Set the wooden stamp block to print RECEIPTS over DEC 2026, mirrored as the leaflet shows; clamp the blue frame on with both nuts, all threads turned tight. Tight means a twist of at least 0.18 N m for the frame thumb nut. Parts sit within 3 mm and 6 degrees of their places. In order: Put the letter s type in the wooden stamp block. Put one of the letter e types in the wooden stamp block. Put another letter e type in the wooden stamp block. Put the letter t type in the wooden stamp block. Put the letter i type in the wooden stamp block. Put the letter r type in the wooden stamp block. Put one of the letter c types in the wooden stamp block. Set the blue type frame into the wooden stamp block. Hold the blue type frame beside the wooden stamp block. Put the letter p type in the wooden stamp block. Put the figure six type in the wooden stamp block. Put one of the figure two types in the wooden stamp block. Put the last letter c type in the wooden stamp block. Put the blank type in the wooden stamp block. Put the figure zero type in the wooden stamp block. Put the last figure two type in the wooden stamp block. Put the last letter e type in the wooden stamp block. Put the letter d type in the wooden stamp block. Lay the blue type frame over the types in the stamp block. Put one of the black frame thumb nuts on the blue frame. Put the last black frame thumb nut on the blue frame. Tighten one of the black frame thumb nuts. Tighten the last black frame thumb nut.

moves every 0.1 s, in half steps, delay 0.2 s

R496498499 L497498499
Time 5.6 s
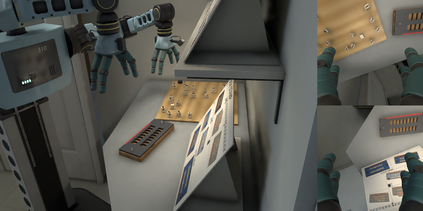C528 R466578434500600500561500579112t519434631i519566631m481566631r481434631e392529414 L503605532500600500439500421112t519566631i519434631m481434631r481566631e457574588

hold
L497500497500502500500
L498502494500504500500
L499506490500508500500
L499508485500512500500
Re501502502 L499510479498514501500e510504492
L499512477497518499500e511504490
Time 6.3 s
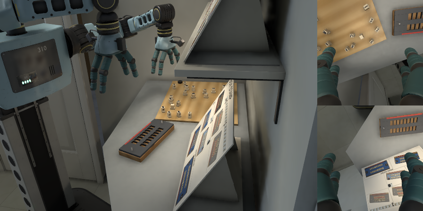C528 R466578434500600500561500579112t519434631i519566631m481566631r481434631e392529414 L504606531500600500437500423112t519566631i519434631m481434631r481566631e458574587

Re505502503 L500514475499520498500e513504489
L499516473499524498500e513498487
L501516472501526497500e514494487
Re503506503 L502518474501528497500e514492487
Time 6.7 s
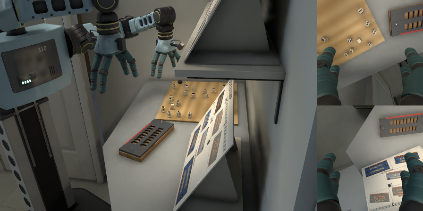C528 R466578434500600500561500579112t519434631i519566631m481566631r481434631e392529414 L504609527500600500429500430112t519566631i519434631m481434631r481566631e460574585

Re503502503 L503518478503528497500e513490489
Re503498501 L504518482503528497500e511486490
L506518487503528497500e508482493
L507520496505528496500e504480492
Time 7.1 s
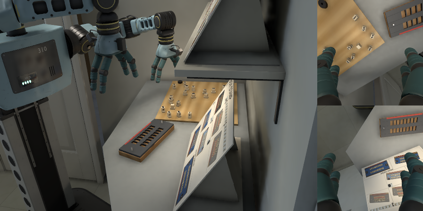C528 R466578434500600500561500579112t519434631i519566631m481566631r481434631e392529414 L505612522501600502417502444112t519566631i519434631m481434631r481566631e462573583

L510520503505526496500e503488497
Re503500501 L510520511507524496500e498482501
L509522520506522498500e496474506
Re503502501 L510522528506522498500e489480510
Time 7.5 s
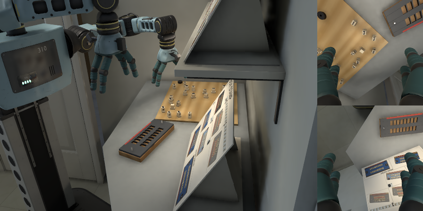C528 R466578434500600500561500579112t519434631i519566631m481566631r481434631e392529414 L507616522503600504410505457112t519566631i519434631m481434631r481566631e463570583

L508524535506520498500e484484516
L504526537504518499500e484496516
L502530537502514499500e484500516
L500532538501512502500e482506517
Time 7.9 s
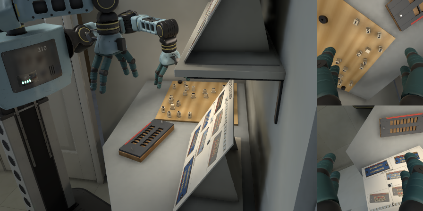C528 R466578434500600500561500579112t519434631i519566631m481566631r481434631e392529414 L509620527505600507405507470112t519566631i519434631m481434631r481566631e460566585

L500532536499512503500e482508517
L496534533499512503500e484512516
L493534528497512503500e484514514
Re503502503 L489536523496510506500e485518511
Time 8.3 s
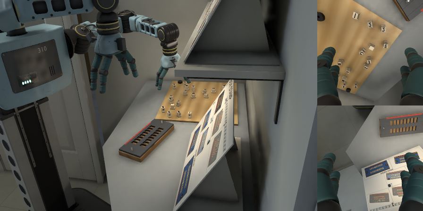C528 R466578434500600500561500579112t519434631i519566631m481566631r481434631e392530414 L510625533505600506403506476112t519566631i519434631m481434631r481566631e457567588

Re503500503 L487534519496508506500e487518511
L487532513495508504500e491516510
Re503500503 L488530508495508504500e490516508
L489526506495508504500e491514505
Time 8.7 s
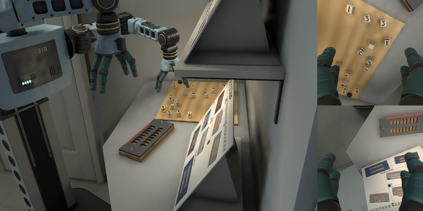C528 R466578434500600500561500579112t519434631i519566631m481566631r481434631e392530414 L509631537502600504402503482112t519566631i519434631m481434631r481566631e454570590

Re503502503 L491520503e495514504
L492514501496504501500e496508499
L494508500e497508499
hold
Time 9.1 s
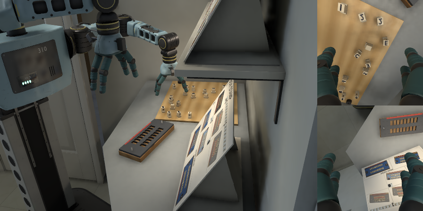C528 R466578434500600500561500579112t519434631i519566631m481566631r481434631e392529414 L507636538500600501401500486112t519566631i519434631m481434631r481566631e453572591

hold
hold
hold
hold
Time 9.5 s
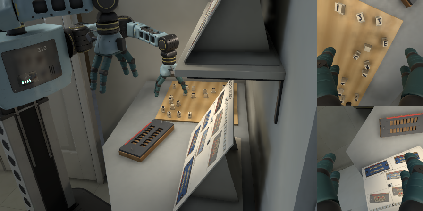C528 R466578434500600500561500579112t519434631i519566631m481566631r481434631e392529414 L507637538500600500401500487112t519566631i519434631m481434631r481566631e452573591

hold
L496496499
L494496500
hold
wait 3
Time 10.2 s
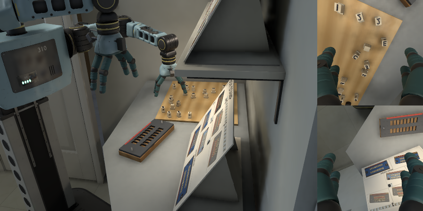C528 R466578434500600500561500579112t519434631i519566631m481566631r481434631e392529414 L506637538500600500401500487112t519566631i519434631m481434631r481566631e452573591

B498505495
B494517485
B489530474
B485541465
B483548459
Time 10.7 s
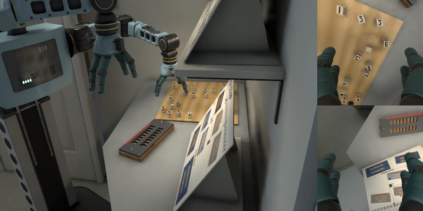C528 R465578435500600501564500577112t519434631i519566631m481566631r481434631e391529420 L510636537500600501400500491112t519566631i519434631m481434631r481566631e458573594

B483550457
R499502498 B484546460
B486538466
B490526476
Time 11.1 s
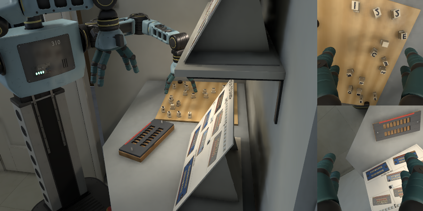C528 R465578446500600500573500568112t519434631i519566631m481566631r481434631e388529438 L522637542500600500400500503112t519566631i519434631m481434631r481566631e476573602

B495512489
hold
hold
hold
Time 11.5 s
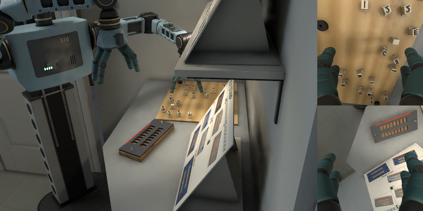C528 R464578448500600500576500565112t519434631i519566631m481566631r481434631e387529443 L525637541500600500400500507112t519566631i519434631m481434631r481566631e483573605

hold
hold
hold
hold
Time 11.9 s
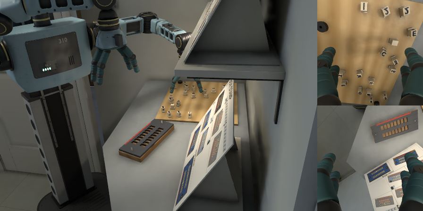C528 R465578448500600500576500565112t519434631i519566631m481566631r481434631e388529444 L525637541500600500400500507112t519566631i519434631m481434631r481566631e483573605

hold
hold
hold
R485502499500494500500t500503500i500497500m500497500r500503500 L501500504t500497500i500504500m500504500r500496500
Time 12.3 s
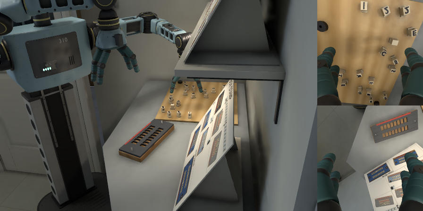C528 R464578448500600500576500565112t519434631i519566631m481566631r481434631e388529444 L525637541500600500400500507112t519566631i519434631m481434631r481566631e483573605

R471504495500486500500t500509501i500493501m500493501r500507501 L502502506502500499500t500488500i500512500m500512500r500488500
R448508490500474500500t500509503i500487504m500487504r500513504 L506506511t500488500i500512500m500512500r500488500
R428510488500462500500t500503500i500497500m500497500r500503500 L509508514504502499500t500489500i500511500m500511500r500489500
R411514486500452500500t500501499i500499499m500499499r500501499 L515510518504502499500t500489500i500511500m500511500r500489500
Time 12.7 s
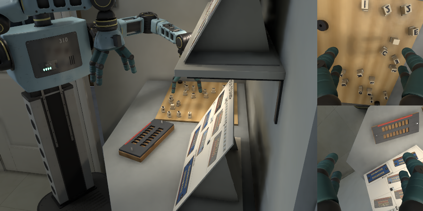C528 R461579447500600500571500570101t519442632i519559633m481559633r481441633e384528441 L526637542500600501400500508096t519556631i519443631m481443631r481557631e483573605

R399518483500446500500 L518512521506502498500t500489500i500511500m500511500r500489500
R392518482500444500500t500502499i500499499m500499499r500501499 L524514526508502499500t500489500i500511500m500511500r500489500
R390518482501444502500t500502499i500498499m500498499r500502499 L527512531508502499500t500489500i500511500m500511500r500489500
R398518486501448502500t500504501i500494501m500494501r500506501 L533508535510504499500t500489500i500511500m500511500r500489500
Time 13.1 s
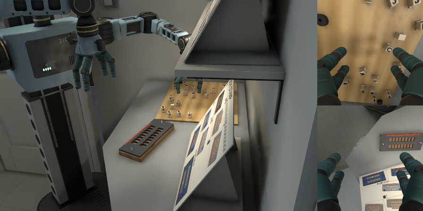C528 R445582444501600499547500588098t519443632i519558632m481558632r481442632e369526432 L529640546500600504400500509071t519543631i519456631m481456631r481544631e483573604

R409516488501452502500t500517502i500473502m500473502r500527502 L537502540510504499500t500488500i500511500m500511500r500489500
R429512490501464502500t500505501i500493501m500493501r500507501 L540498543510504499500t500488500i500512500m500512500r500488500
R451508493501474502500t500511500i500483500m500483500r500517500 L541496545512504498500t500487500i500512500m500512500r500488500
R472504497t500490498i500513497m500513497r500487497 L541496545511504496500t500494500i500512500m500512500r500488500
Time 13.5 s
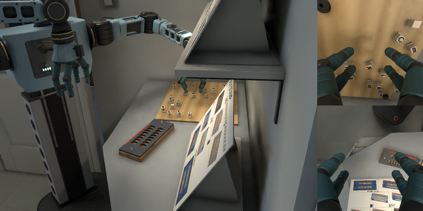C528 R430585442501600500520500598071t519455633i519542634m481542634r481458634e354529425 L535641552500600509401499511043t519528632i519469632m481469632r481531632e484572603

L543498545511504496500t500495499i500506499m500506499r500494499
R493500498501498502500i500514498m500514498r500486498 L541498545511504496500
L541496545512504498500t500493498i500508497m500508497r500492497
L541496545512504498500t500500501i500501500m500501500r500499500
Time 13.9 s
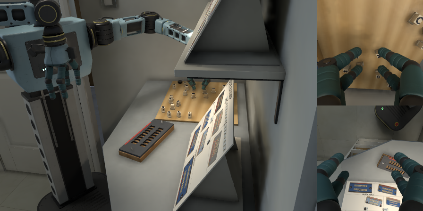C528 R426585442501600500514500599090t519446631i519552631m481552631r481448631e351530424 L543641560502599516401500513025t519520631i519478631m481478631r481522631e486572602

L540496543512504498500t500495498i500510497m500510497r500490497
L540496543511504496500t500502501i500499501m500499501r500501501
L541496545513504496500
L540496543513504496500
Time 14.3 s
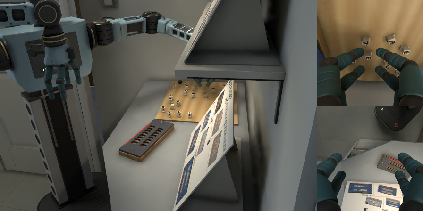C528 R426585441500600500514500599094t519445631i519555631m481555631r481445631e351530424 L552640569503597523401499516017t519517630i519484630m481484630r481516630e487572599

L539496542511504496500
L536496538509504497500
L531496536509504497500
L525498531509502497500
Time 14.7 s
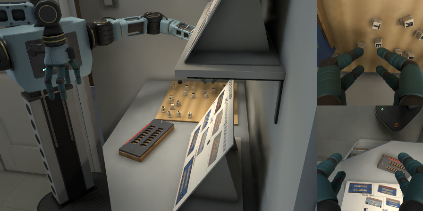C528 R426585441500600500514500599094t519445631i519555631m481555631r481445631e351530424 L559640576505596529402500518021t519519631i519481631m481481631r481519631e490572597

L522502526508502497500
L517506520506502498500
L511510515
L507512508
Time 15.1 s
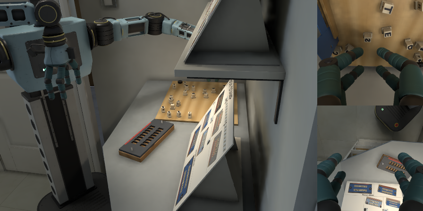C528 R426585441500600500514500599094t519445631i519555631m481555631r481445631e351530424 L563641581506594533402500519021t519519631i519481631m481481631r481519631e491572595

L501510504
hold
hold
hold
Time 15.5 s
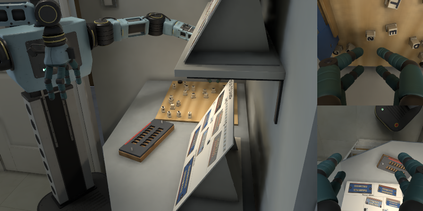C528 R426585441500600500514500599094t519445631i519555631m481555631r481445631e351530424 L564643582506594533402500519021t519519631i519481631m481481631r481519631e492573594

L498498501
hold
R496498501
R494498500
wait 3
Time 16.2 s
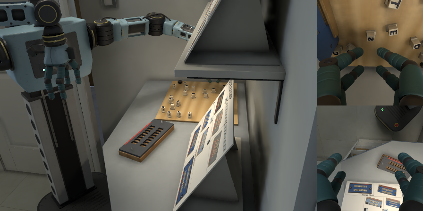C528 R426585441500600500514500599094t519445631i519555631m481555631r481445631e351530424 L564643582506594533402500519021t519519631i519481631m481481631r481519631e492573594

hold
L496512501
L497526503
L497540503
L497546503
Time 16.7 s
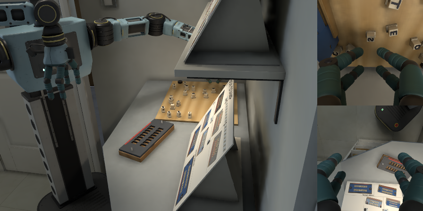C528 R426585441500600500514500599094t519445631i519555631m481555631r481445631e351530424 L564645582506594533402500519021t519519631i519481631m481481631r481519631e492573593

L496544501
L496538501
L496522501
hold
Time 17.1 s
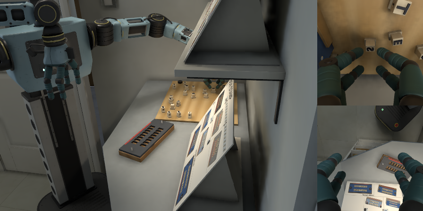C528 R426585441500600500514500599094t519445631i519555631m481555631r481445631e351530424 L564653582506594533402500519021t519519631i519481631m481481631r481519631e493574591

hold
hold
Lt500495500i500504500m500504500r500496500
hold
Lt500494500i500504500m500504500r500496500
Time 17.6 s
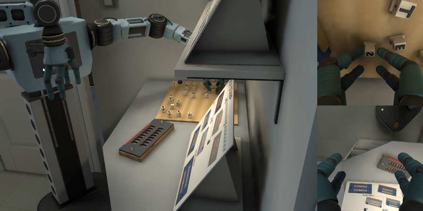C528 R426585441500600500514500599094t519445631i519555631m481555631r481445631e351530424 L563654582506594533402500519021t519519631i519481631m481481631r481519631e493575591

L497498499t500496500i500504500m500504500r500496500
Lt500500499i500499500m500504500r500496500
Lt500495498i500507498m500506498r500494498
Lt500490496i500515494m500512495r500488495
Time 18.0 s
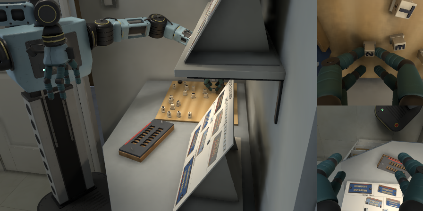C528 R426585441500600500514500599094t519445631i519555631m481555631r481445631e351530424 L563654582506594533402500519013t519513632i519484631m481486631r481514631e493575591

Lt500487494i500520491m500516492r500484492
L498496501t500488495m500512494r500488494
L498480501t500487495i500521491m500510495r500490495
L496460499m500510495r500490495
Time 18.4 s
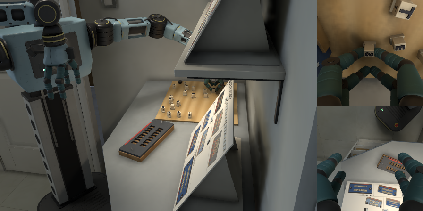C528 R426585441500600500514500599094t519445631i519555631m481555631r481445631e351530424 L564654582506594533402500519010t519512630i519485631m481494628r481506628e493575591

L488432489
L477418476502502499500
L453432442502508499500
L429460410502512499500
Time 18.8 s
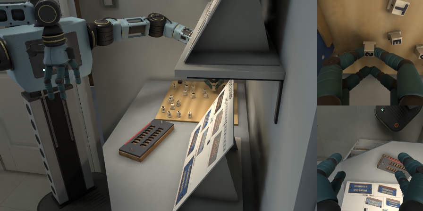C528 R426585441500600500514500599094t519445631i519555631m481555631r481445631e351530424 L562645580507594533402500520010t519512631i519485631m481494628r481506628e491573594

L410482385501514502500
L403494375501514502500
L400498373499514503500
L398500374499514503500
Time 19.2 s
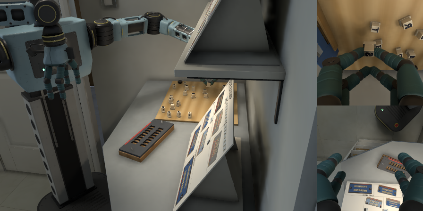C528 R426585441500600500514500599094t519445631i519555631m481555631r481445631e351530424 L549640563510594533404501527010t519512631i519485631m481494628r481506628e490572597

L398500374499514503500
Re500500500 L400500373499514503500e533502447
L400500373501514502500e539500434
L400498373501514502500e541496423
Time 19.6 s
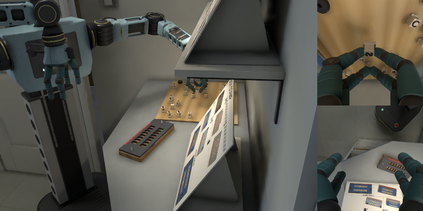C528 R426585441500600500514500599094t519445631i519555631m481555631r481445631e351530424 L535640544513594532406501535010t519512631i519485631m481494628r481506628e493573591

L398498374501514502500
L399498372498514501500
L399500372498514501500
L400500373498514501500
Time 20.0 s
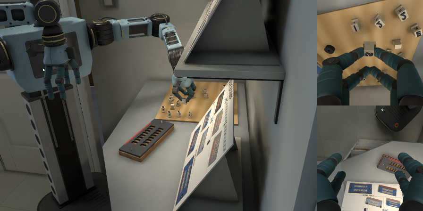C528 R426585441500600500514500599094t519445631i519555631m481555631r481445631e351529424 L519640523515594532409500542010t519512631i519485631m481494628r481506628e500572577

L406502384499514503500e517506382
L417506399499512503500e508502387
Re503498503 L439514426499508503500
L458518451498506501500
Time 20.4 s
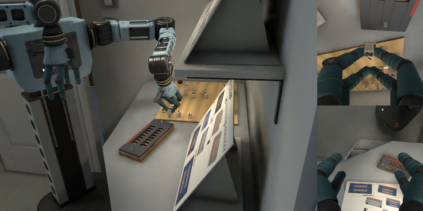C528 R426585441500600500514500599094t519445631i519555631m481555631r481445631e351529424 L503640502518594530413500550010t519512631i519485631m481494628r481506628e504573557

R499498503 L477514476
hold
hold
hold
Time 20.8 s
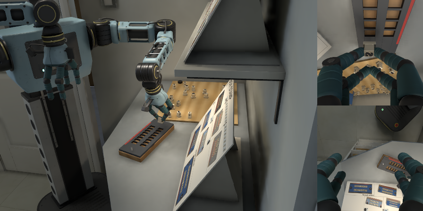C528 R426585441500600500514500599094t519445631i519555631m481555631r481445631e351529424 L496642493518594529415500552010t519512631i519485631m481494628r481506628e503574550

hold
L497510499499500498500
L497520499497502497500
L497530499
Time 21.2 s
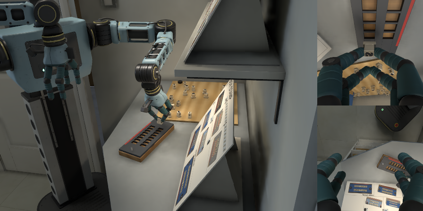C528 R426585441500600500514500599094t519445631i519555631m481555631r481445631e351529424 L496644493519594529415501553010t519512631i519485631m481494628r481506628e503574550

L498530501
L498526501
L498518501
L498514501
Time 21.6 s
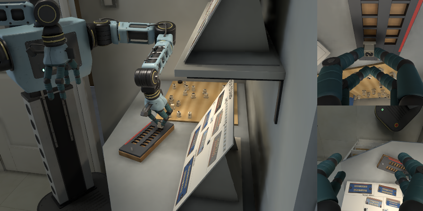C528 R426585441500600500514500599094t519445631i519555631m481555631r481445631e351529424 L496649493520594528415502553010t519512631i519485631m481494628r481506628e503576549

L498512501
L498510501
hold
hold
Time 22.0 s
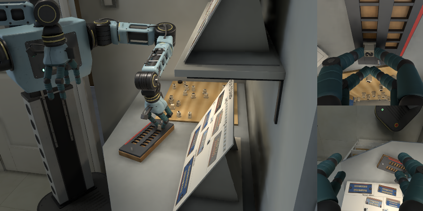C528 R426585441500600500514500599094t519445631i519555631m481555631r481445631e351529424 L496651493520594528415502553010t518512631i519485631m481494628r481506628e503577549

hold
Lt500491497i500516493m500508497r500492497
L499500503t500497499i500506498m500503499r500497499
L499498503t500501500i500499500m500499500r500501500
L498494501t500503500i500497500m500497500r500503500
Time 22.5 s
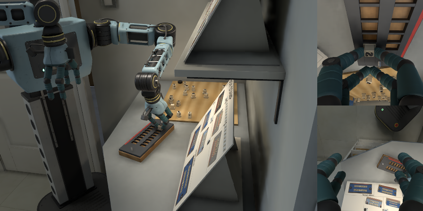C528 R426585441500600500514500599094t519445631i519555631m481555631r481445631e351529424 L496651493520594528415502553011t518512631i519485631m481494628r481506628e503577549

L498476501t500505500i500495500m500495500r500505500
L497458505502498499500t500506499i500495499m500492501r500508501
L502442525504488499500t500504500i500498500m500492502r500508502
L505438551505478496500i500501500m500493502r500507502
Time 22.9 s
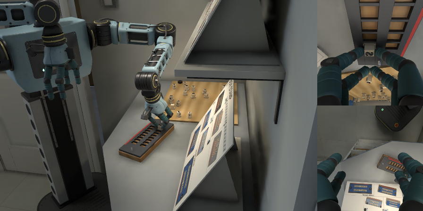C528 R426585441500600500514500599094t519445631i519555631m481555631r481445631e351529424 L496649493520594528415502553019t518516631i519481631m481490628r481510628e503576549

L511454589508462497500
L517474619509448497500i500501500m500497501r500503501
L519490637512440498500
L519496643515436499500
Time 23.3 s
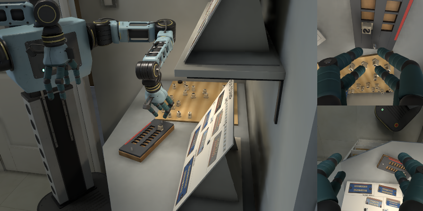C528 R426585441500600500514500599094t519445631i519555631m481555631r481445631e351529424 L497640503517593532409502540022t518519631i519481631m481483630r481517630e503573561

L520498645515436501500
L521498643515436501500
L521498643515436501500
L520500641514436504500
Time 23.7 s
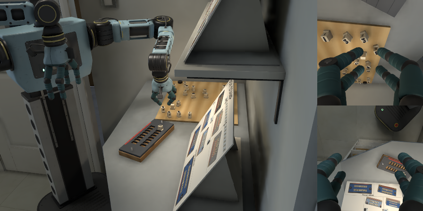C528 R426585441500600500514500599094t519445631i519555631m481555631r481445631e351529424 L501639530501590543400501500022t518519631i519481631m481482631r481518631e499573581

L518510629514442504500
L515520611512450504500
L511532576509466501500
L504536543504480501500
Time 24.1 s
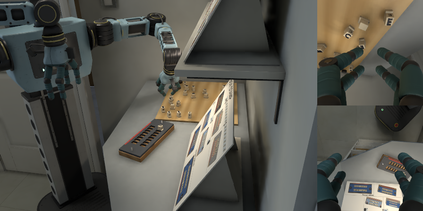C528 R426585441500600500514500599094t519445631i519555631m481555631r481445631e351529424 L504640550484587546405500469022t518519631i519481631m481482631r481518631e490573596

L501528516
L500514506502498499500
hold
hold
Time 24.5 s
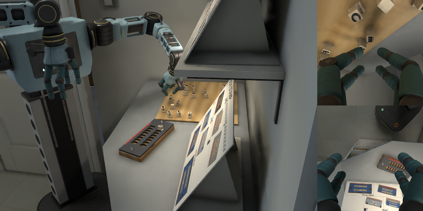C528 R426585441500600500514500599094t519445631i519555631m481555631r481445631e351529424 L506646558478586547409500458022t518519631i519481631m481482631r481518631e489573598

hold
L496498499
L496506499
L495520497500502500500
L495532497
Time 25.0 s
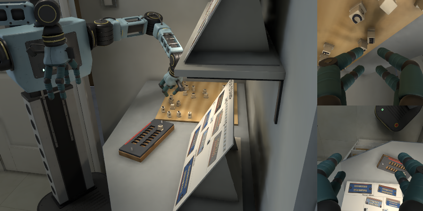C528 R426585441500600500514500599094t519445631i519555631m481555631r481445631e351529424 L505646558478586547409500458022t518519631i519481631m481482631r481518631e489573598

L497538499
L498530501
L498518501
hold
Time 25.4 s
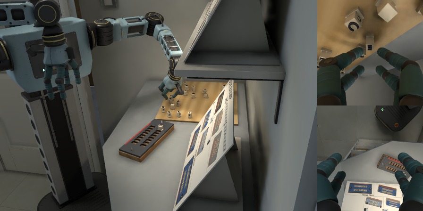C528 R426585441500600500514500599094t519445631i519555631m481555631r481445631e351529424 L505651557478585547409500459022t518519631i519481631m481482631r481518631e490574596

hold
hold
Lt500495500i500505500m500504500r500496500
hold
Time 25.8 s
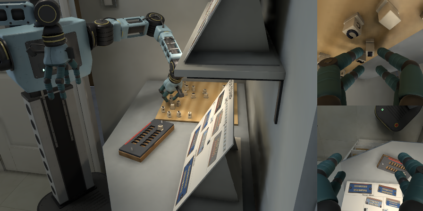C528 R426585441500600500514500599094t519445631i519555631m481555631r481445631e351529424 L505653557478585547409500459022t518519631i519481631m481482631r481518631e490574596

Lt500495500m500504500r500496500
Lt500495500i500505500m500504500r500496500
Lt500498499i500502499m500502499r500498499
Lt500494498i500509497m500508497r500492497
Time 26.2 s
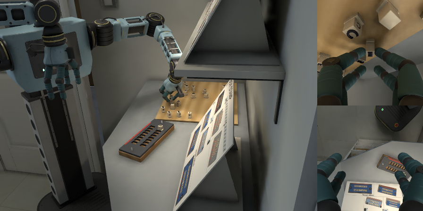C528 R426585441500600500514500599094t519445631i519555631m481555631r481445631e351529424 L505653557479586547409500459012t518514631i519485631m481486631r481514631e490574596

Lt500490496i500516493m500514494r500486494
Lt500488494i500519491m500516492r500484492
L497496499t500488494i500520491m500513494r500487494
L497478499t500488495m500511495r500489495
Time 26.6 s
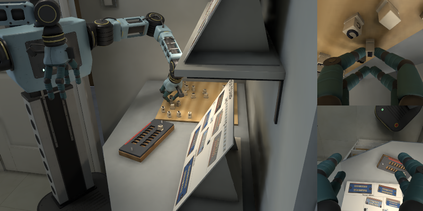C528 R426585441500600500514500599094t519445631i519555631m481555631r481445631e351529424 L505653557479586547409500459008t518512630i519487631m481494628r481506628e490574596

L497456497
L491430480500496500500
L483420455500492500500
L470436411500482500500
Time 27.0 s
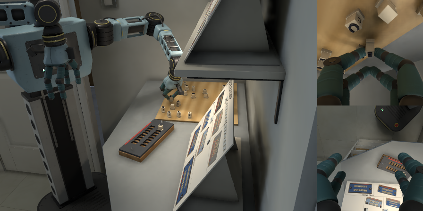C528 R426585441500600500514500599094t519445631i519555631m481555631r481445631e351529424 L505647556479586547409500458008t518512630i519487631m481494628r481506628e489573597

L459464374500476500500e556502416
L450488348501470502500e563502386
L447496338501468502500
L445498337500468500500
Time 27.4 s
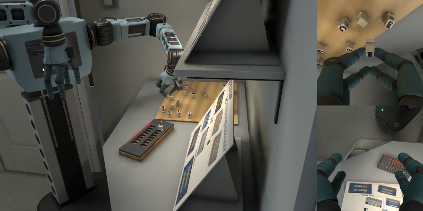C528 R426585441500600500514500599094t519445631i519555631m481555631r481445631e351529424 L498639535472586543416500446008t518512630i519487631m481494628r481506628e496573586

L444498335500468500500
L444498335498468501500
L444500335498468501500
L444498335497466499500e498510363
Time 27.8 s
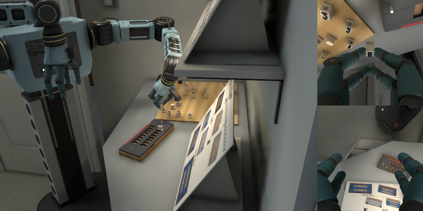C528 R426585441500600500514500599094t519445631i519555631m481555631r481445631e351529424 L491639510465585539426501433008t518512630i519487631m481494628r481506628e503575563

L445500337497468499500e486510365
L448502347497470499500e476510373
L453506362497472499500e469512384
L463516398497478499500e471514415
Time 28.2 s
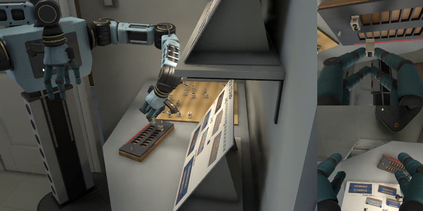C528 R426585441500600500514500599094t519445631i519555631m481555631r481445631e351529424 L481639479458585531441501419008t518512630i519487631m481494628r481506628e502577540

L476524436e477516444
L488522470e487512473
hold
L497504499498498501500
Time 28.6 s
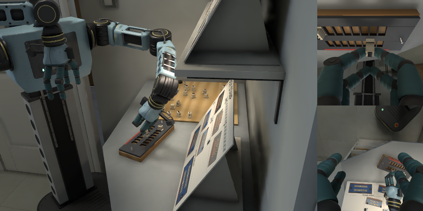C528 R426585441500600500514500599094t519445631i519555631m481555631r481445631e351529424 L477643468456586528447501415008t518512630i519487631m481494628r481506628e498579528

hold
hold
hold
hold
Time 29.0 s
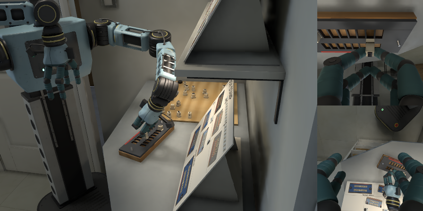C528 R426585441500600500514500599094t519445631i519555631m481555631r481445631e351529424 L477643468456586527448500415008t518512630i519487631m481494628r481506628e497579528

L499500503
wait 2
L499514503501500497500
L499526503503500497500
L498530501
L498526501
L498522501
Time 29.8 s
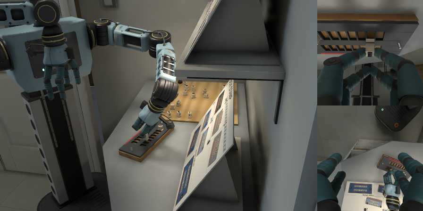C528 R426585441500600500514500599094t519445631i519555631m481555631r481445631e351529424 L477646468457586528448501415008t518512630i519487631m481494628r481506628e497581527

L499518503
L499512503
hold
hold
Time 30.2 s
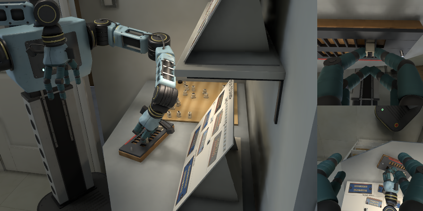C528 R426585441500600500514500599094t519445631i519555631m481555631r481445631e351529424 L477650468457586529447502415008t518512630i519488631m481494628r481506628e496582526

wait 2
Lt500494498i500510496m500506498r500494498
L498500501t500499500i500499500m500499500r500499500
Lt500502500i500498500m500498500r500502500
L499494503t500504500i500496500m500496500r500504500
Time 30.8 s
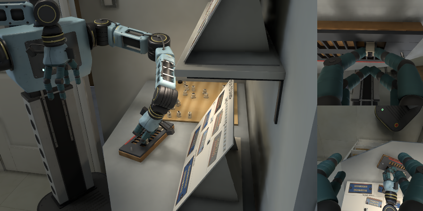C528 R426585441500600500514500599094t519445631i519555631m481555631r481445631e351529424 L477650468457586528447502415010t518513631i519487631m481494628r481506629e496582526

L499476503t500504500i500496500m500496500r500505500
L502456506500502500500t500503500i500497500
L515442526497508497500t500502500m500494501r500506501
L532440557496514495500i500499500m500494502r500506502
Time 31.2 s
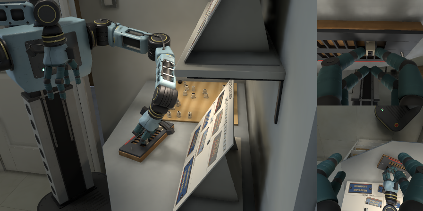C528 R426585441500600500514500599094t519445631i519555631m481555631r481445631e351529424 L477648468457586528448502415017t518517631i519483631m481490629r481510629e497581527

L555458593492522490500t500501500m500494502r500506502e533466584
L571478622492530488500t500501500i500499500e531468610
L583494639489534487500m500497501r500503501e524474627
L585498644489536487500
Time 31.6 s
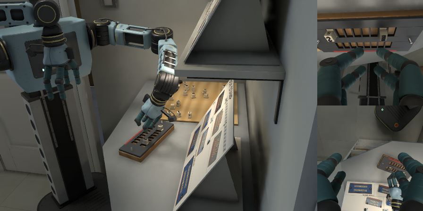C528 R426585441500600500514500599094t519445631i519555631m481555631r481445631e351529424 L484640478463589529440501420020t518518631i519482631m481484630r481516630e502575541

L587500644487538487500
L587502644487538487500r500501500
L587502644487538487500
L587502644488536489500
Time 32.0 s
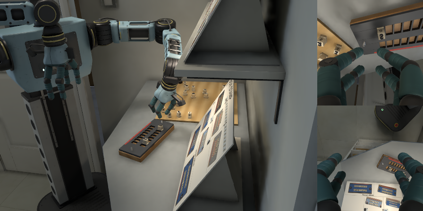C528 R426585441500600500514500599094t519445631i519555631m481555631r481445631e351529424 L499640502476593527425500434021t518519631i519481631m481482631r481518631e503573565

L587502644486536490500
L589502643486536490500
L589502643484538491500
L589500645484538491500
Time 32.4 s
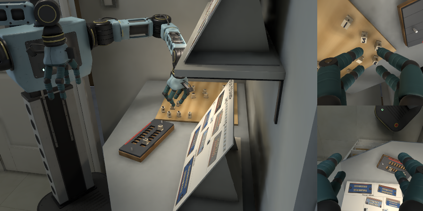C528 R426585441500600500514500599094t519445631i519555631m481555631r481445631e351529424 L515640526487597522413500451021t518519631i519481631m481482631r481519631e496572588

L589500645483538493500e436500579
L591500644483536493500e442502564
L591502642484536495500e451504548
L590504641484536495500e464506531
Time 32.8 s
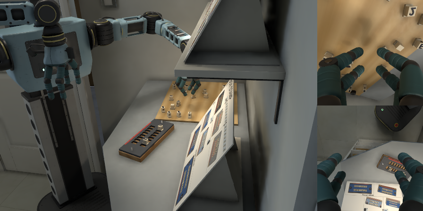C528 R426585441500600500514500599094t519445631i519555631m481555631r481445631e351529424 L530641550495599513404499471021t518519631i519481631m481482631r481519631e485572603

L583512632484534495500
L573522617486530496500
L552534584490520497500
L529538549497512497500
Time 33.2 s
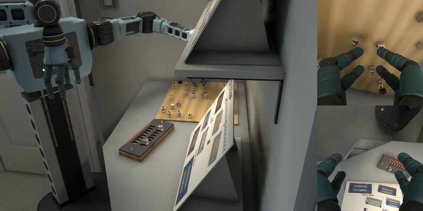C528 R426585441500600500514500599094t519445631i519555631m481555631r481445631e351529424 L546642573499600503400499492021t518519631i519481631m481482631r481519631e480573607

L512528523
hold
hold
hold
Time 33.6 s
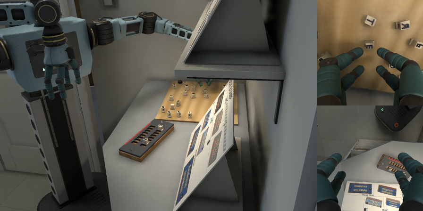C528 R426585441500600500514500599094t519445631i519555631m481555631r481445631e351529424 L551648581499600500400499499021t518519631i519481631m481482631r481519631e482573606

hold
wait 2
L497498499
L497498497
hold
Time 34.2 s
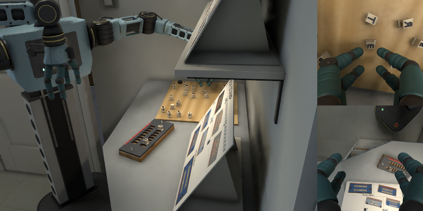C528 R426585441500600500514500599094t519445631i519555631m481555631r481445631e351529424 L552648582500600501400500499021t518519631i519481631m481482631r481519631e481573606

hold
hold
L496512501
L496528501498498501500
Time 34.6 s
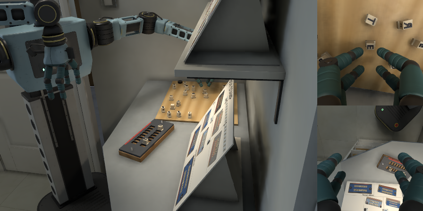C528 R426585441500600500514500599094t519445631i519555631m481555631r481445631e351529424 L551648581500600501400500499021t518519631i519481631m481482631r481519631e482573606

L496538501
L496538501
L498524501499498498500
hold
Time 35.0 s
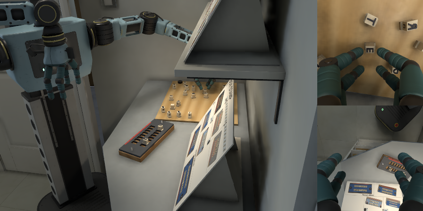C528 R426585441500600500514500599094t519445631i519555631m481555631r481445631e351529424 L551654581499600500400499498021t518519631i519481631m481482631r481519631e483573604

hold
L496498501
hold
hold
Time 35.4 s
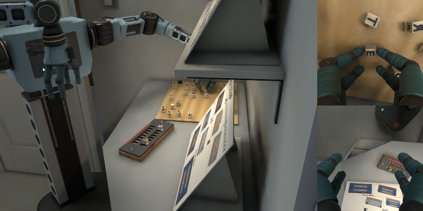C528 R426585441500600500514500599094t519445631i519555631m481555631r481445631e351529424 L551656581500600500400500497021t518519631i519481631m481482631r481519631e483573604

Lt500496500i500505500m500505500r500495500
hold
Lt500496500m500505500r500495500
Lt500496500i500505500m500504500r500495500
Lt500498499i500504499m500503499r500497499
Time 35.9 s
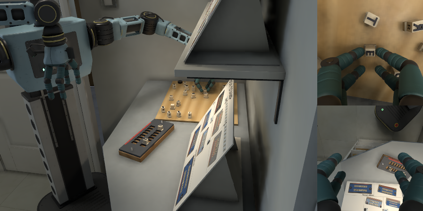C528 R426585441500600500514500599094t519445631i519555631m481555631r481445631e351529424 L551656581500600500400500497015t518516631i519485631m481485631r481515631e483573604

Lt500494498i500511496m500510496r500491496
Lt500489495i500518491m500516492r500485492
Lt500488495i500519491m500515493r500485493
L497486499t500487494i500519491m500512494r500488494
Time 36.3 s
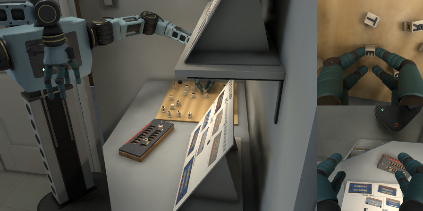C528 R426585441500600500514500599094t519445631i519555631m481555631r481445631e351529424 L551656582500600500400500497012t518514631i519486631m481492629r481508629e483573604

L497468499t500488495r500489495
L492442490500502500500
L480420473500504500500
L461424441500510500500
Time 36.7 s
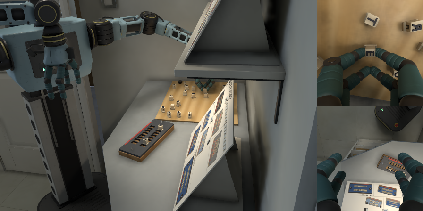C528 R426585441500600500514500599094t519445631i519555631m481555631r481445631e351529424 L551653581500600500400500497010t518513630i519487631m481495628r481506628e482573605

L438448405500516500500e485502511
L420478377501520502500e498506501
L411492361501522502500
L409498356501524502500
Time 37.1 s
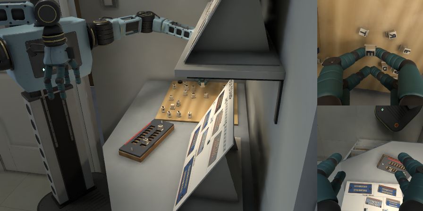C528 R426585441500600500514500599094t519445631i519555631m481555631r481445631e351529424 L543642567501600500400501505010t518513630i519487631m481495628r481506628e479573608

L406498354501524502500
L406500354499524503500
L404500355499524503500
L406500354498524501500
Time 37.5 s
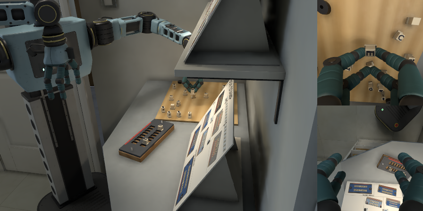C528 R426585441500600500514500599094t519445631i519555631m481555631r481445631e351529424 L530641546501600501402501517010t518513630i519487631m481495628r481506628e484572604

L404498355498524501500
L406498354498522501500
L406498354499522503500
L406500354499524503500e558498373
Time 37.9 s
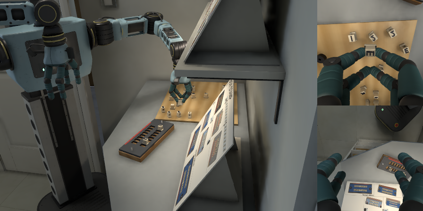C528 R426585441500600500514500599094t519445631i519555631m481555631r481445631e351529424 L515641521501600501405501531010t518513630i519487631m481495628r481506628e494572591

L404500355498524501500e548494361
L408500360498522501500e535494359
L414504371498520501500e522496359
L430512393498518501500e509502383
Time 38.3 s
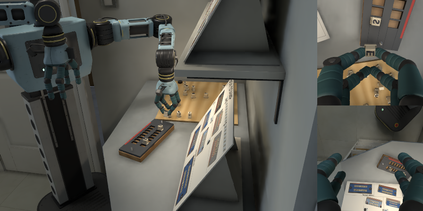C528 R426585441500600500514500599094t519445631i519555631m481555631r481445631e351529424 L499642496501600501410500543010t518513630i519487631m481495628r481506628e503572568

L450522426e502510419
L471522459498508501500
L485516482
hold
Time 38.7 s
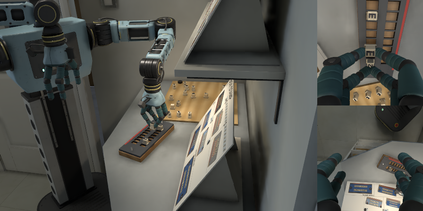C528 R426585441500600500514500599094t519445631i519555631m481555631r481445631e351529424 L488644479500600501414500552010t518513630i519487631m481495628r481506628e504573551

L496500499498500501500
hold
hold
L499514503497498499500
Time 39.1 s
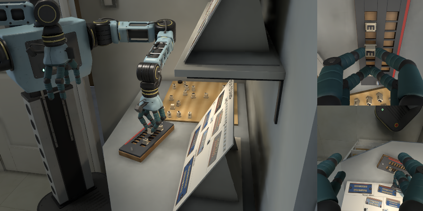C528 R426585441500600500514500599094t519445631i519555631m481555631r481445631e351529424 L487645478500600500415500553010t518513630i519487631m481495628r481506628e504573550

L499528503
L497534503
L499528503499500498500
L498522501
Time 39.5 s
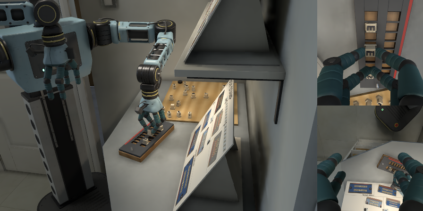C528 R426585441500600500514500599094t519445631i519555631m481555631r481445631e351529424 L487649478500600500414501552010t518513630i519487631m481495628r481506628e503575550

L498518501
hold
L498504501
L498500501
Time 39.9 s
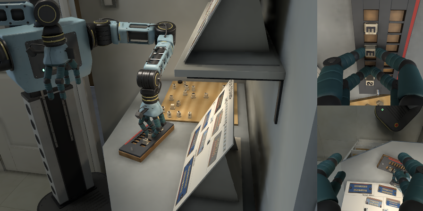C528 R426585441500600500514500599094t519445631i519555631m481555631r481445631e351529424 L487653478501600499415501552010t518513630i519487631m481495628r481506628e503576550

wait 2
L498500501t500494498i500510496m500506497r500494497
Lt500499500i500499500m500499500r500499500
Lt500502500i500498500m500498500r500502500
L498492501t500504500i500496500m500496500r500504500
L498476501
L502456506i500498500m500496500r500504500
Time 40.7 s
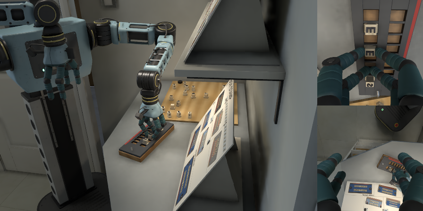C528 R426585441500600500514500599094t519445631i519555631m481555631r481445631e351529424 L487653478501600499415501552014t518515631i519484631m481492628r481508628e503576550

L518442528500498500500m500494502r500506502
L539438559t500501500i500499500m500493502r500507502
L566454594500496500500m500494502r500506502e495478605
L586476623502494499500m500495501r500505501e484486626
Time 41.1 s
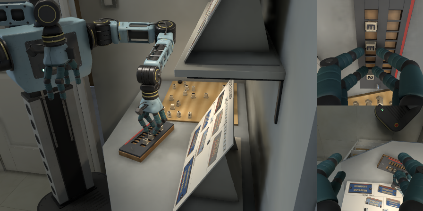C528 R426585441500600500514500599094t519445631i519555631m481555631r481445631e351529424 L489646480501600499414501552019t518518630i519482631m481487629r481513629e504573556

L597492638503492501500m500497501r500503501
L599500644503492501500
L602500645
L600500646502494499500
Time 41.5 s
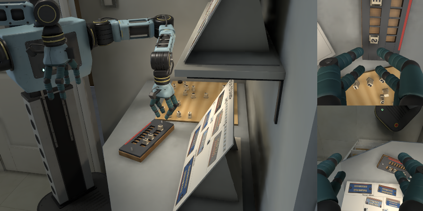C528 R426585441500600500514500599094t519445631i519555631m481555631r481445631e351529424 L506641503501600499412501548021t518519631i519481631m481482631r481518631e499572579

L602500645502494499500m500499500
L600500646502492499500
L603500647502492499500
L603498647502492499500
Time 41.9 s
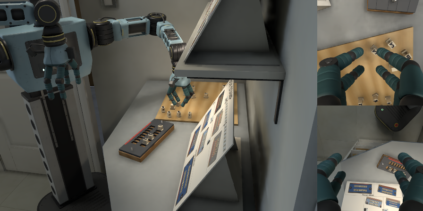C528 R426585441500600500514500599094t519445631i519555631m481555631r481445631e351529424 L521641524500600499411501546021t518519631i519481631m481481631r481519631e490572596

L603498647504494499500e472502529
L599500644504494499500e482504517
L592510634502494499500e493504504
L580520618501494497500e504504494
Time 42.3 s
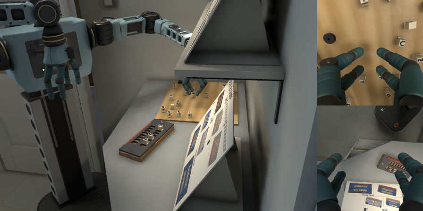C528 R426585441500600500514500599094t519445631i519555631m481555631r481445631e351529424 L541641552499600499409500542021t518519631i519481631m481481631r481519631e485572602

L556532584
L534536550503498497500
L514528523
hold
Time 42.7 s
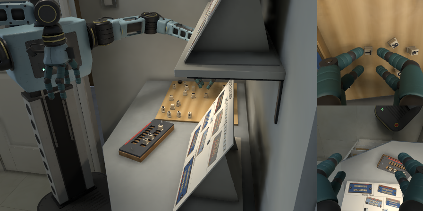C528 R426585441500600500514500599094t519445631i519555631m481555631r481445631e351529424 L552645567499600499408500539021t518519631i519481631m481481631r481519631e486573601

hold
hold
hold
hold
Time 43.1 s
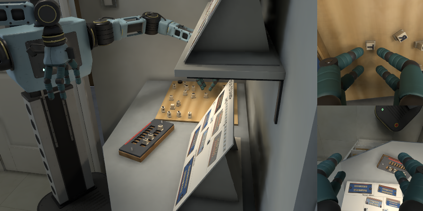C528 R426585441500600500514500599094t519445631i519555631m481555631r481445631e351529424 L553648569500600500408500539021t518519631i519481631m481481631r481519631e486573601

L496514501500498500500
L496530501500496500500
L496540501
L498538501
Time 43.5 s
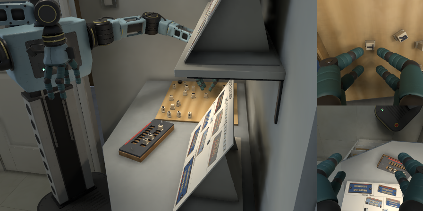C528 R426585441500600500514500599094t519445631i519555631m481555631r481445631e351529424 L553651569500600500407500538021t518519631i519481631m481481631r481519631e487573600

L498524501
L498510501
hold
hold
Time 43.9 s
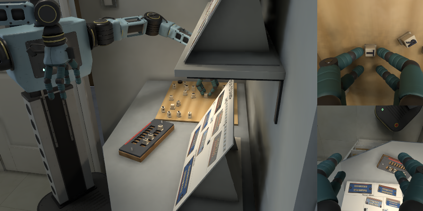C528 R426585441500600500514500599094t519445631i519555631m481555631r481445631e351529424 L553656569500600500407500538021t518519631i519481631m481481631r481519631e488573599

Lt500496500i500505500m500504500r500496500
hold
Lm500504500r500496500
Lt500496500i500505500m500504500r500496500
Lt500501500i500499500m500504500r500496500
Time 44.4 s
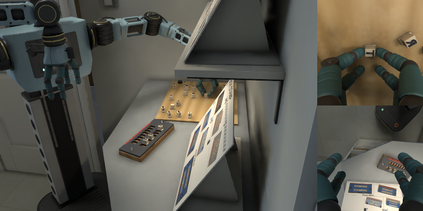C528 R426585441500600500514500599094t519445631i519555631m481555631r481445631e351529424 L553656569500600500407500538014t518515631i519485631m481484631r481516631e488573599

Lt500498499i500504498m500503499r500497499
Lt500493497i500512495m500509496r500491496
Lt500488496i500519492m500515493r500485493
L498496501t500488496i500519492m500515493r500486493
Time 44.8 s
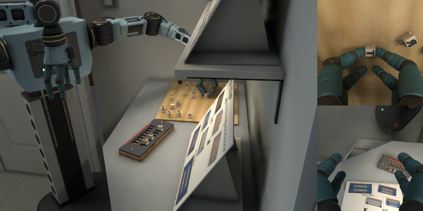C528 R426585441500600500514500599094t519445631i519555631m481555631r481445631e351529424 L553656569500600500407500538013t518515630i519486631m481488630r481512630e488573599

L496480501i500519492r500489495
L496458499t500488495
L492430490500510500500
L486418477500524500500
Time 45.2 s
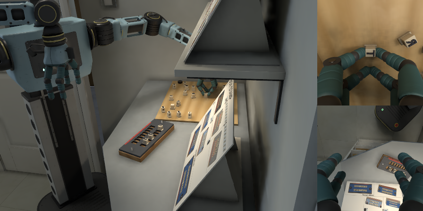C528 R426585441500600500514500599094t519445631i519555631m481555631r481445631e351529424 L553654569500600500407500538010t518514630i519487631m481494628r481506628e487573600

L474434454500550500500
L462460431500574500500
L452484415500590500500
L448494408501596502500
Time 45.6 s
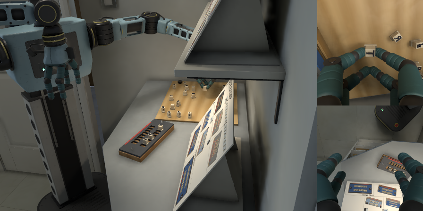C528 R426585441500600500514500599094t519445631i519555631m481555631r481445631e351529424 L551643564501600500416501554010t518513630i519487631m481494628r481505628e485572602

L444498405501598502500
L442498404500598500500
L439498402498598501500
L438498403498598501500
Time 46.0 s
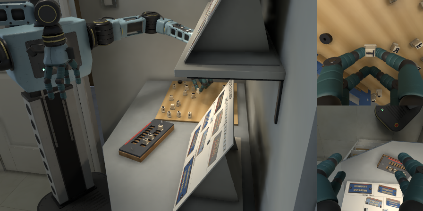C528 R426585441500600500514500599094t519445631i519555631m481555631r481445631e351529424 L541642547501600501465500594010t518513630i519487631m481494628r481505628e487572600

L436498404499598503500
L433498402500598500500
L431500403500598500500
L429498404500598500500
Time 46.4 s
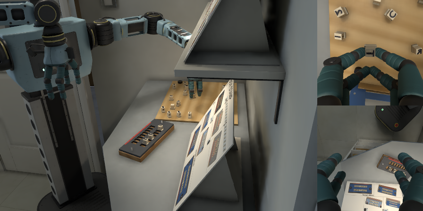C528 R426585441500600500514500599094t519445631i519555631m481555631r481445631e351529424 L532641532500600500515500599010t518513630i519487631m481494628r481505628e491572594

Re500500500 L427498404499598503500e531496443
L426498407499598503500e532492438
L425498409498598501500
L422498413500598500500
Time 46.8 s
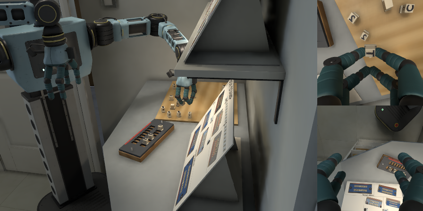C528 R426585441500600500514500599094t519445631i519555631m481555631r481445631e351529424 L520642515500600500568500574010t518513630i519487631m481494628r481505628e497572585

L420498413500598500500
L420498415498598501500
L421498417498598501500
L422498421498596501500e516496416
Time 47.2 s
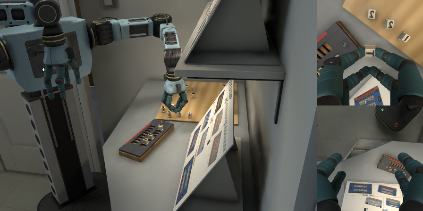C528 R426585441500600500514500599094t519445631i519555631m481555631r481445631e351529424 L507642500500600501597500524010t518513630i519487631m481494628r481505628e501572573

L427502428498590501500e512494416
L435508438498580501500
L451516455498558501500
L469522472500536500500
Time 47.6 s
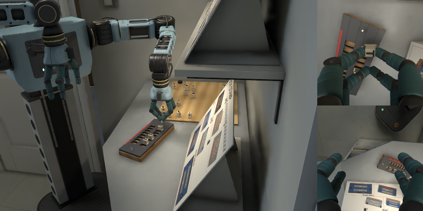C528 R426585441500600500514500599094t519445631i519555631m481555631r481445631e351529424 L494642486500600500595500468010t518513630i519487631m481494628r481505628e504571559

L485518488500518500500
hold
hold
hold
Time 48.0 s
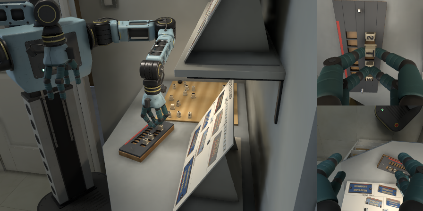C528 R426585441500600500514500599094t519445631i519555631m481555631r481445631e351529424 L490645481500600501585500448010t518513630i519487631m481494628r481505628e504572554

hold
hold
hold
L499500503
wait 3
L498512501501500502500
L498526501501500504500
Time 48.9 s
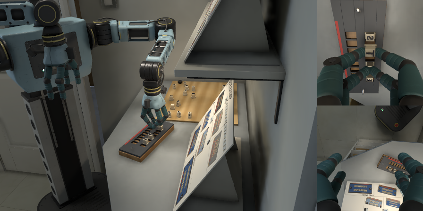C528 R426585441500600500514500599094t519445631i519555631m481555631r481445631e351529424 L490646481500600500585500448010t518513630i519487631m481494628r481505628e504572554

L498532501
L498528501
L496522501
L498518501
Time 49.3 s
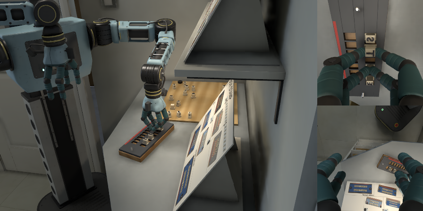C528 R426585441500600500514500599094t519445631i519555631m481555631r481445631e351529424 L490650481498600501585502448010t518513630i519487631m481494628r481505628e504574553

L499512503
hold
hold
hold
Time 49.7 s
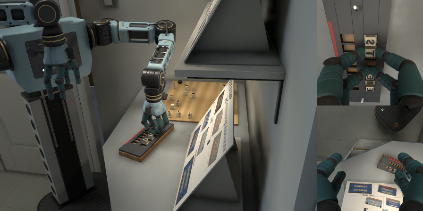C528 R426585441500600500514500599094t519445631i519555631m481555631r481445631e351529424 L489653481498600501585502448010t518513630i519487631m481494628r481505628e504575553

L498500501t500492497i500515493m500508496r500492496
Lt500497499i500505498m500503499r500497499
L498498501t500501500i500499500m500499500r500501500
L498494501t500503500i500497500m500497500r500503500
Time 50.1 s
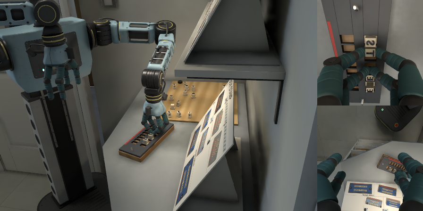C528 R426585441500600500514500599094t519445631i519555631m481555631r481445631e351529424 L489653481498600501585502448012t518514630i519486631m481493628r481506628e504575553

L498478501t500504500i500496500m500496500r500504500
L501460502500496500500
L511442509500484500500t500501500m500495501r500506501
L525436519500466500500m500494502r500507502
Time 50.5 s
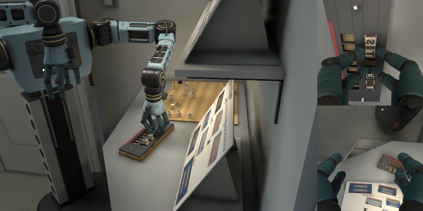C528 R426585441500600500514500599094t519445631i519555631m481555631r481445631e351529424 L490649482498600501586502449019t518518630i519482631m481490628r481510628e504575554

L545452533500438500500t500501500i500499500m500494502r500507502
L562474546502416499500t500501501m500495502r500505502e498488556
L574492557502402499500m500496501r500504501e495492559
L580498562502398499500
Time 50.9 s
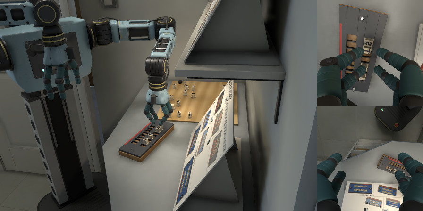C528 R426585441500600500514500599094t519445631i519555631m481555631r481445631e351529424 L496642486498600500597502476021t518519631i519481631m481484630r481516630e503572561

L581500563501396497500
L579498566501396497500
L576498569501396497500
L575498572501396497500
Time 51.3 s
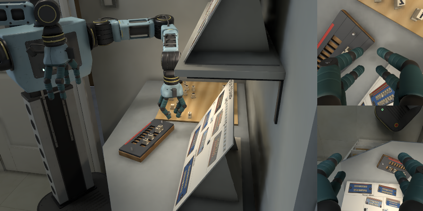C528 R426585441500600500514500599094t519445631i519555631m481555631r481445631e351529424 L510642497499600499593502537021t518519631i519481631m481482631r481519631e502572572

L576498574502396499500
L571500573502398499500
L564510569502406499500
L552520559501420497500
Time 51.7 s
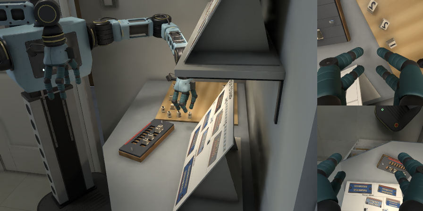C528 R426585441500600500514500599094t519445631i519555631m481555631r481445631e351529424 L524642509499600499554501584021t518519631i519481631m481481631r481519631e499572580

L534532539501446497500
L516536522501470497500
L505526509
hold
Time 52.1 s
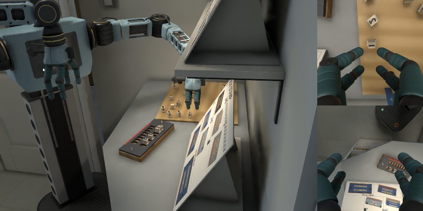C528 R426585441500600500514500599094t519445631i519555631m481555631r481445631e351529424 L531646517500600500519500598021t518519631i519481631m481481631r481519631e497573584

L498502501500500500500
hold
hold
hold
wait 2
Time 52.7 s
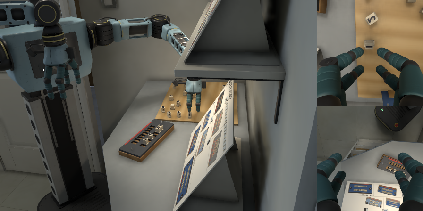C528 R426585441500600500514500599094t519445631i519555631m481555631r481445631e351529424 L531648517500600500518500598021t518519631i519481631m481481631r481519631e498574584

hold
L496498499
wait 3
L498512501500498500500
L500528500500496500500
L499538498e506502487
L497538499e508498485
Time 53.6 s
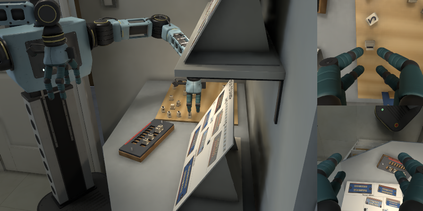C528 R426585441500600500514500599094t519445631i519555631m481555631r481445631e351529424 L531651517500600500516500599021t518519631i519481631m481481631r481519631e498574583

L498524501499498498500e503500490
hold
hold
hold
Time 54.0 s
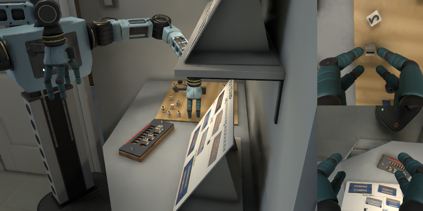C528 R426585441500600500514500599094t519445631i519555631m481555631r481445631e351529424 L532655517500600500515500599021t518519631i519481631m481481631r481519631e498574581

hold
Lt500494500i500505500m500504500r500496500
hold
Lt500494500i500505500m500504500r500496500
Lt500499500i500502500m500504500r500496500
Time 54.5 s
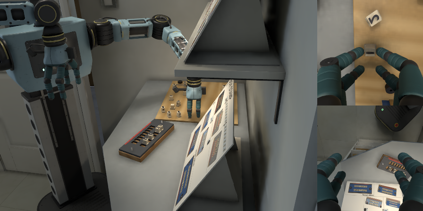C528 R426585441500600500514500599094t519445631i519555631m481555631r481445631e351529424 L531656517500600500515500599014t518514632i519484631m481484631r481516631e498574581

Lt500498499m500502500r500498500
Lt500494498i500509497m500506498r500494498
Lt500489495i500516493m500512494r500487494
Lt500486494i500521490m500516492r500483492
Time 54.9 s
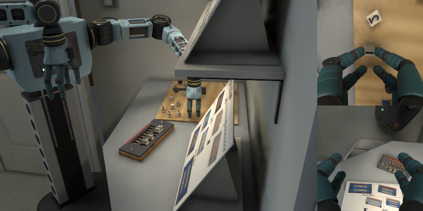C528 R426585441500600500514500599094t519445631i519555631m481555631r481445631e351529424 L531656517500600500515500599012t518513631i519485632m481488630r481513631e498574582

L496488499m500512494r500488494
L496468499i500521491
L492442494500506500500
L484420484500518500500
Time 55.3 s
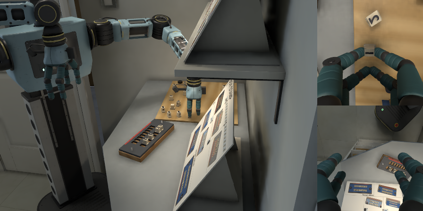C528 R426585441500600500514500599094t519445631i519555631m481555631r481445631e351529424 L531653517500600500515500599010t518512631i519486631m481494627r481506628e498574582

L467424465500542500500
L446450440500570500500
L429478423503590501500
L420494415503600501500
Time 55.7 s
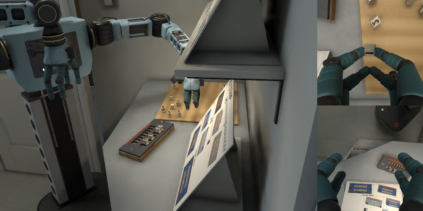C528 R426585441500600500514500599094t519445631i519555631m481555631r481445631e351529424 L527642512500600499536501593010t518512631i519486631m481494627r481506628e498572582

L414498415500604500500e522496435
L412498416498604501500e519492432
L409496419498604501500
L408498421500604500500
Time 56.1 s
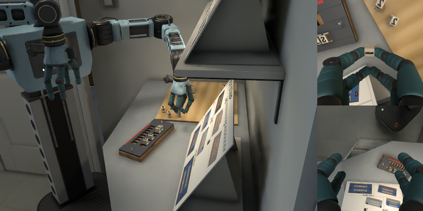C528 R426585441500600500514500599094t519445631i519555631m481555631r481445631e351529424 L513642497500600500583500556010t518512631i519486631m481494627r481506628e502572572

L409498423500604500500
L409498425500604500500
L411500431499600503500e503498421
L418502439499592503500
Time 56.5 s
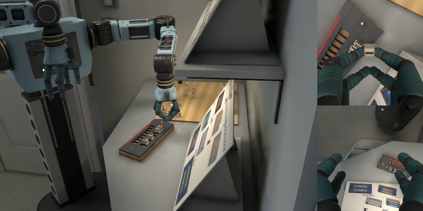C528 R426585441500600500514500599094t519445631i519555631m481555631r481445631e351529424 L496642482500600501599500490010t518512631i519486631m481494627r481506628e504571558

L433510451498574501500
L456520469498550501500
L475524483498528501500
hold
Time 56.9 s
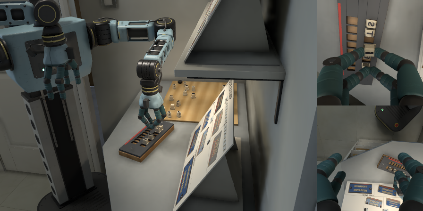C528 R426585441500600500514500599094t519445631i519555631m481555631r481445631e351529424 L486643474500600500588500452010t518512631i519486631m481494627r481506628e503572547

L496506499
hold
hold
L500512500501500502500
L499526498504500505500
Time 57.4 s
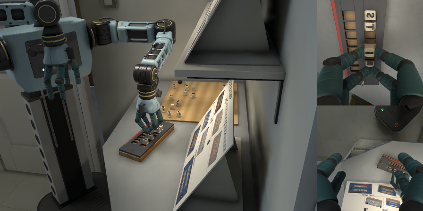C528 R426585441500600500514500599094t519445631i519555631m481555631r481445631e351529424 L485645474500600500585500448010t518512631i519486631m481494627r481506628e503573546

L500532500
L498528501
L498522501
L498518501
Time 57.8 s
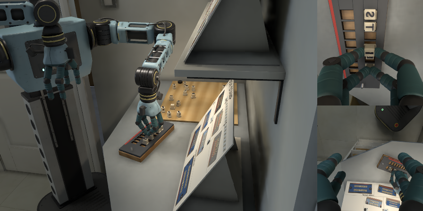C528 R426585441500600500514500599094t519445631i519555631m481555631r481445631e351529424 L485649473497600502585503448010t518512631i519486631m481494627r481506628e503575544

L498512501
hold
hold
hold
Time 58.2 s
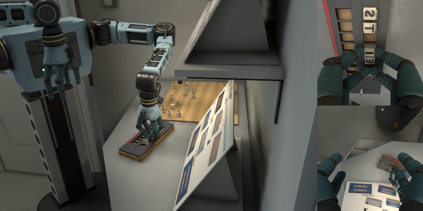C528 R426585441500600500514500599094t519445631i519555631m481555631r481445631e351529424 L485653473497600502585503448010t518512631i519486631m481494627r481506628e503576544

L498500501t500491497i500516493m500507497r500493497
Lt500497499i500506498m500502499r500498499
Lt500501500i500499500m500499500r500501500
L499494503t500503500i500497500m500497500r500503500
L499476503t500504500i500495500m500496500r500505500
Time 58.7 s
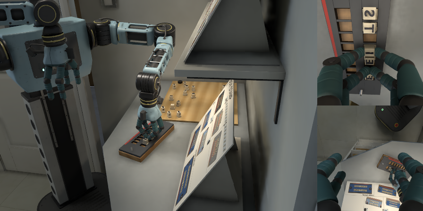C528 R426585441500600500514500599094t519445631i519555631m481555631r481445631e351529424 L485653473497600502585503448012t518513631i519485631m481493628r481506628e503576544

L500458506500498500500r500504500
L512442523500492500500t500503500i500498500m500496501r500505501
L527438550500486500500m500494502r500506502e507472559
L548454585500478500500m500493503r500506503e505476595
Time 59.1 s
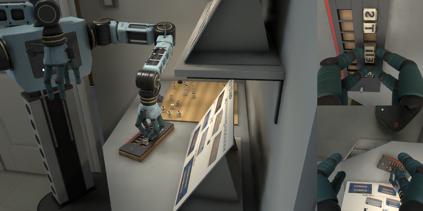C528 R426585441500600500514500599094t519445631i519555631m481555631r481445631e351529424 L485648474497600501586503448020t518517631i519481631m481490628r481511628e503574546

L564476615500470500500t500501500r500505502e497486623
L575492635502466499500m500496502
L582498641502464499500r500502501
L582500641501464497500
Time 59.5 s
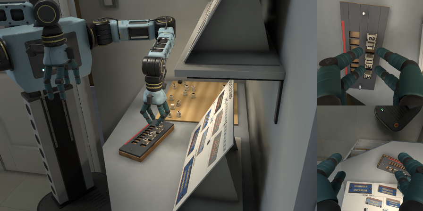C528 R426585441500600500514500599094t519445631i519555631m481555631r481445631e351529424 L494641488497600500592502461022t518519631i519480631m481483630r481517630e503571566

L582500641501464497500m500499500r500501500
L580500642501464497500r500501500
L580500644502462499500
L580500644502462499500
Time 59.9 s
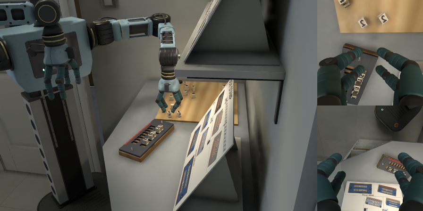C528 R426585441500600500514500599094t519445631i519555631m481555631r481445631e351529424 L510641515498600499599502483022t518519631i519480631m481481631r481518631e495572589

L580500644503462497500
L580500644503464497500e440508560
L580502642503464497500
L572510632502466499500
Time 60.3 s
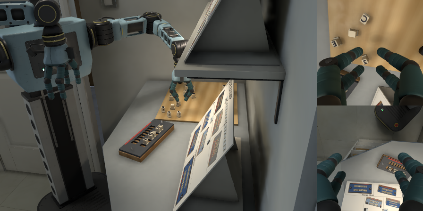C528 R426585441500600500514500599094t519445631i519555631m481555631r481445631e351529424 L522641536499600499600501503022t518519631i519480631m481481631r481519631e484572603

L563522616502470499500
L542532581501480497500
L524536547
L509528520
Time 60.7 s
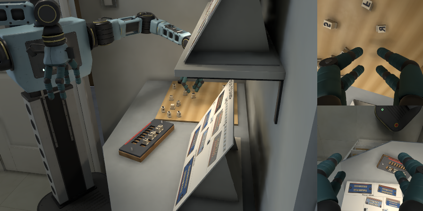C528 R426585441500600500514500599094t519445631i519555631m481555631r481445631e351529424 L534644557499600499598502522022t518519631i519480631m481481631r481519631e479573608

L501514508502498499500
hold
hold
hold
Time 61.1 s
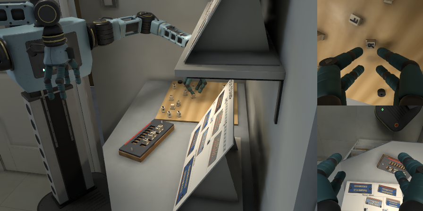C528 R426585441500600500514500599094t519445631i519555631m481555631r481445631e351529424 L537648561499600500597501525022t518519631i519480631m481481631r481519631e479573608

L498514501
L500528500
L500538500
L498536501499502498500
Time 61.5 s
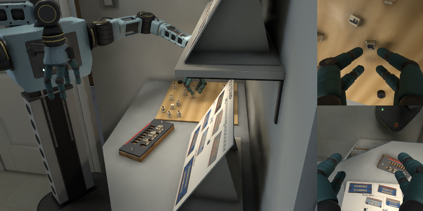C528 R426585441500600500514500599094t519445631i519555631m481555631r481445631e351529424 L537651562499600500597501525022t518519631i519480631m481481631r481519631e480573607

L498524501
L496512501
hold
hold
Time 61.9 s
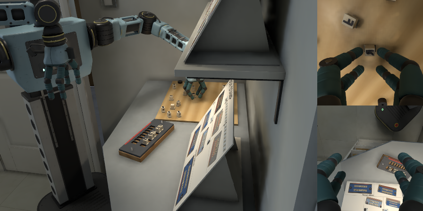C528 R426585441500600500514500599094t519445631i519555631m481555631r481445631e351529424 L537656562500600500597500524022t518519631i519480631m481481631r481519631e481573606

hold
Lt500495500i500506500m500505500r500495500
hold
Lt500495500i500506500m500505500r500495500
hold
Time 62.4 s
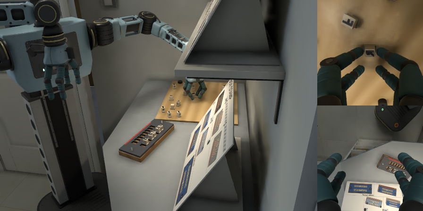C528 R426585441500600500514500599094t519445631i519555631m481555631r481445631e351529424 L537656562500600500597500524015t518516631i519484631m481484631r481516631e481573606

Lt500495498i500508497m500507498r500493498
Lt500491496i500515493m500513494r500487494
Lt500488494i500520490m500517491r500483491
Lm500512494r500488494
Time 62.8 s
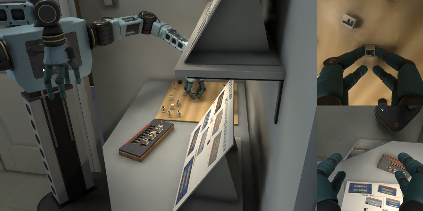C528 R426585441500600500514500599094t519445631i519555631m481555631r481445631e351529424 L537656562500600500597500524011t518513631i519486631m481494628r481507628e481573606

L497488499t500487495i500520491m500511495r500489495
L497470499
L494444494500494500500
L487420481500486500500e488506508
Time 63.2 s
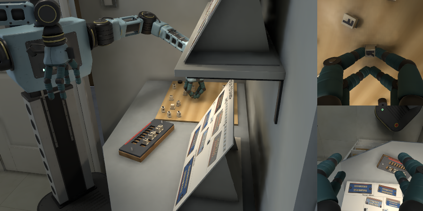C528 R426585441500600500514500599094t519445631i519555631m481555631r481445631e351529424 L537654561500600500597500524010t518513630i519487631m481494628r481506628e480573607

L477422457500470500500
L465448427500450500500
L453476404501436502500
L444492392501428502500
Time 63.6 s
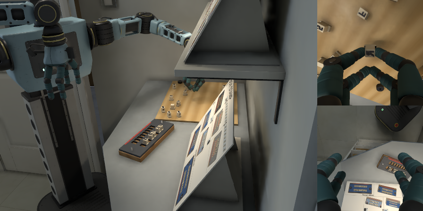C528 R426585441500600500514500599094t519445631i519555631m481555631r481445631e351529424 L533642553501600500590500543010t518513630i519487631m481494628r481506628e479573608

L442498391501424502500
L440498392500424500500
L438498392498424501500
L436498393498424501500
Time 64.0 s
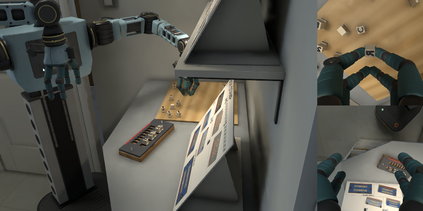C528 R426585441500600500514500599094t519445631i519555631m481555631r481445631e351529424 L525642537500600501567499574010t518513630i519487631m481494628r481506628e486573601

L436498393498422501500
L435498395498422501500
L435498395498424501500
L433498396498424501500e543494416
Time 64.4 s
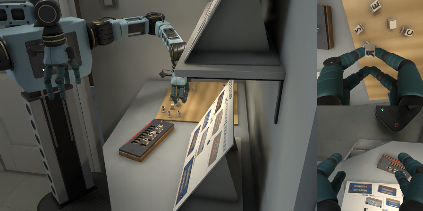C528 R426585441500600500514500599094t519445631i519555631m481555631r481445631e351529424 L514642518500600501527499596010t518513630i519487631m481494628r481506628e494572591

L431498397498424501500e541492408
L431498395498424501500e534492400
L429498395498422501500e528494395
L429498395498422501500
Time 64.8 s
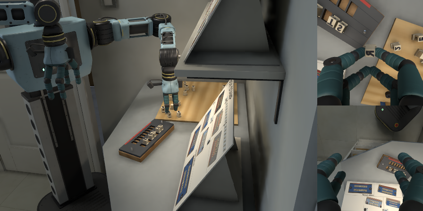C528 R426585441500600500514500599094t519445631i519555631m481555631r481445631e351529424 L503642500500600501483499598010t518513630i519487631m481494628r481506628e501571575

L426498394498424501500
L426498394498424501500
L427500396497426499500
L432504405497432499500
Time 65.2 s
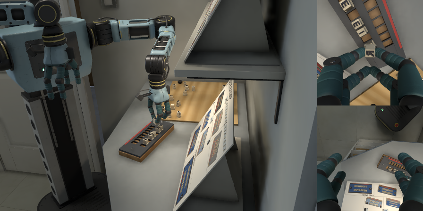C528 R426585441500600500514500599094t519445631i519555631m481555631r481445631e351529424 L491642482500600501441499581010t518513630i519487631m481494628r481506628e504571556

L444512422497446499500e488508413
L461522448498462501500e488510439
Re502504499 L477522470498478501500e492506463
hold
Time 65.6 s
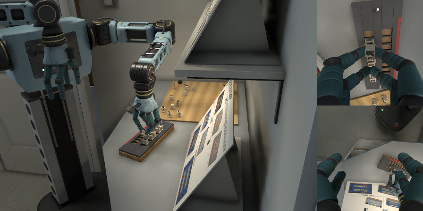C528 R426585441500600500514500599094t519445631i519555631m481555631r481445631e351528424 L481643468500600501417500556010t518513630i519487631m481494628r481506628e502573540

hold
hold
hold
hold
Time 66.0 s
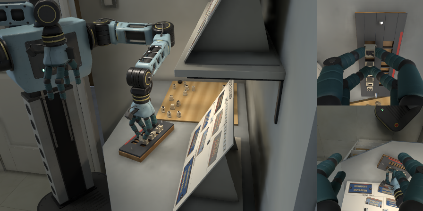C528 R426585441500600500514500599094t519445631i519555631m481555631r481445631e351529424 L480645466500600500415500552010t518513630i519487631m481494628r481506628e501573538

hold
L501500502
hold
hold
L499500503
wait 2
L498514501499500498500
L498528501499500496500
L497532503
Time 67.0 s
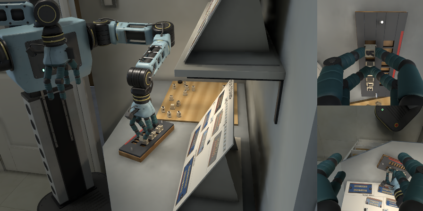C528 R426585441500600500514500599094t519445631i519555631m481555631r481445631e351529424 L480646466500600500415500552010t518513630i519487631m481494628r481506628e501573538

L497528503
L499522503
L498518501
L498512501
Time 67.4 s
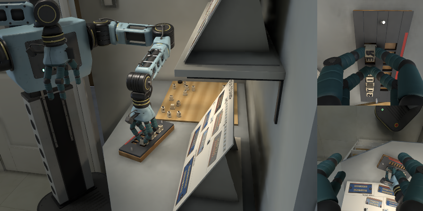C528 R426585441500600500514500599094t519445631i519555631m481555631r481445631e351529424 L480651467502600500415501552010t518513630i519487631m481494628r481506628e501576537

hold
hold
hold
L499500503t500491496i500516493m500508496r500492496
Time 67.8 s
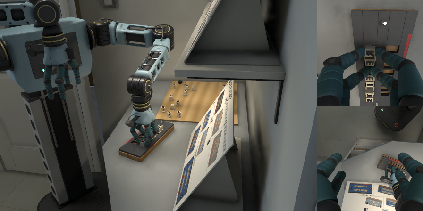C528 R426585441500600500514500599094t519445631i519555631m481555631r481445631e351529424 L480653466502600500415502552010t518513630i519487631m481494628r481506628e501576537

Lt500497499i500505498m500503499r500497499
Lt500501500i500499500m500499500r500501500
L498494501t500503500i500497500m500497500r500503500
L498478501t500504500i500496500m500496500r500504500
L499460504500498500500
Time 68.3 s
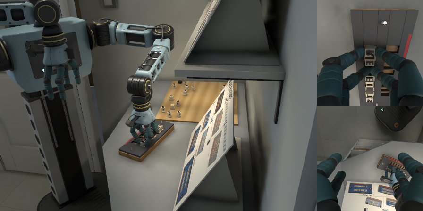C528 R426585441500600500514500599094t519445631i519555631m481555631r481445631e351529424 L480653467502600500415502552014t518515631i519484631m481493629r481508628e501576537

L505442520502490499500m500494501r500506501
L513436540505480496500m500493502r500507502
L526450569511466494500t500501500i500499500m500493502r500507502e511472551
L535470596517452494500e511480564
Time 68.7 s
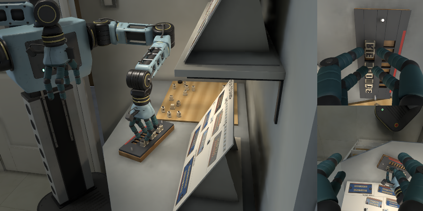C528 R426585441500600500514500599094t519445631i519555631m481555631r481445631e351529424 L481645469502600500412502548020t518518631i519482631m481487629r481513629e502573541

L540488613521442495500m500497501r500503501e510488573
L543494621524438496500m500498501r500502501e506496580
L543496621525438498500e502498580
L543496621525438500500e497500579
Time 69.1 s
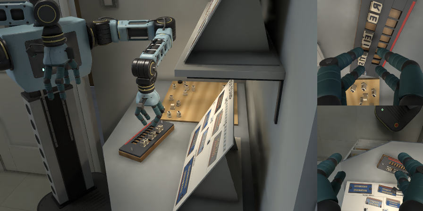C528 R426585441500600500514500599094t519445631i519555631m481555631r481445631e351529424 L488641487504599511402501520022t518519631i519481631m481482631r481518631e504570553

L544498618525438500500m500499500e493502578
L544498618524438502500e489504580
L546498617525438504500e485506579
L548496617523438507500e480506577
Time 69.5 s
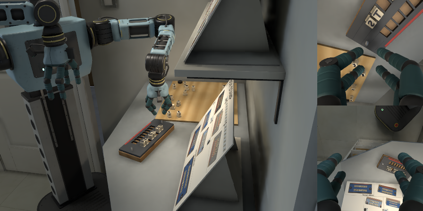C528 R426585441500600500514500599094t519445631i519555631m481555631r481445631e351529424 L495641507496597524401501483022t518519631i519481631m481481631r481519631e502571568

L547496615524438509500e476506573
L547496615523438511500e474504568
L549498614521438512500
L549500614520440514500
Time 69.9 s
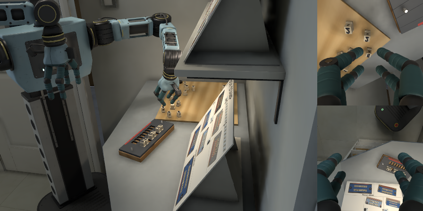C528 R426585441500600500514500599094t519445631i519555631m481555631r481445631e351529424 L504640527481593532414500449022t518519631i519481631m481481631r481519631e498572582

L544510605515446514500
L538520588513454513500
L527530561509468508500
L513534533506482504500
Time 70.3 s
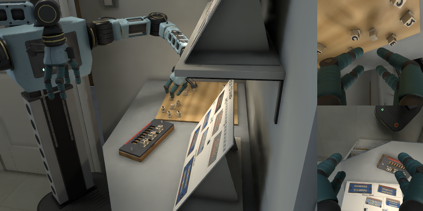C528 R426585441500600500514500599094t519445631i519555631m481555631r481445631e351529424 L512642546461587531437499422022t518519631i519481631m481481631r481519631e494572591

L504526513
L499514504502498499500
hold
hold
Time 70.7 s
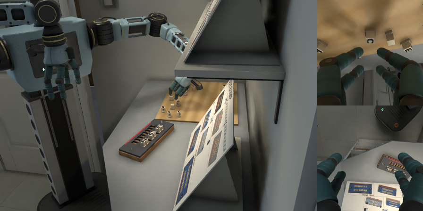C528 R426585441500600500514500599094t519445631i519555631m481555631r481445631e351529424 L513646549458585530442500419022t518519631i519481631m481481631r481519631e494573590

hold
hold
hold
L496496499
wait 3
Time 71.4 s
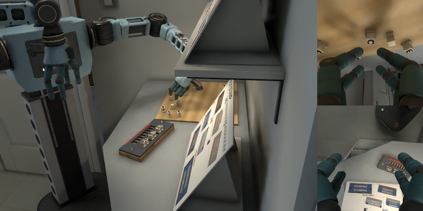C528 R426585441500600500514500599094t519445631i519555631m481555631r481445631e351529424 L513646549458586530441500419022t518519631i519481631m481481631r481519631e494573591

L497514499
L497530499500498500500
L496540499
L496538501
L496524501
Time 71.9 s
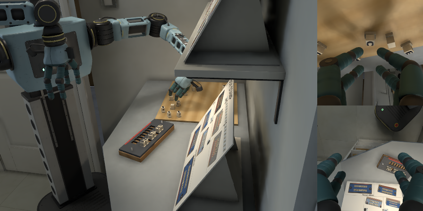C528 R426585441500600500514500599094t519445631i519555631m481555631r481445631e351529424 L513649549458585530442500419022t518519631i519481631m481481631r481519631e495574589

hold
L498502501
hold
hold
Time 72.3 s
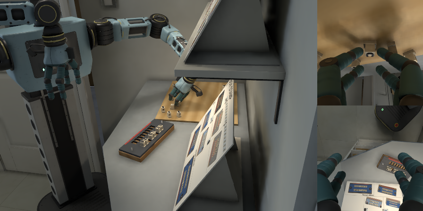C528 R426585441500600500514500599094t519445631i519555631m481555631r481445631e351529424 L513653549458585530442500418022t518519631i519481631m481481631r481519631e495574588

hold
Lt500496500i500505500m500505500r500495500
hold
Lt500496500i500505500m500505500r500495500
Lt500496500i500505500m500505500r500495500
Lt500499500i500502499m500502499r500498499
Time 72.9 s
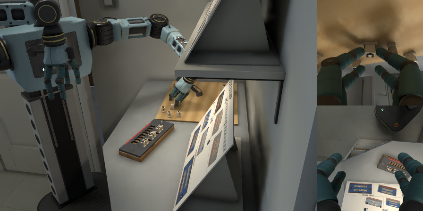C528 R426585441500600500514500599094t519445631i519555631m481555631r481445631e351529424 L513654549458586530442500418015t518516631i519485631m481485631r481515631e495574588

Lt500496498i500509496m500508497r500492497
Lt500491496i500516493m500514494r500486494
Lt500488495i500519491m500516492r500484492
L498488501
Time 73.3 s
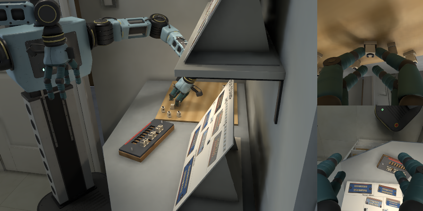C528 R426585441500600500514500599094t519445631i519555631m481555631r481445631e351529424 L513653549458586530442500418012t518515631i519486631m481491630r481509630e495574588

L498470501t500488495i500519491m500512494r500488494
L494444494500504500500
L490420482500510500500
L480422458500524500500
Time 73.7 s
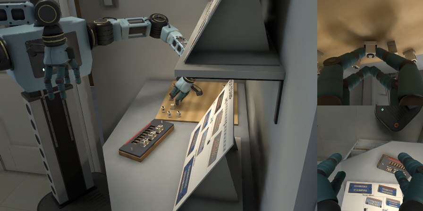C528 R426585441500600500514500599094t519445631i519555631m481555631r481445631e351529424 L513649548458586530442500419010t518514630i519487631m481494628r481505628e494574590

L466448425502542499500
L455476397502558499500e542492418
L449492382500568500500e546492394
L448496378500570500500e540490383
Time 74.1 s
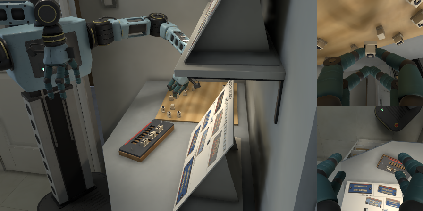C528 R426585442500600500514500599094t519445631i519555631m481555631r481445631e351529424 L509640538466586538426501433010t518514630i519487631m481494628r481505628e497572584

L447498381500570500500
L447498381500570500500
L446500379498570501500
L447500376498568501500
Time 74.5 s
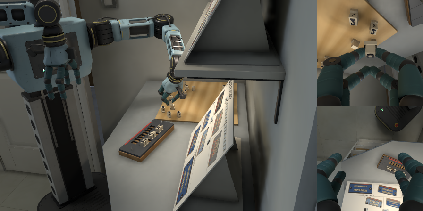C528 R426585441500600500514500599094t519445631i519555631m481555631r481445631e351529424 L501639517485585550405501469010t518514630i519487631m481494628r481505628e503571563

L447500376498568501500e489498362
L447498376498570501500e478496366
L447498376498570501500e466496370
L451500381498566501500e459500379
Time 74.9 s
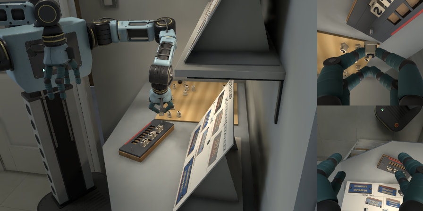C528 R426585441500600500514500599094t519445631i519555631m481555631r481445631e351529424 L494639499503585552400500505010t518514630i519487631m481494628r481505628e502571540

L455504393498562501500
L465512415498550501500
L476522443498534501500
L487524468498518501500
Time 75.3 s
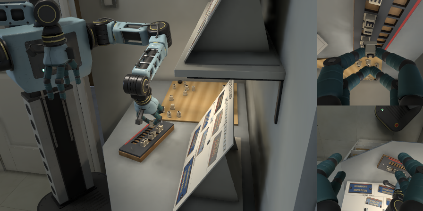C528 R426585441500600500514500599094t519445631i519555631m481555631r481445631e351529424 L486640479522585548409500542010t518514630i519487631m481494628r481505628e495571521

hold
hold
hold
L499500503
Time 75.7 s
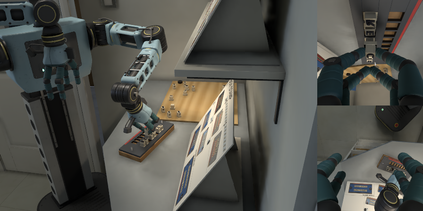C528 R426585441500600500514500599094t519445631i519555631m481555631r481445631e351529424 L484643473527585545415500552010t518514630i519487631m481494628r481505628e492573517

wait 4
L501500504
hold
hold
hold
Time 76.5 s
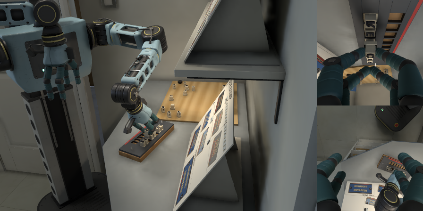C528 R426585441500600500514500599094t519445631i519555631m481555631r481445631e351529424 L484643473527586544415500552010t518514630i519487631m481494628r481505628e493573518

L498514501
L498528501
L498532501
L499528503
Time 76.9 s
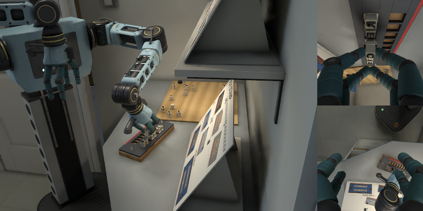C528 R426585441500600500514500599094t519445631i519555631m481555631r481445631e351529424 L484646473527586544415500552010t518514630i519487631m481494628r481505628e492574517

L499522503
L499518503497500499500
hold
hold
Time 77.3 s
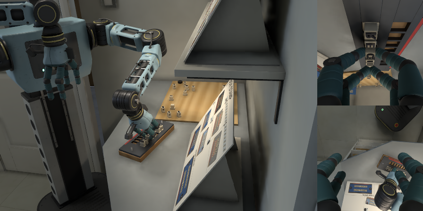C528 R426585441500600500514500599094t519445631i519555631m481555631r481445631e351529424 L484650473527586544415500552010t518514630i519487631m481494628r481505628e492576517

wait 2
L501502502t500494498i500510496m500506497r500494497
Lt500501500i500501500m500501500r500501500
L499500503t500502500i500498500m500498500r500502500
L499494503t500504500i500495500m500496500r500504500
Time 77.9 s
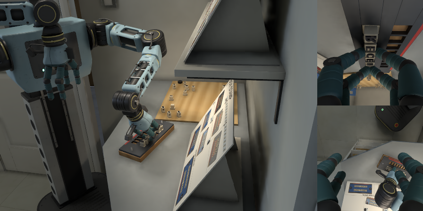C528 R426585441500600500514500599094t519445631i519555631m481555631r481445631e351529424 L484651473527586544415501552011t518514630i519487631m481494628r481506628e492577517

L499478503i500496500
L501454502
L506426504t500500501i500498500m500494501r500507501e510456511
L515410512498498501500m500493502r500508502e513436521
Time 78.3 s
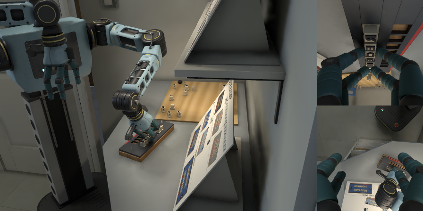C528 R426585441500600500514500599094t519445631i519555631m481555631r481445631e351529424 L484648473527586543415501552019t518518630i519483631m481490628r481510629e493575518

L537420530495494504500t500500501m500493502r500507502e523434543
L560444545491488505500t500501500m500495502
L577472558488484508500r500503501
L583488565486480509500
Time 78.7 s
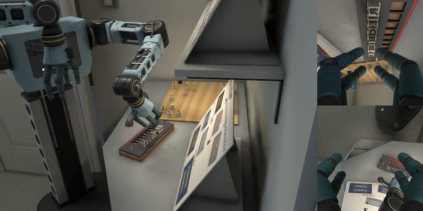C528 R426585441500600500514500599094t519445631i519555631m481555631r481445631e351529424 L488636476526587542414501551020t518518631i519482631m481484630r481517630e496565525

L583498569484478508500m500499500
L579500570484474508500m500499500
L572500570481472506500
L569500572481468506500e509500601
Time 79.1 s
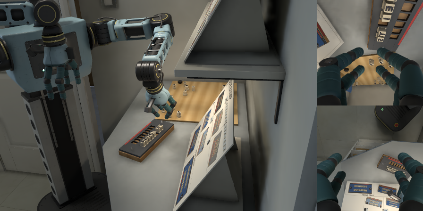C528 R426585441500600500514500599094t519445631i519555631m481555631r481445631e351529424 L502634486516592536408500540021t518519631i519481631m481482631r481519631e502565543

L562500572479466505500e502504601
L559502573479464505500e497514602
L554502572478462503500e491520598
L552502573477460501500e484514596
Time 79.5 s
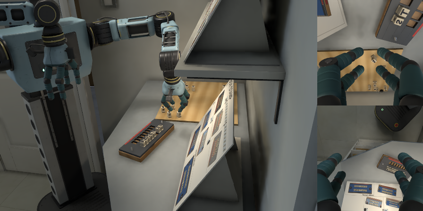C528 R426585441500600500514500599094t519445631i519555631m481555631r481445631e351529424 L514634498506596527402500522021t518519631i519481631m481481631r481519631e503566561

L548502572475458500500
L543500572474456498500
L541502571476456498500
L543502570475456496500
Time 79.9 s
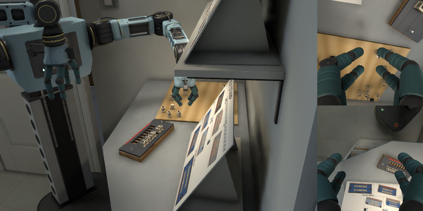C528 R426585441500600500514500599094t519445631i519555631m481555631r481445631e351529424 L523635510500599513400500498021t518519631i519481631m481481631r481519631e500569578

L542504568477458493500
L545504569477458493500
L550502567478462491500
L560502564478468491500
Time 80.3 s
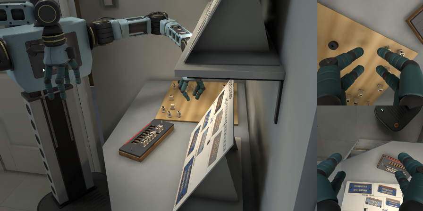C528 R426585441500600500514500599094t519445631i519555631m481555631r481445631e351529424 L531636522501600498404500472021t518519631i519481631m481481631r481519631e493571592

L576500555483484493500
L589500544490502495500
L594498523499524496500
L594498504506542500500
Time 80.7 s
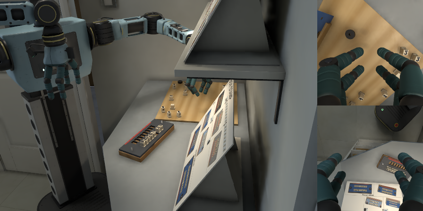C528 R426585442500600500514500599094t519445631i519555631m481555631r481445631e351529424 L544636533506599486409499458021t518519631i519481631m481481631r481519631e490572597

L586496486511556501500
L578494476515562501500
Re502500499 L571494467516564499500e548488380
L564494464518562498500
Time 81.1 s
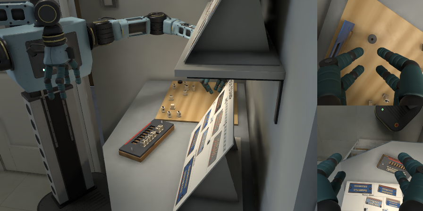C528 R426585441500600500514500599094t519445631i519555631m481555631r481445631e351529424 L558636533502599488402499480021t518519631i519481631m481481631r481519631e498571583

L552492467516554497500
L537494473513542496500
L520494483
L508496491505512496500
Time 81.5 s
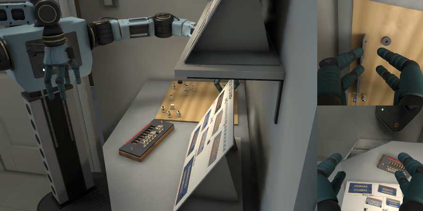C528 R426585441500600500514500599094t519445631i519555631m481555631r481445631e351529424 L569636528499600497401499514021t518519631i519481631m481481631r481519631e503570565

hold
hold
L496498499
hold
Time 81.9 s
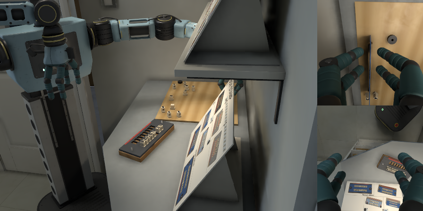C528 R426585441500600500514500599094t519445631i519555631m481555631r481445631e351529424 L572635527500600500402500522021t518519631i519481631m481481631r481519631e503570562

hold
L496512501
L498528501
L498546501
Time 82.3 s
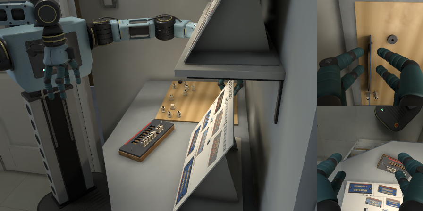C528 R426585441500600500514500599094t519445631i519555631m481555631r481445631e351529424 L571636527500600500402500522021t518519631i519481631m481481631r481519631e503570562

L498554501
L496552501
L496542501
L496526501
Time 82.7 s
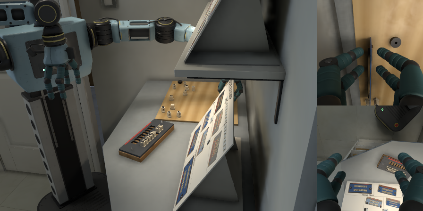C528 R426585441500600500514500599094t519445631i519555631m481555631r481445631e351529424 L572645527500600500402500522021t518519631i519481631m481481631r481519631e503574559

hold
hold
hold
hold
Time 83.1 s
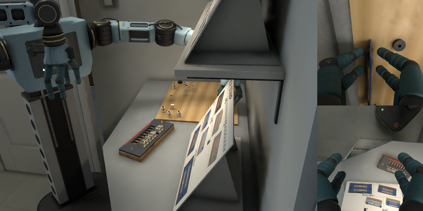C528 R426585441500600500514500599094t519445631i519555631m481555631r481445631e351529424 L572648527500600500402500522021t518519631i519481631m481481631r481519631e503576559

hold
L495496497
L493494498
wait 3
R499500503498496501500 Lt500495500i500504500m500505500r500495500
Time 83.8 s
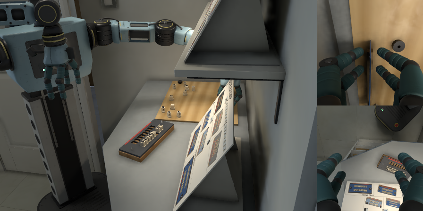C528 R426585441500600500514500599094t519445631i519555631m481555631r481445631e351529424 L571648527500600500402500522021t518519631i519481631m481481631r481519631e503576559

R501502502496492501500
R504504505494486500500 Lt500495500i500504500m500505500r500495500
R506506506494482500500 Lt500495500i500504500m500505500r500495500
R510508509491474499500 Lt500495500i500504500m500505500r500495500
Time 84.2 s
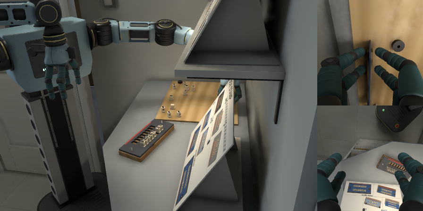C528 R427586442500600498509502600094t519445631i519555631m481555631r481445631e352529424 L571648527500600500402500522012t518514631i519485631m481486631r481514631e503576559

R512510511489470499500 Lt500495500i500504500m500505500r500495500
R513512513485462499500 Lt500495500i500504500m500505500r500495500
R515514514484458497500 Lt500495500i500504500m500505500r500495500
R515514514484456497500 Lt500496500i500504500m500505500r500495500
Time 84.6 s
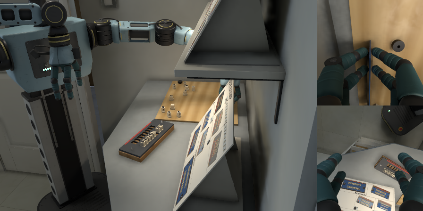C528 R429587443500600492493508599094t519445631i519555631m481555631r481445631e355528425 L571648527500600500402500522003t518508631i519489631m481491631r481509631e503576559

R515514514484456495500 L496494499t500500499i500504501m500500499
R515514514484454495500 L496482499504500499500t500494497i500506497m500508496r500493496
R515516514483454493500 L497466499508500499500t500485492i500520489m500523487r500479488
R513516514484454491500 L496448499514500497500t500477487i500531478m500534477r500468477
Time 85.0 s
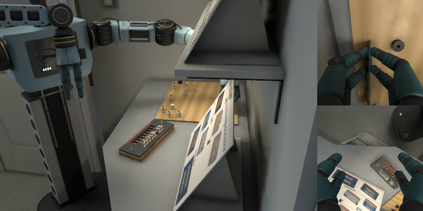C528 R432590445506598483467518593094t519445631i519555631m481555631r481445631e358528426 L571647527500600501402500522000t518507631i519492632m481492631r481507632e503575560

R511516513484454491500 L491444499514496497500t500476485i500534475m500537473r500465473
R509516514486454490500 L474466498502484506500m500536473
R511514513487452487500 L454496496486470515500
R510514511487454487500e489506493 L428514482480462522500e496500544
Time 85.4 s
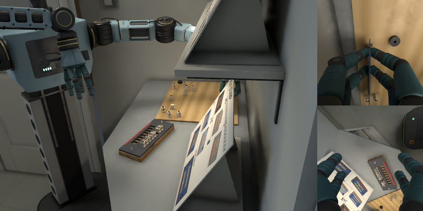C528 R435593447516596477444528578094t519445631i519555631m481555631r481445631e359529425 L570640526501600506402499519000t518505630i519493630m481494631r481505631e503572560

R512516511487454487500e489508491 L406516466482460523500e493496553
R510516509489454487500e485510488 L388504449491468522500
R509516508490454484500 L378492440498474520500
R506516506490454484500 L375482430506482517500
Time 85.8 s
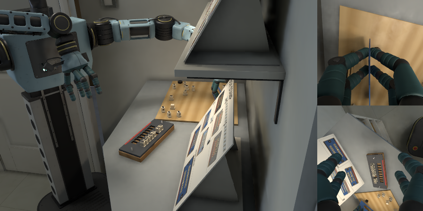C528 R438596449529592476428538558094t519445631i519555631m481555631r481445631e357530424 L556642521489599495401489498000t518505630i519493630m481494631r481505631e502571569

R506516506492454484500 L376480428510484518500
R509516508492454484500 L378476427512486517500
R511516507494454483500 L380474427510486518500
R510516505496454482500 L383474422508488518500e507492464
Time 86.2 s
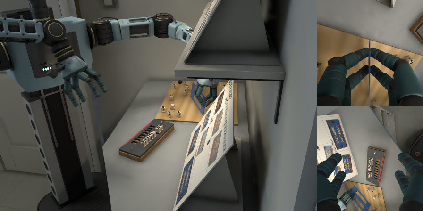C528 R441598451544588481419548534094t519445631i519555631m481555631r481445631e353534421 L536640509480598497403480487000t518505630i519493630m481494631r481505631e502570571

R508516504498452482500 L386474418507488521500e509488451
R507516502498454482500 L391474415505488521500
R507516502498454482500 L396472411503488522500
R510516503500454481500e469540483 L400472405499488523500
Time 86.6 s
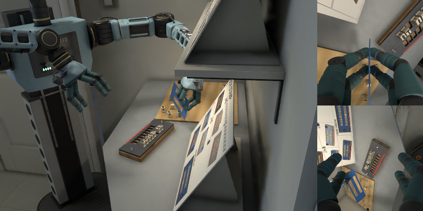C528 R443602452557582495418557507094t519445631i519555631m481555631r481445631e348540417 L514635494469595499407469478000t518505630i519493630m481494631r481505631e503569565

R511516502502454480500e471540484 L406472403496488525500
R515520501502458482500 L413472399494488525500
R518522502503464484500 L418472397490490527500
R521526506502470489500 L424474393488490527500
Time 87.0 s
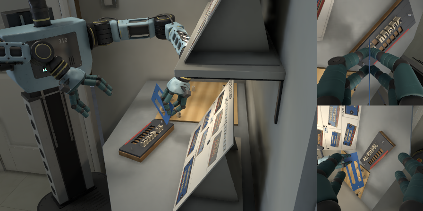C528 R446605452564576512426565486094t519445631i519555631m481555631r481445631e343547414 L499630477457590495414457473000t518505630i519493630m481494631r481505631e504569555

R523528507503476490500 L428474393486490526500e489510425
R524530509502482493500 L430472393486490526500e489510424
R524530509502488493500 L430472393486490526500e485510425
R523528511501492496500 L431474395485492524500
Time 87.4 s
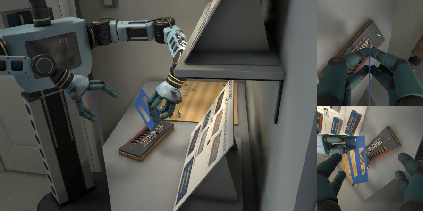C528 R450609453566572522431569478094t519445631i519555631m481555631r481445631e345552412 L488627461446583487422444473000t518505630i519493630m481493631r481505631e503570543

R523526511501494497500 L435476402484492522500
R522524509 L446480421487494519500t500478487i500533475r500466473
R520522510 L460484444490494514500
R515518508 L476490468
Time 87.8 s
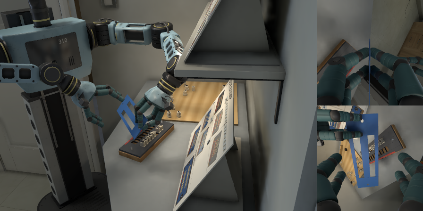C528 R454614455566571525433570475094t519445631i519555631m481555631r481445631e350555412 L477623444436574478431433474000t518505630i519493630m481493631r481505631e499573531

R511512507 L487494487497498505500
hold
R501502504
L498498501
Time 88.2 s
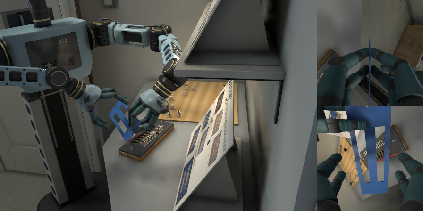C528 R457617456566571525434570475094t519445631i519555631m481555631r481445631e354556412 L475622440434571475434429475000t518505630i519494630m481493631r481505631e498574529

hold
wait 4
R499498503 L499498504
hold
hold
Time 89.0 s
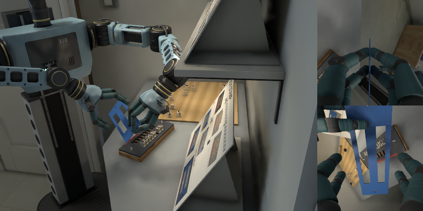C528 R457617456566571525434570475094t519445631i519555631m481555631r481445631e354556412 L475622440434571475434429475000t518505630i519494630m481493631r481505631e498574529

hold
R499500503
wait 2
R503508503495496497500
R508518506492494496500e520502502
R516530509490492497500
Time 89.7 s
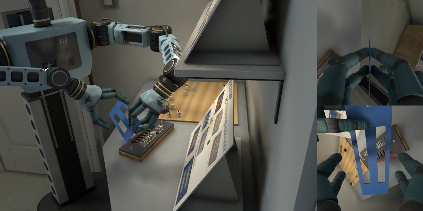C528 R457617456566571525434571475094t519445631i519555631m481555631r481445631e354556412 L475622440434571475434429475000t518505630i519494630m481493631r481505631e499574529

R520534510491494499500
R523534511
R522528509
R513516508499500498500
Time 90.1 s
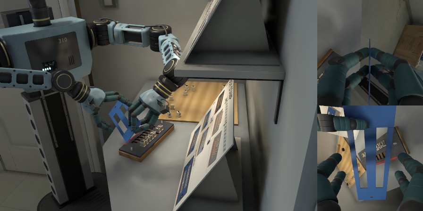C528 R461622457566572524436570468094t519445631i519555631m481555631r481445631e360558412 L475622440434571475434429475000t518505630i519494630m481493631r481505631e498574529

hold
R499500503
hold
hold
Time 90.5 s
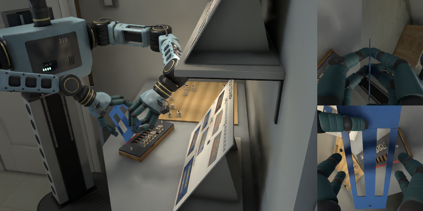C528 R463625458566571524436570468094t519445631i519555631m481555631r481445631e362559413 L475622440434571475434429475000t518505630i519494630m481493631r481505631e499574529

Rt500506500i500494500m500494500r500506500
Rt500512500i500488500m500488500r500512500 Lt500478488r500465472
Rt500512500i500488500m500488500r500512500
Rt500503500i500494500m500494500r500506500
Rt500505500i500490500m500490500r500509500
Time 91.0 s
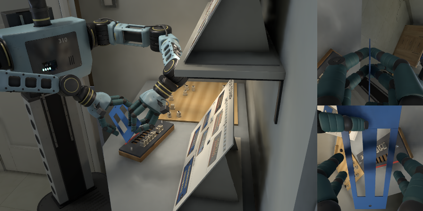C528 R463625458566571524436570468077t519454631i519547631m481547631r481453631e362559413 L475622440434571475434429475000t518505631i519494630m481493631r481505631e499574529

Rt500509500i500484500m500484500r500515500
Rt500510500i500485500m500485500
Rr500515500
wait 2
Rt500512500i500482499m500482499r500519499 L498500501t500488494i500519489m500520488r500480488
Rt500513500i500481499m500481499r500520499 Lt500499500i500499500m500501500r500501500
Ri500480499r500521499 Lt500502500i500498500m500498500r500502500
Rm500480499 L497498503t500504500i500497500m500496500r500504500
Lt500511500i500490500m500491499r500511500
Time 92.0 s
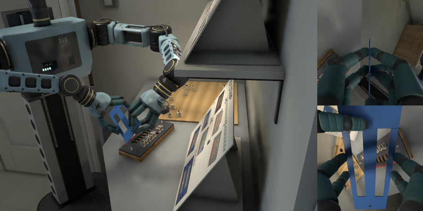C528 R463625458566571524436570468074t519455631i519545631m481545631r481455631e362559413 L475622440434571475434429475000t518506631i519491631m481491632r481507631e498574529

R498500501t500497500i500505500m500505500r500495500 Lt500514500i500487500m500489499r500512500
Lt500510500i500491500m500490499
Ri500512500m500512500 Lt500503500i500497500m500496500
Lm500501500
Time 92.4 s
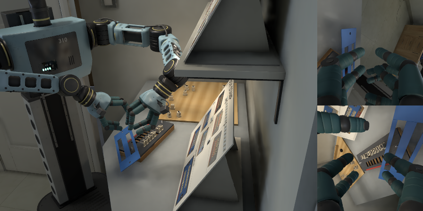C528 R463625458566571524436570468060t519460631i519537631m481537631r481463631e362559413 L475622440434571475434429475023t518520631i519480631m481480631r481518631e498574529

Lm500502500
hold
Rt500492500i500508500m500508500r500492500 L501494504
Rt500488500i500512500m500512500r500488500 L514484510
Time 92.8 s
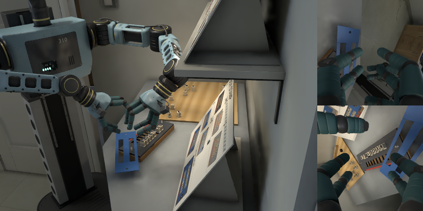C528 R463625458566571524436570468068t519458631i519542631m481542631r481458631e362559413 L475622440434571475434429475023t518519631i519480631m481480631r481520631e498574529

L530482521502502499500
L550500548503504497500
L565526573506506494500
L572552594510510492500
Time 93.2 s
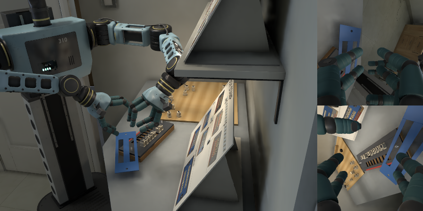C528 R463625458566571524436570468090t519447631i519553631m481553631r481447632e362559413 L479620443434571476433430475023t518519631i519480631m481481631r481520631e499573531

L576562605513512489500e512510547
L577564609513516487500e511506539
L576560613514520485500
L577552615514524485500
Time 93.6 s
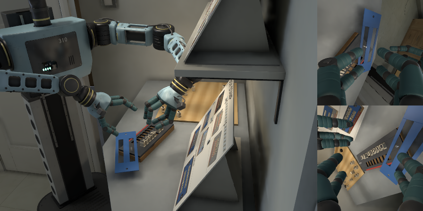C528 R463625458566571524436570468091t519446631i519554631m481554631r481447631e362559413 L492630460437576484428435475022t518519631i519480631m481481631r481520631e502575540

R497498499499500503500 L576542618515526482500
R499504492497504510500 L574532619514532480500
R501510483494508519500 L572522619515536476500e505486532
R503516472489514531500 L570512618514540474500e503480539
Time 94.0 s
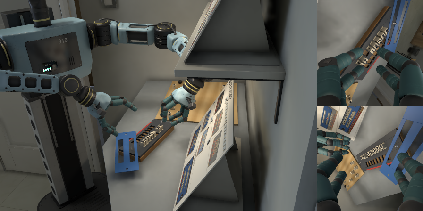C528 R463625458565572523435569468091t519446631i519554631m481554631r481446631e363559413 L506638480443582499419444482022t518519631i519480631m481481631r481520631e503575547

R504520463488518540500 L568506619512542473500e504478543
R504524456486520547500 L568500619512544473500
R505524454488520551500 L565496617510546473500
R505524454488520553500 L565496617509546471500
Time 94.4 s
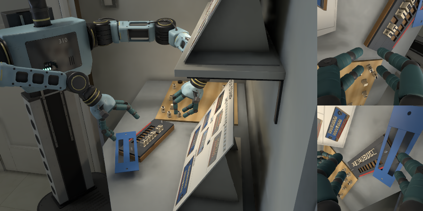C528 R464629451550586513419551471091t519446631i519554631m481554631r481446631e370555416 L519640501458589516409458499022t518519631i519480631m481481631r481520631e504572556

R505526454490520552500 L565496617507546472500
R505526454492520551500 L567496617506546473500
R506532456493518547500 L569496616506546473500
R504548463495516540500 L571496617506546473500
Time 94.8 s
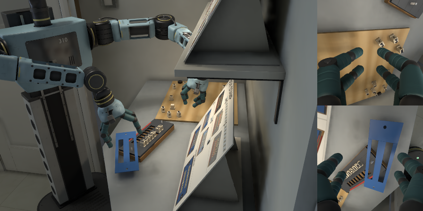C528 R465634443522597504405522480091t519446631i519554631m481554631r481446631e382556422 L531640521479594528407472523022t518519631i519480631m481481631r481520631e502570569

R503560472496512531500 L573496617506544475500
R500562481496508520500 L575498616507544477500
R499552490 L577498615507542478500
R497534497 L580498617507542478500
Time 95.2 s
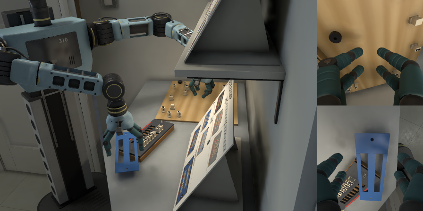C528 R465643437501600501401501487091t519446631i519554631m481554631r481446631e392564428 L544639541500595533412484546022t518519631i519480631m481481631r481520631e498571582

L582496616507540478500
L583496615507538478500
L585496615507538478500
L585498615506538479500r500499500
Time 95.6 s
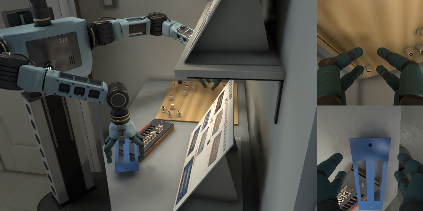C528 R465647437500600500401500487091t519446631i519554631m481554631r481446631e393566429 L559639560519592533424492565022t518519631i519480631m481481631r481520631e493572592

L583502613506538479500
L578510606504536480500
L564520590504530482500
L544530561504522486500
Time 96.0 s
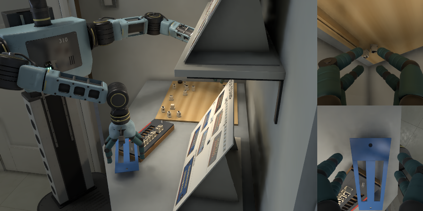C528 R465647437500600500401500487091t519446631i519554631m481554631r481446631e393566429 L576641581537588529441498581022t518519631i519480631m481481631r481519631e489573598

L522532535
L509522514
hold
hold
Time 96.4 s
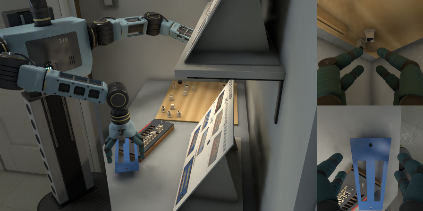C528 R465647437500600500401500487091t519446631i519554631m481554631r481446631e393566429 L580645587543586528447499585022t518519631i519480631m481481631r481519631e488573598

hold
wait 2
R497498499 L497498497
hold
hold
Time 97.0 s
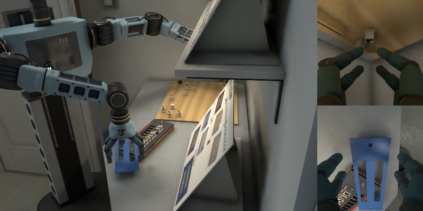C528 R465647437500600500401500487091t519446631i519554631m481554631r481446631e393566429 L580646587543586528447499585022t518519631i519480631m481481631r481519631e488573598

hold
R496512499
R496524499
R496534499
R496536499
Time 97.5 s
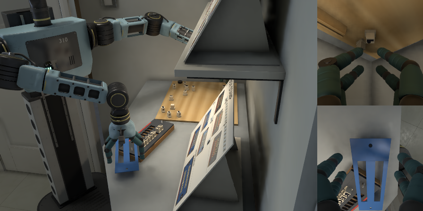C528 R465649436500600500401500487091t519446631i519554631m481554631r481446631e393567429 L580646587543586528447499585022t518519631i519480631m481481631r481519631e489573598

R496534501
R496528501
R496518501
hold
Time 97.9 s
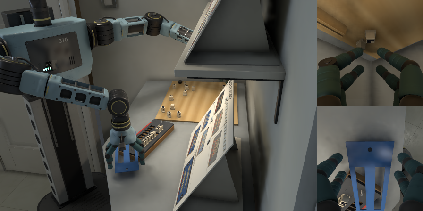C528 R465654436500600500401500487091t519446631i519554631m481554631r481446631e394571430 L580646587543586528447499585022t518519631i519480631m481481631r481519631e489573598

hold
hold
Rt500506500i500494500m500494500r500505500
Rt500512500i500488500m500488500r500511500
Rr500511500
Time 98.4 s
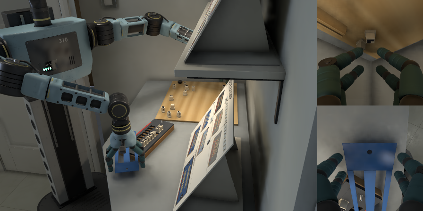C528 R465656437500600500401500487091t519446631i519554631m481554631r481446631e394571430 L580646587543586528447499585022t518519631i519480631m481481631r481519631e489573598

Rt500503500r500506500
Rt500506500i500488500m500488500r500510500
Rt500512500i500480500m500480500r500519500
Rt500513500i500480499m500480499r500520499
hold
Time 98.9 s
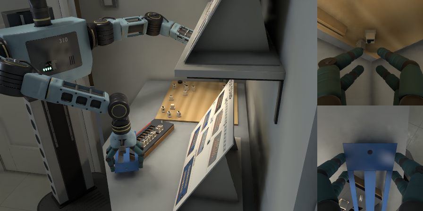C528 R465656437500600500401500487074t519454631i519545631m481545631r481454631e394571430 L580646587543586528447499585022t518519631i519480631m481481631r481519631e489573598

Ri500481499
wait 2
R497488499
R497478499
R497468499
R496466501
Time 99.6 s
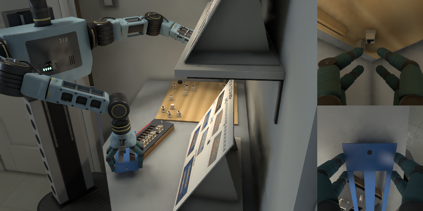C528 R465655436500600500401500487073t519455631i519544631m481544631r481455631e394570430 L580646587543586528447499585022t518519631i519480631m481481631r481519631e488573598

R496466501
R496468501
hold
R498488501
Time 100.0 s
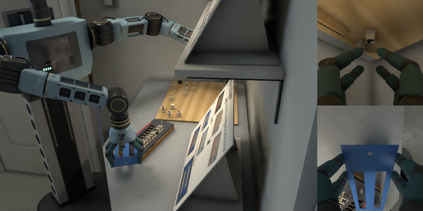C528 R465650436500600500401500487071t519456631i519543631m481544631r481455631e393567429 L580646587543586528447499585022t518519631i519480631m481481631r481519631e488573598

hold
hold
hold
R496506495503500501500
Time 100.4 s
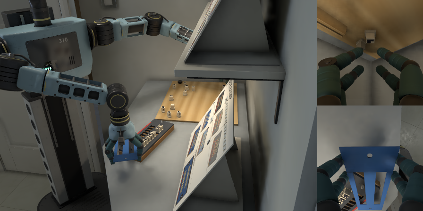C528 R465648436500600500401500487070t519457631i519543631m481544631r481455631e393567429 L580646587543586528447499585022t518519631i519480631m481481631r481519631e489573598

R497516491507500502500
R498524488510500503500
R500526487
R499526485507500502500
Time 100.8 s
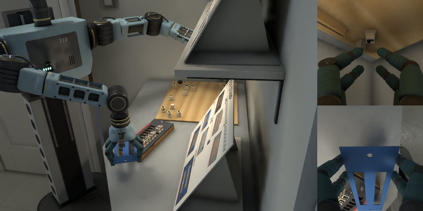C528 R465651435499600503401499487070t519457631i519543631m481544631r481455631e393569429 L580646587543586528447500585022t518519631i519480631m481481631r481519631e489573598

R499526485507500502500
R500524481507500502500
R501520477506500500500
R500514470
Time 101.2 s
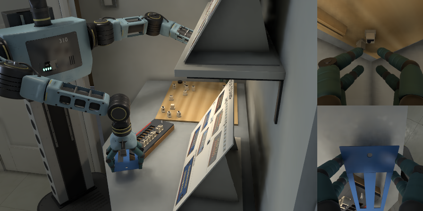C528 R466655433497600508401499487070t519457631i519543631m481544631r481455631e394574430 L580646587543586528447500585022t518519631i519480631m481481631r481519631e488573598

R500508468504500499500
R501504466
R502502468504500499500
R502502468503500497500
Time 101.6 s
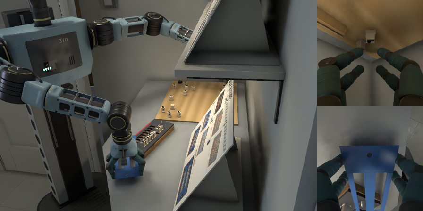C528 R466657427498599511401499487070t519457631i519543631m481544631r481455631e395578431 L580646587543586528447499585022t518519631i519480631m481481631r481519631e488573598

R500504470503502497500
R500504470503502495500
R500504475503500497500
hold
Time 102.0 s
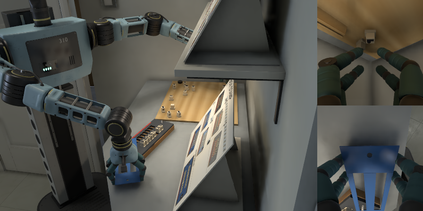C528 R467658422499599513401501487070t519457631i519543631m481544631r481455631e396581433 L580646587543586528447499585022t518519631i519480631m481481631r481519631e488573598

R497500492
hold
hold
hold
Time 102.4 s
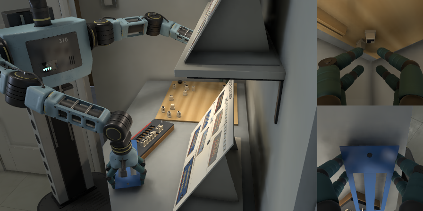C528 R467659420500599514401502487070t519457631i519543631m481544631r481455631e397582434 L580646587543586528447499585022t518519631i519480631m481481631r481519631e488573598

Rt500505500i500492500m500491500r500509500
Rt500501500i500499500m500501500r500501500
R496500501t500498500i500502500m500502500r500498500
Rt500496500i500504500m500504500r500496500
Rt500492500i500508500m500507500r500492500
Rt500492500i500508500
Rt500495500i500505500m500504500r500497500
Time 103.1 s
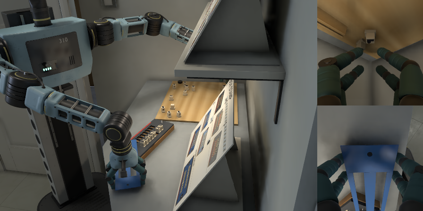C528 R467659420500599514401502487080t519451631i519548631m481548631r481451631e397582434 L580646587543586528447499585022t518519631i519480631m481481631r481519631e488573598

Rt500499500
Rt500501500i500500499
Ri500499500
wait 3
R494498513501500497500
R492496526501500496500
R491494537500502494500
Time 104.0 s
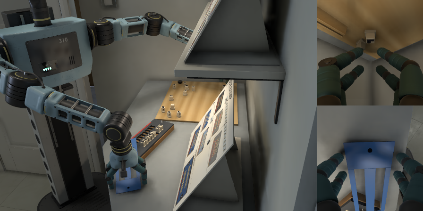C528 R467659421500599514401502487088t519448631i519552631m481552631r481448631e397582434 L580646587543586528447499585022t518519631i519480631m481481631r481519631e488573598

R491492543500502494500
R490494546502502493500
R490496546502500493500
R491498541502500493500
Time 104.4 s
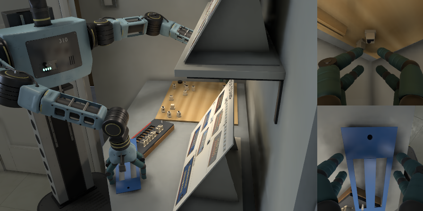C528 R466658427504599514401505488088t519448631i519552631m481552631r481448631e392578429 L580646587543586528447499585022t518519631i519480631m481481631r481519631e488573598

R490498539502500493500
R491498535
R492500532501500496500
R494500521
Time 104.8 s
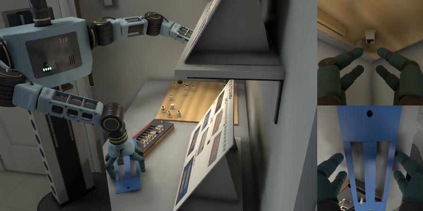C528 R465658434508599514401509488088t519448631i519552631m481552631r481448631e389576426 L580646587543586528447499585022t518519631i519480631m481481631r481519631e489573598

hold
R497498503
hold
hold
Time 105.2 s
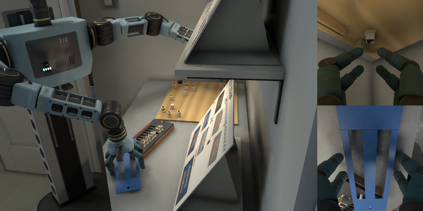C528 R465658437509599514401510488088t519448631i519552631m481552631r481448631e389575425 L580646587543586528447499585022t518519631i519480631m481481631r481519631e489573598

hold
Rt500510500i500490500m500490500r500510500
Rt500504501i500494501m500494501r500506501
Rt500503500i500497500m500497500r500503500
hold
Rt500506500i500492500m500492500r500508500
Rt500511500i500483500m500483500r500517500
Rt500514500i500478499m500478499r500522499
hold
Rt500513499
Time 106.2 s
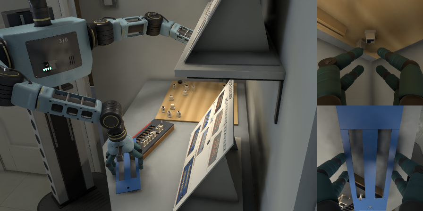C528 R465658437508599514401510488074t519455631i519545632m481545632r481455632e389575425 L580646587543586528447499585022t518519631i519480631m481481631r481519631e489573598

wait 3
R498486501
R497474499
R497464499
R496460495500502500500
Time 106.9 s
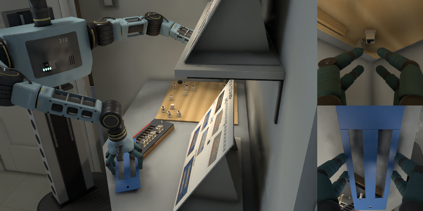C528 R465657437508599514401510488073t519456631i519545632m481545632r481455632e389575425 L580646587543586528447499585022t518519631i519480631m481481631r481519631e489573598

R499464484496508501500
R499472471493514504500
R501482460491520505500
R500488456492522507500
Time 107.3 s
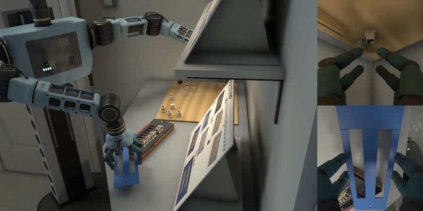C528 R465651434508599512401509492073t519456631i519545632m481545632r481455632e388571424 L580646587543586528447499585022t518519631i519480631m481481631r481519631e488573598

R501492453492524507500
R500492451490524508500
R500492449490524508500
R500492451490522508500
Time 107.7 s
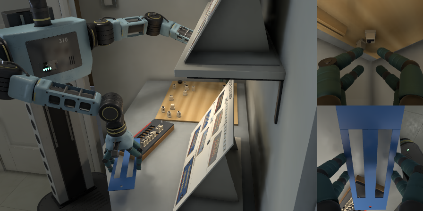C528 R466650426505600506400505505073t519456631i519545632m481545632r481455632e390571426 L580646587543586528447499585022t518519631i519480631m481481631r481519631e488573598

R500494456492520507500
R500494464494518506500
R499496477495512504500
hold
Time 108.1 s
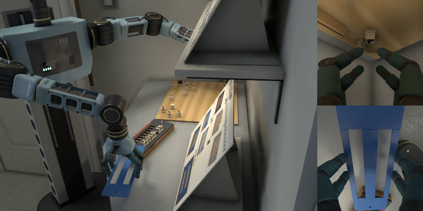C528 R466649418501600501402501517073t519456631i519545632m481545632r481455632e393572428 L580646587543586528447499585022t518519631i519480631m481481631r481519631e488573598

hold
R496496499
hold
hold
L498512501
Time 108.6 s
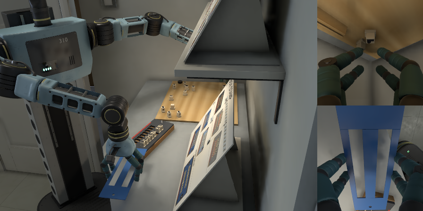C528 R466649416500600500402500520073t519456631i519545632m481545632r481455632e393572429 L580646587543586528447499585022t518519631i519480631m481481631r481519631e488573598

L498528501
L496538501
L496536501
L496524501
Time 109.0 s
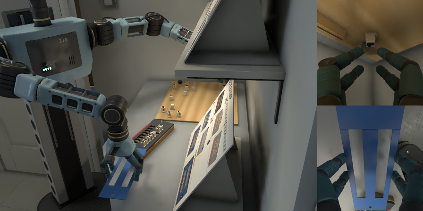C528 R466649416500600500402500520073t519456631i519545632m481545632r481455632e393572429 L581650587543586528447499585022t518519631i519480631m481481631r481519631e490574597

hold
hold
hold
hold
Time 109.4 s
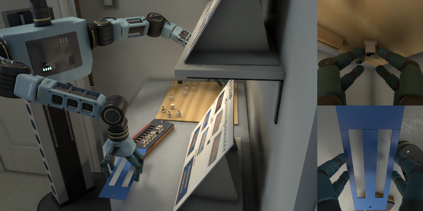C528 R466649416500600500402500520073t519456631i519545632m481545632r481455632e393572429 L580653587543586528447499585022t518519631i519480631m481481631r481519631e490574596

hold
Lt500495500i500504500m500505500r500495500
hold
Lt500495500i500504500m500505500r500495500
Lt500495500i500504500m500505500r500495500
Lt500499500i500504500
Lt500496498i500506498m500505498r500494498
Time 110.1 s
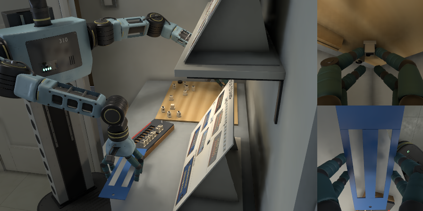C528 R466649416500600500402500520073t519456631i519545632m481545632r481455632e393572429 L580653587543586528447499585014t518514631i519484631m481486631r481514631e490574596

Lt500491496i500513495m500511495r500488495
Lt500487494i500519491m500516492r500484491
L497488499r500487493
L496468499t500487495i500519491m500512494r500488494
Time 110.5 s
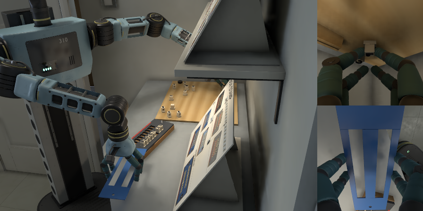C528 R466649416500600500402500520073t519456631i519545632m481545632r481455632e393572429 L580653587543586528447499585011t518513631i519485631m481493629r481506629e490574596

L489442491499498498500
L476420479500496500500t500488495
L454422450500492500500
L425448416500488500500
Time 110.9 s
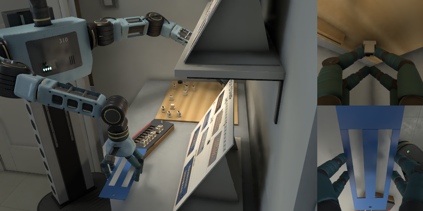C528 R466649416500600500402500520073t519456631i519545632m481545632r481455632e393572429 L580647586543586528447500585010t518512631i519486631m481494628r481505628e488573599

L403476387500486500500
L392492374500484500500
L387496372500484500500
L387498372501484502500
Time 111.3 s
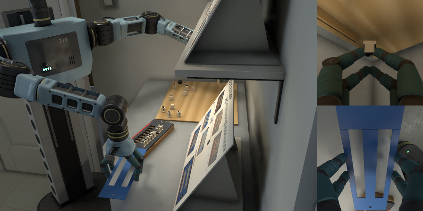C528 R466649416500600500402500520073t519456631i519545632m481545632r481455632e393572429 L567639572542586530441500581010t518512630i519486631m481494628r481505628e486572601

L385500372501482502500
L384500370501482502500
L384500370501482502500
L384500370499484503500e553502408
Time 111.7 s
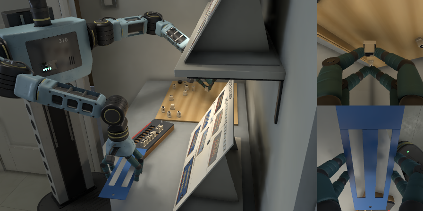C528 R466649416500600500402500520073t519456631i519545632m481545632r481455632e393572429 L549639550539585534434500575010t518512630i519486631m481494628r481505628e491573595

L384500370499484503500e553500393
L384500370501484502500e548500380
L384498370500482500500e541504366
L384498370500482500500
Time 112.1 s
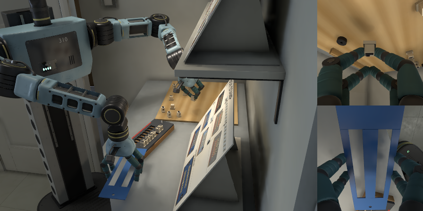C528 R466649416500600500402500520073t519456631i519545632m481545632r481455632e393572429 L529639528535586537427500568010t518512630i519486631m481494628r481505628e500573578

L384498370500482500500
L382500371501484502500e504506344
L386502376499484503500e492486344
Re506500504 L396506385499486503500e479472351
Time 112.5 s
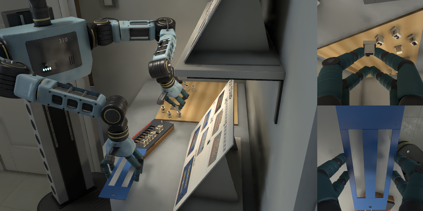C528 R466649416500600500402500520073t519456631i519545632m481545632r481455632e393572429 L508639503531585542419500559010t518512630i519486631m481494628r481505628e504575554

L415512406498488501500e473472376
L440520436498492501500e474488412
L464522464
L482516485498498501500
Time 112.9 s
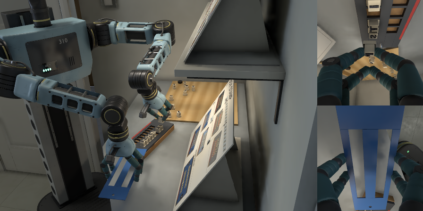C528 R466649416500600500402500520073t519456631i519545632m481545632r481455632e393571429 L494640487528585544416500554010t518512630i519486631m481494628r481505628e500571532

hold
hold
hold
hold
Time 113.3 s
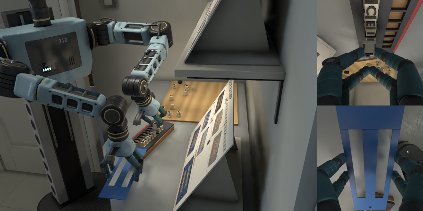C528 R466649416500600500402500520073t519456631i519545632m481545632r481455632e393571429 L491643484527586544415500552010t518512630i519486631m481494628r481505628e499571529

hold
hold
L499498503
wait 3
L497514503
L496526506499502498500
L496532506
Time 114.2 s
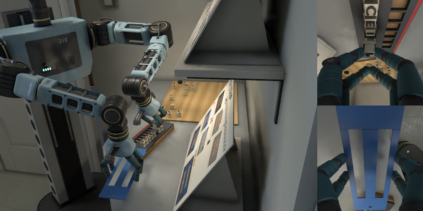C528 R466649416500600500402500520073t519456631i519545632m481545632r481455632e393571429 L491643484527586544415500552010t518512630i519486631m481494628r481505628e499572529

L497526503
L498522501
L498518501
L498512501
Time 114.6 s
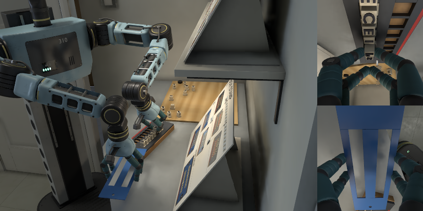C528 R466649416500600500402500520073t519456631i519545632m481545632r481455632e393571429 L491649485528586543415501553010t518512630i519486631m481494628r481505628e498574529

hold
Lt500489496i500520491
hold
hold
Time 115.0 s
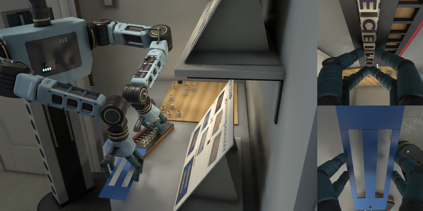C528 R466649416500600500402500520073t519456631i519545632m481545632r481455632e393571429 L491650485528586543415501553010t518512631i519486631m481494628r481505628e498575529

Lt500494498i500510496m500506497r500494497
L498500501t500499500i500499500m500499500r500499500
L498498501t500502500i500498500m500498500r500502500
L498494501t500504500i500496500m500496500r500504500
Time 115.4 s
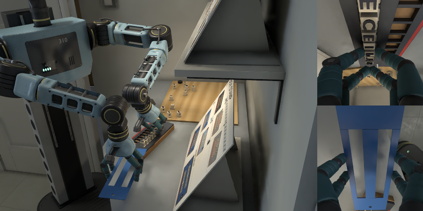C528 R466649416500600500402500520073t519456631i519545632m481545632r481455632e393571429 L491650485528586543415501553013t518513631i519484631m481492629r481506629e498575529

L496476501t500505500i500496500m500496500r500505500
L497458505499498498500m500496500r500505500
L505442526497488499500i500501500m500494501r500507501
L514438552498474501500i500501500m500494502r500507502
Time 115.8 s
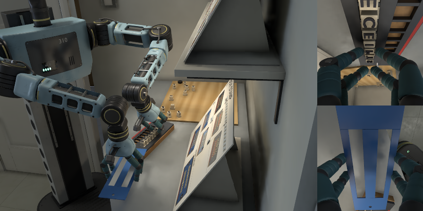C528 R466649416500600500402500520073t519456631i519545632m481545632r481455632e393571429 L491647485528586543415501553021t518518631i519480631m481488629r481510629e499574529

Re503504501 L524454589497456503500m500495502r500506502e526478590
L532476618497444503500t500501500r500504501e524488614
L536492636496434501500m500498501r500503501e515496638
L535498640496432501500e505502644
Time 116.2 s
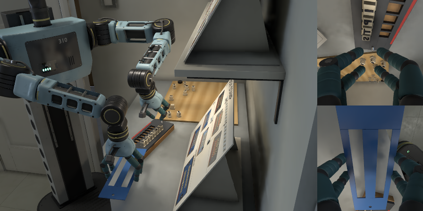C528 R466649416500600500402500520073t519456631i519545632m481545632r481455632e393571429 L494639497518587545406501534021t518519631i519481631m481483630r481517630e503570544

L535500640496430501500
L534500638496430501500m500499500
L534500638496430499500
L534500638496432499500
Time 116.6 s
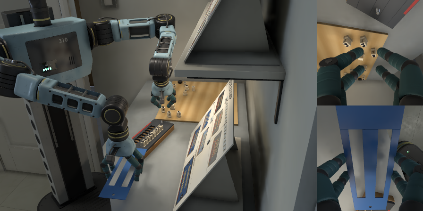C528 R466649416500600500402500520073t519456631i519545632m481545632r481455632e393571429 L501639521498589546400501495022t518519631i519481631m481482631r481518631e502570570

L534500638496432499500
L536500638497432499500
L536498638497430497500
L536498636497430497500
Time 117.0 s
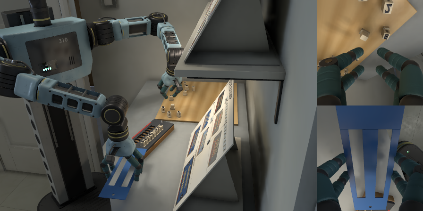C528 R466649416500600500402500520073t519456631i519545632m481545632r481455632e393571429 L507640547479591537413500451022t518519631i519481631m481481631r481519631e492572594

L536500636496430495500e423514577
L536500636498432494500e430514562
L536500636498432494500e433514552
L535500634498432494500e442510541
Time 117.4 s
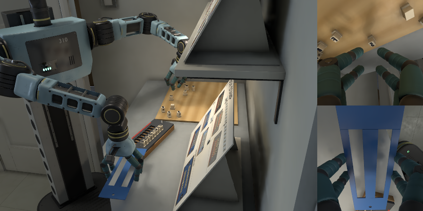C528 R466649416500600500402500520073t519456631i519545632m481545632r481455632e393571429 L513640567470592525436500423022t518519631i519481631m481481631r481519631e478574608

L535500634498432494500e453510531
L536502631500434494500e467508520
L533510622501438496500e482506510
L530522606503446495500e491508503
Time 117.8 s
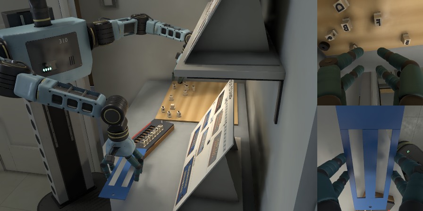C528 R466649416500600500402500520073t519456631i519545632m481545632r481455632e393572429 L520640589465593510471499404022t518519631i519481631m481481631r481519631e469576614

L519534576503462495500e504506499
L511536545503478495500
L503528520
hold
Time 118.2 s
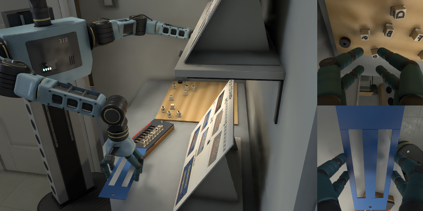C528 R466649416500600500402500520073t519456631i519545632m481545632r481455632e393572429 L524645603465594501496499400022t518519631i519481631m481481631r481519631e469577615

hold
hold
L496498501500500500500
hold
L496506501
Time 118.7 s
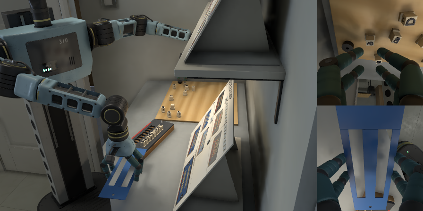C528 R466649416500600500402500520073t519456631i519545632m481545632r481455632e393572429 L524647604466594501498500400022t518519631i519481631m481481631r481519631e469577615

L496520501
L496534501
L497538499
L497532499
L496518501
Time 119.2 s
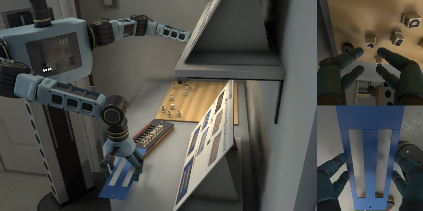C528 R466649416500600500402500520073t519456631i519545632m481545632r481455632e393572429 L524651604465594501498500400022t518519631i519481631m481481631r481519631e470578614

L496506501
hold
hold
hold
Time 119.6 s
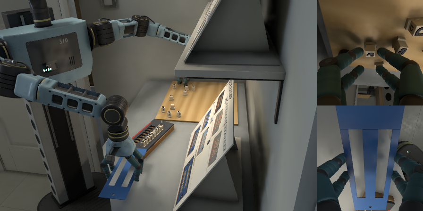C528 R466649416500600500402500520073t519456631i519545632m481545632r481455632e393572429 L524654604466594501498500400022t518519631i519481631m481481631r481519631e470578614

Lt500495500i500504500m500505500r500495500
hold
Lt500495500i500505500r500495500
Lt500495500i500505500m500505500r500496500
Lt500497499i500503499m500503499r500497499
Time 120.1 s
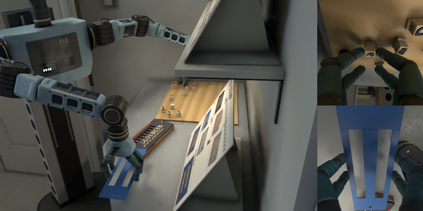C528 R466649416500600500402500520073t519456631i519545632m481545632r481455632e393572429 L524654604466594501498500400015t518515631i519484631m481485631r481515631e470578614

Lt500493497i500510496m500509496r500490496
Lt500489495i500518492m500515493r500484493
Lt500488495i500519491m500515493r500485493
L498486501t500487495i500520491m500512495r500488494
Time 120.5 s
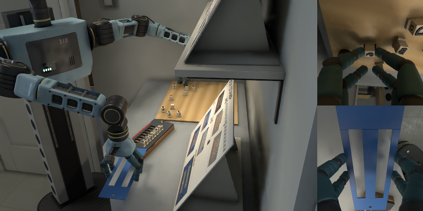C528 R466649416500600500402500520073t519456631i519545632m481545632r481455632e393572429 L524654604466594501498500400011t518513631i519485631m481492629r481508629e470578614

L498468501
L493442492500504500500
L487420475500514500500m500511494
L475424445500530500500e484498508
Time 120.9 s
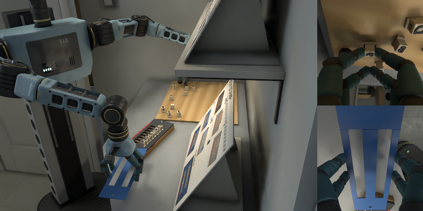C528 R466649416500600500402500520073t519456631i519545632m481545632r481455632e393572429 L524651604466594501497500400010t518512631i519486631m481494628r481505628e469577614

L462448414500550500500
L453476387501566502500
L449494376501574502500
L448498372499574503500
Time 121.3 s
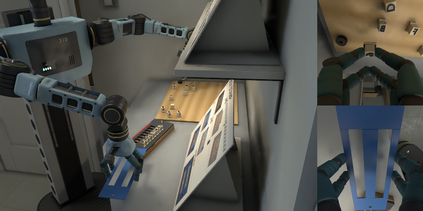C528 R466649416500600500402500520073t519456631i519545632m481545632r481455632e394571429 L520640594468594508478500402010t518512631i519486631m481494628r481505628e467576616

L447498370498574501500e542498475
L447498370498574501500
L449498369499576503500
L449498369499576503500
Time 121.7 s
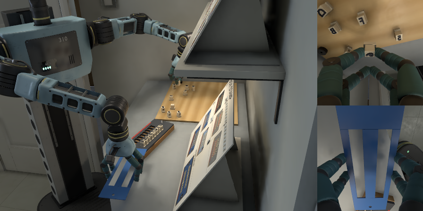C528 R466649416500600500402500520073t519456631i519545632m481545632r481455632e393571429 L512640572474594522438501421010t518512631i519486631m481494628r481505628e473575612

L451500369497576503500
L451500367497576503500
L451500367498574501500
L450498365498576501500
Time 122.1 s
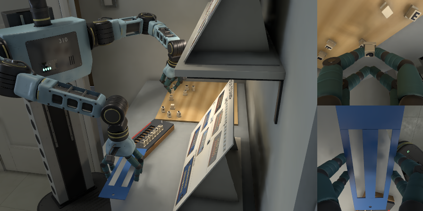C528 R466649416500600500402500520073t519456631i519545632m481545632r481455632e393571429 L505640550485594532410501456010t518512631i519486631m481494628r481505628e486573601

L450498365498576501500
Re503502501 L449498363499576503500e563484361
L449500363498576501500e550482354
L452500366498572501500
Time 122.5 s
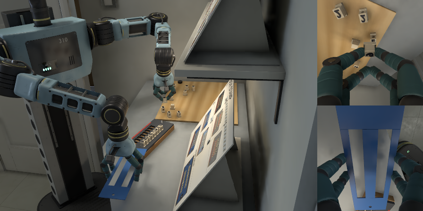C528 R466649416500600500402500520073t519456631i519545632m481545632r481455632e393571429 L497640528500594535400500499010t518512631i519486631m481494628r481505628e499572580

L456504376498568501500
L463512398498556501500
L472522429496540501500
L482522460496522501500
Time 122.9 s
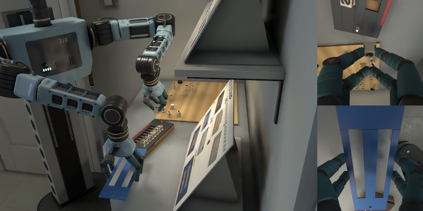C528 R466649416500600500402500520073t519456631i519545632m481545632r481455632e393571429 L490640505514594532408500540010t518512631i519486631m481494628r481505628e504570556

hold
L496506493498504501500
hold
hold
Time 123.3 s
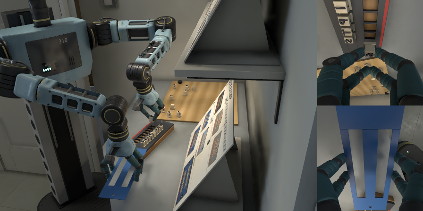C528 R466649416500600500402500520073t519456631i519545632m481545632r481455632e393571429 L488644498518594529415500552010t518512631i519486631m481494628r481505628e504571551

hold
L496514501
L494526502499500498500
L497532503
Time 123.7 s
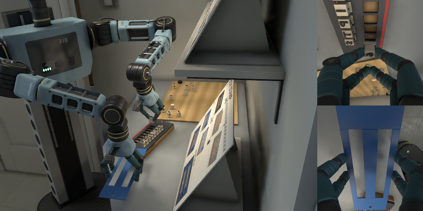C528 R466649416500600500402500520073t519456631i519545632m481545632r481455632e393571429 L488644498518594529415500552010t518512631i519486631m481494628r481505628e504571551

L496528501
L496522501
L496518501
hold
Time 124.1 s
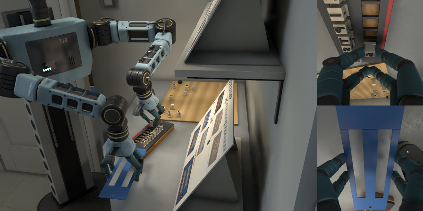C528 R466649416500600500402500520073t519456631i519545632m481545632r481455632e393571429 L488650498518594529415500552010t518512631i519486631m481494628r481505628e503573550

L498504501
hold
hold
L498500501t500494498i500511496m500506497r500494497
Lt500499500i500499500m500499500r500499500
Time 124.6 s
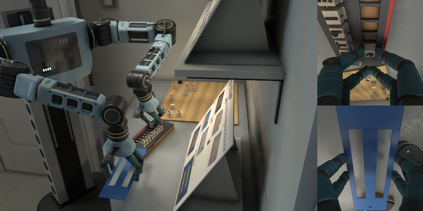C528 R466649416500600500402500520073t519456631i519545632m481545632r481455632e393571429 L488651498518594529415501552010t518513631i519486631m481494628r481506628e503574550

Lt500502500i500498500m500498500r500502500
L498492501t500504500i500496500m500496500r500504500
L498476501t500506500i500496500m500493501r500508501
L501456502498502501500i500496500m500492502r500509502
Re505502503 L517442518495512504500i500499500m500493502r500508502e502472544
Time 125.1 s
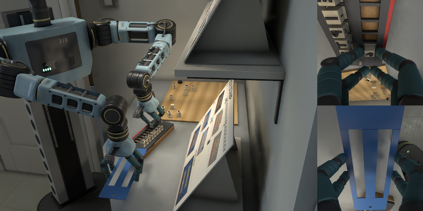C528 R466649416500600500402500520073t519456631i519545632m481545632r481455632e393571429 L488650498518594529415501552019t518517631i519482631m481490629r481510629e503574550

L538440536490522508500m500495501r500506501e499472585
L567456560484538514500m500496501e489482628
L590480579479548520500
L604496589478556522500
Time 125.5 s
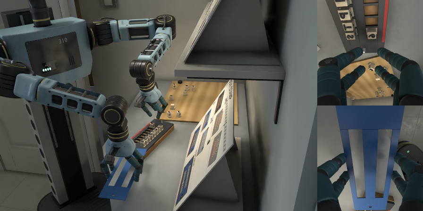C528 R466649416500600500402500520073t519456631i519545632m481545632r481455632e393571429 L494641503517596521421500562023t518519631i519480631m481483630r481518631e503569563

L607504591479558524500
L600512582482554523500
L585520570486548522500
L558532548492534515500
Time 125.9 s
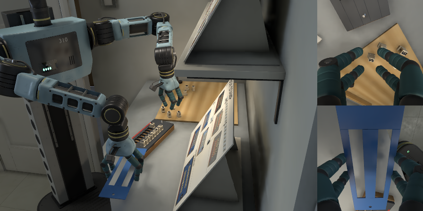C528 R466649417500600500402500520073t519456631i519545632m481545632r481455632e393571429 L511641517506600504446500584023t518519631i519480631m481481631r481519631e495572589

L530540526
L510530509
L499516503
hold
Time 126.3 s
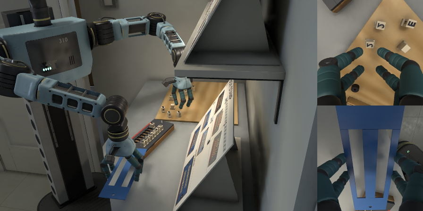C528 R466649416500600500402500520073t519456631i519545632m481545632r481455632e393571429 L519648523499600500459499591023t518519631i519481631m481481631r481519631e493573592

hold
hold
L497512499498502501500
L499528496498504501500
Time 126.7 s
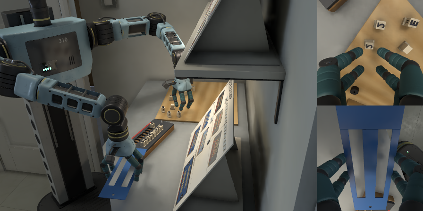C528 R466649416500600500402500520073t519456631i519545632m481545632r481455632e393571429 L519648523500600501459499591023t518519631i519481631m481481631r481519631e493573592

L497538499500504500500
L497538499
L496526501
hold
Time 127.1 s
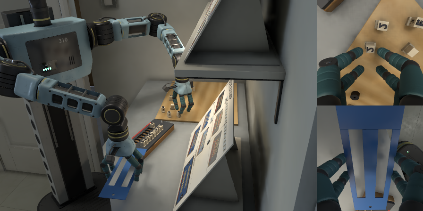C528 R466649416500600500402500520073t519456631i519545632m481545632r481455632e393571429 L519654523499600500460499592023t518519631i519481631m481481631r481519631e494573591

hold
hold
Lt500495500i500505500m500505500r500496500
hold
Lt500495500i500505500m500505500
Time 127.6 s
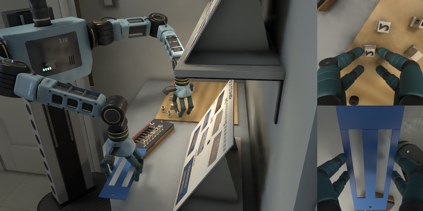C528 R466649416500600500402500520073t519456631i519545632m481545632r481455632e393571429 L519656523500600500460500592022t518519631i519481631m481481631r481519631e494573590

Lt500495500i500505500m500505500r500496501
Lt500499500i500501500
L497498499t500497499i500504498m500502499r500498499
Lt500493497i500512495m500508496r500492496
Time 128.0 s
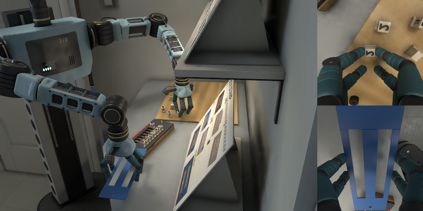C528 R466649416500600500402500520073t519456631i519545632m481545632r481455632e393571429 L519656523500600500460500592013t518514632i519485632m481488631r481514631e494573590

Lt500488495i500519492m500515493r500486493
L498494501t500487494i500520491m500516492r500485493
L498478501t500486494i500520491m500512494
L496458499500502500500
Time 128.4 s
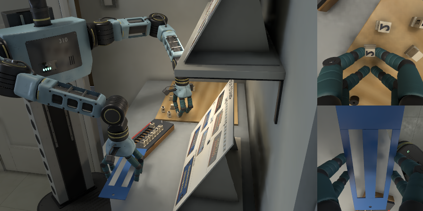C528 R466649416500600500402500520073t519456631i519545632m481545632r481455632e393571429 L519656523500600500460500592011t518513631i519486631m481495628r481507628e494573590

L492430494500512500500t500487495
L486416484500530500500
L474432467500560500500
L462462450500588500500
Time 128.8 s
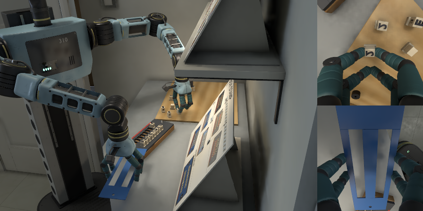C528 R466649416500600500402500520073t519456631i519545632m481545632r481455632e393571429 L519648522500600500464500593010t518513631i519486631m481495628r481507628e493572592

L451488436500608500500
Re503502501 L445498432500614500500e528490446
Re502502499 L440498434500616500500e527488442
L438498436500616500500e526488440
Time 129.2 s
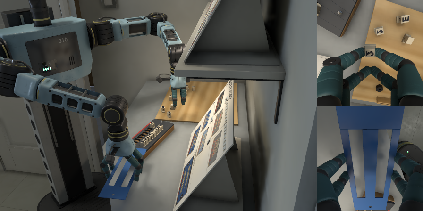C528 R466649416500600500402500520073t519456631i519545632m481545632r481455632e393571429 L513641514500600500514500599010t518513631i519486631m481495628r481507628e496572586

L435498440500616500500e522492442
L433498440500616500500e521492438
L432498443500616500500e519492437
L429498446498616501500e515496434
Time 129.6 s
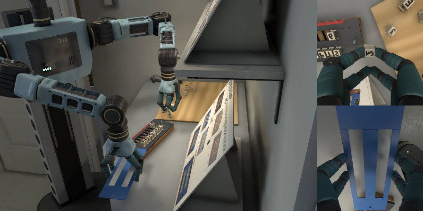C528 R466649416500600500402500520073t519456631i519545632m481545632r481455632e393571429 L502641502500600500574500567010t518513631i519486631m481495628r481507628e501570576

L428498449498616501500e512494437
L429498452498616501500
L435500459500608500500
L442506465500596500500
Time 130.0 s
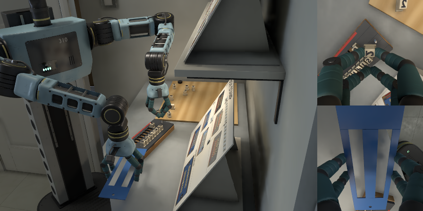C528 R466649416500600500402500520073t519456631i519545632m481545632r481455632e393571429 L491641493500600500600500504010t518513631i519486631m481495628r481507628e503569565

L456516477500570500500
L471524484498544501500
L485520494
hold
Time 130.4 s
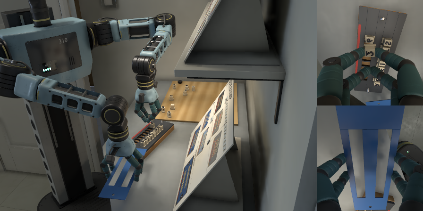C528 R466649416500600500402500520073t519456631i519545632m481545632r481455632e393571429 L482644487501600500587500450010t518513631i519486631m481495628r481507628e504569557

L496502501500502500500
hold
L496498501500500500500
hold
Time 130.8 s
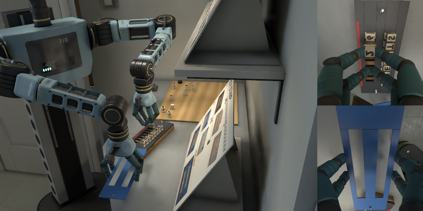C528 R466649416500600500402500520073t519456631i519545632m481545632r481455632e393571429 L481645487500600500585500447010t518513631i519486631m481495628r481507628e504570557

L497506499
L499522498
L500530500
L498530501
L498524501
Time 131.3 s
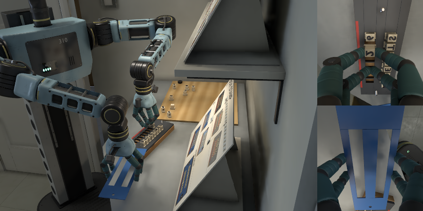C528 R466649416500600500402500520073t519456631i519545632m481545632r481455632e393571429 L481648487500600500585500448010t518513631i519486631m481495628r481507628e504571556

L496520501500500500500
L496514501
hold
L498502501
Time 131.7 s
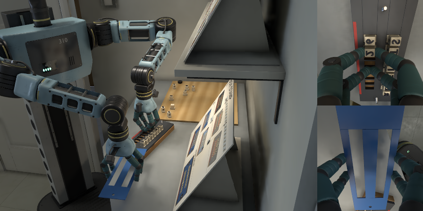C528 R466649416500600500402500520073t519456631i519545632m481545632r481455632e393571429 L481652487500600500585500448010t518513631i519486631m481495628r481507628e504573555

hold
hold
hold
L498500501t500494498i500511496m500505498r500494498
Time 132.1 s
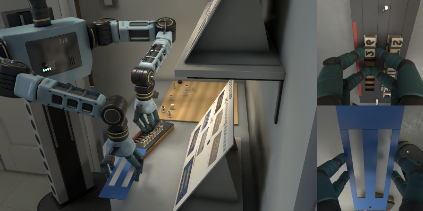C528 R466649416500600500402500520073t519456631i519545632m481545632r481455632e393571429 L481653487500600500585500448010t518513631i519486631m481495628r481507628e504573555

Lt500499500i500499500m500499500r500499500
Lt500502500i500498500m500498500r500502500e500494494
L496494501t500504500i500496500m500496500r500504500
L496478501t500505500i500496500m500496500r500505500
L501458502500498500500t500503500i500497500m500495500
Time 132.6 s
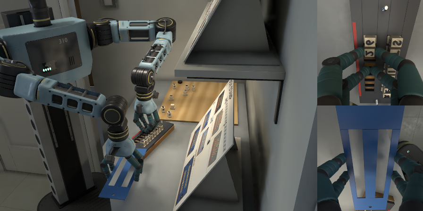C528 R466649416500600500402500520073t519456631i519545632m481545632r481455632e393571429 L481653487500600500585500448014t518514631i519484631m481493628r481508629e504572555

L516442516498490501500t500502500i500499500m500493501r500505501
L537436534495480504500m500493502r500505502
L566450558491466505500m500494502r500505502
L592472579489456506500m500496502r500504502
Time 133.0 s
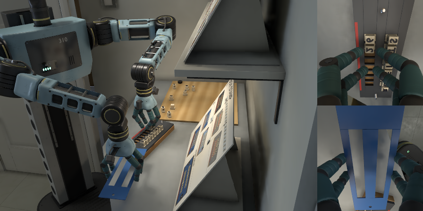C528 R466649416500600500402500520073t519456631i519545632m481545632r481455632e393571429 L483646488500600499587500450021t518518631i519481631m481487629r481514629e503570561

L607490592487448504500m500497501r500503501
L611496597486444503500
L612496599485444501500
L610496600485444501500
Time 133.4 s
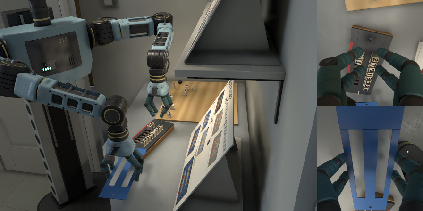C528 R466649416500600500402500520073t519456631i519545632m481545632r481455632e393571429 L501641503497599490598501479022t518519631i519481631m481482631r481518631e498571583

L610496600485444499500
L611498602487444498500e447510567
L611496602486444496500e451514555
L609496603485444494500
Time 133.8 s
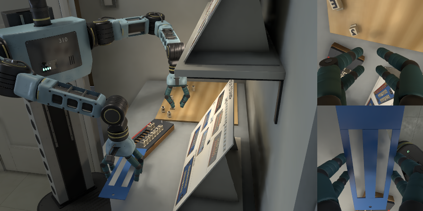C528 R466649416500600500402500520073t519456631i519545632m481545632r481455632e393571429 L518641517500598482600501508022t518519631i519481631m481481631r481519631e488572599

L608496601487444492500
L607498603487444492500
L607496603488444489500
L607496603488442489500e485508511
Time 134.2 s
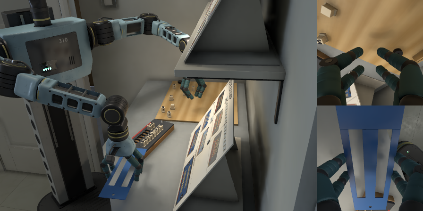C528 R466649416500600500402500520073t519456631i519545632m481545632r481455632e393571429 L540640537511596474590501543022t518519631i519481631m481481631r481519631e481574606

L607496603490442489500
L607496603489444487500
L604496602491444486500
L604496602490444484500
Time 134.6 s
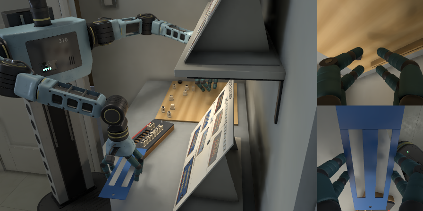C528 R466649416500600500402500520073t519456631i519545632m481545632r481455632e393571429 L557640553523593473573501568022t518519631i519481631m481481631r481519631e479575607

L604496602492442484500
L602498601494444483500
L592506591497448484500
L579518577497456486500
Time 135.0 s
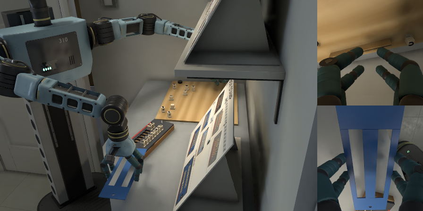C528 R466649416500600500402500520073t519456631i519545632m481545632r481455632e393571429 L575640571538590478547501588022t518519631i519481631m481481631r481519631e483574605

L556528553499468490500
L531532530501480491500
L512524511
hold
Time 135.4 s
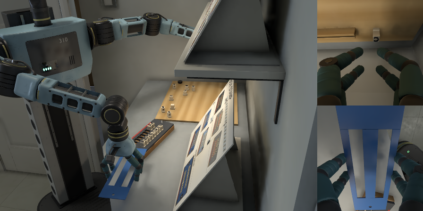C528 R466649416500600500402500520073t519456631i519545632m481545632r481455632e393571429 L588644583548587486525501597022t518519631i519481631m481481631r481519631e488574598

hold
L497498499500500500500
hold
hold
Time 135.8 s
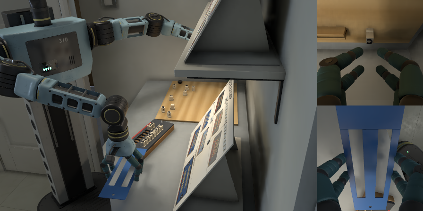C528 R466649416500600500402500520073t519456631i519545632m481545632r481455632e393571429 L589646584550586489522500597022t518519631i519481631m481481631r481519631e489574597

hold
L495510497500506500500
L495524497500510500500
L496536499
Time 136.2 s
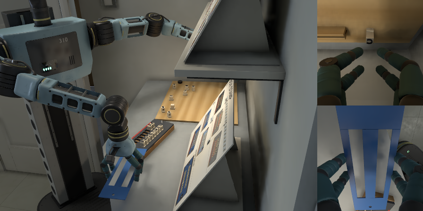C528 R466649416500600500402500520073t519456631i519545632m481545632r481455632e393571429 L590646584550586488523500597022t518519631i519481631m481481631r481519631e489574597

L496536499
L496524501
L496510499
hold
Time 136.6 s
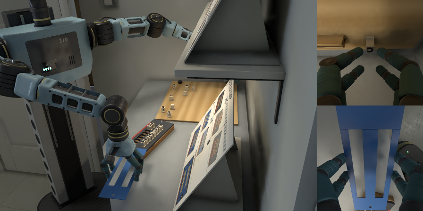C528 R466649416500600500402500520073t519456631i519545632m481545632r481455632e393571429 L590652584549586486527500596022t518519631i519481631m481481631r481519631e491575594

hold
hold
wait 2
L493496498
hold
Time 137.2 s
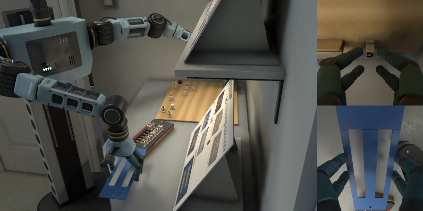C528 R466649416500600500402500520073t519456631i519545632m481545632r481455632e393571429 L590653584549586486527500596022t518519631i519481631m481481631r481519631e492575594

hold
hold
L496496499t500495500i500506500m500504500r500495500
hold
Lt500495500i500506500m500504500r500495500
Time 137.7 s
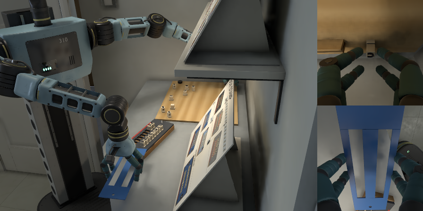C528 R466649416500600500402500520073t519456631i519545632m481545632r481455632e393571429 L589653584549586486527500596021t518519631i519481631m481481631r481518631e491575594

Lt500496500i500504500m500504500r500496500
L496496499t500499500i500502499m500501500r500499500
Lt500495497i500509496m500507497r500492497
Lt500490495i500517492m500513494r500486493
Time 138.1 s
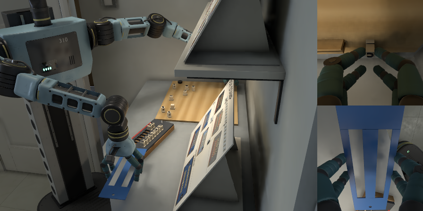C528 R466649416500600500402500520073t519456631i519545632m481545632r481455632e393571429 L589653584549586486527500596011t518514632i519486632m481486631r481513631e491575594

Lt500487494i500520490m500517492r500483491
L496494499t500488495i500519491m500512494r500488494
L496478499
L493458498m500510495
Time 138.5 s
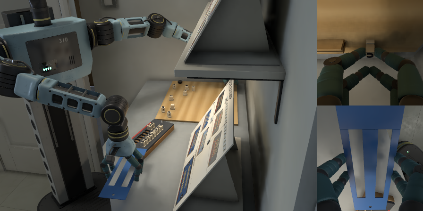C528 R466649416500600500402500520073t519456631i519545632m481545632r481455632e393571429 L589653584549586486527500596008t518512630i519488630m481493628r481505627e491575594

L483432489500494500500
L468418475500482500500
L446432453500462500500
L424458433500444500500
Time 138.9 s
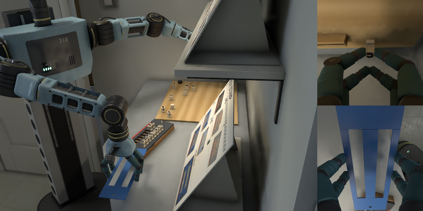C528 R466649416500600500402500520073t519456631i519545632m481545632r481455632e393571429 L588646583549586487525500597008t518512630i519488630m481493628r481505628e487574600

L408482417502434499500
L401492409501428497500e496502501
L399496408499428498500
L399498408499426498500
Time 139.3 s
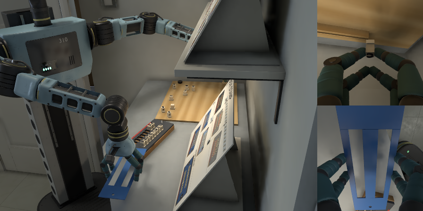C528 R466649416500600500402500520073t519456631i519545632m481545632r481455632e393571429 L576639572551586504494500600008t518512630i519488631m481493628r481505628e482573605

L398498410500426500500
L395500409501426502500
L395500407501428502500
L393500408501428502500
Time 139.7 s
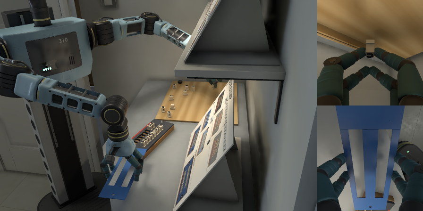C528 R466649416500600500402500520073t519456631i519545632m481545632r481455632e393571429 L559639557546585525452500588008t518512630i519488631m481493628r481505628e487573600

L393500408501426502500
L392500406501426502500e554494399
L392500406501426502500e550494392
L392500406501426502500e540496394
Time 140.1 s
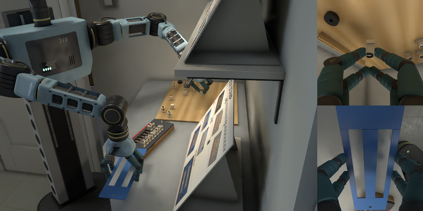C528 R466649416500600500402500520073t519456631i519545632m481545632r481455632e393571429 L541639541532586541420501560008t518512630i519488631m481493628r481505628e497572586

L392500406501426502500e532500394
L390498406501426502500
L389500404501428502500
L389500404499428503500
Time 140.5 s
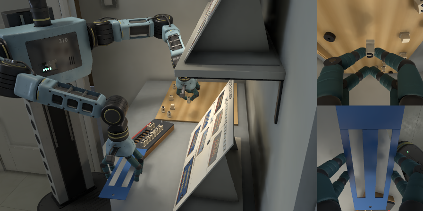C528 R466649416500600500402500520073t519456631i519545632m481545632r481455632e393571429 L521639523509586551401501515008t518512630i519488631m481493628r481505628e502572568

L389500403499426503500
L391500402499426503500
L391500402499426504500e496514421
L391500402499426503500e494510432
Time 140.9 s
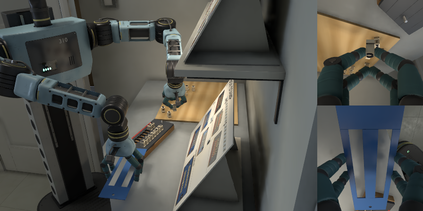C528 R466649416500600500402500520073t519456631i519545632m481545632r481455632e393571429 L505639509490586550402501478008t518512630i519488631m481493628r481505628e504575554

L391498402499426503500e491512437
L393500403499426503500e490514440
L399502408499432503500
L411510418499440503500
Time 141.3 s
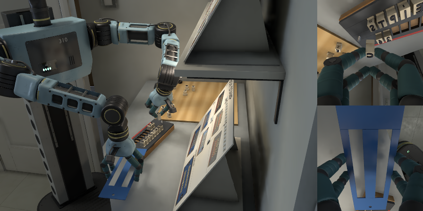C528 R466649416500600500402500520073t519456631i519545632m481545632r481455632e393571429 L487639492470586541420501440008t518512630i519488631m481493628r481505628e502576543

L431518441499454503500
L456522462499470503500
L475518481499484503500
hold
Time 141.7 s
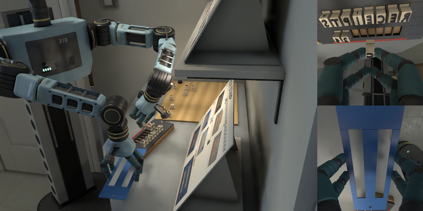C528 R466649416500600500402500520073t519456631i519545632m481545632r481455632e393571429 L473641479458586530444501417008t518512630i519488631m481493628r481505628e501579537

hold
hold
hold
hold
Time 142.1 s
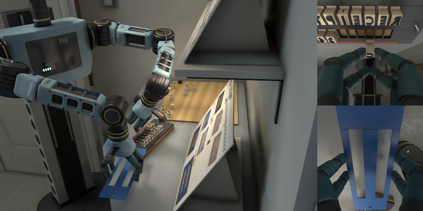C528 R466649416500600500402500520073t519456631i519545632m481545632r481455632e393571429 L471643477456586527448500415008t518512630i519488631m481493628r481505628e501580537

L498500501
L499502503
hold
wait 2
L498512501
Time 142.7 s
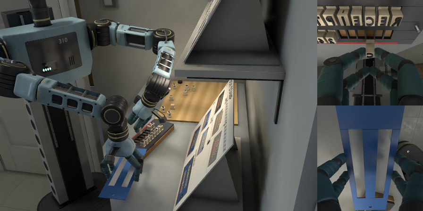C528 R466649416500600500402500520073t519456631i519545632m481545632r481455632e393571429 L471643477456586527448500415008t518512630i519488631m481493628r481505628e501580537

L498526501501500497500
L498532501
L498526501
L498522501
L498518501
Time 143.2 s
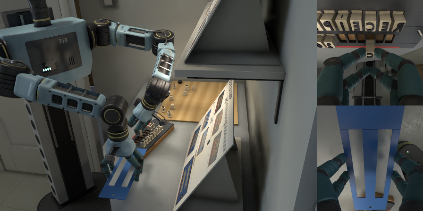C528 R466649416500600500402500520073t519456631i519545632m481545632r481455632e393571429 L471647477457586528448501415008t518512630i519488631m481493628r481505628e500582536

L498512501
hold
hold
hold
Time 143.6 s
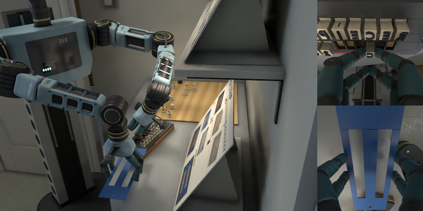C528 R466649416500600500402500520073t519456631i519545632m481545632r481455632e393571429 L471650477457586528448501415008t518512630i519488631m481493628r481505628e500583536

L496500501t500491497i500515494m500508497r500492497
Lt500497499i500505498m500503499r500497499
Lt500501500i500499500m500499500r500501500
L498492501t500503500i500497500m500497500r500503500
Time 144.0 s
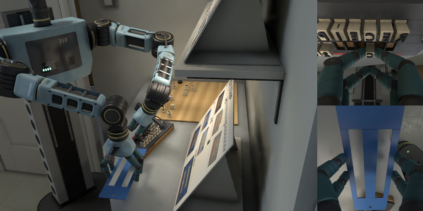C528 R466649416500600500402500520073t519456631i519545632m481545632r481455632e393571429 L471651477457586528448501415010t518513630i519487631m481493628r481505628e500583536

L498476501t500504500i500496500m500496500r500504500
L499456504500502500500
L508442525499512496500m500496501r500506501
L520438548495526491500t500502500i500498500m500494502r500507502
L538456580489542487500m500494502r500507502e517460564
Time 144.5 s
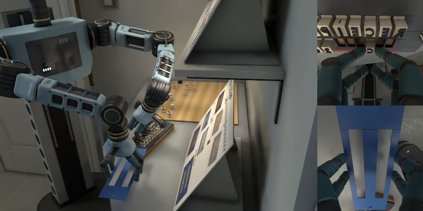C528 R466649416500600500402500520073t519456631i519545632m481545632r481455632e393571429 L471646477457586528447501415018t518517631i519483631m481489628r481509628e501581537

L551478605483554482500m500495501r500506501e516468592
L558494622481562481500i500499500m500496501r500504501e511476613
L562500627479566482500e501484628
L565502628478568484500e488486639
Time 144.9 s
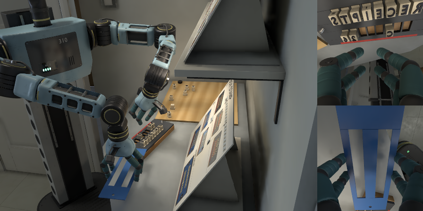C528 R466649416500600500402500520073t519456631i519545632m481545632r481455632e393571429 L479640491472591530428500430021t518518631i519482631m481483630r481517630e504575552

L566502627477568487500
L566502627475568489500
L566502627476566491500r500501500
L568504627475566494500
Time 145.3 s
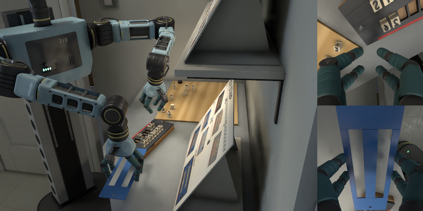C528 R466649416500600500402500520073t519456631i519545632m481545632r481455632e393571429 L492640515492597521405500468021t518519631i519481631m481481631r481518631e500573579

L570504624473566496500
L564512614477562499500
L557522599479554501500e413496580
L538534567487536500500e450500545
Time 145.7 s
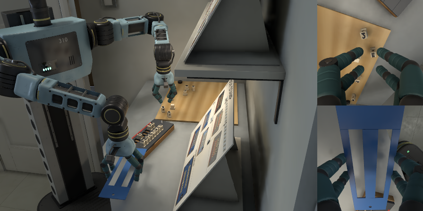C528 R466649416500600500402500520073t519456631i519545632m481545632r481455632e393571429 L503641533500600508400499502021t518519631i519481631m481481631r481519631e483572604

Re501504504 L521538537492520501500e477504518
L507528515
hold
hold
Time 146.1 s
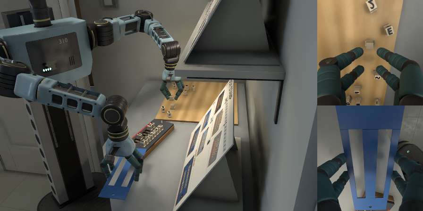C528 R466649416500600500402500520073t519456631i519545632m481545632r481455632e393572429 L510648544499600500403499523021t518519631i519481631m481481631r481519631e476572610

hold
L494514500
L494528500500498500500
L494540500
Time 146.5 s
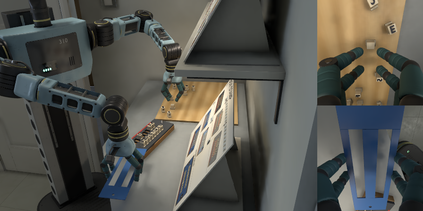C528 R466649416500600500402500520073t519456631i519545632m481545632r481455632e393572429 L510648544500600500403500523021t518519631i519481631m481481631r481519631e476572610

L496538501
L496526501499498498500
hold
hold
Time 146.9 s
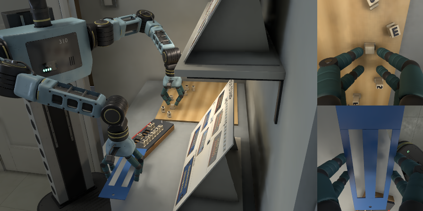C528 R466649416500600500402500520073t519456631i519545632m481545632r481455632e393572429 L509655544499600500402499522021t518519631i519481631m481481631r481519631e478572609

hold
Lt500496500i500505500m500504500r500496500
hold
Li500505500m500504500r500496500
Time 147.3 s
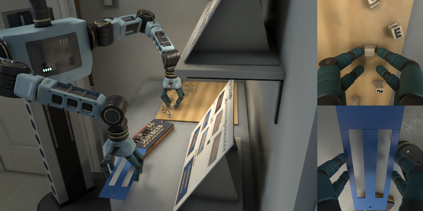C528 R466649416500600500402500520073t519456631i519545632m481545632r481455632e393572429 L509656544500600500402500521021t518518631i519481631m481481631r481519631e478572609

Lt500496500i500505500m500504500r500496500
L497498499t500501500i500499500m500504500r500496500
Lt500499499i500504498m500503499r500497499
Lt500494497i500512495m500509496r500491496
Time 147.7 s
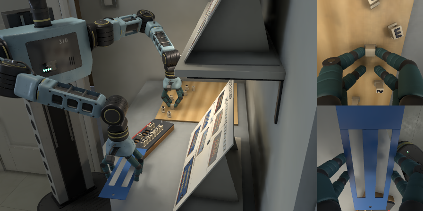C528 R466649416500600500402500520073t519456631i519545632m481545632r481455632e393572429 L509656544500600500402500521013t518515631i519485632m481486631r481514631e478572609

L498498501t500488496i500519492m500515493r500485493
L498496501t500488495i500518492m500514493r500486493
L498480501t500488495i500518492
L496460499r500490495
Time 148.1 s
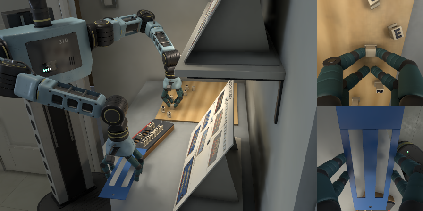C528 R466649416500600500402500520073t519456631i519545632m481545632r481455632e393572429 L509656544500600500402500521011t518514630i519487630m481494628r481506628e478572608

L493432492500502500500
L485416475500504500500
L466432438500510500500
L447462400503516501500
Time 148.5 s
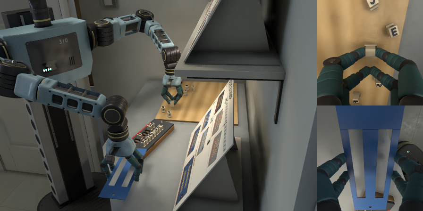C528 R466649416500600500402500520073t519456631i519545632m481545632r481455632e393572429 L509648543500600499402500522010t518514630i519487630m481494627r481506628e476571610

L435486372502520499500
L430496361500522500500
L427498360498522501500e589508377
L425498361498522501500e580504363
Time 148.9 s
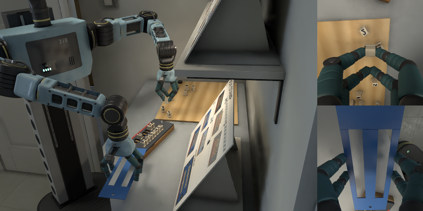C528 R466649416500600500402500520073t519456631i519545632m481545632r481455632e393572429 L501642526500600501405500531010t518514630i519487630m481494627r481506628e489573598

L426498363498522501500e568498350
L427500364498522501500e552498343
L432502373498520501500e534504351
L441506389498518501500e519506369
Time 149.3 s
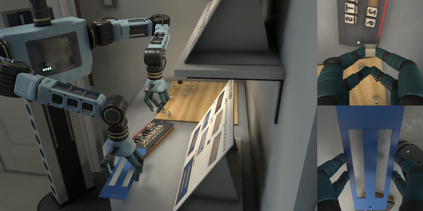C528 R466649416500600500402500520073t519456631i519545632m481545632r481455632e393571429 L489642503500600501410500543010t518514630i519487630m481494627r481506628e501573573

L457514422498512501500
L472524455498508501500
L485520480
hold
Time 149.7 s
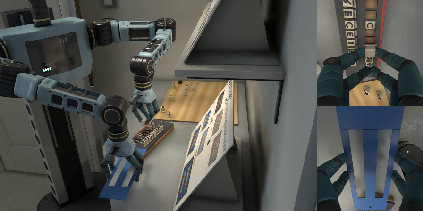C528 R466649416500600500402500520073t519456631i519545632m481545632r481455632e393571429 L480643485500600501414499551010t518514630i519487630m481494627r481506628e504574555

hold
L498500501497500499500
hold
hold
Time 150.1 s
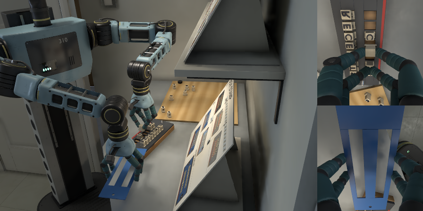C528 R466649416500600500402500520073t519456631i519545632m481545632r481455632e393571429 L479645483500600501415499552010t518514630i519487630m481494627r481506628e504575554

hold
L498514501
L498526501499500498500
L496532501
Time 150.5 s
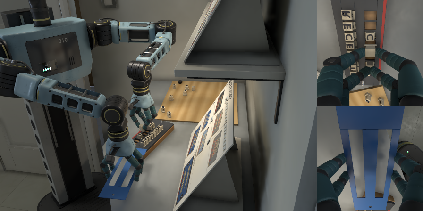C528 R466649416500600500402500520073t519456631i519545632m481545632r481455632e393571429 L479646483500600500415500552010t518514630i519487630m481494627r481506628e504575554

L498526501
L496522499497498499500
L497518499
L498512501
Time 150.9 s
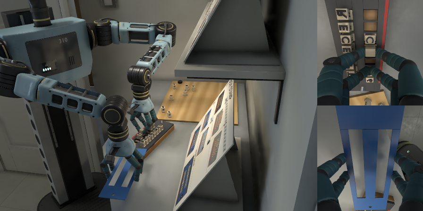C528 R466649416500600500402500520073t519456631i519545632m481545632r481455632e393571429 L479651483501600499415501552010t518514630i519487630m481494627r481506628e503577553

hold
hold
hold
Lt500492497i500514494m500507497r500493497
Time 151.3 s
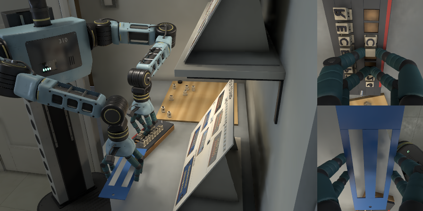C528 R466649416500600500402500520073t519456631i519545632m481545632r481455632e393571429 L479653483501600499414501551011t518514630i519487631m481494628r481506628e503578553

L496500501t500497499i500505498m500502499r500497499
L498498501t500501500i500499500m500499500r500501500
L498494501t500503500i500497500m500497500r500503500
L498476501t500503500i500497500m500497500r500503500
L499456504502498499500
L506440525504486499500i500498500m500495501r500505501
L517436551508472497500i500498500m500493502r500507502
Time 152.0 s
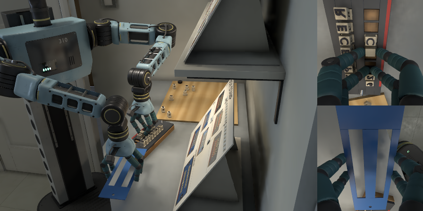C528 R466649416500600500402500520073t519456631i519545632m481545632r481455632e393571429 L479651483501600499414502551017t518517630i519484631m481491628r481509628e503577554

L533454584511452496500t500501500m500493502r500507502
L544474605515438495500t500501501m500494502r500506502
L549490621518428496500t500501501
L549494625520424497500m500497501
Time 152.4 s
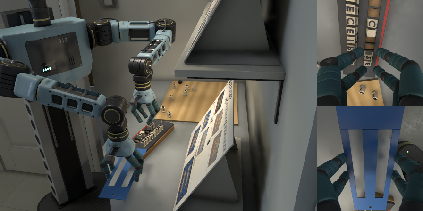C528 R466649416500600500402500520073t519456631i519545632m481545632r481455632e393571429 L484641495502600504405501530020t518518630i519482631m481484630r481516630e503574566

L547496626519424500500
L543498627520424502500
L541498628520424504500r500501500
L539496628521424506500
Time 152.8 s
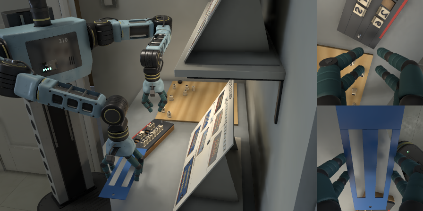C528 R466649416500600500402500520073t519456631i519545632m481545632r481455632e393571429 L492641514499599513400500492021t518519631i519482631m481482631r481518631e497573584

L537496627519424506500
L535496628518424509500
L533498628517424511500
L531496629515424512500
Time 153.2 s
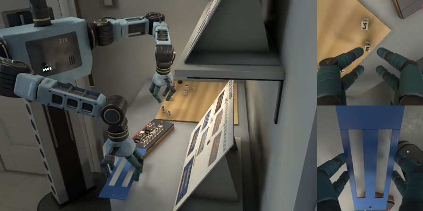C528 R466649416500600500402500520073t519456631i519545632m481545632r481455632e393571429 L498640535488597521414500450021t518519631i519481631m481481631r481519631e488572599

L529496630513422513500
L525496629511422515500
L523498631510424516500
L522498632508424516500
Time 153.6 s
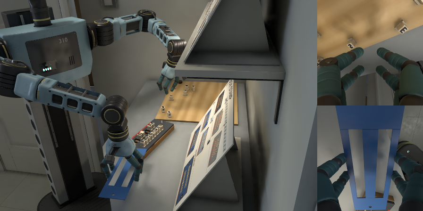C528 R466649416500600500402500520073t519456631i519545632m481545632r481455632e393571429 L504640557471594518445499417021t518519631i519481631m481481631r481519631e476570610

L520498633506426517500
L517498631506426517500
L515506624503432516500
L512518610502440512500
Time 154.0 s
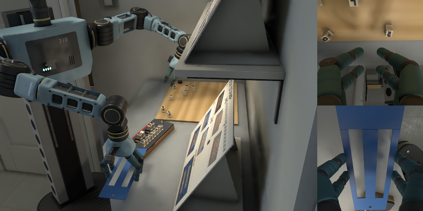C528 R466649416500600500402500520073t519456631i519545632m481545632r481455632e393571429 L508640579456590505487499401021t518519631i519481631m481481631r481519631e468568615

L507530578501458508500
L503536546501476504500
L500528519501490502500
Le491540505
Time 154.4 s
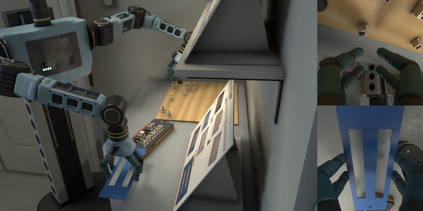C528 R466649416500600500402500520073t519456631i519545632m481545632r481455632e393571429 L510643596450586489520499402021t518519631i519481631m481481631r481519631e467568616

Le488538508
hold
hold
L496514501
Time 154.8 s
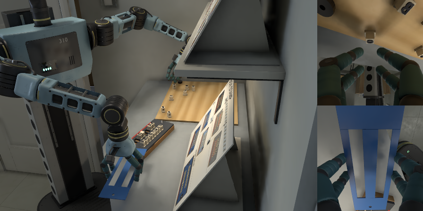C528 R466649416500600500402500520073t519456631i519545632m481545632r481455632e393571429 L510646598449585488523500403021t518519631i519481631m481481631r481519631e468568615

L496530499
L496540499
L496538499
L496524501
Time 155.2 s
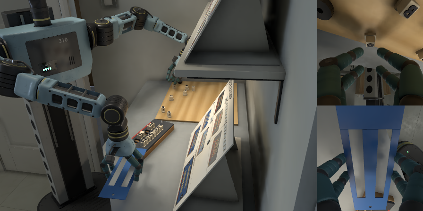C528 R466649416500600500402500520073t519456631i519545632m481545632r481455632e393571429 L510651597449585488523500403021t518519631i519481631m481481631r481519631e469569615

hold
hold
hold
Lt500495500i500504500m500504500r500496500
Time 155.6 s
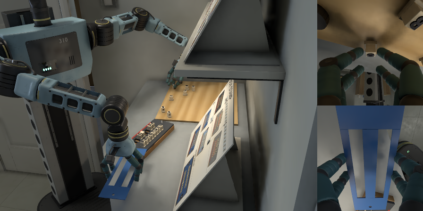C528 R466649416500600500402500520073t519456631i519545632m481545632r481455632e393571429 L510653598449585488523500403021t518519631i519481631m481481631r481519631e471569614

hold
Lt500495500i500504500m500504500r500496500
Lt500496500i500504500m500504500r500496500
Lt501500500i500499500m500504500r500496500
Lt500497499i500505499m500503499r500497499
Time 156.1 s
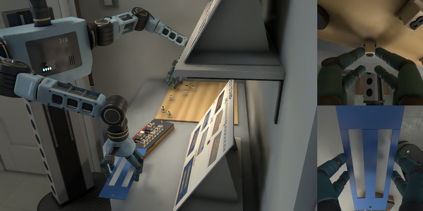C528 R466649416500600500402500520073t519456631i519545632m481545632r481455632e393571429 L510653598450586488523500403013t518514631i519484631m481486631r481514631e471569614

Lt500492497i500512495m500509496r500491496
Lt500487495i500519492m500515493r500485493
L497496499t500487494i500519491m500515493r500486493
L497480499t500487494i500520491r500489495
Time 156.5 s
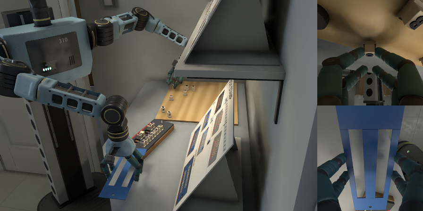C528 R466649416500600500402500520073t519456631i519545632m481545632r481455632e393571429 L510653598450586488523500403011t519513631i519485631m481492629r481508629e471569614

L495460497
L492432488500508500500
L488418470500518500500
L478432440500538500500
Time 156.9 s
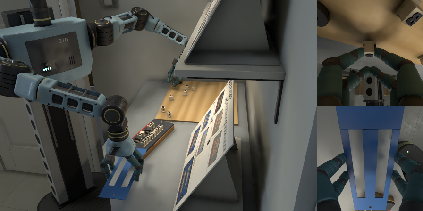C528 R466649416500600500402500520073t519456631i519545632m481545632r481455632e393571429 L510649597450586488522500403010t519512631i519485631m481494628r481506628e468568615

L469460409500558500500e513502494
L465484390501570502500
L464494381501576502500
L463498379499576503500
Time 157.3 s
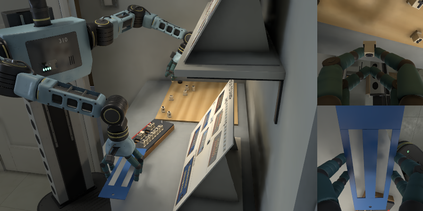C528 R466649416500600500402500520073t519456631i519545632m481545632r481455632e393571429 L506639587449586501498500400010t519512630i519485631m481494628r481506628e469567615

L461498378498576501500
L461498378498576501500
L461498380498576501500
L465500379498576501500
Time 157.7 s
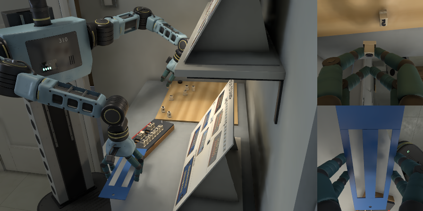C528 R466649416500600500402500520073t519456631i519545632m481545632r481455632e393571429 L500639564456586527449501414010t519512630i519485631m481494628r481506628e480569607

L465500379498576501500
L465498379498576501500
L465498379498576501500
L465498377498576501500
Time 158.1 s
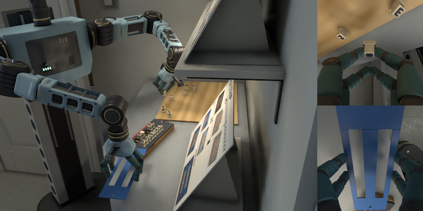C528 R466649416500600500402500520073t519456631i519545632m481545632r481455632e393571429 L495639546470586542419500441010t519512630i519485631m481494628r481506628e493573592

L465498377498576501500e547524359
L466498374498576501500e535516355
L466498374497576499500e523500349
L466498374497576499500e510478349
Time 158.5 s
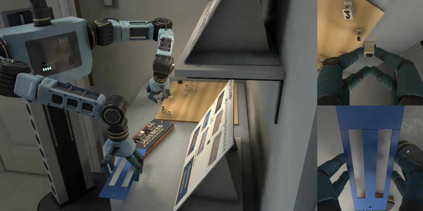C528 R466649416500600500402500520073t519456631i519545632m481545632r481455632e393571429 L490639525491586551402500483010t519512630i519485631m481494628r481506628e502578568

L466500376497574499500e496456345
L470502386500570500500e486450359
L474508399499562498500e477464383
L481516426497546499500e479484419
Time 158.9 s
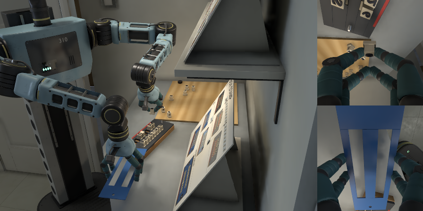C528 R466649416500600500402500520073t519456631i519545632m481545632r481455632e393571429 L485640500516585549405499532010t519512630i519485631m481494628r481506628e502573542

L486522454498528501500e484498446
L493518479498514501500
hold
Li501521491
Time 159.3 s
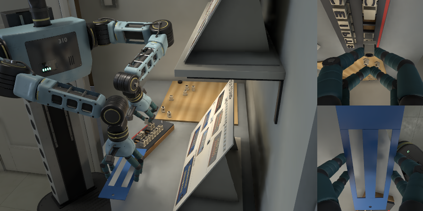C528 R466649416500600500402500520073t519456631i519545632m481545632r481455632e393571429 L483642490526585545414500551010t519512630i519485631m481494628r481506628e499571531

L498500501498500501500
hold
hold
L496514501497502499500
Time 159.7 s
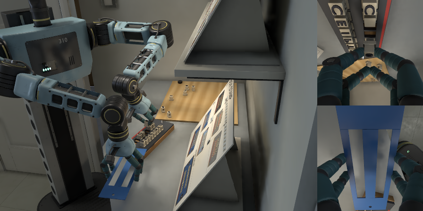C528 R466649416500600500402500520073t519456631i519545632m481545632r481455632e393571429 L483643490527586544415500552010t519512630i519485631m481494628r481506628e499571531

L494526502497504497500
L495530504
L497526503t500488495i501521490
L498522501
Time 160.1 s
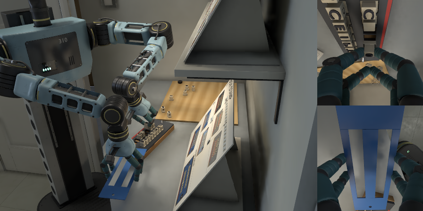C528 R466649416500600500402500520073t519456631i519545632m481545632r481455632e393571429 L482647490529586543416501554010t519512630i519485631m481494628r481506628e499572530

L498520501
hold
hold
Li501521490
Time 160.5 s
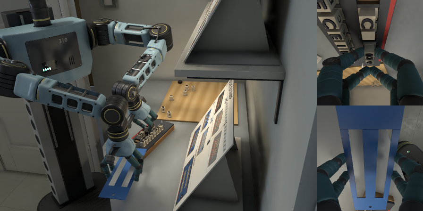C528 R466649416500600500402500520073t519456631i519545632m481545632r481455632e393571429 L482650490529586543416502554010t519512630i519485631m481494628r481506628e499574530

Li501521490
Li501521490
Li501521490
L498500501t500494498i501511496m500505498r500495498
Lt500499500i500499500m500501500r500501500
Lt500502500i500498500m500498500r500502500
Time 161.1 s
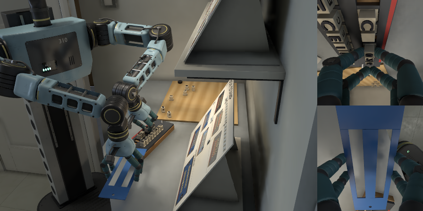C528 R466649416500600500402500520073t519456631i519545632m481545632r481455632e393571429 L482650490529586542416502554010t519512631i519485631m481494628r481506628e499574530

L498498501t500504500i500496500m500496500r500504500
L498488501t500505500i500497500m500495500r500504500
L498472501m500495500r500504500
L501454508500504500500i500500499m500494502r500506502
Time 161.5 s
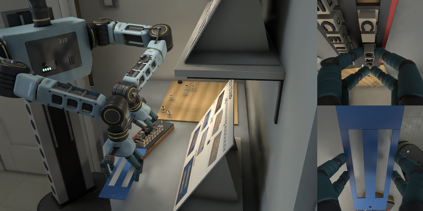C528 R466649416500600500402500520073t519456631i519545632m481545632r481455632e393571429 L482650490529586542416502554018t519516631i519481631m481491628r481510628e499574530

L508436518500510500500t500501500i500501500m500494502r500506502
L524440538502524499500t500501500m500494502r500506502
L545460565502540499500
L561484587502554499500m500497501r500503501e521476613
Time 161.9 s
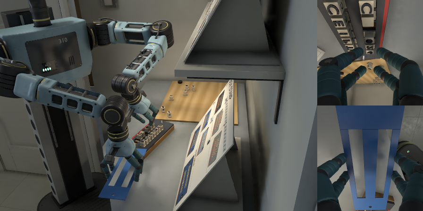C528 R466649416500600500402500520073t519456631i519545632m481545632r481455632e393571429 L484641492531586540419502559021t519518631i519481631m481484630r481516630e501570535

L569496599502562499500i500499500e515484637
L570498601503564501500e503488653
L568498600503564501500e486504671
L561504591504560501500
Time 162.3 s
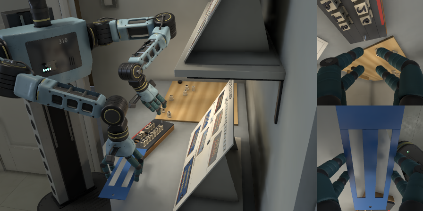C528 R466649416500600500402500520073t519456631i519545632m481545632r481455632e393571429 L496639507543586528443502582021t519519631i519481631m481481631r481519631e504567557

L550518578504552499500
L536530557503538497500
L520536533
L507532515e489518518
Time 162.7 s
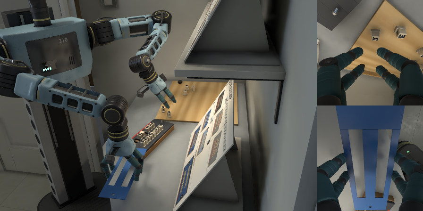C528 R466649417500600500402500520073t519456631i519545632m481545632r481455632e393571429 L506642521549586514472500596022t519519631i519481631m481481631r481519631e498570583

L499518504500502500500
hold
hold
hold
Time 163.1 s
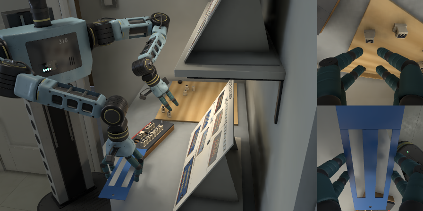C528 R466649416500600500402500520073t519456631i519545632m481545632r481455632e393572429 L507646523550586513476500597022t519519631i519481631m481481631r481519631e496573586

hold
L499514498500496500500
L499528498500492500500
L499538498
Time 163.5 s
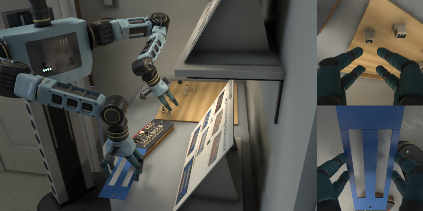C528 R466649416500600500402500520073t519456631i519545632m481545632r481455632e393572429 L507647523549586513475500597022t519519631i519481631m481481631r481519631e497573585

L498538501
L496526501
L496512501
hold
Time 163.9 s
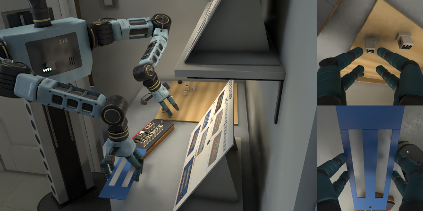C528 R466649416500600500402500520073t519456631i519545632m481545632r481455632e393572429 L507653522549586514472500596022t519519631i519481631m481481631r481519631e498574582

hold
Lt500495500i500505500m500505500r500495500
hold
Lt500495500i500505500m500505500r500495500
hold
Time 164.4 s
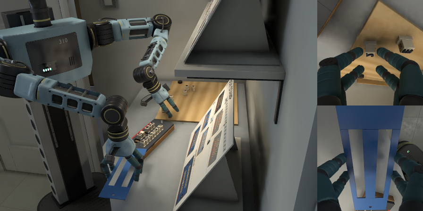C528 R466649416500600500402500520073t519456631i519545632m481545632r481455632e393572429 L507653522549586514472500596017t519516631i519483631m481483631r481517631e498574582

Lt500496498i500508497m500507497r500494497
Lt500491496i500515493m500513494r500487494
L498496501t500488495i500520491m500517492r500483492
L498480501m500512494r500488494
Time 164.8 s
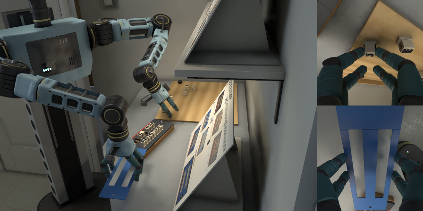C528 R466649416500600500402500520073t519456631i519545632m481545632r481455632e393572429 L507653522549586514472500596011t519513631i519486631m481492629r481509629e498574582

L497458499t500488495m500511495r500489495
L495432491500510500500
L495416479499526498500m500510495
L491434455501554497500
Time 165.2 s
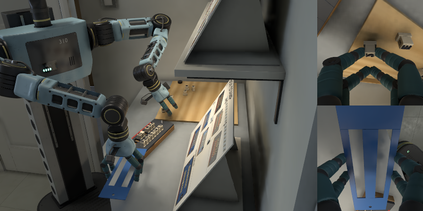C528 R466649416500600500402500520073t519456631i519545632m481545632r481455632e393572429 L507648522549586513473500596010t519513630i519486631m481494628r481506628e497573584

L488462432501582497500
L481486418502600499500
L475496413500608500500
L470498417498612501500
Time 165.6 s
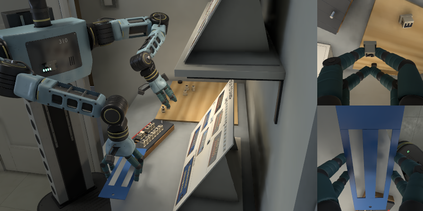C528 R466649416500600500402500520073t519456631i519545632m481545632r481455632e393572429 L506640514551586497506500600010t519513630i519486631m481494628r481506628e496572587

L463498422497614499500
L456498426497614499500
L451498430498614501500
L447496436498614501500
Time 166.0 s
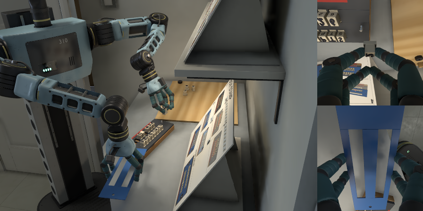C528 R466649416500600500402500520073t519456631i519545632m481545632r481455632e393572429 L501640499539586467565499576010t519513630i519486631m481494628r481506628e494573589

L441496440496616501500e511490483
L434496448496616501500e518488471
L431498454496614501500e524486458
L432500462496604501500e522488448
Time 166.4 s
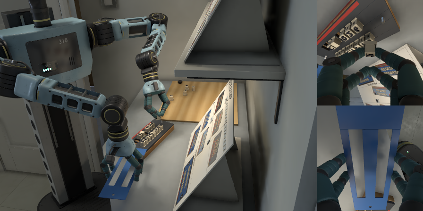C528 R466649416500600500402500520073t519456631i519545632m481545632r481455632e393571429 L491640488509587451598500518010t519513630i519486631m481494628r481506628e496572587

L437506469496592501500e522490442
L451514479498568501500e519492451
L466522488498544501500e514496461
L484518495e508500474
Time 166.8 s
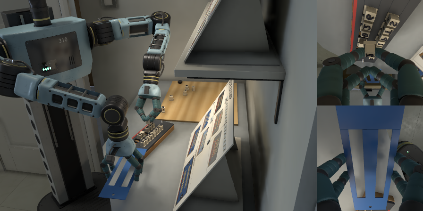C528 R466649416500600500402500520073t519456631i519545632m481545632r481455632e393571429 L479641481477586454590500456010t519513630i519486631m481494628r481506628e500570579

L491510499500508500500e505500490
hold
hold
hold
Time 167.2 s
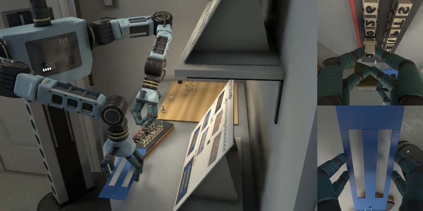C528 R466649416500600500402500520073t519456631i519545632m481545632r481455632e393571429 L477643480473586456585500448010t519513630i519486631m481494628r481506628e500570576

L497514499
L497528499
L497534499500502500500
L498528501
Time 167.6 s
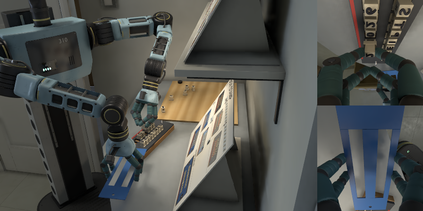C528 R466649416500600500402500520073t519456631i519545632m481545632r481455632e393571429 L477645480473586456585500448010t519513630i519486631m481494628r481506628e501571575

L499522503
L496516501
L496512501
hold
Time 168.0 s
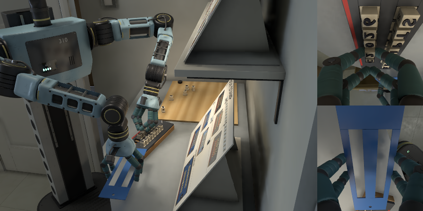C528 R466649416500600500402500520073t519456631i519545632m481545632r481455632e393571429 L477650480472586456585500447010t519513630i519486631m481494628r481506628e501572574

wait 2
Lt500491496i500515494m500508496r500492496
Lt500497499i500505498m500503499r500497499
Lt500501500i500499500m500499500r500501500
L498494501t500503500i500497500m500497500r500503500
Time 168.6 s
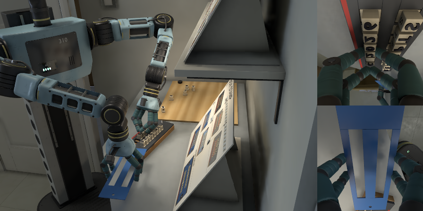C528 R466649416500600500402500520073t519456631i519545632m481545632r481455632e393571429 L477651480473586456585500447012t519514630i519486631m481494628r481506628e501572573

L496476501t500504500i500496500m500496500r500504500
L499456503500496500500
L503442514504480499500m500495501r500505501
L510438528509460497500t500501500m500493502r500507502
L518456547515434495500m500493502r500507502
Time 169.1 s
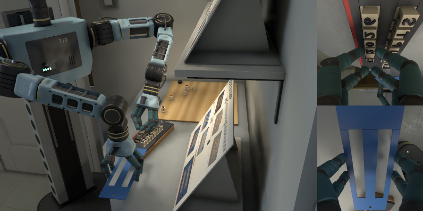C528 R466649416500600500402500520073t519456631i519545632m481545632r481455632e393571429 L477646480473586456586500448019t519517631i519482631m481490628r481510628e500571576

L527478561521412495500m500494502
L535494571524400496500t500501500r500504501
L538500574525394498500
L539502578524394502500
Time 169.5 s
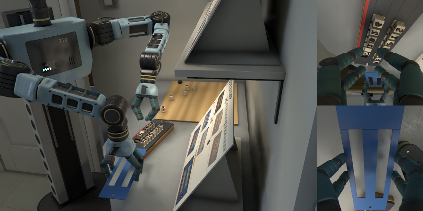C528 R466649416500600500402500520073t519456631i519545632m481545632r481455632e393571429 L482640490496591459600501493021t519518631i519481631m481482631r481517630e496571586

L540502581525392506500m500499500
L542502585523392511500
L540502588522392514500
L539504590520392516500
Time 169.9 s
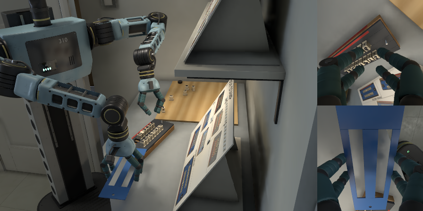C528 R466649416500600500402500520073t519456631i519545632m481545632r481455632e393571429 L489640502513595473588501547021t519519631i519481631m481481631r481519631e493572592

L537504591517394520500
L536504593514394523500e464514544
L536504593510394524500e457520546
L530512589508402523500e455524547
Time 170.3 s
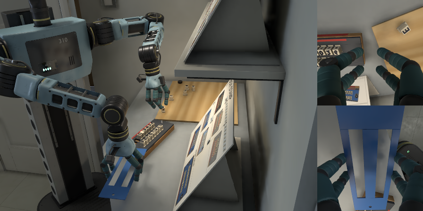C528 R466649416500600500402500520073t519456631i519545632m481545632r481455632e393571429 L496641518513599492544502590021t519519631i519481631m481481631r481519631e488574599

L524522578505414520500
L515534556503440514500
L507538533501464508500
L501530515
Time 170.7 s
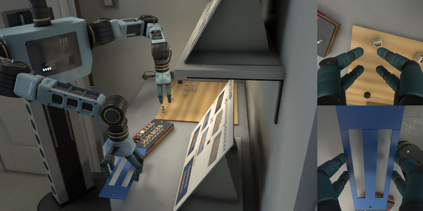C528 R466649416500600500402500520073t519456631i519545632m481545632r481455632e393571429 L501644532502600500489501599021t519519631i519481631m481481631r481519631e480577606

hold
hold
hold
hold
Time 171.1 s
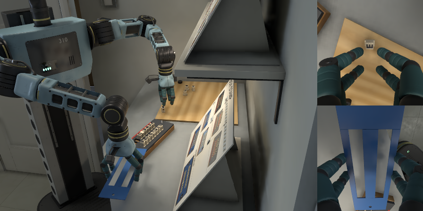C528 R466649416500600500402500520073t519456631i519545632m481545632r481455632e393571429 L502648535499600500479500598021t519519631i519481631m481481631r481519631e480577607

L497512499
L497528499
L497538499
L498538501
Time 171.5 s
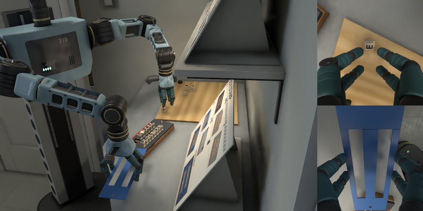C528 R466649416500600500402500520073t519456631i519545632m481545632r481455632e393571429 L502650535499600500479500598021t519519631i519481631m481481631r481519631e480577606

L496524501
hold
hold
hold
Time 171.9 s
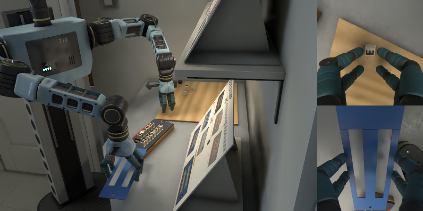C528 R466649416500600500402500520073t519456631i519545632m481545632r481455632e393571429 L502656535499600500479500598021t519519631i519481631m481481631r481519631e482577605

Lt500496500i500504500m500505500r500496500
hold
Li500504500r500496500
Lt500496500i500504500m500505500r500496500
Li500504500r500496500
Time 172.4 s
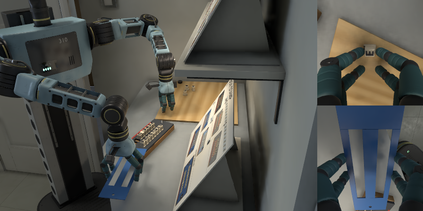C528 R466649416500600500402500520073t519456631i519545632m481545632r481455632e393571429 L502656535500600500479500598015t519516631i519484631m481485631r481515631e482577605

Lt500499500i500504499m500503499r500498499
Lt500495497i500511495m500509496r500491496
Lt500490495i500518491m500515492r500485493
L498496501t500488495i500518491m500515492r500485493
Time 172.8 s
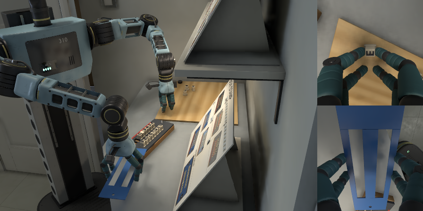C528 R466649416500600500402500520073t519456631i519545632m481545632r481455632e393571429 L502656535500600500479500598013t519515631i519485631m481489630r481512630e482577605

L498478501i500518492m500511495
L497456497500502500500
L492430484500514500500
L486418465500532500500
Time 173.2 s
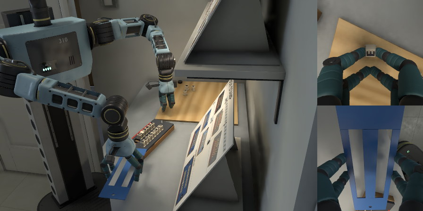C528 R466649416500600500402500520073t519456631i519545632m481545632r481455632e393571429 L502654535500600500479500598010t519514630i519487630m481495628r481506628e481577606

L476436436500560500500
L465466408500584500500
L457488392500598500500
L453496385500604500500
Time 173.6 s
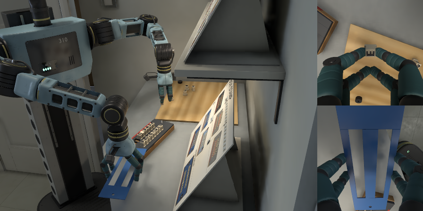C528 R466649416500600500402500520073t519456631i519545632m481545632r481455632e393571429 L500642528500600500501500600010t519514630i519487630m481495628r481506628e487574600

L447498387500606500500
L445498388498606501500
L442498391498606501500
L442498391498606501500e533478373
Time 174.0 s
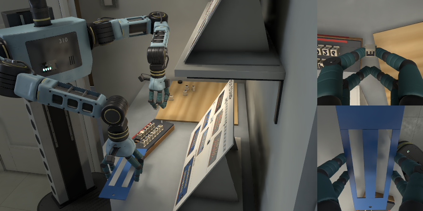C528 R466649416500600500402500520073t519456631i519545632m481545632r481455632e393571429 L492642509500600501558499581010t519514630i519487630m481495628r481506628e499569580

L441498393498608501500e521478368
L439498396498608501500e509482372
L439498400498606501500e501490377
L439500402498604501500e492496384
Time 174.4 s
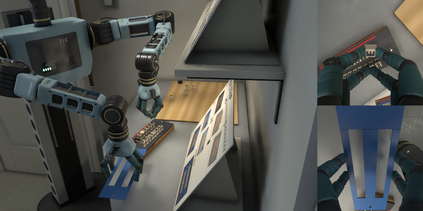C528 R466649416500600500402500520073t519456631i519545632m481545632r481455632e393571429 L483642490500600501595500531010t519514630i519487630m481495628r481506628e503566558

L442502410498600501500e485498393
L448508422498590501500
L462514443498566501500
L475522464496542501500
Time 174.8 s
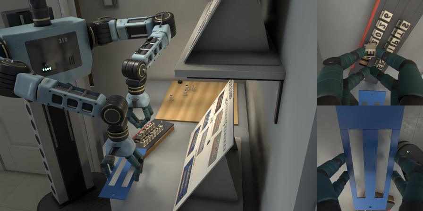C528 R466649416500600500402500520073t519456631i519545632m481545632r481455632e393572429 L473642474500600501596500471010t519514630i519487630m481495628r481506628e501565539

L486520484
L494512494497508499500
hold
L498500501
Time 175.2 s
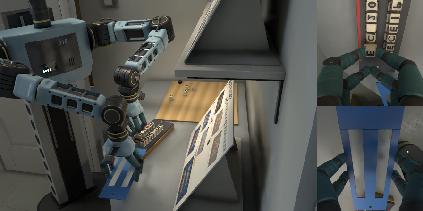C528 R466649416500600500402500520073t519456631i519545632m481545632r481455632e393572429 L469645468500600500586501448010t519514630i519487630m481495628r481506628e500567534

hold
hold
L496512501
L496526501500502500500
L496532501
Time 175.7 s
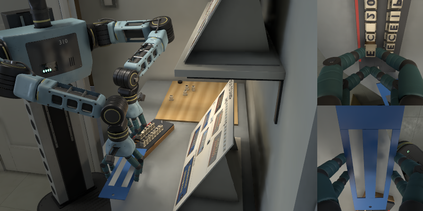C528 R466649416500600500402500520073t519456631i519545632m481545632r481455632e393572429 L469646467500600500585500448010t519514630i519487630m481495628r481506628e500567533

L498528501
L499522503
L499518503
hold
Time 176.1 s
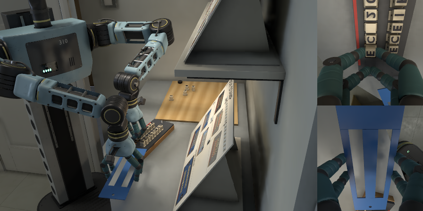C528 R466649416500600500402500520073t519456631i519545632m481545632r481455632e393572429 L469651467500600501585500447010t519514630i519487630m481495628r481506628e500570532

hold
hold
hold
L498500501t500494498i500509497m500505498r500495498
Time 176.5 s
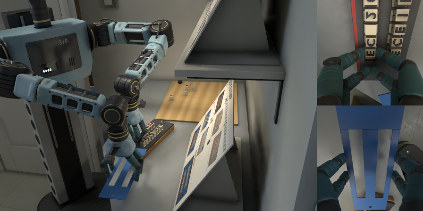C528 R466649416500600500402500520073t519456631i519545632m481545632r481455632e393572429 L469653468500600500585500447010t519514630i519487630m481495628r481506628e500571532

Lt500499500i500499500m500499500r500499500
Lt500502500i500498500m500498500r500502500
L498494501t500504500i500497500m500497500r500504500
L496476501
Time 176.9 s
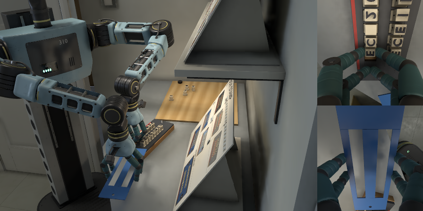C528 R466649416500600500402500520073t519456631i519545632m481545632r481455632e393572429 L469653468500600500585500447014t519515630i519485631m481493629r481507628e500571532

L499456504500496500500r500502500
L510442516498480501500i500498500m500493501r500505501
L524438532496458501500m500492502r500507502
L539454552492430503500t500501501i500498500m500492502r500507502e517478581
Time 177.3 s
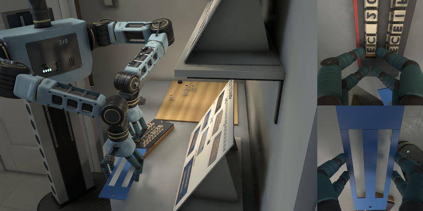C528 R466649416500600500402500520073t519456631i519545632m481545632r481455632e393572429 L470647468500600500587500450019t519518630i519483631m481490629r481511628e500568534

L553474569491410503500r500505502e518490602
L559490579490396501500m500497501r500503501e512498610
L562496584490392501500m500498501r500502501
L559500588491392499500
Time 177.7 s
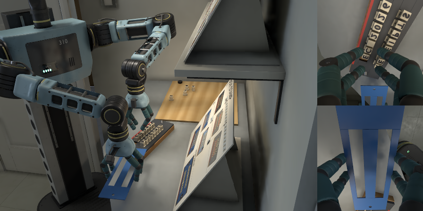C528 R466649416500600500402500520073t519456631i519545632m481545632r481455632e393571429 L479641480500600493600500504022t519519631i519481631m481482631r481518631e503566551

L558498590492392496500
L557498593492392494500
L555496593493392492500
L554498596495392491500
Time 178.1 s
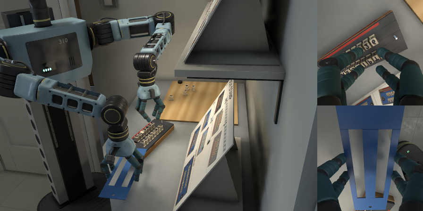C528 R466649416500600500402500520073t519456631i519545632m481545632r481455632e393571429 L489641493506599490582500557022t519519631i519481631m481481631r481519631e502569572

L552498596497392491500
L550498597497392491500
L548496598498392488500
L544496597500390487500
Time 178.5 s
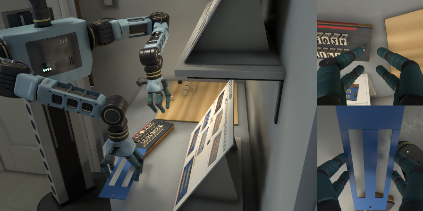C528 R466649416500600500402500520073t519456631i519545632m481545632r481455632e393572429 L498641510517598494532501595022t519519631i519481631m481481631r481519631e495572588

L541498596504390488500e467514547
L539498597505390490500e470514537
L538498595507392489500e472514529
L538496593509392490500e479510524
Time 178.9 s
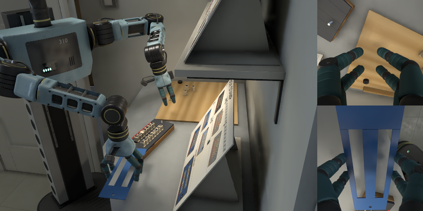C528 R466649416500600500402500520073t519456631i519545632m481545632r481455632e393572429 L506641527523597507468501595022t519519631i519481631m481481631r481519631e488575598

L535496592509392490500
L535496590512392492500
L534496588513392494500
L533498586513390496500
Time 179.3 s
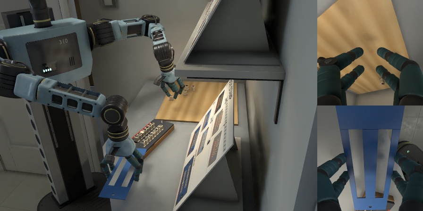C528 R466649416500600500402500520073t519456631i519545632m481545632r481455632e393572429 L512640543517595524417500556022t519519631i519481631m481481631r481519631e484576603

L535498583514390497500
L534496581515392499500
L535496579513392502500
L535496577513392502500e501504497
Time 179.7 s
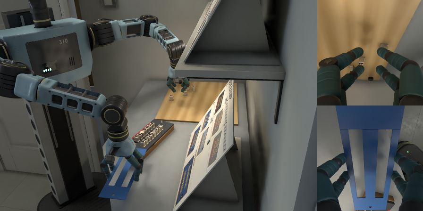C528 R466649416500600500402500520073t519456631i519545632m481545632r481455632e393572429 L518640558497593536400499495022t519519631i519481631m481481631r481519631e483576604

L536496576512392504500
L536496576510392505500
L538496574509394508500
L540496573509394508500
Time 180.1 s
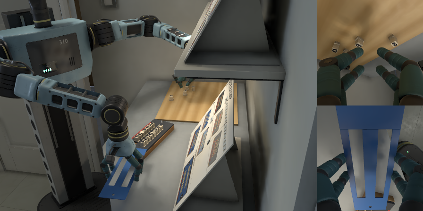C528 R466649416500600500402500520073t519456631i519545632m481545632r481455632e393572429 L525640572468590530430499429022t519519631i519481631m481481631r481519631e483577604

L541498573507396508500
L540508569505402509500
L535518560504414507500
L525530542503440503500
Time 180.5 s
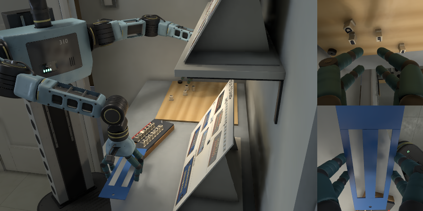C528 R466649416500600500402500520073t519456631i519545632m481545632r481455632e393572429 L532641584450586507484499401022t519519631i519481631m481481631r481519631e486576601

L515534525502464499500
L506528511
hold
hold
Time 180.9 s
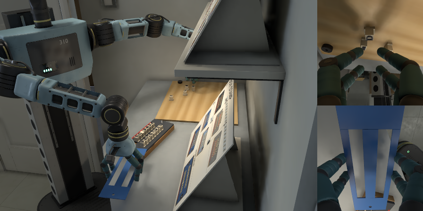C528 R466649416500600500402500520073t519456631i519545632m481545632r481455632e393572429 L535646588448586497506500400022t519519631i519481631m481481631r481519631e490575597

hold
hold
L497498499500500500500
hold
L496506499
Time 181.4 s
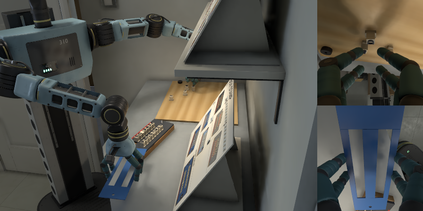C528 R466649416500600500402500520073t519456631i519545632m481545632r481455632e393572429 L535646588449586497506500400022t519519631i519481631m481481631r481519631e490575596

L494520500500498500500
L494532500
L496536499
L496530499
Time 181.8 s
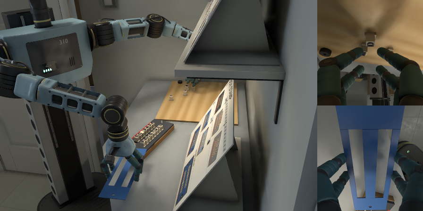C528 R466649416500600500402500520073t519456631i519545632m481545632r481455632e393572429 L535649588449586497506500400022t519519631i519481631m481481631r481519631e491575595

hold
hold
hold
L498498501
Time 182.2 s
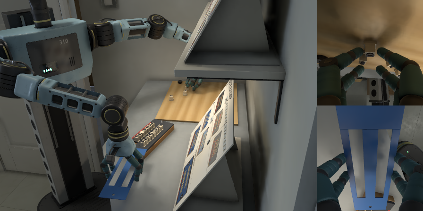C528 R466649416500600500402500520073t519456631i519545632m481545632r481455632e393572429 L534653588449586497507500400022t519519631i519481631m481481631r481519631e492576593

hold
hold
Lt500495500i500504500m500506500r500495500
hold
Lt500495500i500504500m500506500r500495500
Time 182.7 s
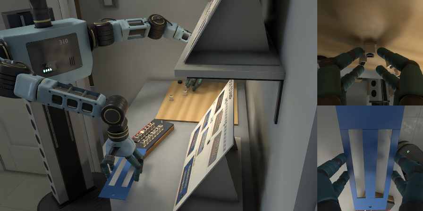C528 R466649416500600500402500520073t519456631i519545632m481545632r481455632e393572429 L535654588449586497507500400021t519519631i519481631m481482631r481519631e492576593

Lt500496500i500504500m500504500r500495500
Lt500499499i500501499m500502499r500499499
Lt500494498i500508497m500508497r500493497
Lt500490495i500516493m500514493r500486493
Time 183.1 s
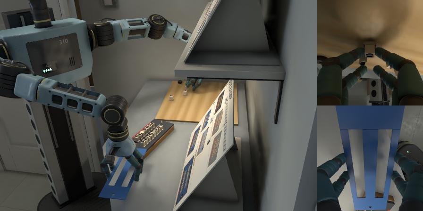C528 R466649416500600500402500520073t519456631i519545632m481545632r481455632e393572429 L535653588449586497507500400013t519514632i519484631m481488631r481513631e492576593

Lt500488494i500519491m500517491r500483492
L496494499i500519492m500512494r500488494
L496476499t500489496i500519492m500512494r500488495
L495456497500502500500
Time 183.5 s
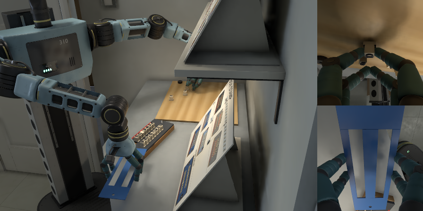C528 R466649416500600500402500520073t519456631i519545632m481545632r481455632e393572429 L535654588449586497507500400010t519512630i519486630m481495628r481506628e492576593

L490430489500514500500
L485418475500532500500
L478434453500562500500
L473462433501586502500
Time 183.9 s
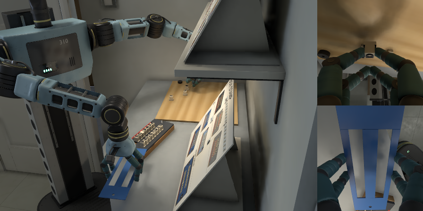C528 R466649416500600500402500520073t519456631i519545632m481545632r481455632e393572429 L534646587449586499502500400010t519512630i519486630m481495628r481506629e489575598

L469486420501602502500
L469496415501608502500
L469498414500610500500
L469498414500608500500
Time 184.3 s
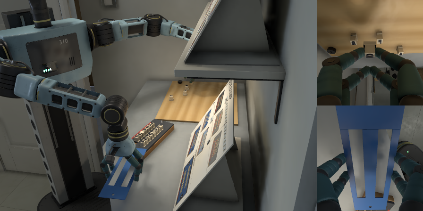C528 R466649416500600500402500520073t519456631i519545632m481545632r481455632e393572429 L530640576455586524454501411010t519512630i519486630m481495628r481506629e489574598

L470498413498608501500
L470498413499608503500
L470498413499608503500
L470498411501608502500
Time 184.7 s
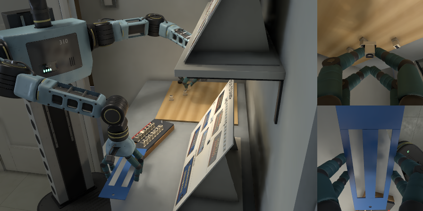C528 R466649416500600500402500520073t519456631i519545632m481545632r481455632e393572429 L526640562479586547409501458010t519513630i519486630m481495628r481506629e492574594

L467498410500608500500
L467498408498608501500
L465498408498608501500e516494473
L461498410498608501500e516494473
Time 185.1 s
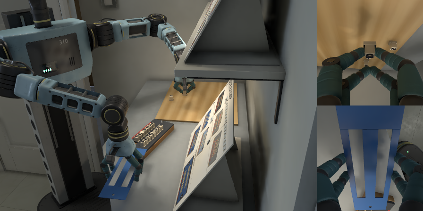C528 R466649416500600500402500520073t519456631i519545632m481545632r481455632e393572429 L522640546512585551402500522010t519513631i519486630m481495628r481506629e495574589

L457498409500608500500e513494477
L454498408498608501500e509500482
L452498409498608501500e508500487
L450498409498608501500e505498490
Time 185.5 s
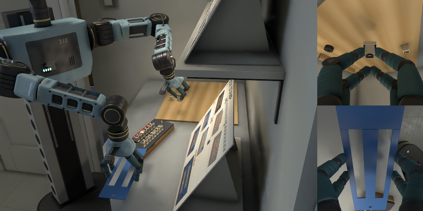C528 R466649416500600500402500520073t519456631i519545632m481545632r481455632e393572429 L517640530540585534436500576010t519513631i519486630m481495628r481506629e497573585

L448498410500608500500
L445498411500608500500
L441498412498608501500
L437498414499608503500
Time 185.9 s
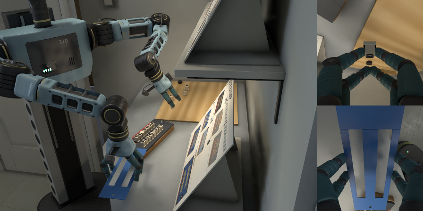C528 R466649416500600500402500520073t519456631i519545632m481545632r481455632e393572429 L509639514552586503494499600010t519513631i519486630m481495628r481506629e498573583

L435498414499608503500
L433498415498610501500
L432498418498610501500
Re502502499 L430498418498608501500e509490482
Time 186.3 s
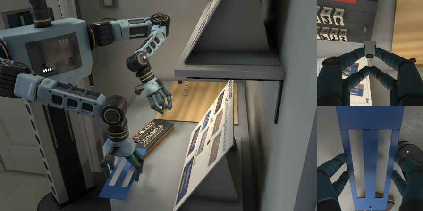C528 R466649416500600500402500520073t519456631i519545632m481545632r481455632e393572429 L498639498543586472556499583010t519513631i519486630m481495628r481506629e498573583

L428498419499608503500e513488470
Re502502499 L429498421499608503500e518482454
L427498421497608503500e517482439
L429498423497606503500e520480428
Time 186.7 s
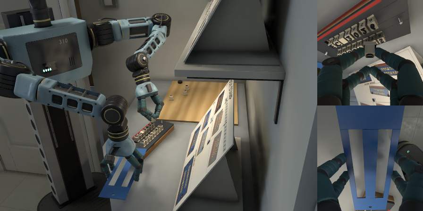C528 R466649416500600500402500520073t519456631i519545632m481545632r481455632e393572429 L485640483517586453595499532010t519513631i519486630m481495628r481506629e500571578

L433500428496600501500e517482414
L440504436496588501500
L456514452498566501500
L471520470499542503500
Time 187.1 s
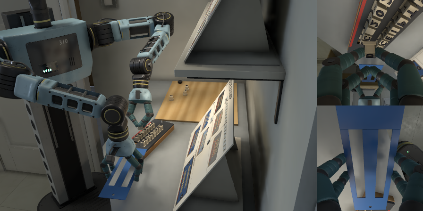C528 R466649416500600500402500520073t519456631i519545632m481545632r481455632e393572429 L471640469483586452594500465010t519513631i519486630m481495628r481506629e503568564

L487516486499520503500
hold
L497502499500502500500
hold
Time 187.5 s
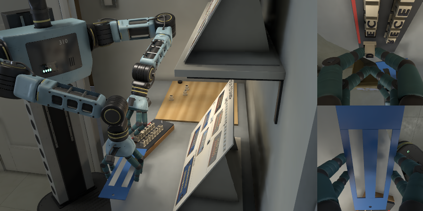C528 R466649416500600500402500520073t519456631i519545632m481545632r481455632e393572429 L468643465473586456585500448010t519513631i519486630m481495628r481506629e504569558

hold
hold
L498514501
L498528501499500498500
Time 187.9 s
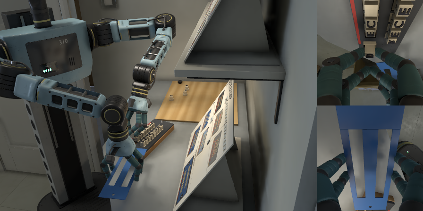C528 R466649416500600500402500520073t519456631i519545632m481545632r481455632e393572429 L468643465473586456585500448010t519513631i519486630m481495628r481506629e504569557

L498534501
L498528501
L497522499
L496518501
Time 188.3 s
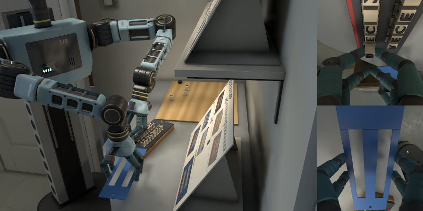C528 R466649416500600500402500520073t519456631i519545632m481545632r481455632e393572429 L468648465473586456585500448010t519513631i519486630m481495628r481506629e504571556

L496512501
hold
hold
hold
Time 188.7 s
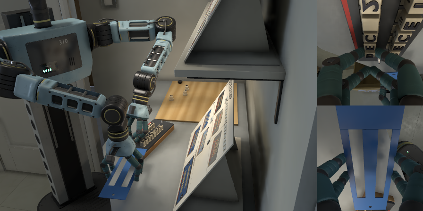C528 R466649416500600500402500520073t519456631i519545632m481545632r481455632e393572429 L468651465473586456585500448010t519513631i519486630m481495628r481506629e504572555

L498500501t500491496i500514494m500509495r500491495
Lt500497499i500505499m500503499r500497499
L498498501t500501500i500499500m500499500r500501500
L498494501t500503500i500497500m500497500r500503500
L498476501t500505500i500495500m500495500r500505500
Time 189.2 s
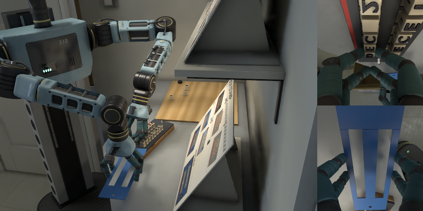C528 R466649416500600500402500520073t519456631i519545632m481545632r481455632e393572429 L468651465473586456585500448012t519514631i519485631m481494629r481507629e504572555

L501456502500498500500e499480511
L517440518500484500500t500502500i500499500m500494501r500506501e497474535
L538438536500468500500t500501500m500493501r500506501
L567456560502446499500m500494501r500506501
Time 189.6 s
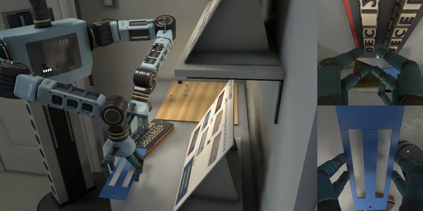C528 R466649416500600500402500520073t519456631i519545632m481545632r481455632e393572429 L469645465475586456587500450021t519518631i519481631m481489629r481512629e504569558

L587476576502430499500m500495501r500505501
L599494587502422499500m500497501r500503501
R497496503 L604498589504418499500i500499500m500498501r500502501
R499496517500506500500 L603500592504416501500
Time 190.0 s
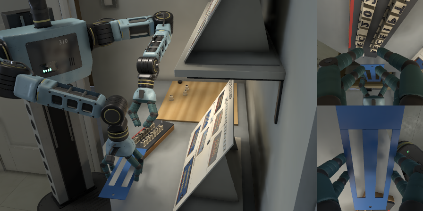C528 R466649416500600500402500520073t519456631i519545632m481545632r481455632e393572429 L483639477492586450599500484021t519519631i519482631m481482630r481518630e500570577

R501494535500512500500 L602500594504414501500
R503490560500520500500 L599500599504414501500
R505486578502524499500 L596500603504414499500
R506486587502528499500 L591500606504412499500
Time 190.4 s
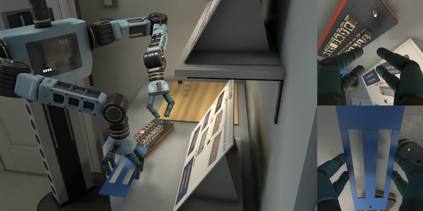C528 R467648421500600500403500526073t519456631i519545632m481545632r481455632e394571429 L501639493515587453595501533022t519519631i519481631m481481631r481519631e492574593

R508488586502528499500 L588500610504412501500e455520549
R507490584502528499500 L582500612504410501500
R507492582502528499500 L577500615503410501500
R506494580502526499500 L570500618503410501500
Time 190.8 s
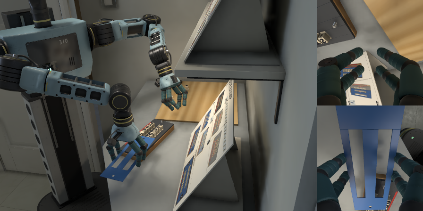C528 R469647436500600500409500541073t519456631i519545632m481545632r481455632e395567431 L517639511535588468566501575022t519519631i519481631m481481631r481519631e484577603

R505496578502526499500 L566500621503408501500
R505498577502524499500 L561498625503408501500
R505500572502524499500 L554500627503408503500e479512513
R505502570502524499500 L548498629503408503500e478514516
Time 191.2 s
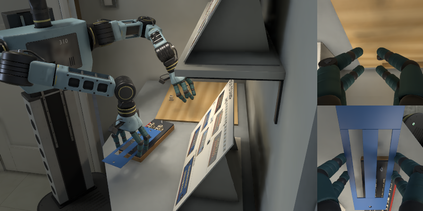C528 R470646451501600501418500557073t519456631i519545632m481545632r481455632e399566435 L531640535545589493513501599022t519519631i519481631m481481631r481519631e478579608

R504502568502524499500 L542498629503408503500e481516513
R504500562502520499500 L536498631501408502500e481510513
R504500549502516499500 L530500631501408502500e486506509
R502500531 L527500635501408502500e488502508
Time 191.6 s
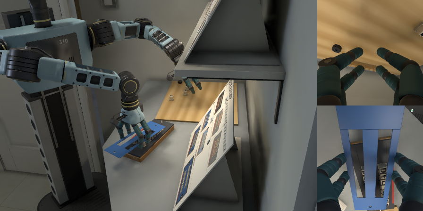C528 R472647461501600501425500566073t519456631i519545632m481545632r481455632e402565440 L537640554541590514466501594022t519519631i519481631m481481631r481519631e474581611

R499498515 L522500632501410502500e494506502
L519508624501416502500e496506501
L513516607500426500500e503504497
L510530579502446499500e507500496
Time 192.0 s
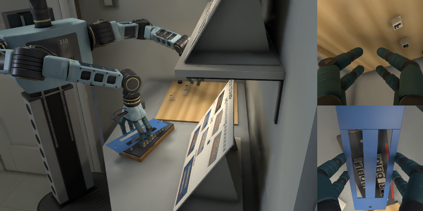C528 R472647465501600502428500569073t519456631i519545632m481545632r481455632e403565442 L542640577527591532424500565022t519519631i519481631m481481631r481519631e472583612

L503536547502468499500e507500496
L501528521
L498512507
hold
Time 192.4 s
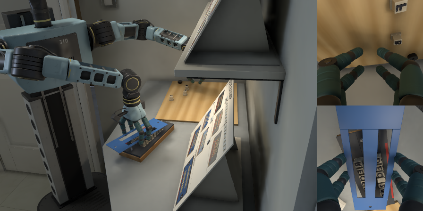C528 R472647465501600502428500569073t519456631i519545632m481545632r481455632e403565441 L543646587518591538410500544022t519519631i519481631m481481631r481519631e472583612

hold
B500500501
B502496511
B505490528
B508484545
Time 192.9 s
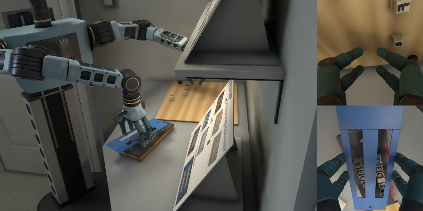C528 R472647466501600502428500569073t519456631i519545632m481545632r481455632e404565441 L543646588518591538410500544022t519519631i519481631m481481631r481519631e471583612

B510481555
L496496499500498500500 B511480557
B509482550
B506487536
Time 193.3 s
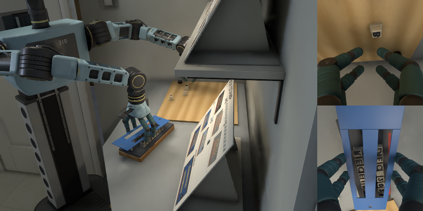C528 R478647472501600502418500557073t519456631i519545632m481545632r481455632e414565438 L528646604512591540404500529022t519519631i519481631m481481631r481519631e455583617

B503494518
hold
R498498501
hold
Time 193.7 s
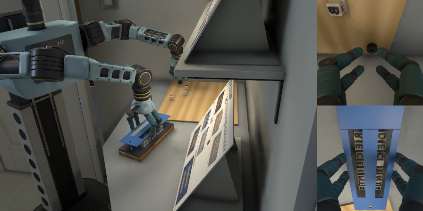C528 R480647476501600502414500551073t519456631i519545632m481545632r481455632e419565437 L522646611509591541402500521022t519519631i519481631m481481631r481519631e447583619

R497498497500502500500
hold
hold
hold
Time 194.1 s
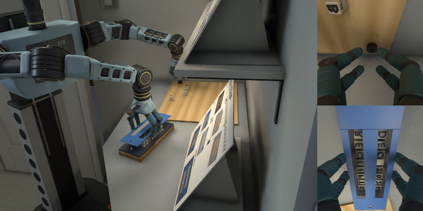C528 R480647476500600502414500552073t519456631i519545632m481545632r481455632e418565437 L522646611509591541402500522022t519519631i519481631m481481631r481519631e448583619

R499506503 L498502513t500506500i500495500m500494500r500506500
R499516503 L499508528t500507500i500494500m500493500r500507500
R499522503502498499500 L501514542
R497522503 L501518546
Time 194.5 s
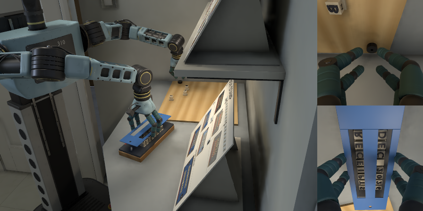C528 R481648476500600502415499552073t519456631i519545632m481545632r481455632e419566438 L522647613509591541402500522030t519523631i519477631m481477631r481523631e447583619

R496520501 L500526538
R497516499 L498532526
R497510499 L498534511501500497500
L497530503
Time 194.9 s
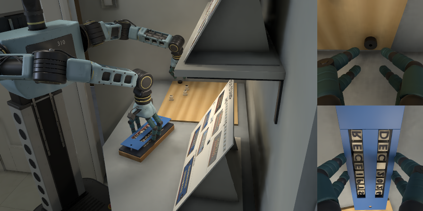C528 R481652476500600502414499551073t519456631i519545632m481545632r481455632e419569438 L523652620508591541402499521035t519526631i519475631m481475631r481526631e447583619

L496520501
hold
hold
hold
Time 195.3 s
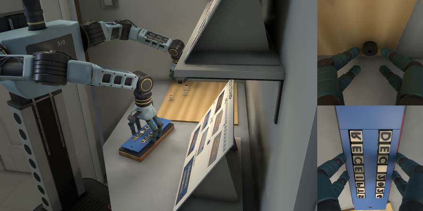C528 R481653476500600502414499551073t519456631i519545632m481545632r481455632e419569438 L523656620509591541402500521035t519526631i519475631m481474631r481526631e447582619

R498500501
R498502501
hold
hold
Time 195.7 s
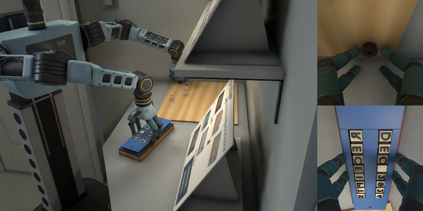C528 R481653476500600502414499551073t519456631i519545632m481545632r481455632e419570439 L523656620509591541402500522035t519526631i519475631m481474631r481526631e447582619

Rt500509500i500485499m500485499r500514499 Lt500495500i500505500m500506500r500494500
R497500499t500503500i500495500m500495500r500505500 Lt500498500i500501500m500502500r500498500
Rt500499500i500501500m500501500r500499500 Lt500495499i500508498m500508498r500492498
Rt500497500i500503500m500503500r500497500 Lt500496500i500504500m500505500r500495500
Rt500495500i500504500m500504500r500495500
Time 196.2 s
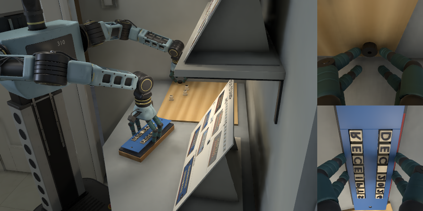C528 R481654476500600502414499551075t519455631i519547631m481547631r481454631e419570439 L522656620509591541402500522028t519522631i519478630m481478631r481522631e447582619

Rt500490500i500509500m500509500r500491500 Lt500499501i500503501m500503501r500497501
Rt500490500i500510500m500506500r500490500 L499498498i500501500m500501500r500499500
Ri500509500 Lt500495498i500508497m500507497r500492497
Rt500499500i500501499r500499499 Lt500489496i500515494m500514494r500486494
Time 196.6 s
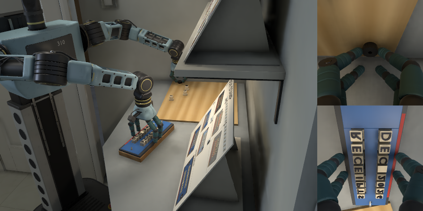C528 R481654476500600502414499551093t519446631i519554632m481554632r481447632e419570439 L523656620509591541402500522023t519520631i519481631m481483631r481517631e447582619

Rt500502500i500497499 Lt500487495i500518493m500516493r500484493
Rr500502500 Lt500489496
Ri500498500r500501500 Lt500488496i500519493m500508497r500492497
R496496499 L496494499
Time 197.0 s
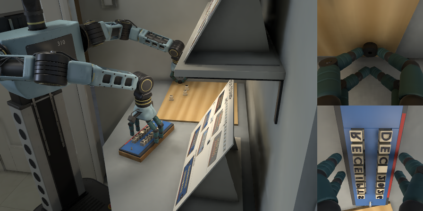C528 R481654476500600502414499551093t519445631i519555631m481554632r481445631e419570439 L523656620509591541402500522019t519518630i519482630m481494626r481506626e447582619

R496480499 L496476499e498504501
R496460499 L497454497e491504503
R492428501500498500500 L496424487500506500500e485502505
R478410499500494500500 L493408467500516500500e483500506
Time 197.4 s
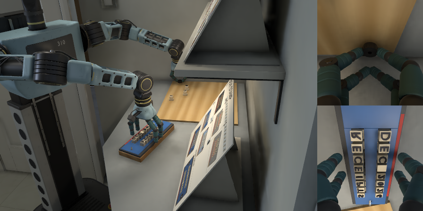C528 R481651476501600502414499551092t519446631i519554631m481554632r481446631e419568438 L523653620509591541402500522019t519517630i519482631m481494627r481506627e446583619

R437422496500480500500 L488424428500534500500e485498505
R394452492498464501500 L484452389500550500500e492498503
R361478488499452503500 L479478363503560501500e504498499
R348492488499446503500 L477492351501566502500e512494498
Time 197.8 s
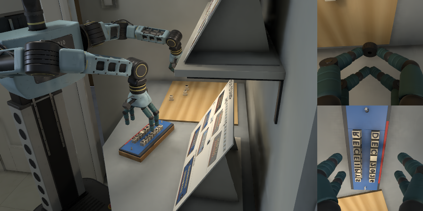C528 R469638476501600502408501539092t519446631i519554631m481554632r481446631e414558431 L521640607518591538409501542019t519517630i519482631m481494627r481506627e443583620

R342498488499446503500 L476498348500568500500e521492495
R342502488499446503500 L473500346498570501500e531488492
R353500489499450503500 L471500345498570501500e542490486
R370500489499454503500 L469498346498570501500
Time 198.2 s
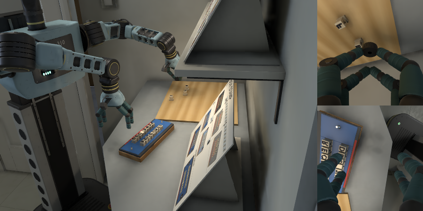C528 R444638474501600501400501508092t519446631i519554631m481554632r481446631e404550418 L518639581532590529432500574019t519517630i519482631m481494627r481506627e446582619

R400500492499464503500 L466500345498570501500
R428502493499476503500 L464500345498570501500
R459502497499486503500 L461500347499570503500
L457500348499570503500
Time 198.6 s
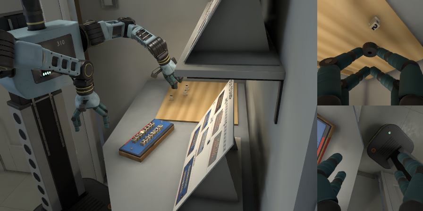C528 R428638472501600500401501490092t519446631i519554631m481554632r481446631e396546413 L514639558540590517462500593019t519517630i519482631m481494627r481506627e456578615

L452500347499570503500
R496500499 L449500348498570501500
L445500350498570501500e584472417
L441498351498570501500t500489497i500520492e578468406
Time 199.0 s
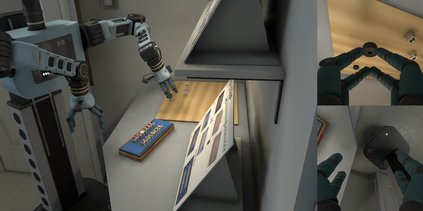C528 R426638472500600500401500487092t519446631i519554631m481554632r481446631e396546412 L507639532543590500502499600019t519517630i519482631m481494627r481506627e471574605

L439498352496570501500e572466395
L435498353498570501500
L433498354498570501500
L430498355499570503500
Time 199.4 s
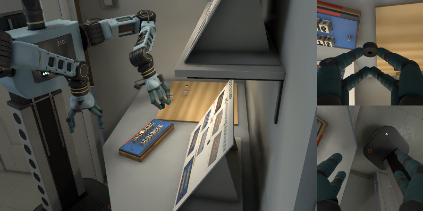C528 R426638472500600500401500487092t519446631i519554631m481554632r481446631e396546412 L497639506539590483541499591019t519517631i519482631m481494627r481506627e484568588

L426500356499570503500
L425500359498570501500e527484379
L423500359496570501500e516486378
L423500361496568501500
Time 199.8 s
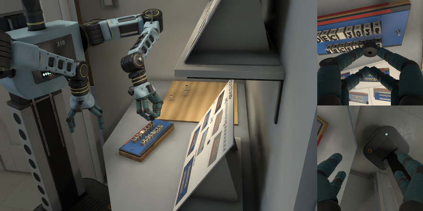C528 R426638472500600500401500487092t519446631i519554631m481554632r481446631e396546412 L486639481529591470574499568019t519518631i519482631m481494627r481506627e491565567

L427504371498564501500
L434510385498558501500
L450520416498544501500
L467528448498528501500
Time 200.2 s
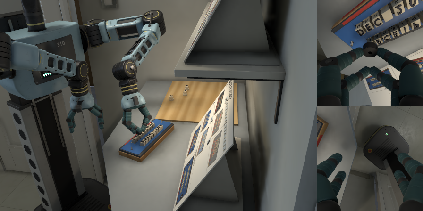C528 R426638472500600500401500487092t519446631i519554631m481554632r481446631e396546412 L473640459515591461593499536019t519518631i519482631m481494627r481506627e492564547

L483524476
hold
L497504499498502501500
hold
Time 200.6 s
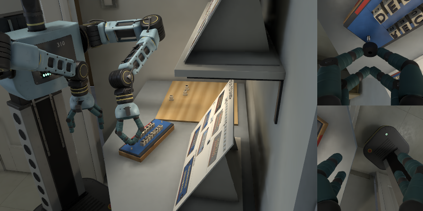C528 R426638472500600500401500487092t519446631i519554631m481554632r481446631e396546412 L469644452510591459597500524019t519518631i519482631m481494627r481506627e491567540

hold
hold
Re506492500 L494510502e500500494
L492522503
L492528503
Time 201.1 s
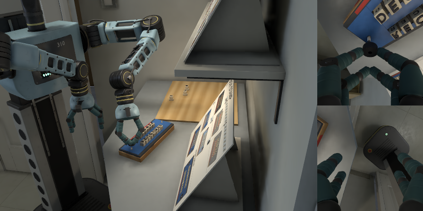C528 R426638472500600500401500487092t519446631i519554631m481554632r481446631e396546412 L469644452510591459597500524019t519518631i519482631m481494627r481506627e491567540

L494528502
hold
R498498501 L498508501
hold
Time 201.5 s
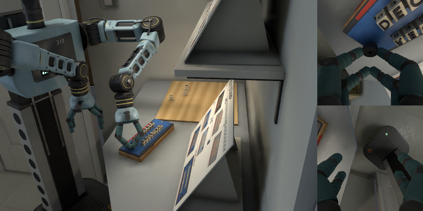C528 R426638472500600500401500487092t519446631i519554631m481554632r481446631e397545412 L469649452510591459597500524019t519518631i519482631m481494627r481506627e491569539

hold
hold
L496498499500514500500
L496498499500534500500
L492500501500562500500
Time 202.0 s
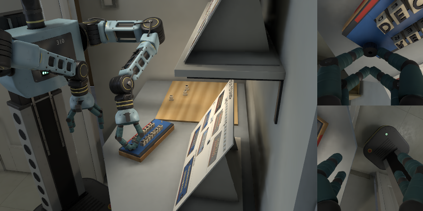C528 R426638472500600500401500487092t519446631i519554631m481554632r481446631e397545412 L469650452510591459597500523019t519518631i519483630m481494627r481506627e491569539

L490500501500586500500
L490500501498602501500
L491498503498610501500
L489498506498614501500
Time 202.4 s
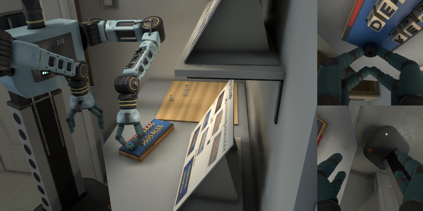C528 R426638472500600500401500487092t519446631i519554631m481554632r481446631e397545412 L467650452494591459599500486019t519518631i519483630m481494627r481506627e491569542

L489500506498616501500
L492500507498612501500e491538467
L492500507498606501500e487528456
L494498506498584501500e487518456
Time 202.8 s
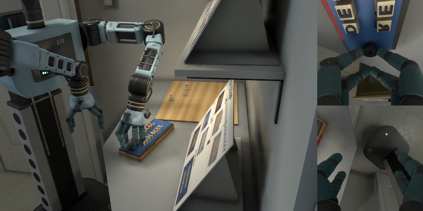C528 R426638472500600500401500487092t519446631i519554631m481554632r481446631e397545412 L465650453469591472569500427019t519518631i519483631m481494627r481506627e491575540

L496498506500562500500
L497498503500536500500
hold
hold
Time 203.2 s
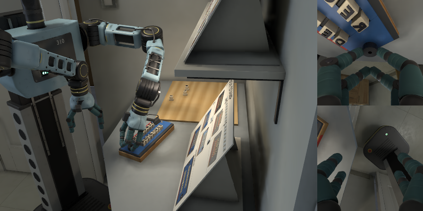C528 R426638472500600500401500487092t519446631i519554631m481554632r481446631e397545412 L464650455459590488528500404019t519517631i519482631m481494627r481506627e489577534

hold
hold
Rt500512500i500488500m500490499r500512500 Lt500494498i500510496m500504498r500496498
Lt500501500i500501500m500499500r500499500
Rt500512500i500488500m500489500r500512500 Lt500502500i500498500m500498500r500502500
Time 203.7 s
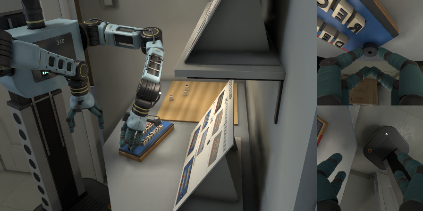C528 R426638472500600500401500487091t519446631i519554631m481554632r481446631e397545412 L464650455459590490524500403019t519517631i519482631m481494627r481506627e489577533

Rt500512500i500488500m500488500r500512500 Lt500504500i500496500m500496500r500504500
Rt500512500i500488500m500488500r500512500 Lt500508500i500493500m500489502r500512502
Rt500512500i500488500m500488500r500512500 L498500501t500506500i500493500m500487503r500514503
Rt500511500i500488500m500488500r500512500 Li500497500m500488503r500513503
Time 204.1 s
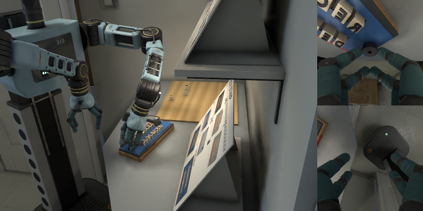C528 R426638472500600500401500487059t519463631i519538631m481540631r481462631e397545412 L464650455459591490524500403026t519521631i519479631m481491627r481509627e489577533

Rt500505500i500495500m500490500r500505500 Lm500491502r500509502
Rt500504500i500495500m500495500r500505500
Rr500503499 Lr500503501
Rt500506499i500491498m500493498r500510498
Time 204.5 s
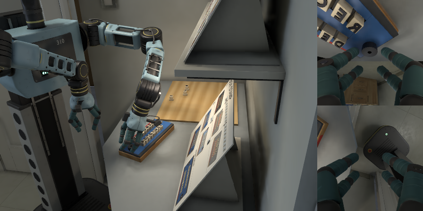C528 R426638472500600500401500487037t519474631i519527631m481527631r481472631e397545412 L464650455459591490524500403035t519526631i519474631m481477630r481523630e489577533

Rt500503499i500495499m500495499r500505499 Lm500499500
Rt500499500i500500501m500499500r500500501 L498488501r500501500
Ri500503501r500497501 L498470501
R506502498500496500500 L504452505500488500500
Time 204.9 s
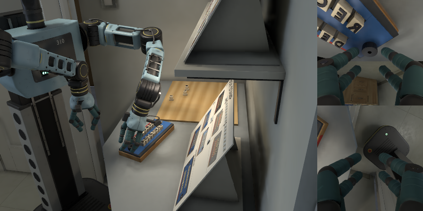C528 R426638472500600500401500487027t519478630i519522631m481522630r481479630e397545412 L464649455459591490524500403035t519526631i519474631m481475631r481525631e489577533

R519510494500488500500i500501500 L515442512501468497500
R543516483500476500500 L530450519503440495500e518460559
R571520472500462500500 L543470528503412495500e516458571
R595516462500448500500 L554488535504396494500e512456578
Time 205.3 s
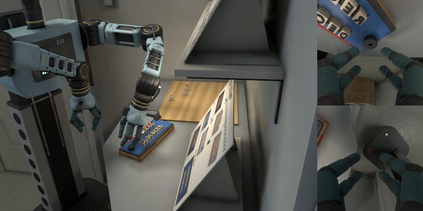C528 R428639471500600500402500483032t519476631i519524631m481524631r481476631e397547412 L466642455461591486534500406035t519526631i519474631m481475631r481525631e491572539

R613508453499438498500 L559496537505388496500
R622502448499432498500 L562498538508384497500
R627498446499430498500 L562498540508384497500
R623500446499432498500 L563500542508384499500e497470535
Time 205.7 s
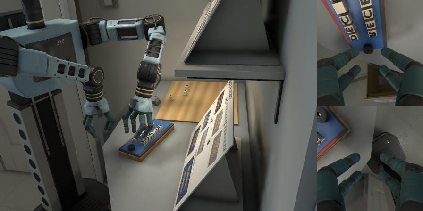C528 R447641464499600500414499449032t519476631i519524631m481524631r481476631e401553413 L477640461481593468586500450035t519526631i519474631m481475631r481525631e492565552

R618502449501438497500 L563500544508384499500e496470527
R598510458501450496500 L559502543509384501500m500494501e496476514
R565522474501468496500t500496500 L562502545509384501500m500491502e497482503
R532526487499482496500t500496500 L565500548509382501500m500491502
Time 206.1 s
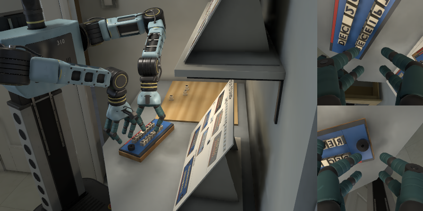C528 R465642456499600501436500423029t519479631i519524631m481524631r481476631e406561417 L488640468501594466600501508035t519526631i519474631m481481630r481526631e492561558

R511518494t500499500 L566498552509382501500m500497501
L563500555510382503500m500501500
Rt500501500 L561500555508382506500e500498494
L560500558506384506500e500498494
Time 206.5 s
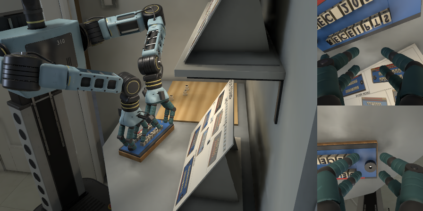C528 R472646453500600500445500417033t519475631i519524631m481524631r481476631e408564419 L500640476519596478572501570035t519526631i519474631m481473632r481526631e492559560

R497498499500500500500 L560500558504384507500e501502496
L556500559503384508500e501506497
L552500560501382508500e501506497
L550500561500382506500e501506502
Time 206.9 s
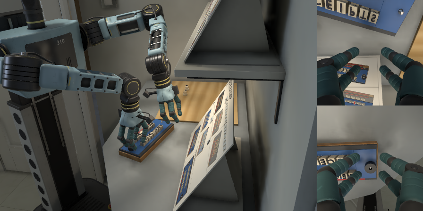C528 R472646453500600500445500417032t519476631i519524631m481524631r481476631e408564419 L512640488523597499502501600035t519526631i519474631m481474631r481526631e492559560

L548500560498384507500e501508504
L545500559497384505500e501510508
L543498557496384506500e500510513
L540498556495384504500e500510513
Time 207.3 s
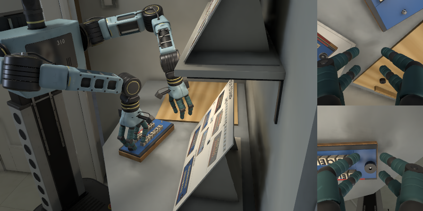C528 R472646453500600500445500417032t519476631i519524631m481524631r481476631e408564419 L520641499514598511437500578035t519526631i519474631m481474631r481526631e492560562

L539498552494384502500e500510513
L536500551494384502500e499510515
L536500549494384500500e499508515
L537500547493384498500
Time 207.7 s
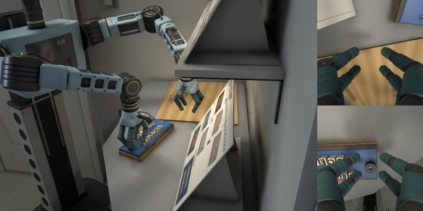C528 R472646453500600500445500417032t519476631i519524631m481524631r481476631e408564419 L528641508503599514402500519035t519526631i519474631m481474631r481526631e491562565

L538498542492386496500
L536498538492386496500
L538498536494384494500
L539498533496384493500e498504511
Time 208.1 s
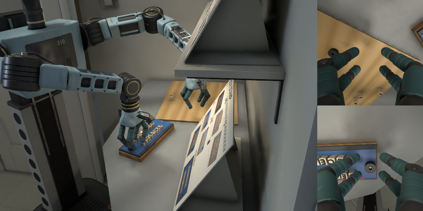C528 R472646453500600500445500417032t519476631i519524631m481524631r481476631e408564419 L533641515496599509408500460035t519526631i519474631m481474631r481526631e491564569

L541500533496384493500e498500507
L542500530497384492500
L546500529497384492500
L545510527499392492500
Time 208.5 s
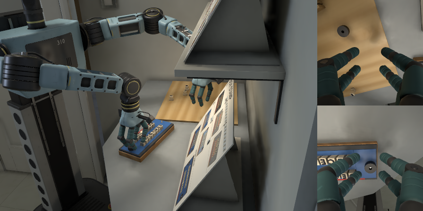C528 R472646453500600500445500417032t519476631i519524631m481524631r481476631e408564419 L541641520495600503455500411035t519526631i519474631m481474631r481526631e491564571

L541528522501404491500
L530542515502428493500
L518546509501456496500
L508538504501480496500
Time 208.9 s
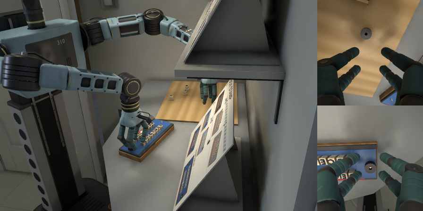C528 R472646453500600500445500417032t519476631i519524631m481524631r481476631e408564419 L549644525498600500516500401035t519526631i519474631m481474631r481526631e491567569

L501522502e502504487
Le503502490
hold
L496498499500500500500
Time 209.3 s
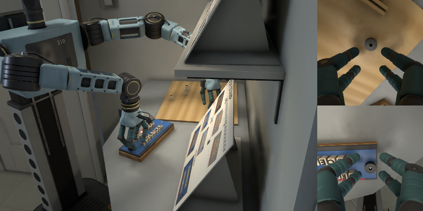C528 R472646453500600500445500417032t519476631i519524631m481524631r481476631e408564419 L551650526500600500530500405035t519526631i519474631m481474631r481526631e492569567

hold
R498502501 L497500499
R496512499 L497512499
R496524499 L499526498
R496530499 L499536498
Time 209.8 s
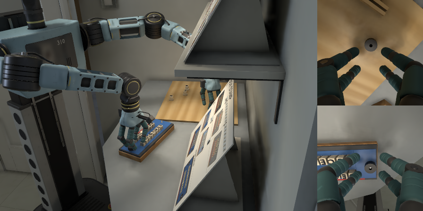C528 R472646453500600500445500417032t519476631i519524631m481524631r481476631e408564419 L551651526500600500530500405035t519526631i519474631m481474631r481526631e492569567

R497530499 L497536499
R497522499 L497524499
L496512499
R496502501
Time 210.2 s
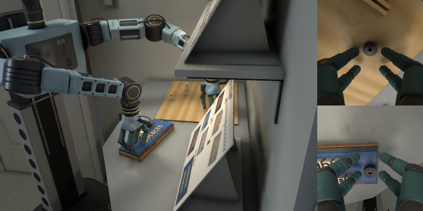C528 R472651453500600500445500417032t519476631i519524631m481524631r481476631e409567419 L551657525499600500530500405035t519526631i519474631m481474631r481526631e492572565

hold
hold
hold
Lt500489500i500511500m500506500r500490500
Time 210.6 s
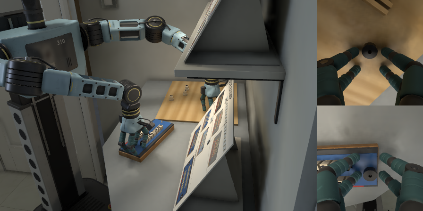C528 R472652453500600500445500417032t519476631i519524631m481524631r481476631e409567419 L551658525500600500530500405035t519526631i519474631m481474631r481526631e492573565

hold
Lt500495500i500505500m500506500r500495500
Lt500501500i500500499m500506500r500496500
Lt500497499i500505498m500503499r500497499
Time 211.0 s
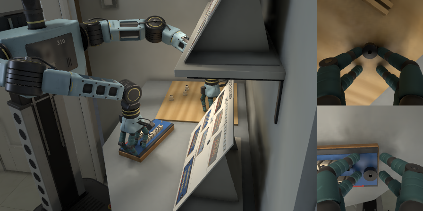C528 R472652453500600500445500417032t519476631i519524631m481524631r481476631e409567419 L551658525500600500530500405023t519519631i519480632m481480631r481518631e492573565

Lt500491497i500513496m500509496r500489496
Lt500486495i500520493m500515493r500484493
Lt500486495i500522492m500516493r500484493
L498486501
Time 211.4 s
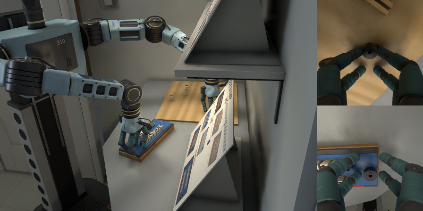C528 R472652453500600500445500417032t519476631i519524631m481524631r481476631e409567419 L551658525500600500530500405020t519517631i519481631m481489628r481508628e492573565

L498468501m500507497r500493497
L493440498500502500500
L484410495500506500500e495456523
L457408485500516500500e491450535
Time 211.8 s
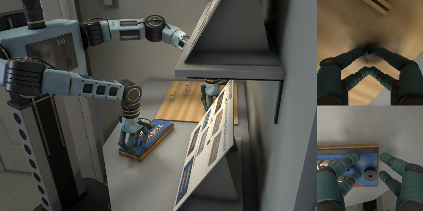C528 R472652453500600500445500417032t519476631i519524631m481524631r481476631e409567419 L551654525500600500530500404019t519517631i519482631m481493627r481505627e492571566

L417434473500534500500e487464549
L383468460501548502500e483484554
L364488453501556502500
L359494451501558502500
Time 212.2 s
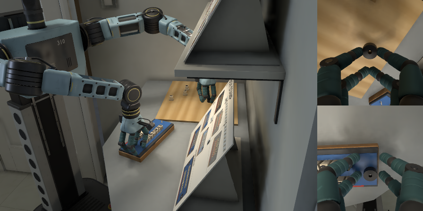C528 R471652453500600500445500417032t519476631i519524631m481524631r481476631e409567419 L540642521501600500514500401019t519517631i519482631m481493627r481505627e489564575

L358496449501560502500
L358498449501560502500
L359500451499560503500
L366502453499558503500e505492484
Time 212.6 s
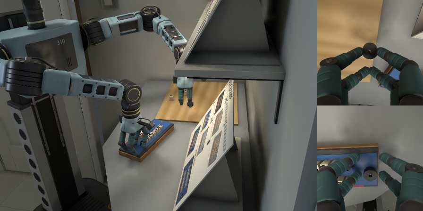C528 R472652453500600500445500417032t519476631i519524631m481524631r481476631e409567419 L516641513501600501479501402019t519517631i519482631m481493627r481505627e488563580

L377506455499554503500
L401514464501544502500
L433528476501528504500
L465530489501514502500
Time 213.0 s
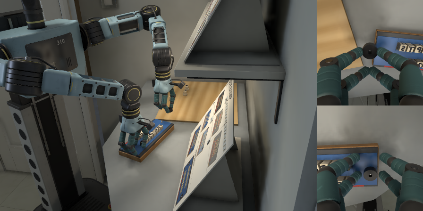C528 R471652453500600500445500417032t519476631i519524631m481524631r481476631e409567419 L496642505501600500450501414019t519517631i519482631m481493627r481505627e488562577

L486520496499506503500
hold
hold
hold
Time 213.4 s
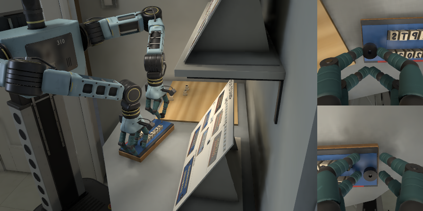C528 R472652453500600500445500417032t519476631i519524631m481524631r481476631e409567419 L492646504500600500444500417019t519517631i519482631m481493627r481505627e489563575

L496512499
L496524499
L496532499
L497528499
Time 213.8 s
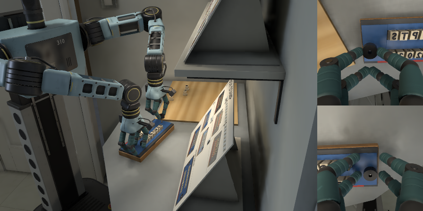C528 R472652453500600500445500417032t519476631i519524631m481524631r481476631e409567419 L492648504500600500444500417019t519517631i519482631m481493627r481505627e490564574

hold
hold
hold
hold
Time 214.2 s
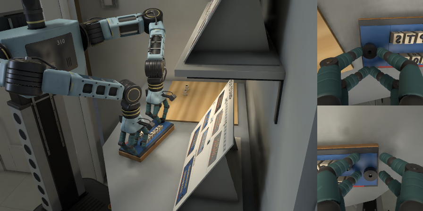C528 R472652453500600500445500417032t519476631i519524631m481524631r481476631e409567419 L492652504500600500444500417019t519517631i519481631m481493627r481505627e490565573

L498500501500514500500
L501500504500530500500
L504500507500556500500e499498503
L507500508500578500500e499494503
L509500508500596500500e499496503
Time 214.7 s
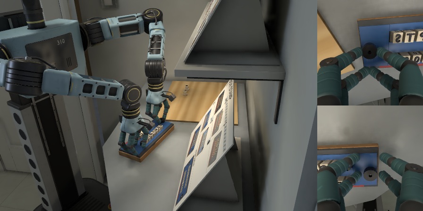C528 R472652453500600500445500417032t519476631i519524631m481524631r481476631e409567419 L492652504500600500436500423019t519517631i519481631m481493627r481505627e490566574

L513500506500604500500e499498504
L514500504500608500500e499510509
L515500501500608500500e500514506
L515500499500608500500e501514502
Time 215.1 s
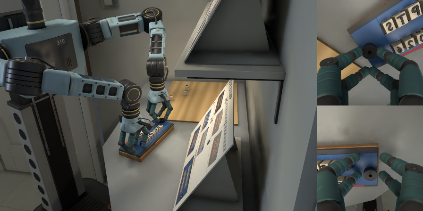C528 R472652453500600500445500417032t519476631i519524631m481524631r481476631e409567419 L494652506500600500405500469019t519517631i519481631m481493627r481505627e489565575

L516500497500608500500e501504497
L515500493500610500500e503502490
L513500489500610500500e503500490
L511500488500610500500e505498484
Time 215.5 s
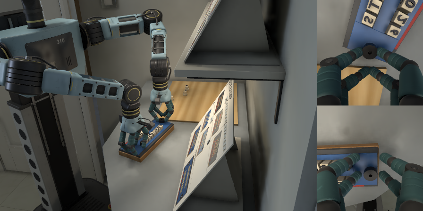C528 R472652453500600500445500417032t519476631i519524631m481524631r481476631e409567419 L497652506500600500405500532019t519517631i519482631m481493627r481505627e489567575

L510500486500608500500e505500484
L507500483499608498500e506500479
L504500482499608498500e506502479
L502500480499608498500e505496477
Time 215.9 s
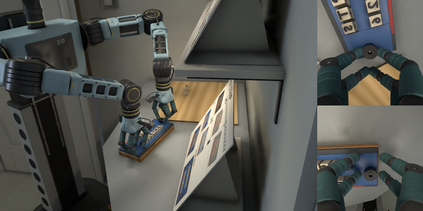C528 R472652453500600500445500417032t519476631i519524631m481524631r481476631e409567419 L500652504500600500444500583019t519517631i519482631m481493627r481505627e490567573

L500500481500608500500
L495500480500604500500
L494500483500596500500
L493500485500576500500
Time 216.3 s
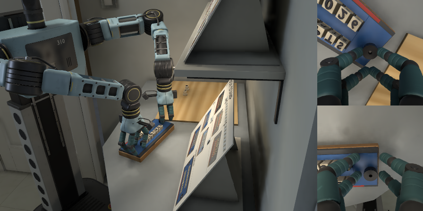C528 R471652453500600500445500417032t519476631i519524631m481524631r481476631e409567419 L500652501500600500505500600019t519518631i519482631m481493627r481505627e491566570

L492500490500554500500
L494500494499532498500
hold
hold
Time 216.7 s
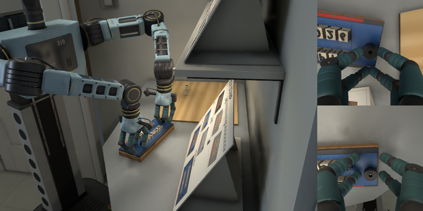C528 R472652453500600500445500417032t519476631i519524631m481524631r481476631e409567419 L500652499499600500546500589019t519518631i519482631m481493627r481505627e491567569

hold
L497500499500498500500
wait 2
Rt500504500i500494500m500495500r500505500 Lt500493498i500510497m500503499r500497499
Lt499500500i500499500m500501500r500501500
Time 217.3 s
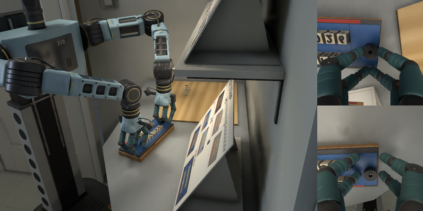C528 R472652453500600500445500417032t519476631i519524631m481524631r481476631e409567419 L500652499500600500550500587019t519518631i519482631m481493627r481505627e491567569

Rt500504500r500505500 Lt500502500i500498500m500498500r500502500
Rt500504500i500496500m500496500r500505500 Lt500504500i500496500m500496500r500504500
Rt500502500i500499500m500499500r500501500 Lt500506500i500494500m500491502r500511502
Rt500502499i500495498m500495498r500505498 Lt500506500i500496500m500489503r500513503
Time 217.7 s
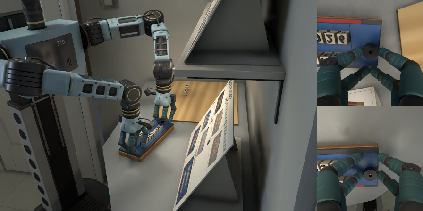C528 R472652453500600500445500417021t519481631i519518631m481520631r481481631e409567419 L500652499500600500550500587025t519521631i519480631m481491627r481507627e491567569

Rt500504498i500490496m500490496r500510496 Lt500502500m500489503r500512503
Rt500506497i500488495m500487495r500513495 Lt500499500m500492502r500508502
Rm500488496 Lr500505501
Rt500503499 Lm500497501r500503501
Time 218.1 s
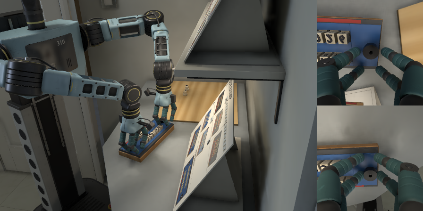C528 R472652453500600500445500417005t519486628i519508627m481518630r481482631e409567419 L500652499500600500550500587032t519525631i519476631m481478630r481521630e491567569

Rt500501500i500498500
hold
Lr500501500
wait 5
R497498497500512500500 L498498501500486500500
R494498496500532500500 L499498504500462500500e500496500
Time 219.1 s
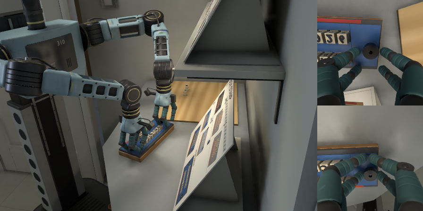C528 R472652453500600500445500417001t519488628i519505627m481518630r481482631e409567419 L500652499500600500549500587032t519524631i519476631m481477631r481524631e491567569

R491498492500562500500 L499498511500426500500
R486498490500592500500 L500498519500392500500
R482498489500614500500e494482494 L497498522500368500500e496500518
R478498493500626500500 L495498523500358500500e496498518
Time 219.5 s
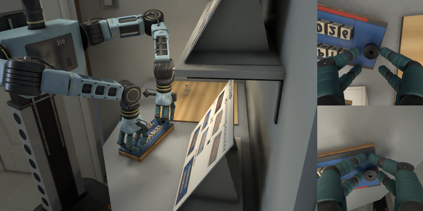C528 R470652452500600500417500444001t519488628i519505627m481518630r481482631e409566418 L500652501500600500505500600032t519524631i519476631m481476631r481524631e491567570

R477498495500630500500 L490498520500354500500e496498514
R477498499500630500500 L486498520500354500500e495502516
R476498504500630500500 L480498517500354500500e495502516
R477498506500630500500 L477498514500352500500e497504510
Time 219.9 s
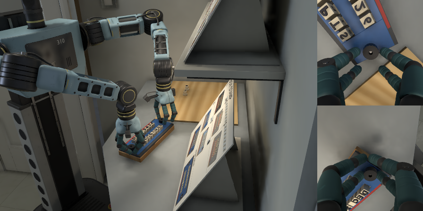C528 R467652451500600500400500508001t519488628i519505627m481518630r481482631e407562417 L499652504500600500436500577032t519524631i519476631m481476631r481524631e490566574

R479498511501630502500 L475498508500352500500e499502503
R482498515501630502500 L473500503500352500500e500502500
R484498516501630502500 L473500496500354500500e502504493
R487498519500630500500 L476498491500354500500e503506490
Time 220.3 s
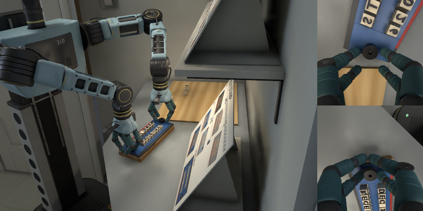C528 R464652453500600500434500575001t519488628i519505627m481518630r481482631e407559418 L496652506501600500400501499032t519524631i519476631m481476631r481524631e489567576

R492498520500630500500 L478498491500366500500e504506486
R496498520500628500500 L484498491500390500500e504504486
R498498518500616500500 L489498493500424500500e503502490
R501498515500594500500 L492498494500458500500
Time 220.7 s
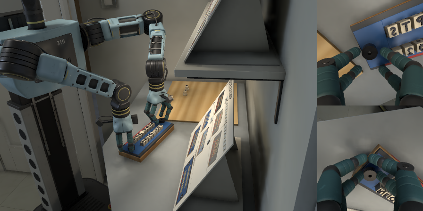C528 R463652456500600500505500600001t519488628i519505627m481518630r481482631e408555421 L492652504500600500431501428032t519524631i519476631m481476631r481524631e490567575

R501498510500564500500
hold
hold
L498498501
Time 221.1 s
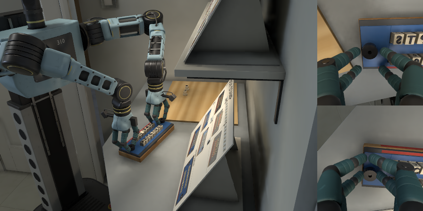C528 R464652458500600499548501588001t519488628i519505627m481518630r481482631e410553424 L492652504500600501445501416032t519524631i519476631m481476631r481524631e490567574

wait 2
Ri500501500 Lt500495500i500506500m500505500r500495500
Rt500497501i500505501m500493497r500508497
Rt500492502i500513503m500500499r500500499 Lt500495500i500506500m500505500r500495500
Rt500489503i500517504m500506501r500495501 Lt500499499i500503499m500502499r500498499
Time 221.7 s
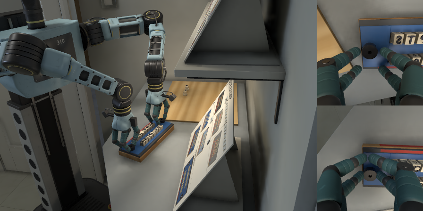C528 R464652458500600500548501588003t519487628i519506627m481518630r481482631e410553424 L492652504500600501445501417025t519520631i519479632m481480631r481521631e490567574

Rt500491502i500514503m500506501r500494500 Lt500496498i500508497m500506498r500495498
Rm500506501r500495501 Lt500495498i500510496m500508497r500493497
Rm500503500r500497500 Lt500494499i500510497m500508498r500492498
Rm500501500r500499500 L497498499t500494499i500510497
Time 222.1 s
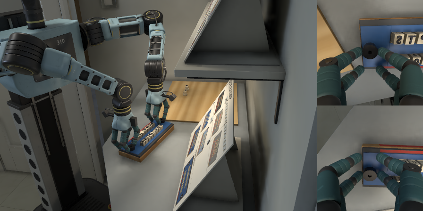C528 R464652458500600500548501588028t519477631i519521631m481522631r481477631e410553425 L492652504500600501445501417022t519519630i519481631m481484630r481517630e490567574

Ri500501500 Lt500493498i500511497m500504499r500496499
Li500511496
R496500499502498499500 L498498501500504500500i500512496
R494500496502480499500 L501498502500524500500
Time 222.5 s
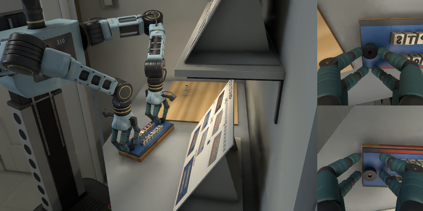C528 R464652458500600500548501588031t519476631i519523631m481524631r481476631e410553424 L492652504500600501445501417021t519518631i519481631m481491628r481510628e490567574

R495500491500456500500 L504498505500550500500m500501499r500499500
R496498487499422498500 L507498508500586500500i500513496
R497498484500396500500 L512498511500612500500e497498505
R497498480500378500500 L517500507500630500500t500493497i500514495m500501499r500498499e499494503
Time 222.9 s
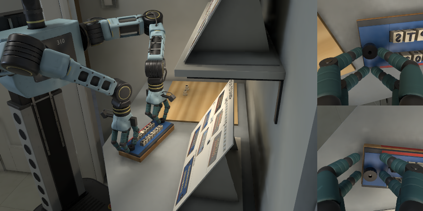C528 R463652457500600500534500594031t519476631i519524631m481524631r481476631e409554423 L492652504500600501431500428021t519518631i519481631m481492628r481509628e490568575

R501500478500372500500 L518500504500636500500t500493498e500496500
R504500480500370500500 L519498500500638500500m500501500e501496497
R507500483500370500500 L520498495500640500500e502496493
R509500484500370500500 L518498492500640500500e503496490
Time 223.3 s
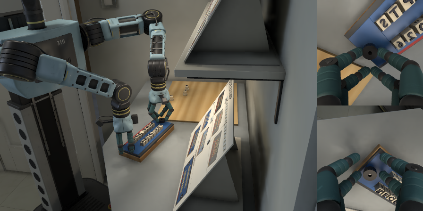C528 R464652454500600500456500590032t519476631i519524631m481524631r481476631e407558419 L496652506500600500400500505020t519518630i519481631m481493627r481508627e489567576

R514500487499372498500 L517498488500640500500e504496486
R516498490501370497500 L513498483500638500500e506496479
R517500494500370500500 L510498480500638500500e506496479
R516498499500370500500 L506498479500638500500e506498479
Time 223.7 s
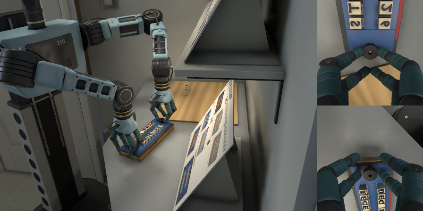C528 R466652451500600500406500534032t519476631i519524631m481524631r481476631e407562417 L499652504500600500436500577020t519519631i519482631m481493627r481508627e490566574

R518498502500370500500 L501498478500636500500e506498479
R517498507501370497500 L498498482499614498500
R515500508501376497500 L497498484499588498500
R511500509501396497500 L495498491500552500500
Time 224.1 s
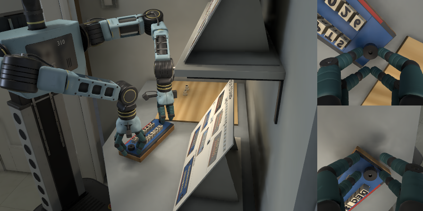C528 R470652451499600500409499458032t519476631i519524631m481524631r481476631e408565418 L500652501500600500509500600020t519519631i519482631m481493627r481508627e491566570

R507500508499420498500 L496498495
R502498506500452500500
R499498503
Lt500493498i500510497m500499501r500501501
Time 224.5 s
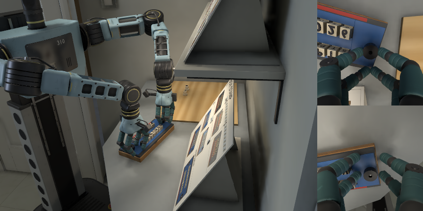C528 R472652453500600500440500420032t519476631i519524631m481524631r481476631e409567419 L500652500500600500532500595020t519519631i519482631m481493627r481508627e491566569

hold
Lt500494498i500508498m500497501r500503501
Lt500495499i500506498m500496501r500504501
Rt500505500i500495500m500495500r500505500 Lt500498499i500503499m500498500r500502500
Lt500499500i500501500m500502500r500498500
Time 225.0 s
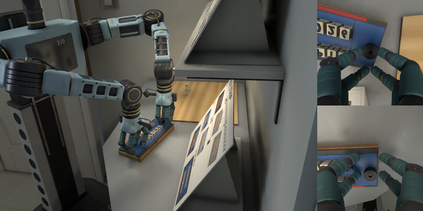C528 R472652453499600500445500417032t519476631i519524631m481524631r481476631e409568419 L500652500500600500531500595021t519519631i519482631m481490628r481510628e491566569

Rt500505500m500495500r500505500 Lt500502500i500498500m500500499r500500499
Rt500504500i500495500m500495500r500505500 Lt500504500i500496500m500497500r500503500
Rt500502499i500496499m500496499r500504499 Lt500505500i500494500m500491501r500509501
Rt500505498i500492497m500491497r500508497 Lt500504500i500496500m500489502r500510502
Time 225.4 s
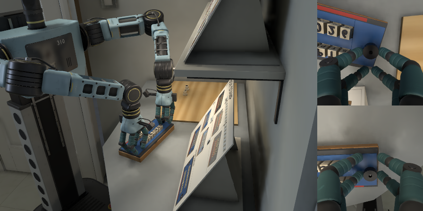C528 R472652453499600500445500417020t519482631i519519631m481519631r481481631e409568419 L500652499500600500531500595026t519522631i519480631m481490628r481511628e491566569

Rt500507497i500489496m500487495r500513495 Lt500501500m500490502r500509502
Rt500506498 Lm500493502r500506502
Lr500504501
Rt500501500i500498499
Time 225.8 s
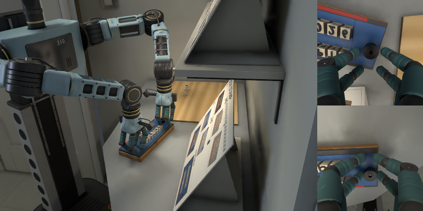C528 R472652453499600500445500417004t519489628i519509628m481518631r481482631e409568419 L500652499500600500531500595033t519525631i519476631m481479630r481521630e491566569

hold
Lm500499500
R496498499499512498500 L499498503500488500500
R494498496499532498500 L500498506500466500500
R489498493500562500500 L499498511499434498500
R486498490500592500500e496486495 L497498516499400498500r500501500e495498516
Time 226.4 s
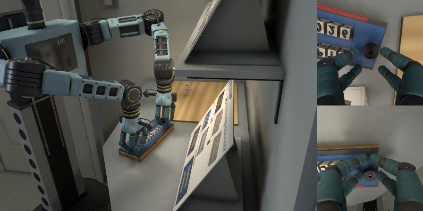C528 R471652453500600500442500419001t519490628i519506627m481518631r481482630e409567419 L500652500500600500528500596032t519525631i519476631m481477631r481523631e491566570

R482498491500614500500 L494498519500378500500e496496514
R478498493500624500500 L490498520500366500500
R477498495500628500500 L486498520500362500500
R477498499500630500500 L483500518500360500500
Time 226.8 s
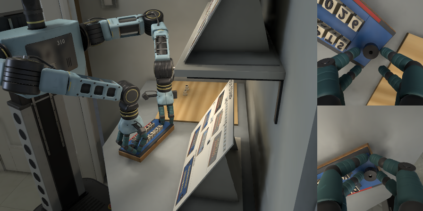C528 R470652451500600500408500460001t519490628i519507627m481518631r481482630e408564418 L500652502500600500470500596032t519525631i519476631m481476631r481524631e490566573

R476498504500630500500 L480498515500362500500e497502510
R477498508500630500500 L478498510500362500500e498500507
R480498511500630500500 L477498506500362500500e499496503
R484498514501630502500 L475498502500360500500
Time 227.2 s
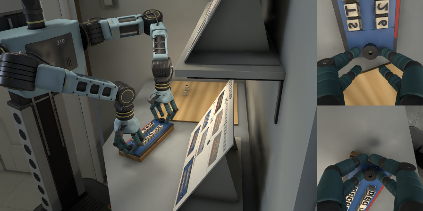C528 R466652451501600500406501535001t519490628i519507627m481518631r481482630e407561417 L498652505500600500410500543032t519525631i519476631m481476631r481524631e489567575

R487498517501630502500e508480516 L476498498500360500500
R489498518500630500500 L478498493500362500500
R493498522500630500500 L482500489500376500500
R496498520500630500500 L484500491500398500500
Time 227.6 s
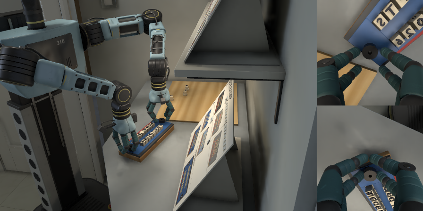C528 R463652454500600500458500591001t519490628i519507627m481518631r481482630e408557419 L494652505500600500407500463032t519525631i519476631m481476631r481524631e489567576

R500498519502618499500 L489500493500430500500
R501498515500594500500 L494498496500462500500
R501498510500564500500 L497498497
hold
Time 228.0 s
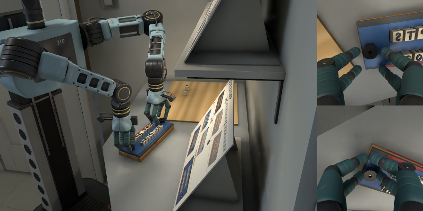C528 R463652457500600500535500594001t519490628i519507627m481518630r481482631e409554423 L492652504500600500444500417032t519525631i519476631m481476631r481524631e490568575

hold
hold
hold
Lt500495500i500506500m500504500r500496500
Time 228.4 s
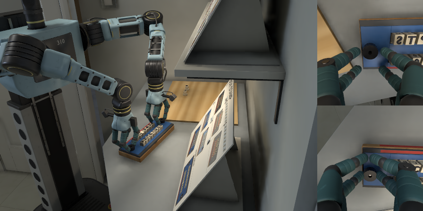C528 R463652458500600500548500587001t519490628i519507627m481518630r481482631e410554424 L492652504500600500445500417032t519525631i519476631m481476631r481524631e490568574

Rt500497501i500504502m500493498r500507498
Rt500491502i500512503m500500499r500500499 Lt500495500m500504500
Rt500487502i500516504m500506500r500495500 Lt500496500i500503500m500504500r500496500
Rt500490502i500514503m500506501r500494501 Lt500499500i500503499m500501500r500499500
Rm500506501r500495501 Lt500496498i500508497m500505498r500495498
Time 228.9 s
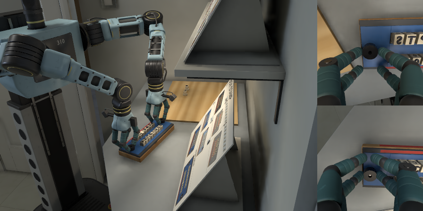C528 R463652458500600500548500588013t519484630i519513629m481519630r481481631e410554424 L492652504500600500445500417023t519520631i519480632m481480631r481520631e490568574

Rm500503500r500497500 Lt500493497i500513495m500509496r500491497
Rm500501500r500499500 Lt500492497i500514495m500511496r500490496
Lt500491497i500514495r500492497
Lr500495499
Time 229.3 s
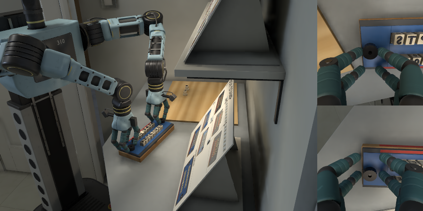C528 R464652458500600500548500588031t519476631i519524631m481524631r481476631e410554424 L492652504500600500445500417020t519518631i519482631m481487628r481514629e490568574

R497498499500498500500 L498498501500504500500m500502500r500498500
R497500497500480500500 L499498503500524500500e500494500
R496500493500456500500 L502498506500550500500
R494500487501422497500 L507498508500584500500
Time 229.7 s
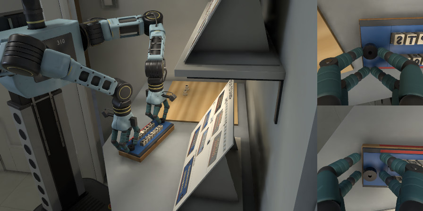C528 R464652458500600500547500588031t519476631i519524631m481524631r481476631e410554424 L492652504500600500443500418020t519518630i519482631m481493627r481508627e490568574

R494498483502396499500 L512498511500612500500e498494507
R497498480500378500500 L516498509499630498500
R501500478500372500500 L518498504499636498500
R506500479499370498500 L520498502500638500500
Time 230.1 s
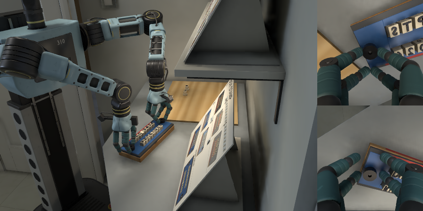C528 R463652456500600500502500600031t519476631i519524631m481524631r481476631e408556420 L494652505500600500410500455020t519518630i519482631m481493627r481508627e489567576

R509500482499370498500 L520498497500640500500e502496489
R511498483500370500500 L518498492500640500500
R513500487500370500500 L517498488500640500500
R516498490500370500500 L514498485500638500500
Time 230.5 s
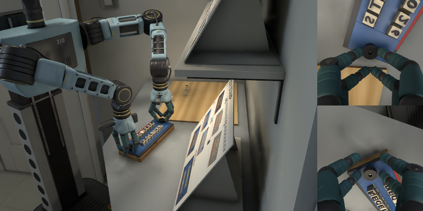C528 R464652452500600500432500573032t519476631i519524631m481524631r481476631e407560417 L497652506500600500406500535020t519518630i519482631m481493627r481508627e490567575

R517498494499370498500 L511498482500638500500e506498479
R518498498499370498500 L506498479499638498500e506496475
R518500502500372500500 L503498478499634498500e506494475
R517500507500372500500 L500498481500614500500
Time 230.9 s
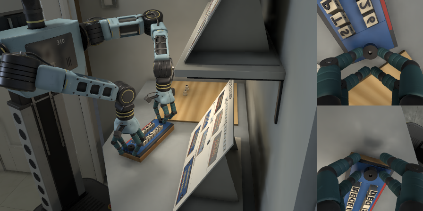C528 R468652451500600500400500505032t519476631i519524631m481524631r481476631e407564417 L500652503500600500462500593019t519518630i519482631m481493627r481508627e490567572

R514500510502376499500 L497498484500588500500
R511500509501394497500 L497498491500552500500
R507498508501420497500
R502498506499452498500 L497498499500508500500
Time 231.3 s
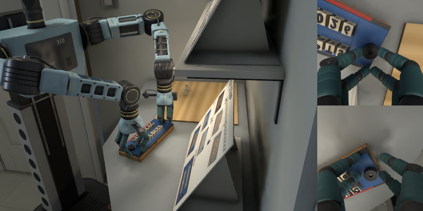C528 R471652452499600500424500436032t519476631i519524631m481524631r481476631e409567419 L500652500500600500526500597019t519518630i519482631m481493627r481508627e491566569

hold
hold
hold
hold
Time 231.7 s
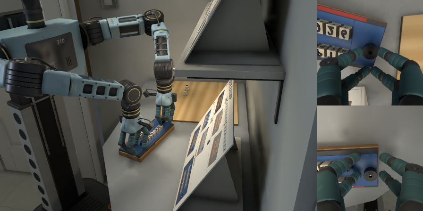C528 R472652453500600500445500417032t519476631i519524631m481524631r481476631e409568419 L500652500500600500532500595019t519518630i519482631m481493627r481508627e491566569

Rt500505500i500495500m500495500r500505500 Lt500496499i500507498
Lt501500500i500501500
Rt500505500i500495500m500495500r500505500 Lt500502500i500498500m500498500r500502500
Rt500504500i500495500m500495500r500505500 Lt500504500i500496500m500495501r500505501
Rt500503499i500496499m500495499r500505499 Lt499504500i500496500
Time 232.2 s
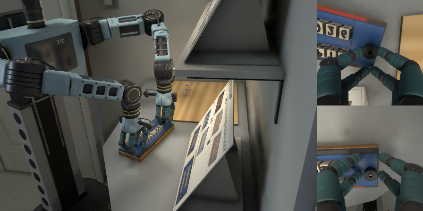C528 R472652453500600500445500417022t519481631i519520631m481520631r481480631e409568419 L500652500500600500532500595023t520520631i519481631m481492627r481509627e491566569

Rt500505498i500492497m500491497r500509497 Lm500493501r500507501
Rt500507497i500489495m500487495r500513495 Li500498500m500491502r500508502
Ri500491496 Lm500490502r500509502
Li500499500m500492502r500507502
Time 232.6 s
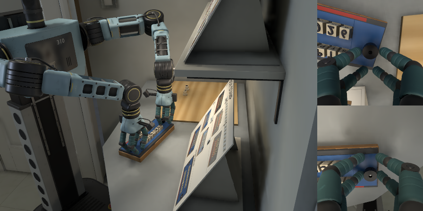C528 R472652453500600500445500417012t519486630i519514629m481519631r481482631e409568419 L500652500500600500532500595030t519523631i519477631m481486628r481514628e491566569

Ri500498500 Lr500505502
R497498497500510500500 L499498503500488500500m500497501r500503501
R494498496500532500500t500494503i500509504m500498500r500502500 L497498505500464500500m500498501
R491498492500562500500i500509504m500497500e497488499 L498498511500432500500
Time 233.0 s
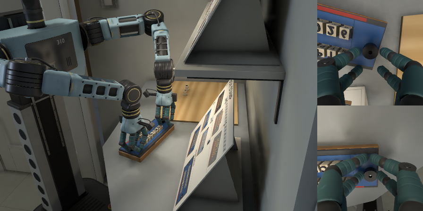C528 R472652453500600500444500417001t519490628i519507627m481518631r481482631e409568419 L500652500500600500532500595031t519524631i519476631m481478630r481522631e491566569

R486498490500592500500 L497498516500400500500r500501500e496496514
R482500489500614500500m500495500r500503500 L496498518500378500500
R478500493500626500500r500504500 L492498520500366500500
R477500495500630500500m500494499 L487498519500362500500
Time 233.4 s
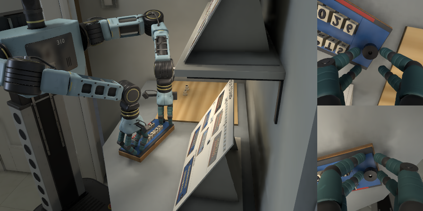C528 R470652452500600500417500444014t519484631i519515631m481519632r481482631e408565418 L500652502500600500490500599031t519524631i519476631m481476631r481524631e490566572

R477500499500630500500r500505499 L482498517500362500500e496500514
R478500503500630500500m500493498 L481498513500362500500e497498510
R477500508500630500500r500506498 L478498510500362500500e498496507
R480500511500630500500m500492498 L477498506500360500500
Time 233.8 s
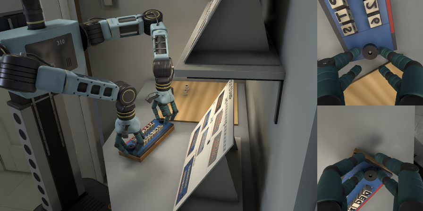C528 R466652451500600500404500526015t519484631i519516631m481519632r481482632e407562417 L498652505500600500415500552031t519524631i519476631m481476631r481524631e490566575

R484500514500630500500 L475498502500360500500
R487500517500630500500m500492497r500507498 L476500498500362500500
R490500520500630500500m500491497 L478500493500362500500e502504489
R494500521500630500500e512482523 L482500489500374500500e504498486
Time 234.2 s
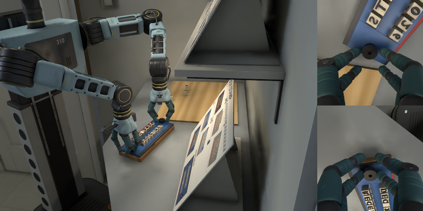C528 R464652453501600500449501586015t519484631i519516631m481518632r481482632e407558418 L494652505500600500404500473031t519524631i519476631m481476631r481524631e489567576

R498500520500630500500m500491497r500508497e513480527 L485498488500398500500
R500500519502616499500e513480525 L491498492500430500500
R503500514502594499500m500490497r500509497
R503498509502564499500 L497498499500486500500
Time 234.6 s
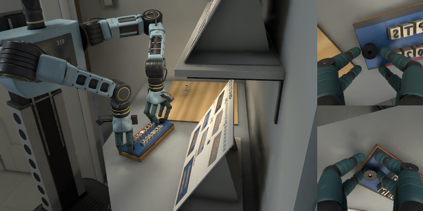C528 R463652456500600499514501599015t519484631i519516631m481518632r481482632e409555422 L492652504500600500436500423031t519524631i519476631m481476631r481524631e490567574

R501498504500534500500m500490497r500510497 L497498499
hold
Rr500511496
Rm500489496
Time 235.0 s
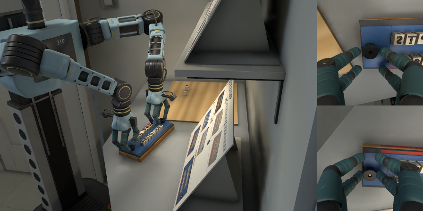C528 R464652458500600500548500588015t519484631i519516631m481517632r481481632e410554424 L492652504500600500445500417031t519524631i519476631m481476631r481524631e490567574

Rr500512496
Rt500494500i500507500m500495497r500506497 Lt500496500i500505500m500505500r500496500
Rt500492500i500509500m500498497r500503497
Ri500507500m500499497r500502497 Lt500496500i500505500m500505500r500496500
Rm500500498r500501498 Lt500496500i500504500m500504500r500496500
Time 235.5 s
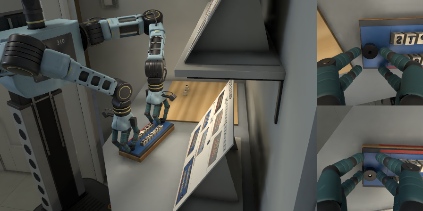C528 R464652458500600500549500587025t519479631i519520631m481518631r481481631e410554424 L492652504500600500444500417025t519521631i519479631m481479631r481521631e490567574

Rm500500498r500500498 Lt500498499i500505498m500504498r500497499
Rm500501499r500500499 Lt500496499i500509497m500508497r500492498
Rm500502500r500499500 Lt500493497i500513495m500511495r500489496
Rm500503501 Lm500509497
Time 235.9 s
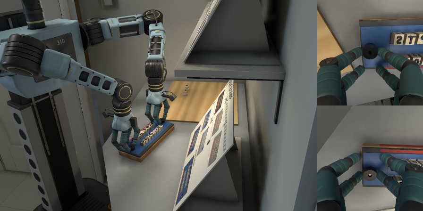C528 R464652458500600500548500587031t519476631i519524631m481519629r481480629e410554424 L492652504500600500445500417021t519519631i519482631m481485630r481517630e490567574

R496500499500496500500m500504502r500498501 L496498499500504500500t500492498i500513496m500507498r500493498
R495500497500480500500r500497501 L499498503500524500500
R494500494500456500500r500497501 L502498506500550500500
R494500487500422500500r500498501 L507498508500584500500i500514495m500501500r500499500
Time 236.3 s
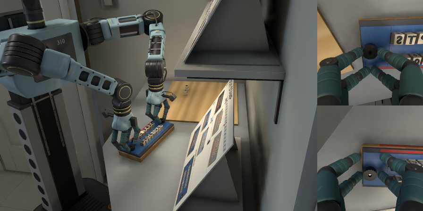C528 R464652458500600500546500589031t519476631i519524631m481523630r481478630e410554424 L492652504500600500441500419019t519517630i519482631m481494627r481508627e490567574

R494500483500396500500 L512498511500612500500t500494498i500512496m500500501r500501500e497494505
R499500479500378500500 L516498509500630500500t500495499i500510497m500498501r500502501
R501498478500372500500 L518498504500636500500t500496499i500509497m500497501r500503501
R506498479500370500500 L519500500499638498500t500497499i500508498m500496501r500504501
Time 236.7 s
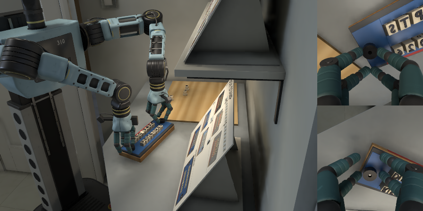C528 R463652455500600500493500600031t519476631i519524631m481524631r481476631e408557420 L494652505500600500406500465019t519518631i519482631m481493628r481509628e489567576

R508498480500370500500 L520500495499640498500i500507498m500496501r500504501e503498490
R509500484500370500500 L518498492499640498500t500497499i500506498e504494486
R513500487500370500500 L517498488500640500500t500495498i500509497m500501500r500499500e505494484
R516502490500370500500 L514498485500638500500t500492497i500513495m500505498r500495498e506498479
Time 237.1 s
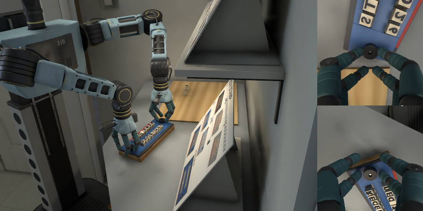C528 R465652452500600500419500559031t519476631i519524631m481524631r481476631e407560417 L498652505500600500416500554020t519518631i519482631m481489629r481513629e490567575

R517498494499372498500 L511498482500638500500m500506498r500494498e507502477
R518500498501370497500 L506498479499638498500i500513495e506498475
R518498502501370497500 L501498478499634498500
R517500507500370500500 L498498482499614498500
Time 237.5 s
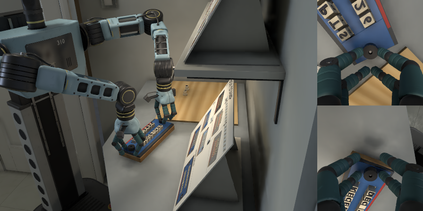C528 R468652451500600500400500496031t519476631i519524631m481524631r481476631e407564417 L500652502500600500472500596019t519518630i519482631m481493627r481508627e490566572

R514498510500376500500 L497498486500588500500
R510500509500396500500 L497498491500552500500i500512496m500501500r500499500
R507498508499420498500 L496498495500526500500
R504498505499452498500
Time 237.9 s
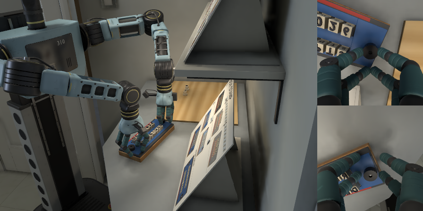C528 R471652452499600500428499430031t519476631i519524631m481524631r481476631e409567419 L500652500500600500528500596019t519518630i519483631m481494627r481508627e491567570

Lt500493498i500511497m500500499r500501500
hold
Lt500494498i500510497m500499500
R496500499
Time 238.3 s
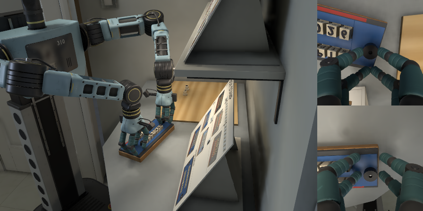C528 R472652453500600500445500417031t519476631i519524631m481524631r481476631e409568419 L500652500500600500532500595019t519518630i519483631m481493627r481509628e491567569

Lt499493498i500511496r500499500
Rt500505500i500495500m500496500r500505500 Lt500496499i500506498
Lt501500500i500499500r500501500
Rt500505500i500495500m500496500 Lt500502500i500498500m500498500r500503500
Rt500504500i500495500m500496500r500504500 Lt500504500i500496500m500496500r500505500
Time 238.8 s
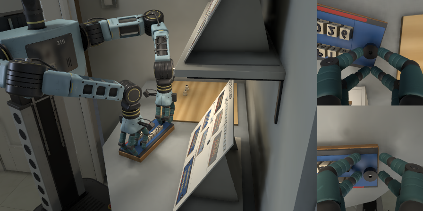C528 R472652453500600500445500417025t519480631i519521631m481521631r481479631e409568419 L500652499500600500532500595021t519519631i519482631m481493627r481509628e491567569

Rm500496500r500500501 Lt500505500i500494500m500490501r500509501
Rt500502499i500497499m500497499r500504499 Lt500504500i500495500m500488502r500510502
Rt500504498i500493497m500492497r500509497 L498498501t500501500i500497500m500489503r500509502
Rt500507497i500490496m500488496r500514495 Lm500492502r500507502
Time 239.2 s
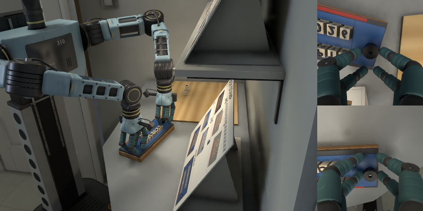C528 R472652453500600500445500417016t519484631i519516631m481519631r481480631e409568419 L500652499500600500532500595031t519524631i519477631m481485628r481517629e491567569

Lm500495502
Rt500503499m500489496
R497498497502510499500 L498498501500486500500
R494498496502532499500e500492500 L499498504500464500500
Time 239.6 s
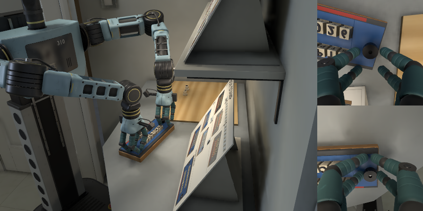C528 R472652453500600500445500417001t519490628i519507627m481518630r481482631e409568419 L500652500500600500532500595032t519524631i519476631m481477631r481523631e491567569

R491498492500562500500t500494503i500509504m500498501r500502500 L499500511500432500500
R486498490500592500500m500497501r500503500 L498500518500400500500e498498511
R482498489500614500500 L494500521500378500500e496498514
R478500491500626500500m500495500r500504500 L490498520500366500500e495496516
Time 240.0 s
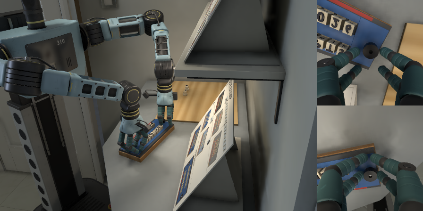C528 R471652452500600500422500437010t519486630i519512630m481519632r481481631e409566419 L501652501500600500499500600032t519524631i519476631m481476631r481523631e491567571

R477500495500630500500m500494499r500505499 L487498519500362500500
R477500499500630500500r500506499 L484498516502362499500
R478500503500630500500m500494498 L481498513502362499500
R479500507501630502500m500493498r500507498 L478498510500362500500e498500507
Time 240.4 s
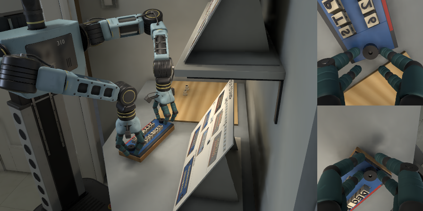C528 R467652451501600500401500517015t519484631i519515631m481519632r481481632e407563417 L499652505500600500420500561032t519524631i519476631m481476631r481523631e490567574

R480500511501630502500 L475498506500360500500e499500503
R482500515501630502500m500492498r500507498 L475498502500360500500e500498500
R485500518500630500500m500492497r500508498 L476500498500362500500e501502497
R489500518500630500500m500491497 L478498493500362500500e503502495
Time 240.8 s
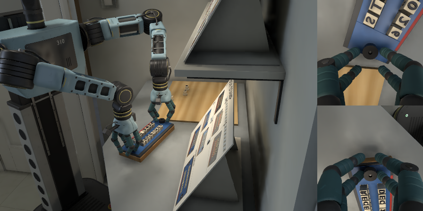C528 R464652453500600500441500581015t519484631i519516631m481519632r481482632e407560417 L495652506500600500402500482032t519524631i519476631m481476631r481523631e489567576

R494500521500630500500r500508497 L480500490500376500500e504502486
R498500520500630500500m500491497r500509497e515482526 L484500491500398500500
R500500519500616500500m500490497 L490498491500430500500
R503498514500594500500r500510497 L494498496500462500500
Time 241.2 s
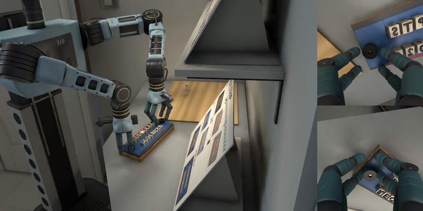C528 R463652456500600500505500600015t519484631i519516631m481518632r481481632e408557420 L492652504500600500432500427032t519524631i519476631m481476631r481523631e490567574

R501500510500564500500m500490496
Rm500490496r500511496
Rm500489496 L497498499
Rr500512496
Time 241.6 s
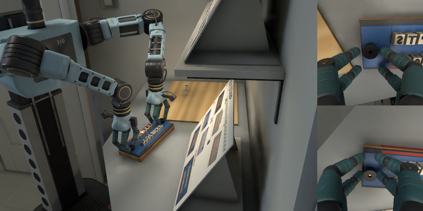C528 R464652458500600499548500588015t519484631i519516631m481518631r481481632e410554424 L492652504500600500445500417032t519524631i519476631m481476631r481523631e490567574

R497498499
Rr500513496
Rt500494500i500507500m500495497r500507496 Lt499496501i500505500m500505500r500496501
Rt500492500i500509500m500498497r500504496
Rt500493500i500507500m500498497r500503496 Lt500495500i500505500m500505500r500496500
R498498501500502500500m500499498r500502497 Li500503499m500503499r500497499
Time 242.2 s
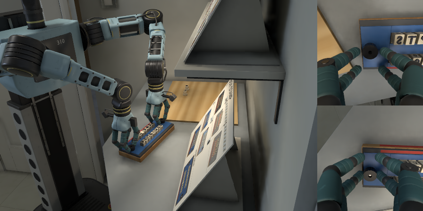C528 R464652458500600500548500588021t519481631i519519631m481519631r481481631e410554424 L492652504500600500445500417028t519522631i519478631m481478631r481522631e490567574

Rm500499499r500501499 Lt500494498i500508498m500507498r500492498
Rm500500499r500500499 Lt500492497i500513496m500512496r500488496
Rm500501500r500499500 Lt500491497i500514495m500511496r500489496
R497498499m500502500 Lt500490497i500514495m500509497r500491497
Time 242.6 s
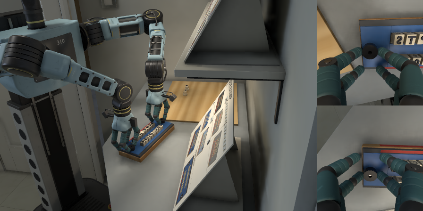C528 R464652458500600500549500587031t519476631i519524631m481520630r481481629e410554424 L492652504500600500445500417022t519519631i519481631m481484630r481516630e490567574

R497498499500496500500m500503501r500499501 L498498501500504500500r500495498
R496498495500478500500m500503502r500498502 L501498502500524500500t500491497m500502499r500498499
R496500493500454500500r500497502 L502498506500550500500t500492497i500512496m500500501r500500501
R494500487500422500500m500502501 L508498510500584500500t500493498i500511497m500499501r500501501
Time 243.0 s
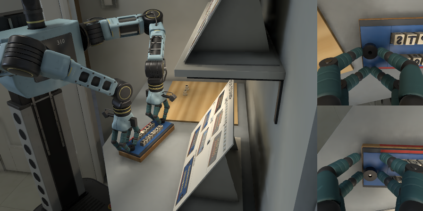C528 R464652458500600500546500589032t519476631i519524631m481522630r481479630e410555423 L492652504500600500442500419021t519518631i519481631m481493627r481507627e490567574

R494500483502396499500 L512498511500612500500i500510497m500498501r500502501
R497498480502380499500r500499500 L518498509500630500500t500494498i500509497m500498500r500502500
R501498478500372500500 L519500506499636498500t500495499i500508498m500497501r500503501e499498503
R506498479500370500500 L520500502499638498500i500507498m500496501r500504501e501494496
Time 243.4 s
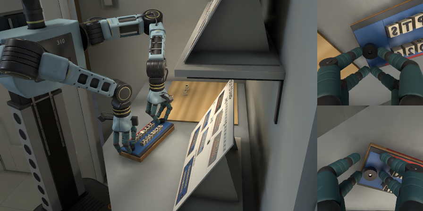C528 R463652456500600500502500600032t519476631i519524631m481524631r481477631e408557420 L494652505500600501410500455021t519518631i519481631m481492628r481508628e489567575

R507500483500370500500 L520498497500640500500t500494498i500509497m500499500r500501500e502494493
R511500483500370500500 L518500492500640500500e504496486
R514500487499370498500 L517498488500640500500m500502500r500498500e505496484
R516498490499370498500 L514498485500638500500t500492497i501511496m500503499r500497499
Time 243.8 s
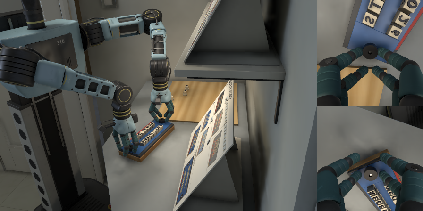C528 R464652452500600500432499574032t519476631i519524631m481524631r481476631e407561417 L497652505500600500406500535021t519519631i519481631m481489629r481511629e490567575

R517498494499370498500 L511498482500638500500t500491497i501513495m500505498r500495498
R516500499500370500500 L507498478500638500500i501513496m500503499r500497499
R518500502500370500500 L503498478500634500500i501512496e506498475
R517500507502372499500 L500498481499614498500t499492498i501512496e505496477
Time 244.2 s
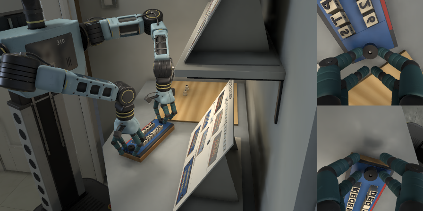C528 R468652451500600500400500505032t519476631i519524631m481524631r481476631e407564417 L500652503500600500462500593021t519518631i519481631m481493627r481508627e490567572

R516498509501376497500 L497498484499588498500i501511497m500499500r500501500
R511498509501394497500 L497498491499552498500t499493498i501510497
R507498508499420498500 L496498495500524500500t500494498i501509497m500498501r500502501
R502500506500452500500 Li501508497m500497501r500503501
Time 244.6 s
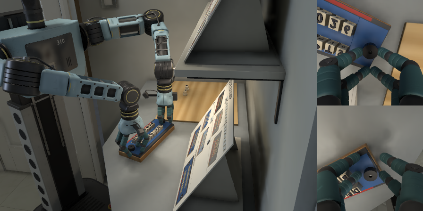C528 R471652452500600500424500436032t519476631i519524631m481524631r481476631e409567419 L500652500500600500526500597021t519519631i519481631m481492628r481508628e491566569

Li501508497
Lt500495499i501507498
Lt500493498i501510497m500501500r500499500
Lt500490497i501513496m500505498r500495498
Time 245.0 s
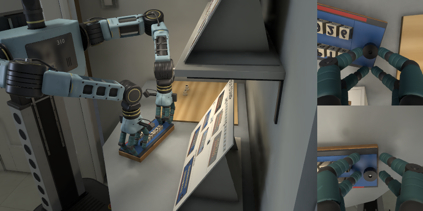C528 R472652453499600500445500417032t519476631i519524631m481524631r481476631e409568419 L500652500500600500532500595021t519519631i519481631m481490628r481510628e491566569

Li501513496
Rt500505500i500495500m500495500r500505500 Lt500495498i501506498m500501499r500499499
Lt500501500i500499500m500497501r500503501
R497498499t500505500i500495500m500495500r500505500 Lt500503500i500497500m500495501r500505501
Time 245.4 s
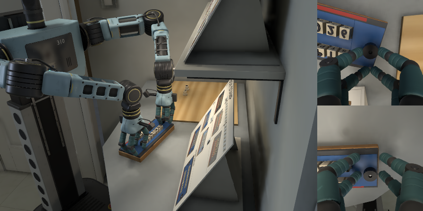C528 R472652453499600500445500417030t519477631i519523631m481523631r481477631e409568419 L500652500500600500531500595021t519519631i519482631m481493627r481507627e491566569

Rt500504500i500495500m500495500r500505500 Lt500504500i500496500m500493501r500507501
Rt500503499i500496499m500495499r500505499 Lt500505500i500495500m500490502r500510502
Rt500505498i500492497m500491497r500509497 Lt500503500i500497500m500490502r500510502
Rt500506497i500490496m500487495r500513495 Lt500501500m500491502r500508502
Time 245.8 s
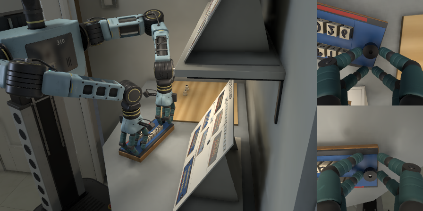C528 R472652453499600500445500417019t519482631i519517631m481519631r481480631e409568419 L500652499500600500531500595028t519523631i519478631m481487628r481513628e491566569

L498498501r500506501
Lm500496501
Lr500502501
R496498499500512500500 L499498503500488500500
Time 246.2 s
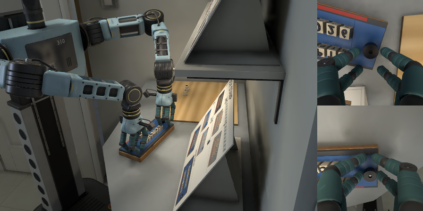C528 R472652453500600500445500417004t519488628i519508627m481518631r481481631e409568419 L500652499500600500531500595032t519525631i519476631m481478630r481522630e491566569

R494498496500532500500 L497498505500466500500
R489498493500562500500e497490497 L498498511500434500500
R484498491499592498500e496484495 L497500516500400500500
R480498490500614500500 L494500521500378500500
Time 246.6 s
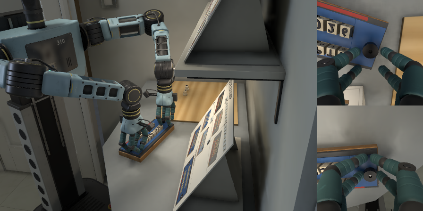C528 R471652452500600500432500427002t519489628i519507627m481518631r481482631e409568419 L501652500500600500515500599032t519525631i519476631m481476631r481524631e491566570

R478498493500624500500 L490498520500366500500e496498514
R477498495500628500500 L486498520500362500500e495498516
R477498499500630500500 L484498516500362500500e496500514
R478498503500630500500 L480498515500362500500e496502514
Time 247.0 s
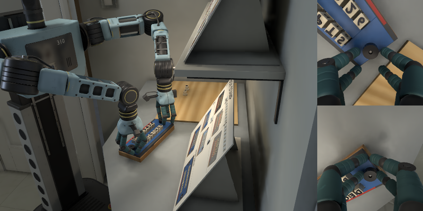C528 R468652451500600500401500488002t519489628i519507627m481518631r481482631e407564417 L500652504500600500443500582032t519525631i519476631m481476631r481524631e490566573

R479498507501630502500 L479498511500362500500e497502505
R481498513501630502500 L477500506500360500500e499502503
R484498514500630500500 L477500499500360500500e501504496
R487498517500630500500 L477498495500360500500e502502493
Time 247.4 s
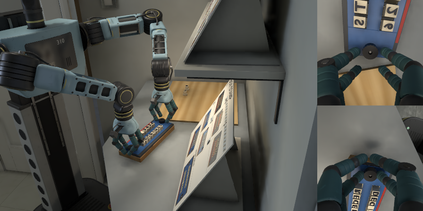C528 R465652452500600500420500561002t519489628i519507627m481518631r481482631e406561417 L496652506500600500401500514032t519525631i519476631m481476631r481524631e489567576

R490498520500630500500 L477498493500362500500
R494498521500630500500e511478521 L480498492500376500500
R499498522500630500500e515482525 L484498491500398500500
R500498519500618500500e515482526 L489498493500430500500
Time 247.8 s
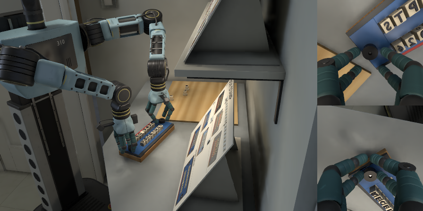C528 R463652454500600500476500597002t519489628i519507627m481518631r481482631e408558419 L493652505500600500417500445032t519525631i519476631m481476631r481524631e490567575

R503498514500594500500
R501498508500564500500 L497498497500486500500
R499498504
hold
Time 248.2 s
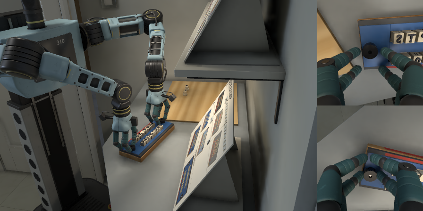C528 R463652457500600499540501592002t519489628i519507627m481518631r481482631e410555423 L492652504500600500444500417032t519525631i519476631m481476631r481524631e490567574

hold
hold
Rm500488496 Lt500495500i500505500m500505500r500495500
Rt500497501i500504501m500492497r500508497
Rt500491502i500511503m500500499r500500499 Lt500495500i500505500m500505500r500494500
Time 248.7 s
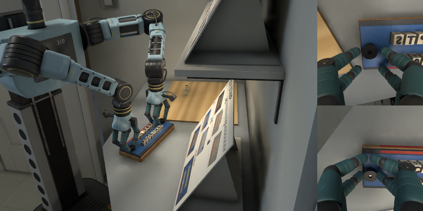C528 R464652458500600500548500588002t519489628i519507627m481518631r481482631e410555423 L492652504500600500445500417032t519525631i519476631m481476631r481524631e490567574

Rt500488503i500516504m500505500r500495500 Lt500498499r500497499
Rm500505500r500494500 Lt500495499i500507498m500507498r500493498
Rm500505500 Lt500493497i500512496m500511496r500489496
Rm500502500 Lt500492497i500513495m500511496r500489496
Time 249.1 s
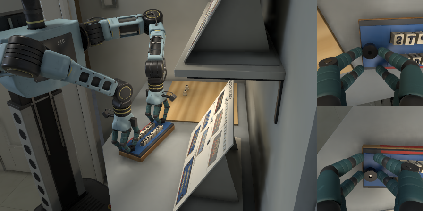C528 R464652458500600500548500588026t519478631i519520631m481522631r481478631e410555423 L492652504500600500445500417022t519519631i519481631m481483631r481517631e490567574

Ri500502500r500499500 Lt500492497i500514495m500509497r500491497
Lm500505499
Lm500502499
R497498499500498500500 L498498501500504500500r500498499
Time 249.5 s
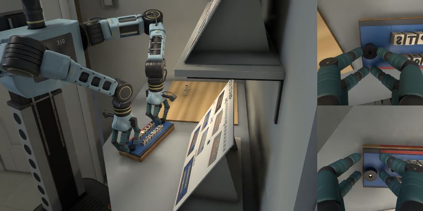C528 R464652458500600500548501588031t519476631i519524631m481524631r481475631e410555423 L492652504500600500445500417019t519517630i519482631m481493627r481507627e490567574

R497498497502480499500 L499498503500524500500
R496500493502456499500 L502498506500550500500t500493498i500512496m500501500r500499500
R494500487500422500500 L507498508500584500500
R494500483499396498500 L512498511500612500500
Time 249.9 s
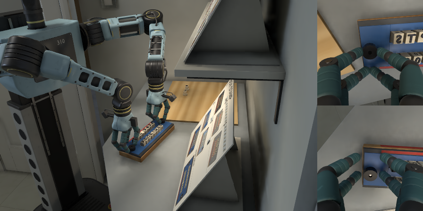C528 R464652457500600500539500592031t519476631i519524631m481524631r481475631e409555423 L492652504500600500435500424019t519517630i519482631m481493627r481506627e490567574

R497498480500378500500 L516500509500630500500e498498507
R501498478500372500500 L519500506499636498500t499494499i500511497m500499500r500500499e499496498
R507498478500370500500 L519500500499638498500i500510497r500501500e501494496
R509500482500370500500 L520498495500638500500t500495498i500509497m500498500r500502500e503498490
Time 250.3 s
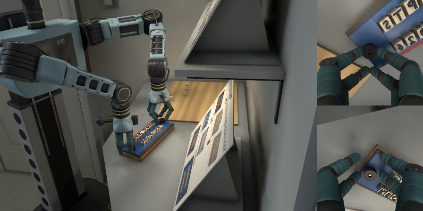C528 R464652454500600500465500594032t519476631i519524631m481524631r481475631e408558419 L496652506500600500400500495019t519518631i519482631m481492628r481507627e489567576

R514498485500370500500 L518498492500640500500t500496499i500508498m500498501r500503501e504496486
R514500487499370498500 L517500488500640500500i500507498m500497501r500503501
R516500490499370498500 L514500485499640498500t500494498i500509497m500499500r500500501
R517498494502370499500 L511498482499638498500m500501500r500499500
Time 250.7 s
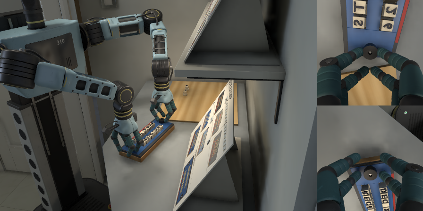C528 R466652451500600500414500551032t519476631i519524631m481524631r481475631e407562417 L499652505500600500422500562020t519518631i519482631m481490628r481509628e490566574

R518498498500370500500 L507498478500638500500e507500477
R518500502500372500500 L503500478500634500500i500509497r500499499e507494470
R517500507499372498500 L499498479500614500500
R514500510501376497500 L497498484499588498500
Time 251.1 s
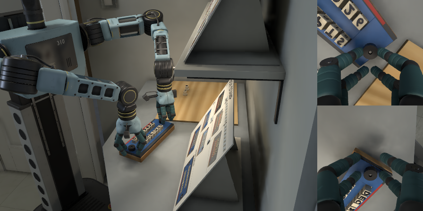C528 R469652451499600500403499476032t519476631i519524631m481524631r481475631e408565418 L501652501499600500492500600019t519518631i519482631m481491628r481509628e491566571

R511498509501394497500 L497498491499552498500
R507498508500420500500
R501500504500452500500 Lt500492498i500510497m500501499r500499500
L497498499500502500500
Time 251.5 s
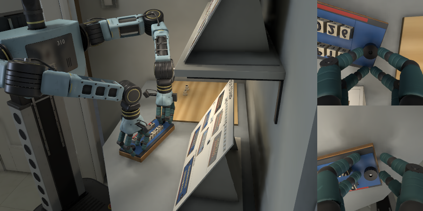C528 R472652452500600500437500423032t519476631i519524631m481524631r481475631e409568419 L500652500500600500531500595019t519518631i519483631m481491628r481508628e491566569

hold
Lt500493498i500509497
R498498501 Lt500494498i500508498m500499501r500501501
Li500507498m500498501r500502501
Lt499495498i500506498m500497501r500503501
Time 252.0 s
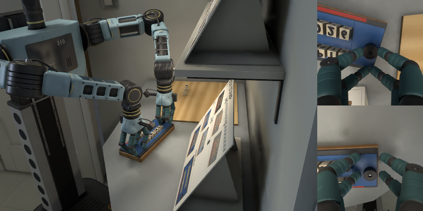C528 R472652453500600500445500417032t519476631i519524631m481524631r481475631e409569419 L500652500500600500532500595020t519518631i519482631m481491628r481508628e491566569

Rt500505500i500495500m500496500r500504500 Lt500496499i500504499m500498501r500502501
Lt500499500i500502500m500501500r500499500
Rt500505500i500495500m500496500r500504500 Lt500501500i500499500m500500499r500500499
Rt500504500i500495500m500496500r500504500 Lt500503500i500497500m500498500r500502500
Rm500496500r500504500 L498500501t500505500i500495500m500495500r500505500
Rm500501500r500504500 Lt500506500i500495500m500490502r500511502
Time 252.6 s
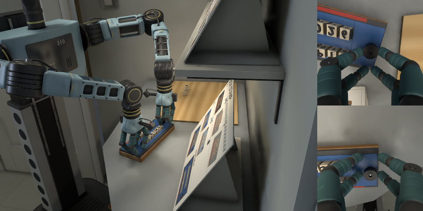C528 R472652453500600500445500417021t519482631i519519631m481521631r481479631e409569419 L500652499500600500532500595022t519520631i519481631m481490628r481509628e491566569

Rt500503499i500496499m500496499r500504499 Lt500502500m500490502r500511502
Rt500506498i500492497m500490497r500509497 Lm500492502r500509502
Rt500507497i500489496m500486496r500512496 Lm500495501r500506501
Rr500512496 Lm500497501
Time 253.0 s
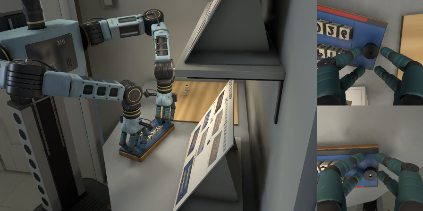C528 R472652453500600500445500417011t519486630i519514630m481520631r481481631e409569419 L500652500500600500532500595032t519525631i519476631m481480630r481520630e491566569

R497498499500504500500t500495502i500506502m500496500r500503500 L498498501500496500500m500498501
R495498497500520500500e501492502 L499498504500476500500
R492500494500544500500m500495500r500504500 L499498509500450500500m500499500
R489500491499578498500r500505500 L498498513500416500500
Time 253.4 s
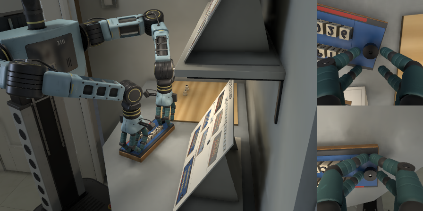C528 R472652453499600500442500419010t519486631i519512630m481520632r481481631e409568419 L501652500500600500528501596032t519524631i519476631m481477631r481523631e491566569

R483500489500604500500m500493499r500506500 L496498518500388500500
R480500492500622500500r500506499 L494498519500370500500e496500514
R478500493500628500500m500493498 L490498520500364500500e496500514
R476500498500630500500m500492497r500506498 L485498518502362499500e496498514
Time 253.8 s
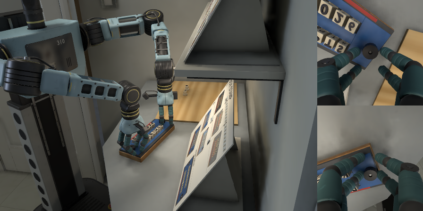C528 R470652451500600500412500452015t519484631i519516631m481519632r481482632e408566418 L501652502500600499480500598032t519524631i519476631m481476631r481523631e490567572

R477500501500630500500 L482500517502360499500e496502514
R479500505500630500500m500491497 L479500511500360500500e497502510
R480498509501630502500r500507498 L477498508500362500500e498502507
R481498513501630502500m500491497r500507497 L475498502500362500500e500502500
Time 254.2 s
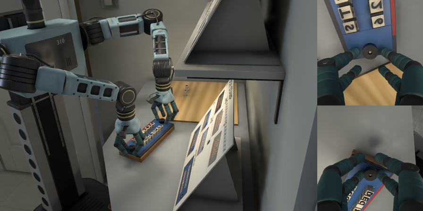C528 R466652451501600500406501535015t519484631i519516631m481519632r481482632e407563417 L498652505500600500410500543032t519524631i519476631m481476631r481523631e490567575

R484500516501630502500m500490497 L476498498500362500500e501502497
R487500519500630500500 L477498493500362500500e503500495
R492498520500630500500m500489496r500508497 L478498493500366500500e503500490
R496498520500630500500 L482500491500386500500
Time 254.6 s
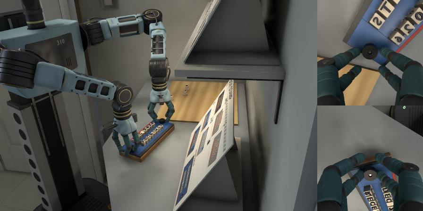C528 R464652453500600500449500586015t519484631i519516631m481518632r481482632e407559418 L495652505500600500404500473032t519524631i519476631m481476631r481523631e489567575

R498498520500626500500r500509497 L487500492500412500500
R501498516500606500500m500489496 L493498492500448500500
R502498512500580500500r500510497 L494498496
R500498506500548500500m500489496 L497498499500492500500
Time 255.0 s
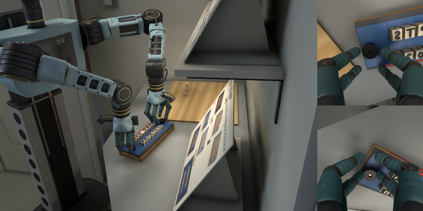C528 R464652457500600500522500597015t519484631i519516631m481518632r481482632e409556422 L492652504500600500439500420032t519524631i519476631m481476631r481523631e490567574

Rr500511497
Rm500488495r500511496
Rr500512496
hold
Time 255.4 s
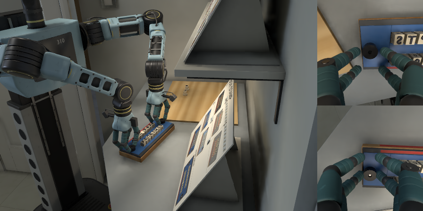C528 R464652458500600500549500587015t519484631i519516631m481517631r481482632e410556423 L492652504500600500445500417032t519524631i519476631m481476631r481523631e490567574

Rr500512496
Rt500492500i500508501m500496497r500504497 Lt499495500i500506500m500505500r500496501
Rm500497497r500502497
Ri500507500m500498497r500501497 Lt500495500i500506500m500505500r500496500
Rm500498498r500501498 Lt500498499i500503499r500497499
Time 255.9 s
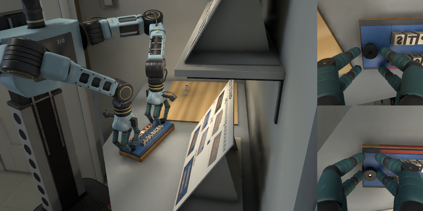C528 R464652458500600500549500587026t519478631i519521631m481519630r481481631e410556423 L492652504500600500445500417024t518521631i519480631m481479631r481521631e490567574

Rm500499499r500500499 Lt500496498i500508497m500506498r500493497
Rm500500499r500499499 Lt500493497i500512495m500510496r500489496
Rm500501499r500499500 Lt500492497i500513495m500511496r500489496
Rm500502500r500498500 Lt500492498i500513496
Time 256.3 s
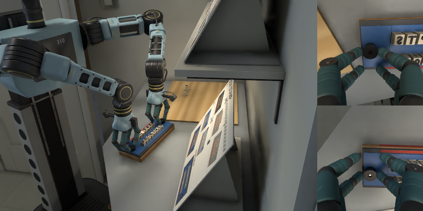C528 R464652458500600500549500587032t519476631i519524631m481519629r481480629e410556423 L492652504500600500445500417021t519519630i519482631m481484630r481516630e490567574

R497498497500488500500m500503501r500497502 L498498501500514500500r500496499
R496498495500468500500m500504502r500497502 L499498504500536500500
R494500489500438500500 L504498507500568500500i500513495
R495500485500408500500r500499501 L510498509499600498500
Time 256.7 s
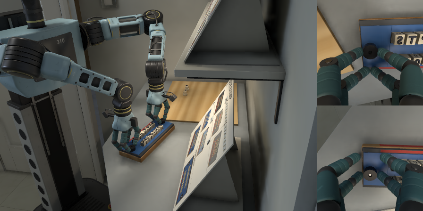C528 R464652457500600500545500589032t519476631i519524631m481521629r481478630e410556422 L492652504500600500441500419020t519518630i519482631m481493627r481508627e490567574

R495500480500386500500r500499500 L514498510499622498500e497496505
R497498480502376499500 L517498507499634498500e499494503
R502498480500372500500 L520498502500638500500e501494496
R506498481500370500500e494516489 L520498497500640500500e502496493
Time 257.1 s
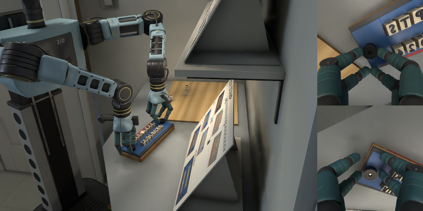C528 R464652455500600500493500600032t519476631i519524631m481524631r481476631e408558419 L494652505500600500406500465020t519518630i519482631m481493627r481507627e489567576

R509500484500370500500e498518494 L519498494500640500500e504498488
R512498485500370500500e501518496 L518498490500638500500e504498486
R515498489500370500500e501520497 L514498487500638500500e504498482
R516498492499370498500e504522501 L511498483500638500500e506498479
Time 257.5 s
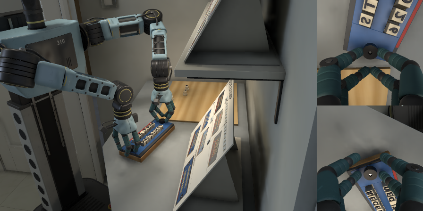C528 R465652452500600500425500567032t519476631i519524631m481524631r481476631e407561417 L498652505500600500411500545020t519518630i519482631m481493627r481507627e490566574

R518500496501370497500e506522504 L508498480499640498500e507496477
R517500501501370497500 L503498478499638498500
R516500505500372500500 L499498479499626498500
R515498508500372500500 L499498484500602500500
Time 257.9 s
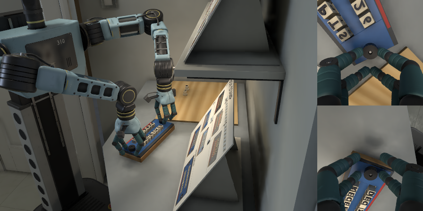C528 R468652451500600500400500495032t519476631i519524631m481524631r481476631e408565417 L500653502500600500472500596020t519518631i519482631m481493627r481507627e491566571

R513498508500384500500 L496498489500570500500
R509498508501406497500
R504500507499436498500 L497498497500514500500
R501500504499466498500
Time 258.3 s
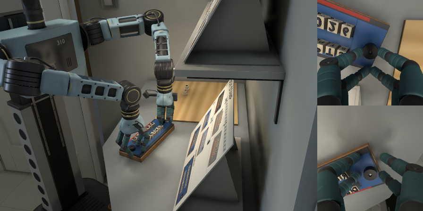C528 R472652452499600500428499430032t519476631i519524631m481524631r481476631e409568419 L501653500500600500529500596020t519518631i519482631m481493627r481507627e491567569

hold
hold
hold
Rt500505500i500495500m500496500r500505500 Lt500494498i500510497
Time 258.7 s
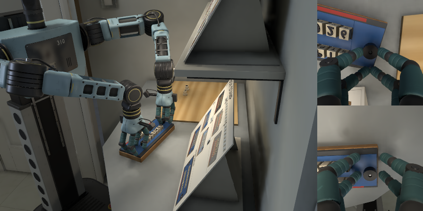C528 R472652453500600500445500417032t519476631i519524631m481524631r481476631e409568419 L500653500500600500532500595020t519518631i519482631m481493627r481507627e491567569

Lt500498499i500503499m500501500
Rt500505500m500496500 Lt500501500i500499500m500499500r500501500
Rt500504500i500495500m500496500r500504500 Lt500503500i500497500m500497500r500503500
Rt500501500i500499500m500499500r500501500 Lt500505500i500495500m500495500r500505500
Rt500504499i500495499m500495499r500506499
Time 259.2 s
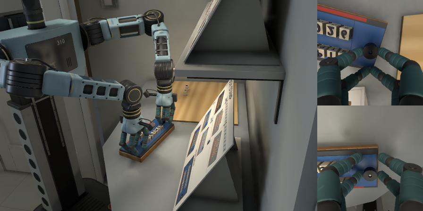C528 R472652453500600500445500417022t519481631i519520631m481520631r481480631e409568419 L500653499500600500532500595023t519520631i519481631m481492627r481508627e491567569

Rt500506498i500491497m500490497r500510497 Lt500501500m500492502r500508502
Rt500508497i500489496m500488496r500513496 Lm500491503r500509503
Lt500500501m500491503r500509503
Rt500496501i500505502m500498500r500502500 Lt500501500m500493502r500507502
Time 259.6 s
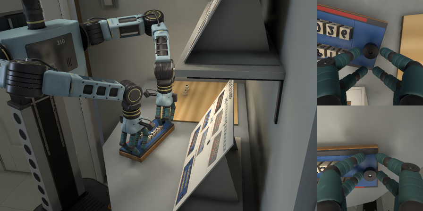C528 R472652453500600500445500417010t519487630i519513629m481518631r481482631e409568419 L500652499500600500532500595031t519524631i519477631m481486628r481514628e491567569

R496498499500504500500t500494502r500502500 L498498501499496498500m500495501
R495498497500520500500t500495502i500507503r500503500 L499498504499478498500m500497501r500503501
R492500494500544500500t500498501m500496500 L499498509500452500500e499494503
R487500492500578500500r500505500 L498498513500416500500
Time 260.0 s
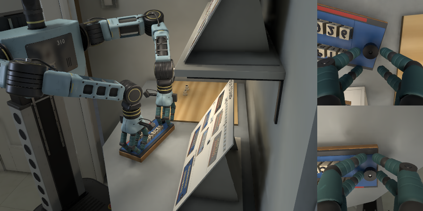C528 R472652452500600500442500419014t519485630i519515630m481519631r481481632e409568419 L501652500500600500528500596031t519524631i519476631m481477631r481523631e491567569

R482500491500606500500r500505499e494484494 L498498518500388500500
R480500490500622500500m500495499r500505499 L492498520500370500500
R478500493500628500500m500494499r500506498 L490498520500362500500
R476500498500628500500 L485498518500360500500
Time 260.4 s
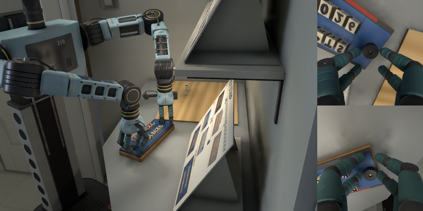C528 R470652451500600500412500452015t519484631i519516631m481519632r481482632e408566418 L501652502500600500480500598032t519524631i519476631m481476631r481523631e490566572

R477500501500630500500m500493498r500506498 L482498517500362500500e496502514
R479500505500630500500 L479498511500362500500e497500510
R480500509500630500500r500507497 L477498508500362500500e498500507
R481500513500630500500m500492497 L476500504500360500500e499504503
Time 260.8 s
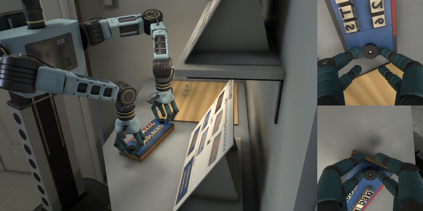C528 R467652451500600500407500536015t519484631i519516631m481518632r481482632e407562417 L498652505501600500410501543032t519524631i519476631m481476631r481523631e490566575

R484500516500630500500 L477498499500360500500e501502496
R487500519500630500500m500491497r500508498e508480516 L477500493500362500500e504502494
R492498520500630500500e511480520 L480498490500366500500e504502488
R496498520501630502500m500491497e514482523 L482498489500386500500e502502489
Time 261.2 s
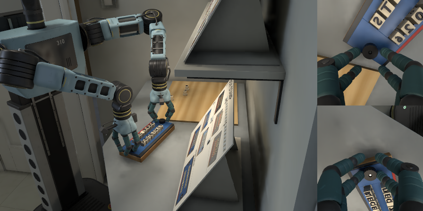C528 R464652453501600500449501586015t519484631i519516631m481518632r481482631e407559418 L495652506500600500404500472032t519524631i519476631m481476631r481523631e489567575

R500498519500626500500m500490497r500509497 L487500492500412500500e503502490
R501498516500606500500r500509497 L492498494500448500500
R502500512500580500500
R502500506502548499500m500489496r500510497 L497498497
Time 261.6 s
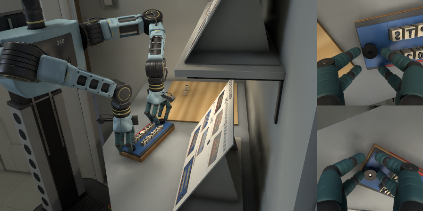C528 R463652456500600499522501597015t519484631i519516631m481518632r481482632e409556422 L492652504500600500440500420032t519524631i519476631m481476631r481523631e490567574

hold
hold
Rm500488496r500511496
hold
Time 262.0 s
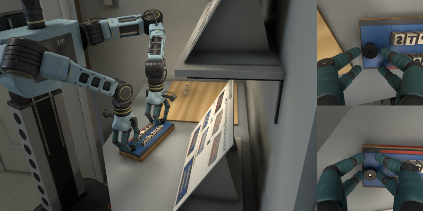C528 R464652458500600500549500587015t519484631i519516631m481518632r481482632e410556423 L492652504500600500445500417032t519524631i519476631m481476631r481523631e490567574

hold
Rt500492500i500508500m500496497r500503497 Lt500496500i500505500m500505500r500495500
Rm500498497r500501497
Ri500507500m500499497r500501497 Lt500496500m500505500r500495500
Rr500500498 Lt500496500i500499500m500504500r500497500
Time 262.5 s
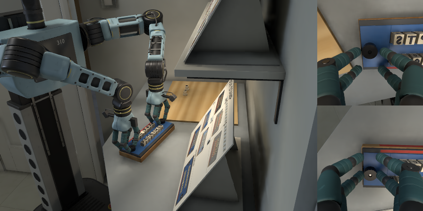C528 R464652458500600500549500587026t519478631i519521631m481519631r481481630e410556423 L492652504500600500444500417026t519521631i519479631m481479631r481520631e490567574

Rm500500498r500499499 Lt500499500i500503499m500503499r500497499
Rm500501499r500499500 Lt500497499i500509498m500507498r500493498
Rm500501500r500498501 Lt500494498i500514496m500511496r500489496
Rm500502501r500496502 Lt500493498m500510496r500490496
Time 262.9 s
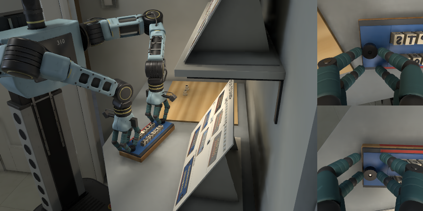C528 R464652457500600500549500587032t519476631i519524631m481520629r481480629e410556423 L492652504500600500444500417023t519519631i519480631m481484630r481516630e490567574

Rm500503502 Lt500491498i500514496m500508497r500492497
Rm500503502
R496498499500488500500 L499498503500512500500
R494498496500468500500 L502498506500534500500t500493498m500502500r500498500
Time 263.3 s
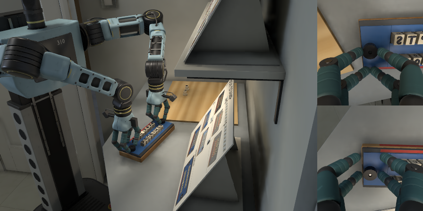C528 R464652457500600500548500587032t519476631i519524631m481523631r481477631e410556423 L492652504500600500444500417020t519518631i519481631m481493627r481507627e490567574

R495498491500438500500m500501500 L505500509500568500500t500495498i500511496m500500501r500500501
R495500485500408500500 L510500509500600500500t500496498i500508497m500498501r500502501
R495500480500386500500 L514500510500622500500t500497499i500506498m500496501r500504501e498496507
R499500479500376500500 L517500507500634500500i500505498m500496501r500504501e499494503
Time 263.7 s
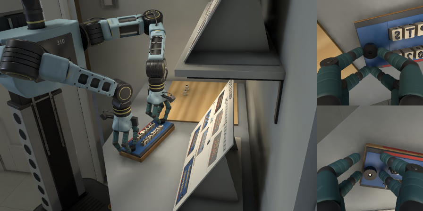C528 R464652456500600500520500598032t519476631i519524631m481524631r481477631e409557421 L493652505500600500420500440020t519518631i519482631m481492628r481508628e490567575

R504498480500372500500 L520498502500638500500t500495499i500509498m500499500r500501500e501494496
R506500481499370498500 L520498497500640500500t500492498i500512496m500504498r500496498e502496493
R511498482499370498500 L519498494500640500500i500514496m500506498r500494498e503496490
R512500485499370498500 L518500490500638500500t500491497m500506498r500494498e505498484
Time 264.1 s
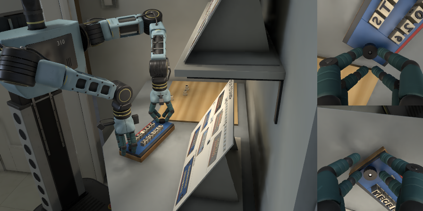C528 R465652452500600500440500580032t519476631i519524631m481524631r481477631e407560418 L497652505500600500403500526020t519518631i519482631m481492628r481508628e489567575

R515498489500370500500 L516500486499638498500t500493498i500512496m500502500r500498500e505498484
R516500492500370500500 L513498483499638498500t500494499i500509497m500499501r500501501e505500484
R518500496500370500500 L508498480500640500500t500496499i500507498m500497501r500503501e506500479
R517500501500370500500 L504500480500640500500t499496499i500505499m500496502r500504502e506500475
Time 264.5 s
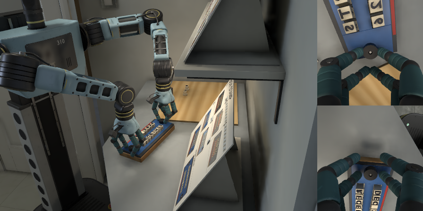C528 R467652451500600500403500524032t519476631i519524631m481524631r481477631e407564417 L500652504500600500444500583020t519519631i519482631m481493628r481507628e490566573

R518498504499370498500 L502500480500626500500t499497499i500504499m500495502r500505502e505496477
R516498509501372497500 L499500484500602500500t499498499i500503499
R514498510501384497500 L496498489499568498500m500496501r500503501
R510498509500406500500 L496498493500536500500i500503499r500503500
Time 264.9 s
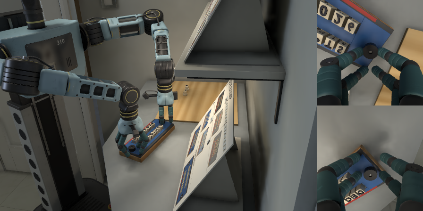C528 R471652451500600500414500450032t519476631i519524631m481524631r481477631e408567418 L501652500500600500516500599021t518519631i519482631m481488630r481512630e491566569

R504500507500436500500 Lt500497499i500504499m500499500r500501500
L497498499500504500500t500495499i500506498m500503499r500498499
Lr500497499
Lt500496499m500502499
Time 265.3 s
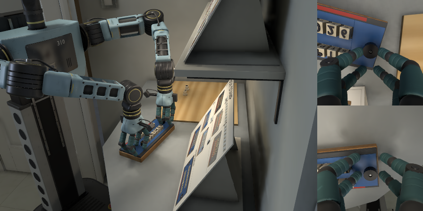C528 R472652453499600500444500417032t519476631i519524631m481524631r481477631e409569419 L501652499499600500532500595020t518519631i519482631m481487630r481513630e491566569

Li500505499r500499500
Lt500497499
Rt500505500i500495500m500496500r500504500 Li500504499
Lt500499500i500501500
Ri500495500m500496500r500504500 Lt500501500i500499500m500499500r500501500
Rt500504500i500495500m500496500r500504500 Lt500503500i500497500m500496500r500504500
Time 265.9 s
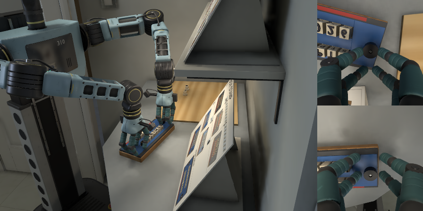C528 R472652453500600500444500417025t519480631i519521631m481522631r481479631e409569419 L501652499500600500532500595021t518519631i519482631m481489629r481511630e491566569

Rm500496500r500504500 Lt500505500i500495500m500494501r500506500
Rt500501500i500498500m500498500r500502500 Lt500506500i500495500m500490501r500509501
Rt500503499i500495498m500494498r500506498 Lt500502500m500491501r500509501
Rt500505498i500490496m500489496r500511496
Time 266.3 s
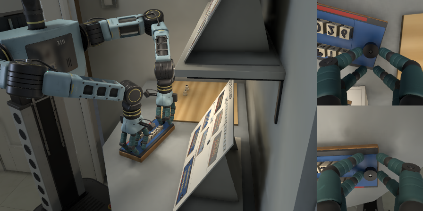C528 R472652453500600500444500417017t519483631i519517631m481519631r481481631e409569419 L501652499500600500532500595030t518524631i519478632m481483630r481517630e491566569

Rt500506498i500490496m500488496r500512496 Lm500496501
Rt500504498r500512496 Lr500502501
R497498499500502500500m500489496 L498498501500496500500
R495498497500520500500 L497498505500476500500
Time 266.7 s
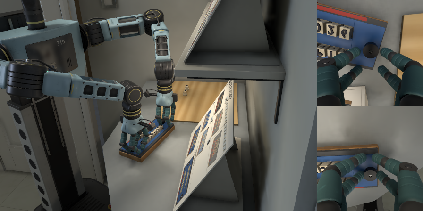C528 R472652453500600500444500417004t519488629i519508628m481518631r481482631e409569419 L501652499500600500532500595032t518524631i519476632m481477631r481523631e491566569

R492498494500544500500 L499500509500450500500
R487498492499578498500e496486495 L499500515500416500500
R483498489499604498500 L496498518500388500500
R480498490500622500500 L492498520502370499500
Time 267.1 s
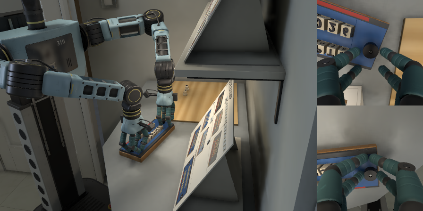C528 R472652452500600500427500431000t519490628i519506627m481518631r481482631e409568419 L501653501500600500507500600032t518524631i519476632m481476631r481524631e491566570

R477498493500628500500 L488498521502364499500e496500514
R476498498501630502500 L485498518500362500500e495498516
R477498501500630500500 L482496515499362498500e496498514
R479498505500630500500 L479498511500360500500e496502514
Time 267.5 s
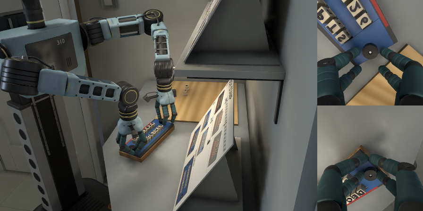C528 R469652450500600500401500488000t519490628i519506627m481518631r481482631e407565417 L500652504500600500443500582032t518524631i519476632m481476631r481524631e490566573

R478498510500630500500 L477498508500360500500e498502507
R481500513500630500500 L476500504500360500500e499504504
R484498516501630502500 L477498499500362500500e501502496
R487498519501630502500e510480516 L477498495500362500500e500502494
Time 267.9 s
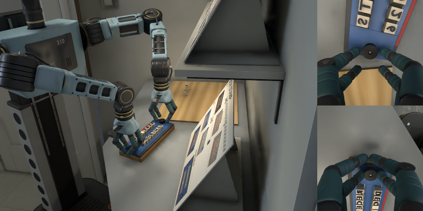C528 R465652451501600500421501561000t519490628i519506627m481518630r481483631e407561417 L497652506500600500401500513032t518524631i519476632m481476631r481524631e489567576

R492498520500630500500 L478500491500366500500e504502486
R496498520500630500500 L482498489500386500500
R501498521500626500500 L487500492500414500500
R502498518502606499500 L492498494500448500500
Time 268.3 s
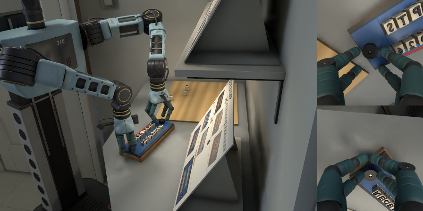C528 R464652454500600499486500599000t519490628i519506627m481518630r481483631e408558420 L493652505500600500422500437032t518524631i519476632m481476631r481524631e490567574

R502498512502580499500
R501498508499548498500
hold
R498498501500506500500
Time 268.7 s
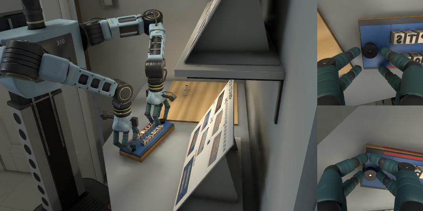C528 R464652457500600500544500590000t519490628i519506627m481518630r481482631e409556422 L492652504500600500445500417032t518524631i519476632m481476631r481524631e490567574

hold
hold
hold
Rt500498501i500502501m500490497r500510497 Lt500495500i500506500m500505500r500494500
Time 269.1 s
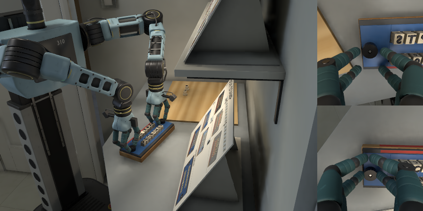C528 R464652457500600500549500587000t519490628i519506627m481518630r481482631e410556423 L492652504500600500445500417032t518524631i519476632m481476631r481524631e490567574

Rt500494502i500508503m500496499r500503499
Rt500489503i500515504m500503500r500496500 Lt500495500i500506500m500505500
Rt500489502i500516503m500506500r500494500 Lt500497499i500505499m500504499r500496499
Rt500492501r500494500 Lt500495498i500509496m500508497r500492497
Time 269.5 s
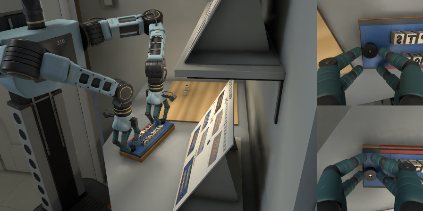C528 R464652458500600500548500587013t519484630i519513629m481519631r481481631e410556423 L492652504500600500444500417023t518520631i519480632m481481631r481519631e490567574

Ri500506501r500496500 Lt500492497i500514495m500512496r500488495
Rr500499500 Lt500492497m500510496r500489496
Lt500491497i500514495m500507497
Lm500503499
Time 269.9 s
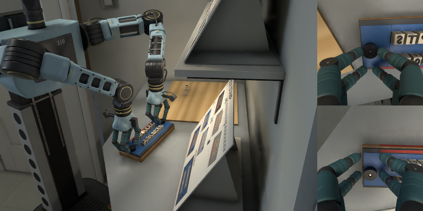C528 R464652457500600500549500587032t519476631i519524631m481524631r481476631e410556422 L492652504500600500445500417020t518518630i519482631m481492627r481507627e490567574

Lt500492498
R497500499500486500500 L498498501500512500500
R496500495500462500500 L501498504500534500500
R494500489500428500500 L504498507500568500500
R494498481500396500500 L510498509500600500500t500493498i500512496m500500501r500501500e498494507
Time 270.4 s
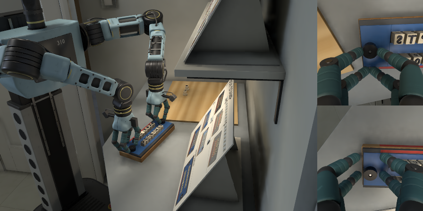C528 R464652457500600500545500589032t519476631i519524631m481524631r481476631e409557422 L492652504500600500442500419020t518518631i519482631m481492627r481506627e490567574

R497498478500372500500 L516498509500624500500t500494498i500511497m500499501r500501501
R501500477500362500500 L519500506500634500500i500510497m500498501r500502501
R507500478502358499500 L520500502499638498500t500495499i500509497m500498501r500502501
R513500481502356499500 L520500497499638498500t500496499i500508497m500497501r500503501e501496497
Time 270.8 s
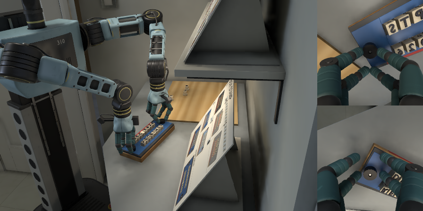C528 R464652454500600500485500599032t519476631i519524631m481524631r481476631e408559419 L494652505500600500406500465020t518518631i519482631m481492628r481507628e489567575

R516500484499356498500 L519498494500640500500m500497501r500503501e504494486
R516500486499356498500 L518498490500640500500t500496499i500507498r500503501e504494486
R518500490499356498500 L514500487500640500500r500501501e506498479
R518498496500356500500 L511500482500638500500t500494498i500509497m500501499r500499499e506498479
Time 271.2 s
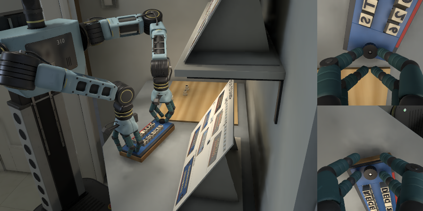C528 R466652451500600500416500554032t519476631i519524631m481524631r481476631e407563417 L498652505500600500411500545020t518518631i519482631m481489629r481510629e490566574

R520498502500356500500 L508498480499638498500i500510497m500502499r500497499e506498475
R519498506500356500500 L503498478499638498500
R514498510501364497500 L499498479500626500500t500493498i500511496m500503499
R505498515501376497500 L496498482500602500500r500498499
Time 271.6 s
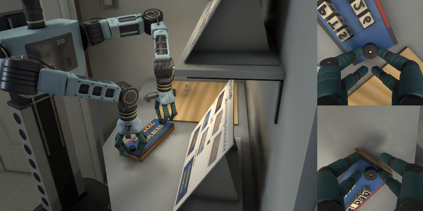C528 R470652451499600500404499472032t519476631i519524631m481524631r481476631e408567418 L501652502500600500472500596020t518518631i519482631m481489629r481509628e491566571

R485500524501404497500 L496498489500570500500
R457500534500440500500 L496498493t500494498i500510497m500500501r500499500
R446498529500446500500e489486487 Li500509497m500499500r500501500
R457498510500422500500e489488487 L497498499500504500500
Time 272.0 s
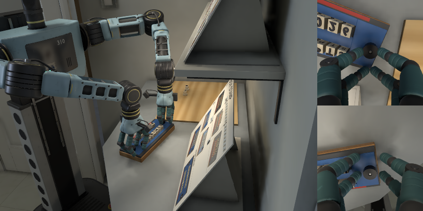C528 R470652454500600500444500417032t519476631i519524631m481524631r481476631e408568418 L501652500500600500529500596020t518518631i519482631m481492628r481507627e491567569

R476500491500388500500 Li500508497m500498500r500502501
R491500480500368500500 Li500509497m500499500
R499500477500358500500 Lt500492497i500511496m500502499r500498499
R505498477500354500500 Li500512496m500503499r500497499
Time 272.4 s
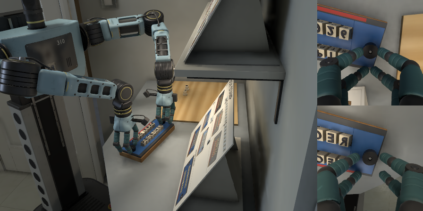C528 R464652456500600500490500400032t519476631i519524631m481524631r481476631e406567415 L501652500499600500532500595020t519519631i519482631m481490628r481509628e491567569

R510498480501352502500 Lm500503499
R513498483501352502500 Lt500492497i500513495m500503499r500498499
R517500488500352500500 Lr500498499
R518500492500352500500e510510511
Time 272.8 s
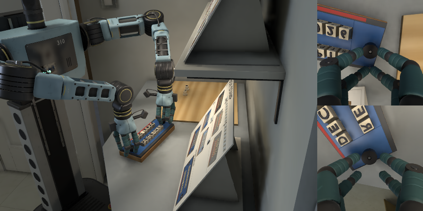C528 R465652452500600500570500428032t519476631i519524631m481524631r481476631e405569414 L501653500499600500532500595020t519518630i519482631m481492627r481507627e491567569

R518500496500364500500
R515498499500388500500
R511498501502424499500
R504498501501458497500
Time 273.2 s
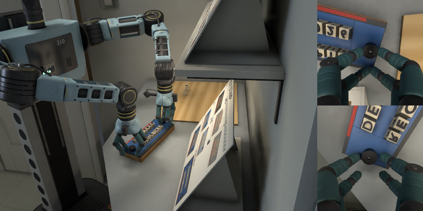C528 R469652451499600500600501504032t519476631i519524631m481524631r481476631e407570416 L501653499500600500532500595020t519518630i519482631m481493627r481507627e491567569

hold
hold
R496500499500500500500
hold
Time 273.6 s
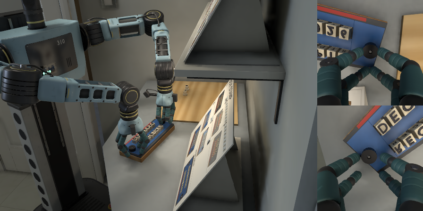C528 R470652451500600500595500530032t519476631i519524631m481524631r481476631e407571416 L501653499500600500532500595020t519518630i519482631m481493627r481507627e491567569

Lt500493499i500510497m500501500
Lt500498500i500503499r500499500
R498498501 Lt500501500i500499500m500499500r500501500
Lt500503499i500497500m500497500r500503500
Lt500505499i500495500m500495500r500505500
Lt500504500
Lt500501501m500492502r500509502
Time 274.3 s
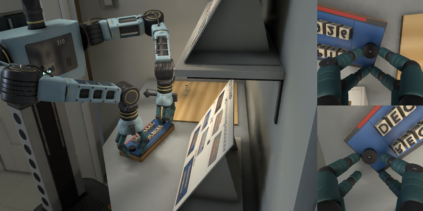C528 R470652451500600500596500529032t519476631i519524631m481524631r481476631e407571416 L501652499499600500532500595025t519521630i519480631m481491628r481508627e491567569

Lm500491503r500510503
Lt500500501m500491503r500510503
Lm500493502r500507502
L496498501499496498500t500501500r500505501
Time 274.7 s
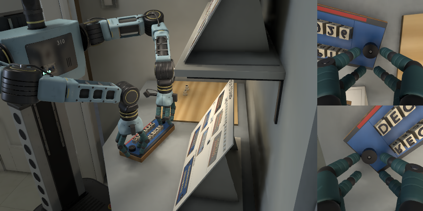C528 R470652451500600500596500529032t519476631i519524631m481524631r481476631e407571416 L501652499499600500532500595030t519523631i519477631m481482630r481518629e491567569

L497498503499478498500m500497500e500496500
L499498509500452500500m500498500
L498500513500418500500
L498500518500390500500e497498510
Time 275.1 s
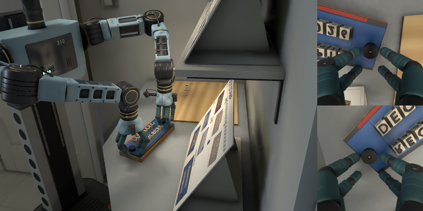C528 R470652451500600500596500529032t519476631i519524631m481524631r481476631e407571416 L501652500500600500525500597031t519524631i519476631m481477631r481523631e491566570

L494500519500374500500
L490498520500366500500
L485498518500364500500
L482498515500364500500e496500514
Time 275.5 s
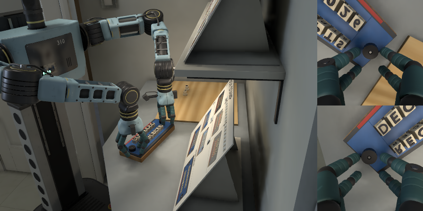C528 R470652451500600500596500529032t519476631i519524631m481524631r481476631e407571416 L500653503500600499463501593032t519524631i519476631m481476631r481524631e490566573

L480498511500366500500e498496507
L477498508500366500500
L476498504500366500500
L477500501500368500500
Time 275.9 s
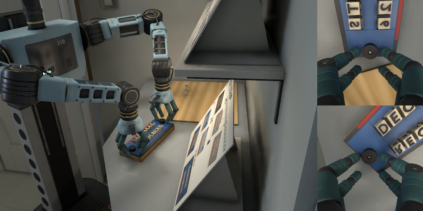C528 R470652451500600500596500529032t519476631i519524631m481524631r481476631e407571416 L498652505501600500407501537032t519524631i519476631m481476631r481524631e489566575

L480500498500388500500
L484498497501416502500e502498493
L489498498500450500500
L493498498
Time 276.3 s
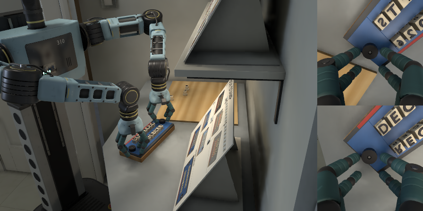C528 R470652451500600500596500529032t519476631i519524631m481524631r481476631e407571416 L494653505500600500406500466032t519524631i519476631m481476631r481524631e489567575

hold
hold
hold
Rt500506500i500494500m500495500r500506500 Lt500494500i500506500m500506500r500495500
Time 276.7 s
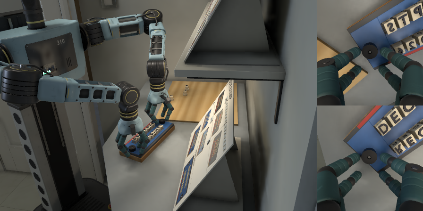C528 R470652451500600500596500529032t519476631i519524631m481524631r481476631e407571416 L494653505500600500412500452032t519524631i519476631m481476631r481524631e490567575

Rt500512500i500488500m500489500r500512500 Lt500488500i500512500m500512500r500488500
Rt500511500m500489500 Lt500489500
Rt500499500i500494500m500494501r500505500 Lt500494498i500510497m500509497r500491497
Ri500500499m500496500r500504500 Lt500485492i500526487m500521489r500479489
Rt500510497i500488496m500493498r500508497 Lt500476485i500539474m500531478r500469478
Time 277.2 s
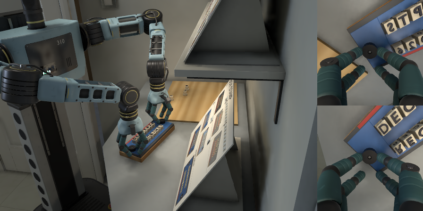C528 R470652451500600500596500530020t519482632i519518632m481515631r481486631e407571416 L494652505500600500412500452020t519517632i519481633m481486631r481514631e490567575

Rt500522491i500473487m500478488r500523488 Lt500474485i500539473m500527480
Rt500531485i500461476m500467478r500534477 Lt499471484i500541472m500527481r500473481
R497498499500502500500t500532483i500458471m500470477r500530477 Lt499472486i500541473r500474482
R496498499500514500500
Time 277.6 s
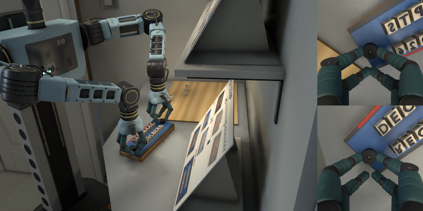C528 R470652451500600500596500530018t518482631i519517632m481506628r481495628e407571416 L494653505500600500412501452017t519517630i519483631m481495626r481505626e490567575

R495498497500526500500
R493498498500528500500
R496498499500524500500
R496498499500520500500
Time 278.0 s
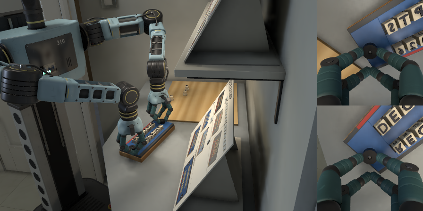C528 R469652451500600500598500520017t518483631i519516631m481506627r481496627e406571416 L494653505500600500413501451017t519517630i519483631m481495626r481505626e490567575

R496498499500518500500
R496498499500518500500
R496498499500518500500
R496498499499518498500
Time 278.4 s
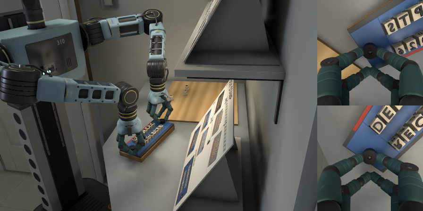C528 R469652451500600500599500510017t518483631i519516631m481506627r481496627e406571415 L494653505500600500413501451017t519517630i519483631m481495626r481505626e490567575

R498498501500498500500 L498498501500500500500
hold
hold
hold
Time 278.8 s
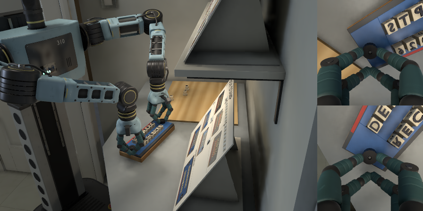C528 R469652451500600500600500506017t518483631i519516631m481506627r481496627e406571415 L494653505500600500413501451017t519517630i519483631m481495626r481505626e490567575

hold
L498498501500514500500
L501498502498526501500
L503498503498538501500
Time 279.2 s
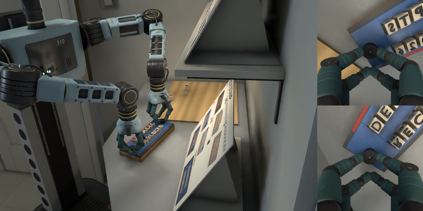C528 R469652451500600500600500508017t518483631i519516631m481506627r481496627e406571415 L494653505500600501412501453017t519517630i519483631m481495626r481505626e490567575

L505498503498544501500
L505498503500546500500
L504498501500546500500
L503498501500538500500
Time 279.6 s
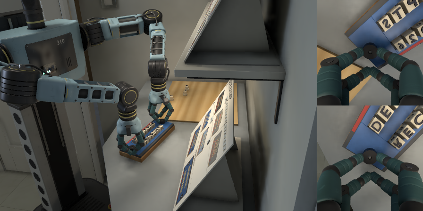C528 R469652451500600500600500508017t518483631i519516631m481506627r481496627e406571415 L495653506500600500403500474017t519517630i519483631m481495626r481505626e489567576

L502498499500528500500
R498498501500500500500 L497498499500498500500
L496498499
hold
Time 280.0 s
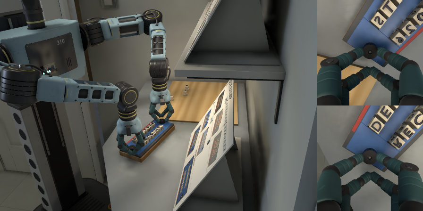C528 R469652451499600500600501508017t518483631i519516631m481506627r481496627e406571415 L496653506500600500401500487017t519517630i519483631m481495626r481505626e489567576

Rt501530484i499458471
Ri499458471
Rt501526487i499462476m500475482r500525482 Li500541472
Rt500512496i499482493m500489494r500511494
Rt500499500i500501500m500501500r500499500
Rt500497500i500503500m500503500r500497500
Rt500496500i500505500m500504500r500496500
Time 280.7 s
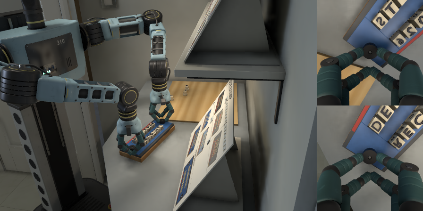C528 R469652451499600500600501508018t518482631i519517632m481507628r481496627e406571415 L495653506500600500401500485017t519517630i519483631m481495626r481505626e489567576

R496500499t500493499i500507499m500511501r500487501
Ri500505499m500512502r500486502
Rt500498500m500511503r500487503
Rt500501500m500507502r500492502
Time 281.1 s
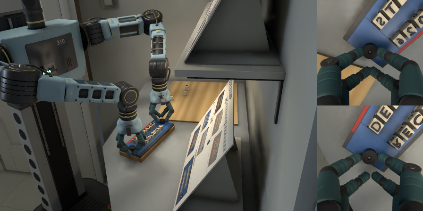C528 R469652451499600500600501508031t518476631i519523631m481514629r481487628e406571415 L495653506500600500401500485017t519517630i519483631m481495626r481505626e489567576

R500498500500490500500
R500498500499478498500m500503500
R502498499499468498500m500502500
R502500499501466497500r500499500
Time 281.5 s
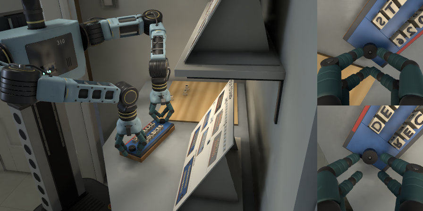C528 R469652451499600500599501511033t518475631i519525631m481522631r481477631e406571416 L495653506500600500401500485017t519517630i519483631m481495626r481505626e489567576

R502500499500474500500
R500498500500484500500
R498498501500494500500
hold
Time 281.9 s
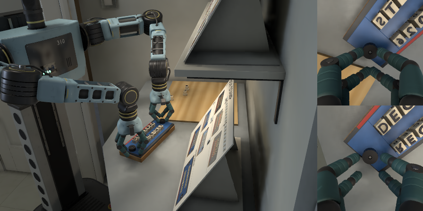C528 R470653451500600500596500528033t518475631i519525631m481524631r481477631e407571416 L495653506500600500401500485017t519517630i519483631m481495626r481505626e489567576

hold
Rt500509500i500491500m500491500r500509500
Rt500511500i500489500m500489500r500511500
Rt500511500i500489500m500489500r500511500
Rt500504498i500492497m500493497r500507497
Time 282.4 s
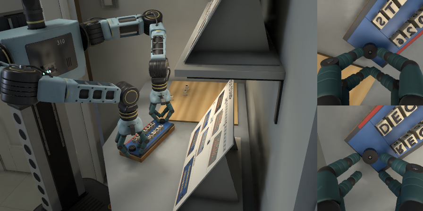C528 R470652451500600500596500530024t518480631i519521631m481520631r481480631e406571416 L495653506500600500401500485017t519517630i519483631m481495626r481505626e489567576

Rt500515492i500476488m500480489r500520489
Rt500524486i500463476m500469479r500530479
R496498499500504500500t500526485i500462474m500472480r500528480
R496498499500516500500t500528486i500460474m500474482r500526482
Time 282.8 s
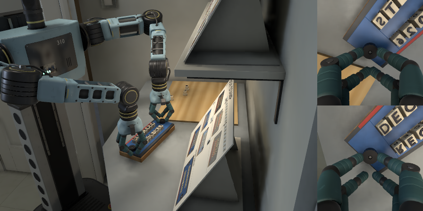C528 R470653451500600500596500530018t518483630i519517631m481506626r481494626e406571416 L495653506500600500401500485017t519517630i519483631m481495626r481505626e489567576

R493498498500530500500t500527486 Li500542471
R491496499500540500500
R489498499500546500500
R489498499500548500500
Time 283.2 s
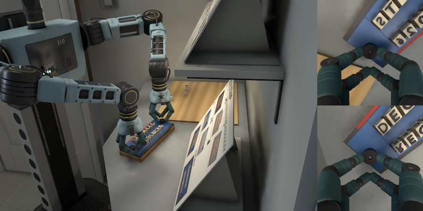C528 R469653451500600500599500516017t518484630i519517630m481505626r481495626e406571415 L495653506500600500401500485017t519517630i519483631m481495626r481505626e489567576

R489498499500546500500
R491498499500536500500
R494498500500526500500
R498498501500492500500 L497498499500500500500
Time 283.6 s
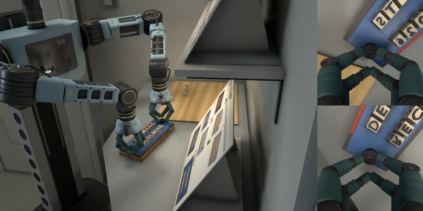C528 R468653451500600500600500493017t517484630i519517630m481505626r481495626e405571415 L495653506500600500401500485017t519517630i519483631m481495626r481505626e489567576

hold
hold
hold
hold
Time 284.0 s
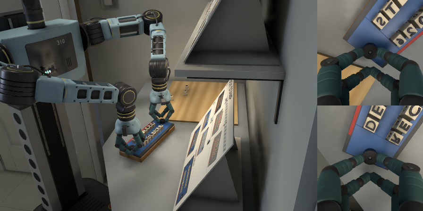C528 R468653451500600500600500494017t517484630i519517630m481505626r481495626e406571415 L496653506500600500401500484017t519517630i519483631m481495626r481505626e489567576

Rt501517493i499474487m500483490r500517490 Lt500483493i500528485m500517490r500483490
Rt500503499i500495499m500497499r500503499 Lt500497499i500505498m500503498r500497498
Rt500498500i500502500m500502500r500498500 Lt500502500i500498500m500498500r500502500
Rt500496500i500503500m500503500r500497500 Lt500504500i500497500m500497500r500503500
R497500499t500494500i500506500m500510501r500490501 Lt500507500i500494500m500490501r500510501
Rt501492501i500507500m500513503r500487503 Lt500507500i500493500m500487503r500513503
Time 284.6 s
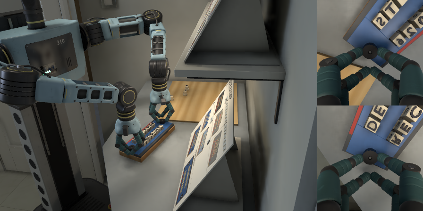C528 R468653451500600500600500494024t517480630i519520631m481508627r481492627e406571415 L496653506500600500401500485024t519521630i519480631m481492627r481508627e489567576

Rt501496501i500504500m500513503r500487503 Lt499503500i500495500m500487503r500513503
Rm500509503r500490503 Li500498500m500490503r500509503
R498492501m500506502 L496492501t500499501r500506502
R498478501r500496501 L498478501m500496501
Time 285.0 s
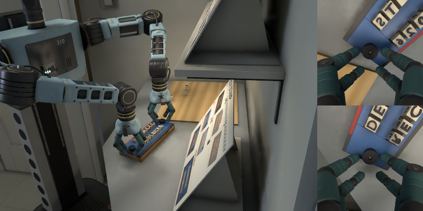C528 R468653451500600500600500494034t518475631i519525631m481522630r481478630e406571415 L495653506500600500401500485034t518525630i519475631m481478630r481522630e489567576

R496456499 L497456503
R489430498m500502500 L495430510r500502500
R475412494 L491412522
R452404489 L487404542
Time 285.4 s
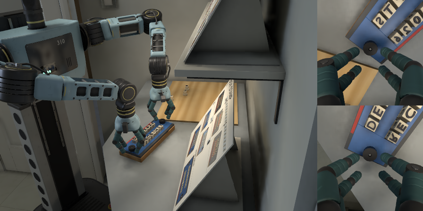C528 R468647451500600500600500494034t518475631i519525631m481524631r481476631e404568413 L495647506500600500401500485034t519525631i519475631m481476631r481524631e488566578

R434406485 L483406561
R424412481 L480412572
R428424482 L479426568
R442444486 L484444554
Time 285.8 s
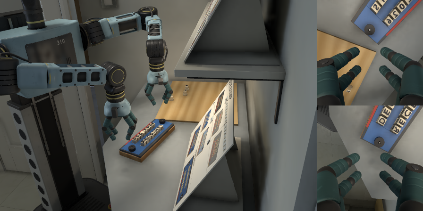C528 R457629448501600500600499494034t518475631i519525631m481525631r481476631e396559407 L493629517501600499401500485034t519525631i519475631m481476631r481525631e482565591

R461462490 L489462537
hold
R490492497
hold
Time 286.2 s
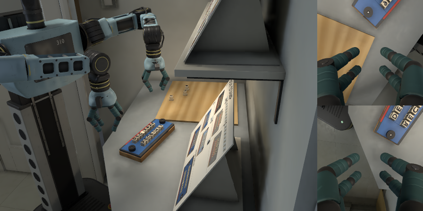C528 R451623446500600500600500494034t518475631i519525631m481525631r481476631e389555403 L491623523500600499401500485034t519525631i519475631m481476631r481525631e477566598

hold
hold
hold
hold
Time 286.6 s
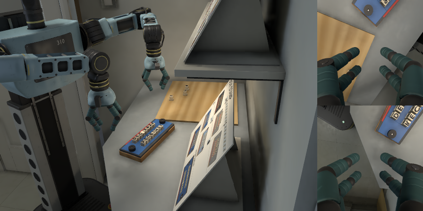C528 R451623446500600500600500494034t518475631i519525631m481525631r481476631e389555403 L491623523500600500401500485034t519525631i519475631m481476631r481525631e477566598

hold
hold
hold
hold
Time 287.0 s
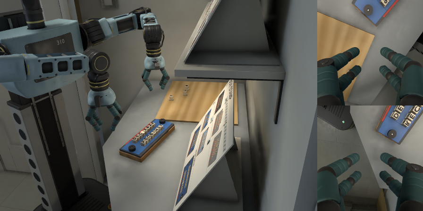C528 R451623446500600500600500494034t518475631i519525631m481525631r481476631e389555403 L491623523500600500401500485034t519525631i519475631m481476631r481525631e477566598

hold
hold
hold
hold
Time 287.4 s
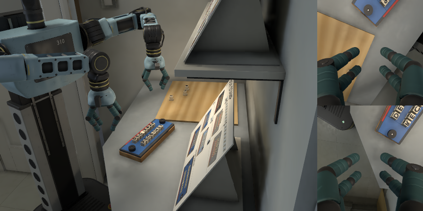C528 R451623446500600500600500494034t518475631i519525631m481525631r481476631e389555403 L491623523500600500401500485034t519525631i519475631m481476631r481525631e477566598

done
